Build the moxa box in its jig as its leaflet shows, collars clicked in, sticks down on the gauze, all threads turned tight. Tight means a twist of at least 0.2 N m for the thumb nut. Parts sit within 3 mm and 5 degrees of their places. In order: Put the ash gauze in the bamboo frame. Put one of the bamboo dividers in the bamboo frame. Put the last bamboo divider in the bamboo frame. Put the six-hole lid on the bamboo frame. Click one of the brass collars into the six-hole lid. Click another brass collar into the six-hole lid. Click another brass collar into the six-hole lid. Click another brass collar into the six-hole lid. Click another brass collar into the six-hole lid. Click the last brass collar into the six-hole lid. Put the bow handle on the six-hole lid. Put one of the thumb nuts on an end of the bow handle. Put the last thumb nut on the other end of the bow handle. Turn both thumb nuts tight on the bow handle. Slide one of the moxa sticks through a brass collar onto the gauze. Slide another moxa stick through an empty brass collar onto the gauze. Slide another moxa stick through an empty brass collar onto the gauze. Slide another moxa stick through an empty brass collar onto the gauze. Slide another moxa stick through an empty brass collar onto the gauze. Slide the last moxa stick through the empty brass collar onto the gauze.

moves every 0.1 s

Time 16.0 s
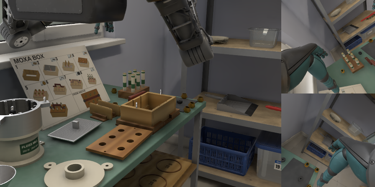C517 R552548601499600500551501586096t515488623i521606624m504606625r487607622e543538497 L455536616500600499449499414096t515512623i521394624m504394625r487393622e369534570

hold
R500498500 L500498500
R500492500e500492500 L500492500e500492500
R500483500e500483500 L500483500e500483500
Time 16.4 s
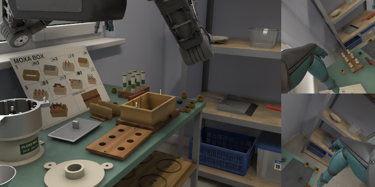C517 R552545600499600500551501586096t515488623i521606624m504606625r487607622e543537498 L455533616500600499449499414096t515512623i521394624m504394625r487393622e369533571

R500476501e500477501 L500476501e500477501
R500474500e500477502 L500474501e501477502
R500474500e500477501 L500475500e502478502
R500477500e500478500 L500478500e500478500
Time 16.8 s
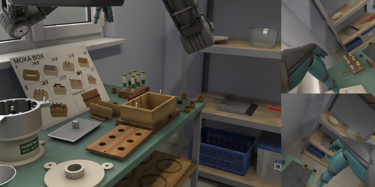C517 R552534601499600500551501586096t515488623i521606624m504606625r487607622e543527498 L455523616500600499449499414096t515512623i521394624m504394625r487393622e369523571

R500479500e500478500 L500479500e500478500
R499479500e500478500 L500478500e500478500
R500479500e500478500 L500478500e500478500
R500480500e500479499 L500480500e499479499
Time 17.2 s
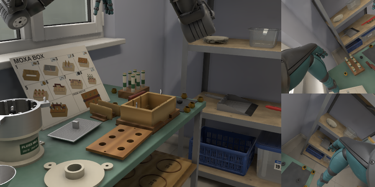C517 R552526601499600500551501586096t515488623i521606624m504606625r487607622e543518498 L455514616500600499449499414096t515512623i521394624m504394625r487393622e369514571

R500485500e499481498 L500485500e498480497
R500492500e499488498 L500492500e498487497
hold
hold
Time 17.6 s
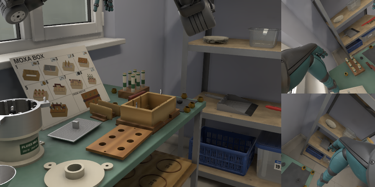C517 R552523601499600499551501586096t515488623i521606624m504606625r487607622e543513497 L455511616500600499449499414096t515512623i521394624m504394625r487393622e368509570

R500499500
hold
hold
Le508508495
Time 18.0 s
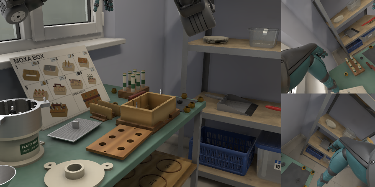C517 R552523601499600500551501586096t515488623i521606624m504606625r487607622e543513497 L455511616500600499449499414096t515512623i521394624m504394625r487393622e368509570

Le517517489
Le523522485
Le525521484
Le526519484
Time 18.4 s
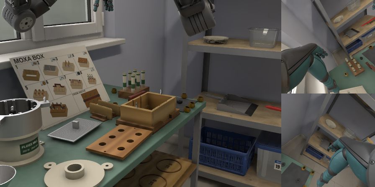C517 R552523601499600500551501586096t515488623i521606624m504606625r487607622e543513497 L455511616500600499449500414096t515512623i521394624m504394625r487393622e377517565

Le525517485
hold
hold
L499500500
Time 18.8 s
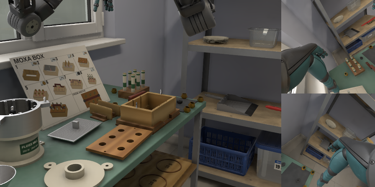C517 R552523601499600500551501586096t515488623i521606624m504606625r487607622e543513497 L455511616500600499449499414096t515512623i521394624m504394625r487393622e383521561

hold
hold
hold
Re511495498
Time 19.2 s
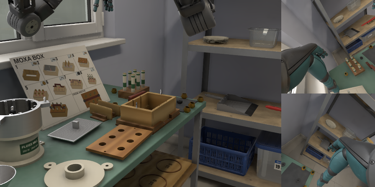C517 R552523601499600500551501586096t515488623i521606624m504606625r487607622e543513497 L455511616500600499449499414096t515512623i521394624m504394625r487393622e383521561

Re524488495
Re530482494
Re530480494
Re528479495
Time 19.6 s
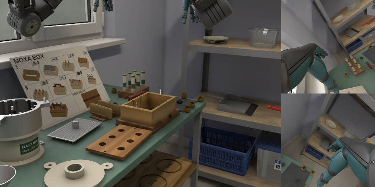C517 R552523601500600500551500586096t515488623i521606624m504606625r487607622e554506495 L455511616500600499449500414096t515512623i521394624m504394625r487393622e383521561

Re524481496 L500500500
R501500499
hold
hold
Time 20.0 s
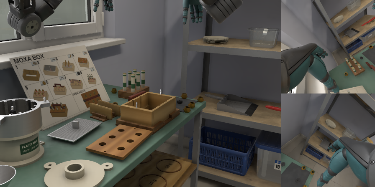C517 R552523600499600500551501586096t515488623i521606624m504606625r487607622e560502494 L455511616500600499449499414096t515512623i521394624m504394625r487393622e383521561

hold
hold
B502500500
B510500500
B523500500
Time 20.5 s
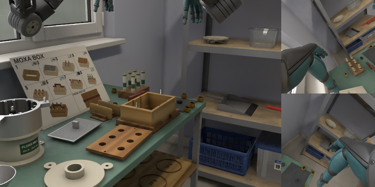C517 R553523602499600499551501586096t515488623i521606624m504606625r487607622e561502495 L456511617500600499449499414096t515512623i521394624m504394625r487393622e384521562

B537500500
B549501500
B558501501
B563500501
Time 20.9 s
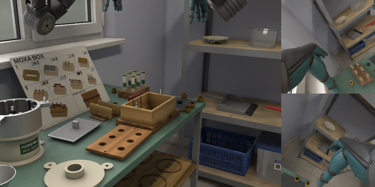C517 R564523621499600500551501586096t515488623i521606624m504606625r487607622e570502512 L467511636500600499449500414096t515512623i521394624m504394625r487393622e393521578

R501499501 B565500500
B564501500
B559501500
B552500501
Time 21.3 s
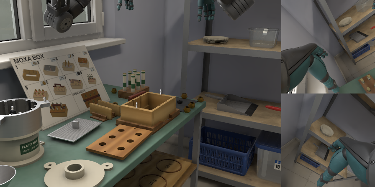C517 R577522644499600500551500586096t515488623i521606624m504606625r487607622e583502535 L480511659500600500449500414096t515512623i521394624m504394625r487393622e406521601

B541500500
B529500500
B515500500
hold
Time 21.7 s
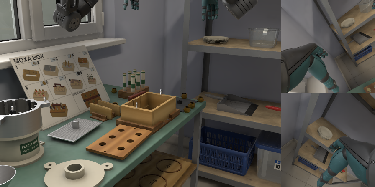C517 R582522653499600500550501586096t515488623i521606624m504606625r487607622e590502546 L485511668500600499449500414096t515512623i521394624m504394625r487393622e413521613

hold
hold
hold
hold
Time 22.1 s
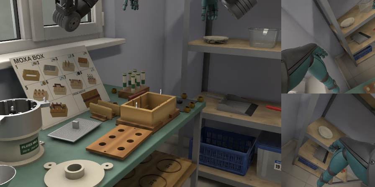C517 R582523652499600500550501586096t515488623i521606624m504606625r487607622e590502546 L485511667500600499449500414096t515512623i521394624m504394625r487393622e413521612

hold
hold
Re494506501
Re484514502
Re476519504
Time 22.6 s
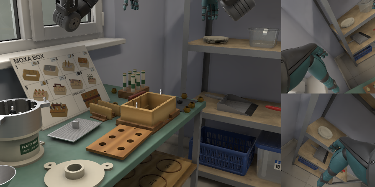C517 R582522652499600500550501586096t515488623i521606624m504606625r487607622e587504547 L485511667500600499449499414096t515512623i521394624m504394625r487393622e413521613

R499500500e473520505
Re472519505
Re479513504
hold
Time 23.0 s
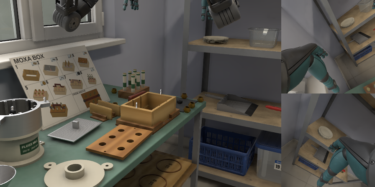C517 R582523652499600500551501586096t515488623i521606624m504606625r487607622e577511549 L485511667500600499449499414096t515512623i521394624m504394625r487393622e413521613

hold
B499500500
B493500500
B480500500
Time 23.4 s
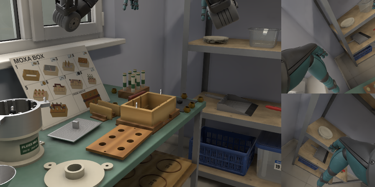C517 R582522652499600500551501586096t515488623i521606624m504606625r487607622e576512548 L485511667500600500449500414096t515512623i521394624m504394625r487393622e412521612

B467500500
B462500500
B469500500
B484500500
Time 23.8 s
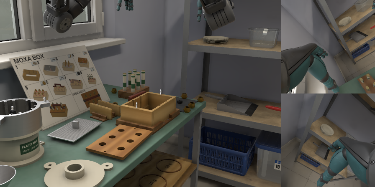C517 R574523639499600499551501586096t515488623i521606624m504606625r487607622e569512536 L477511654500600499449499414096t515512623i521394624m504394625r487393622e406521600

hold
hold
hold
hold
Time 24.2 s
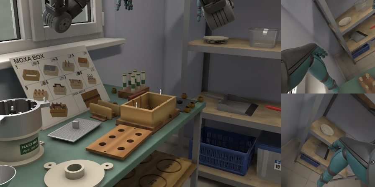C517 R574522639499600500551501586096t515488623i521606624m504606625r487607622e568512536 L477511654500600499449500414096t515512623i521394624m504394625r487393622e405521599

hold
hold
Re507496499
Re519489496
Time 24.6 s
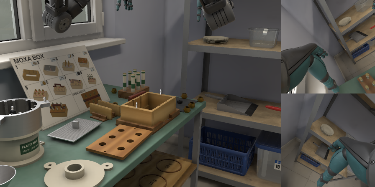C517 R574523639499600500550501586096t515488623i521606624m504606625r487607622e569511535 L477511654500600499449499414096t515512623i521394624m504394625r487393622e405521599

Re527483495
Re529479495
Re527478496
Re524478496
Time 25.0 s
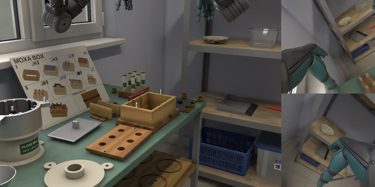C517 R574522639500600500550500586096t515488623i521606624m504606625r487607622e581503534 L477511654500600499449500414096t515512623i521394624m504394625r487393622e405521599

hold
R501500500e507493499
hold
hold
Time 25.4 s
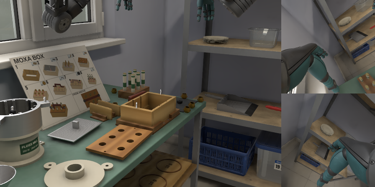C517 R574523639500600500550501586096t515488623i521606624m504606625r487607622e585499533 L477511654500600499449499414096t515512623i521394624m504394625r487393622e405521599

hold
B499500500
B491499500
B477499500
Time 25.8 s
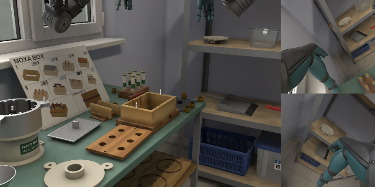C517 R574522638500600500550500586096t515488623i521606624m504606625r487607622e584499532 L477510653500600500449500414096t515512623i521394624m504394625r487393622e405521598

B464500500
B462500500
B473500500
hold
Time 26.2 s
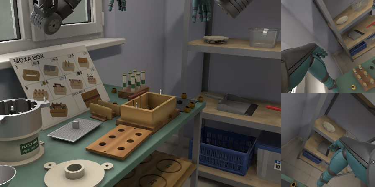C517 R566523625499600499550501586096t515488623i521606624m504606625r487607622e577499520 L469511640500600499449499414096t515512623i521394624m504394625r487393622e398521587

hold
hold
hold
hold
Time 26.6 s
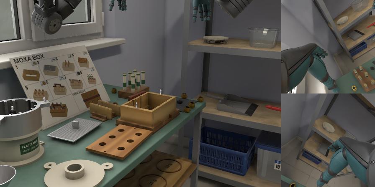C517 R567523626499600500550501586096t515488623i521606624m504606625r487607622e577499520 L470511641500600499449499414096t515512623i521394624m504394625r487393622e398521587

hold
R500500500
hold
hold
hold
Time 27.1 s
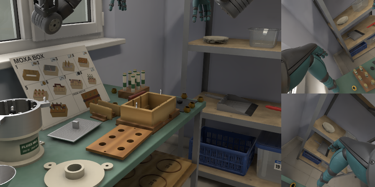C517 R567523626499600500550501586096t515488623i521606624m504606625r487607622e577499520 L470511641500600499449499414096t515512623i521394624m504394625r487393622e398521587

Re497503500
Re488512502
R499500500e480519503
Re476521504
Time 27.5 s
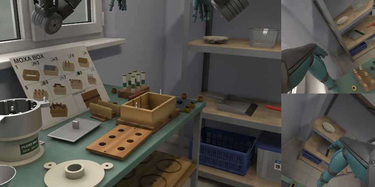C517 R567523626499600500550501586096t515488623i521606624m504606625r487607622e573503521 L470511641500600499449499414096t515512623i521394624m504394625r487393622e398521587

Re474520504
Re477517504
hold
hold
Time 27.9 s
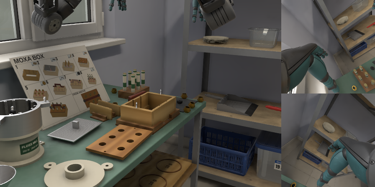C517 R567523626499600499550501586096t515488623i521606624m504606625r487607622e565510522 L470511641500600499449499414096t515512623i521394624m504394625r487393622e398521587

hold
B497500500
B487500500
B472500500
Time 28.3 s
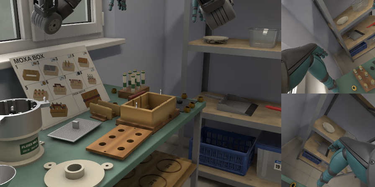C517 R566522625499600500551500586096t515488623i521606624m504606625r487607622e564510520 L469511641500600500449500414096t515512623i521394624m504394625r487393622e397521585

B462500500
B464500500
B478500500
hold
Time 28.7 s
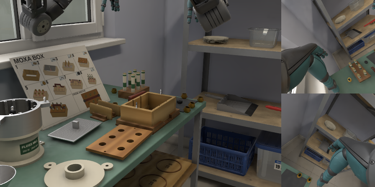C517 R559523612499600499551501586096t515488623i521606624m504606625r487607622e557510509 L462511627500600499449499414096t515512623i521394624m504394625r487393622e390521574

hold
hold
hold
hold
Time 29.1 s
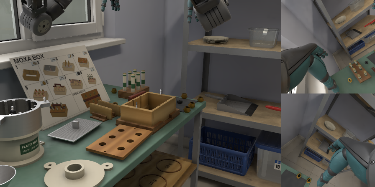C517 R559523613499600500551501586096t515488623i521606624m504606625r487607622e557510509 L462511629500600499449499414096t515512623i521394624m504394625r487393622e390521574

hold
hold
Re513491498
Re524483496
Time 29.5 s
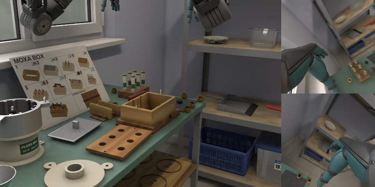C517 R559523614499600500550501586096t515488623i521606624m504606625r487607622e559509509 L462511629500600499449499414096t515512623i521394624m504394625r487393622e390521574

Re528478495
Re526477496
Re524476497
R501500500e519480498
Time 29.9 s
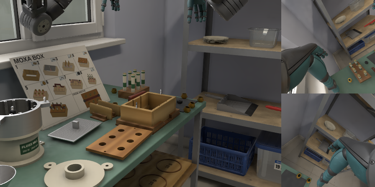C517 R559523613500600500550500586096t515488623i521606624m504606625r487607622e570499507 L462511629500600499449500414096t515512623i521394624m504394625r487393622e390521574

Re510489499
hold
hold
hold
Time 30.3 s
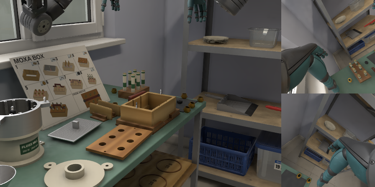C517 R559522613499600500550501586096t515488623i521606624m504606625r487607622e572496507 L462511629500600499449500414096t515512623i521394624m504394625r487393622e390521574

hold
B491500500
B476500500
B460499500
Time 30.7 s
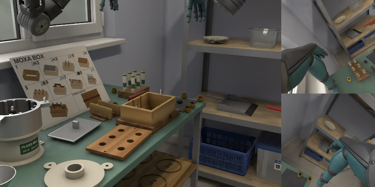C517 R557522609499600500550501586096t515488623i521606624m504606625r487607622e570496504 L460511624500600500449500414096t515512623i521394624m504394625r487393622e389521571

R498503496 B449499500
B446500499
B451500499
B462500500
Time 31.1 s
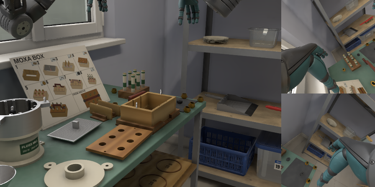C517 R546523589499600499551501586096t515488623i521606624m504606625r487607622e560496485 L449511605500600499449499414096t515512623i521394624m504394625r487393622e378521553

B478500500
hold
hold
hold
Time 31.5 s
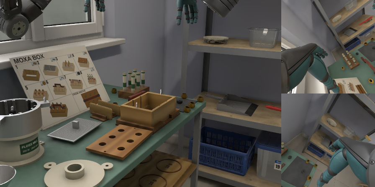C517 R545522587500600500551500586096t515488623i521606624m504606625r487607622e557496480 L447511602500600500449500414096t515512623i521394624m504394625r487393622e375521548

hold
hold
hold
hold
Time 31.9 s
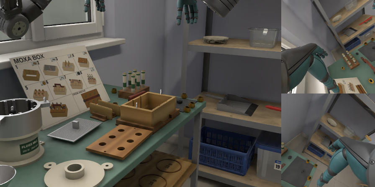C517 R544523587499600500551501586096t515488623i521606624m504606625r487607622e557496480 L447511602500600499449500414096t515512623i521394624m504394625r487393622e375521548

Re496505500
Re488514501
Re480521502
R499500500e477523503
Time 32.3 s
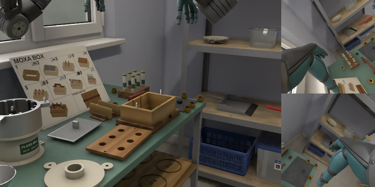C517 R544522587499600500551501586096t515488623i521606624m504606625r487607622e553501481 L447511602500600499449499414096t515512623i521394624m504394625r487393622e375521548

Re475522504
Re480517503
hold
hold
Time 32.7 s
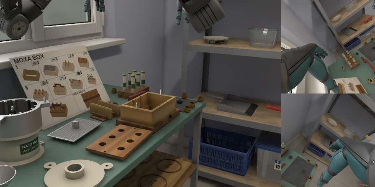C517 R544523587499600500551501586096t515488623i521606624m504606625r487607622e545508482 L447511602500600499449499414096t515512623i521394624m504394625r487393622e375521548

hold
hold
B501500500
B507500500
B517500500
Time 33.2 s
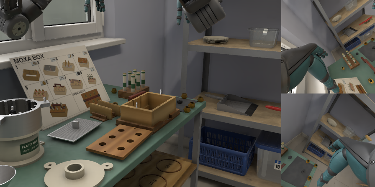C517 R545523587499600500551501586096t515488623i521606624m504606625r487607622e546508483 L448511603500600499449499414096t515512623i521394624m504394625r487393622e376521549

B529500500
B541500500
B551500500
B559501500
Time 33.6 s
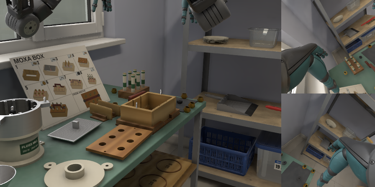C517 R553523601499600500551501586096t515488623i521606624m504606625r487607622e554508496 L455511616500600499449499414096t515512623i521394624m504394625r487393622e384522562

B564501500
R500500501 B567500500
B568500500
B567501500
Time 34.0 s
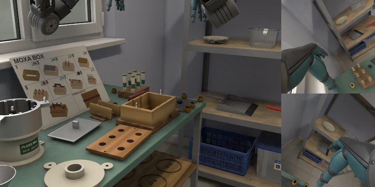C517 R567523625499600500551501586096t515488623i521606624m504606625r487607622e567508520 L470511640500600499449500414096t515512623i521394624m504394625r487393622e397522586

B563501501
B557500501
B549500500
B539500499
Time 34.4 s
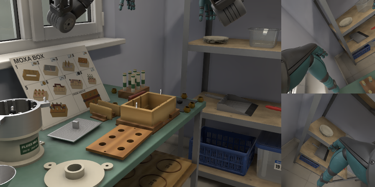C517 R579522646499600500551501586096t515488623i521606624m504606625r487607622e580508541 L482511661500600499449500414096t515512623i521394624m504394625r487393622e410521607

B528500500
B516500500
hold
hold
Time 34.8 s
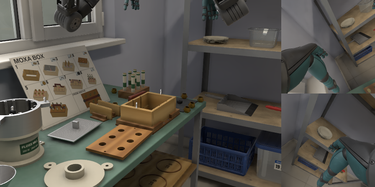C517 R583522653499600500551501586096t515488623i521606624m504606625r487607622e584508548 L486511669500600499449500414096t515512623i521394624m504394625r487393622e414521614

hold
hold
hold
hold
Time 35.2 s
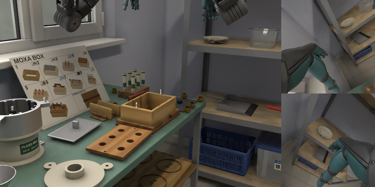C517 R583523653499600500551501586096t515488623i521606624m504606625r487607622e583508548 L486511668500600499449500414096t515512623i521394624m504394625r487393622e414521613

hold
R496500491
R492500482
R488501472
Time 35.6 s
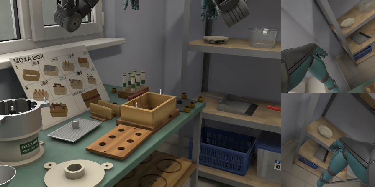C517 R581523648500600500551500586096t515488623i521606624m504606625r487607622e584509545 L486511668500600499449499414096t515512623i521394624m504394625r487393622e414521614

R486500468
R487500471
R491500479
R496500489
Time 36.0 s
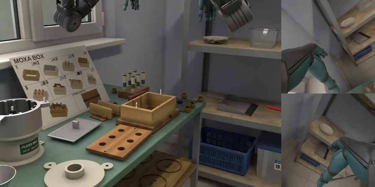C517 R576522637500600500551500586096t515488623i521606624m504606625r487607622e585513537 L486511668500600499449499414096t515512623i521394624m504394625r487393622e414521614

R498500496
hold
hold
hold
B509500500
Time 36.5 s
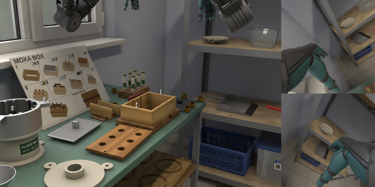C517 R576523637499600500551501586096t515488623i521606624m504606625r487607622e585513536 L486511668500600499449499414096t515512623i521394624m504394625r487393622e414521614

B523501500
B536501500
R502498504 B537500499
B527500499
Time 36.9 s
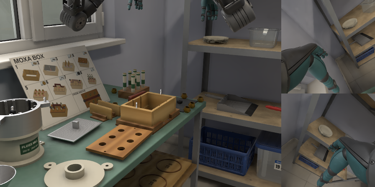C517 R582522648500600500551500586096t515488623i521606624m504606625r487607622e591513546 L492511679500600500449500414096t515512623i521394624m504394625r487393622e420521624

hold
hold
hold
hold
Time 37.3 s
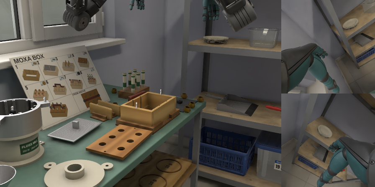C517 R583523649499600499551501586096t515488623i521606624m504606625r487607622e592513549 L493511680500600499448499414096t515512623i521394624m504394625r487393622e421521626

hold
hold
hold
hold
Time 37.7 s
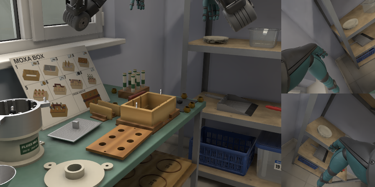C517 R583523649499600500551501586096t515488623i521606624m504606625r487607622e592513548 L493511681500600499449499414096t515512623i521394624m504394625r487393622e421521626

hold
Re491507501
Re478514503
Re470518505
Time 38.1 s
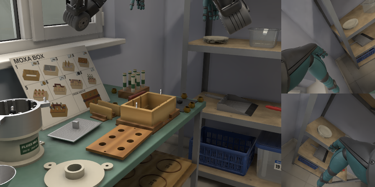C517 R583523649499600500551501586096t515488623i521606624m504606625r487607622e588516549 L493511681500600499449500414096t515512623i521394624m504394625r487393622e421522626

R499500501e468517506
R500500500e468515506
Re476510505
hold
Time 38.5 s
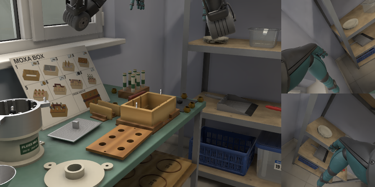C517 R583523649499600500551501586096t515488623i521606624m504606625r487607622e576522552 L493511681500600499449499414096t515512623i521394624m504394625r487393622e421521626

hold
hold
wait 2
Rr500498500
Ri501500500m501500500r500475500
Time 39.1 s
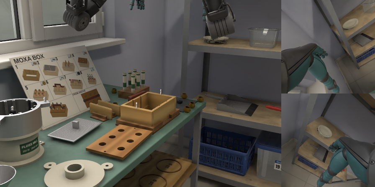C517 R583523649499600500551501586096t515488623i521606624m504606625r487606622e575522552 L493511681500600499449500414096t515512623i521394624m504394625r487393622e421522626

Ri502500500m502500500r501445484
Ri502500500r502442458
Rr502465447
Rr501491467
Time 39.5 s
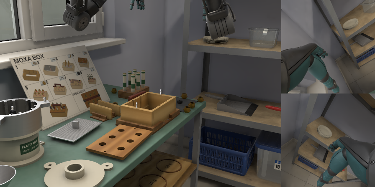C517 R583523649499600500551501586096t515488623i523606624m506606625r489541581e575522552 L493511681500600499449499414096t515512623i521394624m504394625r487393622e421522626

Rr501499486
Rr501500496
R498501498500499500500t500506501i500491501m500493500
R491505491500494500500t500512501i500485501m500488500r500500499e506502488
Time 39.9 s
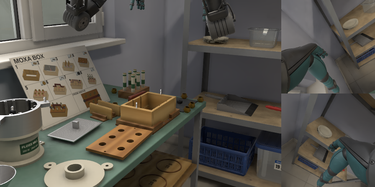C517 R583523649499600500551501586096t515489624i523602625m506604625r490540567e575522551 L493511681500600499449500414096t515512623i521394624m504394625r487393622e421522626

R481510483500488500500t500513501i501487500m500488500e506505477
R472515473500482500500t500512500i501489500m500488500
R464519467500478500500t500512500i500488500m500488500
R461521464500475500500t500513500i500488500m500488500
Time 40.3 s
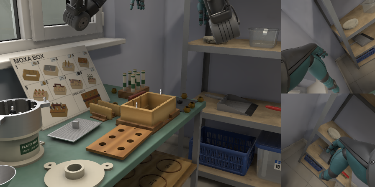C517 R572528639500600500529500596065t515506624i524584625m506587625r490540566e577525539 L493511681500600499448499414096t515512623i521394624m504394625r487393622e421521626

R460521464500475501500t500512500i500489500m500488500
R460521464499475501500t500510500i500495500m500489500
R460521464499475500500t500502500i500496500m500495500
R461521464500475500500t500502500m500497500
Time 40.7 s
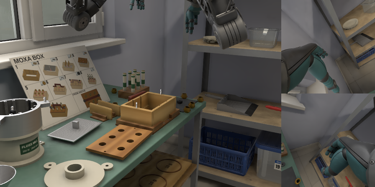C517 R555537624500600500493500600041t515518624i524574625m506574625r490540566e577527521 L493511681500600499449499414096t515512623i521394624m504394625r487393622e421521626

R461521464500475501500t500502500i500498500m500498500
R461521464500475501500t501513498i499493499m500493498r500500498
R461521464500475501500t500505499i500497499m500497499r500500499
R461521464499475501500t500498500i500502500m501502500r500500501
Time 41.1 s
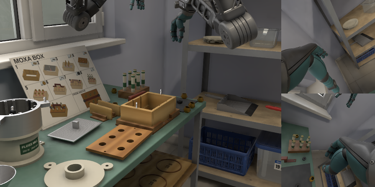C517 R539545609500600500458500591027t516526623i523568625m506569624r490540565e580524507 L493511681500600499449499414096t515512623i521394624m504394625r487393622e421521626

R461520464499475500500r500500501
R461520464500475500500
R461521464500475501500e502495487
R461521463499475501500e499498491
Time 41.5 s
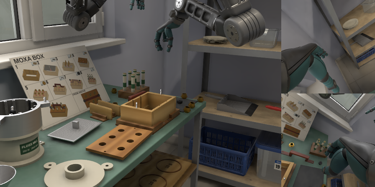C517 R523554594500600500429500570037t515521624i524573625m507573625r490540566e582521501 L493511681500600499449499414096t515512623i521394624m504394625r487393622e421521626

R460521464500475500500
R460521464500475500500
R461521464499475500500
R461520464499475501500
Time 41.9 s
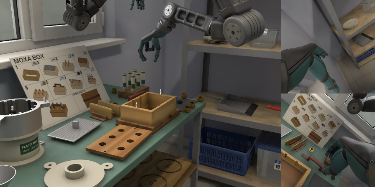C517 R506562579500600500408500540037t515521624i524573625m507573625r490540566e581521500 L493511681500600499449499414096t515512623i521394624m504394625r487393622e421522626

R461520464500475501500
R461520464500475500500
R461521464500475500500
R461521464500475500500
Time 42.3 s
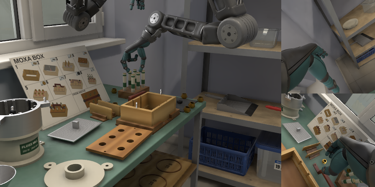C517 R489571565500600500400500505037t515521624i524573625m507573625r490540566e576524503 L493511681500600499449499414096t515512623i521394624m504394625r487393622e421522626

R461520464499475500500e479511509
R461520464499475500500
R460520464499475501500
R461520464500475501500
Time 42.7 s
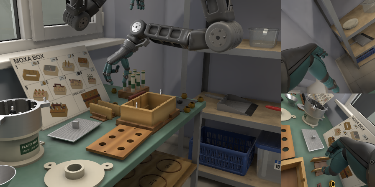C517 R473579549500600500405500469037t515521624i524573625m507573625r490540566e567529508 L493511681500600499449499414096t515512623i521394624m504394625r487393622e421521626

R461520464500475500500
R461520464500476500500
R461520464500476500500
R461521464500475500500
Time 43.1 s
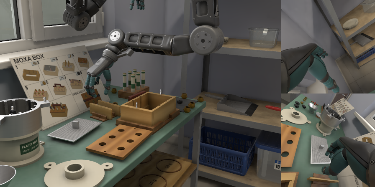C517 R456588535500600500422500438037t515521624i524573625m507573625r490540566e554533515 L493511681500600499449499414096t515512623i521394624m504394625r487393622e421521626

R461520464499475500500
R461519465499476500500
R464518467500477500500e453497506
R472515474500482501500e459495497
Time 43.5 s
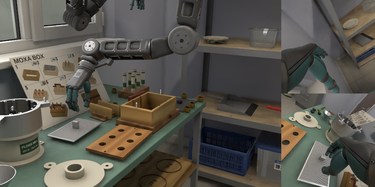C517 R440596520500600500448501414037t515521624i524573625m507573625r490540566e534533520 L493511681500600499449499414096t515512623i521394624m504394625r487393622e421521626

R480510481499488501500e469494492
R491505490500494500500e483496494
hold
hold
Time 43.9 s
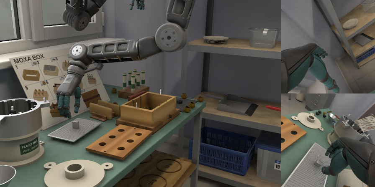C517 R435599515500600500459500409037t515521624i524573625m507573625r490540566e526531518 L493511681500600499449499414096t515512623i521394624m504394625r487393622e421521626

hold
R503509499t500505500i500496500m500496500e500500494
R507518498499500501500e499499488
R508522496t500505500i500496500m500496500e497498485
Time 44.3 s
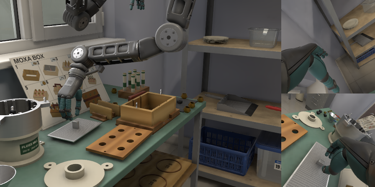C517 R436602515500600500458499409031t515524624i524570625m507570625r490540566e526531516 L493511681500600499449499414096t515512623i521394624m504394625r487393622e421521626

R506521498500499500500t500504500i500496500m500496500e495498487
R503516499i500496500m500496500e494498491
R501509500t500503500i500496500m500496500e495498494
R500504500t500503500i500496500m500496500
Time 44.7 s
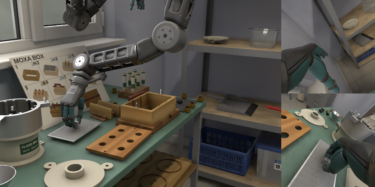C517 R438609514500600499459499409022t515528624i524565625m507565625r490540566e524530512 L493511681500600499449500414096t515512623i521394624m504394625r487393622e421522626

Rt500504500i500496500m500496500
Ri500496500m500496500
Rt499504500i500495500m500496500
Rt499504500i500495500m500496500
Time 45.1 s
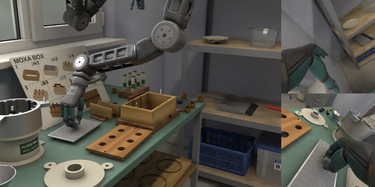C517 R438610514500600500459499409013t515532624i524560625m507560625r490540566e523530511 L493511681500600499449500414096t515512623i521394624m504394625r487393622e421522626

Rt500504500i500495500m500496500
Rt500499500i500500499m500495500
Rt501505498i499497499m499498499
Rt501514496i499494498m499496498r500500497
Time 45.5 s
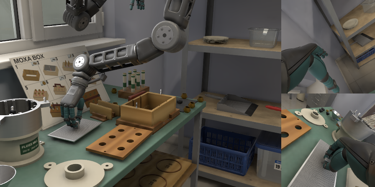C517 R438609514500600500459499409010t515533624i524557625m507557626r490540566e523530511 L493511681500600499449499414096t515512623i521394624m504394625r487393622e421522626

Rt502521493i498491497m499493496
R501497500t502520493r500500497e499498493
R502487501t502520493i498490496m500491496r500500497
R506474502500501500500t502519493i498489496r500500497
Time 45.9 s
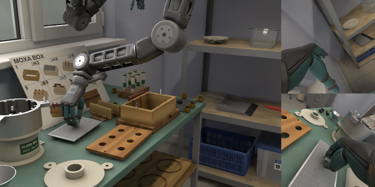C517 R438607514499600499459499409007t515535624i523557625m506557625r490540562e524530509 L493511681500600499449499414096t515512623i521394624m504394625r487393622e421521626

R515464508r500500497
R525460512500501500500
R534462517r500501497
R539467520500502500500
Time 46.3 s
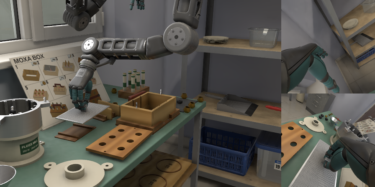C517 R447592519499600500458499409007t515535624i523557625m507557625r490541559e535531506 L493511681500600499449499414096t515512623i521394624m504394625r487393622e421521626

R544475522499502500500
R547481523499502501500r500501499
R549487524499502502500e537498497
R550490525499502503500e537496497
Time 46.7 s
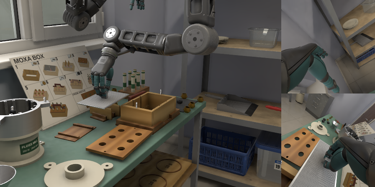C517 R467583528497600499455498411007t515535624i523557625m507557625r490542557e550531504 L493511681500600499449500414096t515512623i521394624m504394625r487393622e421521626

R550492525498502504500r500501499e537495499
R550493525498502504500e537493501
R551496525498502503500e535492501
R550500525499502503500
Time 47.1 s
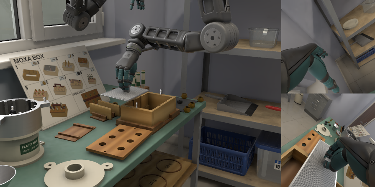C517 R487580538491600497453493412007t515535624i523557625m507557625r490543556e566528504 L493511681500600499449500414096t515512623i521394624m504394625r487393622e421521626

R549507525499502504500
R545512522499502504500
R533516516
R519516509
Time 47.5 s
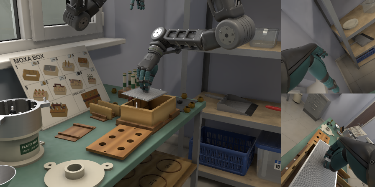C517 R505585547486599496451489414007t515535624i523557625m507557625r490543556e577525505 L493511681500600499449500414096t515512623i521394624m504394625r487393622e421521626

R507511503499500500500
hold
R501500501
hold
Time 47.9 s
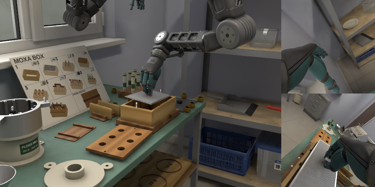C517 R507588547486599495451488414007t515535624i523557625m507557625r490543556e577525506 L493511681500600499449500414096t515512623i521394624m504394625r487393622e421521626

Rm498491495r499498501
hold
Rr500498501
Rr500498501
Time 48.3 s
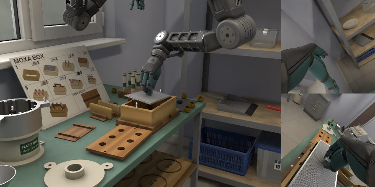C517 R507588548486599495451488414007t515535624i523557625m505557625r490540557e577525506 L493511681500600499449499414096t515512623i521394624m504394625r487393622e421521626

hold
Rr500498501
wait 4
R499499499
hold
R499503499
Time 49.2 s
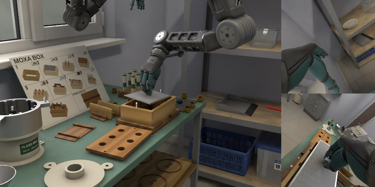C517 R507587547486599495451489414007t515535624i523557625m505557625r490538558e577525506 L493511681500600499449499414096t515512623i521394624m504394625r487393622e421521626

R501507500
R503509501
R504508501
R504505501
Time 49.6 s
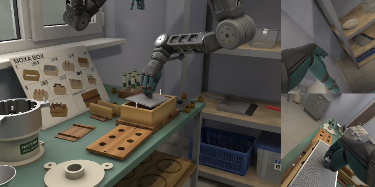C517 R508591547486599495451488414007t515535624i523557625m505557625r490538558e577525506 L493511681500600499449500414096t515512623i521394624m504394625r487393622e421521626

R503503501
R502505501
R501509500
R500515500
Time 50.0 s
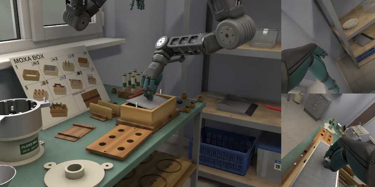C517 R509594548486599495451488414007t514535624i523557625m505557625r490538558e577525506 L493511681500600499449499414096t515512623i521394624m504394625r487393622e421521626

R499517500
R499512500
hold
hold
hold
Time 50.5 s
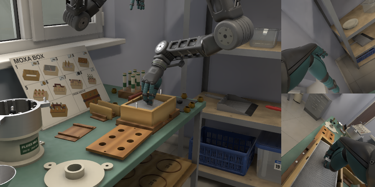C517 R508598548486599495451489414007t514535624i523557625m505557625r490538558e576526507 L493511681500600499449499414096t515512623i521394624m504394625r487393622e421521626

R499504500501500498500
R498508500501500496500
R497511499501500494500
R497511500500500494500
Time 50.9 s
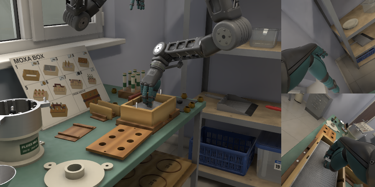C517 R508601548491599496450492414007t514535624i523557625m505557625r490538558e574526508 L493511681500600499449499414096t515512623i521394624m504394625r487393622e421521626

R498511500500500494500
R498511500501500494500
R498510499501500495500e491504501
R498508499501500496500
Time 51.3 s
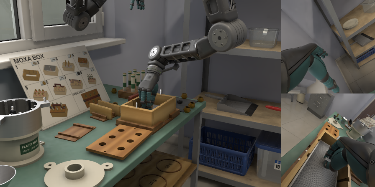C517 R507606547499600497450497414007t514535624i523557625m505557625r490538558e571528510 L493511681500600499449499414096t515512623i521394624m504394625r487393622e421522626

R499505500500500497500
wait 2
Rt502514495i499492497m500493497
R500500500t501505499i500497499m500498499
Rt500499500i500501500m500501500
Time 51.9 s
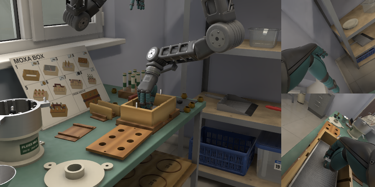C517 R507606547502600497450498414008t515535624i524557625m506557625r490538558e570529510 L493511681500600499449499414096t515512623i521394624m504394625r487393622e421522626

Rt500497500i499503500m500503500
Rt500496500i500505500m500505500
R501498500t500488500i500514500m500512500r500501504
R501487500t500490500i500511500r500501505
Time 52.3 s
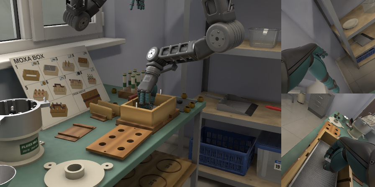C517 R507606547502600497450498414021t515528624i523564626m506564625r490538559e570529510 L493511681500600499449499414096t515512623i521394624m504394625r487393622e421522626

R499474500t500494500r500501505
R495463501i500501500m501502500r500501504
R487459501
R473468502500502500500
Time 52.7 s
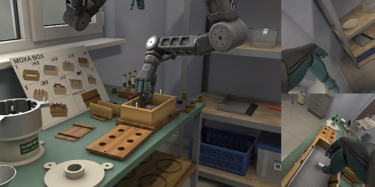C517 R505593548502600497450498414033t514522624i523571626m506571625r490540565e572528509 L493511681500600499449500414096t515512623i521394624m504394625r487393622e421522626

R458482502501503501500
R447495503501503501500e463511508
R444503504501503501500e458511510
R443507504501503500500e458509512
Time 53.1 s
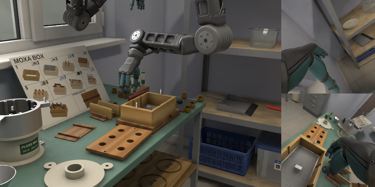C517 R485589549500600498446498416033t514522624i523571626m507571625r490540565e558532512 L493511681500600499449499414096t515512623i521394624m504394625r487393622e421521626

R445509504501504500500e459506513
R446510504501503501500e460503512
R448510504501503501500
R458509503501503501500
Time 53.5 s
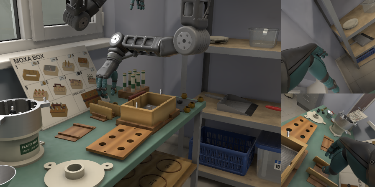C517 R463593551500600499442499418033t514522624i523571626m507571625r490540565e541534518 L493511681500600499449499414096t515512623i521394624m504394625r487393622e421521626

R471508502501502501500
R486505500
R496502500
hold
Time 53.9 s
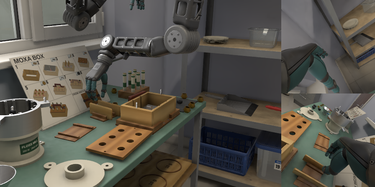C517 R455595551500600500441500419033t514522624i523571626m507571625r490540565e535533520 L493511681500600499449499414096t515512623i521394624m504394625r487393622e421521626

hold
hold
R503509498500501500500t501506500i501495500m500496500
R507518495
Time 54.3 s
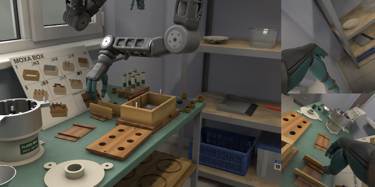C517 R455596551500600500441500420031t515524624i524569626m507570625r490540565e536533520 L493511681500600499449499414096t515512623i521394624m504394625r487393622e421521626

R508523494500502500500t500505500i500494500m500496500
R506522496t500504500i500494500m500496500
R503517498t500504500i500494500m500496500
R501510500t500504500i500494500m500496500
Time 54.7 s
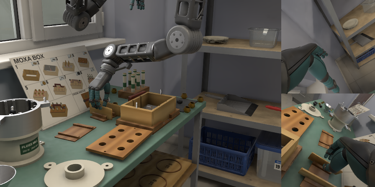C517 R457605549500600500439499421018t515530624i524561626m507564625r490540565e537533519 L493511681500600499449499414096t515512623i521394624m504394625r487393622e421521626

R500504500t500504500i500494500m500496500
R500502500t500504500i500494500m500496500
Rt500504500i500494500m500496500
Rt500505500i500494499m500496500
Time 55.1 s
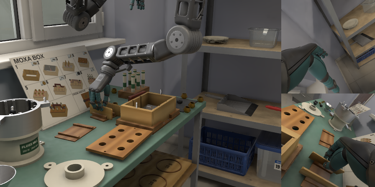C517 R457606549500600500439499421007t515535625i524554626m507559625r490540565e537533519 L493511681500600499449499414096t515512623i521394624m504394625r487393622e421521626

Rt500501500i499498499m500495500
Rt500500499i499499499m500495500
R500498500m500495500
R501488500t500506498i499497499m500499499
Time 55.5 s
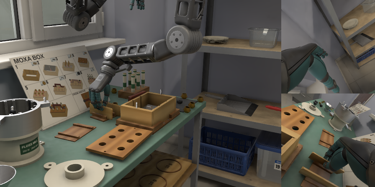C517 R457606549500600500439499421004t515534624i524553625m507553625r490540565e537533519 L493511681500600499449499414096t515512623i521394624m504394625r487393622e421521626

R502475499t501516496i499493498m499497498r500501498
R508462498t502524492i498490496m499493495r501500497
R514455497500499500500t503524491i497488495m499489494e515500487
R522457495500498501500i496487494m499488493r500500497e519499486
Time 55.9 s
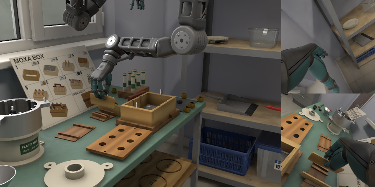C517 R461592549499600500440500420001t515538624i524553626m506555625r490540563e542533515 L493511681500600499449500414096t515512623i521394624m504394625r487393622e421521626

R528464494500497501500m499488494r500500497e523498486
R538475492500497502500r500500497
R547485491500496503500r500501497
R553495490500496504500
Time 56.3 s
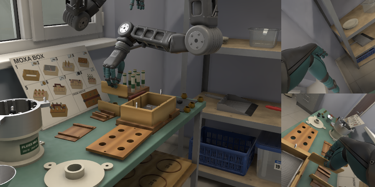C517 R476580546496600501443498418000t515538624i523553625m507554625r490541559e555532509 L493511681500600499449499414096t515512623i521394624m504394625r487393622e421521626

R554500490500496504500
R554503490501496504500r500501498e544483480
R551505490501496504500
R540506491500497503500
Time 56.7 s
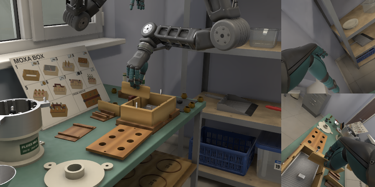C517 R497581541489599502448496415000t515538624i523553625m507554625r490542557e574525501 L493511681500600499448499414096t515512623i521394624m504394625r487393622e421522626

R528506495500498501500r500501499
R514504498
hold
hold
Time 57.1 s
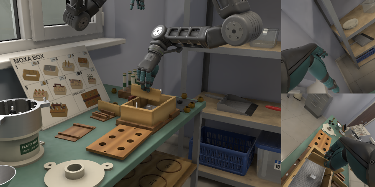C517 R505583540488599502450495414000t515538624i523553625m507554625r490543556e580522499 L493511681500600499449500414096t515512623i521394624m504394625r487393622e421522626

hold
Rr500498501
hold
Rr500498501
Rr500498501
Rr500498501
Rr500498501
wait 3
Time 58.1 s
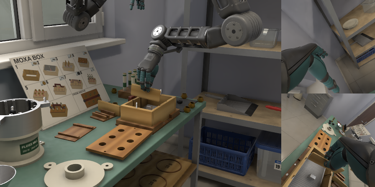C517 R505583540489599502450495414000t515538624i523553625m507554625r490538558e579522499 L493511681500600499449499414096t515512623i521394624m504394625r487393622e421522626

R501504500500502501500
R501507500499504501500
R502506500499505500500
R501504500
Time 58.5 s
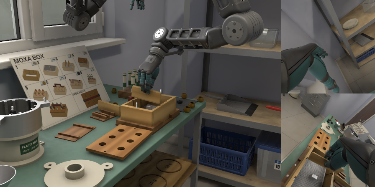C517 R505585540488599501445494417000t515538624i523553625m507554625r490538558e580521498 L493511681500600499449499414096t515512623i521394624m504394625r487393622e421522626

R500506500
R500508500
R500507500
R501505499
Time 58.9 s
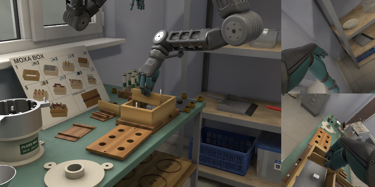C517 R505588540488599501445494417000t515538624i523553625m507554625r490538558e579521498 L493511681500600499449499414096t515512623i521394624m504394625r487393622e421522626

R502503498
R502502498
R501503500499501499500
R499505501498501498500
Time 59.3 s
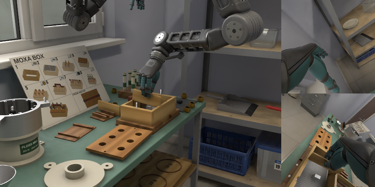C517 R506589539489599500444494417000t515538624i523553625m507554625r490538558e579521498 L493511681500600499449499414096t515512623i521394624m504394625r487393622e421522626

R499505501498500497500
R499505501499499497500
R498505501498500496500
R497506502498500496500
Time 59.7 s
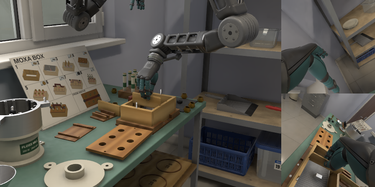C517 R505591540494600498444495417000t515538624i523553625m507554625r490538558e577523500 L493511681500600499449499414096t515512623i521394624m504394625r487393622e421522626

hold
hold
hold
R500506500
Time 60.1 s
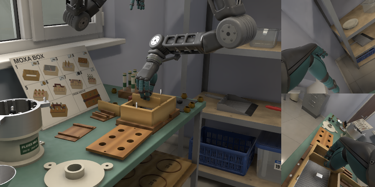C517 R505592540495600497445495417000t515538624i523553625m507554625r490538558e576524501 L493511681500600499449500414096t515512623i521394624m504394625r487393622e421522626

R500512500
R500515500500500499500
R500515500
R500515500
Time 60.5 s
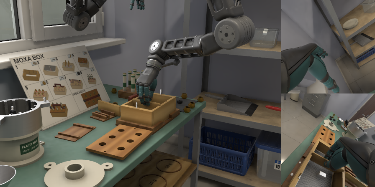C517 R505598540496600497445495417000t515538624i523553625m507554625r490538558e575525502 L493511681500600499449499414096t515512623i521394624m504394625r487393622e421522626

R500513500
R500508500
hold
hold
R500502500t502517494i498490496m499491496
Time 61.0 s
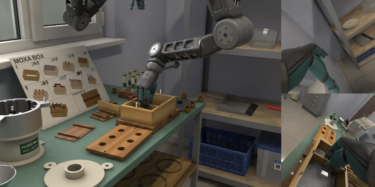C517 R505601540496600497445495417001t515538624i523553625m507554625r490538558e574525502 L493511681500600499449499414096t515512623i521394624m504394625r487393622e421521626

R500501500t501506498i499497499m500497499
Rt500499500i500501500m500501500
R500501499500501500500t500497500i500503500m500503500
Rt500495500i500505500m500505500
R500499500t500484500i500518500m500516500r500501504
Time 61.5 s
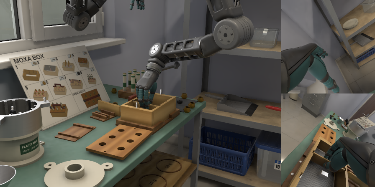C517 R505601540496600497444495417011t515533624i523558626m508559625r490538558e574525502 L493511681500600499449499414096t515512623i521394624m504394625r487393622e421522626

R498489502t500487500i500515500m499514500r500501505
R493479504t500493500m499509500r500501506e496501498
R481477509500500499500r500501504
R467481515500501499500
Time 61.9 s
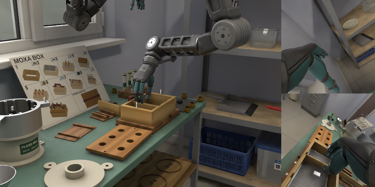C517 R500593542496600497444496418033t515522625i523571626m507571625r490540565e572526502 L493511681500600499448499414096t515512623i521394624m504394625r487393622e421522626

R457488521501502499500
R454495524501502499500
R453502524501502499500r500500501
R452506524501502499500
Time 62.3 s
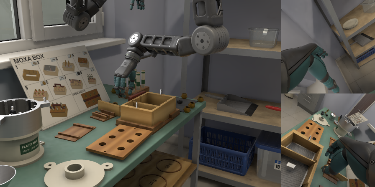C517 R481592552498600499441498419033t515523625i523571626m507571625r490540566e558532512 L493511681500600499449500414096t515512623i521394624m504394625r487393622e421522626

R453508523501502499500
R456508522501502499500e459503524
R465507517e466501518
R475505512501501500500
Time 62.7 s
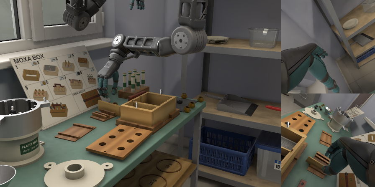C517 R464595560499600499440499420033t515523625i523571626m507571625r490540566e542534522 L493511681500600499449499414096t515512623i521394624m504394625r487393622e421521626

R488503506
hold
R500500500500500500500
R500500500
hold
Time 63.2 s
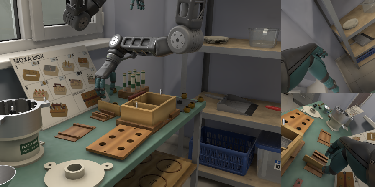C517 R462595561500600500439499421033t515523625i523571626m507571625r490540566e539534524 L493511681500600499449499414096t515512623i521394624m504394625r487393622e421522626

R500501500t500506500i500495500m500495500
R504508497
R507517495t500505500i500494500m500495500
R508522494t500505500i500494500m500495500
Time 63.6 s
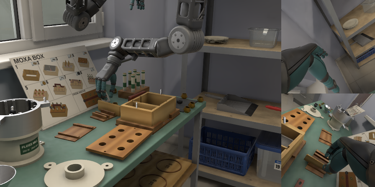C517 R463599560500600500439499421023t515528625i523566626m507566625r490540566e540534524 L493511681500600499449500414096t515512623i521394624m504394625r487393622e421522626

R506521495t500504500i500494500m500495500
R504516497t500504500i500494500m500495500
R501510499t500505500i500494500m500495500
R500505500t500505500i500494500m500495500
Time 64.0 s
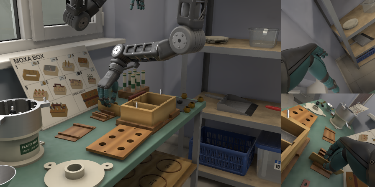C517 R465606559500600500439499421010t515533625i524558626m507559625r490540566e540534524 L493511681500600499449499414096t515512623i521394624m504394625r487393622e421522626

Rt500505500i500494500m500495500
Rt500505500i500494500m500495500
Rt500500499i500498499m500495500
R500498500t500507498i499495498m499498499
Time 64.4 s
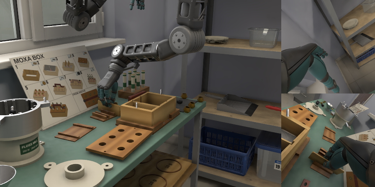C517 R465606559499600500439499421003t515536625i524554627m507554626r490540566e540534524 L493511681500600499449499414096t515512623i521394624m504394625r487393622e421522626

R500488500t502517494i498491496m499495496r500500497
R501475500t503527489i498491495m499492494
R507461499t504528488m499490494r500500497
R513455498500499500500i497489495m499489495r500500497
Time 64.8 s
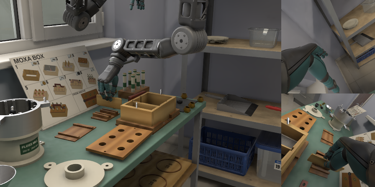C517 R466597559499600500439500421000t514538624i524552626m506555625r490540563e543534522 L493511681500600499449499414096t515512623i521394624m504394625r487393622e421522626

R521459497500498500500t504525490r500500497
R527467497499498501500i496487495r500500497e520499489
R538477496499497502500e528497486
R548486494500496503500i495487494m499487493r500501497e537494483
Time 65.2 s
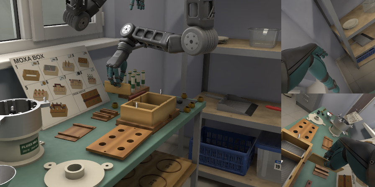C517 R477582558497600500442498419000t514538624i525552626m506555625r490540560e552533517 L493511681500600499448499414096t515512623i521394624m504394625r487393622e421522626

R555495494501496504500e543491483
R555500493501496504500e543488482
R554502493501496504500t505525489m501489494r500501499e541485483
R551503494500496504500e538484484
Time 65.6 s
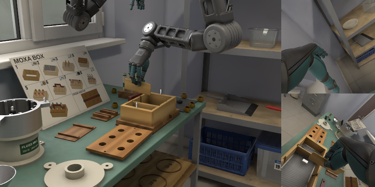C517 R499581555491600501447497415000t514538624i523553626m506554625r490541557e570528509 L493511681500600499448500414096t515512623i521394624m504394625r487393622e421521626

R542504496500497503500
R529505497500497501500t503525490i498485494r500501499
R514503498
hold
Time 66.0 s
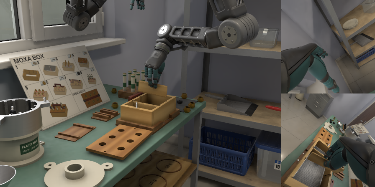C517 R512583553489599501450495413000t515538625i526552626m508554625r490543556e579524506 L493511681500600499449500414096t515512623i521394624m504394625r487393622e421522626

R500500500500500500500
hold
Rt504526489i494489495r500497501
hold
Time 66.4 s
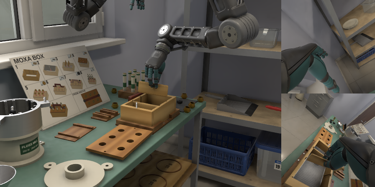C517 R512583553489599501450495413000t515537625i525551626m508554625r490542556e579524506 L493511681500600499449500414096t515512623i521394624m504394625r487393622e421522626

hold
Ri497487494r500498502
hold
Rt503525489
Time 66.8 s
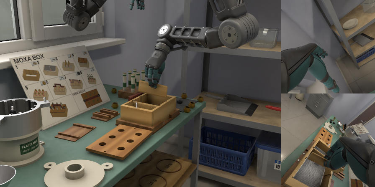C517 R512583553489599501450495413000t515538625i523552626m508554625r490538558e579524506 L493511681500600499449500414096t515512623i521394624m504394625r487393622e421522626

hold
hold
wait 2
R501504500501504500500
R502507500501507500500
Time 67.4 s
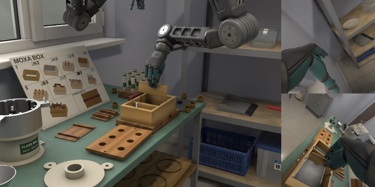C517 R512583553489599502449496414000t515538624i523553626m508554625r490538559e579524505 L493511681500600499449500414096t515512623i521394624m504394625r487393622e421522626

R502507499501507500500
R501505500501505500500
R500506500
R501508500
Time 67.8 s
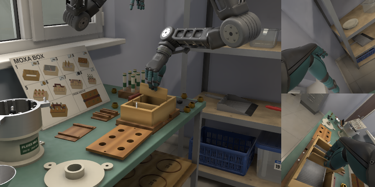C517 R513586553489599504442497418000t515538624i523553626m508554625r490538559e580523503 L493511681500600499449499414096t515512623i521394624m504394625r487393622e421522626

R501507499
R501505499
R502503499
R502502499
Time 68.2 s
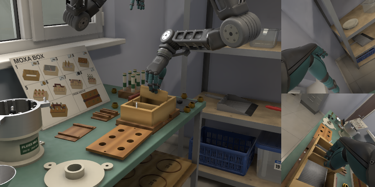C517 R513588553489599504442497418000t515538624i523553626m508554625r490538559e580523503 L493511681500600499449499414096t515512623i521394624m504394625r487393622e421522626

R501503500499500499500
R500504500498500497500
R499505501498500497500
R498506501498500497500
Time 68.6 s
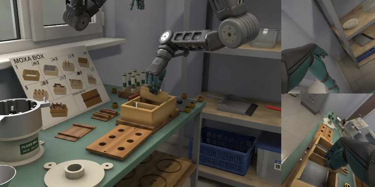C517 R513590553492600502442497418000t515538624i523553626m508554625r490538559e579524504 L493511681500600499449499414096t515512623i521394624m504394625r487393622e421522626

R498506501498500497500
R498505501498500496500
R498503501
R499501501
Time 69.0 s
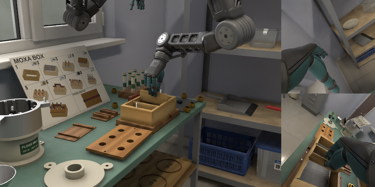C517 R513592553496600499442497419000t515538624i523553626m508554625r490538559e576525506 L493511681500600499449499414096t515512623i521394624m504394625r487393622e421522626

hold
hold
R500506500
R500512500
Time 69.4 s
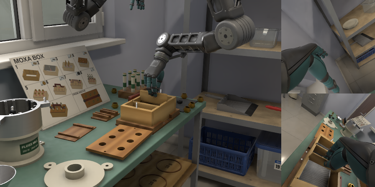C517 R513593553496600499442497419000t515538624i523553626m508554625r490538559e576525506 L493511681500600499449500414096t515512623i521394624m504394625r487393622e421522626

R500515500
R500514500
R500514500
R500512500
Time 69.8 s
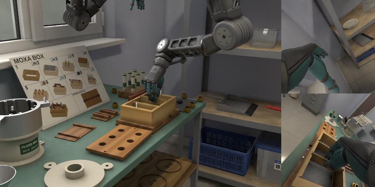C517 R513599553496600499442497419000t515538624i523553626m508554625r490538559e575526507 L493511681500600499449499414096t515512623i521394624m504394625r487393622e421522626

R500508500
hold
hold
hold
R501501500499500500500t501513495i498493497m499494497
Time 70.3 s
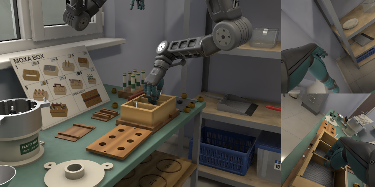C517 R513601553496600499442497418000t515538624i523552626m508554625r490538559e575526508 L493511681500600499449499414096t515512623i521394624m504394625r487393622e421522626

Rt499500500i500499500m500499500
R500500500t500498500i500502500m500502500
Rt500496500i500504500m500504500
Rt501491499i501512499m500510499r500500502
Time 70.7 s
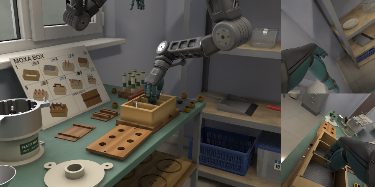C517 R513601553496600498442496418008t514534625i523556626m508558625r490538559e575526508 L493511681500600499449499414096t515512623i521394624m504394625r487393622e421522626

R500498500i500512499m499509500r500501504
R500488500t500496500i500507500r500501505
R500478500r500501504e503497494
R501474500m499500500r500501503e503497494
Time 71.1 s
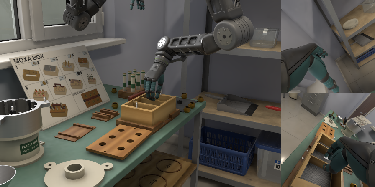C517 R513595553496600499442496419022t515528624i524565626m507565625r490539564e575526507 L493511681500600499448500414096t515512623i521394624m504394625r487393622e421521626

R500476500
R500485500
hold
R500500500
hold
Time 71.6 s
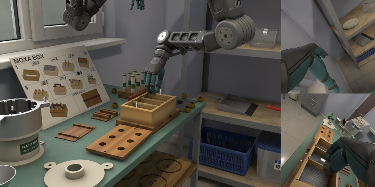C517 R513589553496600498442496419022t515528624i524565626m507565625r490540566e576525506 L493511681500600499449499414096t515512623i521394624m504394625r487393622e421521626

hold
R499500501
R498499502501500501500e508498508
R497499503502499501500e517495516
R498499503e522493522
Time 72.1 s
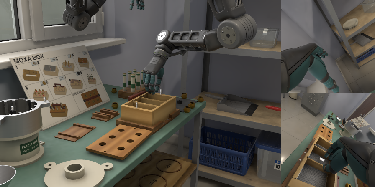C517 R512589554495600500443497418022t515528624i524565626m507565625r490540566e580524509 L493511681500600499449499414096t515512623i521394624m504394625r487393622e421521626

R499500501e523491524
R501500499499501500500e523489523
R504501497498501500500e520489520
R504501497e515492514
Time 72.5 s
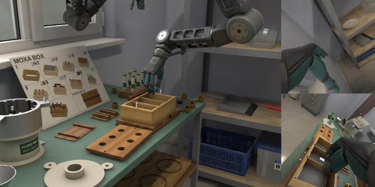C517 R512589554496600499442497418022t515528624i524565626m507565625r490540566e589520518 L493511681500600499449500414096t515512623i521394624m504394625r487393622e421521626

R503501498499500500500e508495507
hold
hold
hold
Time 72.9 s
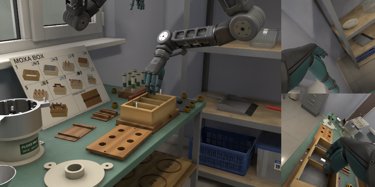C517 R513589553496600498442496418022t515528624i524565626m507565625r490540566e591519520 L493511681500600499449499414096t515512623i521394624m504394625r487393622e421521626

hold
R496494494500505500500t500488500i500512500m500512500
R492489487500510499500t500476500i500524500m500524500
R488489479500514499500t500467500i500533500m500531501
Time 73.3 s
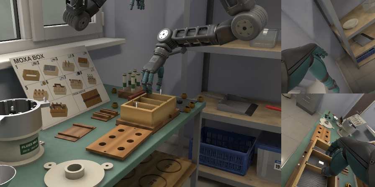C517 R511587550496600499435497424057t515511625i524584626m507583625r490540566e591518517 L493511681500600499449499414096t515512623i521394624m504394625r487393622e421521626

R485494475499517499500t501473499i500525499m500529500
R483497473499519500500t501483497
R483498473500519500500t500493498i500506498
R484499473500519500500i500504499
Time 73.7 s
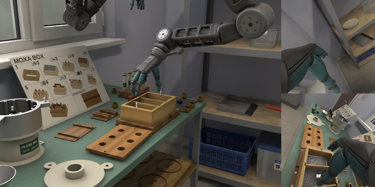C517 R504585539497600499417497444096t515489623i524604625m507606625r490540566e592516505 L493511681500600499448499414096t515512623i521394624m504394625r487393622e421521626

R484500473500519499500
R484500473500520499500
R484500473500519500500
R484502473500519500500
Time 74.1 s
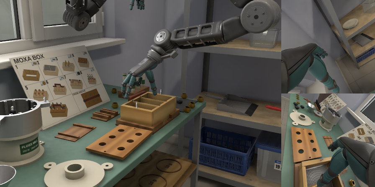C517 R497586528498600499405498469096t515488623i524606624m507606625r490540566e591511492 L493511681500600499448499414096t515512623i521394624m504394625r487393622e421521626

R484503474500519500500
R483506473500519500500
R484510473500519499500
R484515473500519499500
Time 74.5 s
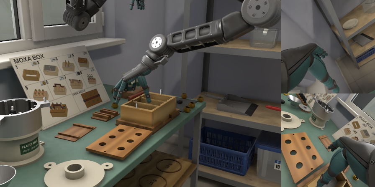C517 R491589517499600499400499497096t515488623i524606624m507606625r490540566e587507480 L493511681500600499448499414096t515512623i521394624m504394625r487393622e421521626

R484519474501519499500
R484521474501519500500
R483521473501519500500
R483521473500519500500
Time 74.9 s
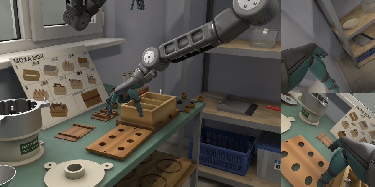C517 R484598506499600500403499525096t515488623i524606624m507606625r490540566e578503469 L493511681500600499448499414096t515512623i521394624m504394625r487393622e421521626

R483520474500518500500
R487518478501515499500
R490513483501512499500
R495507491
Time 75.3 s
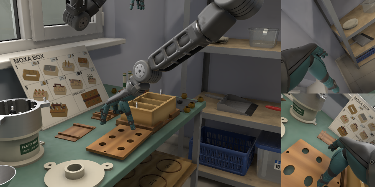C517 R479604497500600500410500544096t515488623i524606624m507606625r490540566e562497458 L493511681500600499448499414096t515512623i521394624m504394625r487393622e421521626

R499503497500502500500
R501501501
hold
hold
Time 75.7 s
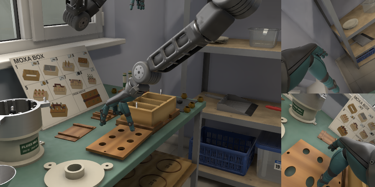C517 R478605497500600500410500544096t515488623i524606624m507606625r490540566e561497457 L493511681500600499449499414096t515512623i521394624m504394625r487393622e421521626

hold
R499505498
R498511495
R497515493
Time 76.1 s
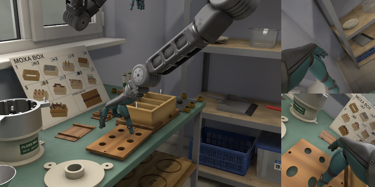C517 R478608496500600500410500544096t515488623i524606624m507606625r490540566e559497457 L493511681500600499449499414096t515512623i521394624m504394625r487393622e421521626

R497515493500501499500
R497516495
R498515497
R500513500
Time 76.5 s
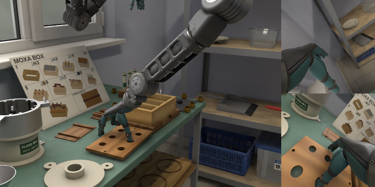C517 R477614494501600500411500545096t515488623i524606624m507606625r490540566e555500458 L493511681500600499449499414096t515512623i521394624m504394625r487393622e421521626

R500508500
R500504500
hold
hold
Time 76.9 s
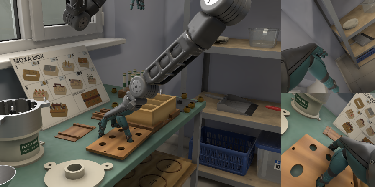C517 R477616494500600500411501545096t515488623i524606624m507606625r490540566e554501459 L493511681500600499449500414096t515512623i521394624m504394625r487393622e421521626

hold
R500501500t500510501i500495501m500495500
hold
R500501500t500508501i500494501m500495500
Rt500501501i500499501m500495500
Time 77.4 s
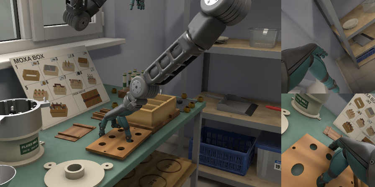C517 R477616494501600500411501545092t515495624i524602625m507602625r490540566e554501459 L493511681500600499449500414096t515512623i521394624m504394625r487393622e421521626

Rt500504501i500498501m500499500
Rt501519502i499491502m500495501r500500499
Rt501534500i499483502m500488500r500500497
Rt502544497i499478503m500483500
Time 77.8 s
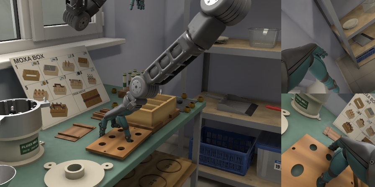C517 R477616494500600500411500545090t515496624i524602626m507600626r490540564e555501459 L493511681500600499449500414096t515512623i521394624m504394625r487393622e421521626

Rm499483499r500500497
R499498500m499481500r500500497
R499488500
R499475500t502540497r500500497
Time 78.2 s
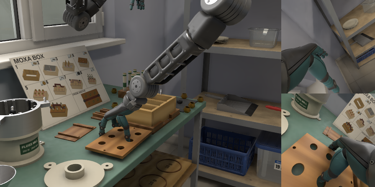C517 R477614494500600500411501545088t515498624i524601625m506600625r490540560e555500458 L493511681500600499449499414096t515512623i521394624m504394625r487393622e421521626

R499460500
R500451500r500501497
R501450504
R504458509500501500500e518481494
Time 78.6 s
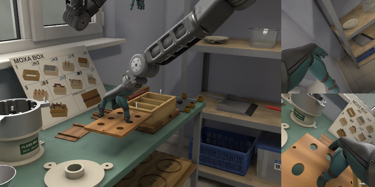C517 R477596495500600499411501545088t515498624i524601625m506600625r490541557e560490452 L493511681500600499448499414096t515512623i521394624m504394625r487393622e421521626

R509470522r500501499e527498506
R515482534500501500500e528511514
R520491545500502500500e525518519
R521496549r500502499e521520521
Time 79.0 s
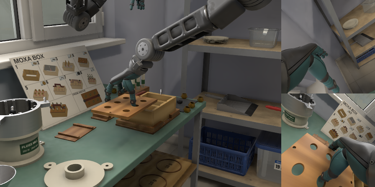C517 R483587507500600500412500547088t515498624i524601625m506600625r490542556e570492457 L493511681500600499449500414096t515512623i521394624m504394625r487393622e421522627

R523499550500501500500
R523500551500501500500
R523500551500502500500
R523500550500502500500
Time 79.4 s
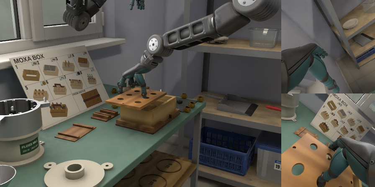C517 R492587528500600500413500548088t515498624i524601625m506600625r490544555e578501467 L493511681500600499449500414096t515512623i521394624m504394625r487393622e421521626

R523500549500502500500
R522501547
R517502539500501500500
R512504527
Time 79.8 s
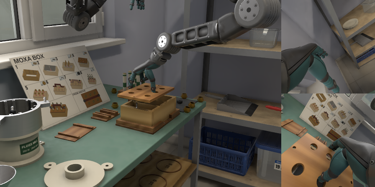C517 R501587547500600499413500550088t515498624i524601625m506600625r490544555e582508477 L493511681500600500449500414096t515512623i521394624m504394625r487393622e421522626

R506503513
hold
hold
hold
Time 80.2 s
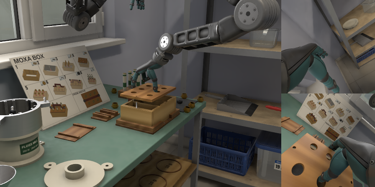C517 R503588550500600499414500550088t515498624i524601625m506600625r490544555e583509479 L493511681500600499449499414096t515512623i521394624m504394625r487393622e421521626

R501502500501501498500
R501504499502501498500
R500505498
R501505500501501499500
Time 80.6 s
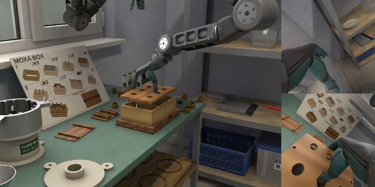C517 R503590550501600501414500551088t515498624i524601625m506600625r490544555e582509478 L493511681500600499449499414096t515512623i521394624m504394625r487393622e421522626

R501505501
R500505500500500500500
R500505500
R501505500
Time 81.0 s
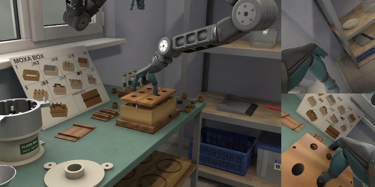C517 R503592550502600501414501551088t515498624i524601625m506600625r490544555e581510479 L493511681500600499449499414096t515512623i521394624m504394625r487393622e421522626

hold
hold
hold
R499504500
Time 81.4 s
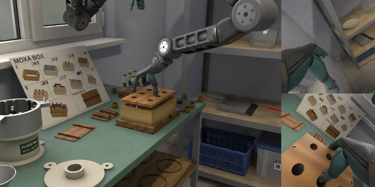C517 R503593550502600502414501551088t515498624i524601625m506600625r490544555e581510479 L493511681500600499449500414096t515512623i521394624m504394625r487393622e421522626

R499509500
R500510500
R500509500
R500505500
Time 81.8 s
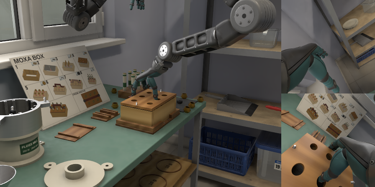C517 R503597550501600502414500551088t515498624i524601625m506600625r490544555e580511480 L493511681500600499449500414096t515512623i521394624m504394625r487393622e421522626

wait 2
Rt502530499i499485502m500485500
Rt500510501i500495501m500495500
Rt500499500i500501500m500501500
Rt500496500i500502500m500503500
Rt500495500i500503500m500504501
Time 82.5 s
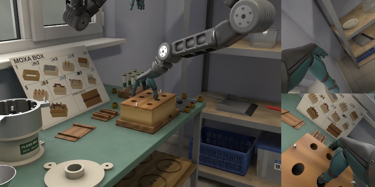C517 R503597550502600501414501551094t515495624i524604625m507603625r490544555e580511480 L493511681500600499449499414096t515512623i521394624m504394625r487393622e421522626

R500498500t500491498m500504500r500498504
R500491500t500494499r500499505
R500483500r500499505
R500480499r500499505
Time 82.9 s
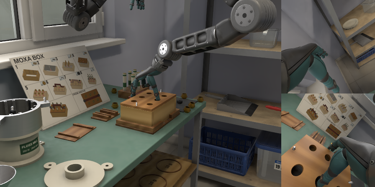C517 R503594550502600501414501551096t514487623i524604625m507607625r490542560e581510479 L493511681500600499449499414096t515512623i521394624m504394625r487393622e421522626

R500482500r500499505
R500489501r500499504
hold
R500499500r500499501
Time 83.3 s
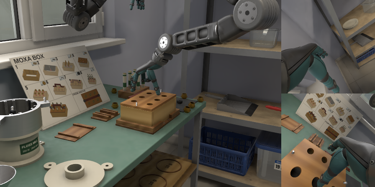C517 R503589550502600501414501551096t514487623i524604625m507607625r490540566e582509478 L493511681500600499449499414096t515512623i521394624m504394625r487393622e421522626

hold
R501500501t501511502i500494501m500494500
R507500509500502500500t501512502i500488501m500488500
R514499518500506500500t500515501m500488500
R522499529500510500500t500511500i500495498m500488500
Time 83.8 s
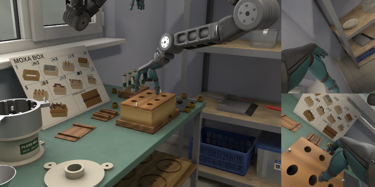C517 R506588554502600501416501555079t515500625i523592627m507596625r490540566e583509479 L493511681500600499449499414096t515512623i521394624m504394625r487393622e421522626

R528499536500512501500t500510500i500493499m500488500
R532500541500513501500t500505500i500490500m500488500
R533501543500514500500t500504500i500495500m500495500
R533504543500514500500t500503500i500496500m500496500
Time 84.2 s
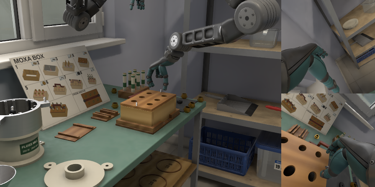C517 R519588570501600501428500569059t515509625i523584626m507582625r490540566e584511484 L493511681500600499449500414096t515512623i521394624m504394625r487393622e421522626

R532505542500514500500i500497500e496511514
R533508542500514500500t500499500i500499500m500499500e495512515
R532510541500513501500t500508499i500496499m500495499r500500499e494513517
R532512541500513500500t500502500i500499500m499500500r500500501e494514520
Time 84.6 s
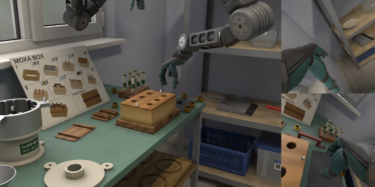C517 R532592587500600500443500582053t515512625i523581625m507580625r490540566e583516491 L493511681500600499449500414096t515512623i521394624m504394625r487393622e421521626

R532512541500513500500t500508499i500495499m500496499r500500499e493514521
R532513541500514500500t500498500i500501500m500502500r500500501
R532513541500514500500
R531513539500513500500
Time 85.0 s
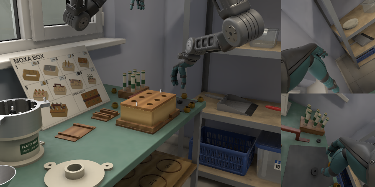C517 R545597604500600499460501591050t515515624i523580625m506579625r490540566e580522500 L493511681500600499449500414096t515512623i521394624m504394625r487393622e421522626

R529512537500512500500
R523510530500510500500
R516507521501507500500
R508504510
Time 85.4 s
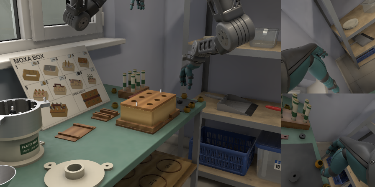C517 R555602617499600499473500596052t515514624i523580625m506580625r490540566e577526510 L493511681500600500449500414096t515512623i521394624m504394625r487393622e421522626

R503501503500501499500
hold
hold
hold
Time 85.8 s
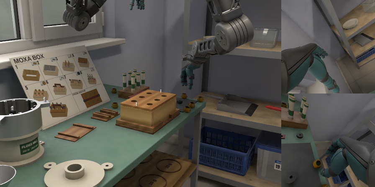C517 R556602617500600499474501597052t515514624i523580625m506580625r490540566e577526510 L493511681500600499449499414096t515512623i521394624m504394625r487393622e421522626

hold
R496509499t500505500i500495500m500496500
R493518498501501500500
R491523497t500505500i500495500m500496500
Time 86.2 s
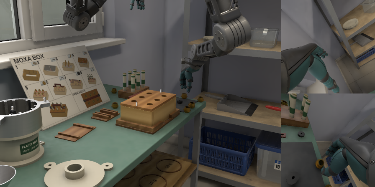C517 R554606617500600500475500597044t515518624i523576625m506577625r490540566e575527511 L493511681500600499449499414096t515512623i521394624m504394625r487393622e421522626

R493522497t500504500i500496500m500496500
R497516499t500504500i500496500m500496500
R500510500t500504500i500496500m500496500
R501505500t500504500i500496500m500496500
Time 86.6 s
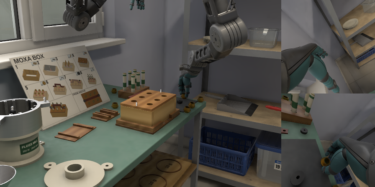C517 R553613616500600500475500597034t515522624i523571625m506572625r490540566e573528512 L493511681500600499449500414096t515512623i521394624m504394625r487393622e421522626

R500502500500500501500t500504500i500496500m500496500
Rt500504500i500496500m500496500
R500500500500500500500t500504500i500496500m500496500
Rt499504500i500496500m500496501
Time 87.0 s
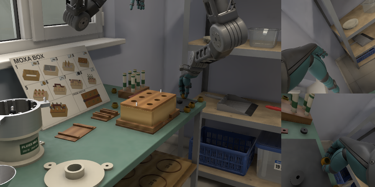C517 R553613616499600500475500597024t515527624i523566625m506567625r490540566e573528512 L493511681500600499449500414096t515512623i521394624m504394625r487393622e421522626

Rt499505500i500496500m500496501
R500498499t500499500i500496500m500495500
R497489496t500499500i500495500m500494500
R493480491500499500500t501507498i500498499m500497498r500500499
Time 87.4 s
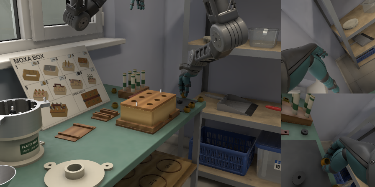C517 R552610615499600500475500597021t515526625i524562626m506562626r490540566e573528511 L493511681500600499449500414096t515512623i521394624m504394625r487393622e421522626

R484474482500497500500t502518495i499497498m500496497r500500497
R475473472500495500500t502524493i499494498m499493496
R469475465500495500500t501517495i499494498r500500497
R467477463500495500500t501516495i499491497m500489495r500500497
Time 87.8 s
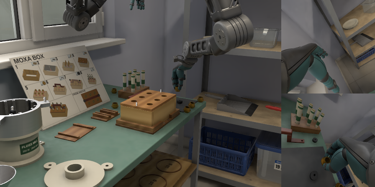C517 R542599604499600500469500595018t515531624i524564625m506565626r490540563e573525500 L493511681500600499448499414096t515512623i521394624m504394625r487393622e421522626

R467478463500494500500t501518494i498489496m500488494r500500497
R467478463499494500500t502520493m500487494r500500497
R467478463499494500500t502521493r500500497
R467479462500495500500r500501497
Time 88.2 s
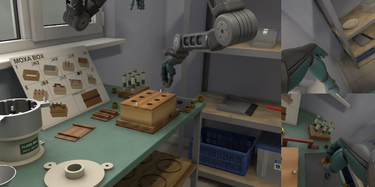C517 R528590588500600500461500592018t515531624i524563625m506565626r490540559e571520487 L493511681500600499448499414096t515512623i521394624m504394625r487393622e421522626

R467481462500495501500
R466484461500494501500
R467492463500494500500r500501499
R469501465500495500500
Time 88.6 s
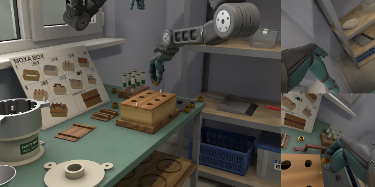C517 R514585573500600500454499589018t515531624i524563625m506565626r490542557e567514475 L493511681500600499448499414096t515512623i521394624m504394625r487393622e421522626

R475507472500496500500
R483509480499497500500r500501499
R491506490
R497502497500499500500
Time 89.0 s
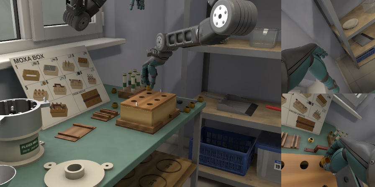C517 R508587566499600500451500587018t515531624i524563625m506565626r490543556e564512471 L493511681500600499449499414096t515512623i521394624m504394625r487393622e421522626

hold
hold
R500500500
hold
R500501499501500500500
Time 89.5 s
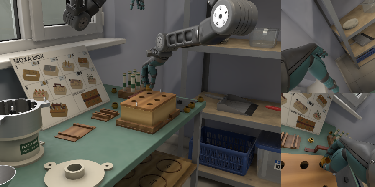C517 R508587566499600500451500587018t515531624i524563625m506565626r490543556e564512471 L493511681500600499449500414096t515512623i521394624m504394625r487393622e421522626

R501503499503500501500
R501504498503500501500
R501505499
R500505500501500500500
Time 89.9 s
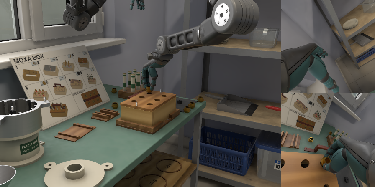C517 R508589565499600503451497587018t515531624i524563625m506565626r490543556e565511470 L493511681500600499449499414096t515512623i521394624m504394625r487393622e421522626

R500505500
R500506499
R500508500
R499509501
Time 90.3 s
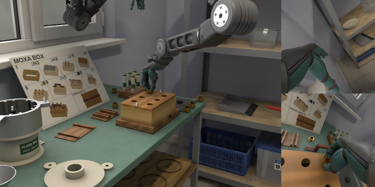C517 R508592565499600504451496587018t514531624i523563625m506565626r490543556e564511470 L493511681500600499449500414096t515512623i521394624m504394625r487393622e421522626

R500511500
R500510500
R501513499
R501513499
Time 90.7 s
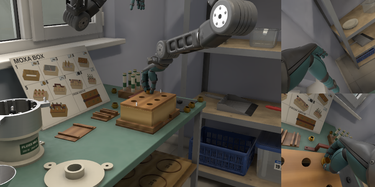C517 R508593565498600504451496587018t514531624i523563625m506564625r490543556e564512471 L493511680500600499449499414096t515512623i521394624m504394625r487393622e421521626

hold
R500508499
R500503499
R500500499
R500498499
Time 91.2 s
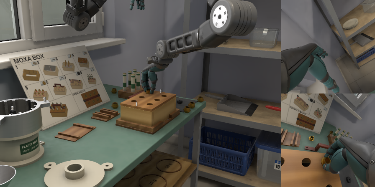C517 R508593565499600504451496587018t514530624i523563625m506564625r490543556e564512471 L493511681500600499449500414096t515512623i521394624m504394625r487393622e421522626

hold
R500498500
hold
hold
R500498500t502517495i499493498m500491496
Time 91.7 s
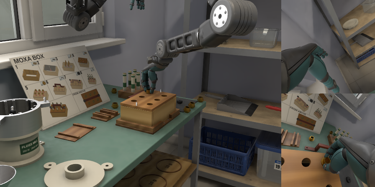C517 R508592565499600504451496587018t514530624i523563625m506564626r490543556e564512471 L493511681500600499449500414096t515512623i521394624m504394625r487393622e421522626

Rt501506499i500498500m500497499
Rt500499500i500501500m500501500
R501498500t500497500i500503500m500503500
R503490502500501500500t500495500i500504500m500505500
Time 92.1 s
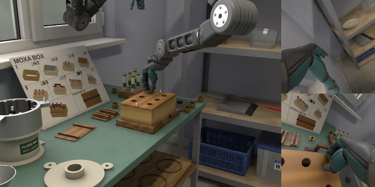C517 R508592565499600504451496587022t514528624i524565625m506566626r490543556e564511470 L493511681500600499449499414096t515512623i521394624m504394625r487393622e421522626

R508482505t500483500i500517500m500515500r500498504
R519483512500502500500t501486500i500514500r500497506
R531491519499503500500r500498507
R540500526499505500500r500500506
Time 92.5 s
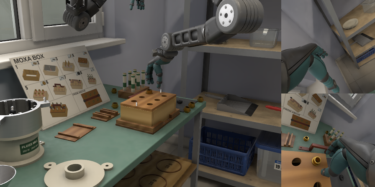C517 R515586570499600503453496588051t515514624i524580625m506580626r490540562e569510472 L493511681500600499449499414096t515512623i521394624m504394625r487393622e421522626

R543506528499505500500
R544510528499505500500r500500502
R544512528499505500500
R544513528500505500500
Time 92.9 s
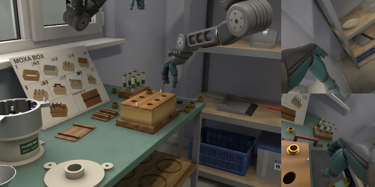C517 R533589581499600502460498591053t515513624i524580625m506581626r490540566e579512480 L493511681500600499449500414096t515512623i521394624m504394625r487393622e421522626

R543514527500505500500
R543514527499505500500
R543513527499505500500
R544513528499505500500e511504522
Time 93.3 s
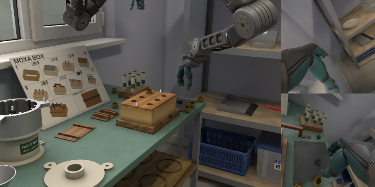C517 R551595592499600501466499594053t515513624i524580625m506581626r490540566e586514490 L493511681500600499449500414096t515512623i521394624m504394625r487393622e421522626

R543513527500505500500
R542513527500505500500
R540512525499504499500
R533509521499503499500
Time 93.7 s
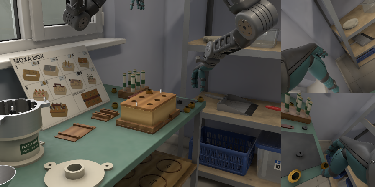C517 R569601603499600500472500596053t515513624i524580625m506581626r490540566e590515500 L493511681500600499449500414096t515512623i521394624m504394625r487393622e421521626

R523506515500503500500
R512504507
hold
hold
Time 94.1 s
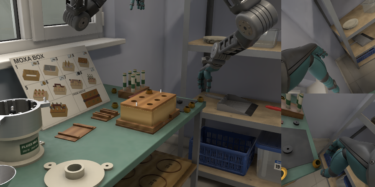C517 R575602607499600500475500597053t515513624i524580625m506581626r490540566e592515504 L493511681500600499449500414096t515512623i521394624m504394625r487393622e421521626

R499500500
R499501500t500505500i500495500m500494499
R495509499
R491518498500500499500t500505500i500495500m500495500
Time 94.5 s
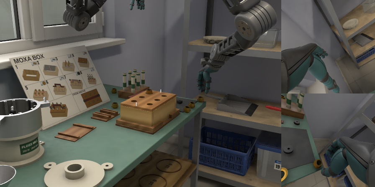C517 R574605607499600500475500597044t515517624i524576625m506575625r490540566e591516504 L493511681500600499449500414096t515512623i521394624m504394625r487393622e421521626

R489524498t500504500i500496500m500496500
R491523499t500504500i500496500m500496500
R497517499t500504500i500496500m500495500
R500510500t500504500i500496500m500496500
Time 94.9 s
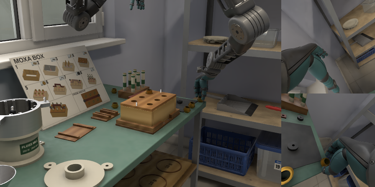C517 R571613606500600500475500597034t515522624i524571625m506570625r490540566e587519506 L493511681500600499449499414096t515512623i521394624m504394625r487393622e421521626

R500505500t500504500i500496500m500496500
Rt500504500i500496500m500496500
Rt500504500i500496500m500496500
Rt499504500i500496500m500496500
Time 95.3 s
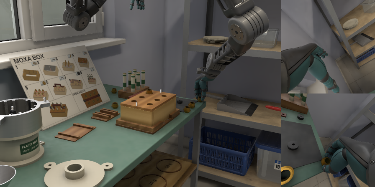C517 R571614606500600500475500597024t516526624i524566625m506565625r490540566e587520507 L493511681500600499449500414096t515512623i521394624m504394625r487393622e421521626

Rt499504500i500496500m500496500
Rt500504500i500496500m500498500
Rt500499500i500496500m500501500
Rt500501500i499500500m500499500
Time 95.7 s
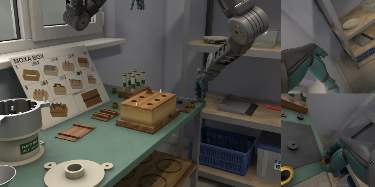C517 R571614606500600500475500597022t515527625i524562626m506564625r490540566e587520507 L493511681500600499449500414096t515512623i521394624m504394625r487393622e421521626

R499498499t501511497i499497499m500495498r500500499
R496489496499499500500t502518495i499494498m500492497r500500497
R491479491500497500500t501515496
R482473482500494500500t501515496i499493498m499490496r500500497
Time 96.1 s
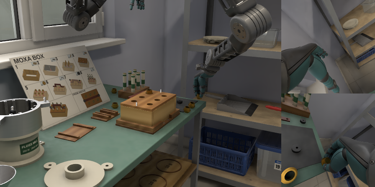C517 R569608604500600500472500596019t515530624i524562625m507565626r490540563e588518504 L493511681500600499449500414096t515512623i521394624m504394625r487393622e421521626

R474473472500491500500t501515496r500500497
R468475466500490500500t502516496
R466477464500490500500t502518494i499492497m500489495r500500497
R465478463499489500500t503520493i498491496m500487494
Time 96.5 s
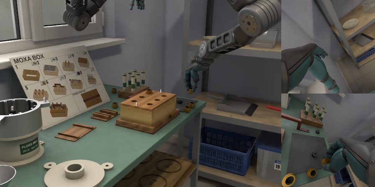C517 R555597590500600500459500591018t514530624i524561625m506565626r490540559e590512492 L493511681500600499448499414096t515512623i521394624m504394625r487393622e421521626

R465479464499489501500t503521493i498490497r500501497
R465479464500489501500
R465480463500489500500
R464482462499489500500r500501499
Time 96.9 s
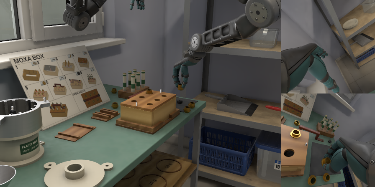C517 R541589575500600500445500583018t515530624i523561625m506564626r490541557e592504483 L493511681500600499448499414096t515512623i521394624m504394625r487393622e421521626

R464486462499489501500
R465494463500489501500
R468500466500489500500m499486494r499501499
R474504473500491500500
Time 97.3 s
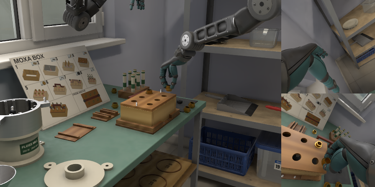C517 R527586560500600500433500574018t515530624i523561625m506564626r490543556e591500477 L493511681500600499449499414096t515512623i521394624m504394625r487393622e421521626

R481504481500494500500
R491502490
hold
R500500500
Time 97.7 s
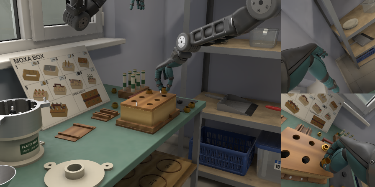C517 R523587556500600500430500571018t515530624i523561625m506564626r489543555e590500476 L493511681500600499449499414096t515512623i521394624m504394625r487393622e421521626

hold
R500500500500500501500
R500501500501500502500
R501502500502500502500
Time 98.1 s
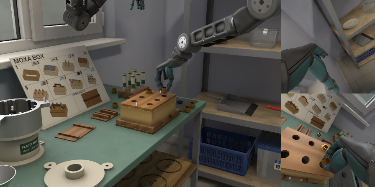C517 R523588557499600501430498571018t515530624i523561625m506564626r489543555e591500476 L493511681500600499449500414096t515512623i521394624m504394625r487393622e421521626

R500504499502500502500
R500505498
R501505499501500501500
R500505500
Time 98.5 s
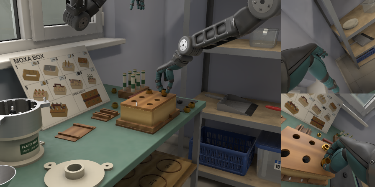C517 R523589556497600503430496571018t515530624i523561625m506564626r489543555e591499476 L493511681500600499449499414096t515512623i521394624m504394625r487393622e421521626

R500507500
R499508500
R500509500
R500510500
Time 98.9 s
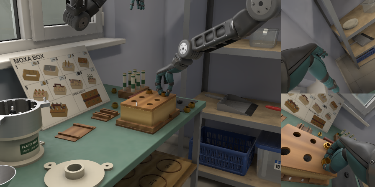C517 R523592556496600503430495571018t515530624i523561625m506564626r489543555e590501477 L493511681500600499449499414096t515512623i521394624m504394625r487393622e421521626

R501510500
R501513500
R501513500t502523492m500489495
R501512500
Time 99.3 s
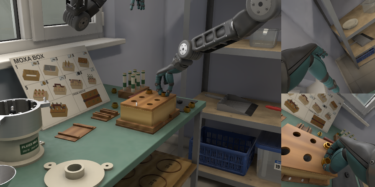C517 R523593556496600503430495572018t515529624i523561625m506564625r489543555e590501477 L493511680500600499449499414096t515512623i521394624m504394625r487393622e421521626

R501507499
R501503499
R501500500
R501498500
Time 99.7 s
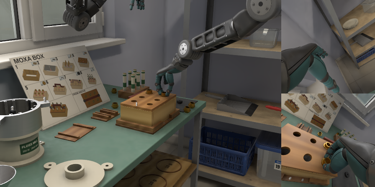C517 R523593556497600503430496571018t515530624i523561625m506564626r489543555e590501477 L493511681500600499449499414096t515512623i521394624m504394625r487393622e421522626

R500497500
R500498500
hold
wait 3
Li501500500r500505501
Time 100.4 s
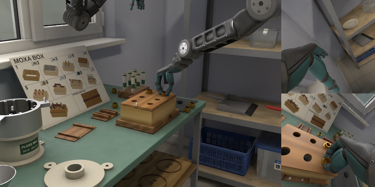C517 R523592556497600503430496571018t515530624i523561625m506565626r489543555e590501477 L493511681500600499449500414096t515512623i521394624m504394625r487393622e421521626

Rt503521493m500487495 Lm501500500r500528499
Li502500500m502500500r501559478
Lr502557452
Lr504531449
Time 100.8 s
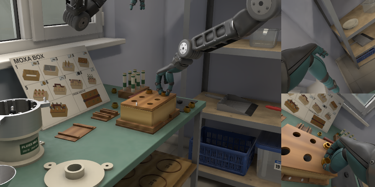C517 R523592556497600503430496571018t515530624i523561625m506564626r489543555e590501477 L493511681500600499449499414096t515512623i523395624m506394625r490459586e421521626

hold
Lr500501492
Lr500500497
Rt501513497i499494498m500492497 L499504498500499500500t500491501i500512501m500509500
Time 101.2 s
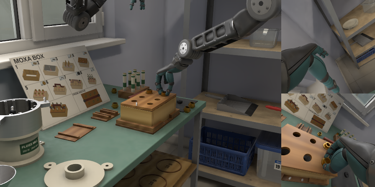C517 R523592556497600503430495571018t515530624i523562625m506564626r489543555e590501477 L493511681500600499449500414096t515512623i523395625m506394625r490460567e421521626

R500499500t500502500i500499500m500499500 L495514494500498500500t500488501i500515501m500512500
R500498500t500498500i500502500m500502500 L490527488500496500500t500486501i501513500m500512500
Rt500497500i500504500m500504500 L486538483500494500500t500488500i501511500m500512500
R500495499t500493500i500509500m500508500r500499502 L484545479500492500500t500488500i500510500m500512500
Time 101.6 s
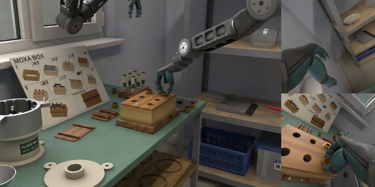C517 R523591556497600503430496571024t515527624i524565626m506567626r489543555e591500477 L489523675500600499455499411066t515494624i524414625m506411625r490460566e415524617

R500486499t500491500i500510500m500508500r500499505 L483549478500492500500t500495500i500505500m500510500
R502477500t500494500i500506500m500505499r501497506 L483550478500492500500t500496500i500503500m500505500
R509471502t500498500r501498506 L483549478500492500500m500501500
R519471505500500499500r500499505 L483549478500492500500t501487499i499507500m500505499r500499498
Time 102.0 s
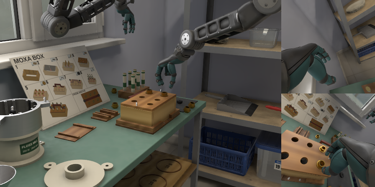C517 R525582557497600503430496571038t515520624i524573626m506574625r490540563e594496476 L481543666500600499466499406055t515488624i524419625m506418625r490460566e404526597

R531474509499500499500r500500504 L483549478500492500500t500498500i500501500m500501500r500499500
R540479511499500499500 L482550478500492500500r500500501
R546483512499500499500 L482549479501492500500
R547486512499500499500 L482549478500492500500
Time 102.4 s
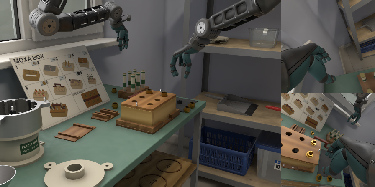C517 R542573561498600501430498571038t515520624i524573626m506574625r490540566e606483480 L474564657500600499477500403052t515487624i524420625m506419625r490460566e397523578

R546487512499500499500 L483549478500492500500e495491466
R542489511499500499500 L483549478500492500500e498492469
R533493509 L482549478500492500500e502493470
R521497506 L482549478500491500500e506494472
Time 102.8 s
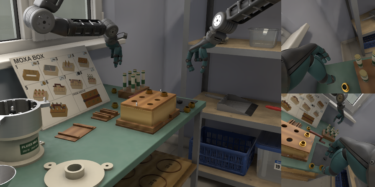C517 R558569565499600500430499571038t515520624i524573626m506574625r490540566e613471484 L466584648501600499489499401052t515487624i524420625m506419625r490460566e397520565

R509499503 L482548479500492500500
L484544481500493500500
R501501500500500499500 L487534485500494500500e508499486
L492523489500496500500e502499495
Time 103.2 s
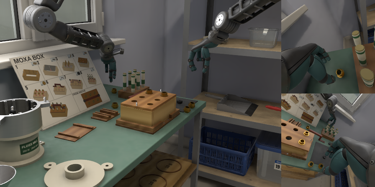C517 R560569565500600500430500571038t515520624i524573626m506574625r490540566e614470485 L460601640501600499498499400052t515487624i524420625m506419625r490460566e400518556

L496511495e499499500
Le499500501
hold
hold
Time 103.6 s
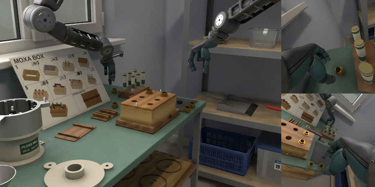C517 R559569565500600500430500571038t515520624i524573626m506574625r490540566e614470485 L460602640501600499499499400052t515487624i524420625m506419625r490460566e400518556

L504508500500499500500t500495500i500505500m501505500
L508518500e507507509
L510523500t500495500i500505500m500505500e504508515
L507521501501500500500t500496500i500505500m500505500e504507513
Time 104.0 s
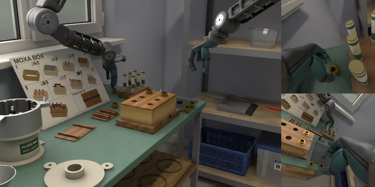C517 R559569565500600500430500571038t515520624i524573626m506574625r490540566e614470485 L463610640501600499500499400042t515482624i524425625m506425625r490460566e402520559

R499500500 L503516500t500496500i500505500m500505500
L502511499t500496500i500505500m500505500
Lt500496500i500505500m500505500
L500501501t500496500i500505500m500505500
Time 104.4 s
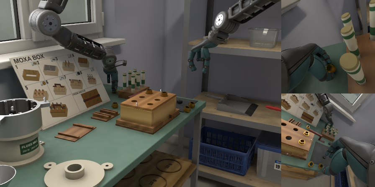C517 R559569565500600500430500571038t515520624i524573626m506574625r490540566e614470485 L464613640501600500500500400030t515477625i524432626m506432625r490460566e404522561

Lt500495500i500506500m500505500
Lt500495500i500506500m500505500
Lt500495500i500506500m500505500
Lt500495500i500506500m500505500
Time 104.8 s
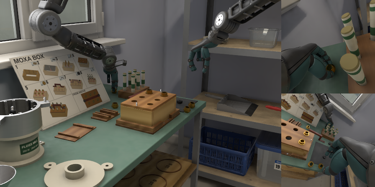C517 R559569565500600500430500571038t515520624i524573626m506574625r490540566e614470485 L464613640501600500500500400020t515473625i524438626m506438626r490460566e404522561

Lt499500500i500501500m500505500
Lt500494499i499504499m500502499
L500500499t501485495i498507497m499505497r500500497
L501490497500501500500t502480494i498509497m499506496
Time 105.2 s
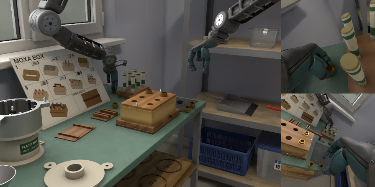C517 R559569565500600500430500571038t515520624i524573626m506574625r490540566e614470485 L464613640501600500500500400017t515471624i524439626m506439625r490460565e404522561

L502476495500502500500t502482495r500500497
L505463490500504500500i499510497m500508497r500500497
L507455483500507500500r500500497e478484492
L510451477500510500500t502482495i498511497r500500497
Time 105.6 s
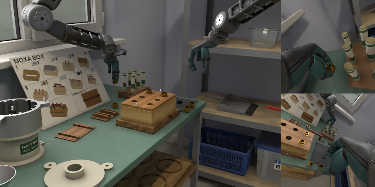C517 R559569565500600500430500571038t515520624i524573626m506574625r490540566e614470485 L466597634501600500492500400016t515471624i525440626m506439625r490460561e397517557

L511451474500511500500t503480493i497511496m500509496r500500497
L513457470500513500500t503477492i497512495m500510495
L516465465499515500500t503476492i498513495m499511495r500499498
L517477461499517501500t503477492r500499498e482484498
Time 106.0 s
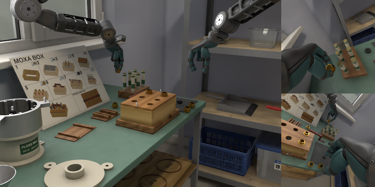C517 R559569565500600500430500571038t515520624i524573626m506574625r490540566e614470485 L471580621501600499473500404016t515471624i525440626m506439625r490459558e388509554

L519488458500518500500e485486500
L520497455500519500500r500499499e488489501
L520503454500519500500
L519506455500520500500
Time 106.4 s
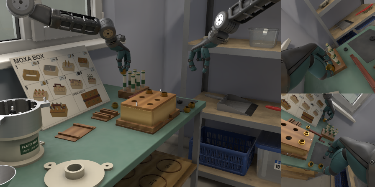C517 R559569565500600500430500571038t515520624i524573626m506574625r490540566e614470485 L479579603500600500448500414016t515470624i525440626m505440625r490458556e384504554

L519507455499520500500r500499499
L519507455499519500500
L520506455500519499500
L520506454500519499500
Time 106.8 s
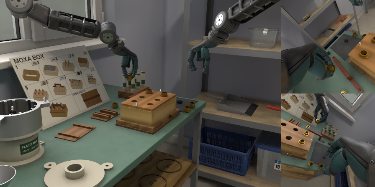C517 R559569565500600500430500571038t515520624i524573626m506574625r490540566e614470485 L487581584500600500426500432016t515470624i525440626m505440625r490457555e383504554

L519506455499519500500
L519507455499519500500
L519507456499520500500e507512508
L519507456499519500500e509513508
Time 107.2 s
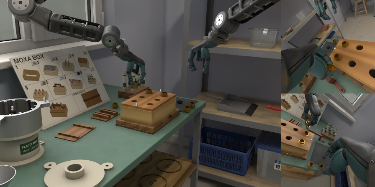C517 R559569565500600500430500571038t515520624i524573626m506574625r490540566e614470485 L495584565500600500410500455016t515470624i525440626m505440625r490457555e386507555

L518506458500518500500e511513507
L515506465500515500500e511511504
L511507475499511500500
L506505487499506499500t504477492i496514495m500510496
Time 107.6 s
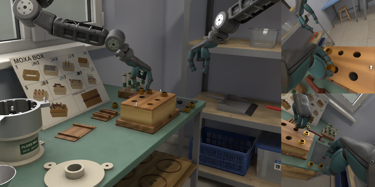C517 R559569565500600500430500571038t515520624i524573626m506574625r490540566e614470485 L501587552500600500404500473016t515470624i525440626m505440625r490457555e390512557

hold
hold
hold
L500502500499500498500
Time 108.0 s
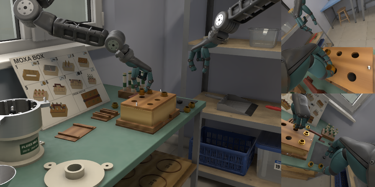C517 R559569565500600500430500571038t515520624i524573626m506574625r490540566e614470485 L501587551501600499403501474016t515471624i523439626m506440625r490457555e390512557

L500504500499500497500
L500505500
L500505500500500499500
L501507500
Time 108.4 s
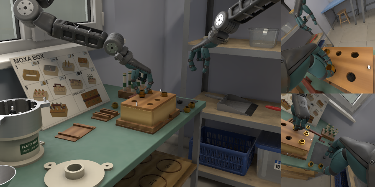C517 R559569565500600500430500571038t515520624i524573626m506574625r490540566e614470485 L501589551504600499403503474016t515471624i523439626m506440625r490457555e390512558

L500508500
L500509500
L500510500
L500510501
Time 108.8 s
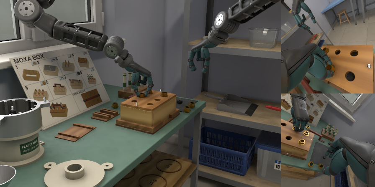C517 R559569565500600500430500571038t515520624i524573626m506574625r490540566e614470485 L502592551504600498403504474016t515471624i523440626m506440624r490457555e391513558

L499513500
Lt502475492i499512496
hold
L498507500
L498502500
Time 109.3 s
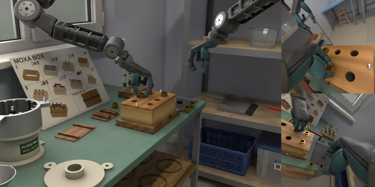C517 R559569565500600500430500571038t515520624i524573626m506574625r490540566e614470485 L502592551504600498403504474016t515472624i525442625m506441624r490457555e391513558

L498499500
L498497500
Lt502477492m500510495
L500498500
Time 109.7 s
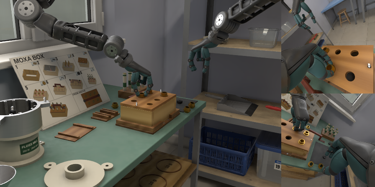C517 R559569565500600500430500571038t515520624i524573626m506574625r490540566e614470485 L501591551504600499403503474016t516471624i525440626m506440625r490457555e391513558

hold
hold
Lt500488497i498507498m500505498
L500498500t499500500i499500500m500501500
Lt500502500i500498500m500498500
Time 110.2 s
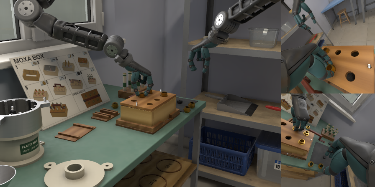C517 R559569565500600500430500571038t515520624i524573626m506574625r490540566e614470485 L501591551504600499403503474019t516473625i525439626m506439625r490457555e391513558

L500498500t500503500i500496500m500496500
L500492500t500509499i501487499m500489499r500501503
L500486499t500510499i500488499m500488500r500502506
L500484499t500504499i499492499m500492500r500503506
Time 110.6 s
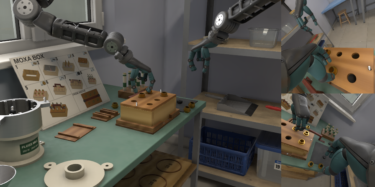C517 R559569565500600500430500571038t515520624i524573626m506574625r490540566e614470485 L501587551504600499403503474040t516482624i525427625m506428625r490459560e390512558

L500486500t500499500r500501506
L500491500i499500500r500500504
Lr500500503
Lr500500502
Lt499500500
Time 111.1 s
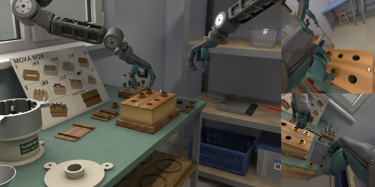C517 R559569565500600500430500571038t515520624i524573626m506574625r490540566e614470485 L501584551504600499403503474038t516480624i524426625m506426625r490460566e389511557

B499500500
B490499500
B476499500
B463500500
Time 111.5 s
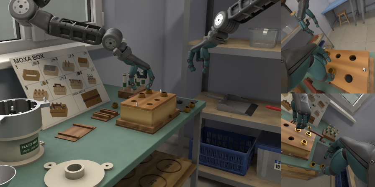C517 R557569560500600500430500571038t515520624i524573626m506574625r490540566e612470481 L499584546504600499403503474038t515480624i524426625m506426625r490460566e387511554

B462500500
B472500500
hold
hold
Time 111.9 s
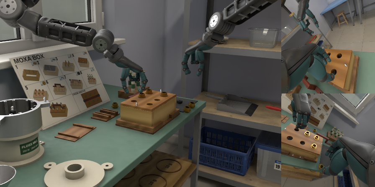C517 R551569551500600500430500571038t515520624i524573626m506574625r490540566e606470471 L493584537504600499403503474038t515480624i524427625m506426625r490460566e381511543

hold
hold
hold
hold
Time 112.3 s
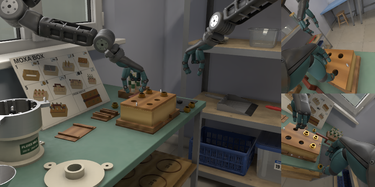C517 R552569552500600500430500571038t515520624i524573626m506574625r490540566e606470472 L494584538504600499403503474038t515480624i524427625m506426625r490460566e381511544

hold
hold
hold
Rt500498501i500504501m500497499
Rt500489502i498513502m499484490
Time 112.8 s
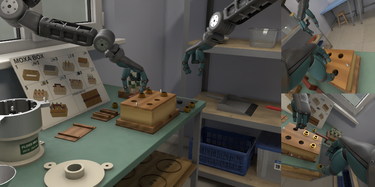C517 R552569552500600500430500571040t515519625i524576626m506571624r490540566e606470471 L494584538504600499403503474038t515480624i524427625m506426625r490460566e381511544

Rt500478501i495524500m499475474
Rt501473498i495526497m500475460
Rt501479497i494518496m501488464
Rt500489497m501496482
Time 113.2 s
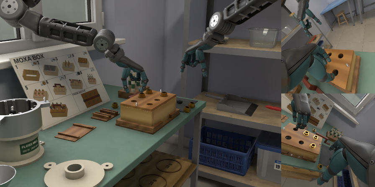C517 R552569552500600500430500571070t515490624i517605624m506544580r490540566e606470471 L494584538504600499403503474038t515480624i524427625m506426625r490460566e381511544

Rm501498493
Rm500500496
hold
R500503501500502500500t500512502i500486502 L500499504
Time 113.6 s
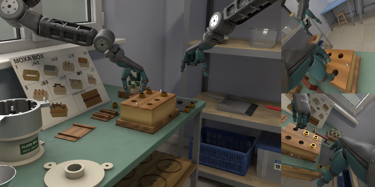C517 R552569552500600500430500571071t515489623i515605624m506544575r490540566e606470471 L494584538504600499403503474038t515480624i524427625m506426625r490460566e381511544

R501510505500507500500t500516502i500482502 L501497514500498500500
R501518510500513500500t500513501i500485501 L503494528500497500500
R501525513500517500500t500508500i500489500 L504491541500496501500
R501528515500519500500t500509500i499496500 L505488550500495501500
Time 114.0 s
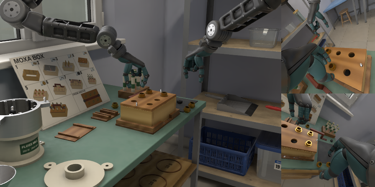C517 R552578556500600500445500583043t515506625i515584626m506544575r490540566e603478470 L495581551503600499405503470038t515480624i524427625m506426625r490460566e381513548

R501529515500520500500t500504500i499496500 L505487553500494501500
R501529515500520500500t500503500i500497500 L505488554500494501500
R501529514500520500500t500502500 L505488554500494501500
R502529515501520500500 L505488554500494501500
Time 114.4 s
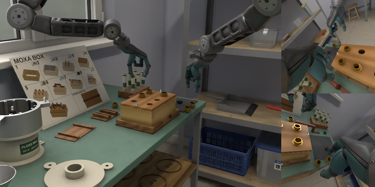C517 R553590562499600500471500596037t515511625i515581626m506544575r490540566e590495466 L497576573502600498408501462038t515480624i524427625m506426625r490460566e383517558

R502529515501520500500t500503500 L505488554500494501500
R502528514500519499500t500501500i500497500 L505488554501494501500
R501524512500516499500t500499500i500499500 L505488553501494501500
R501518509500513500500t500505499i500494499m500500499 L505489549500494501500e510508526
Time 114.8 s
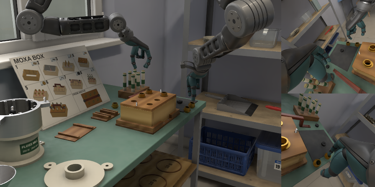C517 R554601568499600500496500600035t515512625i515579626m506544575r490540566e572510465 L499571595501600499411500454038t515480624i524427625m506426625r490460566e387522568

R501509505t500501500i500501500 L504491539500495500500
L503494527
R501500499500500499500t500499500 L502497512500499500500
R500500499m500500501
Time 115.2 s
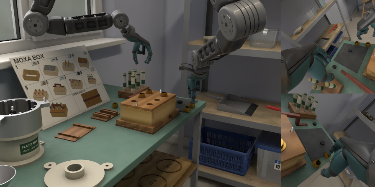C517 R554602568499600500500500600034t515513625i515580626m506544574r490540566e568513465 L500569605500600499413500451038t515480624i524427625m506426625r490460566e389523575

hold
hold
R495509500t500505500i500495500
R491518501
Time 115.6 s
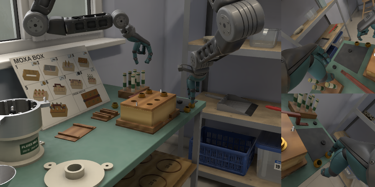C517 R553605568500600500500500600030t515516624i515577626m506544575r490540566e567513465 L500569605500600499413500451038t515480624i524427625m506426625r490460566e390523575

R490523501t500505500i500495500
R493522501t500504500i500494500
R496517500t500504500i500494500
R498511500t500504500i500494500
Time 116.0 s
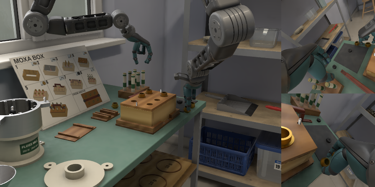C517 R550613569499600500500500600021t515521625i515571626m506544575r490540566e562517468 L500569605500600499413500451038t515480624i524427625m506426625r490460566e390523575

Rt500504500i500493500
R501501500t500504500i500494500
Rt500505500i500493500
Rt500505500i500493500
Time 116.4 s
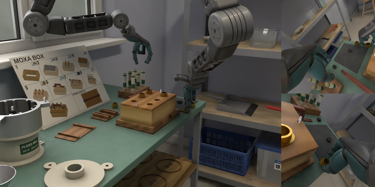C517 R550613569500600500500500600013t515526625i515563626m506544575r490540566e562518468 L500569605500600499413500451038t515480624i524427625m506426625r490460566e390523575

Rt500505500i501493500
R500497500t500505499i501493498m500500499
R500487499t501514496i502485494m500500497r500501498
R499475499t502523492i503478490r500500497
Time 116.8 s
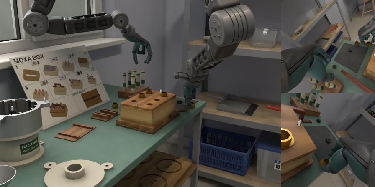C517 R550610569500600500500500600011t515526625i515560626m506544573r490541565e562517468 L500569605500600499413500451038t515480624i524427625m506426625r490460566e390523575

R497461498500499500500t502525492i504478491m500500497r500500497 L500500500
R493454495500498500500i504479491m500500497r500500497
R484454488500496500500m500500497r500500497
R475459481500495501500m500500497r500500497
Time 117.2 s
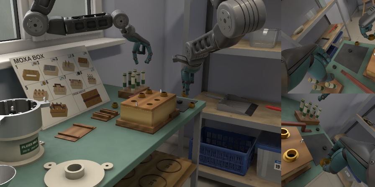C517 R546591565500600500496500600010t514527624i516560625m506544569r490540561e566510460 L500569605501600499413500451038t515480624i524427625m506426625r490460566e389523575

R467467476500493500500
R463474473500492499500t503524492m500500497r500501497
R460483470500491498500
R459492469501491496500t504524492m500500497r500501498
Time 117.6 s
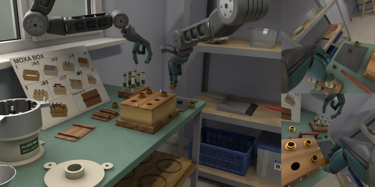C517 R530582554502600500485500599010t514527624i516560625m506544566r490541557e563502451 L500569605500600499413500451038t515480624i524427625m506426625r490460566e389523575

R460504471501492494500
R463512474501493493500t504523492m500500497r500501499
R471515480502494493500
R481512486502496493500
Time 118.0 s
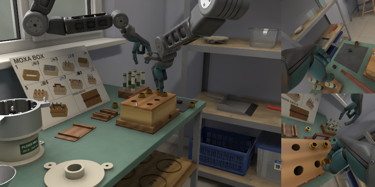C517 R517586544512599503476500597010t516528624i516561625m506544563r490542556e550499444 L500569605500600499413500451038t515480624i524427625m506426625r490460566e390523575

R490507492501498496500
hold
hold
R501500501
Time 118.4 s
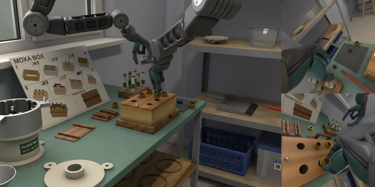C517 R516587543514599504475500597010t516528624i516561625m506544563r490542556e545498443 L500569605500600499413500451038t515480624i524427625m506426625r490460566e390523575

hold
Rt502522493m500501500r500501499
R501500500499500501500
R501500501499500503500
R502501502499500505500
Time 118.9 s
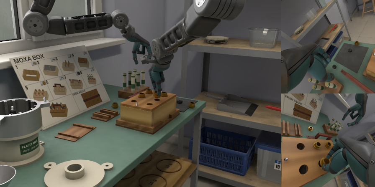C517 R516587543512599503475500597010t516528624i516561625m506545563r490543555e547498444 L500569605500600499413500451038t515480624i524427625m506426625r490460566e390523575

R503501502499500507500
R503501501498500507500
R502500501499500505500
R501500501499500503500
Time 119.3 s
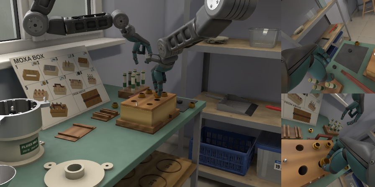C517 R516588544504600501475500597010t516528624i516561625m506545563r490543555e554499446 L500569605500600499413500451038t515480624i524427625m506426625r490460566e389523575

hold
R500500500500500501500
R500500500
hold
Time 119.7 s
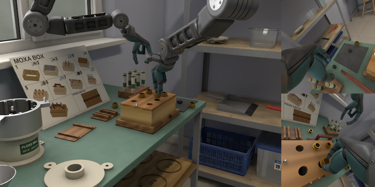C517 R516588544502600501475500597010t516528624i516561625m506545563r490543555e556499446 L500569605500600499413500451038t515480624i524427625m506426625r490460566e390523575

R500501500
R500503500
R499504501500500501500
R500505501
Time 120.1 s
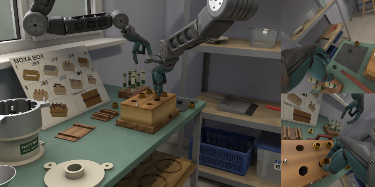C517 R516589544501600501475499597010t516528624i516561625m506545563r490543555e556500446 L500569605500600499413500451038t515480624i524427625m506426625r490460566e390523575

R500506500
R500507499
R499508500
R500510500
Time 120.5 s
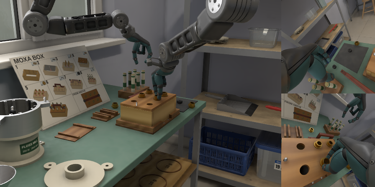C517 R516592544501600501475499597010t516528624i516561625m506545563r490543555e555501447 L500569605500600499413500451038t515480624i524427625m506426625r490460566e390523575

R500511500
R500511500
R501512499
hold
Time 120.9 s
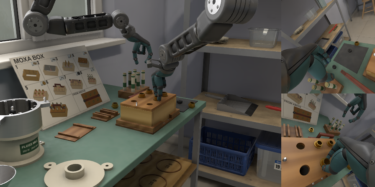C517 R516593544500600502475499597011t516526624i516559624m506545563r490543555e555502448 L500569605500600499413500451038t515480624i524427625m506426625r490460566e390523575

R501508498
R501503498
R501500499
R500497499
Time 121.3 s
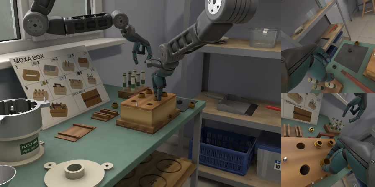C517 R516593544501600501475499597011t516526624i516559625m506545563r490543555e555502448 L500569605500600499413500451038t515480624i524427625m506426625r490460566e390523575

R500496499
hold
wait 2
R500499500t501516496i503484495
R500498500t500505499i501495499
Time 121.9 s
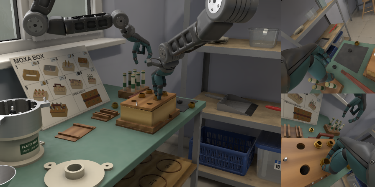C517 R516592544501600501475499597011t516527624i516560625m506545563r490543555e555501447 L500569605500600499413500451038t515480624i524427625m506426625r490460566e390523575

Rt500499500i499501500
R500498500t500497500i499503500
R500493500t500495499i499506499r500500501
R500487500t500492500i500512500m500501504r500498505
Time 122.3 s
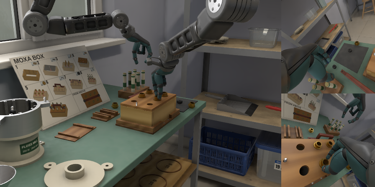C517 R516590544501600501475499597017t516523624i516564625m506545563r490543556e555500447 L500569605500600499413500451038t515480624i524427625m506426625r490460566e390523575

R500484500t499496500i499509500m500499507r500499505
R500485500t500499500i500505500m500500506r500499505
R500491500t500502500m500499505r500499505
Rm500499505r500499505
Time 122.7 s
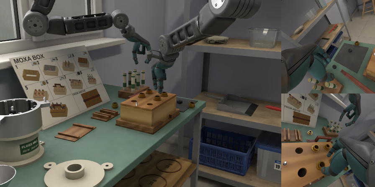C517 R516585544501600501475499597024t516519624i515573625m506545570r490541562e556498446 L500569605500600499413500451038t515480624i524427625m506426625r490460566e390523575

Rr500499503
hold
hold
Rt499497501i500505501m500500505
Rt499487502i502515502m499504522
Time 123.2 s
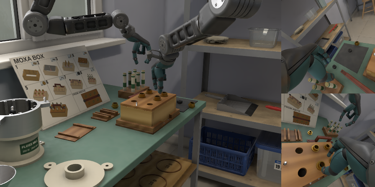C517 R516585544501600501475499597024t515519625i515574626m506543575r490540565e556498446 L500569605500600499413500451038t515480624i524427625m506426625r490460566e390523575

Rt499476500i505525500m498525542r500500501
Rt500474498i506524498m499549542
Rt501481497i506515498m501556525
Ri504508499m502534507
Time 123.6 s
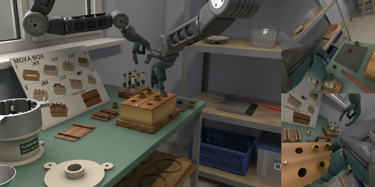C517 R516585544501600501475499597090t515491624i522603625m505590625r490540566e556498446 L500569605500600499413500451038t515480624i524427625m506426625r490460566e390523575

Rm501517500
hold
hold
R492500508500497500500t500516501i500488501m500488500
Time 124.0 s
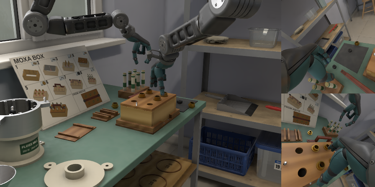C517 R516585544501600501475499597096t516488623i524605625m506606625r490540566e556498446 L500569605500600499413500451038t515480624i524427625m506426625r490460566e390523575

R482500516500494500500i500487501
R471500527500491500500t499514500i500489500m500488500
R464500533500488500500t499512500i500491499m500488500
R461500536500486500500t500508500i500490500m500488500
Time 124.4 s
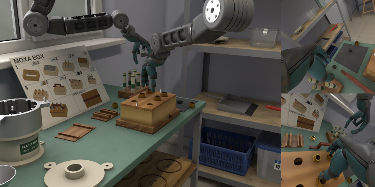C517 R505585554501600501463499593067t515507624i524589625m506590625r490540566e554509454 L500569605500600499413500451038t515480624i524427625m506426625r490460566e390523575

R460500537499486501500i500499500m500499500
R459503537499486501500t501511499i500497500m500498499r500500498
R460507536500487501500t500502500m500498500r500500499
R464514533500488501500t500509499i500493499m500492499r500500498
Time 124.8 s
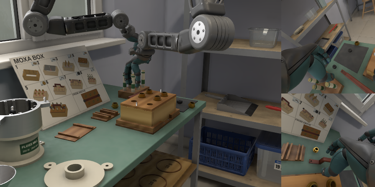C517 R489586569500600501445500584051t516517624i524583625m506584625r490540565e548524473 L500569605500600499413500451038t515480624i524427625m506426625r490460566e390523575

R468521529500489501500t500499500i500499500m500499500r500500501
R471528527500490500500t500496500i500499500m500499500
R472531525500491500500
R477526521499492501500
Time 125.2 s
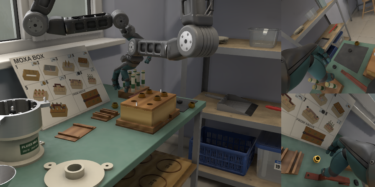C517 R476597581500600500433500575051t515515624i524581625m506581625r490540566e542531490 L500569605500600499413500451038t515480624i524427625m506426625r490460566e390523575

R485518515500494501500
R493510508
hold
hold
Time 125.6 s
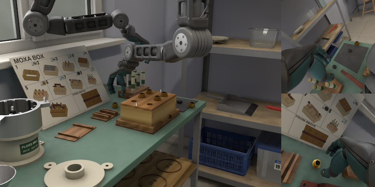C517 R471602585500600500429500571052t515514624i524581625m506581625r490540566e540533498 L500569605500600499413500451038t515480624i524427625m506426625r490460566e390523575

hold
R497509496t500505500i500495500m500496500
R494518493499500500500
R493524492i500495500m500496500
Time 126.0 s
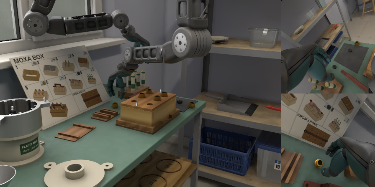C517 R470605583500600500429500571045t515517624i524577625m506578625r490540566e540533498 L500569605500600499413500451038t515480624i524427625m506426625r490460566e390523575

R495522495t500503500i500495500m500496500
R497517497t500503500m500496500
R499511499t500503500i500496500m500496500
Rt500503500i500496500m500496500
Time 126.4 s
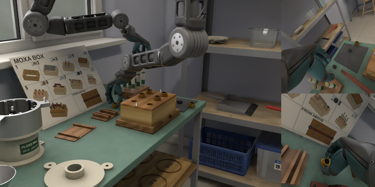C517 R469613582500600499429500571037t516520624i524571625m506573625r490540566e538533499 L500569605500600499413500451038t515480624i524427625m506426625r490460566e390523575

Rt499503500i500496500m500496500
R500500500t499503500i500496500m500496500
Rt500503500i500496500m500496500
Rt500503500i500496500m501496500
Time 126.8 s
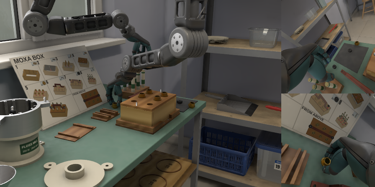C517 R469613582500600499429500571028t515524624i524566625m506568625r490540566e538533499 L500569605500600499413500451038t515480624i524427625m506426625r490460566e390523575

Rt500504500i500496500m501496500
Rt500498500i500496500m500496500
Ri500495500m500496500
Ri500495500m500496500
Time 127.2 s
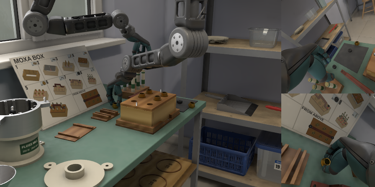C517 R469613582500600499429500571023t515524624i524561625m506563625r490540566e538533499 L500569605500600499413500451038t515480624i524427625m506426625r490460566e390523575

Ri500495500m500496500
R501497499500501500500i500495500m500496500
R503487495i500495500m500501500
R506476489t501506499i499498499m500499499
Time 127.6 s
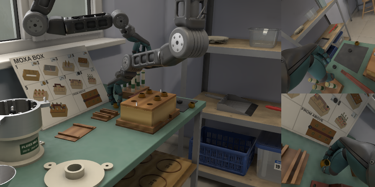C517 R469611581499600500430500572021t515522624i524556626m507559625r490540566e538533497 L500569605500600499413500451038t515480624i524427625m506426625r490460566e390523575

R512468477t501512498i499497498m500497499r500500497
R518464466t501513498i499496498m499496499
R522465459t501512497i499493497m499495498r500500497
R524467457t501513497i498492497m499494497r500500497
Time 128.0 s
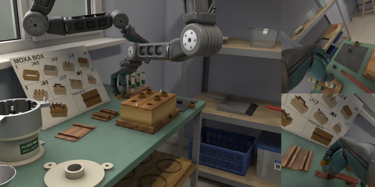C517 R476597569500600500430500572017t515525624i524557625m506559625r490540563e547528483 L500569605501600499413500451038t515480624i524427625m506426625r490460566e389523575

R524470456t502515496i498491496m500493496
R525475455t502518495i498490496r500500497
R525484454t503520495i498489496m500492497r500501497
R524493456t503521494
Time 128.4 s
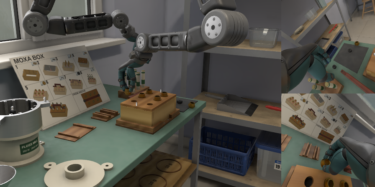C517 R486586550500600500430500572017t514526624i524556625m506558624r490541559e559517466 L500569605501600499413500451038t515480624i524427625m506426625r490460566e389523575

R520500464r500501497
R514503474t502519495i497490496
R507503487t502514497i497492497m500494498r500501498
R502501496500499500500r500501499
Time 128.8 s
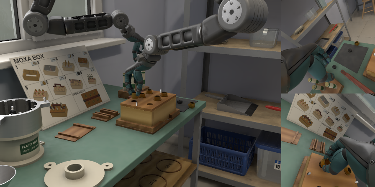C517 R492587539500600500430500572017t515526624i524557625m506558625r490542556e567508459 L500569605501600499413500451038t515480624i524427625m506426625r490460566e389523575

Rm500494497
R500500500
hold
R499501501501500501500
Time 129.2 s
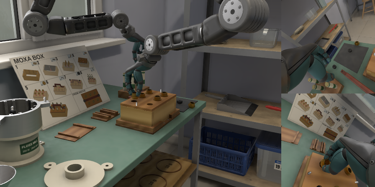C517 R492587539500600500430500571017t515525624i523557625m507558624r490543556e567508459 L500569605500600499413500451038t515480624i524427625m506426625r490460566e390523575

R498503502502500502500
R498505501502500501500
R498505501502500501500
R499505500
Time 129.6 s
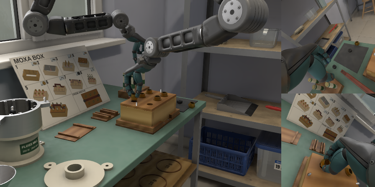C517 R491588539498600502430497571017t515525624i523557625m507558624r490543556e567509459 L500569605500600499413500451038t515480624i524427625m506426625r490460566e390523575

R500505500
R500507500
R500508500
R500509500
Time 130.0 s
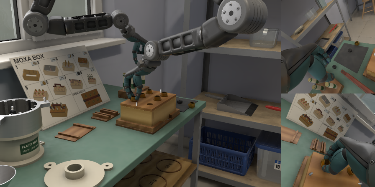C517 R491591539497600503430496571017t515525624i523557625m507558624r490543556e566509460 L500569605500600499413500451038t515480624i524427625m506426625r490460566e390523575

R500510500
R500511500
R501513500t501518495m499495498
R501513499t502521494i499491497m499494498
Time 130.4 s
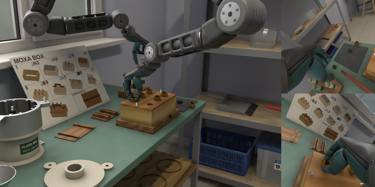C517 R491593540497600503430496571017t515524624i523556625m506557623r490543556e566510461 L500569605501600499413500451038t515480624i524427625m506426625r490460566e390523575

R501512499t502523493i499490496m499493497
R501507499
R501503499
R501499499
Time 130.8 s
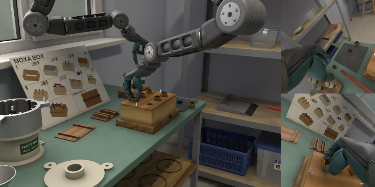C517 R491593540497600502430496571016t515525624i524555625m505556623r490543556e566510460 L500569605500600499413500451038t515480624i524427625m506426625r490460566e390523575

R501497499
hold
Rt501515496i498493497m500495498
hold
Rt501515497
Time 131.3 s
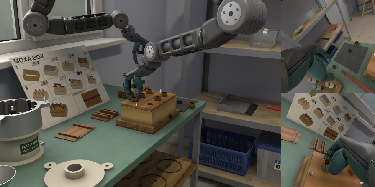C517 R491592539497600503430496571017t515525624i524556625m505557624r490543556e566510460 L500569605500600499413500451038t515480624i524427625m506426625r490460566e390523575

Rt501510498i499495498m500496498
R500499500t500503500i500498500m500499500
R500498500t500499500i500501500m500501500
Rt500497500i500503500m500503500
R500498500t500496499i500507500m500507500r500500501
R500492500t500492500i500516500m500514501r500498505
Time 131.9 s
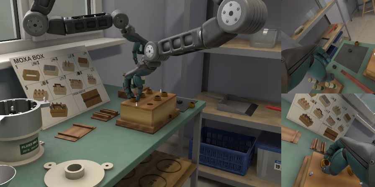C517 R491591539497600503430496571024t515521624i524560625m506561624r490543556e566509460 L500569605500600499413500451038t515480624i524427625m506426625r490460566e390523575

R500486500t500496500i500513500r500499505
R500484500t500501500r500499505
R500486500m501502500r500499505
R500491500500501500500r500499505
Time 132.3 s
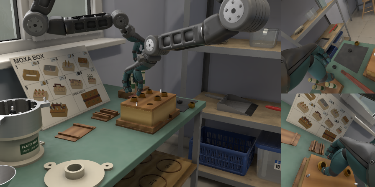C517 R491585539497600503430496571039t515519624i524573625m506573625r490541563e567508459 L500569605500600499413500451038t515480624i524427625m506426625r490460566e390523575

hold
hold
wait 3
Rt500499501i499502501m500499500
Rt500492502i498511502m499490494
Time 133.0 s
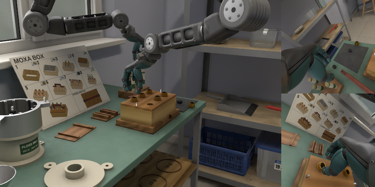C517 R491584539497600503430496572039t515520624i524574625m507573625r490540566e567507458 L500569605500600499413500451038t515480624i524427625m506426625r490460566e390523575

Rt500480501i496522501m498475476
Rt500474499i495526498m499475461
Rt500477497i496520497m498484463
Rm500496477
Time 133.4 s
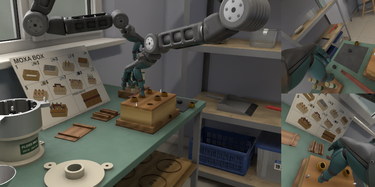C517 R491584539497600503430496572065t515493624i519602625m505544586r490540566e567507458 L500569605500600499413500451038t515480624i524427625m506426625r490460566e390523575

Ri496504499m501499490
Rm501500495
Rt500502500i497499500
R505500504500502500500t500517501i499488501
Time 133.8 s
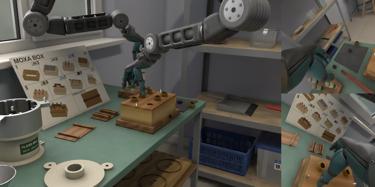C517 R491584539497600503430496572070t515489623i515604624m506544575r490540566e567507458 L500569605500600499413500451038t515480624i524427625m506426625r490460566e390523575

R514500509500506500500
R525500516499511500500t500514500i500487500
R535500521499515500500t500511500i500488500
R541500525499517500500i500489500
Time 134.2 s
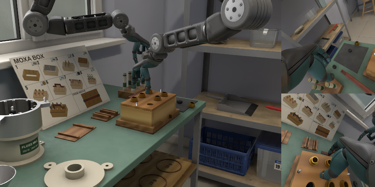C517 R501585545498600502441497581042t515508624i515587625m506544574r490540566e568506458 L500569605500600499413500451038t515480624i524427625m506426625r490460566e389523575

R543500526499518500500i500495500
R543501527499519500500t500503500i500498500
R543501527500519500500t501510499i501491499m500500498r500500498
R543505527500519499500t500504500i500494500m500500499r500500499
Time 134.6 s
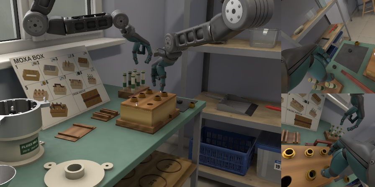C517 R519585556497600501464498593031t515516624i515579625m506544574r490540565e569506458 L500569605500600499413500451038t515480624i524427625m506426625r490460566e389523575

R544509527500519499500t500498500i500501500m500500501r500500501
R543514528499518499500m500500501
R543517527499518500500r500500501
R542519527499518500500
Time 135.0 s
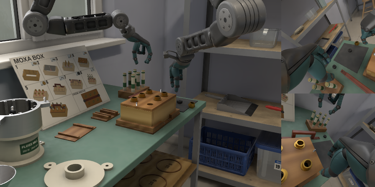C517 R537590567498600500490499600033t515514624i515579625m506544574r490540566e565511461 L500569605500600499413500451038t515480624i524427625m506426625r490460566e390523575

R542520526500518499500i500501500
R541519526500518499500
R540518525500518499500
R534515521500515499500
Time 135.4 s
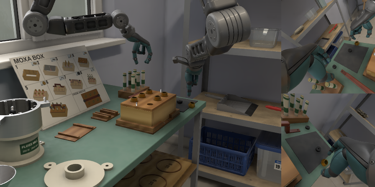C517 R554598578498600500516500599033t515514624i515580625m506544574r490540566e559519469 L500569605500600499413500451038t515480624i524427625m506426625r490460566e390523575

R525512516500511499500
R514507509500506499500
R506503503
hold
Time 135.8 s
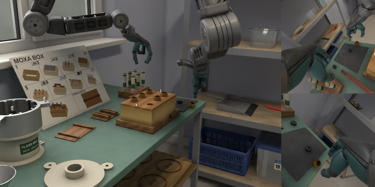C517 R561602582499600500527500596033t515514624i515580625m506544574r490540566e556522473 L500569605500600499413500451038t515480624i524427625m506426625r490460566e390523575

R500500500500500500500
hold
Rt500501500i500499500
R497505501t500505500i500495500
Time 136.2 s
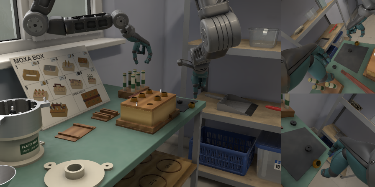C517 R561602582499600500527500596033t515514624i515580625m506544574r490540566e556522473 L500569605500600499413500451038t515480624i524427625m506426625r490460566e390523575

R493514502
R491521503t500504500i500495500
R492524502t500503500i500496500
R495520501t500503500i500496500
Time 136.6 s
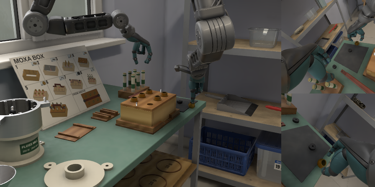C517 R558609583499600500527500596025t515519624i515574625m506544574r490540566e552525476 L500569605500600499413500451038t515480624i524427625m506426625r490460566e390523575

R497514500t500503500i500496500
R500507500t500503500i500496500
R501503500499500500500t500503500i500496500
Rt500503500i500496500
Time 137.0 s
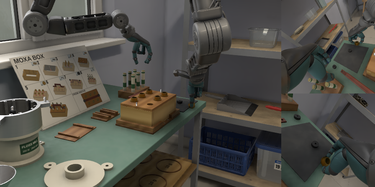C517 R558613583499600500527501596019t515522624i516569625m506544574r490540566e551526478 L500569605500600499413500451038t515480624i524427625m506426625r490460566e390523575

Rt500503500i500496500
Rt500503500i500496500
Rt500500501i500496500
Rt500498500i500496500
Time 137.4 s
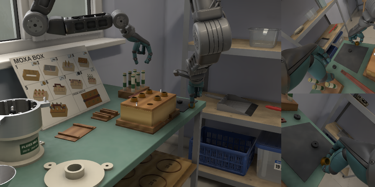C517 R558613583499600499526501596014t515525624i516565625m506544574r490540566e551526478 L500569605500600499413500451038t515480624i524427625m506426625r490460566e390523575

Ri500495500
Ri500495500
Ri500495500
Ri501494500
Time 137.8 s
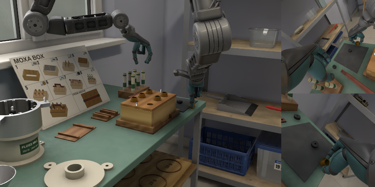C517 R558613583499600499526501596015t515522624i516560626m506544574r490540566e551526478 L500569605500600499413500451038t515480624i524427625m506426625r490460566e390523575

R498492498500499500500t500503500i500497499
R495481495500498500500t501512498i502490496m500500499r500500498
R489470488500495500500t502521495i503483493m500500497r500500497
R482464480500492500500t502525493i504479491r500500497
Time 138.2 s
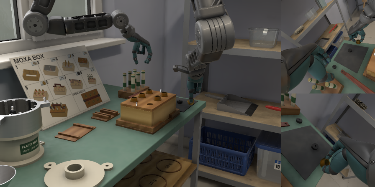C517 R556606581499600499523501597012t515524624i517558625m506544573r490540564e553523474 L500569605500600499413500451038t515480624i524427625m506426625r490460566e390523575

R476463474500489500500t502523493m500500497r500500497
R473464471500488500500t503523493i500478490m500500497r500500497
R471467469500487500500t507521494i495477490m500500497r500500497
R470469468500486501500t510520494i496477489m500500497r500500497
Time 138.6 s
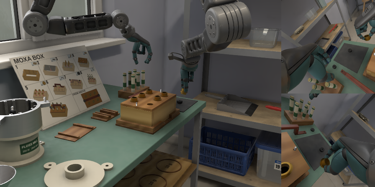C517 R545591569500600500507500600009t511527624i520558626m506544569r490540561e559513461 L500569605501600499413500451038t515480624i524427625m506426625r490460566e389523575

R468473466500486501500
R467477464500485500500t507523493i502477490m500500497r500501497
R465482463500484499500
R464486462501484497500t502523493i503478491m500500497
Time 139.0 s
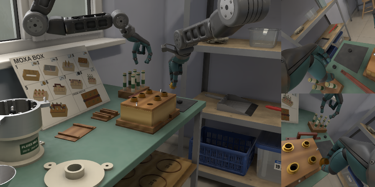C517 R531581555500600500485500599011t518525624i518558626m506544565r490541557e564501451 L500569605500600499413500451038t515480624i524427625m506426625r490460566e389523575

R463493461502484496500i502478490m500501498r500501499
R462501460502483494500
R465510462503484493500
R468518465503486493500
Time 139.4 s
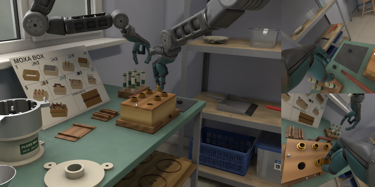C517 R517581539508600505463499593012t518525624i518558626m506545563r490542556e561493443 L500569605500600499413500451038t515480624i524427625m506426625r490460566e389523575

R473520471502488493500
R479516479502491493500e481498493
R488509488502495495500e488498495
Rt501524493m500500499r500501500e496499498
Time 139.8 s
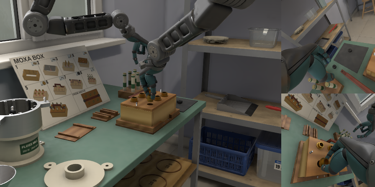C517 R508587530517598509451500587012t518525624i518558626m506545563r490542556e553491440 L500569605500600499413500451038t515480624i524427625m506426625r490460566e390523575

hold
hold
R500501501502500499500
R500502502504500498500e492499498
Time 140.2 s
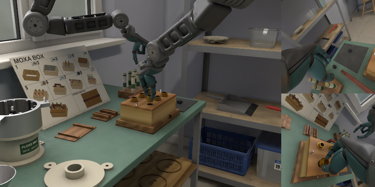C517 R508587530518598511450500587011t517525624i518558626m506545562r490543556e552491440 L500569605500600499413500451038t515480624i524427625m506426625r490460566e390523575

R500503501504500497500e493500499
R500504501503500498500
R500505501502500499500
R500505501
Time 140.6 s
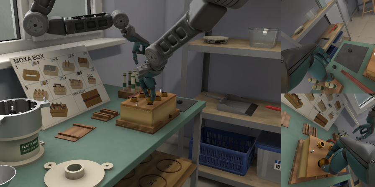C517 R508589531520597515450497587011t517525624i518558626m506545562r490543556e549491439 L500569605500600499413500451038t515480624i524427625m506426625r490460566e390523575

R500506501
R501508500
R500509500
R501511500
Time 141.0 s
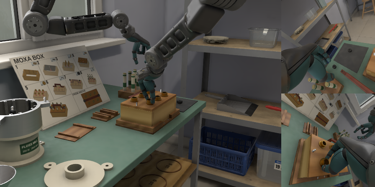C517 R508592531521597515450497587012t517525624i518558626m506545562r490543556e548492440 L500569605500600499413500451038t515480624i524427625m506426625r490460566e390523575

R501511501
R501512499
R501512499t501524493
R502511500
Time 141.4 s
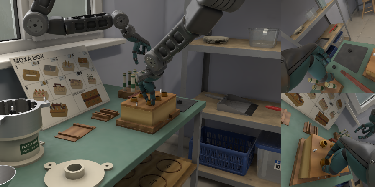C517 R508593531520597515450497587012t515524624i518557625m506545562r490543556e546493440 L500569605500600499413500451038t515480624i524427625m506426625r490460566e390523575

R502507500
R502502500
R502499500
R502497500e506499500
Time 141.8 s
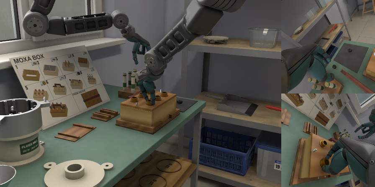C517 R508592531520597515451497587012t515524624i518557625m506545562r490543556e547493440 L500569605500600499413500451038t515480624i524427625m506426625r490460566e390523575

R501497500e506499500
R501497500e503499501
hold
hold
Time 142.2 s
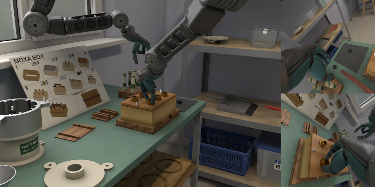C517 R508592531521597515450497587012t515525624i518558625m506545562r490543556e548493440 L500569605500600499413500451038t515480624i524427625m506426625r490460566e390523575

hold
R500499500t501513497i501487495
R500498500t500501500i500499500
Rt500498500i500502500
R500498500t500496500i500504500
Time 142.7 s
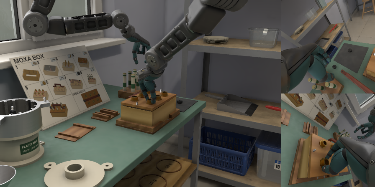C517 R508591531521597515450497587014t515523625i518560626m506545562r490543556e549492440 L500569605500600499413500451038t515480624i524427625m506426625r490460566e390523575

R500493500t500492499i500512499m500499502r500499502
R500487499t500493500i498513500m500499506r500499505e509495499
R500485499t500499500r500499505e513495500
R500486500t500503500i498503500m500500506r500499505e513496501
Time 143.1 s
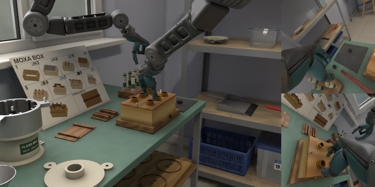C517 R508587531520597515450497587027t515516624i517573626m506544568r490542560e552491439 L500569605500600499413500451038t515480624i524427625m506426625r490460566e390523575

R500492500t500504500m500500506r500499505e508497501
Ri499500500m500500505r500499504
R500500500
hold
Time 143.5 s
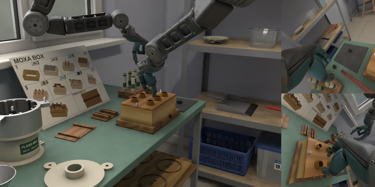C517 R508585531521597515450497587023t515520624i515573626m506543574r490541566e554490440 L500569605500600499413500451038t515480624i524427625m506426625r490460566e390523575

hold
Rt500497501i500505501m500500505
Rt500487502i502515502m499504522
Rt500476500i505525500m498525542
Rt500474498i507524498m499548544
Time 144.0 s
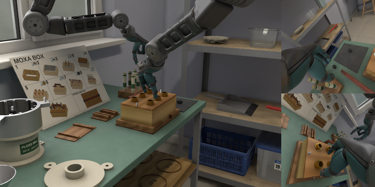C517 R508585531521597515450497587048t515507626i517590627m505549600r490541566e554490440 L500569605500600499413500451038t515480624i524427625m506426625r490460566e390523575

Rt500481497i506516497m501555525
Rm502534506
Rm501518499
hold
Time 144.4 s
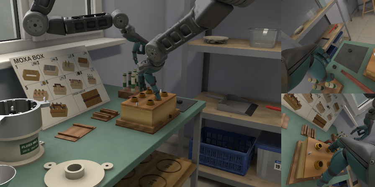C517 R508585531521597515450497587096t515488623i523606624m506603625r490541566e554490440 L500569605500600499413500451038t515480624i524427625m506426625r490460566e390523575

hold
R498500511499498501500t500516501i500488501m500488500 L501500512
R496499525497496501500 L503500525
R495499541496493502500t500513500i500488500m500488500 L505499541
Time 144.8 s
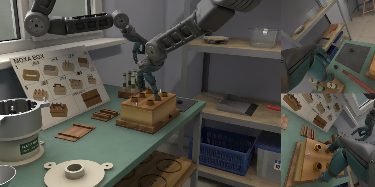C517 R507585535519597514448498585080t515501624i523595626m506596625r490541566e557495444 L501569609500600499413500451038t515480624i524427625m506426625r490460566e391524578

R492499549495490504500t500512500i501490500m500488500 L505500548
R491499552494489504500t500508500i500489500m500488500 L505500552
R491499554494489504500t500507500i500489500m500488500 L505500553
R490499554495489505500t500505500i500496500m500495500 L505499552
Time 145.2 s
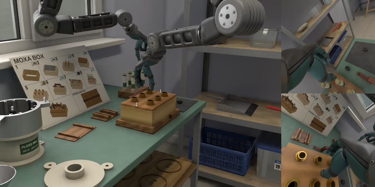C517 R503584556513599509436501577055t515512624i523582626m506582625r490541566e566513464 L503570630500600499413500451038t515480624i524427625m506426625r490460566e395524591

R491500555495489505500i500496500m500496500 L505500550
R491502555495489505500t500501500i500499500m500499500 L505500540
R491506554495489505500t500507499i500494499m500495499r500500499 L503500529
R492512549496490505500t500503500i500498500m500498500r500499500 L501499515
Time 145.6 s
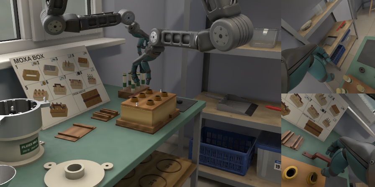C517 R499585578505600504424502565046t515516624i524577625m506577625r490541566e568525490 L505570647500600499413499451038t515480624i524427625m506426625r490460566e401523601

R493518543496491505500t501511499i500494499m500494499r500500498
R495519533497494504500t500497500i500502500m500502500r500500501
R496516523498496503500 L500501499
R498510511t499494501
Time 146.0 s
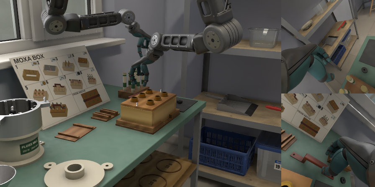C517 R496593593500600499418500557043t515518624i524576625m506577625r490540566e566528507 L505569648500600499413500451038t515480624i524427625m506426625r490460566e401523601

hold
hold
hold
R498509496t500507500i500496501m500496501
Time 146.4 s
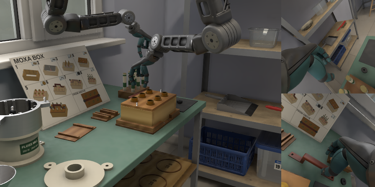C517 R496593593499600499418500557047t515516625i524577625m506578625r490540566e566528508 L505570648500600499413500451038t515480624i524427625m506426625r490460566e401523601

R496519492
R494524490t500506500i500495500m500495500
R495522493t500505500i500493500m500494500
R498517497t500505500i500493500m500495500
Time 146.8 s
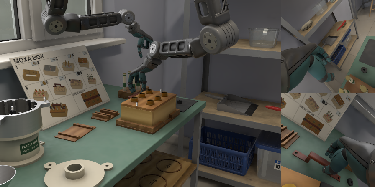C517 R494602590499600499418500557033t515524625i524571626m506572625r490540566e564529507 L505570648500600499413500451038t515480624i524427625m506426625r490460566e401523601

R500511499501500500500t500505500i500494500m500495500
Rt500505500i500493500m500495500
Rt500505500i500493500m500495500
Rt500505500i500493500m500495500
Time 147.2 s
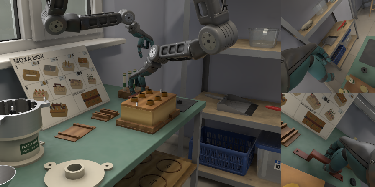C517 R494605590499600500418499557019t515530625i524563626m506565626r490540566e563529507 L505570648500600499413500451038t515480624i524427625m506426625r490460566e401523601

Rt500501499i500498499m500494499
Rm500494500
Rt500506499i499495499m500499500
R500499500t501514497i499492499m500498499r500500498
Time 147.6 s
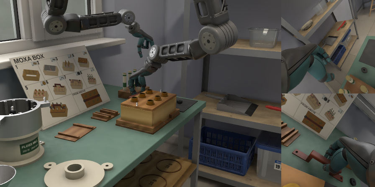C517 R494605590499600500418499557017t515529625i524561626m506561626r490540566e563529507 L505570648500600499413500451038t515480624i524427625m506426625r490460566e401523601

R501489498t502520494i499490497m500495496r500500497
R502477494t502521493i498489496m500492496r500500497
R504464487500499500500t502519494i498489496r500500497
R506456480r500500497
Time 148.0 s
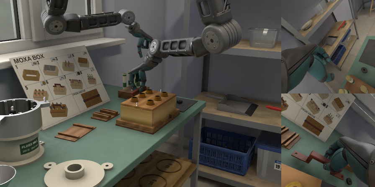C517 R495596588499600500417499557015t514531624i524560626m506562625r490540563e566528504 L505570648500600499413500451038t515480624i524427625m506426625r490460566e401523601

R507453475500498500500t503519494r500500497
R508455472
R510460469499498500500r500501497e519486474
R511466466499498500500
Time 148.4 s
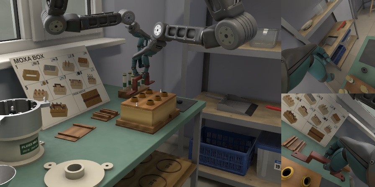C517 R499578576499600501416499555015t515531625i524560626m506562625r490541559e575522493 L505570648500600499413500451038t515480624i524427625m506426625r490460566e401523601

R512479463499498500500
R513493461500498500500r500501498
R514504458500497500500
R514509456500497500500
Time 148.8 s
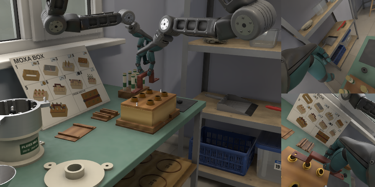C517 R504573560499600500414499552015t515531625i524560626m506562625r490542556e583512481 L505570648500600499413500451038t515480624i524427625m506426625r490460566e401523601

R512509462499498500500
R509507472499498500500
R504503486
R502501495
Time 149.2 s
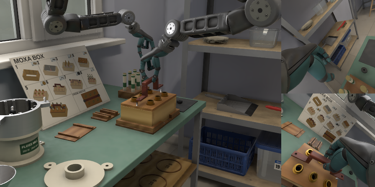C517 R508576548499600500413500549015t515531625i524560626m506562625r490542556e588504474 L505570648500600499413500451038t515480624i524427625m506426625r490460566e401523601

hold
hold
hold
Rt504519494r500501500
Ri498490497r500498501
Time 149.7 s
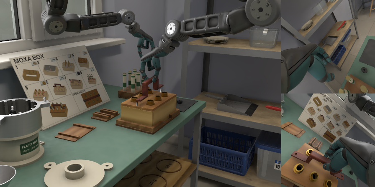C517 R508576548499600500413500549015t515531625i524560626m506562625r490543556e589503474 L505570648500600499413500451038t515480624i524427625m506426625r490460566e401523601

hold
hold
Rr500498501
hold
Rr500498501
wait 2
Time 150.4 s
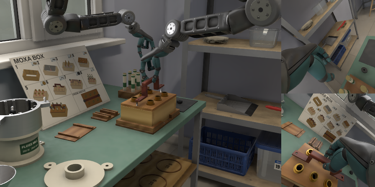C517 R508576548499600500413500549015t516531625i524561626m506562625r490538558e589503474 L505570648500600499413500451038t515480624i524427625m506426625r490460566e401523601

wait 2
R500502501500502502500
R500504501499503503500
R500505501498502503500
R499503501499501502500
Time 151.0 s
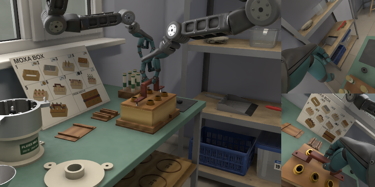C517 R508577548496600498415498552015t516531625i524561626m506562625r490538558e589503474 L505570648500600499413500451038t515480624i524427625m506426625r490460566e401523601

R500502501500501501500
hold
hold
hold
R500500499
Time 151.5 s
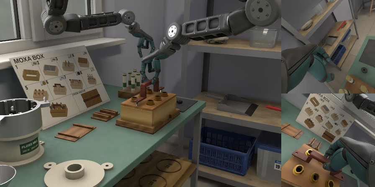C517 R508578548495600498415497553015t516531625i524561626m506562625r490538558e589504474 L505570648500600499413500451038t515480624i524427625m506426625r490460566e401523601

R500501498
R500503499499499500500
R500504500
R500504501
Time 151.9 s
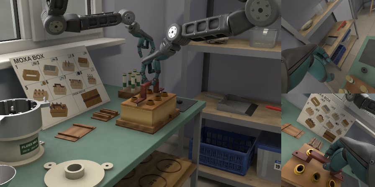C517 R508579548495600497415497552015t516531625i524561626m506562625r490538558e589504474 L505570648500600499413500451038t515480624i524427625m506426625r490460566e401523601

R500505500
R500507500
R500508500
R500505500
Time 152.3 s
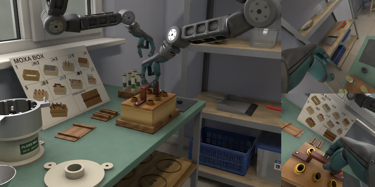C517 R508581548495600497415497552015t516531625i524561626m506562625r490538558e588505475 L505570648500600499413500451038t515480624i524427625m506426625r490460566e401523601

hold
hold
Rt501510498i499495499m500496499
R500500500t499500500i500499500m500499500
Rt500498500i500502500m500502500
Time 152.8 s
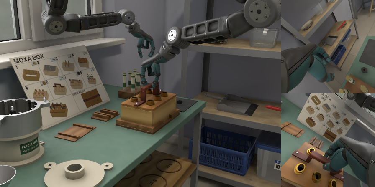C517 R508581548495600497415497552017t515530625i525561627m507562626r490538558e588505475 L505570648500600499413500451038t515480624i524427625m506426625r490460566e401523601

Rt500496500i500504500m500504500
Rt500491500i500513499m500511500r500500502
R500498501t500482500i499520499m500519500r500501504
R501489504501501500500t500486499i499515499m500514500r500502506
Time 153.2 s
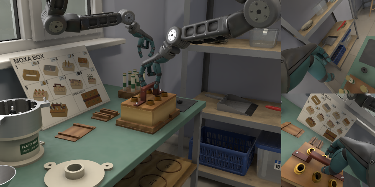C517 R508581548495600498415497552047t515516625i524578626m507578626r490539561e588505475 L505570648500600499413500451038t515480624i524427625m506426625r490460566e401523601

R502480511501503500500t500492499
R504480526500508500500r500501503
R505486541499512499500
R506497551500514499500r500500501
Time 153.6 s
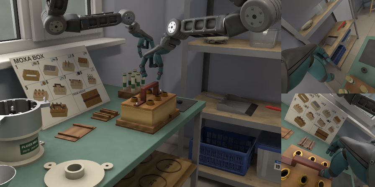C517 R510574560496600498422498562055t515512624i524582625m507581626r490540565e587508477 L505570648500600499413500451038t515480624i524427625m506426625r490460566e401523601

R507506554500514499500i500499500
R508514553500514499500t500501500
R507520551500514499500
R507524549501514499500
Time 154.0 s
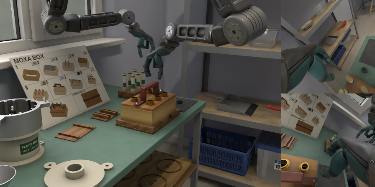C517 R513581582497600498436499577054t515512624i524581625m507581626r490540566e578519487 L505570648500600499413500451038t515480624i524427625m506426625r490460566e401523601

R507526549501514499500
R507527549501514499500
R507526549501514499500
R507526548501513499500
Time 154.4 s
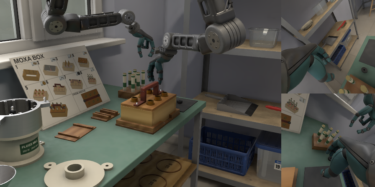C517 R516592602497600499453500588054t515512624i524581625m507581626r490540566e567527499 L505570648500600499413500451038t515480624i524427625m506426625r490460566e401523601

R508526548501513498500
R507526548501513498500
R506524545501513499500
R505519536501510500500
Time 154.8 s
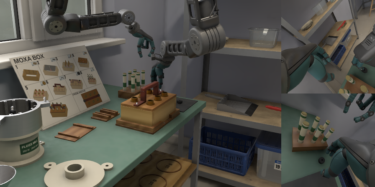C517 R519602621498600499469500595054t515512624i524581625m507581626r490540566e556531514 L505570648500600499413500451038t515480624i524427625m506426625r490460566e401523601

R504514525500507499500
R503507513500504499500
hold
R501501500
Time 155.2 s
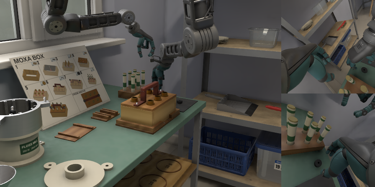C517 R519605626499600499474500597054t515512624i524581625m507581626r490540566e551532520 L505570648500600499413500451038t515480624i524427625m506426625r490460566e401523601

hold
hold
hold
hold
R496508499t500505500i500495500m500495500
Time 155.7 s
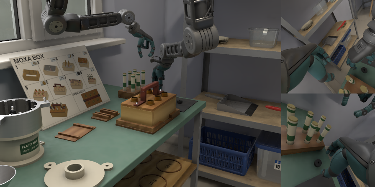C517 R520605626499600500474500597053t515513624i524581625m507581626r490540566e551532520 L505570648500600499413500451038t515480624i524427625m506426625r490460566e401523601

R492517498
R490523497t500505500i500495500m500494500
R492522498501500500500t500504500i500495500m500494500
R496516499t500504500i500495500m500494500
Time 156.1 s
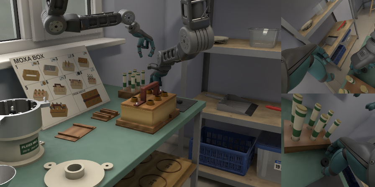C517 R516614626499600500474500597039t515519624i524573626m507573626r490540566e548532522 L505570648500600499413500451038t515480624i524427625m506426625r490460566e401523601

R499510500t500504500i500495500m500494500
Rt500504500i500495500m500494500
Rt500504500i500495500m500494500
R500500500t500504500i500495500m500494500
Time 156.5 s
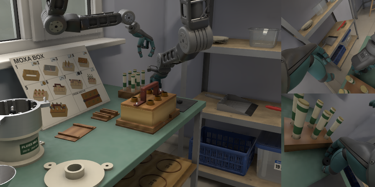C517 R516616626499600500474499597027t516524624i524567626m507565626r490540566e547532523 L505570648500600499413500451038t515480624i524427625m506426625r490460566e401523601

Rt500504500i500494500m500494500
Rt499504500i500494500m500494500
Rt499500500i500494500m500499500
Rt500502500i500498500m500498499
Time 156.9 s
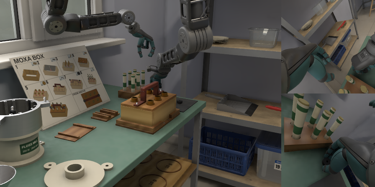C517 R516616626499600500474499597022t515524625i524561626m507561626r490540566e547532523 L505570648500600499413500451038t515480624i524427625m506426625r490460566e401523601

Rt501511497i499496498m499495497r500501499
R500494497500498500500t502517496i499495498m499492497r500500497
R500484494500495500500i499494498r500500497
R502476484500487500500i499493497r500500497
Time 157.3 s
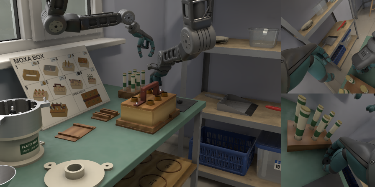C517 R516612624499600500469499595019t515527624i524562626m506560626r490540563e549532521 L505570648500600499413500451038t515480624i524427625m506426625r490460566e401523601

R503473472500477500500m500492497r500500497
R504475463500470500500t501516496i499492498r500500497
R504478459499467500500t502518495i498491498m500491496r500500497
R503480458499466500500t502520494i498490497m499490495r500501497
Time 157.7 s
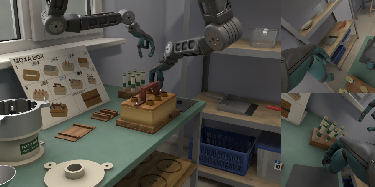C517 R517602609500600501433500574019t515527624i524561626m506560626r490540559e569527515 L505570648500600499413500451038t515480624i524427625m506426625r490460566e401523601

R503480458499465500500e541479494
R503480458499465501500r500501498
R503480458499466501500r500501499
R504480458499466500500
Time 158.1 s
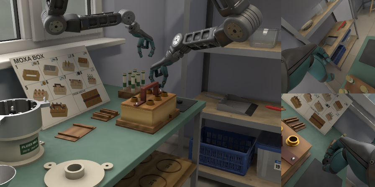C517 R518593591500600501406500533018t515527624i524561625m505560625r490542557e584518513 L505570648500600499413500451038t515480624i524427625m506426625r490460566e401523601

R504480458499465500500m500491496r500501499
R503480459499466500500
R503482461499467500500
R502488467499472500500
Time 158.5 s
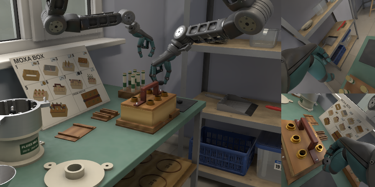C517 R520585575500600501401500486018t515527624i524561625m505560625r490543556e592512511 L505570648500600499413500451038t515480624i524427625m506426625r490460566e401523601

R502494476499479501500
R501498486499488501500
R501500494500495500500
R500500499
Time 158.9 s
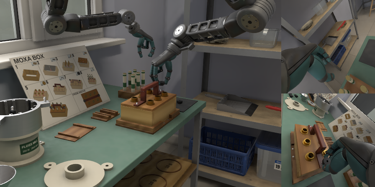C517 R520585570499600501404500472018t515527624i524561625m505560625r490543556e594510511 L505570648500600499413500451038t515480624i524427625m506426625r490460566e401523601

hold
hold
hold
R501505500498500500500
R501509500498500501500
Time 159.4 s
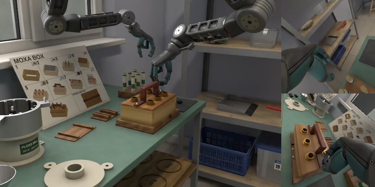C517 R520585569499600500404499472018t515527624i524561625m505560625r490543556e593511512 L505570648500600499413500451038t515480624i524427625m506426625r490460566e401523601

R500510500
R500508500
R499507500
R498505501
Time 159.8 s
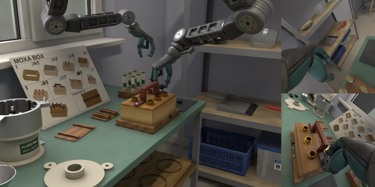C517 R520589570498600499404498472018t515527624i524561625m505560625r490543556e592512512 L505570648500600499413500451038t515480624i524427625m506426625r490460566e401523601

R497505501
R497505501
R499504500
Rt500520493i498490496m501492497
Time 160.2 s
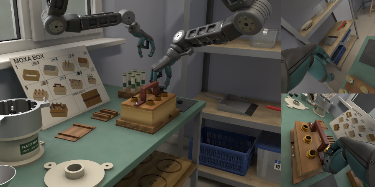C517 R519590570499600499404498472018t516527624i524561625m505559625r490543556e591513513 L506570648500600499413500451038t515480624i524427625m506426625r490460566e401523601

R499502500
hold
R500502500
hold
R500502500500503500500
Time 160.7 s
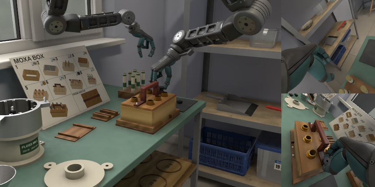C517 R519590570498600499404498472018t516527624i524561625m507559625r490543556e591512513 L505570648500600499413500451038t515480624i524427625m506426625r490460566e401523601

R501503499500520499500
R502503499500539499500
R502503499500549499500
R502503499500551499500t503520494m499492497
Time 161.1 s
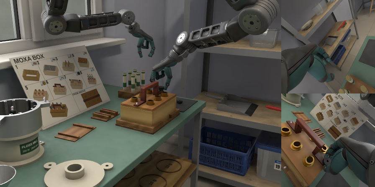C517 R520591570499600499403500525018t513527623i524561625m507560625r490543556e592511501 L505570648500600499413500451038t515480624i524427625m506426625r490460566e401523601

R501503499501551499500
R501503499501551500500e472507447
R500502499500550500500
R500502499500549500500
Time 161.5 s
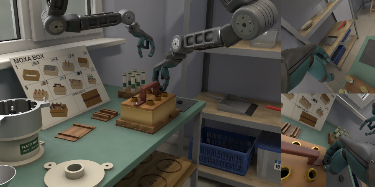C517 R520591570499600499443500583018t513527624i524560625m507560625r490543556e582513481 L505570648500600499413500451038t515480624i524427625m506426625r490460566e401523601

R499502499500550499500
R500502499500549499500t505521494i498491497
R500502498500534499500
hold
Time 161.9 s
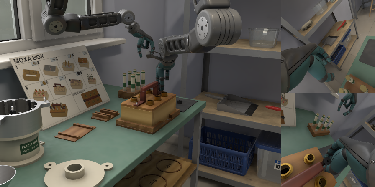C517 R521591570499600499496501600018t513527624i523561625m507560625r490543556e552518464 L505570648500600499413500451038t515480624i524427625m506426625r490460566e401523601

R501503499500503499500
hold
Rt503517496i499492498m499493498 Lt500506500i500495500m500495500
R500502499t501506499i500497499m500497499 Lt500508500i500492500m500492500
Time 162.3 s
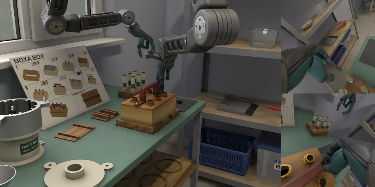C517 R521591570500600500496500600019t515527624i524561625m506560625r490543556e550518463 L505570648500600499413500451044t515483624i524424625m506423625r490460566e401523601

R500501499t500499500i500501500m500501500 Lm500494500
Rt500497500i499503500m501503500
R500500499t500496500i499505500m500505500 L501501498
R500489499t500491500i500512500m500514500r500499504 L506506492500501500500
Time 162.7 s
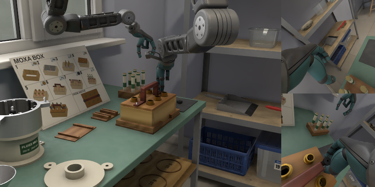C517 R521591570500600499496501600027t514523624i523566625m507565625r490543556e550518463 L506570648500600499413500451054t515488624i524419625m506419625r490460566e401523601

R501475499t500495500m500513499r500498506 L514512483500502500500
R511465500t501498500i500506500m500507500r500498507 L523519472500504500500
R522461502t501501500i500501500m500501500r500499505 L529525465500505500500
R537467504r500500504 L532528462500506500500
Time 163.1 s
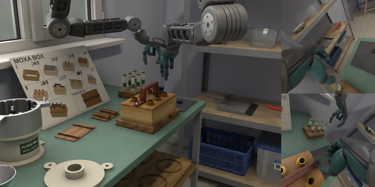C517 R527576570500600500496500600040t515519624i523574625m507575625r490540564e555515461 L515578636500600499410500457054t515488624i524419625m506419625r490460566e407527597

R549476505m500499500 L532528461500506500500
R556481506 L532527461500506500500
R557482506 L532527461500505500500
R556482506 L532528461500505500500
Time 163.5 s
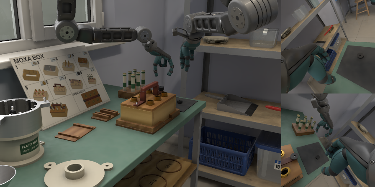C517 R549568572500600499496501600039t515519624i524574625m507574625r490540566e574507462 L528590619500600499407499464054t515488624i524419625m506419625r490460566e417531590

R555482506e539470504 L531528461500506500500
R556483506e537467505 L531527462500506499500
R556483506e537464506 L530526463500506499500
R556483505e535461507 L525522469500505500500
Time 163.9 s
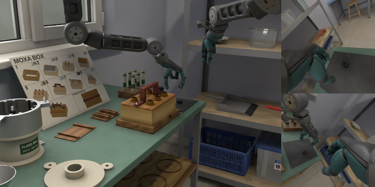C517 R572561575500600499496501600039t515519624i524574625m507574625r490541566e590493464 L541601603500600499404500472054t515488624i524419625m506419625r490460566e429533584

R553482505e531460508 L518516477500503500500
R544486505e523466507 L509509488
R533490504e516475506
R518495502e508487503
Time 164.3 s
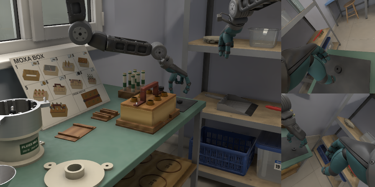C517 R589555576499600499496500600039t515519624i524574625m507574625r490540566e600479467 L545604599500600499404500474054t515488624i524419625m506419625r490460566e434533581

hold
hold
hold
L502509496500501500500t500494500i500505500m500505500
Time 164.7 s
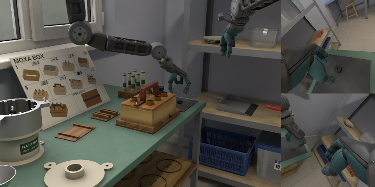C517 R590555576499600500496500600039t515519624i524574625m507574625r490540566e601478467 L545604599500600499404500474053t515487624i524419625m506419625r490460566e434533581

L503518492
L504523491t500495500i500505500m500505500
L503522493t500496500i500504500m500505500
L501517497t500497500i500504500m500505500
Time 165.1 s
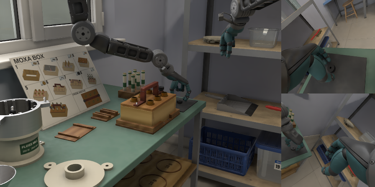C517 R590555576500600499496501600039t515519624i524574625m507574625r490540566e601478467 L546613596500600499403500475040t515481624i524426625m506427625r490460566e438533580

L500510499t500497500i500504500m500505500
L500505500t500497500i500504500m500505500
Lt500496500i500504500m500505500
Lt500496500i500504500m500505500
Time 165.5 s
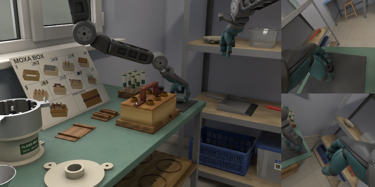C517 R590555576500600499496501600039t515519624i524574625m507574625r490540566e601478467 L546615596500600499403500475032t515478624i524431625m506433625r490460566e439533580

Lt500495500i500504500m500505500
Lt500495500i500504500m500505500
Lt500495500i500504500m500505500
L500499499t500494500i500504500m500505500
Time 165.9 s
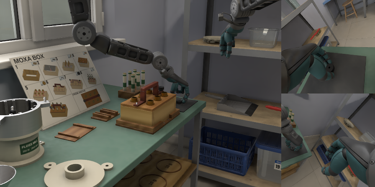C517 R590555576499600499496501600039t515519624i524574625m507574625r490540566e601478467 L546615596500600499403500475024t515477625i524436625m506439625r490460566e439533580

L498489497t500493499i500504500m500505500
L496476493500501499500t500498500i500504500m500501500
L490465486500503500500t500493498i499502499m500503498
L485459477500505500500t501485496i499505498m499506497r500500498
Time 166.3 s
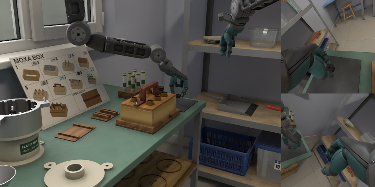C517 R590555576499600500496500600039t515519624i524574625m507574625r490541566e601478467 L543604592500600499403500477020t515474625i524437625m507440625r490460566e433534578

L481457471500506500500t502478493i498508497m499509495r500500497
L478459469500507500500t502479494i499510497m499510496r500500497
L478460469500507501500r500500497
L478460468500507501500r500500497
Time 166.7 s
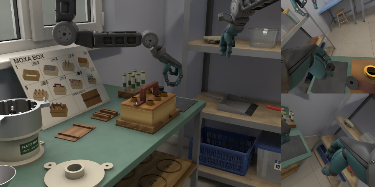C517 R590555576499600499496500600039t515519624i524574625m507574625r490541566e601478467 L534586579500600500401500486016t515471624i525437625m505443625r490460562e420533575

L477463465500507500500i498511496r500500497
L475467463500508500500i497512496m500507497r500500497
L473474460500509500500
L471481458500509501500m500506497r500499498
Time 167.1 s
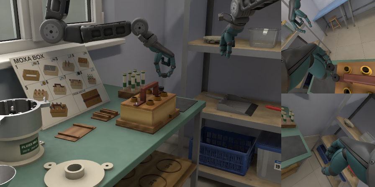C517 R590555576499600499496500600039t515519624i524574625m507574625r490540566e601478467 L523574564501600500400501498016t515471624i524437625m506444624r490460558e410531571

L469490456500509501500
L469495454499510500500
L468498454499510500500r500499499
L468499455500510500500
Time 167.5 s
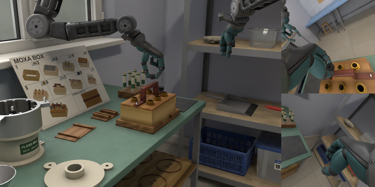C517 R590555576499600499496501600039t515519624i524574625m507574625r490541566e601478467 L510571545501600499401501512016t515471624i524437625m506444624r490458557e398527567

L469502455500509501500
L470507457500509501500m500505498r500499499
L475516464500508500500e485492499
L481525473499506500500
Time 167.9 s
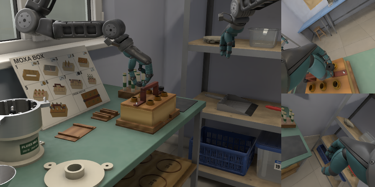C517 R590556576499600499496501600039t515519624i524574625m507574625r490541566e601478467 L498576528500600500403500524016t514471624i524437625m506443624r490457556e389523564

L488528484499504500500
L493524490
L497515496
L499506499
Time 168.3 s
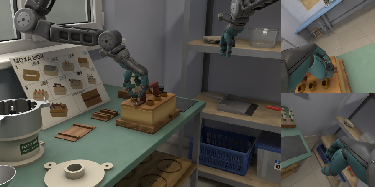C517 R590555576500600499496501600039t515519624i524574625m507574625r490541566e601478467 L495584525500600499403501526016t514471624i524436625m506444624r490457556e388522564

hold
hold
L501504501500500499500
L501509502499500498500
L501510502t504481494i498513495m500503498
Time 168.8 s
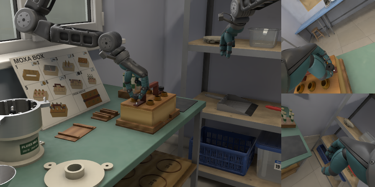C517 R590555576500600499496501600039t515519624i524574625m507574625r490540566e601478467 L496586525502600498403502526015t514471624i524436625m506444624r490457556e388522565

L501508501
L502506500
L502505500t503488497i498511497m501500501
L503505501
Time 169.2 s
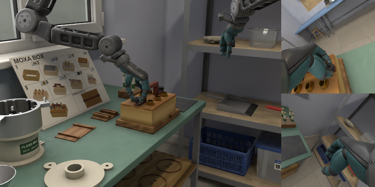C517 R590555576500600499496501600039t515519624i524574625m507574625r490540566e601478467 L496588525502600498404503526016t514471624i524436625m506444624r490457555e389523565

L503506502t503487497m500502500
L502505503t503485496i498513496m500504498
L501504502t503481494
L500502502500500500500t504480494m500504498
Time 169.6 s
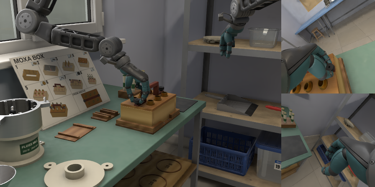C517 R590556576499600499496501600039t515519624i524574625m507574625r490541566e601478467 L497590525503600498404503526017t514472624i523437625m506443625r490457555e390523565

hold
hold
L501502501
L501502501499503501500
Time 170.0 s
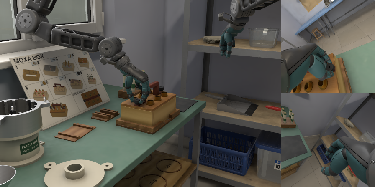C517 R590556576499600499496501600039t515519624i524574625m507574625r490541566e601478467 L497590525503600499404503527017t515472624i523437625m506442625r490457555e390523565

L501502500499519502500
L500502499500537503500
L500502498500548502500
L499502498499553502500
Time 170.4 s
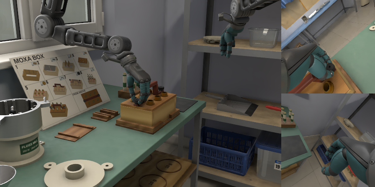C517 R590555576500600499496501600039t515519624i524574625m507574625r490540566e601478467 L497590525501600499430501572017t516472624i523437625m506443625r490457556e401528584

L498502499499557501500
L498502499499559501500
L497502500499547501500
L497502501499525501500t501481494i498513496
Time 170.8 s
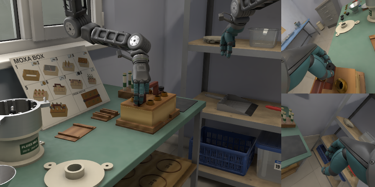C517 R590555576500600499496501600039t515519624i524574625m507574625r490540566e601478467 L497590524501600499493501600017t517471624i523436625m506442625r490457556e427528604

hold
hold
hold
R490503499500492500500t500502500i500499500m500499500
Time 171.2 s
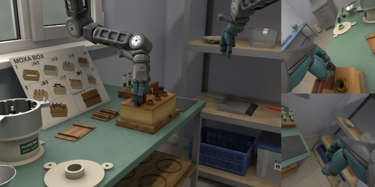C517 R590555576500600499495501600039t515520624i524574625m507574625r490541566e601478467 L497590524500600498496502600017t516471624i523436625m506442625r490457556e429528604

R480508498500484500500t500508499i500496500m500496499r500500499
R469512497500475500500t500503500i500499500m500499500r500500501
R462515497500469501500t501509499i500495499m500495499r500500499
R457516497500466501500t500497501i500501500m500501501r500500501 Lt500482494i498514495
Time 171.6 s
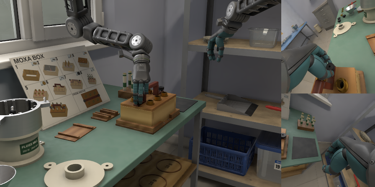C517 R576561575500600499458501591028t516527623i524570625m507570624r490541565e602480471 L497590524500600498496502600017t516471624i523436625m506442625r490457556e429528604

R456516496500465501500
R456516496500465500500
R457516496500465500500
R457516496500465501500
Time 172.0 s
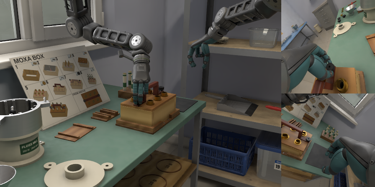C517 R558567573500600499420500559035t515522624i524572625m507572626r490540566e600492477 L496590524500600498496502600017t515471624i524437625m506442625r490457556e429528604

R457516496500464501500
R457516497500464500500
R456516497500465500500
R457517497500465500500
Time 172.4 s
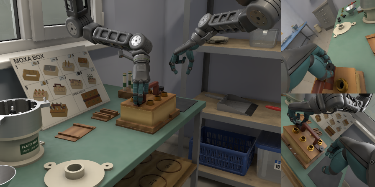C517 R540574571499600499401499512035t515522624i524572625m507572626r490540566e594506488 L496590524500600498496502600017t515471624i524437625m506442625r490457556e429528604

R457517496500465500500
R458516497500466500500
R460516497500469500500
R470516498500476500500
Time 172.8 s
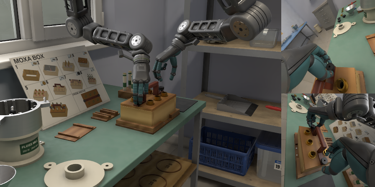C517 R523581570500600500406500465035t515522624i524572625m507572626r490540566e587516503 L496590524500600498496502600017t515471624i524437625m506442625r490457556e429528604

R481516498499485500500
R492510499499493500500
hold
hold
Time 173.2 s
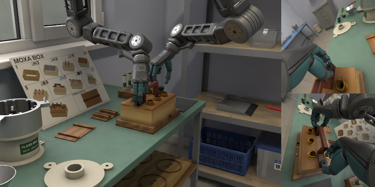C517 R520584570500600499410499456035t515522624i523572625m507572626r490540566e584519509 L496590524500600498496502600017t515471624i524437625m506442625r490457556e429528604

R499506501494500497500t500501500m500499500
R498511503490500495500t500506499i500498500m500497499r500500499
R497513504491500495500t501513497i500495499m500494498r500500497
R499512502t501518495i499492498m499491497
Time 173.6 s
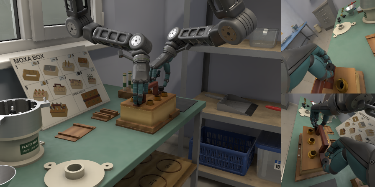C517 R520588570505599488410500456024t515529623i523568624m506567624r490541564e580521514 L496590524500600498496502600017t515471624i524437625m506442625r490457556e429528604

R500509500t500495501i500500501m500501501r500500501
R498507499t499492502
Rt499491502i501503501m500505502
Rt500496501
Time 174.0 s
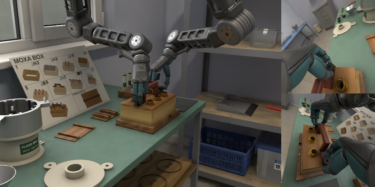C517 R519591570505599488410500456033t515522624i524570626m506570626r490541566e579522515 L496590524500600498496502600017t515471624i524437625m506442625r490457556e429528604

Rt501500500
R500500500t500501500
Rt500507500i500494500m500494500 Lt501486497i499510497m500504499
R500500500499501500500t500506500 L498502501501499501500t500495499i500504499m500502499
R500500500499502500500t500506500i500494500m500494500 L497501501t500501500i500499500m500499500
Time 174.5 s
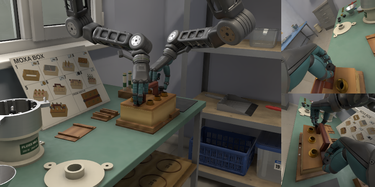C517 R520591570505599487410499457023t515527625i524565626m506565626r490541566e579522515 L496590524500600499495501600018t514472624i524436625m506441625r490457556e429528604

R500500501500503500500t500504499i499498499m500498499 L497502501501498500500t500503500i499497500m500497500
R499500500500508500500t501513496i499495498m500495497r500500498 L497502501501494499500t500505500i499495500m500495500
R500500500500527500500t502521493i498490497m500491496r500500497 L497502500501476497500t500506500i499494500m500488500r500502504
R500500500500546500500t503523491i498489496m500490495r500500497 L497501500502459494500t501502500m500488500r500501505e440501473
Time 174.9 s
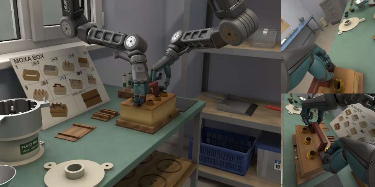C517 R520591570502599486402500482019t515530624i524565625m506564625r490541563e580521510 L496591525503600500472501596032t514478624i523430625m506432625r490458558e423528603

R500499499500553501500t503525490i498487495m499489495r500500497 L496500498503452493500i500499500m500493500r500501506
R500499500501551501500t503525491i498487496r500500497e496493446 L497499497505453493500m500500501r500501506
R501499500501548500500t504527490r500500497 L500499498506455494500m500502500
R501499500500547500500r500500497 L499499498507456495500m500502500r500501503
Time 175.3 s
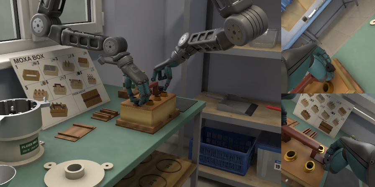C517 R520591570492599488415500552018t514530624i524564625m505563624r490541560e579519489 L496590524507599510419500559032t515477624i523430625m506429625r490460565e398527582

R500499500500548500500t504525491i498488496r500501497e473496451 L500500499507456496500
R499499500501552500500t504523492i498489497m501491497 L500500499505452498500
R499498501501555500500t503521493i498490497m501492497r500501498e422501444 L500499499503449500500e495475416
R499498501501555500500t503520493i499491497m500493497r500501499 L500499500502449501500
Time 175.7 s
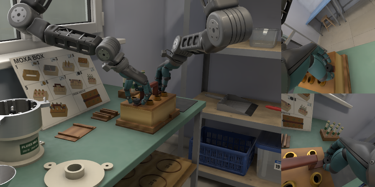C517 R521591570485599495473500596019t514530624i523564625m506563625r490542557e560518468 L496590524498599517400499494032t515477624i523430625m506430625r490460566e389519548

R500499500501552499500t503517495i499492498m500494498r500501499e397493465 L500499502502452500500e518482443
R500499500500535499500t503515495i499494498m500495498e433492483 L500499502502467499500
R500499501500515499500t503514496
L502500501501497500500
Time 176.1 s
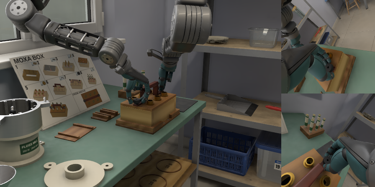C517 R521591569485599501514501599020t514529624i524564625m506564625r490543556e532516459 L496590525492598516410500457032t515477624i523430625m506430625r490460566e394514533

Rt503515495i499492497m500493497
R500499501t503514496i499493498m500495498 L500500500t500497500i500503500m500504500
Rt501506498i499497499m500498499 Lt500495500i500505500m500505500
Rt500499500i500501500m500501500 L499499500m500505500
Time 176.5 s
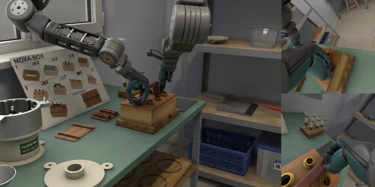C517 R521591569485599501514501599021t514528624i524564625m506564625r490543556e532516459 L496590525492598516410499457025t515474624i523434625m506434625r490460566e394514533

R501499501500499500500t500497500i500503500m500503500 L499499500500503500500t500496500i500505500m500504500
R501500501500496500500t500496500i500505500m500505500 L500499500500506500500t500493498i500503499m500503498
R500500501500482499500e537505506 L500500500500520500500t502479493i499510497m500510496r500499498
R499500502500464499500i500502500e575506519 L499500500500536500500t503467486i498516494m499515493r500500497
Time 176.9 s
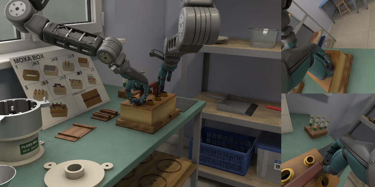C517 R521591570486599499497500600030t514524624i524569625m506569625r490543556e538517460 L496590525495598518403499476019t516470624i524436625m506436625r490459565e392514536

R499500503500453500500r500499504 L500499500500546499500t503472489i498514495m499513494r500500497e485517555
R502501501500448500500m500501500r500499505 L500499501499550499500t501480493i498511496m500510495r500500497
R502501499499447501500r500499505e577495556 L500499501499552500500t501478492i498512496m500511495r500500497
R502500500499447501500r500499503 L499499501499552500500t501477491r500500497
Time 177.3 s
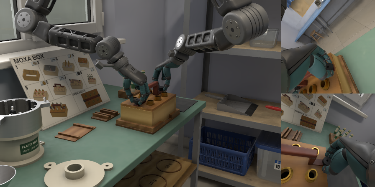C517 R520591570490599490430500572031t514524624i524569625m506570625r490541561e575517478 L496590524509598517411500546018t516469624i524436625m506437624r490460561e389522562

R499500500499448501500i500501500r500499503 L499499501499552500500t501478492i498511496m500510496r500500497
R499500500499448501500t501500500r500499503 L499499501499551500500t501480493m500509496r500499497
R498500500499448501500 L499499501499551501500
R497500500499446501500r500500502 L500499501499553501500t500481493i499510497r500499498
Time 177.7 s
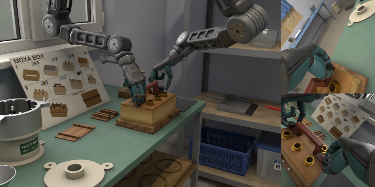C517 R520591570499599487400499506031t515524624i524570625m506570625r490540565e584518500 L495590524518598507465500594018t516469624i523435625m506437625r490459557e406528594

R498500499499443500500 L500499501499556501500r500499499
R499499500499456500500 L500499501499544501500
R500499500499478500500 L500499501499522501500r499499499
L500499499
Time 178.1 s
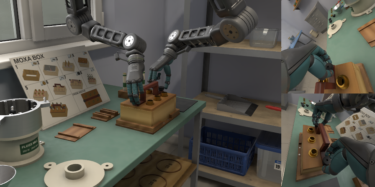C517 R520590570505599487410499457031t515524624i524570625m506570625r490540566e582520517 L495590525519598497514500599018t516469624i524435625m506437625r490457556e428525610

R499501499500499500500
Lt500483494i498509497m500508497
Lt499486496i498508498m500507498
Lt499488496i499507498m500506498
hold
L501498499
Lt499487496
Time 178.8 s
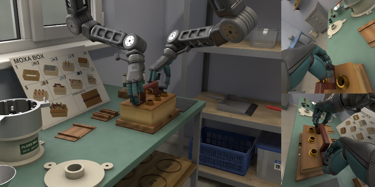C517 R520591570505599487410499457031t515524624i524570625m506570625r490540566e582520517 L495590525518598497513501599019t516470623i524436625m506437625r489457556e428525610

Lt499485496i498508498m500507497
Lt500484495
Lt500482494i498510497m500509496
Rt500504500i500496500m500496500 Lt500487497i499507498m500506498
R500499499 L500499499500499500500t500496499i500502499m500502499
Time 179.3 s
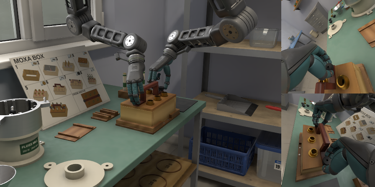C517 R520591570505599487410499457027t515526624i524568625m506568625r490540566e582520517 L495590524519598497513501599019t516470624i523435625m507436625r489457556e429525610

R500499499500501500500i500496500m500496500 L500499498500498500500t500501500i500499500m500499500
R500499499500504500500t500503500i500496500m500496500 L500499498500497500500t500503500i500496500m500496500
R501500499500510500500i500499500m500499500 L500499499500492500500t500503500i500496500m500496500
R501500499500529500500t502520494i498492498m499493497r500500498 L500500499500473500500
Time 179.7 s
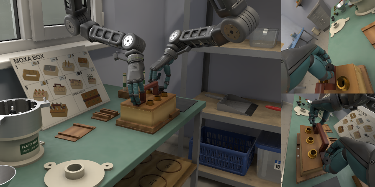C517 R520590570504599487406500467022t515528624i524565625m506565625r490540566e582519515 L496590524519598499503501600027t516474624i524431625m507433625r489457556e427526609

R501501500500547500500t504534486i497484494m499485493r500500497e503497452 L500501498500454500500i500499500
R501501498500553500500t505536483i497481493m499483492r500500497 L498501496500446500500t499501500m500498500r500501504
R501500498500552501500t506534485i498480493r500500497 L499500497500447500500i500499500r500501505
R501500498500551501500t506531487i498482494m500486494r500500497 L500500499501448500500t500501500r501501505
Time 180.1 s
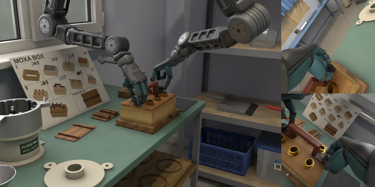C517 R521590570494599487408500540016t513531623i525564625m505562624r490540562e583517495 L496590524514599510435501576030t515476624i524431625m507431625r489458560e403527590

R500500498500551500500t506528488i497483494m500488495r500500497e483495447 L500500499501449500500r501501503
R500500498500552500500t506524492i497487496m500491497r500501497 L500500498501448500500
R499500499501553500500t506519494i498489497m500493498r500501497e448503444 L500500500502447500500r500501501
R498500500501553500500t505515496i498492498m500495499 L500500500502447500500r500500501
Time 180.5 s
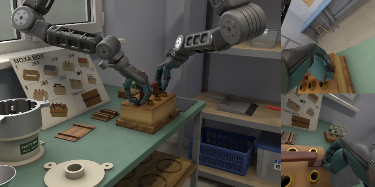C517 R521591570486599494459500591018t514530624i524564625m506561624r490541558e571516473 L497590524502599516401500511031t515477624i524430625m507430625r490460562e389521555

R498500500501552500500t504512497i498493498m500497499r500501498 L499500500502448500500e509474426
R499500499501548500500t504511497i499495498m500498499e398496465 L499500501502452500500r500500502
R499500499500531499500t504510497m501499499r500501499e431494482 L500500502502468500500r500500502
R499500500500513499500t504511497m500498499 Lr500500502
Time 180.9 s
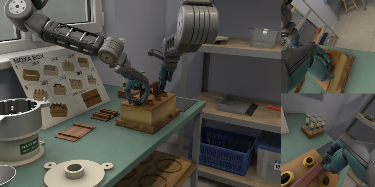C517 R521591569485599501513501599019t514530624i524565625m506563624r490543556e537516459 L496590524492598515410499457031t515477624i524430625m507430625r490459564e394513532

Rt504515496i498491498m500494498 L501500502r500500502
Rt504521493i498488496m500492497
Rt504522492m500492497
Ri498487496m500492497
Rt505521493 L499501501
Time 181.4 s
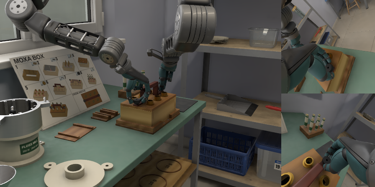C517 R521591569486599501514501599018t514530624i524564625m506561624r490543556e535516459 L496590524492598516410500457031t515477624i524430625m507430625r490459566e394513531

L499501502
Rt504520494i498488497m500493498
R499500501t504519494i498489497m500494498
Rt504517495m500495498
Rt504515496i499491497m500496498
Rt502508498i499496499m500498499 Lt500496500i500504500m500505500
Rt500501500i500500501m500500501
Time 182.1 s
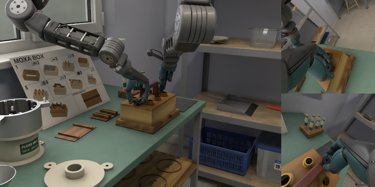C517 R521591569486599502514500599019t514529624i524564625m506561624r490543556e535516459 L496590525492598516410500457029t516476624i524431625m507432625r490459566e394513531

R499501501500498500500t500498500i500502500m500502500 L500500500501502500500t499496500i500504500m500505500
R499501501500497500500t500497500i500504500m500504500 L499500500501504500500t499496500i500504500m500503500
R499501501500486500500t501495500i500506499m500508500r500499502e526504506 L499500500500515500500t499500500i500499500m499500500
R498500502500468500500i500504500r500499505 L499500500500533500500t501485496i499506498m499507497r500500499e483511534
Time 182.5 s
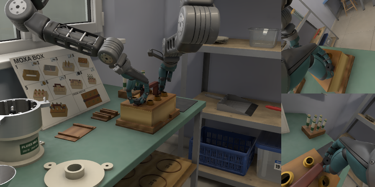C517 R521591569485599500505501600027t514525624i524568626m506566625r490542556e540516460 L496590524493598517406500465022t515472624i524434625m506435626r490459566e393513534

R500499503500454500500t501498500r500498506e597502536 L499501501500546500500t503472489i498513495m499514493r500500497
R503500502500449500500r500498506 L500500501499550500500t503471488i498515495m500515493e490522568
R501501500499449500500r500499505 L500499501499551500500t503470487i498515495m500514494r500500497
R502500500499449500500e553495556 L500499501499551499500r500500497
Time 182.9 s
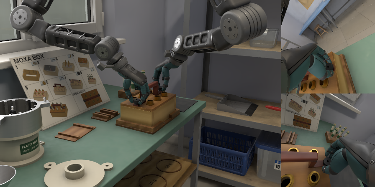C517 R520591570489599492441500581032t515523624i524570626m506570625r490540564e576516477 L496590524506598518406500533018t516469624i524436625m506437624r490459563e389522559

R500499500499448501500t500501500 L500499501499551500500t502473489i498514496
R498499500499448502500r500500501 L500500501499551500500t501475490i498513496m500512495r500500497
R499499501500448501500 L500500500499551501500t501478491i498512496m500511495
R498500501500447501500 L500500501499552501500t500482494i498509497m500509496r500499497
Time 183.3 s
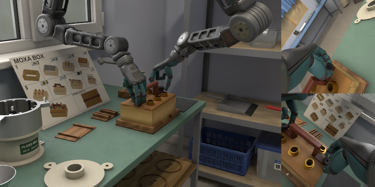C517 R520591570497599487402500520031t515524624i524570626m506570625r490540566e585517499 L496590524518598510452500587018t516469624i524435625m506437625r490459559e404528592

R498500500499444500500 L500500501499555501500t500484495i498508498m500508497
R498499500499450500500 L499499501499549501500t500484495m500507497r500499498
R500499500499471500500 L500499501499529501500i499507498r500499499
R500500499499490500500 Li499509497m500509496
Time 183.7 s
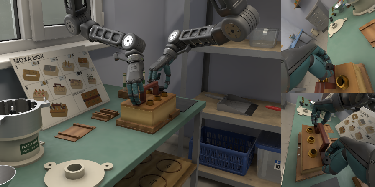C517 R520590570505599488409500458031t515524624i524570626m506570625r490540566e583519517 L495590525520598497513500599019t516469624i524435625m506436625r490458556e427525609

hold
L500500499500500501500t500481493i499509497m500509496r500499499
R500500500 Lt500480493
Rt500503500i500495499m500497500 Lt500483494i499508498m500508497
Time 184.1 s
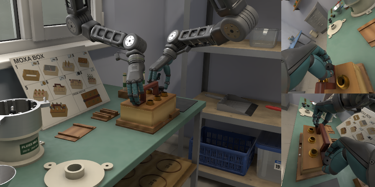C517 R520591570506599487410500457031t515524624i524570626m506570625r490540566e583519518 L495590525519598497514500599019t515470624i524436625m506437625r490457556e428525609

Rt500504500i500494499m500496500 Lt500493498i499503499m500503499
R500500499500501501500t500504500i500495500m500496500 L500500499500499500500t501501500i500499500m500499500r500501501
R500500499500503501500t500504500i500497500m500496500 L500500499500497500500t501503500i500497500m500497500
R500500499500506500500t500504499i499499500m500499500 L500500499500495500500t500504500i500495500m500496500
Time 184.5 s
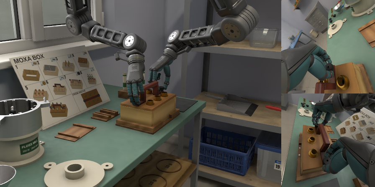C517 R520590570505599487409499458023t515527625i524565625m506565625r490540566e583519517 L495590524519598497512500599023t516473624i524434625m506435625r490457556e428525609

R500500500500523500500t502521493i498492497m500492497r500501498 L499500499500479500500
R500500500500543500500t504534485i498484494m500486493r500500497 L500500498500458500500t500501500i500499500
R500500498500553500500t505534485i498483493m499486493r500500497 L499500497500447500500t500501500m500498500r500501504
R500500498500553500500i497481494m499486494r500500497 L499500497500447499500i500500501m500498500r500502506e435502436
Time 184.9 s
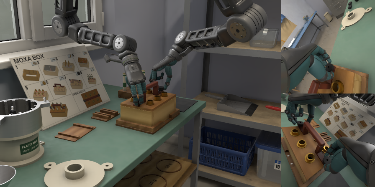C517 R520591570499599486400500508017t513531623i524564625m506563624r490540563e585517503 L496590524517598506464501593028t515475624i524431625m506432625r490458557e411527599

R500500499500551501500t507531487i497483494r500500497e494493447 L500500499501448499500r500502506
R500500499500551501500t507529488i497484494m500488495r500500497 L499500499501448500500r500501505
R500500499500551500500t506525491i498487496m500491497r500500497 L500499499501448499500t500501501i499499500
R499500499501552500500t505521493i498489497m500493498r500501497e458503445 L501500499501447499500r500500502e477477410
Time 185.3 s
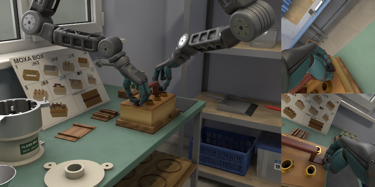C517 R521591570489599489431500573018t514530624i524564625m505562624r490540559e580515482 L496590524508599515410501544030t515476624i524430626m506430625r490460565e391524566

R498499500501552500500t504518494i498491497m501495498 L500500499502447500500
R498499500501552500500t504516496i498492498m501497499r500501498 L500500500502448500500r500500501e506474423
R498500500501551499500t504514496r500501498 L499499501502450500500
R499500500500538499500t504514496i499493498m500497499 L500499503502462500500
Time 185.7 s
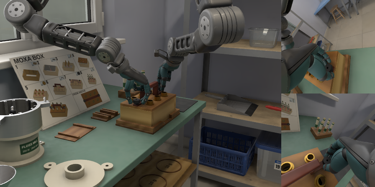C517 R521591569484599499498500600019t514529624i523563625m506563624r490542556e547517461 L496590524495598517404500472031t515477625i523430626m506430625r490460566e391514535

R500500500500518499500t505514496i499494498r500501499 L500499502501481500500
R501500501500505499500m500495498e489499498
Rt505515496i499492498m500494498
Rt503517495i498491497
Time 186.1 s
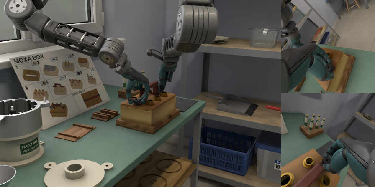C517 R521591569485599502514501599019t515529624i524564625m506563624r490543555e536516459 L496590525492598516410500457031t515477625i523430626m506430625r490460566e394512530

Lt500498500i500502500
Rt501508498i499495499m500498499 Lt500494500i500506500m500504501
R499500501t501500500i501500500m500501500 L501500500501501499500t500494500
R499500501500499500500t501498500i501503500m500503500 L501500500501502499500t500495500i500505500m500505500
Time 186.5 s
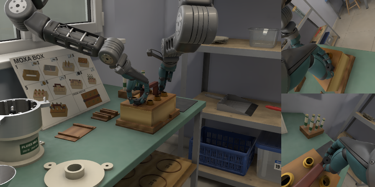C517 R521591569485599502514500599021t515528624i524564625m506563624r490543555e536516459 L496590524492598517410500457024t515473625i523435626m506433626r490460566e394512530

R499500501500497500500t501496500i500505500m500505500 L500500501500505500500t500495499i500502500m500502499
R499500501500484500500e530503507 L500500501500517500500t501487496i500505498m500504498r500499498
R499500502500466500500e570504521 L499500500500534500500t502481494i499507497m500506497r500500497e483511536
R501500503500453500500t500499500i500501500m500502500r500499504 L500500501500546500500t501485495r500500497
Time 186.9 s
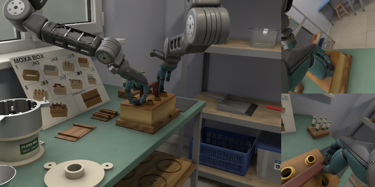C517 R520591569485599498490500600029t516524624i524569625m506568625r490543555e549517462 L496590524497598519402500481020t515470624i524436625m506435625r490459564e390514538

R503500502500449500500i500501500r500497506e597495552 L501499502500551500500t501484495i499509498m500507497r500500497e491524570
R503501500500448500500t499500500m500501501r500498506 L501499501500551500500t501479493i499510497m500508497r500500497
R501500500500448501500m500501501r500499505e551495556 L499499501499551500500t501477491i498511496m500509496r500500497
R501500500499448501500r500500504 L500499501499551500500t501479493i498510497m499508497r500500497
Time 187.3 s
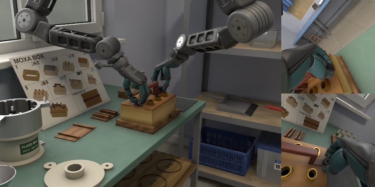C517 R520591570491599490426500567031t515524624i524570625m506570625r490540563e581515484 L496590524510598517414500551019t516470624i524437625m506436624r490460560e391524568

R499500500499448501500 L500499502499551500500r500499497
R499499501499448501500r500500502 L500499501499551501500
R499499500499447500500 L501499501499552501500t500481493m500507497r500499498
R498499500500444500500 L501499501499555501500t500482494i499510497
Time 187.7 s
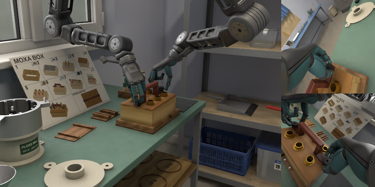C517 R520591570500599486400500500031t515524624i524570625m506570625r490540566e585518505 L495590524519598506471500596019t516470624i523436625m505436625r490459557e411528599

R499500499500452500500 L501499501499547501500i499509497r500499499
R500500500499473500500 L501499501499527501500m500506497r500499499
Lt499483494
hold
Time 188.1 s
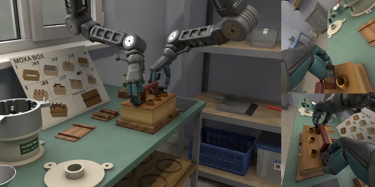C517 R520591570505599487410499457031t515524624i524570625m506570625r490540566e583519518 L495590524520598497514500599019t515470624i524436625m506436624r490457556e428526609

Lt500481494i498510497m500508497
Lt501479493i498511497
Lt501478492i498512496m500510496
L501498498
L501498497t501478493m500509497
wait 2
Lt500480493i499510497m500507497
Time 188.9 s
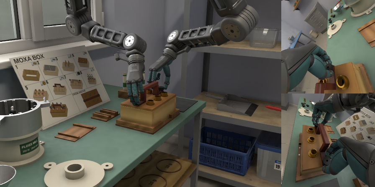C517 R519591570505599487410499457031t515524624i524570625m506570625r490540566e583519518 L495590524519598497514500599019t515470624i524437625m506436625r490457556e428526609

Rt500505500i500495500m500495500 Lt500485495i499507498m500505498
Lt500494498i499503499m500502499
R501500498500501500500t500504500i500494500m500494500 L501499498500499500500t500501500i500499500m500499500
R501500498500503500500t501508498i499497499m500497498 L501499498500498500500t500502500i500497500m500497500
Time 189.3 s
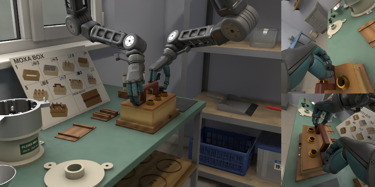C517 R520591570505599487409499458023t515526625i524565626m506565626r490540566e583519518 L495590524519598497514500599021t515472624i524436625m506436625r490457556e428526609

R501500499500507500500t502521493i498492497m500492496r500500497 L501499499500494500500t500504500i500495500m500495500
R501500500500524500500t503527490i498489496m500490495 L500500499500477500500t499504499i500495500r500501504
R500500499500544500500t504529488i498486495m499487494r500500497 L500500498500456500500t499503500r500501505
R500500498500553500500t505530487i498485494m499486493r500500497 L498500496500447500500t500501500m500499500r500501505e432504448
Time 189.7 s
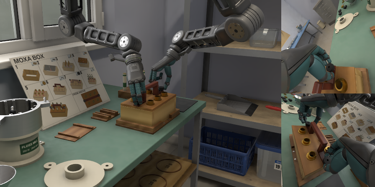C517 R520591570501599486400500490019t514530623i523564625m506564624r490540563e585518508 L496590524519598503481500598031t515477624i524431625m506431625r490458559e417527603

R501499499500553501500t505529488m499486494r500500497 L499500497500447499500r500501505
R501499500500551501500t506528488i498487495m500487494r500500497 L499500499501448499500t500499500r500501505
R501499499500551500500t506526490i498488496m500488495r500501497e487495448 L500500499501448499500
R501499499501551500500t505524491i498488496 L500500499501448500500
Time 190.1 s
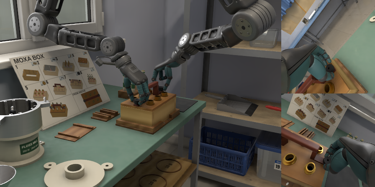C517 R520591570491599487420500560018t514531623i523564624m506564624r490541559e584515487 L497590524511598514419501559031t515477624i524430625m506431625r490460565e394525574

R500499499501551500500t504523491i498488496m500489495r500501498 L500501499501449500500r500500501e479476412
R499499500501550500500t504522492i499489496r500501498e436507445 L500500499501449500500
R499499501501550499500t504521493i499489497m499490496 L500500500502449500500e506473426
R500499500500549499500i498490497m499490496r500501499 L500500500502450500500
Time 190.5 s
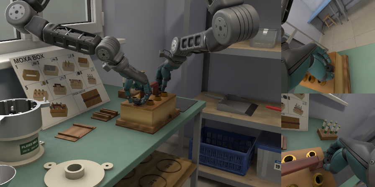C517 R521591569485599497480500598019t513530623i524563624m506564624r490542556e559517466 L496590524498599517401500490031t515477624i524430625m506431625r490460566e390515540

R501499499500537499500i498491497e417497474 L501499502502462499500
R502499500500519499500t505521493
R502499501 L501500501501495500500
Rt504517495i498491498m500492497
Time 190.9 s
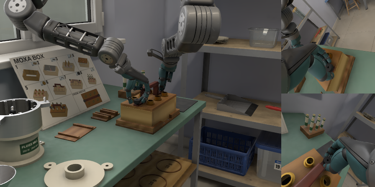C517 R521591569485599501514501599019t514530624i524564625m506564624r490543556e538516459 L496590524492598517410500457031t515477624i524430625m506431625r490460566e394512530

Rt504516495i498492498
Rt502512497i499494498m500495498 Lt500495500i500504500m500504500
Rt500504499i500498499m500498499 L501501501500501500500
R500500500500499500500t500499500i500501500m500501500 L501501502t500495500i500504500m500504500
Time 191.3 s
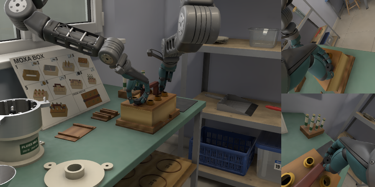C517 R521591569485599501514501599020t515529624i524564625m506564624r490543556e538516459 L496590524492598517410500457024t515473624i524433625m506433625r490460566e394512530

R500500500500497500500t500498500i500503500m500503500 L500501502500503500500t500496500i500504500m500504500
R500500501500494500500t500497500i500504500m500504500 L500500501500508500500t501486496i499505499m500505498r500500499
R499500502500478500500 L499501500500523500500t503470488i498512495m500512494r500500497
R498500502500461500500i500501500m500501500 L499501500500539500500t504464484i497516494m500515493e482514541
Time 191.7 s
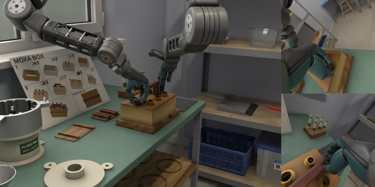C517 R520591569485599500499500600028t514526624i524568625m506568624r490543556e548517461 L496590524495598518404500472019t516469624i524435625m506435624r490460565e392513534

R503500502500453499500t500498500r500499503 L500500501500546500500t503470487i498515495r500500497
R503500500500453500500m500501500r500499505 L500499501500547500500i498516495r500500497e494524569
R502500500499453501500t500499500i500501500r500499505e561490554 L500500501499547500500t502471487i498514495m499514494r500500497
R501501501499451501500r500499504 L500500501499549500500t501474489i498512496m499512495r500500497
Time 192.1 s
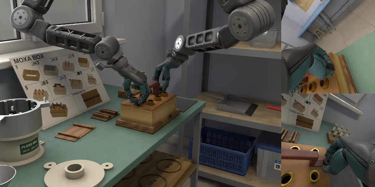C517 R520591570489599491437500578030t515524624i524569625m506569625r490541561e582514481 L496590524507598518407500537018t516469624i524437625m506436624r490459561e389522560

R499500501499449501500r500499504 L500500501499550500500t500478492i498510497m499509496r500499497
R499499500500448501500 L501500501499551500500t500480493i498509498m500509497
R499499500500448501500r500500503 L501500501499551501500m500508497r500499498
R498500500499446501500 L501500501499553501500t500481493i499508497
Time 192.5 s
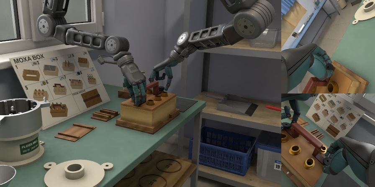C517 R520591570497599487401500516031t515524624i524569625m506569625r490540565e589515502 L495590524518598509455500589019t516470624i523436625m506436624r490458557e405528593

R498500499499443500500m500501500r500500501 L501500501499556501500t500482494i499508497m500507497r500499498
R499499500499454500500 L501500501499545501500i499507498
R500499500499476500500 L501499500499524501500t500479493i499509497m500509496
Lt500478493i498511497m500511496
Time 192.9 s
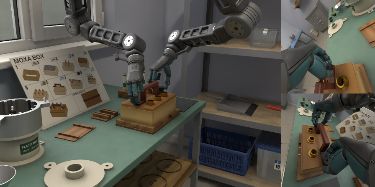C517 R520591570505599487410499457031t515524624i524569625m506570625r490541566e586517520 L495590525519598497513500599019t516469624i524436625m506436625r490457556e427526609

Lt500478492
Lt500477492
Rt500504500i500496500m500496500 Lt500488496i499505498m500505498
R499500500 L501500499500499500500t501500500i501500500m500500499
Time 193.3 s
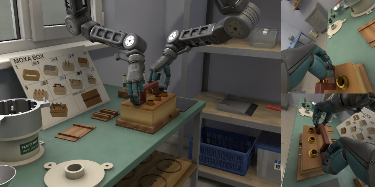C517 R520591570505599487410499457027t515525624i524567625m506568625r490541566e586517520 L495590524519598497514500599019t516471624i523436625m506436625r490457556e428526609

R499499500500502500500t500504500i500496500 L501500499500498500500t500502500i500498500m500498500
R499499500500504500500t500499500i500496500m500496500 L500500499500497500500t500503500i500496500m500496500
R500500500500517501500m500497501 L500501499500485500500t499503500i500496500m500496500
R500501500500537500500t501505499i499500500m501500500 L500501499500464500500i500498500
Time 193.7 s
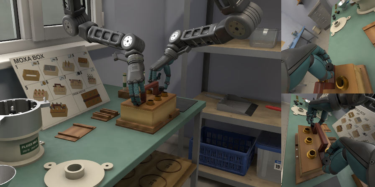C517 R520590570503599486404499473024t515525624i524564625m506564625r490541566e586517518 L496590524519598500498500600027t516474624i524432625m506432624r490457556e425526607

R501501498500551500500t502522494i499493497m500494497r500500498 L499500497500449500500r500501502e435505455
R501500498500553500500t504534487i498485494m499488493r500500497 L498500496500446500500t499501500i500499500r500501505
R501500498500552501500t507539482i497481492m499485492r500500497 L499500497501448499500t499501500m500499501r500501505
R500500499500551501500t508535484i497481493m500486494r500500497e492495448 L500500499501449499500r500501506
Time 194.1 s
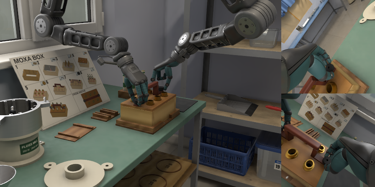C517 R520591570493599487411500546016t511531623i523564625m506562623r490541563e588514497 L496590524513598512430501572030t515476624i524431625m506430625r490459561e400527585

R500499498500551500500t509534485m500487495r500500497 L500500499501449499500t500501500i500499500r500501505
R499499498501550500500t509531487m499488496r500500497 L499500499501449500500r500501504
R498499499501549500500t509527489i497486495m499490496r500500497e450508444 L499500499501450500500e487472412
R497499499501548500500t509522492i497489496m500493497r500501497 L500500499501450500500e501472421
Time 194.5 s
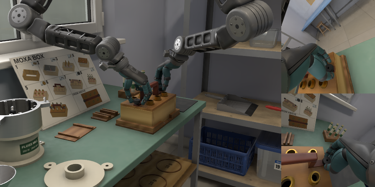C517 R521591570486599494463500593017t512531623i524563625m506561624r490541559e576515476 L497590524501599517400500508031t515476624i524430625m506430625r490460565e388519551

R497499500501549500500t508518494i498491497m500495498 L499500500502450500500r500500501
R498499500500545500500t508515496i499492498m500497499r500501498 L500499501502455500500e520484452
R499500499500529499500t507514496m500498499r500501499 L499499501502472499500
R498500501500511499500t507513497 L500499503502489499500
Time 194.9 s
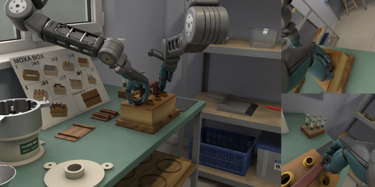C517 R521591569485599501513501599019t513530624i524564625m506562624r490542556e543516460 L496590525493598517409501457031t515476624i524430625m506430625r490460566e394512531

Rt507514496i498490497m500496498r499501499
Rt506518495i498489497m500495499
Ri498489496m500495498
Rt506520494i498488496
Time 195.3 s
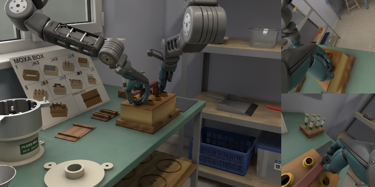C517 R521591569486599501513501599018t514529624i523564625m506561624r489543556e541516460 L496590524493598517410501457031t515476624i524430625m506430625r490460566e394512531

Rt506519494m500496498 L499501501
Ri499489497m500497499 L499501502
hold
L499500501
Rt505517495
Rm500497499
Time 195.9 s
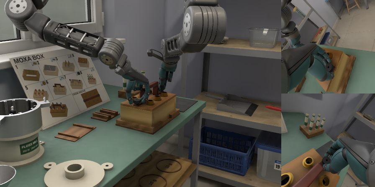C517 R522591569486599501514501599018t515529624i524564625m506561624r489543556e541516459 L496590525493598517410501457031t515476624i524430625m506430625r490460566e394512531

Rt502509498i499495498m500499499 L499500500t500496500i500504500m500505500
R497500501500499500500t500501500i500501500m500499500 L499500499499501501500
R497500500500498500500t500498500i500502500m500502500 L499500499499502501500t500496500i500504500m500505500
R498500500500497501500t501496500i500504500m500504500 L499499500500504501500t500496500i500504500m500503500
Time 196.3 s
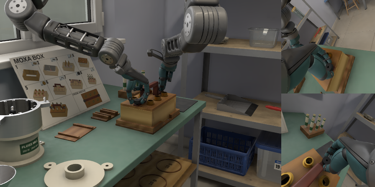C517 R521591569486599501512500599022t514527624i524566625m506563624r489543556e542516460 L496590524492598516409500459023t515472624i524434625m506435626r490460566e394512531

R497500501500487501500t501496500i500504500m500505500 L499500500500514500500t500494499i499502500m500504499
R497500502500470500500 L499500500500530500500t502478492i498510497m499511495r500500498e485511531
R500500503500457500500 L499500500500542500500t503466485i497517494m499518491r500500497
R502501502500453500500i500501500m500501500r500499502e587490552 L499500500499546500500t503471487i498516494m499516492r500500497e489521562
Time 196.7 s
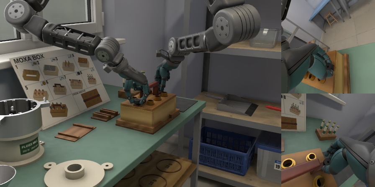C517 R520591570486599496468500595030t515524624i524569625m506567624r489543556e566516468 L496590524500598519400499503018t516469624i523435625m506437625r490460564e389516542

R502501500499453500500m500502501r500498505 L500499500499547500500t502472489m500516493r500500497
R501501500499452500500m500501501e550490555 L499499501499548499500t501474490i498514495m500514494r500500497
R501500500500450500500 L499499500499549500500t501476491i498513496m500513495r500500497
R499500500500448501500m500501500r501500503 L499499500499551500500t500480493i499510497m500511496r500500497
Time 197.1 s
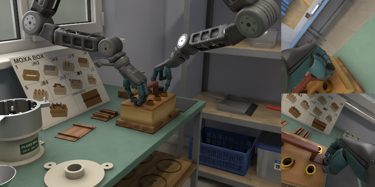C517 R520591570493599488415500552031t515524624i524570625m506568625r489541560e588513490 L496590524512598515425500566018t516469624i523436625m506437625r490460560e393525572

R498499500499446501500r501499504 L500500501499552500500t500483494i499509498m500509496r500499497
R498499500499445501500r500499504 L499500501498553501500t500485495i499507498
R498499500499443501500r500500503 L499500501498555501500t500487496m500507497r500499498
R498500500499445501500 L500500501499554501500
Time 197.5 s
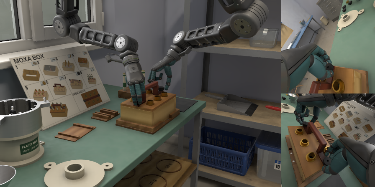C517 R520591570502599487403499477031t515523624i524570625m506569625r490540565e589515512 L495591524520598501492500600019t515470624i523436625m506437625r490459557e415527602

R498499501499464500500r500500501 L499499501499536501500t500484495m500508497r500499499
R499499499499485500500m501501501 Lt500482495i499508498m500509496
Lt501481494i499510497m500511495r499499499
Lt501480494r499499499
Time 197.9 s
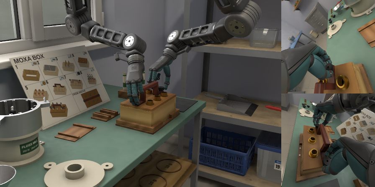C517 R519591570505599487410499456032t515523624i524570625m507570626r490540566e587515522 L495591524519598497514501599019t515471624i524436625m507437625r490458556e427525609

Lt501480494i499508498m499510496
Rt500502500i500498500m500497500 Lt501483495i499507498m499509497
R500501500t500505500i500495500m500494500 Lt500492498i499503499m500504499
R500501501501501500500m500494500 L500500499500499500500t500501500i500499500m501500500
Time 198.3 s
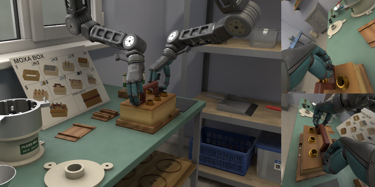C517 R520591570505599487410499456025t515526624i524567625m507566626r490540566e586515522 L495591524519598497514501599020t515471624i524436625m506437626r489457555e428525609

R500501501501503500500t500504500i500495500m500495500 L499500499500498500500t500503500i500497500m501497500
R500500500500505500500t500505499m499497499 L499500500500496500500t500504500i500496500m500495500
R500500500500521500500t502518494i498492497m499492496r500500498 L499500500500481500500
R501500500500541500500t503529489i497486495m499487493r500500497 L500500499501460500500m500496500r500501501
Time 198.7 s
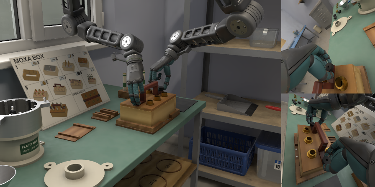C517 R520591570503599486403499476018t515530624i524565625m506562624r490540565e587515518 L495591525519598500494501600028t515475624i524432625m507432626r489457555e423526607

R501500498500552500500t503525490i498487495m500490495r500500497 L499501496500448500500i500499500r500502505e434506451
R501500498500553500500t503525491i498485495m500490496r500500497 L499500496500446500500i500499500
R500500499500552500500t505524492i498486496r500500497 L500500499501448500500t500501500r501501505
R500500499501551500500t505522492i497488496m500491497r500500497e491495448 L501499499501449500500i500499500r501501505
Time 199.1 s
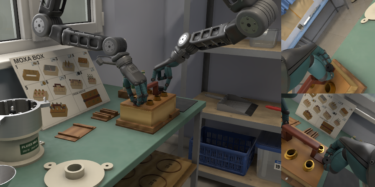C517 R520591570493599487413500549017t513530624i525564625m506561624r490540561e590513497 L495590524512599512427500569031t515476624i524431625m507430626r490459561e399527584

R500500498501550501500t506520493i498489496m500492497r500501497 L501500499501449499500r500501505
R499500498501549501500t505517494i498491497m500494498r500501497 L500500499502450499500r500500503
R498500499501548500500t504515496i498492498m500495499e449511445 L499500499502451500500e489474416
R497499500501548500500t504514496i498493498m500496499r500501498 L499499500502452500500r500500501
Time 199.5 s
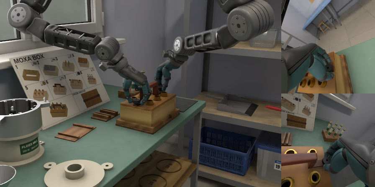C517 R521591570486599495465500594018t514529624i524563625m506561625r490541557e577514476 L496590524500599517400500505031t515476624i524430625m507430626r490460565e388518550

R497499500501548500500 L499500501502451500500e514477436
R498500499501543500500t505514497i499495499m500497499r500501499 L500500501502457500500e520487456
R499500500500527500500t505513497m500498499r500501499 L501499502502474500500
Rt505512497 L500499503501490500500
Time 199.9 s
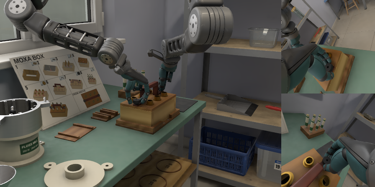C517 R521591569485599502514500599019t514529624i524564626m506562625r490543556e546516460 L496590524492598516410499457031t515476624i524430625m507430626r490460566e394513531

Rt505511497i499494498
Rt504511497
Rt502507499i499496499m500498500 L500500500t500495500i500504500m499506499
Rt500502500i500499500m500499500 L501500501501501500500
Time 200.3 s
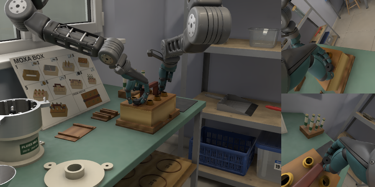C517 R521591569485599502514500599020t514528624i524564625m506562625r490543556e544516460 L496590524492598516410499457026t515474624i524432625m506433625r490460566e394512531

R498500502500499499500t500499500i500502500m500502500 L501500501501502499500i500504500m500505500
R498501502500497499500t500497500i500504500m500504500 L500500501500504499500t500499500i500504500m500503500
R497500502500491500500t501495500i500506500m500508500r500499501 L500500501500510500500t501493498i499502499m500502499r500500499
R498500502500475500500m500507500r500499505 L500501501500525501500t502479493i498507497m499508496r500500497
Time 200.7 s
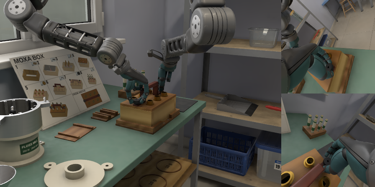C517 R520591570486599501504500600030t514523625i524569625m506568625r490542556e548517461 L496590525494598518406500467021t515471624i524435625m506436625r490460565e393513533

R500500503500461500500t501498500m500504500r500499505 L500501500500539500500t503470488i498513495m499513494e484514544
R503500502500455500500t501501500r500499505e587490549 L500500501500546500500t503471488i498514496m500514494r500500497
R502500501499454500500r500499505 L500499501500546500500t503466485i498517495m500516493r500500497
R501501500499454500500r500499505 L500499501499546500500t502467485i497516494m499515493r500500497
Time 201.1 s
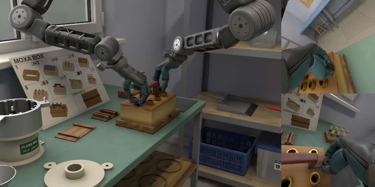C517 R520591570489599492444500583032t515523625i524570626m506570625r490541564e580514479 L496590524506598519405500530018t516470624i524436625m506437624r490460561e388520554

R501501501499452500500e539491555 L500500501499547500500t502470487i498514495m499514494r500500497e520522584
R500500501499449501500 L500500502499550500500t501475490i498511496m500511495r500499497
R498499501499448501500 L500500502499551501500t500478492i499510497m501509496r500499497
R498499501500448501500 L499500502499551501500t500481493i498509497m500508496
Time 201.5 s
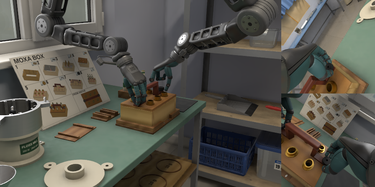C517 R520591570497599487403500526032t515524625i524570626m506570625r490540566e591512501 L496590524517598510448500585018t516469623i524436625m506437625r490459557e401527587

R497499499499446501500 L500500501499553501500t500483494i498509497r500499498
R497499499499443501500 L500500501499556501500t500484495i499508498m500508497e571494552
R498499501499453500500 L500499502499545501500t500481494i499509498m500509497r500498499
R499499500499475500500 L500499501499524501500t501478493i499510497m500510496
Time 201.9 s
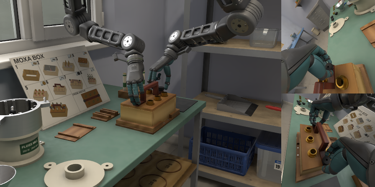C517 R520591571505599488409500459032t515524625i524570626m506570625r490540566e588514521 L495591525520598497512500599019t515469623i524435625m506436625r490457556e426526608

Lt500480493i498511496
Lt500481493
Li498509497
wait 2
L501499499
hold
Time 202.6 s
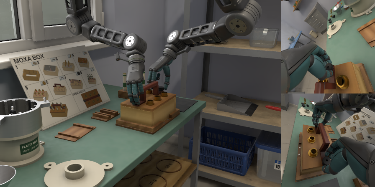C517 R519591570505599487410499457032t515524625i524570626m506570625r490540566e588514523 L495591524519598497514501599019t514470624i524436625m506436625r490457556e428525609

hold
L500499499
hold
Rt500505500i500494500m500496500 Lt501484495i499507498m500508497
Lt500495499i500502500m500503499
R501500499500501500500t500505500i500494500m500496500 Lt500501500i500499500m500499500
R501500499500503500500t500501500i500499500 L500500499500498500500t500503500i500497500m500497500
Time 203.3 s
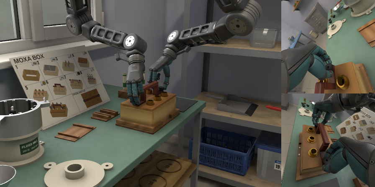C517 R520591570505599487410499457023t515527625i524565626m506566625r490540566e588514523 L495590524519598497514501599021t515471624i524435625m506436625r490457556e428525609

R501501499500509500500t501514496i499493498m500495498r500500499 L500500499500493500500t500503500i500496500m500496500
R501501500500527500500t503527490i498487495m499490495r500500497 L500500499500474500500
R501500499500545500500t504530488i497484494m499488495 L500500499501455500500i499500500
R501500499500553500500t504526489m500491496r500500497 L498500497500447500500t500502500i499500500m500499500r500502504
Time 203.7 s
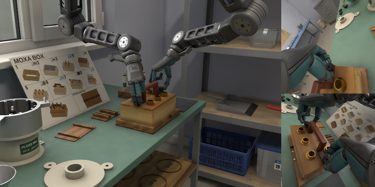C517 R520591570501599486400500492017t514531624i524565625m506562623r490540563e590514513 L496590524518598503480500598027t514474624i524432625m506432625r490457556e417527603

R500500499500552500500t505526490i497483494m500491497r500500497 L499500497500447499500i500499500m500499500r500503506
R500500499501551500500t505524491i498484495m500492497 L501500499501448499500m500499500r500503507
R500500499501551500500t505523492m500493498r500500497 L500500499501448500500m500499500r500501506
R500500499501550501500t505521492i498488496m500495498e478503446 L500500499501449500500
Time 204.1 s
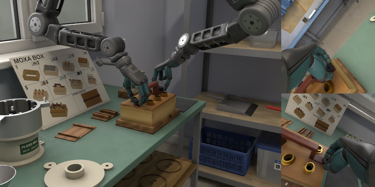C517 R521591570492599488421501561017t514531624i524564625m506562624r490541560e590511492 L496590524511598514419501558030t514476624i524431625m506431625r490460564e394526575

R499500499501548501500t505519494i498489497m500496499r500501497 L500500500501451500500i500499500
R498499500501547500500t504516495i498490497m500497499 L500500500502452499500r500500501
R497499501501547500500r500501498 L500500500502452500500e504474426
R497499501501548500500t505515495i499491497m500498499r500501499 L499500500502452500500
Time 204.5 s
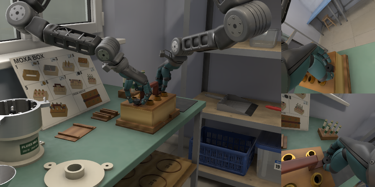C517 R521591570485599496477501597019t513529624i523564625m506562624r490542557e570515470 L496590524498599517400500492031t514476624i524430625m506430625r490460566e389516542

R499499500501539499500t505515496r500501499 L500499502502460500500
R499500500500522499500t506517495m500497499r500501499 L499499502501478500500
Rt506519494i498489497m500495498
Rt506519494
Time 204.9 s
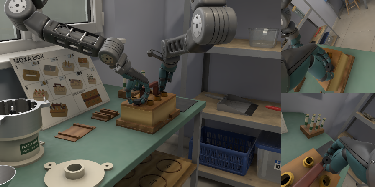C517 R521591569485599501514501599018t514530624i524564625m506562624r490543556e548516461 L496590524492598516410500457031t514476624i524430625m506430625r490460566e394512530

L500500500501500500500
Rm500496499
hold
Rt503510497i499494498m500498499 L500500501t501496500i500503500m500505500
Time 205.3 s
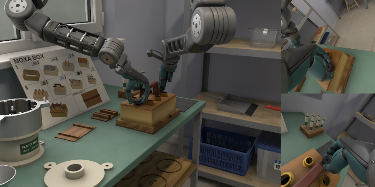C517 R521591569486599501514501599018t514530624i524564625m506562624r490543556e548516461 L496590524492598517410500457030t514476624i524430625m506430625r490460566e394512530

R498500502500499500500t500501500i500499500m500500499 L500501502500501500500
R498500502500498500500t500498500i500502500m500502500 L500501503500502499500t500496500i500504500m500505500
R499500502500497500500t500497500i500504500m500504500 L500500502500504499500t500497500i500504500m500503500
R498500502500489500500t501497500i500505500m500505501 L499500501500513500500t500501500
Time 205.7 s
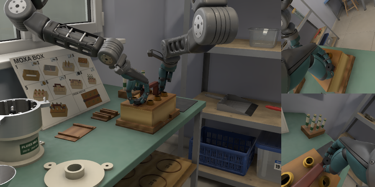C517 R521591570485599501510501600025t514526624i524567626m506565624r490543556e549517461 L496590525494598517408501461022t515473624i524435625m506436625r490460566e393512531

R498500502500473500500t501498500m500503500 L499501500500528501500t500495499i500501500m500502499e486509528
R500500503500460500500i500502500r500500501 L499501501500540500500t501480494i499508498m499509496r500499498
R503500502500455500500t500499500m500501501r500498504 L500500501500544500500t503468487i498515495m499515493r500500497e488520558
R502501500500455500500m500501501e566485554 L499499500499545500500t503467486i498516494r500500497
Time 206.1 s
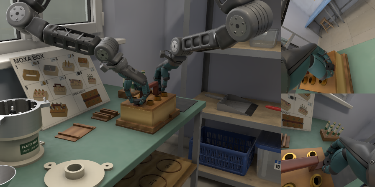C517 R520591570488599494456500590030t515523624i524570626m506568625r490541558e577514475 L496590525503598519401500516017t516469623i524435625m506439624r490460563e388518547

R502500500500454500500 L500499500499546500500t503470488m500513494r500500497
R501500501499452500500r500500501e534491555 L499499500499548500500t502472489i497515495m500512495r500500497
R500500501499449500500m500501500r500500503 L499499500499549500500t502476491i497513496m500510496r500500497
R498500501499448501500m500502500r500499505 L498500500499550501500t501479493i498511497m500509497r500499497
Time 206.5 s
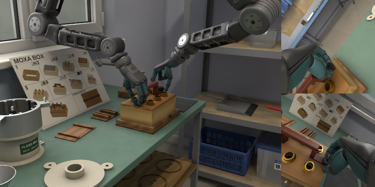C517 R520591570495599488409500541031t515524624i524570626m506568625r490541561e592511497 L496590525515598513434501575018t516469624i523435625m506439625r490460560e396526579

R498499500499448501500r500499505 L498500500499551501500t501482494i499509497m500507497r500499497
R497499499499446501500 L499500500499553501500t500485495i499508497m500507497
R497500499499443500500 L499500501499556501500t500487496i499507498m500506498r500499498
R498499500499455500500r500500501 L499499501500544501500t500488497i499508498
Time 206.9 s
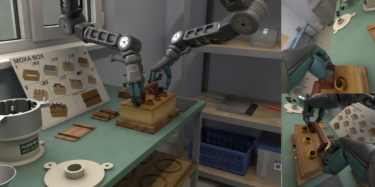C517 R520591570504599488406500466031t515524624i524570626m506570625r490540565e590513518 L496591525520598499504500600019t516470624i524434625m507438625r490458556e421526606

R499499501499477500500 L499499501500522501500t500484495i499510497m499507497r500499499
Lm499508496r500499499
Lt500485495
Lt501484495
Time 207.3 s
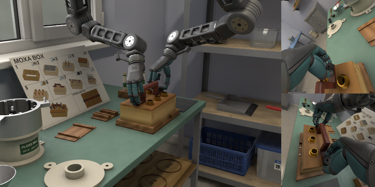C517 R520591570506599487410500456031t515524624i524570626m506570625r490540566e589513524 L495591525520598497514500599018t515470624i524435625m506438625r490457555e428525610

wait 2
Lt501483494
Li498511497
hold
Lm500508497
hold
Rt500505501i500494500m500496501 Lt501488497i499507498m500506498
R499500500500501500500t500505501 L499500500t500496499i500502499m500502499
R498500500500502501500t500505500i500494500m500495500 L499500500500499501500t500501500i500499500m500499500
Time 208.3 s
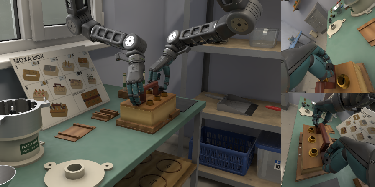C517 R520591570506599487410500457024t515527625i524565626m506566626r490540566e589513524 L495591525519598497514500599020t515471624i524434625m505438625r490457555e428525610

R499500500500503501500t501506498i499497499 L499500500500498501500t500503500i500497500m500497500
R500500500499510500500t502515496i499493498m500494498r500501498 L499500500500492500500t500504500i500496500m500496500
R500500500499529500500t502523492i498490496m500492496r500500497 L499500499500472500500
R500500500500547500500i498489496m500492496r500500497 L499500497500453500500i500499500m500498500e440507463
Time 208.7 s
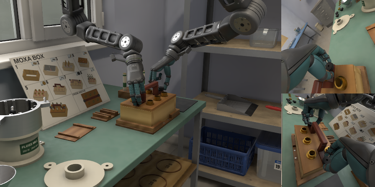C517 R520591570502599485401499484018t514530624i524564625m506562624r490540564e590513519 L496591525519598502488501599028t515475624i524430625m505434625r490457555e422526607

R500500499501553500500t503521493i498488496m500493497r500500497 L499500496500446500500t500501500i500501500m500497500r500501502
R500500499500552500500r500500497 L500500497500447500500t500501500i500501500r500501505
R500500499500551500500r500500497 L501500500501448499500t500501500m501498500r500501505
R500500499501551500500t505520494i498489497m500494498r500501497 L500500499501448499500i500499500m501499500r500501505
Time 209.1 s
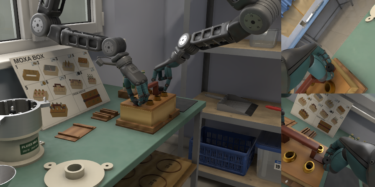C517 R520591570492599487417501555018t513530624i524564625m506562624r490540560e592511498 L496591525512598513423501564030t515476624i524431625m506431625r490458560e397527582

R499499499501550500500t505519494i498490497m500495498r500501497 L500499498501449499500r500501505
R498499499501547501500t505518494e463510445 L501499499501452500500m500499500r500501505
R497499500501546501500t505516495i498491497m500496498r500501498 L500500500502454500500e495475421
R497499500501546500500i498492498m500496499 L500500501502453500500t500501500
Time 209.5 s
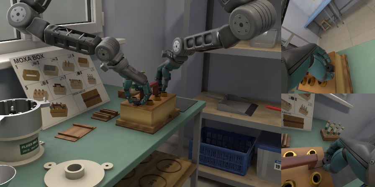C517 R521591570485599495470501595019t513529624i524563625m506562624r490542557e579513477 L496591524500598517400500501031t515476624i524430625m506430625r490460566e388518548

R497499500501547500500r500501499 L500500501501452500500e516478439
R498499500501539499500t505518495r500501499 L500499501501460500500
R498500500500522499500t506517495 L500499502502478500500
hold
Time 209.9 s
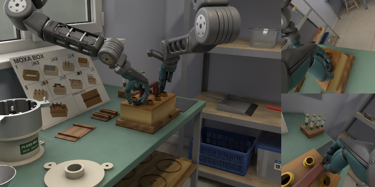C517 R521591569485599501514501599019t513529624i523564626m506563625r490543556e551516462 L496590525492598516410500457032t515477624i524430625m506430625r490460566e394512530

Rt506515496
Rm500497499
Rt505514497i499492498
Ri499493498
L499500502
Rt504512497i499494498m500498499 L499501502
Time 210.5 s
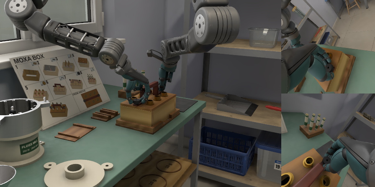C517 R521591569486599502514501599019t514529625i524564626m506562625r490543556e550516461 L496590525492598517410500457032t515477624i524430625m506430625r490460566e394512530

Rt504511497m500499499
Rt504510498i499495499
hold
Rt503509498 Lt500496500i500504500m500505500
Rt501503499i500498499m500499500
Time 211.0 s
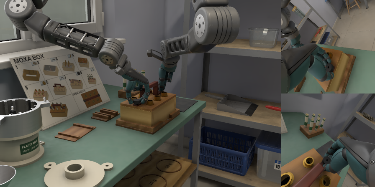C517 R521591569486599501514501599020t514528625i524564626m506563624r490543556e550516461 L496591525492598517410500457028t515475624i524432625m506432625r490460566e394512530

R498500502500499500500t500499500i500501500m500501500 L499499500500501499500t500496500i500504500m500505500
R498500502500498500500t500497500i500503500m500503500 L499499500500503499500t500501500i500504500m500504500
R498500501500495500500t501496500i500505500m500505500 L500499500500507500500t500498500i500501500m500501500
R498500502500481500500t501496500i500505500m500506501r500498504 L500500500500520501500t502484496i499506498m500506497r500500498
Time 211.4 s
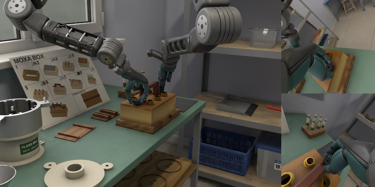C517 R520591570485599501508500600028t514524625i524568626m506567625r490543556e552517462 L496590525494598517407500464023t515473624i524435625m506436625r490460566e393512531

R499500502500465500500t501498500r500497506 L499500499499535500500t503469488i498513495m499513493r500500497
R502500503500457500500r500498508 L500500500499543500500t503474490m499512494r500500497e484518552
R502501501499456500500t500501500 L500499500500544499500m500512495r500500497
R502501500499456500500r500500504 L500499500500543499500t502473489i498515495m500513494r500500497
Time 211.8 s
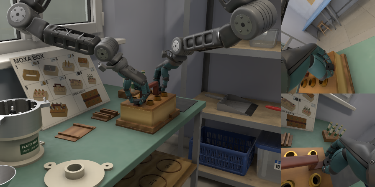C517 R520591570488599493450500587032t515523625i524570626m506570625r490540564e581513479 L496590525505598518403501523018t516469623i524435625m506438624r490459562e388518550

R501500500500454501500e543486555 L499499500499545500500t502471488i498516495r500500497
R500500500500451501500 L499499500499548501500t502473489r500499497
R499500501499449501500 L499499501499550500500t502476491i497514496m500511496r500499497
R498499501499448501500 L499499501499551500500t502478492i497512496m500510496r500499497
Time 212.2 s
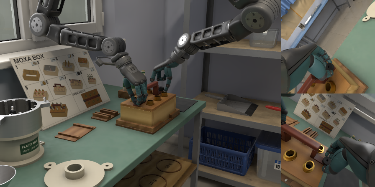C517 R520591570495599487406500535032t515524625i524570626m506570625r490540566e594509501 L496590525516598511439501580018t515469623i524435625m506438625r490458558e397526582

R497499500499447501500 L499500501500552501500t501480493m500509496r500499498
R498499499499444501500 L499500501500554501500t501483494i499511496m500508496
R498499500500445500500 L499499502499553501500t500484495i499510497r500499499
R499499501500464500500 L499499502499535501500m500507497
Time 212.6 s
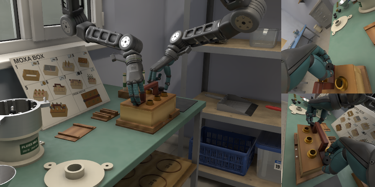C517 R519591570504599488408499462032t515524625i524570626m506570625r490540566e591512522 L495591525520598498509501600019t516470623i524435625m506437625r490457556e422526607

R499500500499485500500 L500499501500515501500t500483494m500509496
L499500499500503501500
Lt501481494i498511497
Rt500506500i500494500m500495500 Lt501483495i499510497m500509497
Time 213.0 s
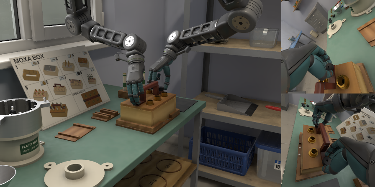C517 R520591570505599487410499457031t515524625i524570626m506570625r490540566e590512526 L495591525520598497514501599019t515470623i523435625m506437625r490457556e428525609

Lt500494499i500503499m500503499
R499500500500501500500t500506500i500494500m500495500 L499500500500499500500t500501500i500499500m500499500
R499500500500503500500t501505498i500498499m500499499 L499500500500498500500t500503500i500496500m500496500
R499500499500509500500t501512496i499495498m500497498r500500498 L499500500500493500500t500503500i500496500m500496500
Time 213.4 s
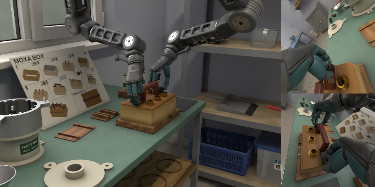C517 R520591570505599487409499460022t515528625i524564625m506565625r490540566e590512526 L495591525520598497512501599025t514473624i524433625m506434625r490457556e427526609

R500500500500527500500t502519494i499492497m500494497r500500497 L500500499500474501500
R500500500500546500500t503522493i498490497m500492497r500500497 L500500498500455500500t501502500i500499500m500497500r500501502
R500500499500553500500t504528490i498486495m499490496r500500497 L498500496500447500500r500502506
R500499499501552500500t505526490r500500497 L498499497500447500500i500499500m500498500r500502508
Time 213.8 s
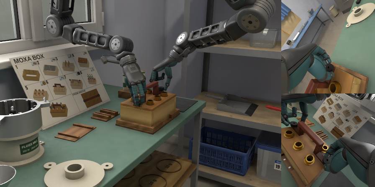C517 R520591570497599485402500520018t513530624i524564625m506562624r490540562e593511511 L496591524516598508453501588029t515475624i524431625m506431625r490459560e409527597

R500499499501551500500r500500497 L500499499500448500500t500501500
R499499499501550501500t506524491i497488496m500492497r500501497 L500500499501450499500r500501504
R499499499501548501500t506522492m500493497r500501497 L501500499501451499500
R498499499501546500500t505521493i498489497m500494498e467511446 L500500499501452500500
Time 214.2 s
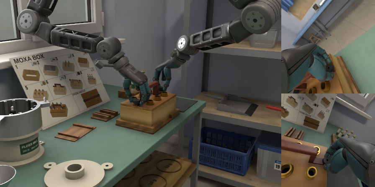C517 R521591570489599490438501579018t513530624i524564625m505562624r490541558e591510491 L496590524507599515406501535031t515476624i524430625m506430625r490460565e390524566

R497499500501545500500t505519494i499490497m501495498r500501498 L499500499501453500500r500500501
R497499500501546500500t505518495 L499500500502454500500
R497499500501546500500t506517495i498492497m500496498r500501499 L500500501502455500500e514477437
R498499500501542500500t506516496i498493498m500496499r500501499 L500499502501458500500e520487459
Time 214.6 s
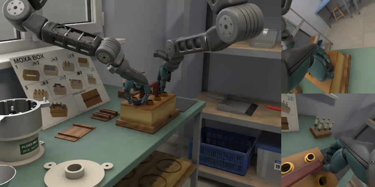C517 R521591570485599499498501600019t513529624i524563625m506563624r490542556e568516469 L496591524495599516404500472031t515476624i524430625m506430625r490460566e390513536

R499499500501526499500 L500499502501474500500
R499499501500510499500t506517495m500494498 L500499502501490500500
Ri499491497
Rt505515496i499492498m500494498 L500500500
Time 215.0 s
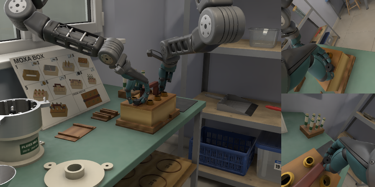C517 R521591569486599501514501599019t514529624i524564625m506563624r490543555e554516463 L496590525493598516410500457031t515476624i524430625m506430625r490460566e394512531

Rt503511498i499494499m500497499 Lt500496500i500503500m500504500
Rt501503500i499498500m500499500 L500501500501501500500
R499500502500499500500t500499500i500501500m500501500 L500501501501501501500i500504500m500504500
R499500501500498500500t500497500i500504500m500504500 L499501501501503501500t500497500i500504500m500504500
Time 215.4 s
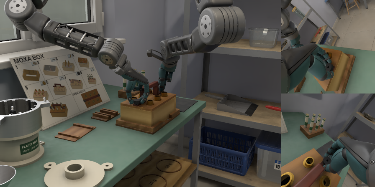C517 R521591570486599501513501599022t513527625i524565626m506564625r490543555e554517463 L496590525492598517409500458024t515473624i524434625m506434625r490460566e394512531

R499500501500493500500t501495500i500506500m500506500r500500501 L499500500500509500500t500502500
R498500502500478500500t502496499m500506500r500498505 L499500500500523500500t500493499m500503499
R499500503500463500500m500503501r500497506 L499501500500537500500t502476492i498510497m499511495r500500498e483513539
R502500502500456500500t501500500r500498506 L499500500500544500500t504463483i497518493m499517491r500500497
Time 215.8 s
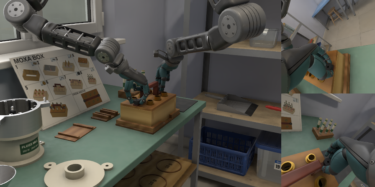C517 R520591571486599497477500597032t515523624i524570626m506570625r490540561e570515471 L496591525499598519400500495018t516469623i524435625m506437624r490460565e390515539

R502501501499455500500r500500505 L499500500499544500500i497518493m499517492r500500497e493522563
R502501500499456500500r500500504e551484555 L500500500499544500500t503467486r500500497
R501500500499454501500 L500499500499546500500t502470487i498518494m500516493r500500497
R499500500499451501500e523492554 L500499500499548500500t502472489i499516495m501513495r500500497
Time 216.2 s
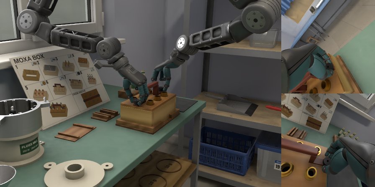C517 R520591570492599489422501563032t515523625i524570626m506570626r490540565e592509493 L496591524511598516417500556017t516469624i523435625m504438624r490460561e390524567

R500499501500448501500r500500501 L499500501499551501500t501476490i499513496m501511495r500499497
R497499500499446501500 L499500501499552501500t500479493i498511497m501509496r500499497
R498499500499445501500 L499500501499554501500t499485495i498508498m501507497
R497499500499443501500 L499500501499556501500t499486496r500499498
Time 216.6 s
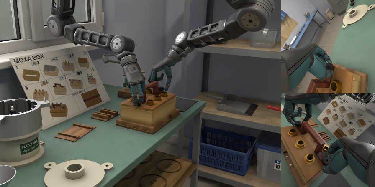C517 R520591570501599486400500492032t515523625i524570626m506570626r490540566e594510514 L495591524519598505478500598019t516469624i524435625m506437625r490459557e410528598

R498499500499449501500 L499500501499550502500t499487496i499508498m500506498
R498499500499470500500 L499500501499529502500r500499499
L499500500500510501500t500485495m500507497r500499499
Li499509497
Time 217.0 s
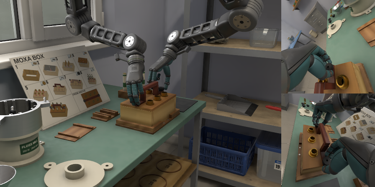C517 R519591570506599487410499457032t515523625i524570626m506570626r490540566e590511527 L495591525519598498514500599019t515470624i524435625m506437625r490457556e428526609

R500500500500500500500 Lm500508497
R500500500t500506500i500494500m500494500 Lt500490497i499505498m500505498
R500501499 L500500498t500498500i499501500m500501500
R500501498500502500500t500506500i500494500m500494500 L500500498500499500500t500502500i500498500m500498500
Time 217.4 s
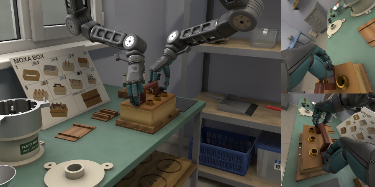C517 R520591570506599487410499457023t515527625i524565626m506565626r490540566e590511527 L495591524519598498514500599021t515472624i524435625m506437625r490457556e428526609

R500501498500504500500t500506499i499497499m500498499r500500499 L500500498500497500500t500503500i500496500m500496500
R500501498500513500500t501515495i499493497m500495497r500500497 L500501499500488500500t500503499i500495500m500495500
R500501499500533500500t502518494i499492497m500493496 L500501498500468500500e458506478
R500500499500549500500r500500497 L499500497500451499500
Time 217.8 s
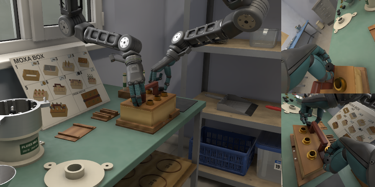C517 R520591570502599486401500488019t514530624i524564625m506564625r490540563e592511520 L495591524518598503483500599029t515475623i524430625m506432625r490457556e420527605

R501500499500553501500t504521493i498489497m499489496r500500497 L498499496500446499500t500501500m500499500r500501503
R501500499501552501500t505523492i498488497r500500497 L500499499501448499500t500501501m500499500r500501505
R501500500501550500500r500500497 L502499499501449499500r500501505
R501500499500549500500i498489496r500501497 L501500498501450499500r500501505
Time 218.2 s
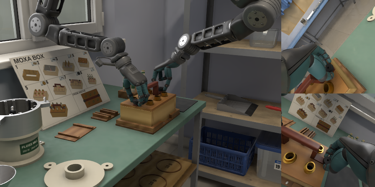C517 R520591570492599488418500558018t514530624i524563625m506563625r490540559e595508500 L496591524511598514421500561031t515476624i524430625m506431625r490459561e396527580

R501499499500547500500t504520494i498490497m500491497r500501497 L500500499501452499500r500501504
R500499499501545500500t504518494i498491497m500492497 L500500500501454499500r500501504
R499500500501544500500t503515495i498492497m500493497r500501498 L501499500502455499500m501499500
R499499500501545500500t503513496i498493498m500494498e435517445 L501499500502455500500e507475432
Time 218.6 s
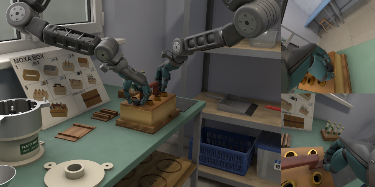C517 R520591570485599495470500595019t514529624i524563625m506563625r490542556e583512479 L496591524499598518400499500031t515476624i524430625m506430625r490460565e388518547

R500499500501545499500r500501499 L501499501501455500500
R501499500500539499500t504516496m500494498r500501500 L501499502502461499500e519490465
R501500500500523499500r500501500 L501500501502477499500
Rt504515496m500493497
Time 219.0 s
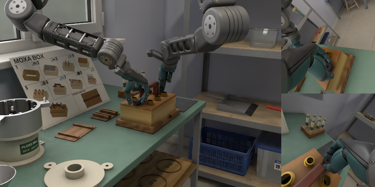C517 R521591569485599501513501599019t514530624i523564625m506564625r490543556e557516464 L496591524492598517410500457031t515476624i524430625m507430625r490460566e394513531

Rt504514496
Ri499493498m500494498
Rt503513496
Rt503511497i499494498m500495498 Lt500497500i500503500m500503500
Rt501505499i500498499m500498499 L501499501t500496500i500504500m500505500
R501500501500499500500t500499500i500501500m500501500 L501499501499501500500t500496500i500504500
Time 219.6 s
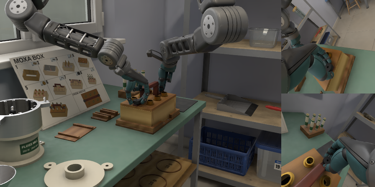C517 R521591569486599501513501599020t515529624i524564625m506564625r490543556e556516463 L496591524492598517410500457026t515474624i524432625m507432625r490460566e394513531

R501500501500498500500t500497500i500503500m500503500 L501499501499503500500t500496500i500504500m500505500
R500500501500496500500t500496500i499505500m500505500 L501500501499506500500t500498500i500501500m500501500
R499500501500483500500t500496500i500505500m500505500r500498504 L500500500500518500500t501484495i499506498m499507497r500500499
R499500502500468500500t500497500r500499505 L499500500500532500500t503470488i498513495m499513494r500500497e485511533
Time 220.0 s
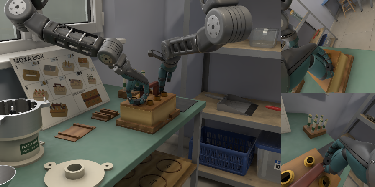C517 R520591569485599500502501600029t515525624i523569625m506569625r490542557e562516466 L496590524494598517405500468020t515471624i524435625m506435625r490460565e392513534

R502500503501459500500r500499505 L500500501500541500500t503468486i498515495m499515493
R501500501500457500500r500499505 L500499501499542500500t503469487i498516495m500516493r500500497
R501500499499458500500t500501500r500499505 L501499501499542500500t502470487i498515495r500500497e500521565
R501500500499457501500 L501499501499543500500t501473489i498513495m500513494
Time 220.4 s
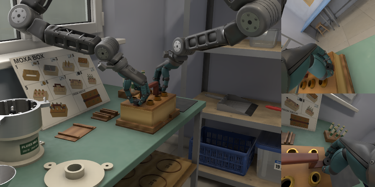C517 R520591570489599493446500584032t515523624i524570625m506570625r490541564e588510486 L496591524505598518404500526018t516469624i524437625m507436625r490460561e389521556

R501500501499454501500e529488555 L500499501499546500500t501476491i498511496m499511495r500500497
R500500501499451501500 L500499501499548500500t500480493i498509497m499509496
R497500501499450501500 L500499501499549500500t500482494i498508498m499509497r500499497
R498499500500449501500 L500500501499550500500t500484495i498507498m499508497
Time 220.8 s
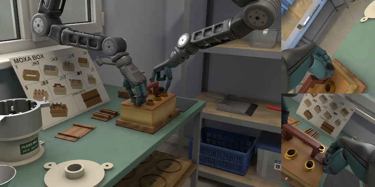C517 R520592570496599487405500532031t515524624i524570625m506570625r490541566e596507507 L495591524515598511441500581018t516470624i524436625m506436625r490459558e401527587

R498499499499446501500 L500500501499553500500t500485495
R498499498499443500500 L501500501499556501500r500499499
R498499500499455500500 L501499502499544501500t500483495i499508498
R499500499499478500500 L500499501499522501500t500481494i499509498m500509497r500498499
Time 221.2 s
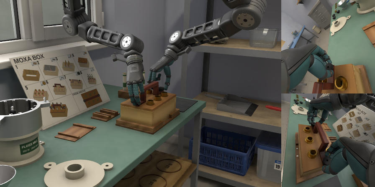C517 R520591570505599488408500461031t515524624i524570625m506570625r490541566e592509527 L495591525520598498509500600019t516470624i524436625m505436625r490458556e426526609

R499501498499494500500 Lt499480493i498511497m500510496
hold
Rt500501500i500499500m500499500 Lt499482494i499509497m500509496
R500499499t500505500i500495500m500495500 Lt500492498i500504499m500504498
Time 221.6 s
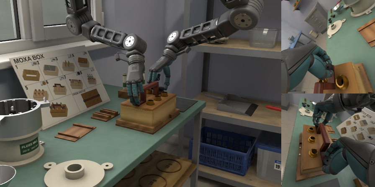C517 R519591570506599487410499456031t515524624i524570625m506570625r490541566e591510528 L495591525519598497514501599018t515470624i524436625m505436625r490457556e428525609

R500499499500501500500 Lt501500500i500499500m500499500
R501500499500502500500t500499500i500495500m500495500 L500500499500498500500t501502500i500497500m500498500
R500500499500505500500t501505498i500498499m500499499 L500500499500497500500t500504500i500496500m500496500
R500500499500519500500t502518495i499493498m500494497r500500498 L500500499500483500500i500496500m500496500
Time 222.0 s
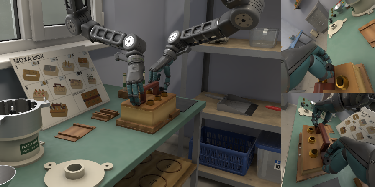C517 R520591570505599487409499459023t515526624i524564625m506564625r490541566e592509527 L495591524519598497512501599024t516473624i524433625m505434625r490457556e428526609

R501500500500539500500t503526492i498491497m500491496r500500497 L501500498500462500500
R500500499500551500500t503523493i498490497r500500497 L499500497500448500500t500502500m500498500r500502504
R500500499500553500500t503524491i498488496m500489495r500500497 L498500497500446500500i500499500r500503506e433503439
R501500500500551501500t504527489i498487495m499488495r500500497 L499500499501448500500m501499500r500503507
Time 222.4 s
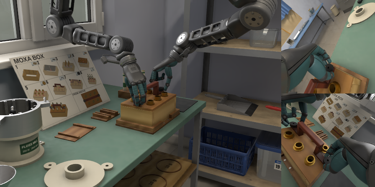C517 R520591570497599485402500522018t514530624i523563625m506564624r490541562e596508510 L496591524516598508451501587030t515476624i524431625m505430625r490459559e406528594

R501500499501549501500t504530488i498484495m499485494 L500500499501450500500r500501506
R500499499501548500500r500501497 L501500499501452499500
R500499500501546500500t504527489i498485495m500487495 L501500500502454499500
R500500500501544500500t504525491i498488496m500489496r500501497 L500500500502455500500r500500501
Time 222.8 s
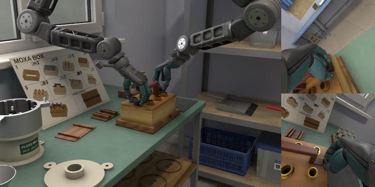C517 R520591570488599490438500579018t514530624i524563625m506563624r490542558e592508490 L496591524506599516407500536031t515476624i524430625m506430625r490460565e390523562

R500499500501543500500t504520493i498491497m500491497 L501499500502455500500e497476428
R500499500500544499500t503517495i498492498m500493498r500501498 L501500501502455500500
R500500500500545499500t503515496i499494498m500494498 L501500502502455500500
R501500500500537499500t503512497 L500500501501464500500
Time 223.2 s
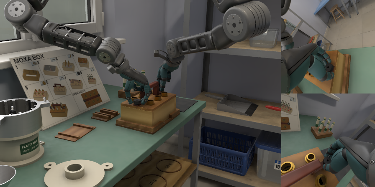C517 R521591570485599499496501600019t514529624i524563625m506564625r490543556e569515469 L496591524494598517404499473031t515476624i524430625m506430625r490460566e392513535

R501500500500520499500t503511497i499495498m500495498 L501499501501481500500
hold
Rt502512497i499493498m500494498 L501500501501499500500
Rt502516495i499492497m500493497 L500500500
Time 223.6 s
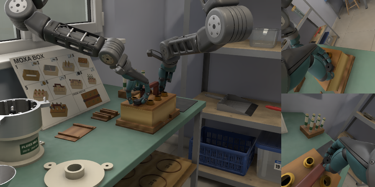C517 R521591570485599501514501599019t515529624i524564625m506563625r490543556e559516465 L496590525492598516410499457031t515476624i524430625m506430625r490460566e394512530

Rt502518494i498491497
Rm500492497
R501499500t502519494i498490497
R502499500t502520494m500491497 L501500500
hold
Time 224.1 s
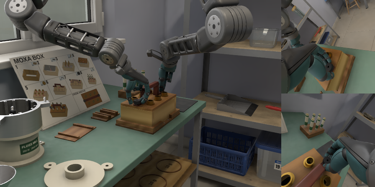C517 R521591569485599501514501599019t515530624i524563625m506563625r490543556e559516465 L496590524492598516410499457031t515476624i524430625m506430625r490460566e394512530

hold
R501499501
Rt502518495m500492497
Rt501513496i499493498m500494498 Lt500496500i500504500m500505500
Rt500505499i500498500m500498500 L500500501500501499500
R501500500500499500500t500499500i500501500m500501500 L500501501t500496500i500504500m500505500
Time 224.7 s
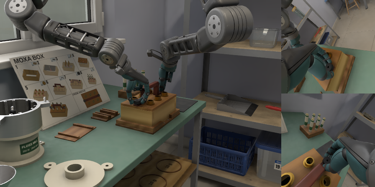C517 R521591570486599501514501599020t515528625i524564625m506564625r490543556e559516465 L496590525492598516409500458024t516473624i524433625m506434625r490460566e394512530

R501500500500497500500t500497500i500503500m500503500 L500501501500503499500t499496500i500504500m500504500
R500500500500494500500t500496500i500505500m500505500 L500500500500507500500t500497499i499502499m500502499
R499500501500480500500 L499500500500521500500t501485495i499507498m500507497r500500498
R498500502500466500500m500503500r500499502 L498500500500535500500t503473490i498512496m499512494r500500497e484512537
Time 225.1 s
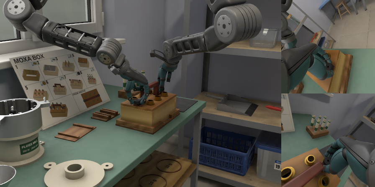C517 R521591570486599499494501600029t515524625i524569625m506568625r490543556e566515468 L496591525496598518403500477019t516469623i524435625m506436625r490460564e392513534

R502500503500458500500m500502500r500499505 L499500500500542500500t503471488i498515495m499515493r500500497
R501500501500457501500i500501500r500499505 L499500500500542500500t503471487i498516494m499515493r500500497e493521560
R501500499500458501500r500499505 L500500500500542500500t502472488i498515495m500514494r500500497
R501501499499457501500r500499504 L500499500499543500500t501474489m500513494r500500497
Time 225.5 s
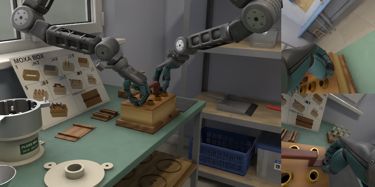C517 R520591570489599492438500578031t515524625i524570625m506570625r490541562e591509488 L496591525507598518407500537018t516469623i524436625m506437625r490460560e389521557

R500500500499453500500r500499504e525488556 L500499500499546500500t501475490i497513496m500512495r500499497
R500500501499451500500 L499500500499548500500t501477491i498511496m500511495r500499497
R497499500499449501500 L499500500499550500500t501479492i498510497m500509496
R497500499499448501500r500500501 L499500500499551501500t501481493i499509497m500508496r500499498
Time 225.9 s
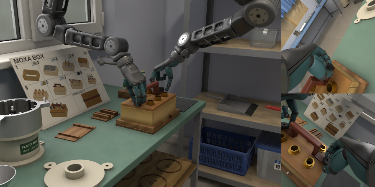C517 R520591570497599487402500520031t515524625i524570625m506570625r490540565e598506510 L496591524518598509452501588018t516470623i524436625m506437625r490459557e401527589

R497500499499445501500 L500499501499554501500t501482494m500508497
R497500498499444501500 L500499501500555501500t501481494r500499499
R498499499499460500500 L499499500499539501500t501480493m500509496r500499499
R499499499499482500500 L499499500499518501500
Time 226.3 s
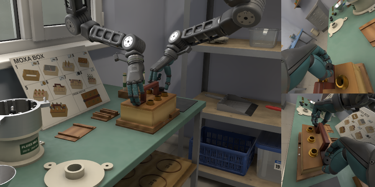C517 R520591570505599488410500457031t515524625i524570625m506570625r490540566e593508529 L495591525520598497513500599018t516469623i524435625m507436625r490457556e427525609

hold
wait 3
L500499498
R499501498
hold
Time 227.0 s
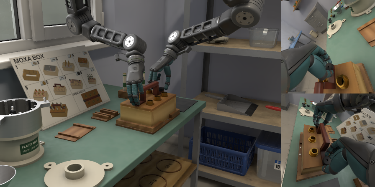C517 R520591570505599487410499456031t515524625i524570625m506570625r490540566e593508530 L495591524519598497514500599018t516469623i524435625m507436625r490457555e428525610

L500499498
hold
hold
Rt500506500i500495500m500495500 Lt500487497i499506499m499506498
R500500500500501500500 L500499498500499500500t500498500i500501500m500501500
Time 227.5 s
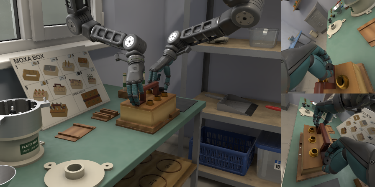C517 R520591569505599487410499456026t515527625i524567625m506567625r490540566e593508529 L495591524519598497514500599019t516470624i524436625m506436625r490457555e429525610

R500500500500503500500t500506500i500495500m500495500 L500499498500498500500t500501500i500498500m500498500
R500500500500509500500t500504498i499499499m500499499 L500500499500493500500t500503500i500496500m501496500
R500500500500527500500t501513496i499495499m500495498r500500498 L500500498500474500500i500496500m500496500
R500500500500545500500t502522492i498491497m499491496r500500497 L499500498500455500500t500502499i500498500m500497500e440508464
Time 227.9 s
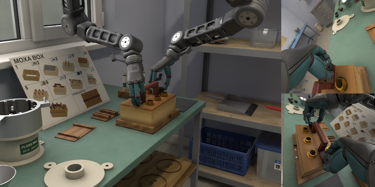C517 R520591570502599486402500482020t515530624i524565625m506564625r490540565e594508525 L496591524519598502489500599027t516474624i524432625m507432625r490457555e423526607

R501500499500553500500t503529489i498485495m499487494r500500497 L498500497500447500500t500502500m500498500r500501503
R501500499500552500500r500500497 L499500498500447500500r500502504
R501500499500550500500t504529489i498486495m500488495r500500497 L501500499501449499500t500501500
R500499499501548500500t505527490r500500497 L500500500501451499500
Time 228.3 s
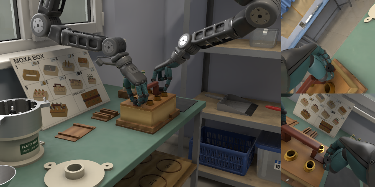C517 R520591570493599487415501553018t514531624i524564625m506564624r490540561e598506505 L496591524512598513425501566030t516476624i524431625m507431625r490459559e398527583

R500499499501546500500t504525490i498487496m500489496r500501497 L500500499501453499500
R500500500501544500500t504523492i498489497m500490497r500501497 L500500500501455500500i500499500r500500503
R499500500501542500500t504520493i498490497m499491497 L500500500501456500500m500499500r500500505
R499499500501542500500t504518494i498491497m499492497r500501498 L500500500502456500500i499499500r500500505e501475431
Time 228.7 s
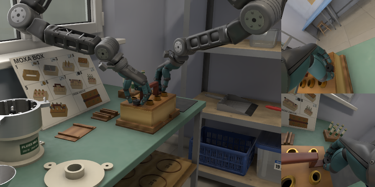C517 R520591569486599494462501592018t513531624i524564625m506564625r490541557e589510485 L496590524501599517400500507030t516476624i524431625m507430625r490459563e388519551

R499499500501544499500t505515495i498493498m499493497 L500500501502456500500
R500500500500544499500t505513496i498494498m500494498r500501499 L501500501501456500500r500500502e519485453
R501500500500532499500r500501499 L501500501501469500500
Rt504517495i499492497m500493497 L501499502502486500500t499501501
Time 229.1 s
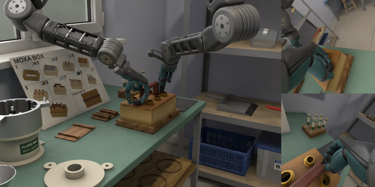C517 R521592569485599501512501599019t515530624i524565625m506564625r490543556e565516467 L496590524492598516409500458031t516476624i523430625m507430625r490459566e393512531

Rt504519494i499489497m500491497 L501500502
Rt504521493m500491496
Rt504522493i498489497
Rt504521493
Rt503520494m500492497
Rt503519494i498490497 L501501501
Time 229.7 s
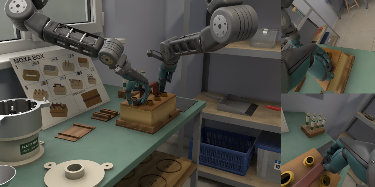C517 R521592569486599501512501599018t515530624i524564625m506563625r490543556e563516466 L496590524492598517410500457032t515477625i523430625m507430625r490459566e394512531

Ri498491497m500493497
Rt503518494
Rt503517495m500494498
hold
Rt502511498i499495499m500496499 L500500501t500494500i500503501m499504501
Rt500502500i500499500m500499500
R501500500500498500500t500498500i500502500m500502500 L500499501500502499500t500494500i500504500m500505500
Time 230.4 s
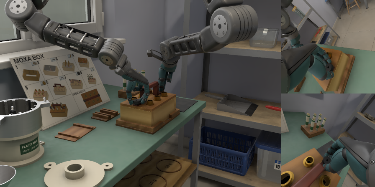C517 R521591569486599501512501599020t515529625i524564625m507564625r490543556e563516466 L496591525492598517410500457025t515473625i523432626m506433626r490459566e394512531

R500500500500497500500t500497500i500504500m500504500 L500499501500504499500t500497499i500502499m500502499
R500500501500491500500t500496500i500504500m500504500 L501500501500511500500t501488496i500505498m500505497r500500499
R499500501500476500500m500503500 L500500500500525500500t502480493i499509497m500508496r500500497e488509527
R500500502500463500500r500500501 L500500501500537500500t503472489i498513496m499512495
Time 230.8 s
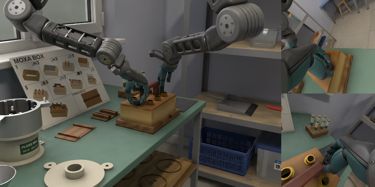C517 R520591569486599498495501600028t515525625i524569625m507568625r490543556e571515471 L496591524496598518403500474019t515470624i524435625m506436624r490459564e391514536

R502500502500458501500r500499502 L500499501500542500500t503468486i498516495m499515494r500500497
R501500500500458501500t500499500m500501500r500498505 L500499501500541500500t503468486r500500497e495520560
R501500501500459501500i499501500r500498506 L501499501499541499500t502469487
R500500501499458501500m500501500r500499506 L500499501499542500500t501471488i497515495m500512495r500500497
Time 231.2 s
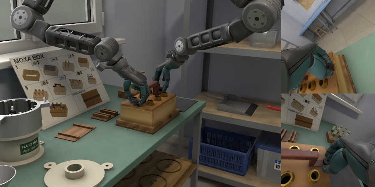C517 R520591570489599492440500580030t515524625i524569625m507569625r490541561e593508491 L496591524507598518406501533017t516469624i524436625m505437624r490459561e389522560

R500500501499455501500r500499505e521488554 L500499501499545500500t501474490i498513496m500510496
R500500500499453501500 L500499501500547500500t500478492i498510497m501509496r500499497
R498500500499451501500 L500499501500549500500t500481494i499509498m501507497
R497499500499449500500r500500501 L500499501499550501500t499484495i499508498m500506497r500499498
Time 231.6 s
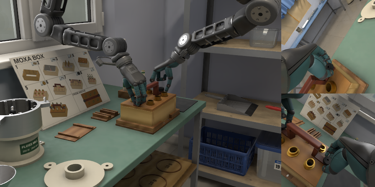C517 R520592570497599486404500526031t515524625i524570625m507570625r490540565e599504512 L496591524517598511446501584019t516470624i524435625m506437625r490458557e403527590

R497499499499446501500 L500499501499553501500t499485496i499507498m500506498r500499499
R497499499499445501500 L500500502500554501500t499487496m500505498
R498499499499462500500 L500499501500538501500i499506498r500499499
R498499500499484500500 L500499501499517501500
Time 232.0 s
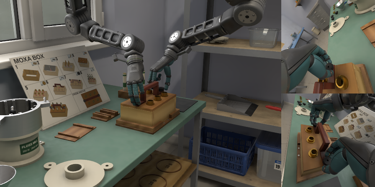C517 R520591570505599487409500459031t515524625i523570625m507570625r490540566e594506530 L495591525520598498511500599019t517469624i524434625m506436625r490457556e428525610

R499501498 Lt498485495i498509497m500507497
Lt498482494i498511497m500508497
Lt498481494
L500500499t498480493m500508496
Rt500506500i500495500m500495500 L500500499500500500500t498489497i499506498m500505498
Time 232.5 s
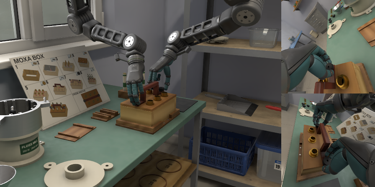C517 R520591569505599487410499457031t515524625i523570625m507570625r490540566e593507531 L495591525520598497514501599019t517470624i523435625m506437625r490457555e429525611

R500500500 Lt500499500i500501500m500501500
R500500501t500506500i500495500m500495500 L500500500500499500500t500502500i500498500m500498500
Rt500500499i500495500m500495500 L500500500500497500500t500504500i500496500m500496500
Rt500504499i500498500m500499500 L500501500500486500500t499504500i500496500m500496500
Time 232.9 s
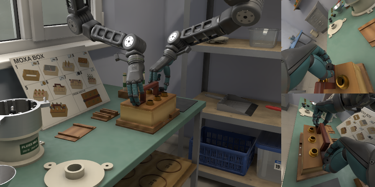C517 R520591570505599487410499457022t515528625i524565626m507564626r490540566e593507531 L495591524520598497512500599024t518472624i523432625m506434625r490457555e429525611

Rt501513496i499495498m499496498r500500498 L500501499500466500500m500497500e454507476
Rt502522494i499491497m499492496r500500497 L499500498500451500500t499502500i500499500m500498500r500501503
Rt502523492i498489496m499490495r500500497 L498500497499446500500r500501505
R499500500501501500500i498489496m500490496r500500497 L500499499500447500500t499501500m500499500r500503506
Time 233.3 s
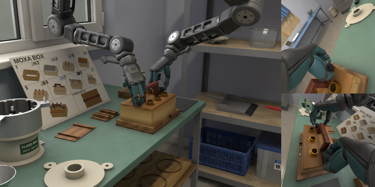C517 R520591570506599487410499457019t515530624i524564625m506563625r490540563e593507531 L496591524517598508454501589030t516475624i523430625m506431625r490458558e407527596

R499500500500503500500i498489496r500500497 L501499499500449500500t499501500m500499500r500502506
R499500500500504500500r500500497 L501500499501450499500r500501505
R499500500500512500500r500500497 L501500499501450499500
R500500500500522500500 L500500499501448500500r500500502e484474409
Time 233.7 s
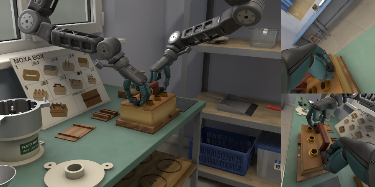C517 R520592570505599486407499464018t514530624i524564625m506563625r490540559e594507529 L496591524507599516407501536031t516476624i523430625m506430625r490460565e390523563

R501500500500528500500i498489497r500501498 L501500499501445500500
R501500500501531500500 L501500501502442500500e515474422
R501500500501532500500 L501499501502454500500
R501500501500532500500t506522493r500501499e508495472 L502498501502476499500
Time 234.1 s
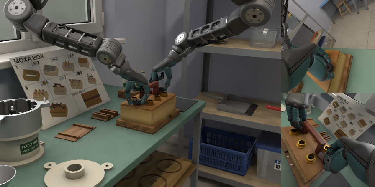C517 R520591570499599486400500507018t512530624i524563625m506564625r490541558e598506517 L496591524494599516407500463031t516476624i523430625m506430625r490460566e393513533

R501500501500532500500 L500499502501493500500
R501500501501532500500
R501500501501525500500t507522493r500501499
R501500501500513500500
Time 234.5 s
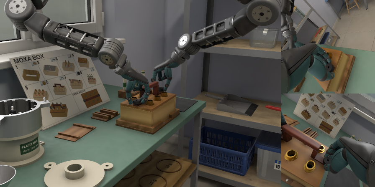C517 R520591570493599487412500547018t512531624i524563625m507564625r490542556e599504506 L496590525493598516410500457031t516476624i523430625m506430625r490460566e394512531

R501500502500504500500
Rt509522492m499488495
hold
R500500501t505511497i499494498m499494498 L501501500t499495500i500505500m500505500
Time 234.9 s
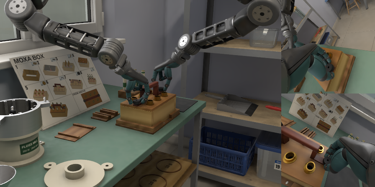C517 R520591570493599487413500550019t512530624i524564625m506564625r490543556e599504505 L496590525493598516410500457031t516476624i523430625m506430625r490460566e394512531

R500500501500499500500t499500500i500499500m501500500
R499500501500498500500t500498500i500502500m500502500 L501501500t500495500i500505500m500505500
R500500501500497500500t500496500i500505500m500504500 Lt500501500i500505500m500505500
R500500500500488500500t501495500i499506500m500506500r500499502 Lt500499500i500503500m500502500
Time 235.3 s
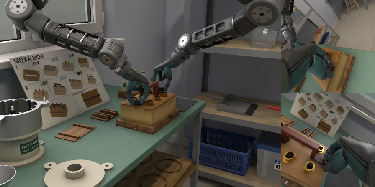C517 R520591570493599488412500548024t512527624i524566625m507567625r490543556e599504506 L496591525493598516410500457023t515474625i524436626m506436625r490460566e394513531

R499500500500473500500t502496500m500504500r500499505 Lt501490498i500503499m500502499r500500499
R498500501500461500500t503498500r500499505 Lt502480494i499506497m500505497r500500497
R498500500500457500500r500499506 Lt503475492i499509497m500509496
R499500499499456500500r500499505 L501500500501502500500t502477492r500500497
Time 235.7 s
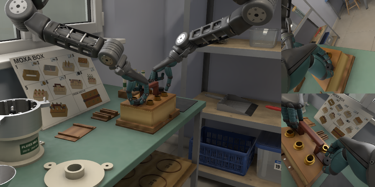C517 R520592570499599486400500502032t514523624i523570626m507570625r490541562e598505519 L496591525492598516410500457019t516471624i524437625m506437625r490460563e394513531

R499500499499456500500r500499504 L501499500501504500500i498510497m499510496r500500497
R499499500499466500500 L501499500500511500500r500500497
R500499500499483500500 L500499500499522500500r500500497
R501500500500495499500 L500500500500530500500i499511496r500499497
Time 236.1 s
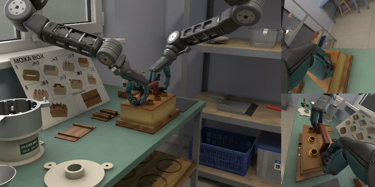C517 R519591570505599487410499457032t514523624i523570626m507570625r490540566e593506532 L496591524495598518404500473019t516471624i523437625m505437625r490460560e392514535

L500499500500532500500
L500499500500532500500
L500499500499532500500t499478493i498511497r500499498e496517550
L499500500499532500500
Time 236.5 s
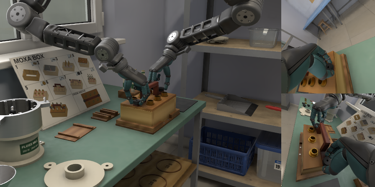C517 R520591570506599487410500456032t514523624i523570626m507570625r490540566e593506532 L496591524504598518402500518019t518471624i524436625m505438625r490459557e388519551

L499500500499533500500
L499500500499526500500t497479493i498513496m501508497r500499499
L499500500500513500500
hold
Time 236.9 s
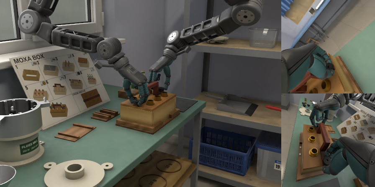C517 R520591570506599487410500456032t514523624i523570626m507570625r490540566e593506532 L496591524510598516414501551018t518470624i524435626m506437625r490457555e391524568

Lt495479493
L500500499
Rt501510500i500495500m500490500 Lt498489497i499507498m500505498
R500500499500500501500 L501500499t501500500i500499500m500500501
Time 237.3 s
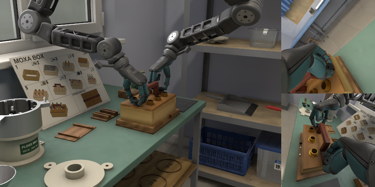C517 R520591570506599487410500456024t515527624i523568626m507565626r490540566e593506532 L496591524510598516414501551019t518471624i524435626m506437625r490457555e391524568

Rt500504500i500494500m500495500 L501500499500498500500t501502500i500498500m500498500
Rt500498500i500494500m500500499 L501500499500497500500t500503500i500496500m500496500
Rt500504499i500498500m500496499 L501500499500488500500t498504500i500495500m500493500r500501503
R500500499499501500500t501515496i499496498m499492497r500500498 L502500499500473500500t497504500m500494500r500502506
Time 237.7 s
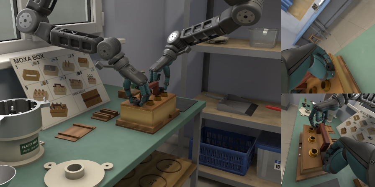C517 R520591570505599487410499456022t515527625i524564626m507564626r490540566e593506531 L496591524508598517408501539029t517475625i524430626m506431626r490458557e390523564

Rt502519495i499494498m499491497r500500497 L501500497500461500500i500499500m500497500r500503506e493479434
Ri499493498r500500497 L500500498500457500500t498501500r500501506
R500500499500501500500t502519495i499493498m500491497r500500497 L501500501501456500500r500500505
R500500499500504500500t502521493i499492497m500490496r500500497 L500500501501456500500e517484453
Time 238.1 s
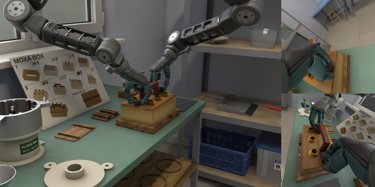C517 R520591570505599487409499458019t515529624i523563625m506563626r490540562e593506531 L496591524496598517402500479032t515477625i524430626m506430625r490460565e390514538

R500500499500511500500t502523493i499491497m500489496r500500497 L501499500501465500500e517497478
R500500500500521500500t503524492i499491497m500488495r500501497 L501499502501482499500
R500500500500529500500r500501497e511496474 L501500501501495500500
R500500500500533500500t505523492
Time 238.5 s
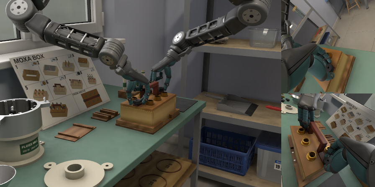C517 R520591569501599485401499489018t510530624i524562625m507564626r490541558e596506524 L497591524492598516410500457032t515477625i524430626m506430625r490460566e395513532

R501500501500533500500 L500500500
R500500501501533500500t510522492m498486494r500501499 L499500500500500500500
R501500502501533500500t512522493
R501500501501533500500
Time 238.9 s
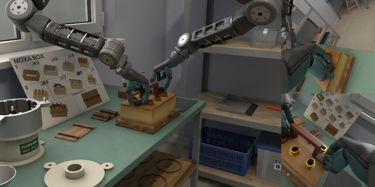C517 R520591569494599486406500535017t508531623i524562625m506564626r490542557e599504512 L496591524492598516410500457032t515477625i524430626m506430625r490460566e395513532

R501500502500526500500t514522493r500501499
R501500501500513501500
Rt515522492m500485493
hold
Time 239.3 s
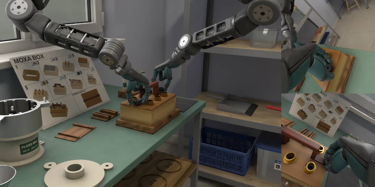C517 R520591570492599488413499550017t509531623i525562625m507564626r490543556e599504505 L496591524492598516410500457032t515477625i524430626m506430625r490460566e395513532

R500500501t516522492i497492497
Rt509511497i498496498m499492497 L500500501t500494500i499506500m500505500
R500500501500500499500t499500500i500499500m499500500 L500500502
R500500501500499499500t499498500i501502500m499502500 Lt500494500i500506500m500506500
R500500500500498500500t500497500i501503500m499505500 Lt500500499i500505500m500506500
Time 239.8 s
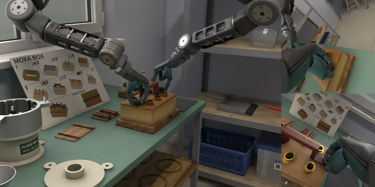C517 R520591570492599488413500549021t508528624i525563625m507565626r490543556e599504506 L496591525492598516410500457023t515473625i524436626m506435626r490460566e395513532

R500500500500488500500t503495500i500506500m500507500r500499502 L500500501t500495499i500503499m500502499
R499500500500473500500t505495500i499506500m500504499r500498506 Lt501486496i499506498m500504497r500500498
R498500501500461500500t505497501i499503501r500497507 L499500501500501500500t502477493i498509497m500507496r500500497
R498500500499457500500r500499506 Lt502476492i498510496m500509496r500500497
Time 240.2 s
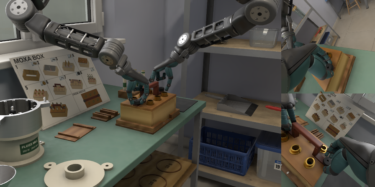C517 R520591570497599486402499518032t513523624i524570625m506571625r490541561e599504515 L496591525492598516410500457019t516471624i524437625m506437625r490459564e394513532

R498500500499456500500r500500504 L500500501500502500500i498512496r500500497
R499500500500456500500t501501500r500500503 L500500501500504500500r500500497
R499500500500465500500 L500499500500511500500r500500497
R500500499499482500500 L500500500500521500500r500499497
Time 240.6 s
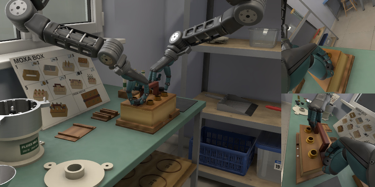C517 R520591570504599487408499460032t514524624i524570626m506571625r490540566e594506531 L496591525493598517407500464019t517471624i524437625m507437625r490459560e393514534

Rt501500500 L500500499500529500500
L500500499500533500500t499478493r500499498
Ri499501499m500499500 L499500499499533500500e492515544
R500500500e501498503 L499500498499533500500t494478492r500499498
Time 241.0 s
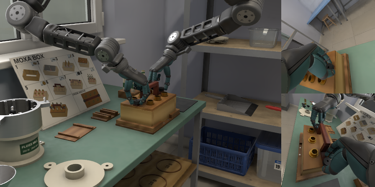C517 R520591570505599487410499456032t515524624i524570626m506570625r490540566e594506532 L496591525501598518400500507018t522470624i523436626m506438624r490458557e389518548

L499500499500533500500
L499500500500533500500t492479493
Ri501500500 L500500500499526500500
L500500500499513500500
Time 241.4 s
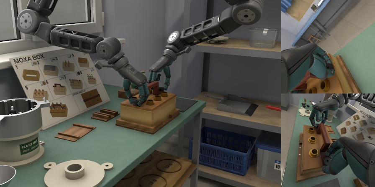C517 R520591570505599487410499456032t515524624i523570625m506570625r490540566e594506533 L496591524509598516413500548018t520470624i524437626m506437625r490457556e391524568

hold
L500500500500501500500t491479493
hold
hold
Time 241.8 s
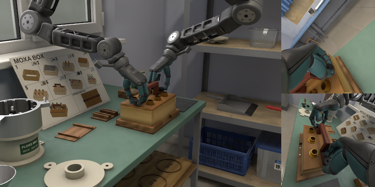C517 R520591570505599487410499457031t515524624i524570625m506570625r490540566e594506533 L496591524510598516414500551018t520470624i523437626m506437625r490457556e391524569

R500500501t500505500i500490500m500496500 L501500500500500500500t495489497i499506498m500504498
R501500502 L501500501500499500500t501500500i500501500m500501500
R501500502501500500500t500505500i499496500m500496500 L501500501500498500500t500502500i500498500m500498500
Rt500499500m500496500 L501500501500495500500t499504500i500496500m500496500
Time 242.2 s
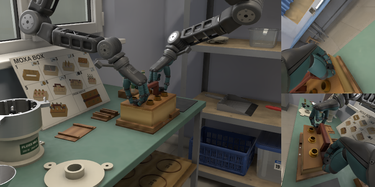C517 R520591570505599487410499456023t515527625i524564625m506566625r490540566e594506533 L496591524509598516413500550021t521472625i524435626m506436625r490457556e391524569

Rm500496500 L501501500500481500500t497505500i500494500m500494500r500501502
R500500500500501500500t500501500m500501500 L501500500500466499500t495505500i500495500r500501505e490484443
Rt500511498i500495499m500497499r500500499 L500500497500458500500t496502500r500502506
Rt501519495i499491498m500493497r500500497 L501500499501456500500r500501506e504477433
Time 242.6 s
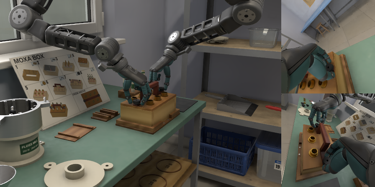C517 R520591570505599487410499457022t515528625i524564625m506564625r490540566e594506532 L496591525502598517401500511032t517477625i524430626m506430625r490459561e388519549

R500500500500502499500t502523492i498489497m499490496 L501500501501455500500r500501505
R500500500500507500500i498489496r500500497 L501499501501458500500t499500500i500501500
R500500500500517500500t502522493i498488496m500490496r500500497 L501499500501473500500
R500500501500526500500r500500497 Lr500500501
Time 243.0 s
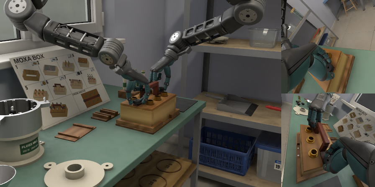C517 R520591570504599486405499468018t513530624i524563625m506563625r490540562e595506529 L496591525492598516409500459032t515477625i524430626m506430625r490460565e394512530

R500499502500531500500t505522493r500500497
R501499502501532500500
R501500502501533500500t510522493m499488495r500501497
R501500503501533500500
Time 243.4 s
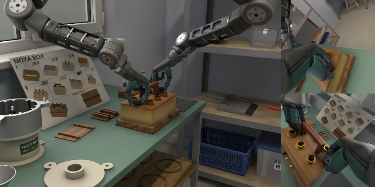C517 R520591570498599486401500512017t508531623i524562625m507564625r490541558e599505517 L496591525492598516410500457032t515477625i524430626m506430625r490460566e394512530

R502500502500533500500t514522493
R502500500500530500500t514522493i498488496m499490496r500501499
R501499500500520501500t516521493
hold
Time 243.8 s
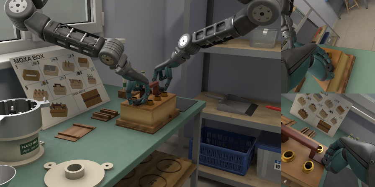C517 R521591571493599488413500550014t509532623i525563625m506558623r490542556e599504506 L496591525492598517410500457032t515477625i524430626m506430625r490460566e394512530

Rt515521493i496486495m499496498r500501499
R498500498500500500500
Rt516521493
hold
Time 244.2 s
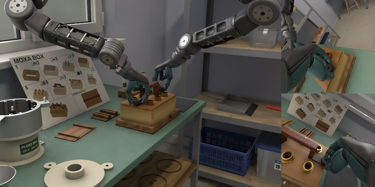C517 R521591571492599488414499551014t510532624i524563625m505557623r490543555e599504506 L496591525492598517410500457032t515477625i524430626m506430625r490460566e394512530

Rt512516495i498489497m500499500 Lt500494500i500506500m500505501
R498500496t504506499i499496499 L499500500m500510501
R498500496499499500500t499499500i500501500m500501500 L499500499t500494500i500506500m500505500
R498501496499498500500t500497500i500503500m500503500 Lt500497499i500502499m500501499
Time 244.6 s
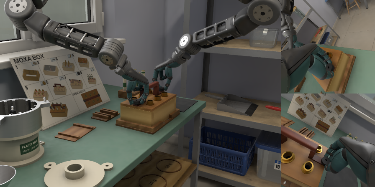C517 R521591571492599488414499550016t508530624i524565626m505558623r490543555e600504506 L496591525492598517410500457022t515473625i524436626m506437626r490460566e394512530

R498500497499494500500t501495500i500505500m500505500 Lt500490497i499505498m500503498r500500499
R498495497499480500500t505491500i500508499m500512501r500498505 Lt501481494i499509497m500507497r500500497
R498488499500465500500t506491501i500505500m501514502r500499505 Lt502477492i498512496m500510495
R499478500500457500500t504496501i500502500r500499505e503492541 Lt502482494i499510497m500508496r500500497
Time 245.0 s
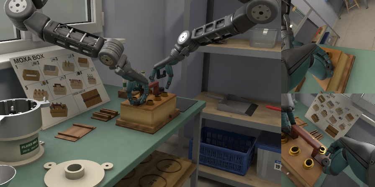C517 R520588570497599487402499519036t514521624i524572625m506572625r490542560e600503512 L496591525492598517410500457019t515471624i524437625m507438624r490460563e394512530

R499469500500455500500m501503501r500499506 L500499500500501500500t502486496i499508498m499506498r500500497
R499465500499455500500t501502500m500499500 L500499500500503500500r500500497
R498467499499458500500m500498500 L500499500500507500500r500500497
R499478499499473500500r500500502 L500500500500516500500r500499497
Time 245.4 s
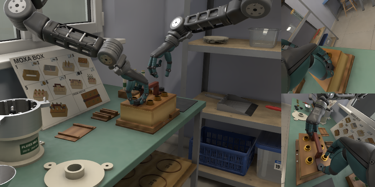C517 R520575570504599488408499460035t515522625i524572625m506572625r490540565e600500529 L496591525493598517407500464019t516471624i524436625m506438625r490460559e393512531

R500491499r500500501 L499500499499526500500e487509527
L499500499499531500500
R500500500500499500500 L499500499500532500500t498483495i498510497r500499498
L499500499500532500500t495481494i498512496m501506497
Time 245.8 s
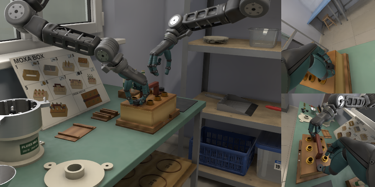C517 R520574570505599487410499456035t515522624i524572625m506572625r490540566e600499531 L496591525501598519400500506018t521471624i523435626m505440624r490458557e388516543

L499500498499533500500t494479493i498514496r500499499
L499500498499533500500i498514495r500499499e505519558
L498500497499531500500
L498500497499520500500t494480493i499515495
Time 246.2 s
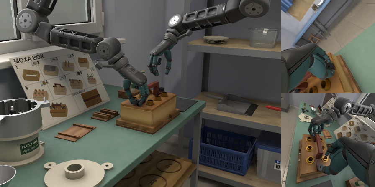C517 R520574570505599487410499456035t515522624i524572625m506572625r490540566e600499531 L496591525510598516412501548018t520470624i523434626m506440624r490457556e390523565

hold
R499500499
Lt492481493
Lt494486496i498511497m500504498
L499500498t498495499i499504499m500502499
L499500498500499501500t500501500i500499500m500499500
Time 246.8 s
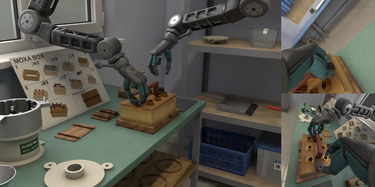C517 R520574570505599487410499456035t515522624i524572625m506572625r490540566e600499531 L496591525510598516414501551018t520470624i523434626m506439624r490457555e391524569

L499500498500497501500t500503500i500497500m500497500
L500500499500494500500t499505500i500495500m500495500
L501500500500480500500i500496500
L501500500500466500500t500501500
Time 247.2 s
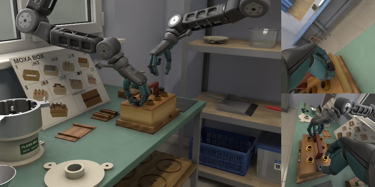C517 R520574570505599487410499456035t515522624i524572625m506572625r490540566e600499531 L496591525508598517408501539028t520475624i524430626m506435624r490457555e389522562

L500500498500458500500t498501500m500497500r500501504e496475428
L500500500501456500500t497501500i500501500m501496501r500503506
L501500502501455500500t496501500r500503507e515478442
L501500501501458500500r500501506e520491465
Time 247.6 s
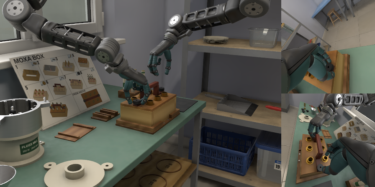C517 R520574570505599487410499456035t515522624i524572625m506572625r490540566e599499531 L496591525496599517402500480031t517476624i524430626m506431625r490460561e390513535

L501500502501473500500
L501500503501489500500r500499502
Lr500500501
Lr500500501
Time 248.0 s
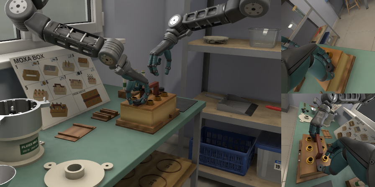C517 R520574570505599487410499456035t515522624i524572625m506572625r490540566e599499531 L496591525492598516410500457031t516476624i524430626m507430625r490460565e394512531

Lt499495500i500506500m500505500
L501500499501500500500t499491500
Lt500496501i500507500m500506500
L501500499t500502500i500503500m500505500
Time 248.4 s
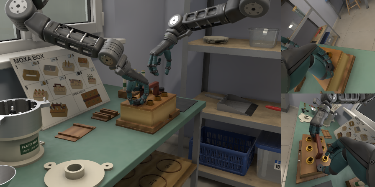C517 R520574570505599487410499456035t515522624i524572625m506572625r490540566e599499531 L496591525492598517410500457022t514472625i524435626m507435626r490460566e394512531

Lt501492497i499505498m499503498r500500499
Lt502482494i499508497m499505497r500500497
Lt503475492i498511496m499508496
L500499499500501500500t503477493r500500497
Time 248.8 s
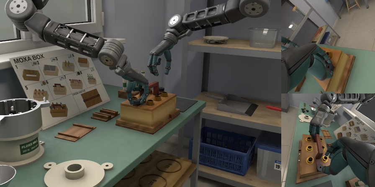C517 R520574570505599487410499456035t515522624i524572625m506572625r490540566e599499531 L496591525492598517410500457019t514471624i524436625m506437624r490460563e394512531

Li498512496r500500497
L501499499500503500500r500500497
L501499499500507500500i499513496r500500497
L500499500500516500500e491506516
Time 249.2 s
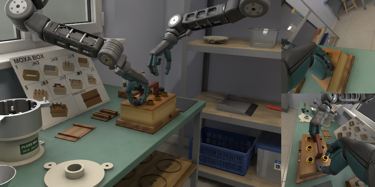C517 R520574570505599487410499456035t515522624i524572625m506572625r490540566e599499531 L496591525493598517408500461019t515470624i524436626m505438624r490460560e394513532

L499499500500526500500r500499497
L499499500500531500500
L500500499499532500500
L500500499499533500500t497480492i497514495r500499499
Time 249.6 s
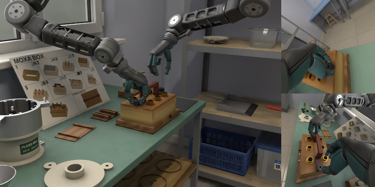C517 R520574570505599487410499456035t515522624i524572625m506572625r490540566e600499531 L496591525500598519400500501017t520470624i524435626m505439624r490459557e389517544

L500500499500533500500e500518552
L500500499500533500500t492480493i498515495m501505498r500498499
L499499499499531501500
L499500498499520501500t489480493m501504498
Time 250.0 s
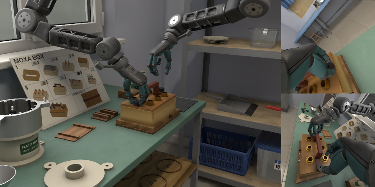C517 R520574570505599487410499456035t515522624i524572625m506572625r490540566e600499531 L496591525509598517410500545017t521469624i523434626m505441624r490457556e390524565

L499500497499509500500
L498500496499502500500
Lt493480493i498517495m501502499
Lt495485495i499513496m500501499
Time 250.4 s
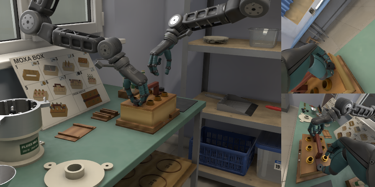C517 R520574570505599487410499456035t515522624i524572625m506572625r490540566e600499531 L496591525510598516414500551016t516469624i523434626m506441624r490457556e391524569

L498499495t500495499i500504499
L498498495t506503501i500498500m500498500
Lt505505500i500497500m500496500
L498497496t504506500i500495500m500495500
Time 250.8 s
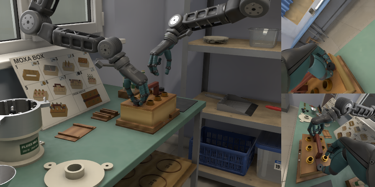C517 R520574570505599487410499456035t515522624i524572625m506572625r490540566e600499531 L496590525510598516414500551021t515472624i524432626m506439624r490457556e391524569

L498491497t502507500m500490501r500502504
L499485500t500505501i500498500m500490501r500503506
L500482501t499502501m501493501r500503507
L500483500t498500500i500501499m501499500r500501506
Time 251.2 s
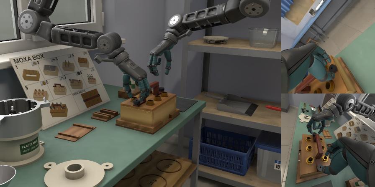C517 R520574570505599487410499456035t515522624i524572625m506572625r490540566e600499531 L496585524510598516414501551035t517478625i524428626m506428625r490460562e390524569

L500490500
L500496500r500500502
Lr500500501
hold
hold
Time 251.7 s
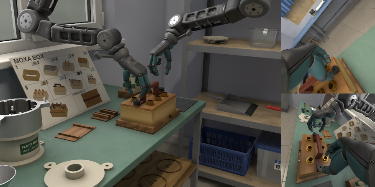C517 R520574570505599487410499456035t515522624i524572625m506572625r490540566e600499531 L496582524510598516414500551033t515477624i524429625m507429625r490460566e390523569

R500495500e500494502 L501495500e501495501
R500487500e500485502 L501487500e501487502
R500479500e500479501 L501479500e501480501
R500474500e501477500 L500475500e499478500
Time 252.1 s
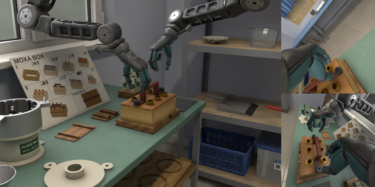C517 R520567570505599487410499456035t515522624i524572625m506572625r490540566e600494532 L496576524510598516414500551033t515477624i524429625m507429625r490460566e390519569

R500474500e501477500 L499474500e499478500
R500477500e500478500 L500476500e499478500
R500479500e499479500 L500479500e500478500
R500483500e498480500 L500483500e501479500
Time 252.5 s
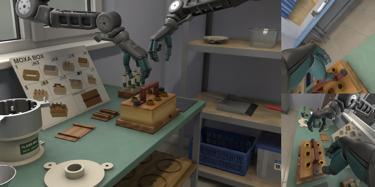C517 R520558570505599487410499456035t515522624i524572625m506572625r490540566e600485532 L496566524510598516414500551033t515477624i524429625m507429625r490460566e390510569

R500491500e498487501 L500491500e501485500
hold
hold
hold
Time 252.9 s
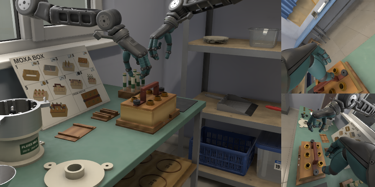C517 R520557570505599487410499456035t515522624i524572625m506572625r490540566e600481532 L496565524510598516414500551033t515477624i524429625m507429625r490460566e390506569

hold
hold
Le496497491
Le493494480
Le491491473
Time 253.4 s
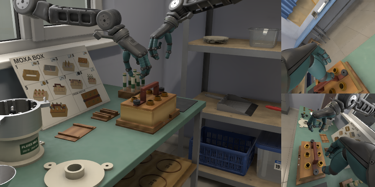C517 R520556570505599487410499456035t515522624i524572625m506572625r490540566e600481532 L496565524510598516414500551033t515477624i524429625m507429625r490460566e389505565

Le492490471
Le493489470
Le495491475
hold
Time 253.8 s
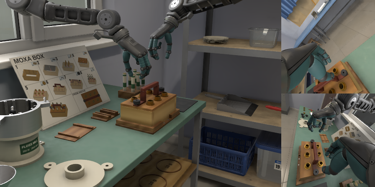C517 R520556570505599487410499456035t515522624i524572625m506572625r490540566e600481532 L496565524510598516414500551033t515477624i524429625m507429625r490460566e386501554

L500499500
hold
hold
R510499503501504499500 L500502512499497500500t500503500i500497500m500497500
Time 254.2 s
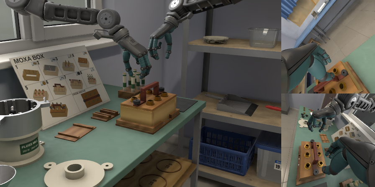C517 R520556570505599487410499456035t515522624i524572625m506572625r490540566e600481532 L496565524510598516414500551033t515477624i524429625m507429625r490460566e386501553

R520499507502509499500 L501504526498494500500t500506500i500494500m500495500
R532498510503514500500 L502505542498490499500
R537498511503517500500 L503506551497487499500
R541498513503518499500 L502507555497486499500
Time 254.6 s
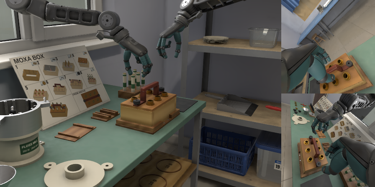C517 R531556573504599490404501473035t515522624i524572625m506572625r490540566e605477523 L496567539508599513408502539044t515483624i524423625m507424625r490460566e384501559

R542499514504518500500 L503507558497486499500
R542499513504518500500 L502507558497486499500
R542498512503518500500 L502508557497485500500
R541498513503518500500 L502508557497485500500
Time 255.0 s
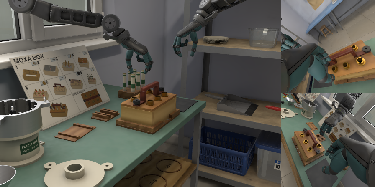C517 R549555579502600494400502499035t515522624i524572625m506572625r490540566e609472512 L497570563506599510402504519044t515483624i524423625m507424625r490460566e383502567

R541498513504519500500 L502507558497485500500
R541498513504518501500 L502507558498485500500
R539499512503517501500 L502508557498485500500e508505511
R532499510502514501500 L502508557497486500500e510506511
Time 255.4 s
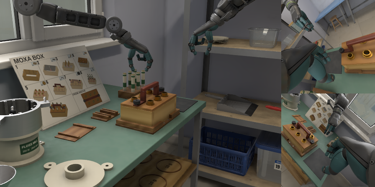C517 R565555584500600498403500525035t515522624i524572625m506572625r490540566e611467505 L498574587505600507400505498045t515483624i524423625m507424625r490460566e386504573

R523499507502511500500 L501508557497486500500e511506512
R513499504 L502507557498485500500e513507513
R504500501 L502507557498485501500e515508514
R500500500500500500500 L502507557498485501500
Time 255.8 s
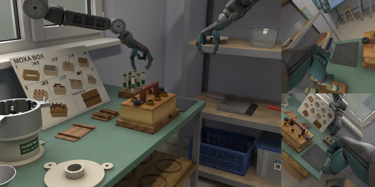C517 R572554586500600500406500534035t515522624i524572625m506572625r490540566e611466503 L499577610503600504403503477045t515483624i524423625m507424625r490460566e391506579

L502507557498485501500
R500500500 L502507555498486501500
L502507553498487501500
L501506543498489501500
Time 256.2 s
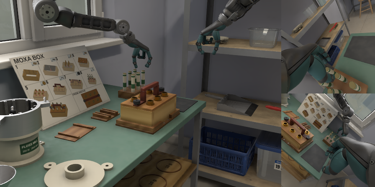C517 R572554586500600500406500534035t515522624i524572625m506572625r490540566e611466503 L500580633501600500409501458045t515483624i524423625m507424625r490460566e399510585

L501504530499492501500
L500502515500496500500
hold
L499500501
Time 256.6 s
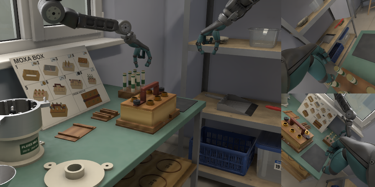C517 R572554586500600500406500534035t515522624i524572625m506572625r490540566e611466503 L501581641500600499413500451045t515483624i524423625m507424625r490460566e403510588

hold
hold
hold
L503509496t500495500i500504500m500505500
L505519493500499500500
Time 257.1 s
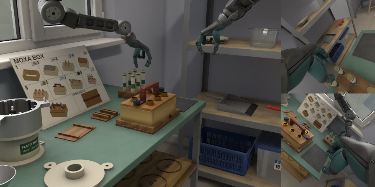C517 R572554586499600500406500534035t515522624i524572625m506572625r490540566e611466503 L501583641500600499413500451042t515482624i524424625m507425625r490460566e403511588

L505524491t500495500i500504500m500504500
L503522493t500496500i500504500m500504500
L501517497t500497500i500504500m500504500
L501511499t500497500i500504500m500504500
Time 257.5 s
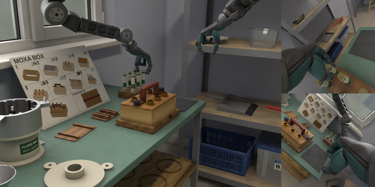C517 R572554586500600500406500534035t515522624i524572625m506572625r490540566e611466503 L502591638500600499413500451031t515476624i524430625m507431625r490460566e407512586

L500505500t500497500i500504500m500504500
L499502500t500496500i500504500m500504500
Lt500496500i500504500m500504500
Lt500496500i500504500m500505500
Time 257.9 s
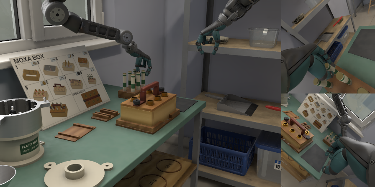C517 R572554586500600500406500534035t515522624i524572625m506572625r490540566e611466503 L502593638500600499413500451022t515472624i524435625m507436625r490460566e407512586

Lt500496500i500504500m500505500
Lt500496500i500504500m500505500
Lt500496500i500504500m500505500
Lt500501500i500504500m499500500
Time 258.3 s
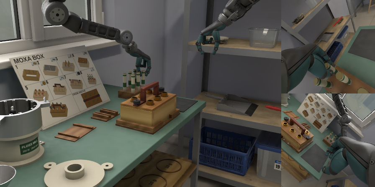C517 R572554586500600500406500534035t515522624i524572625m506572625r490540566e611466503 L502593638500600499413500451013t515469625i524440625m507441626r490460566e407512586

Li500505500
Lt500497499i500501500m500502499
L500497500t501491498i499501499m500505499r500500499
L500487500t501490498r500500497
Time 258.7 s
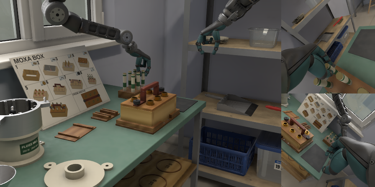C517 R572554586500600500406500534035t515522624i524572625m506572625r490540566e611466503 L502592638500600499413500451012t515469624i524441626m506442625r490460565e407512586

L500475500t500493499m500503499
L501461500t500493498i500504499m500504498r500500497
L501452500t500492498m500505498r500500497
L501447500
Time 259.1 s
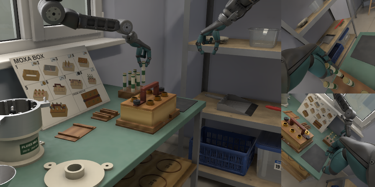C517 R572554586499600500406500534035t515522624i524572625m506572625r490540566e611466503 L502578638500600500413500451011t516468624i524441625m506443625r490460561e403511585

L500449498t500490497i499504498r500500497
L501456491t501489497i499505498m499506497
L502468482t501488496r500499497
L504484468
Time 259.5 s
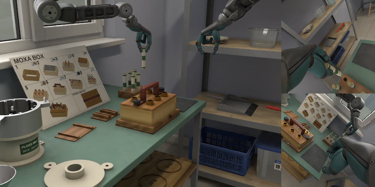C517 R572554586499600500406500534035t515522624i524572625m506572625r490540566e611466503 L503560635500600500413500450010t515467624i524441625m506443625r490459558e399510585

L505496456
L506503448r500499499
L505505447
L506505447
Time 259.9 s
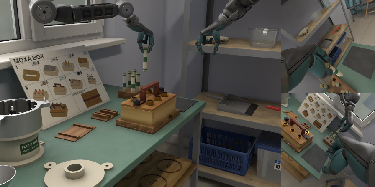C517 R572554586499600500406500534035t515522624i524572625m506572625r490540566e611466503 L504559615500600499413500450009t516466624i524441625m506443625r490458556e398510572

L506505447i498506498r499499499
L505505446
L505505446
L505505447
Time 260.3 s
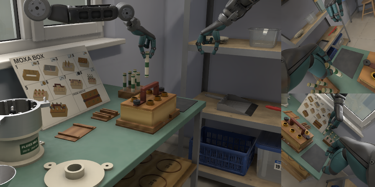C517 R572554586499600500406500534035t515522624i524572625m506572625r490540566e611466503 L506561593500600499413500450010t516467624i523441625m506443625r489457555e398508557

L506505448
L505505448
L505505451e500491476
L503504461e498495490
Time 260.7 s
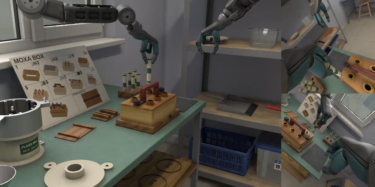C517 R572554586500600500406500534035t515522624i524572625m506572625r490540566e611466503 L508563572500600499413500450010t516467624i523441625m505443625r489457555e398504543

L503502474e499497496
L501501487
L501501495
Lt500490497m500506497
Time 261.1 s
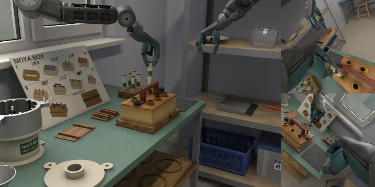C517 R572554586500600500406500534035t515522624i524572625m506572625r490540566e611466503 L509563565500600500413500450010t516467624i523441625m505443625r489457555e398503542

L500500500
L500500500
L499503501
L498506502
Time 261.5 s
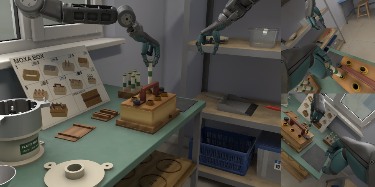C517 R572554586500600500406500534035t515522624i524572625m506572625r490540566e611466503 L509564565500600499413500450010t515467624i523441625m506443625r489457555e398503542

L499507502
L500507500
L500507500
L500507500
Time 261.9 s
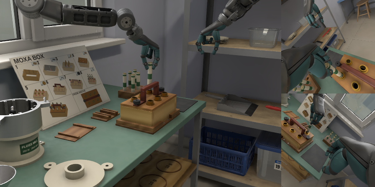C517 R572554586500600500406500534035t515522624i524572625m506572625r490540566e611466503 L509567565500600499413500450010t515467624i523441625m506443625r489457555e398503543

L500507500
L500507500
hold
hold
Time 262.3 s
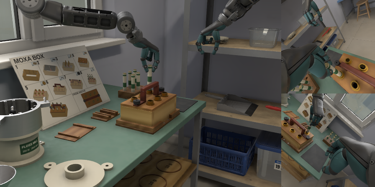C517 R572554586500600500406500534035t515522624i524572625m506572625r490540566e611466503 L509569565500600499413500450010t515467624i523441625m506443625r489457555e398504543

L500501500
L500509500
L500517500
L500521500
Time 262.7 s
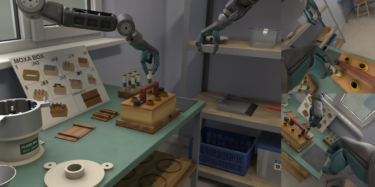C517 R572554586500600500406500534035t515522624i524572625m506572625r490540566e611466503 L509573565500600499413500450010t515467624i523441625m506443625r489457555e399504543

L500522499e503506511
L500523499e502508517
L499523500e503507514
L500520500
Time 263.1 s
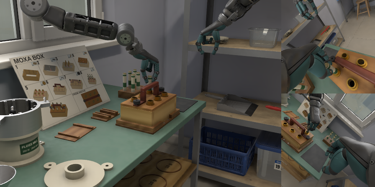C517 R572554586500600500406500534035t515522624i524572625m506572625r490540566e611466503 L509582565500600500413500450010t515467624i523441625m506443625r489457555e400507548

L500517499t499490497
L500510500
hold
hold
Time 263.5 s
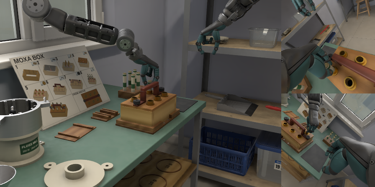C517 R572554586500600500406500534035t515522624i524572625m506572625r490540566e611466503 L509586564501600499413500450010t515467624i523441625m506444624r489457555e401507548

hold
Lt500495499i500503499m500503499
L499501500t501500500i500499500m500501500
Lt500502500i500498500m500498500
L499499500t500504500i500496500m500495500
L500488500t500510500i500489500m500486500r500501503
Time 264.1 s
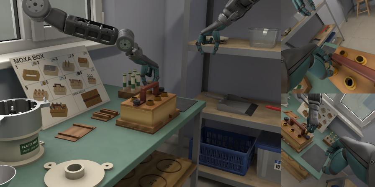C517 R572554586500600500406500534035t515522624i524572625m506572625r490540566e611466503 L509586565500600499413500450015t515470624i524439625m506441625r489457555e401507548

L500477502500499500500t500514500i500484500m500481500r501502506
L498473509500496500500t500510500m500486500r501503506
L494476520500493500500r500501506
L491487535500488500500r500500504
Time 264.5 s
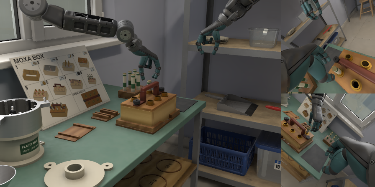C517 R572554586500600500406500534035t515522624i524572625m506572625r490540566e611466503 L508577568501600499416500446044t515482624i524424625m506423625r490460562e399506547

L488498546500484501500r500500503
L486505551500482501500r500500502
L486505553500481500500
L485506554500481500500m501500500e507505507
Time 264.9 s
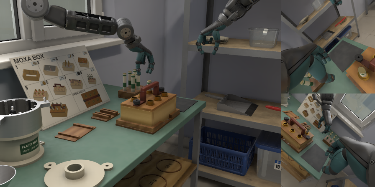C517 R572554586500600500406500534035t515522624i524572625m506572625r490540566e611466503 L502577589500600499432499427045t515483624i524423625m506423625r490460566e400507548

L486506554500481500500e506508517
L485506554501481500500e505509523
L485505554501482500500e509508518
L486505551501482500500e512507515
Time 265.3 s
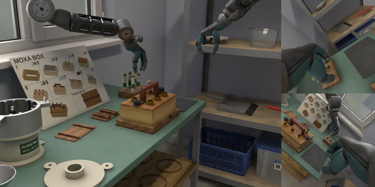C517 R572554586500600500406500534035t515522624i524572625m506572625r490540566e611466503 L496580611500600499454499411045t515483624i524423625m507423625r490460566e403510555

L488505547500483501500e509507523
L490504538500486501500e506506522
L492502528500491500500
L496502513500495500500
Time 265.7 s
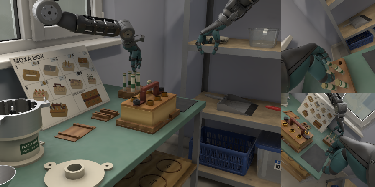C517 R572554587500600500406500534035t515522624i524572625m506572625r490540566e611466503 L492582627500600499472499404045t515483624i524423625m507423625r490460566e406512563

hold
hold
hold
hold
hold
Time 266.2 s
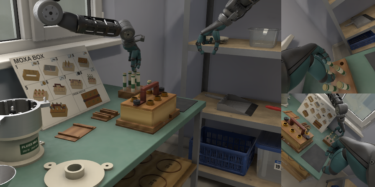C517 R572554586500600500406500534035t515522624i524572625m506572625r490540566e611466503 L492582629500600499474499403045t515483624i524423625m507423625r490460566e407512563

L505509498t500495500i500504500m500504500
L509517497e506503508
L511522497t500495500i500504500m500504500e505503515
L507521499501500500500t500496500i500504501m500504501e505502512
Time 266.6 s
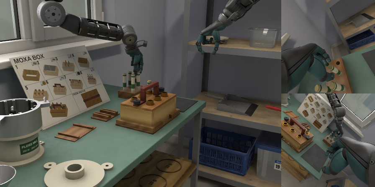C517 R572554586500600500406500534035t515522624i524572625m506572625r490540566e611466503 L495589628500600499474499404035t515478624i524428625m507428625r490460566e409513566

L504516499t500496500m500504501
L502510499500500499500t500496500i500505500m500504500
L500505501t500496500i500507500m500506500
L499502501t500496500i500506500m500505500
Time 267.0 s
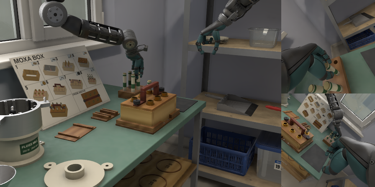C517 R572554586500600500406500534035t515522624i524572625m506572625r490540566e611466503 L496593627500600500474500404024t515473624i524434626m506434625r490460566e410514568

Lt500496500i500506500m500505500
Lt500496500i500507500m500505500
Lt500496500i500506500m500505500
Lt500496500i500507500m500505500
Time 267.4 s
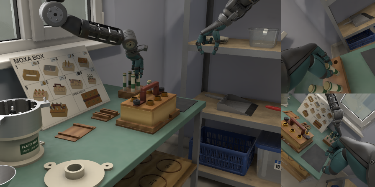C517 R572554586500600500406500534035t515522624i524572625m506572625r490540566e611466503 L496593627501600500474500404013t515469625i524441626m506440626r490460566e410514567

L500498500t499500500i500502499m500506500
L500489500m500503500
L500476500t501493498i499504498m500501498
L500462499t501487497i499506499m500502498r500500497
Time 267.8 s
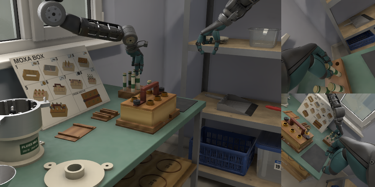C517 R572554586499600500406500534035t515522624i524572625m506572625r490540566e611466503 L496586627501600500474500403012t515469625i524443625m507442625r490460566e409513567

L500452499
L501447499m499504498r500500497e490497500
L501449497500501500500t501489497i498507498m499506498r500500497
L502458488500504500500t502488496i498508497m499506497
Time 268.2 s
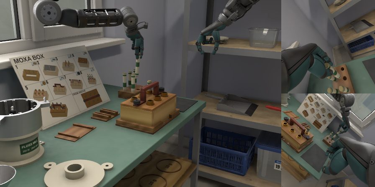C517 R572554586499600500406500534035t515522624i524572625m506572625r490540566e611466503 L496565627501600500473500404010t515468625i524443626m506442625r490460561e405512566

L503469477500507501500t502487496r500500497
L505479464500511501500r500499497
L507485453500514500500
L507489447500516500500r500499498
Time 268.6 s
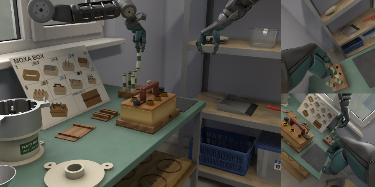C517 R572554586499600500406500534035t515522624i524572625m506572625r490540566e611466503 L498556610501600500457500410010t515468624i524444626m506442625r490459558e400510562

L508491445500517500500e484493492
L508492446500517500500r500499498e487493494
L508492446499517500500e489494493
L508492445499516500500e492494492
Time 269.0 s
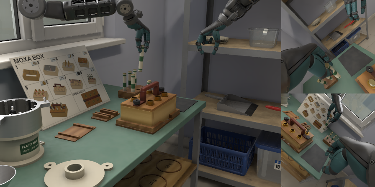C517 R572554586499600500406500534035t515522624i524572625m506572625r490540566e611466503 L501552588501600500437500423010t515468624i524444626m506442625r490458556e394507559

L507493445499516500500
L507492446500517500500
L507492446500517500500
L508492446500517500500
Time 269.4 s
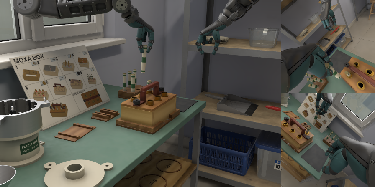C517 R572554586500600500406500534035t515522624i524572625m506572625r490540566e611466503 L504549565500600500420500440010t515468624i524444626m506442625r490458556e392505555

L508493445499516500500
L508494446499516500500
L507497446499516500500e506501494
L506505452500515500500
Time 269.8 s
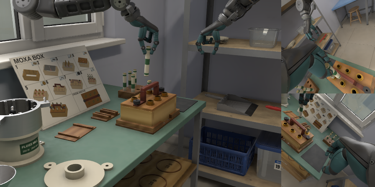C517 R572554586500600500406500534035t515522624i524572625m506572625r490540566e611466503 L507547543500600500408500460010t515468624i524444626m506442625r490458556e394505551

L505514459500513500500
L505525468499510500500
L504533476499508500500
L502533485499505500500
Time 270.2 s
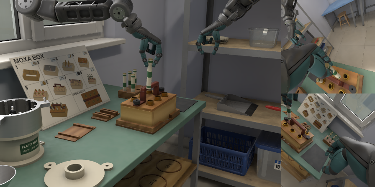C517 R572554586500600500406500534035t515522624i524572625m506572625r490540566e611466503 L509558530500600500404500473010t515468624i524444626m506442625r490458556e397506550

L500528491499503500500
L500516496
L500506499
hold
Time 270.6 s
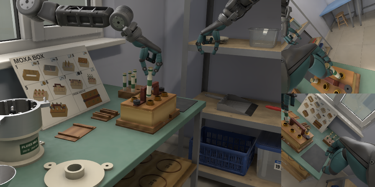C517 R572554586500600500406500534035t515522624i524572625m506572625r490540566e611466503 L509564528500600499403500475010t515468624i524444626m506442625r490458556e398507551

L500500500
hold
L501500500498500499500
L501501501496500497500
L501501502495500497500
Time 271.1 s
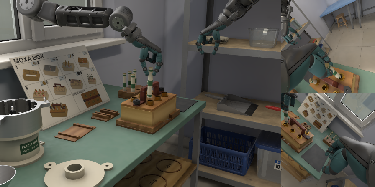C517 R572554586500600500406500534035t515522624i524572625m506572625r490540566e611466503 L509564528503600495403502475010t515468624i524444626m506442625r490458556e397507552

L501501502495500497500
hold
Lm500504498r500499500
hold
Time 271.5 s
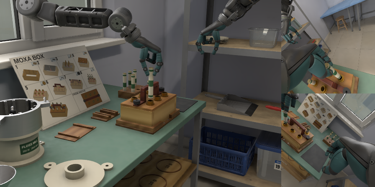C517 R572554586500600500406500534035t515522624i524572625m506572625r490540566e611466503 L510564529505600492403503475010t515468624i524444626m506442625r490457556e396507554

hold
hold
hold
L499501500
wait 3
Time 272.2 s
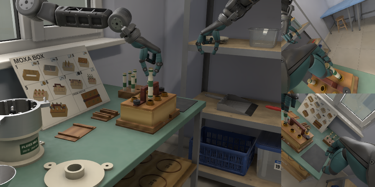C517 R572554586500600500406500534035t515522624i524572625m506572625r490540566e611466503 L509564529505600492403502475010t515468624i524444626m506442625r490457556e396507554

L500501499
L500502499
L500504499
L500505500
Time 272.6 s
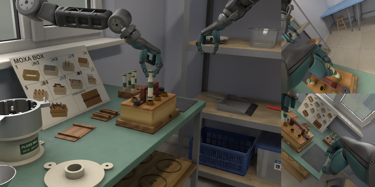C517 R572554586500600500406500534035t515522624i524572625m506572625r490540566e611466503 L509565528504600492403502475010t515468624i524444626m506442625r490457556e396507554

L500506500
L500506500
L500507500
L500508501
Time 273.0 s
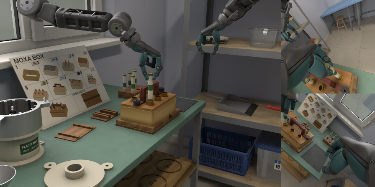C517 R572554586500600500406500534035t515522624i524572625m506572625r490540566e611466503 L509568528504600492403502475010t515468624i524444626m506442625r490457556e397507554

hold
hold
hold
L500508499501500500500
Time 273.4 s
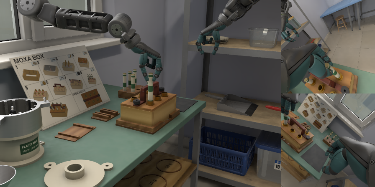C517 R572554586500600500406500534035t515522624i524572625m506572625r490540566e611466503 L509569528505600492403503475010t515468624i524444626m506442625r490457556e397507554

L500517499502500501500e506503501
L500522500502500502500
L500523501502500502500
L500523500503500501500
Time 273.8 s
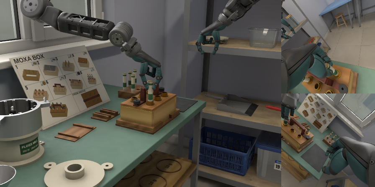C517 R572554586500600500406500534035t515522624i524572625m506572625r490540566e611466503 L509578528502600495403501475010t515468624i524444626m506442625r490457556e400508554

L500523499503500501500
L500521500502500501500
L499518501502500501500
L500510501
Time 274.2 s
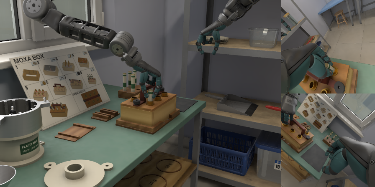C517 R572554586500600500406500534035t515522624i524572625m506572625r490540566e611466503 L509586528502600499403501475009t515467624i524444626m506442625r490457556e403509553

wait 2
Lt501490497i499506498m500503499
L499501501t500497499i499502499m500501500
Lt500501500i500499500m500499500
L499499500t500503500i500497500m500497500
L499488500t500505500i500495500m500495500
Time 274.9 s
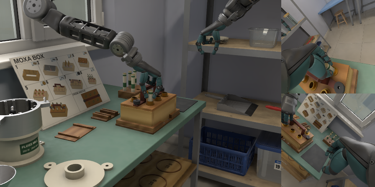C517 R572554586500600500406500534035t515522624i524572625m506572625r490540566e611466503 L509586528501600499403501475013t514470624i524442626m506441625r490457556e403509552

L499475502500499501500t500516500i500481499m500483500r500502504
L497468510500496501500t501513500i500481499r500501505e489496502
L495469521500493500500t501508500i500488500r500501505
L490479536500488500500r500501505
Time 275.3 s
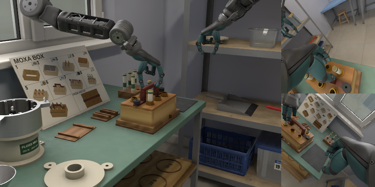C517 R572554586500600500406500534035t515522624i524572625m506572625r490540566e611466503 L508575533501600499405500470044t515483624i524423625m506424625r490458561e398507553

L487490546500484500500r500501504
L486498552501482500500r500501504
L486501555501482501500t500499500
L485504555500482501500
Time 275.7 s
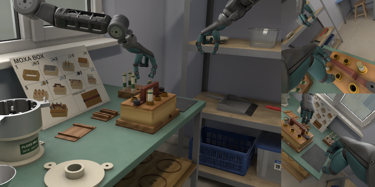C517 R572554586499600500406500534035t515522624i524572625m506572625r490540566e611466503 L503572553501600499415500448045t515484625i524423626m506424625r490460566e392505555

L484506555500481500500
L485507555501481500500e495499509
L485508555501481500500
L485507556501481501500
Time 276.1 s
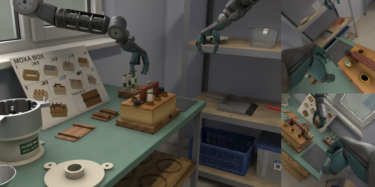C517 R572554586500600500406500534035t515522624i524572625m506572625r490540566e611466503 L496575576501600499432500427045t515483625i524423626m506424625r490460566e390505559

L485507555500481501500
L485507554500482500500
L485507555501482500500
L485507554501482501500e508506509
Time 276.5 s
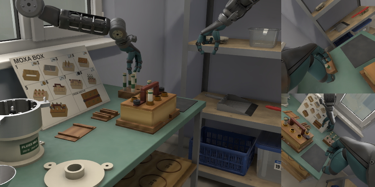C517 R572554586500600500406500534035t515522624i524572625m506572625r490540566e611466503 L490579599500600499454499411045t515483625i524423626m506424625r490460566e391506561

L487507551501482501500e510507510
L489506540501486500500
L492504528501490500500
L496503514
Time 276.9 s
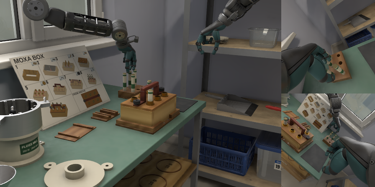C517 R572554586500600500406500534035t515522624i524572625m506572625r490540566e611466503 L485581616500600499473499404045t515483625i524423626m506424625r490460566e395508564

hold
L500500500500500500500
hold
L501501499t500495500i500506500m501504500
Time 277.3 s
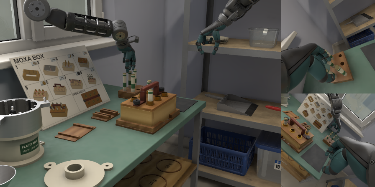C517 R572554586500600500406500534035t515522624i524572625m506572625r490540566e611466503 L485582618500600500474499403044t515483625i524423626m506424625r490460566e395508565

L505509499
L509518497t500495500i500506500m500504501
L510522497t500496500i500506500m500504501
L509521498500500499500t500496500i500506500m500505500
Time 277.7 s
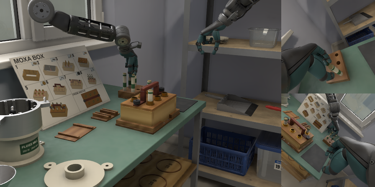C517 R572554586500600500406500534035t515522624i524572625m506572625r490540566e611466503 L489589617500600500474499403031t516477625i524432626m506430626r490460566e400510564

L505516499t499496500i499506500m500506500
L501511499t499495500i499506500m500506500
Lt500495500i500506500m500506500
Lt500495500i500506500m500506500
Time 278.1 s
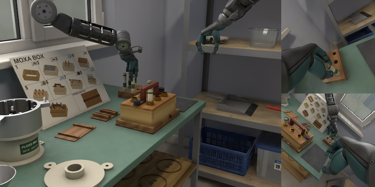C517 R572554586500600500406500534035t515522624i524572625m506572625r490540566e611466503 L489593616500600500474500403017t515471625i524440626m506437626r490460566e402511564

Lt500495500i500507500m500506500
L500500500t500495500i500507500m500506500
L500499500t500500499i500501499m500506499
L500489500m500506499
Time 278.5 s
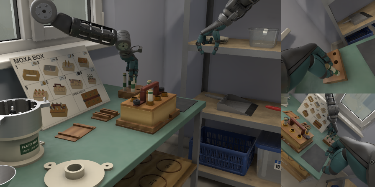C517 R572554586500600500406500534035t515522624i524572625m506572625r490540566e611466503 L489592616500600499474500403012t514471625i524443626m507444626r490460566e402511564

L500476500t501492498i499506498m500502499
L500464499500501500500t501486497i499509498m500502498r500500498e488496501
L501459495t501486497r500500497e488496500
L504463484500502500500m499504498r500500497
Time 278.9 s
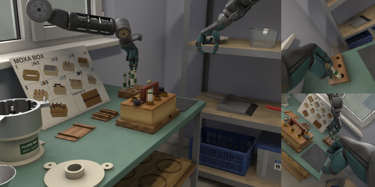C517 R572554586499600500406500534035t515522624i524572625m506572625r490540566e611466503 L490577615501600500473500404010t514468624i525444626m507443625r490460564e398509564

L506471472499503500500t502487497i497509497m499505498r500500497
L507480459499505501500t503486497i497510497r500500497
L509485453500505500500m500505498r500500497
L510488448500506500500t503485496i497511496r500500497
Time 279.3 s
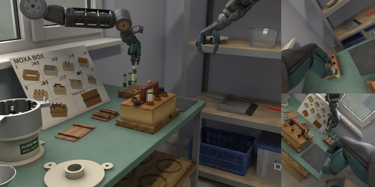C517 R572554586499600500406500534035t515522624i524572625m506572625r490540566e611466503 L493569598501600499467499406009t514468625i525444627m506444625r490460560e395507557

L510490447500506500500r500499497e498493480
L509490448500506500500r500499497e499493482
L509491448500506500500i497511496e500494481
L509491448500506500500t504485496r500499499e501494481
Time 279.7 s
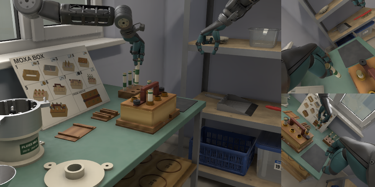C517 R572554586499600500406500534035t515522624i524572625m506572625r490540566e611466503 L496564576500600499459500409009t514468625i525444627m506444625r490458557e395504548

L509492448500506500500
L510494449500506500500
L509497451500506500500
L507501461499504500500
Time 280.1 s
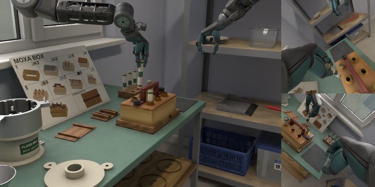C517 R572554586500600500406500534035t515522624i524572625m506572625r490540566e611466503 L500562556500600500452500413009t514468625i525444627m506444625r490458556e396502541

L504505473499503500500
L503504487
hold
L500500500
Li497512495r500499499
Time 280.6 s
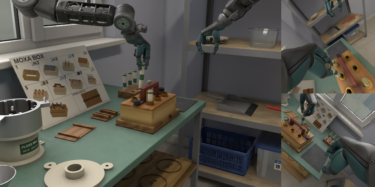C517 R572554586500600500406500534035t515522624i524572625m506572625r490540566e611466503 L501563551500600499450499413009t514468625i525444627m506444625r490458556e397501538

hold
L500501501499500498500
L499501502499500496500
L498501503499500495500
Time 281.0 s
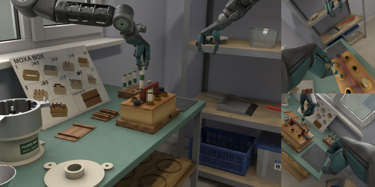C517 R572554586500600500406500534035t515522624i524572625m506572625r490540566e611466503 L501563551503600498450500413009t514468625i525444626m506444625r490457556e396501539

L499500502498500496500
L500500501499500497500
Lt505485495i496512495m500503498
L500501500500500500500
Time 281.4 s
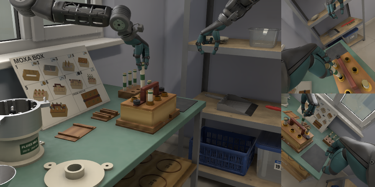C517 R572554586500600500406500534035t515522624i524572625m506572625r490540566e611466503 L501563552507600497450501413009t514468625i525444626m506444625r490457556e394501541

hold
L500500500
hold
L499501499
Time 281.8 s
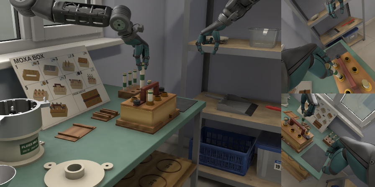C517 R572554586500600500406500534035t515522624i524572625m506572625r490540566e611466503 L501564552507600497450501413009t515468625i524444626m507444625r490457556e394501541

L498503499
L498504499
L499505500t503485496m500502500
L500506500
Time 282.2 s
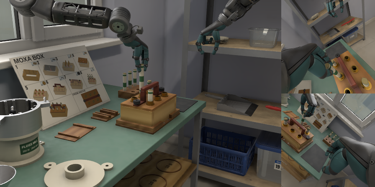C517 R572554586500600500406500534035t515522624i524572625m506572625r490540566e611466503 L500566551507600497450501413010t515468625i524444626m507444625r490457556e394501541

L500507500
L500508500
L500508500
L499508500
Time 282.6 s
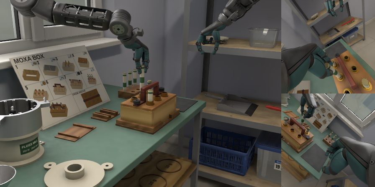C517 R572554586500600500406500534035t515522624i524572625m506572625r490540566e611466503 L501567552508600497450501413009t515468625i524444626m507444626r490457556e395501541

hold
hold
hold
L498499498
L498494498e498500502
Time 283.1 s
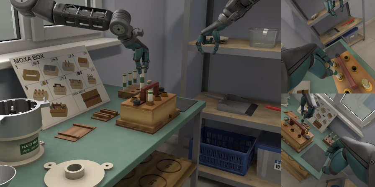C517 R572554586500600500406500534035t515522624i524572625m506572625r490540566e611466503 L501567552507600497450501413010t515469625i524444626m507444626r490457556e394501541

L499494499
Lt503489497i498510497m500502499
hold
Lt503488497
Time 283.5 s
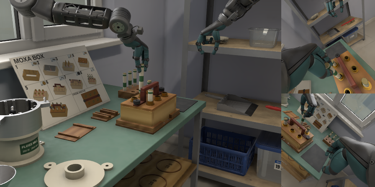C517 R572554586500600500406500534035t515522624i524572625m506572625r490540566e611466503 L500566551507600497450501413010t515469625i524444626m507444626r490457556e394501542

Lr500501501
Li499506498
Lr500501501
Lr500502500
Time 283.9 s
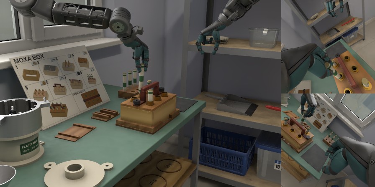C517 R572554586500600500406500534035t515522624i524572625m506572625r490540566e611466503 L500566551507600497450501413010t515468625i525444627m507443626r490458557e394501542

Lt503489497
Lr500502500
hold
hold
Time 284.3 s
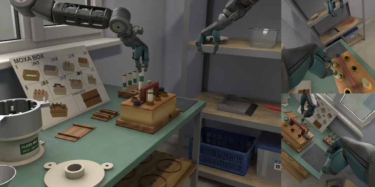C517 R572554586500600500406500534035t515522624i524572625m506572625r490540566e611466503 L500566551507600497450501413010t516468625i525443627m507443626r490460557e394501542

hold
hold
L500499499502500498500
L500497499503500497500
L500497499503500496500
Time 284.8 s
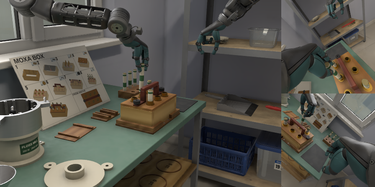C517 R572554586500600500406500534035t515522624i524572625m506572625r490540566e611466503 L500565551510600499450504413010t516468625i525443627m507443626r490460557e393501542

L501497500503500497500
L500499500502500498500
hold
hold
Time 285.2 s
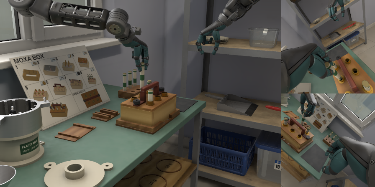C517 R572554586500600500406500534035t515522624i524572625m506572625r490540566e611466503 L501564551512599502450508413010t516468625i525443627m507443626r490460557e393501542

hold
L501501500
L500502500
L500504500
L500505500
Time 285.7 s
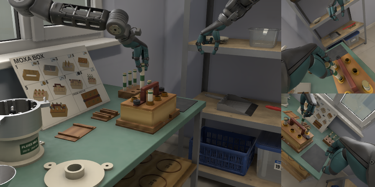C517 R572554586500600500406500534035t515522624i524572625m506572625r490540566e611466503 L501565551512599502450508413010t516468625i525443627m507443626r490460557e393501543

L500506500
L500507500
L500508500
L500507500
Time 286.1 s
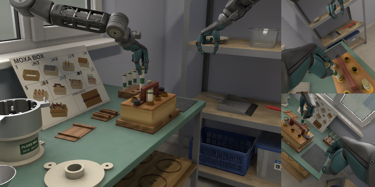C517 R572554586500600500406500534035t515522624i524572625m506572625r490540566e611466503 L501568551512599502450508413010t516468625i525443627m507443626r490460557e393501543

L500504500
hold
hold
hold
L501509500499500502500
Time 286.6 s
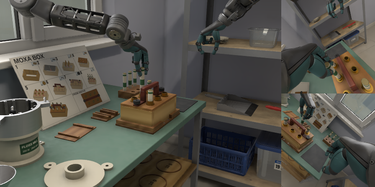C517 R572554586500600500406500534035t515522624i524572625m506572625r490540566e611466503 L501569551512599502450508413010t516468625i525443627m507443626r490460557e394502543

L501517500499500503500
L501522501499500504500
L500522500499500505500
L501523500499500505500
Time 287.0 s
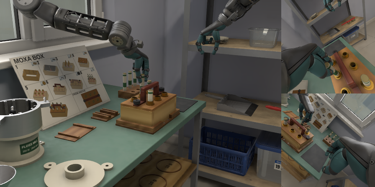C517 R572554586500600500406500534035t515522624i524572625m506572625r490540566e611466503 L501577551507600500450504413010t516468625i525443627m507443626r490460557e398503543

L501522500499500504500
L501521500499499504500
L500518500499500504500
L501510499
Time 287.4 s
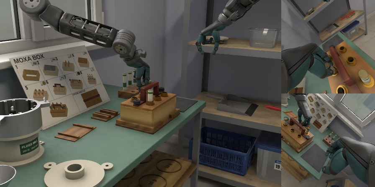C517 R572554586500600500406500534035t515522624i524572625m506572625r490540566e611466503 L501586551501600499450500413010t516468625i525443627m507443626r490460557e403505542

L500503500500500501500
L499501499
hold
Lt502492498i498505498m500502499r500501501
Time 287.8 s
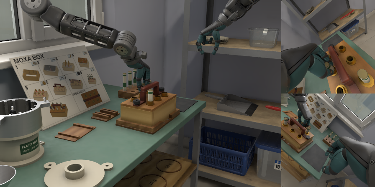C517 R572554586500600500406500534035t515522624i524572625m506572625r490540566e611466503 L501587551500600499450500413010t516468625i525443627m507443626r490460557e403506542

Lt501497500i499502500m500501500
L499500500t500501500i500499500m500499500r500499500
Lt500503500i500497500m500497500r500499499
L499498500t500505500i500495500m500495500
L500488499t500512499i499486498m500485499r500500504
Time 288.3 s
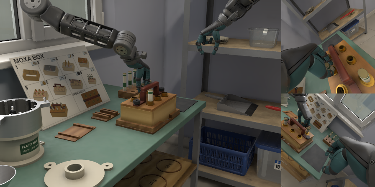C517 R572554586500600500406500534035t515522624i524572625m506572625r490540566e611466503 L501586551500600499450499413016t516471625i525440627m507440626r490460557e403506542

L500476499t500507499i499488498m500489499r500500507
L500465500t499502500i499493499m500494500r500500507e490494497
L499461503t499498500i499499500r500500505e489494497
L496467513500496500500e490495498
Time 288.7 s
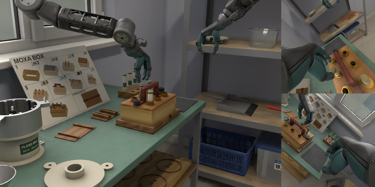C517 R572554586500600500406500534035t515522624i524572625m506572625r490540566e611466503 L501574552500600499450499413033t515477625i524429625m507430625r490460564e399503541

L492479523500492500500i500501500r500499501
L487492536500489500500i500501500
L484501544500486500500
L482507549501485500500r500500501
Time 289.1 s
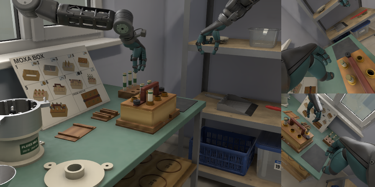C517 R572554586500600500406500534035t515522624i524572625m506572625r490540566e611466503 L496569565501600499464499407032t515477624i524430625m507430626r490460565e396502542

L481509549501484500500
L481510550500484500500
L481510550500484500500
L482510549500485500500e504506512
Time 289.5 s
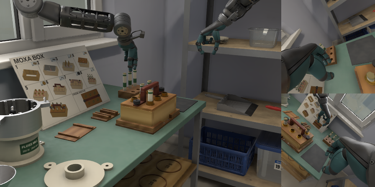C517 R572554586500600500406500534035t515522624i524572625m506572625r490540566e611466503 L488573586501600499486499401032t515477624i524430625m507430626r490460566e396504545

L482510549500484501500e506507512
L482510550501484501500e508508512
L482510549501484500500
L482510547500485500500
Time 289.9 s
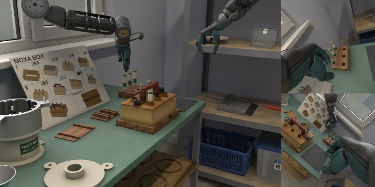C517 R572554586500600500406500534035t515522624i524572625m506572625r490540566e611466503 L481577606501600499508499400032t515477624i524430625m507430626r490460566e399507550

L483510544500486500500
L487509534500489500500
L491508523500493500500
L495505512501496501500
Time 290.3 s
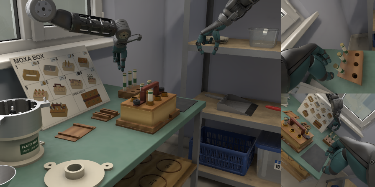C517 R572554586500600500406500534035t515522624i524572625m506572625r490540566e611466503 L475581621501600499524499403032t515477624i524430625m507430626r490460566e403509554

hold
L500500500500500500500
hold
hold
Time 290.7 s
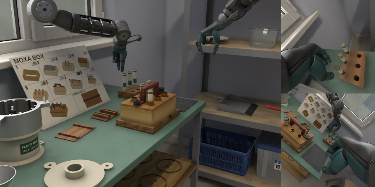C517 R572554586500600500406500534035t515522624i524572625m506572625r490540566e611466503 L475582622500600499525499403032t515477624i524430625m507430626r490460566e404510554

L505508501e500503512
L509517502e502506520
L509521504e507506518
L507520502e509504509
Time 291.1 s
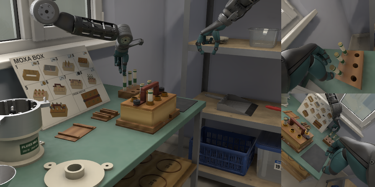C517 R572554586500600500406500534035t515522624i524572625m506572625r490540566e611466503 L478587623500600499525499403032t515477624i524430625m507430626r490460566e405512560

L505516500
L502510500
L500505500
hold
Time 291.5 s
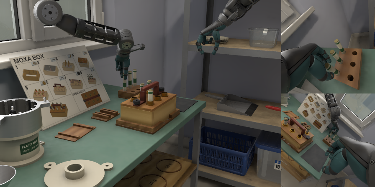C517 R572554586500600500406500534035t515522624i524572625m506572625r490540566e611466503 L479592623500600499525499403032t515477624i524430625m507430626r490460566e407512561

hold
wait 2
Lt500495500i500505500m499506500
L500501500
Lt500495500i500505500m500506500
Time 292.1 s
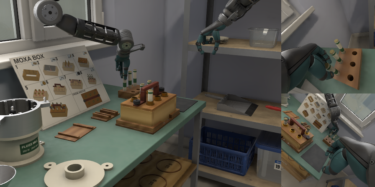C517 R572554586500600500406500534035t515522624i524572625m506572625r490540566e611466503 L479592623500600499525499403024t515473624i524434625m506434626r490460566e407512561

Lt500495500i500505500m500506500
Lt500496500i500505500m500506500
L500498500t500496500i500505500m500506500
L500488500t500495500i500505500m500506500
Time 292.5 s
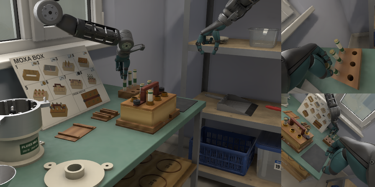C517 R572554586500600500406500534035t515522624i524572625m506572625r490540566e611466503 L479592623500600499525499403013t515468625i524440626m506441626r490460566e407512561

L500476500t500500499i500506500m500501500
L500464500t500496498i499502499m500502498
L500457497500501500500t501490497i499503498m500504497r500500498e489496496
L502460489500503500500t501488497r500500497
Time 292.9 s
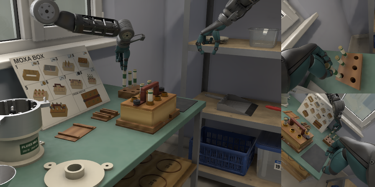C517 R572554586499600500406500534035t515522624i524572625m506572625r490540566e611466503 L479579622501600499525499403011t515468624i524441625m506443625r490460566e404511559

L504470477500506500500i499504498m500505498r500500497
L507480463500509500500t501489497i499506498r500500497
L508487454500512500500t501488497m499506498r500500497
L509491449500514500500r500500497
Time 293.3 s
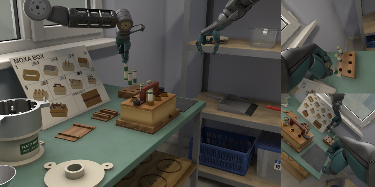C517 R572554586499600500406500534035t515522624i524572625m506572625r490540566e611466503 L481569609501600499513499401010t515467624i524441625m506442625r490460562e398507553

L509493448500514500500r500500497e485490489
L510494447500514500500m500506497r500499497e487490491
L510494447500514500500r500499497e490491490
L510494446500514500500e492491489
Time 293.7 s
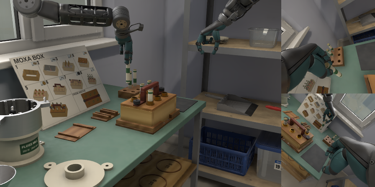C517 R572554586500600500406500534035t515522624i524572625m506572625r490540566e611466503 L485566587501600500493500400009t515466624i524441625m506443625r490459558e393503549

L509494447500514500500e493492490
L509494447500514500500i498507498r500499499e495493490
L509494447499514500500e497494490
L509494447499514500500e499495490
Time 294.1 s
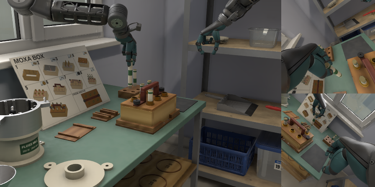C517 R572554586499600500406500534035t515522624i524572625m506572625r490540566e611466503 L489563565500600500473500404009t515467624i524441626m506443625r490458556e390500545

L509494447500514500500e500496490
L509496448500513500500e502497490
L509499452500513500500
L507504464499510500500
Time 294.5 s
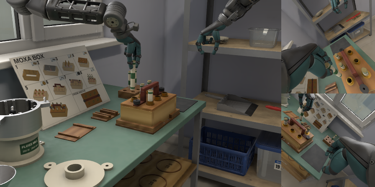C517 R572554586500600500406500534035t515522624i524572625m506572625r490540566e611466503 L492561544500600500455500411009t515467624i524441626m506443625r490458556e391499540

L504508477499506500500
L501507490
L500503497
L500501500
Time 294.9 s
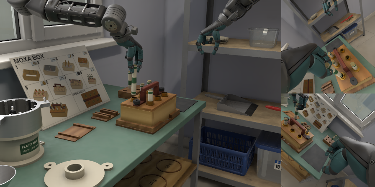C517 R572554586500600500406500534035t515522624i524572625m506572625r490540566e611466503 L493563537500600500450500413009t515467624i524441626m506443625r490458556e392499539

hold
hold
L501502501
L502505501
L502506501
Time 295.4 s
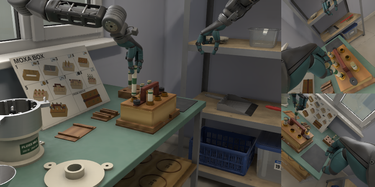C517 R572554586500600500406500534035t515522624i524572625m506572625r490540566e611466503 L494564538500600499450500413009t515467624i524441626m506443625r490458556e393499539

L501506501
L500506501
L500507500
L500507500m500505498r500499500
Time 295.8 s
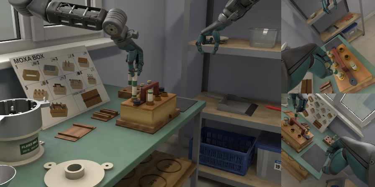C517 R572554586500600500406500534035t515522624i524572625m506572625r490540566e611466503 L494567538500600499450500413009t515467624i524441626m506443625r490458556e394500540

L500507500
L500505500
L500502500
hold
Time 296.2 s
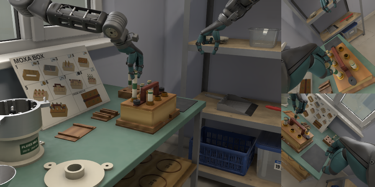C517 R572554586500600500406500534035t515522624i524572625m506572625r490540566e611466503 L494569538500600499450500413010t515467624i524441626m506443625r490457556e394500540

hold
L500508500
L500516500
L500521500
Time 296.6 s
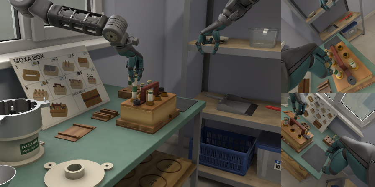C517 R572554586500600500406500534035t515522624i524572625m506572625r490540566e611466503 L494573538500600499450500413010t515467624i524441626m506443625r490457556e395501540

L499522500
L499523500
L499522500
L500520500
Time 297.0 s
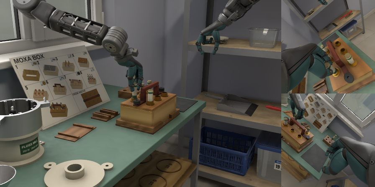C517 R572554586500600500406500534035t515522624i524572625m506572625r490540566e611466503 L494583538500600499450500413010t515467624i524441626m506443625r490457556e397503541

L500517500
L500510500
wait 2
Lt500491497i499505498m500503499
L500500500t500497499i500502499m500501499
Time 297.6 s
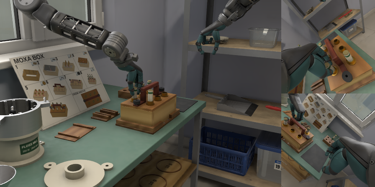C517 R572554586500600500406500534035t515522624i524572625m506572625r490540566e611466503 L494586538500600499450500413010t515467624i524441625m506443625r490457556e399504542

Lt500501500i500499500m500499500
L499498500t500503500i500497500m500497500
L500487500t500505500i500495500m500495500
L500475500t500516500i500483500m500481500r500502504e491496501
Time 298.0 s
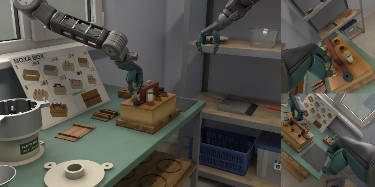C517 R572554586500600500406500534035t515522624i524572625m506572625r490540566e611466503 L494584538500600499450500413016t515470624i524438625m506440625r490457556e398503542

L500464501t500513500r500501505
L499461506i500490500m500489500r500501505
L499469519500498500500r500501505
L498481533500495500500r500501504
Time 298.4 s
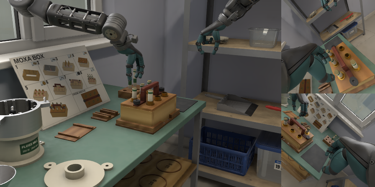C517 R572554586499600500406500534035t515522624i524572625m506572625r490540566e611466503 L493570541501600499451499413045t515483624i524423626m506423625r490459562e393501542

L498494547501493500500r500501503
L498502553500493500500
L497506556500493500500
L496507557500492500500r500500501e500507520
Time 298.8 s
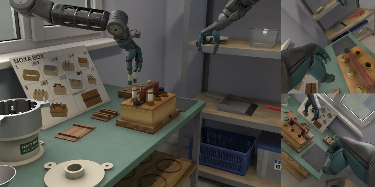C517 R572554586500600500406500534035t515522624i524572625m506572625r490540566e611466503 L492569562501600499460499408045t515483624i524423626m506423626r490460565e392502547

L496508556500492500500e502508521
L497507556501492500500e503508520
L497507556501492500500
L497507556500492500500
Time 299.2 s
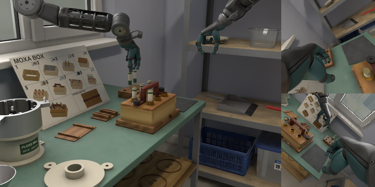C517 R572554586500600500406500534035t515522624i524572625m506572625r490540566e611466503 L491573585501600499471500404045t515483624i524423626m506423626r490460566e393506556

L497507556500492500500
L496507556500492500500
L496507556500492500500e510508522
L496507556500492500500e511508524
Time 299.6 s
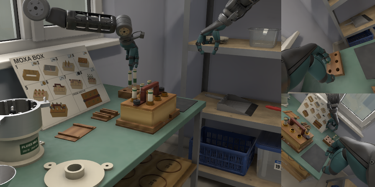C517 R572554586500600500406500534035t515522624i524572625m506572625r490540566e611466503 L490576608501600499482499402045t515483624i524423626m506423626r490460566e397509563

L497507556501492500500e513508524
L497507555500492500500
L497508554500492500500
L496508552500493500500
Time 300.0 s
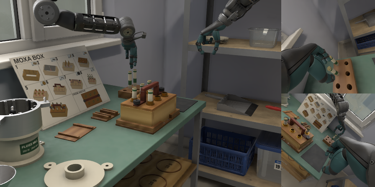C517 R572554586500600500406500534035t515522624i524572625m506572625r490540566e611466503 L488579631501600499493499400045t515483624i524423626m506423626r490460566e403512573

L497507541500495500500
L498506529501496500500
L499505514
hold
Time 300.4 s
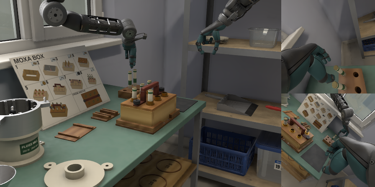C517 R572554586500600500406500534035t515522624i524572625m506572625r490540566e611466503 L488582644500600499499499400045t515483624i524423626m506423626r490460566e408513579

L500500500500500500500
hold
L501501501t500495500i500506500m500505500
L504508500
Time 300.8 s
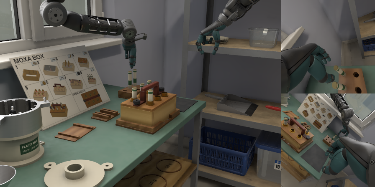C517 R572554586500600500406500534035t515522624i524572625m506572625r490540566e611466503 L488582645500600499499499400043t515482624i524425626m506425626r490460566e408513579

L508516500t500495500i500506500m500505500
L509521500t500496500i500506500m500505500
L507521500t500496500i500506500m500505500e511502504
L503516500t500496500i500506500m500506500e507501504
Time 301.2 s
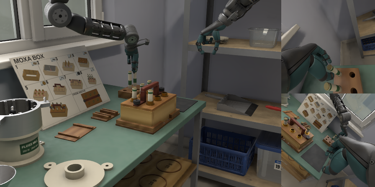C517 R572554586500600500406500534035t515522624i524572625m506572625r490540566e611466503 L491590645500600499499499400029t515476624i524433626m506432626r490460566e412514579

L501510500t500496500i500506500m500506500e504500502
L500505500t500495500i500506500m500506500e502500500
Lt500495500i499506500m500506500e501500500
Lt500495500i499506500m500506500
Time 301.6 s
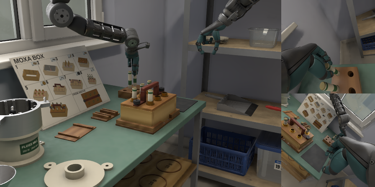C517 R572554586500600500406500534035t515522624i524572625m506572625r490540566e611466503 L491593645500600499499499400016t515471624i524441626m506439626r490460566e414514580

L500500500t500495500i500506500m500506500
L500498500t500499500i500502500m500506500
L500488500t500496499i500503499m500502499
L500476500t501490497i499505498m500503497r500500498
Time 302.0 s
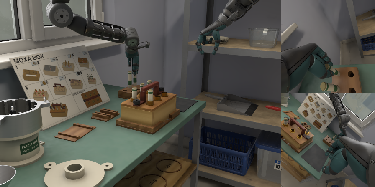C517 R572554586500600500406500534035t515522624i524572625m506572625r490540566e611466503 L491591645501600499499499400012t515471625i524444626m506444626r490460566e413514580

L500463499t501486496i499506498m500504497r500500497
L501457497r500500497e489498499
L505460488500503500500r500500497e489498498
L509469476500506500500t501487496i498507497m499506497r500500497e491498494
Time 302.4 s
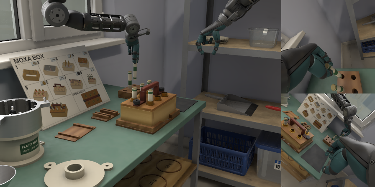C517 R572554586499600500406500534035t515522624i524572625m506572625r490540566e611466503 L492575643501600500498500400010t515469624i524444626m507443626r490460563e409513579

L513478463500509500500r500500497e493498489
L517484456500511500500r500500497e494499487
L519489451500512500500t502488496r500499497e496499486
L520490450500513500500
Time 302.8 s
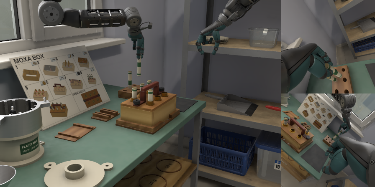C517 R572554586499600500406500534035t515522624i524572625m506572625r490540566e611466503 L498567626501600500483500401010t515468624i524444626m506443625r490459558e406513574

L520491449499513500500
L519491450499513500500r500499498
L519491450500513500500
L519490450500513500500e503500490
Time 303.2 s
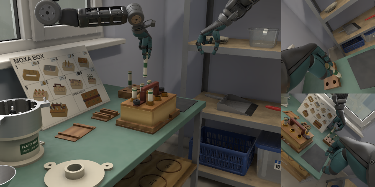C517 R572554586500600500406500534035t515522624i524572625m506572625r490540566e611466503 L506563605501600500465500406010t515468624i524444626m506444625r490458556e406513568

L519491449500512500500e505501490
L519490450500512500500
L519491450499513500500
L520491450499513500500
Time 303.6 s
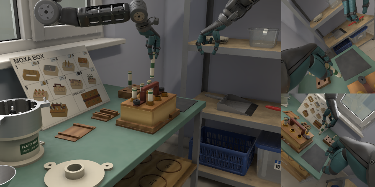C517 R572554586500600500406500534035t515522624i524572625m506572625r490540566e611466503 L514559583501600499449500414010t515468624i524444626m506444625r490458556e408513563

L520492450500513500500
L519494450500513500500
L516502455499511500500e511501492
L514510463499509500500
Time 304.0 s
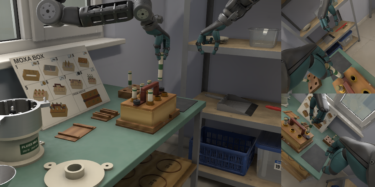C517 R572554586500600500406500534035t515522624i524572625m506572625r490540566e611466503 L521557563500600499434500425010t515468624i524444626m506444625r490458556e414513558

L510516474500507500500
L506518484500505499500
L502513493
hold
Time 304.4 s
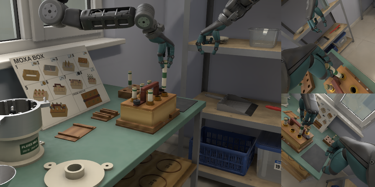C517 R572554586500600500406500534035t515522624i524572625m506572625r490540566e611466503 L524563555501600500429500430010t515468624i524444626m506444625r490458556e416514557

hold
hold
hold
hold
L502503501
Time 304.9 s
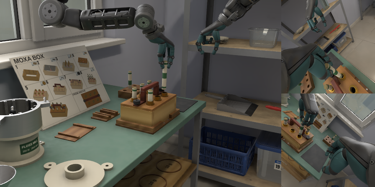C517 R572554586500600500406500534035t515522624i524572625m506572625r490540566e611466503 L524563555501600499429500430010t515468624i524444626m506444625r490458556e416514557

L503506501
L503507501
L501506501
L500507501
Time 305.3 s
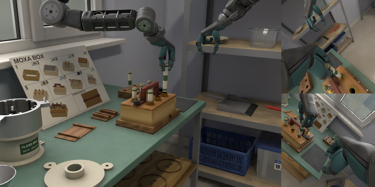C517 R572554586500600500406500534035t515522624i524572625m506572625r490540566e611466503 L525566556501600499429500430010t515468624i524444626m506444625r490458556e417514557

L500507500
L500508500
L500507500
L500505500
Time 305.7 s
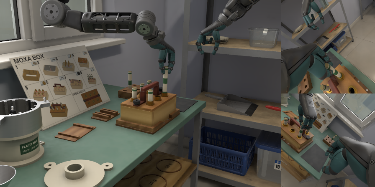C517 R572554586500600500406500534035t515522624i524572625m506572625r490540566e611466503 L525569556501600499429500430010t515468624i524444626m506444625r490458556e417514557

hold
L500500500
hold
L500501500
L499508500
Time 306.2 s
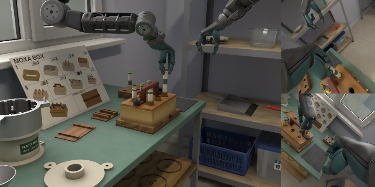C517 R572554586500600500406500534035t515522624i524572625m506572625r490540566e611466503 L525569556501600499429500430010t515468624i524444626m506444625r490458556e417514557

L499516500
L499521500
L499522499
L499522499e504501505
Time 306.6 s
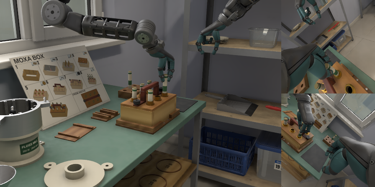C517 R572554586500600500406500534035t515522624i524572625m506572625r490540566e611466503 L525578555501600499429500430010t515468624i524444626m506444625r490458556e418514558

L498522499500500501500
L498521500
L499517500
L499510500t501488497i498508497m500505498r500499500
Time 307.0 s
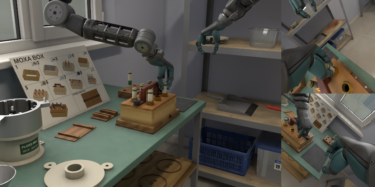C517 R572554586500600500406500534035t515522624i524572625m506572625r490540566e611466503 L525586555500600499429500430010t515468624i524444626m506444625r490458556e420514559

hold
hold
Lt501490498i499506498m500504499
L499500500t500497499i500502499m500501499
Lt500501500i500499500m500499500
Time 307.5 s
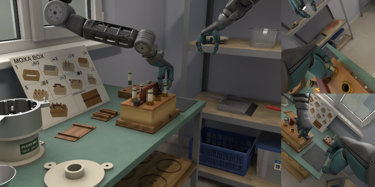C517 R572554586500600500406500534035t515522624i524572625m506572625r490540566e611466503 L525586555500600499429500430010t515469624i524444626m506443626r490457556e420514559

L499498500t500503500i500497500m500497500
L499488500t500505500i500495500m500495500
L500476500t500517499i500483499m500480499r500502504
L500466501t500512500i499481500m500483500r500503506
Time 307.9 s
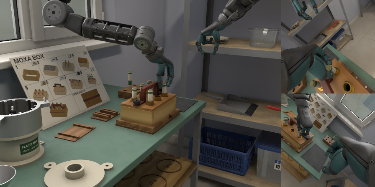C517 R572554586499600500406500534035t515522624i524572625m506572625r490540566e611466503 L524581555500600499429500430027t515477624i525436625m506434625r490458557e418514558

L498463504500499500500t500507500i499487500r500503507
L492470514500496500500r500501506e489499503
L486481526500492500500
L480494538500489500500
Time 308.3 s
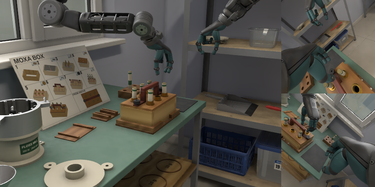C517 R572554586499600500406500534035t515522624i524572625m506572625r490540566e611466503 L521569561500600499433500426046t515484624i524423625m506423625r490460565e413514559

L476502543500488500500i500501500
L474507546500487500500r500500501
L474508547500486500500e483497512
L474508546500486500500e485497513
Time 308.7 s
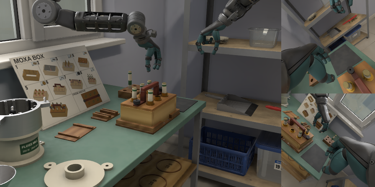C517 R572554586499600500406500534035t515522624i524572625m506572625r490540566e611466503 L511571580501600498448499415045t515484624i524424625m506423625r490460566e406512563

L474508546501487500500
L474508546500487501500
L474509546500487501500
L474508547500486500500
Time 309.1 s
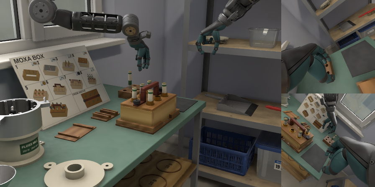C517 R572554586500600500406500534035t515522624i524572625m506572625r490540566e611466503 L500575599500600498465499406045t515484624i524424626m506423625r490460566e401511568

L473508546501486500500e491497512
L473508546501486500500
L474508547500487500500
L475508545500487500500
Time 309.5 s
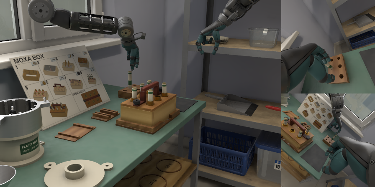C517 R572554586500600500406500534035t515522624i524572625m506572625r490540566e611466503 L489578618501600498484499401045t515484624i524424625m506423625r490460566e398510572

L476508542500488501500
L481508533500490501500
L488506523501493500500
L494504511
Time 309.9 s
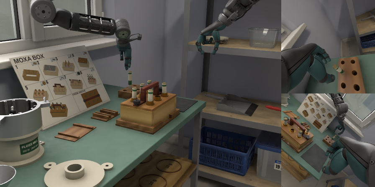C517 R572554586500600500406500534035t515522624i524572625m506572625r490540566e611466503 L481582633500600499499499400045t515484624i524424625m506423625r490460566e398510575

hold
hold
L500500500
L501501500t500495500i500505500m500505500e500500504
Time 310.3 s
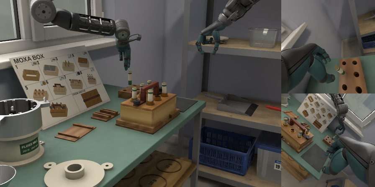C517 R572554586500600500406500534035t515522624i524572625m506572625r490540566e611466503 L481582633500600499499499400045t515483624i524424626m506423625r490460566e398510575

L505509500
L509517501t500495500i500505500m500505500
L511521500t500496500i500505500m500505500
L508521500t500496500i500505500m500505500
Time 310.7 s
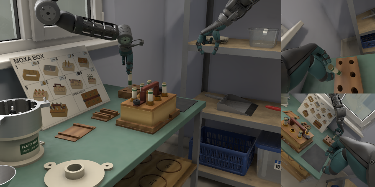C517 R572554586500600500406500534035t515522624i524572625m506572625r490540566e611466503 L484589634500600499499499400031t515477624i524431626m506431625r490460566e402511576

L504516500t500496500i500506500m500505500
L501510500t500496500i500506500m500505500
L500505500t500496500i500506500m500505500
Lt500496500i500506500m500505500
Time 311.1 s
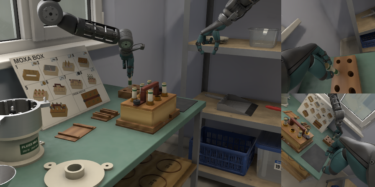C517 R572554586500600500406500534035t515522624i524572625m506572625r490540566e611466503 L485593634500600499499499400020t515473624i524439626m506437626r490460566e405512576

Lt500495500i500506500m500506500
Lt500495500i500506500m500506500
Lt500495500i500506500m500506500
L500495500t500501500i500501500m500506500
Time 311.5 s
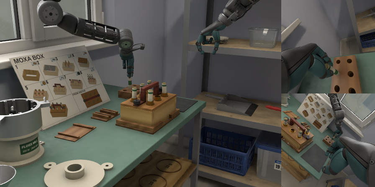C517 R572554586500600500406500534035t515522624i524572625m506572625r490540566e611466503 L485593634500600499499499400012t515470625i524444627m506443626r490460566e405512576

L500483500t500495498i499504498m500502498
L500469499t501489497i499505498m500502498r500499498
L501458497t501487497r500500497e488496501
L503456491500502500500i499505498m500503498r500500497e488496501
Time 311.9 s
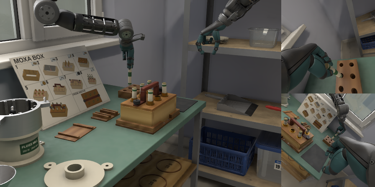C517 R572554586499600500406500534035t515522624i524572625m506572625r490540566e611466503 L485579633501600499499499400010t515468624i525444626m507443626r490460564e401511576

L508461479500505500500t501489497i498507497m499505497r500500497e490496496
L513470466500508500500t501488496m499506497r500500497
L517476455500511500500r500500497
L518479450500512501500r500500497
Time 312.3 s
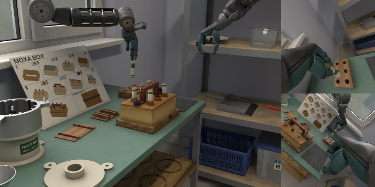C517 R572554586500600500406500534035t515522624i524572625m506572625r490540566e611466503 L491566618501600499486500401010t515468624i524444626m506443625r490460560e398510573

L519480448499513500500r500499497
L519482448499513500500r500499497e500499489
L519482448500513500500e502500489
L519482447500513500500e504501487
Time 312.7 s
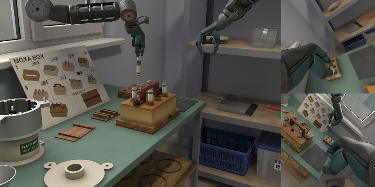C517 R572554586500600500406500534035t515522624i524572625m506572625r490540566e611466503 L498558596500600500468500405010t515468624i524444626m506443625r490459557e398510567

L519481447499513500500i498508498r500499499e506502486
L518481448499513500500e508502486
L519482448500513500500e511502485
L519484446500513500500e512502484
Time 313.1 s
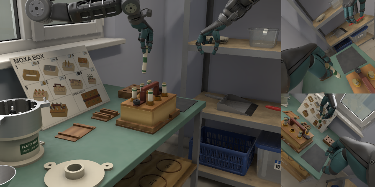C517 R572554586500600500406500534035t515522624i524572625m506572625r490540566e611466503 L506550574500600499451500413010t515468624i524444626m506443625r490458556e401510561

L520488446500513500500e514502484
L519495446499513500500e515501485
L519504446499514500500e515501487
L518513450499513500500e514501489
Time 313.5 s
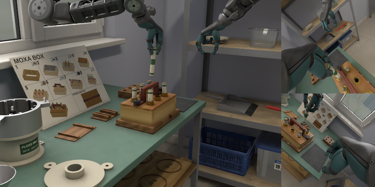C517 R572554586500600500406500534035t515522624i524572625m506572625r490540566e611466503 L514549552500600499435499424010t515468624i524444626m506443625r490458556e407511555

L514523460500510500500e512502493
L510530473500507499500
L504531486
L501525496
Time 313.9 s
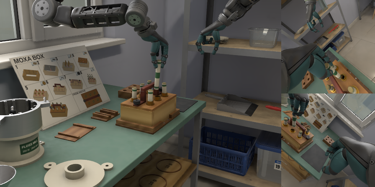C517 R572554586500600500406500534035t515522624i524572625m506572625r490540566e611466503 L517561542501600500429500430010t515468624i524444626m506443625r490458556e411512553

L500514500499500500500
hold
hold
hold
hold
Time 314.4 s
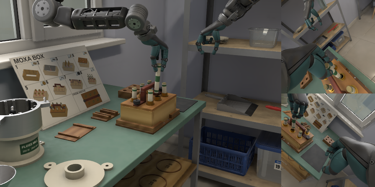C517 R572554586500600500406500534035t515522624i524572625m506572625r490540566e611466503 L517563542500600499429500430010t515468624i524444626m506443625r490458556e411512553

L500501501499500498500
L499502501499500496500
L498502502499500495500
L499502501499500496500
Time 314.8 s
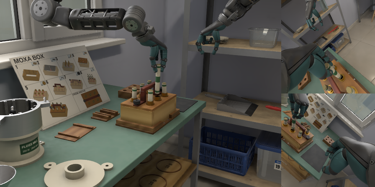C517 R572554586500600500406500534035t515522624i524572625m506572625r490540566e611466503 L517564542506600497429502430010t515468624i524444626m506443625r490458556e409512555

hold
L500501500499500499500
hold
hold
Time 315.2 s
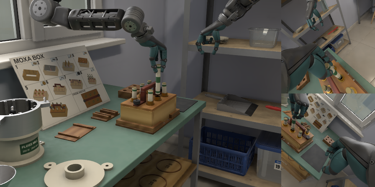C517 R572554586500600500406500534035t515522624i524572625m506572625r490540566e611466503 L517564542507600496429502430010t515468624i524444626m506443625r490458556e408512556

L500501500
L500503499
L500505499t502488497i498509496m500505498r500499500
L500505500
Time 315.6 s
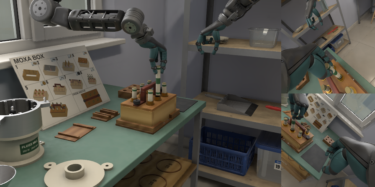C517 R572554586500600500406500534035t515522624i524572625m506572625r490540566e611466503 L517565542507600496429502430010t515469624i524444626m506443625r490457556e408512556

L500506500
L500507500
L500508500
L500508500
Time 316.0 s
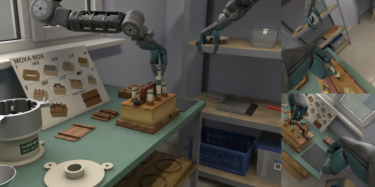C517 R572554586500600500406500534035t515522624i524572625m506572625r490540566e611466503 L517567542508600496429503430009t515469624i524445625m506444625r490457556e409512556

L499508500
Li499506498m500503499
hold
hold
L498497500
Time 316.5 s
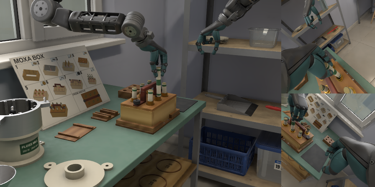C517 R572554586500600500406500534035t515522624i524572625m506572625r490540566e611466503 L517568542507600496429503430009t515469624i524445625m506444625r490457556e409512556

L499492500
L500492500
hold
hold
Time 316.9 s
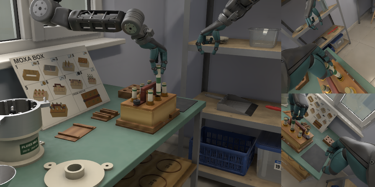C517 R572554586500600500406500534035t515522624i524572625m506572625r490540566e611466503 L517566542507600496429502430010t515469624i524445626m506443625r490457556e408512555

hold
Lt502487496r500502500
hold
hold
Lm500505498r500501501
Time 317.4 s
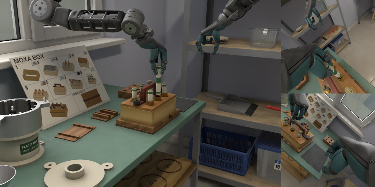C517 R572554586500600500406500534035t515522624i524572625m506572625r490540566e611466503 L517566542507600496429502430010t515468624i524445626m506443625r490459556e408512555

Lr500501501
Li498505498r500501501
hold
hold
hold
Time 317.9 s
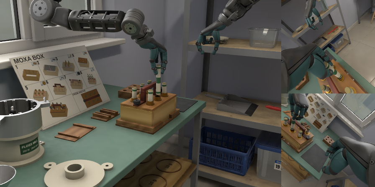C517 R572554586500600500406500534035t515522624i524572625m506572625r490540566e611466503 L517566542507600496429502430010t515468624i524444626m506443625r490460557e408512555

L499500501
L498500502
L498502502
L499505501e501501504
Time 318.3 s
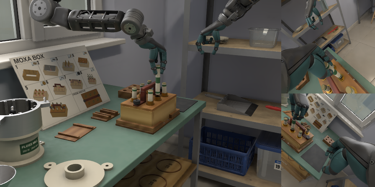C517 R572554586500600500406500534035t515522624i524572625m506572625r490540566e611466503 L516566543507600496429502430010t515468624i524443626m506443625r490460557e408511556

L500507501e502501504
L500507501e502501503
L500507500
L500507499
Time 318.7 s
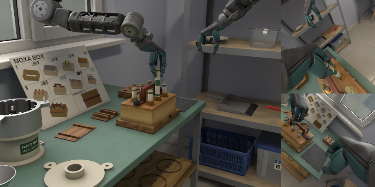C517 R572554586500600500406500534035t515522624i524572625m506572625r490540566e611466503 L516569543507600496429502430010t516468624i524443626m506443625r490460557e408512557

L500505500
L500502500
hold
hold
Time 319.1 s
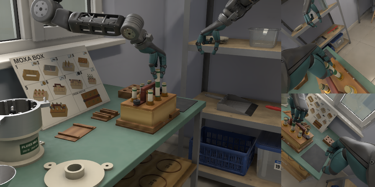C517 R572554586500600500406500534035t515522624i524572625m506572625r490540566e611466503 L516570543507600496429503430010t516468624i524443626m506443625r490460557e408512557

L500508500501500501500
L500517499501500502500
L501522499501500502500
L501522499501500502500
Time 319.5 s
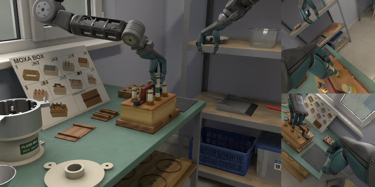C517 R572554586500600500406500534035t515522624i524572625m506572625r490540566e611466503 L517577542505600498429502430010t516468624i524443626m506443625r490460557e410512557

L501522499501500503500
L500523499501499503500
L500521499501500502500
L500518499501500502500
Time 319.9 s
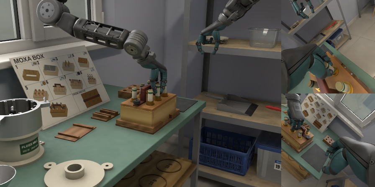C517 R572554586500600500406500534035t515522624i524572625m506572625r490540566e611466503 L517586542501600500429501430010t516468624i524443626m507443625r490460557e414513556

L499511500
hold
Lr500501501
hold
Lt501491497i499505498m500504498
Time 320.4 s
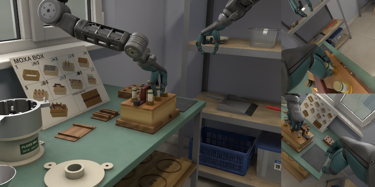C517 R572554586500600500406500534035t515522624i524572625m506572625r490540566e611466503 L517587542501600500429500429010t516468624i524444626m507443625r490461558e416513555

L499501500t500497499i500502499m500501499r500500499
L499500500t500501500i500499500m500499500r500499499
Lt500503500i500497500m500497500
L499498500t500505500i500495500m500495500
L500487500t500510500i500486500m500487500r500500502e497500503
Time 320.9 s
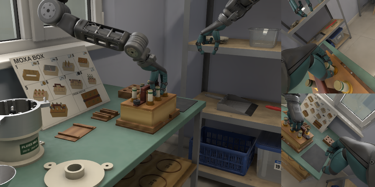C517 R572554586500600500406500534035t515522624i524572625m506572625r490540566e611466503 L517587542500600500429500429019t516473624i524439626m507438625r490460557e416513555

L500474500t500505500i499489500m500490500r500500507
L500461500r500500507
L496455499t499499500i500499500r500500505
L484460501r500500503
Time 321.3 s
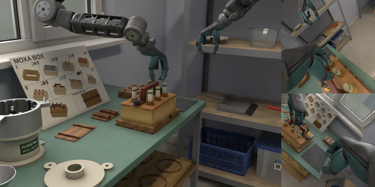C517 R572554586499600500406500534035t515522624i524572625m506572625r490540566e611466503 L516571542501600499429500429032t515477624i524429626m507430625r490460564e412512555

L470471503i500501500
L456484505e459489513
L451492505e456486517
L457499505e463486516
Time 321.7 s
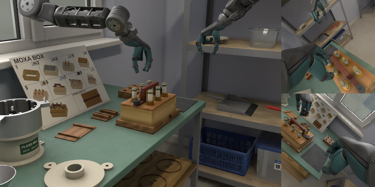C517 R572554586499600500406500534035t515522624i524572625m506572625r490540566e611466503 L498564544501600499429500429031t515476624i523430626m507430625r490460566e396508559

L469502503
L485502502
L495501501
hold
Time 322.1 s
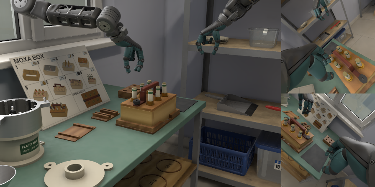C517 R572554586500600500406500534035t515522624i524572625m506572625r490540566e611466503 L492565545501600500429500429031t515476624i523430626m507430625r490460566e389505562

hold
hold
hold
hold
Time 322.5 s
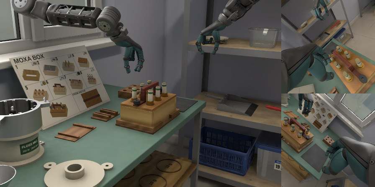C517 R572554586500600500406500534035t515522624i524572625m506572625r490540566e611466503 L492565545500600500429500429031t515476624i523430626m507430625r490460566e389505562

hold
hold
hold
hold
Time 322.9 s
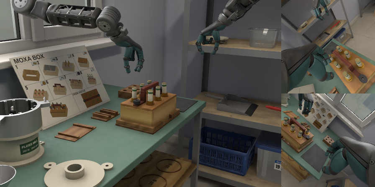C517 R572554586500600500406500534035t515522624i524572625m506572625r490540566e611466503 L492565545500600500429500429031t515476624i523430626m507430625r490460566e389505562

done
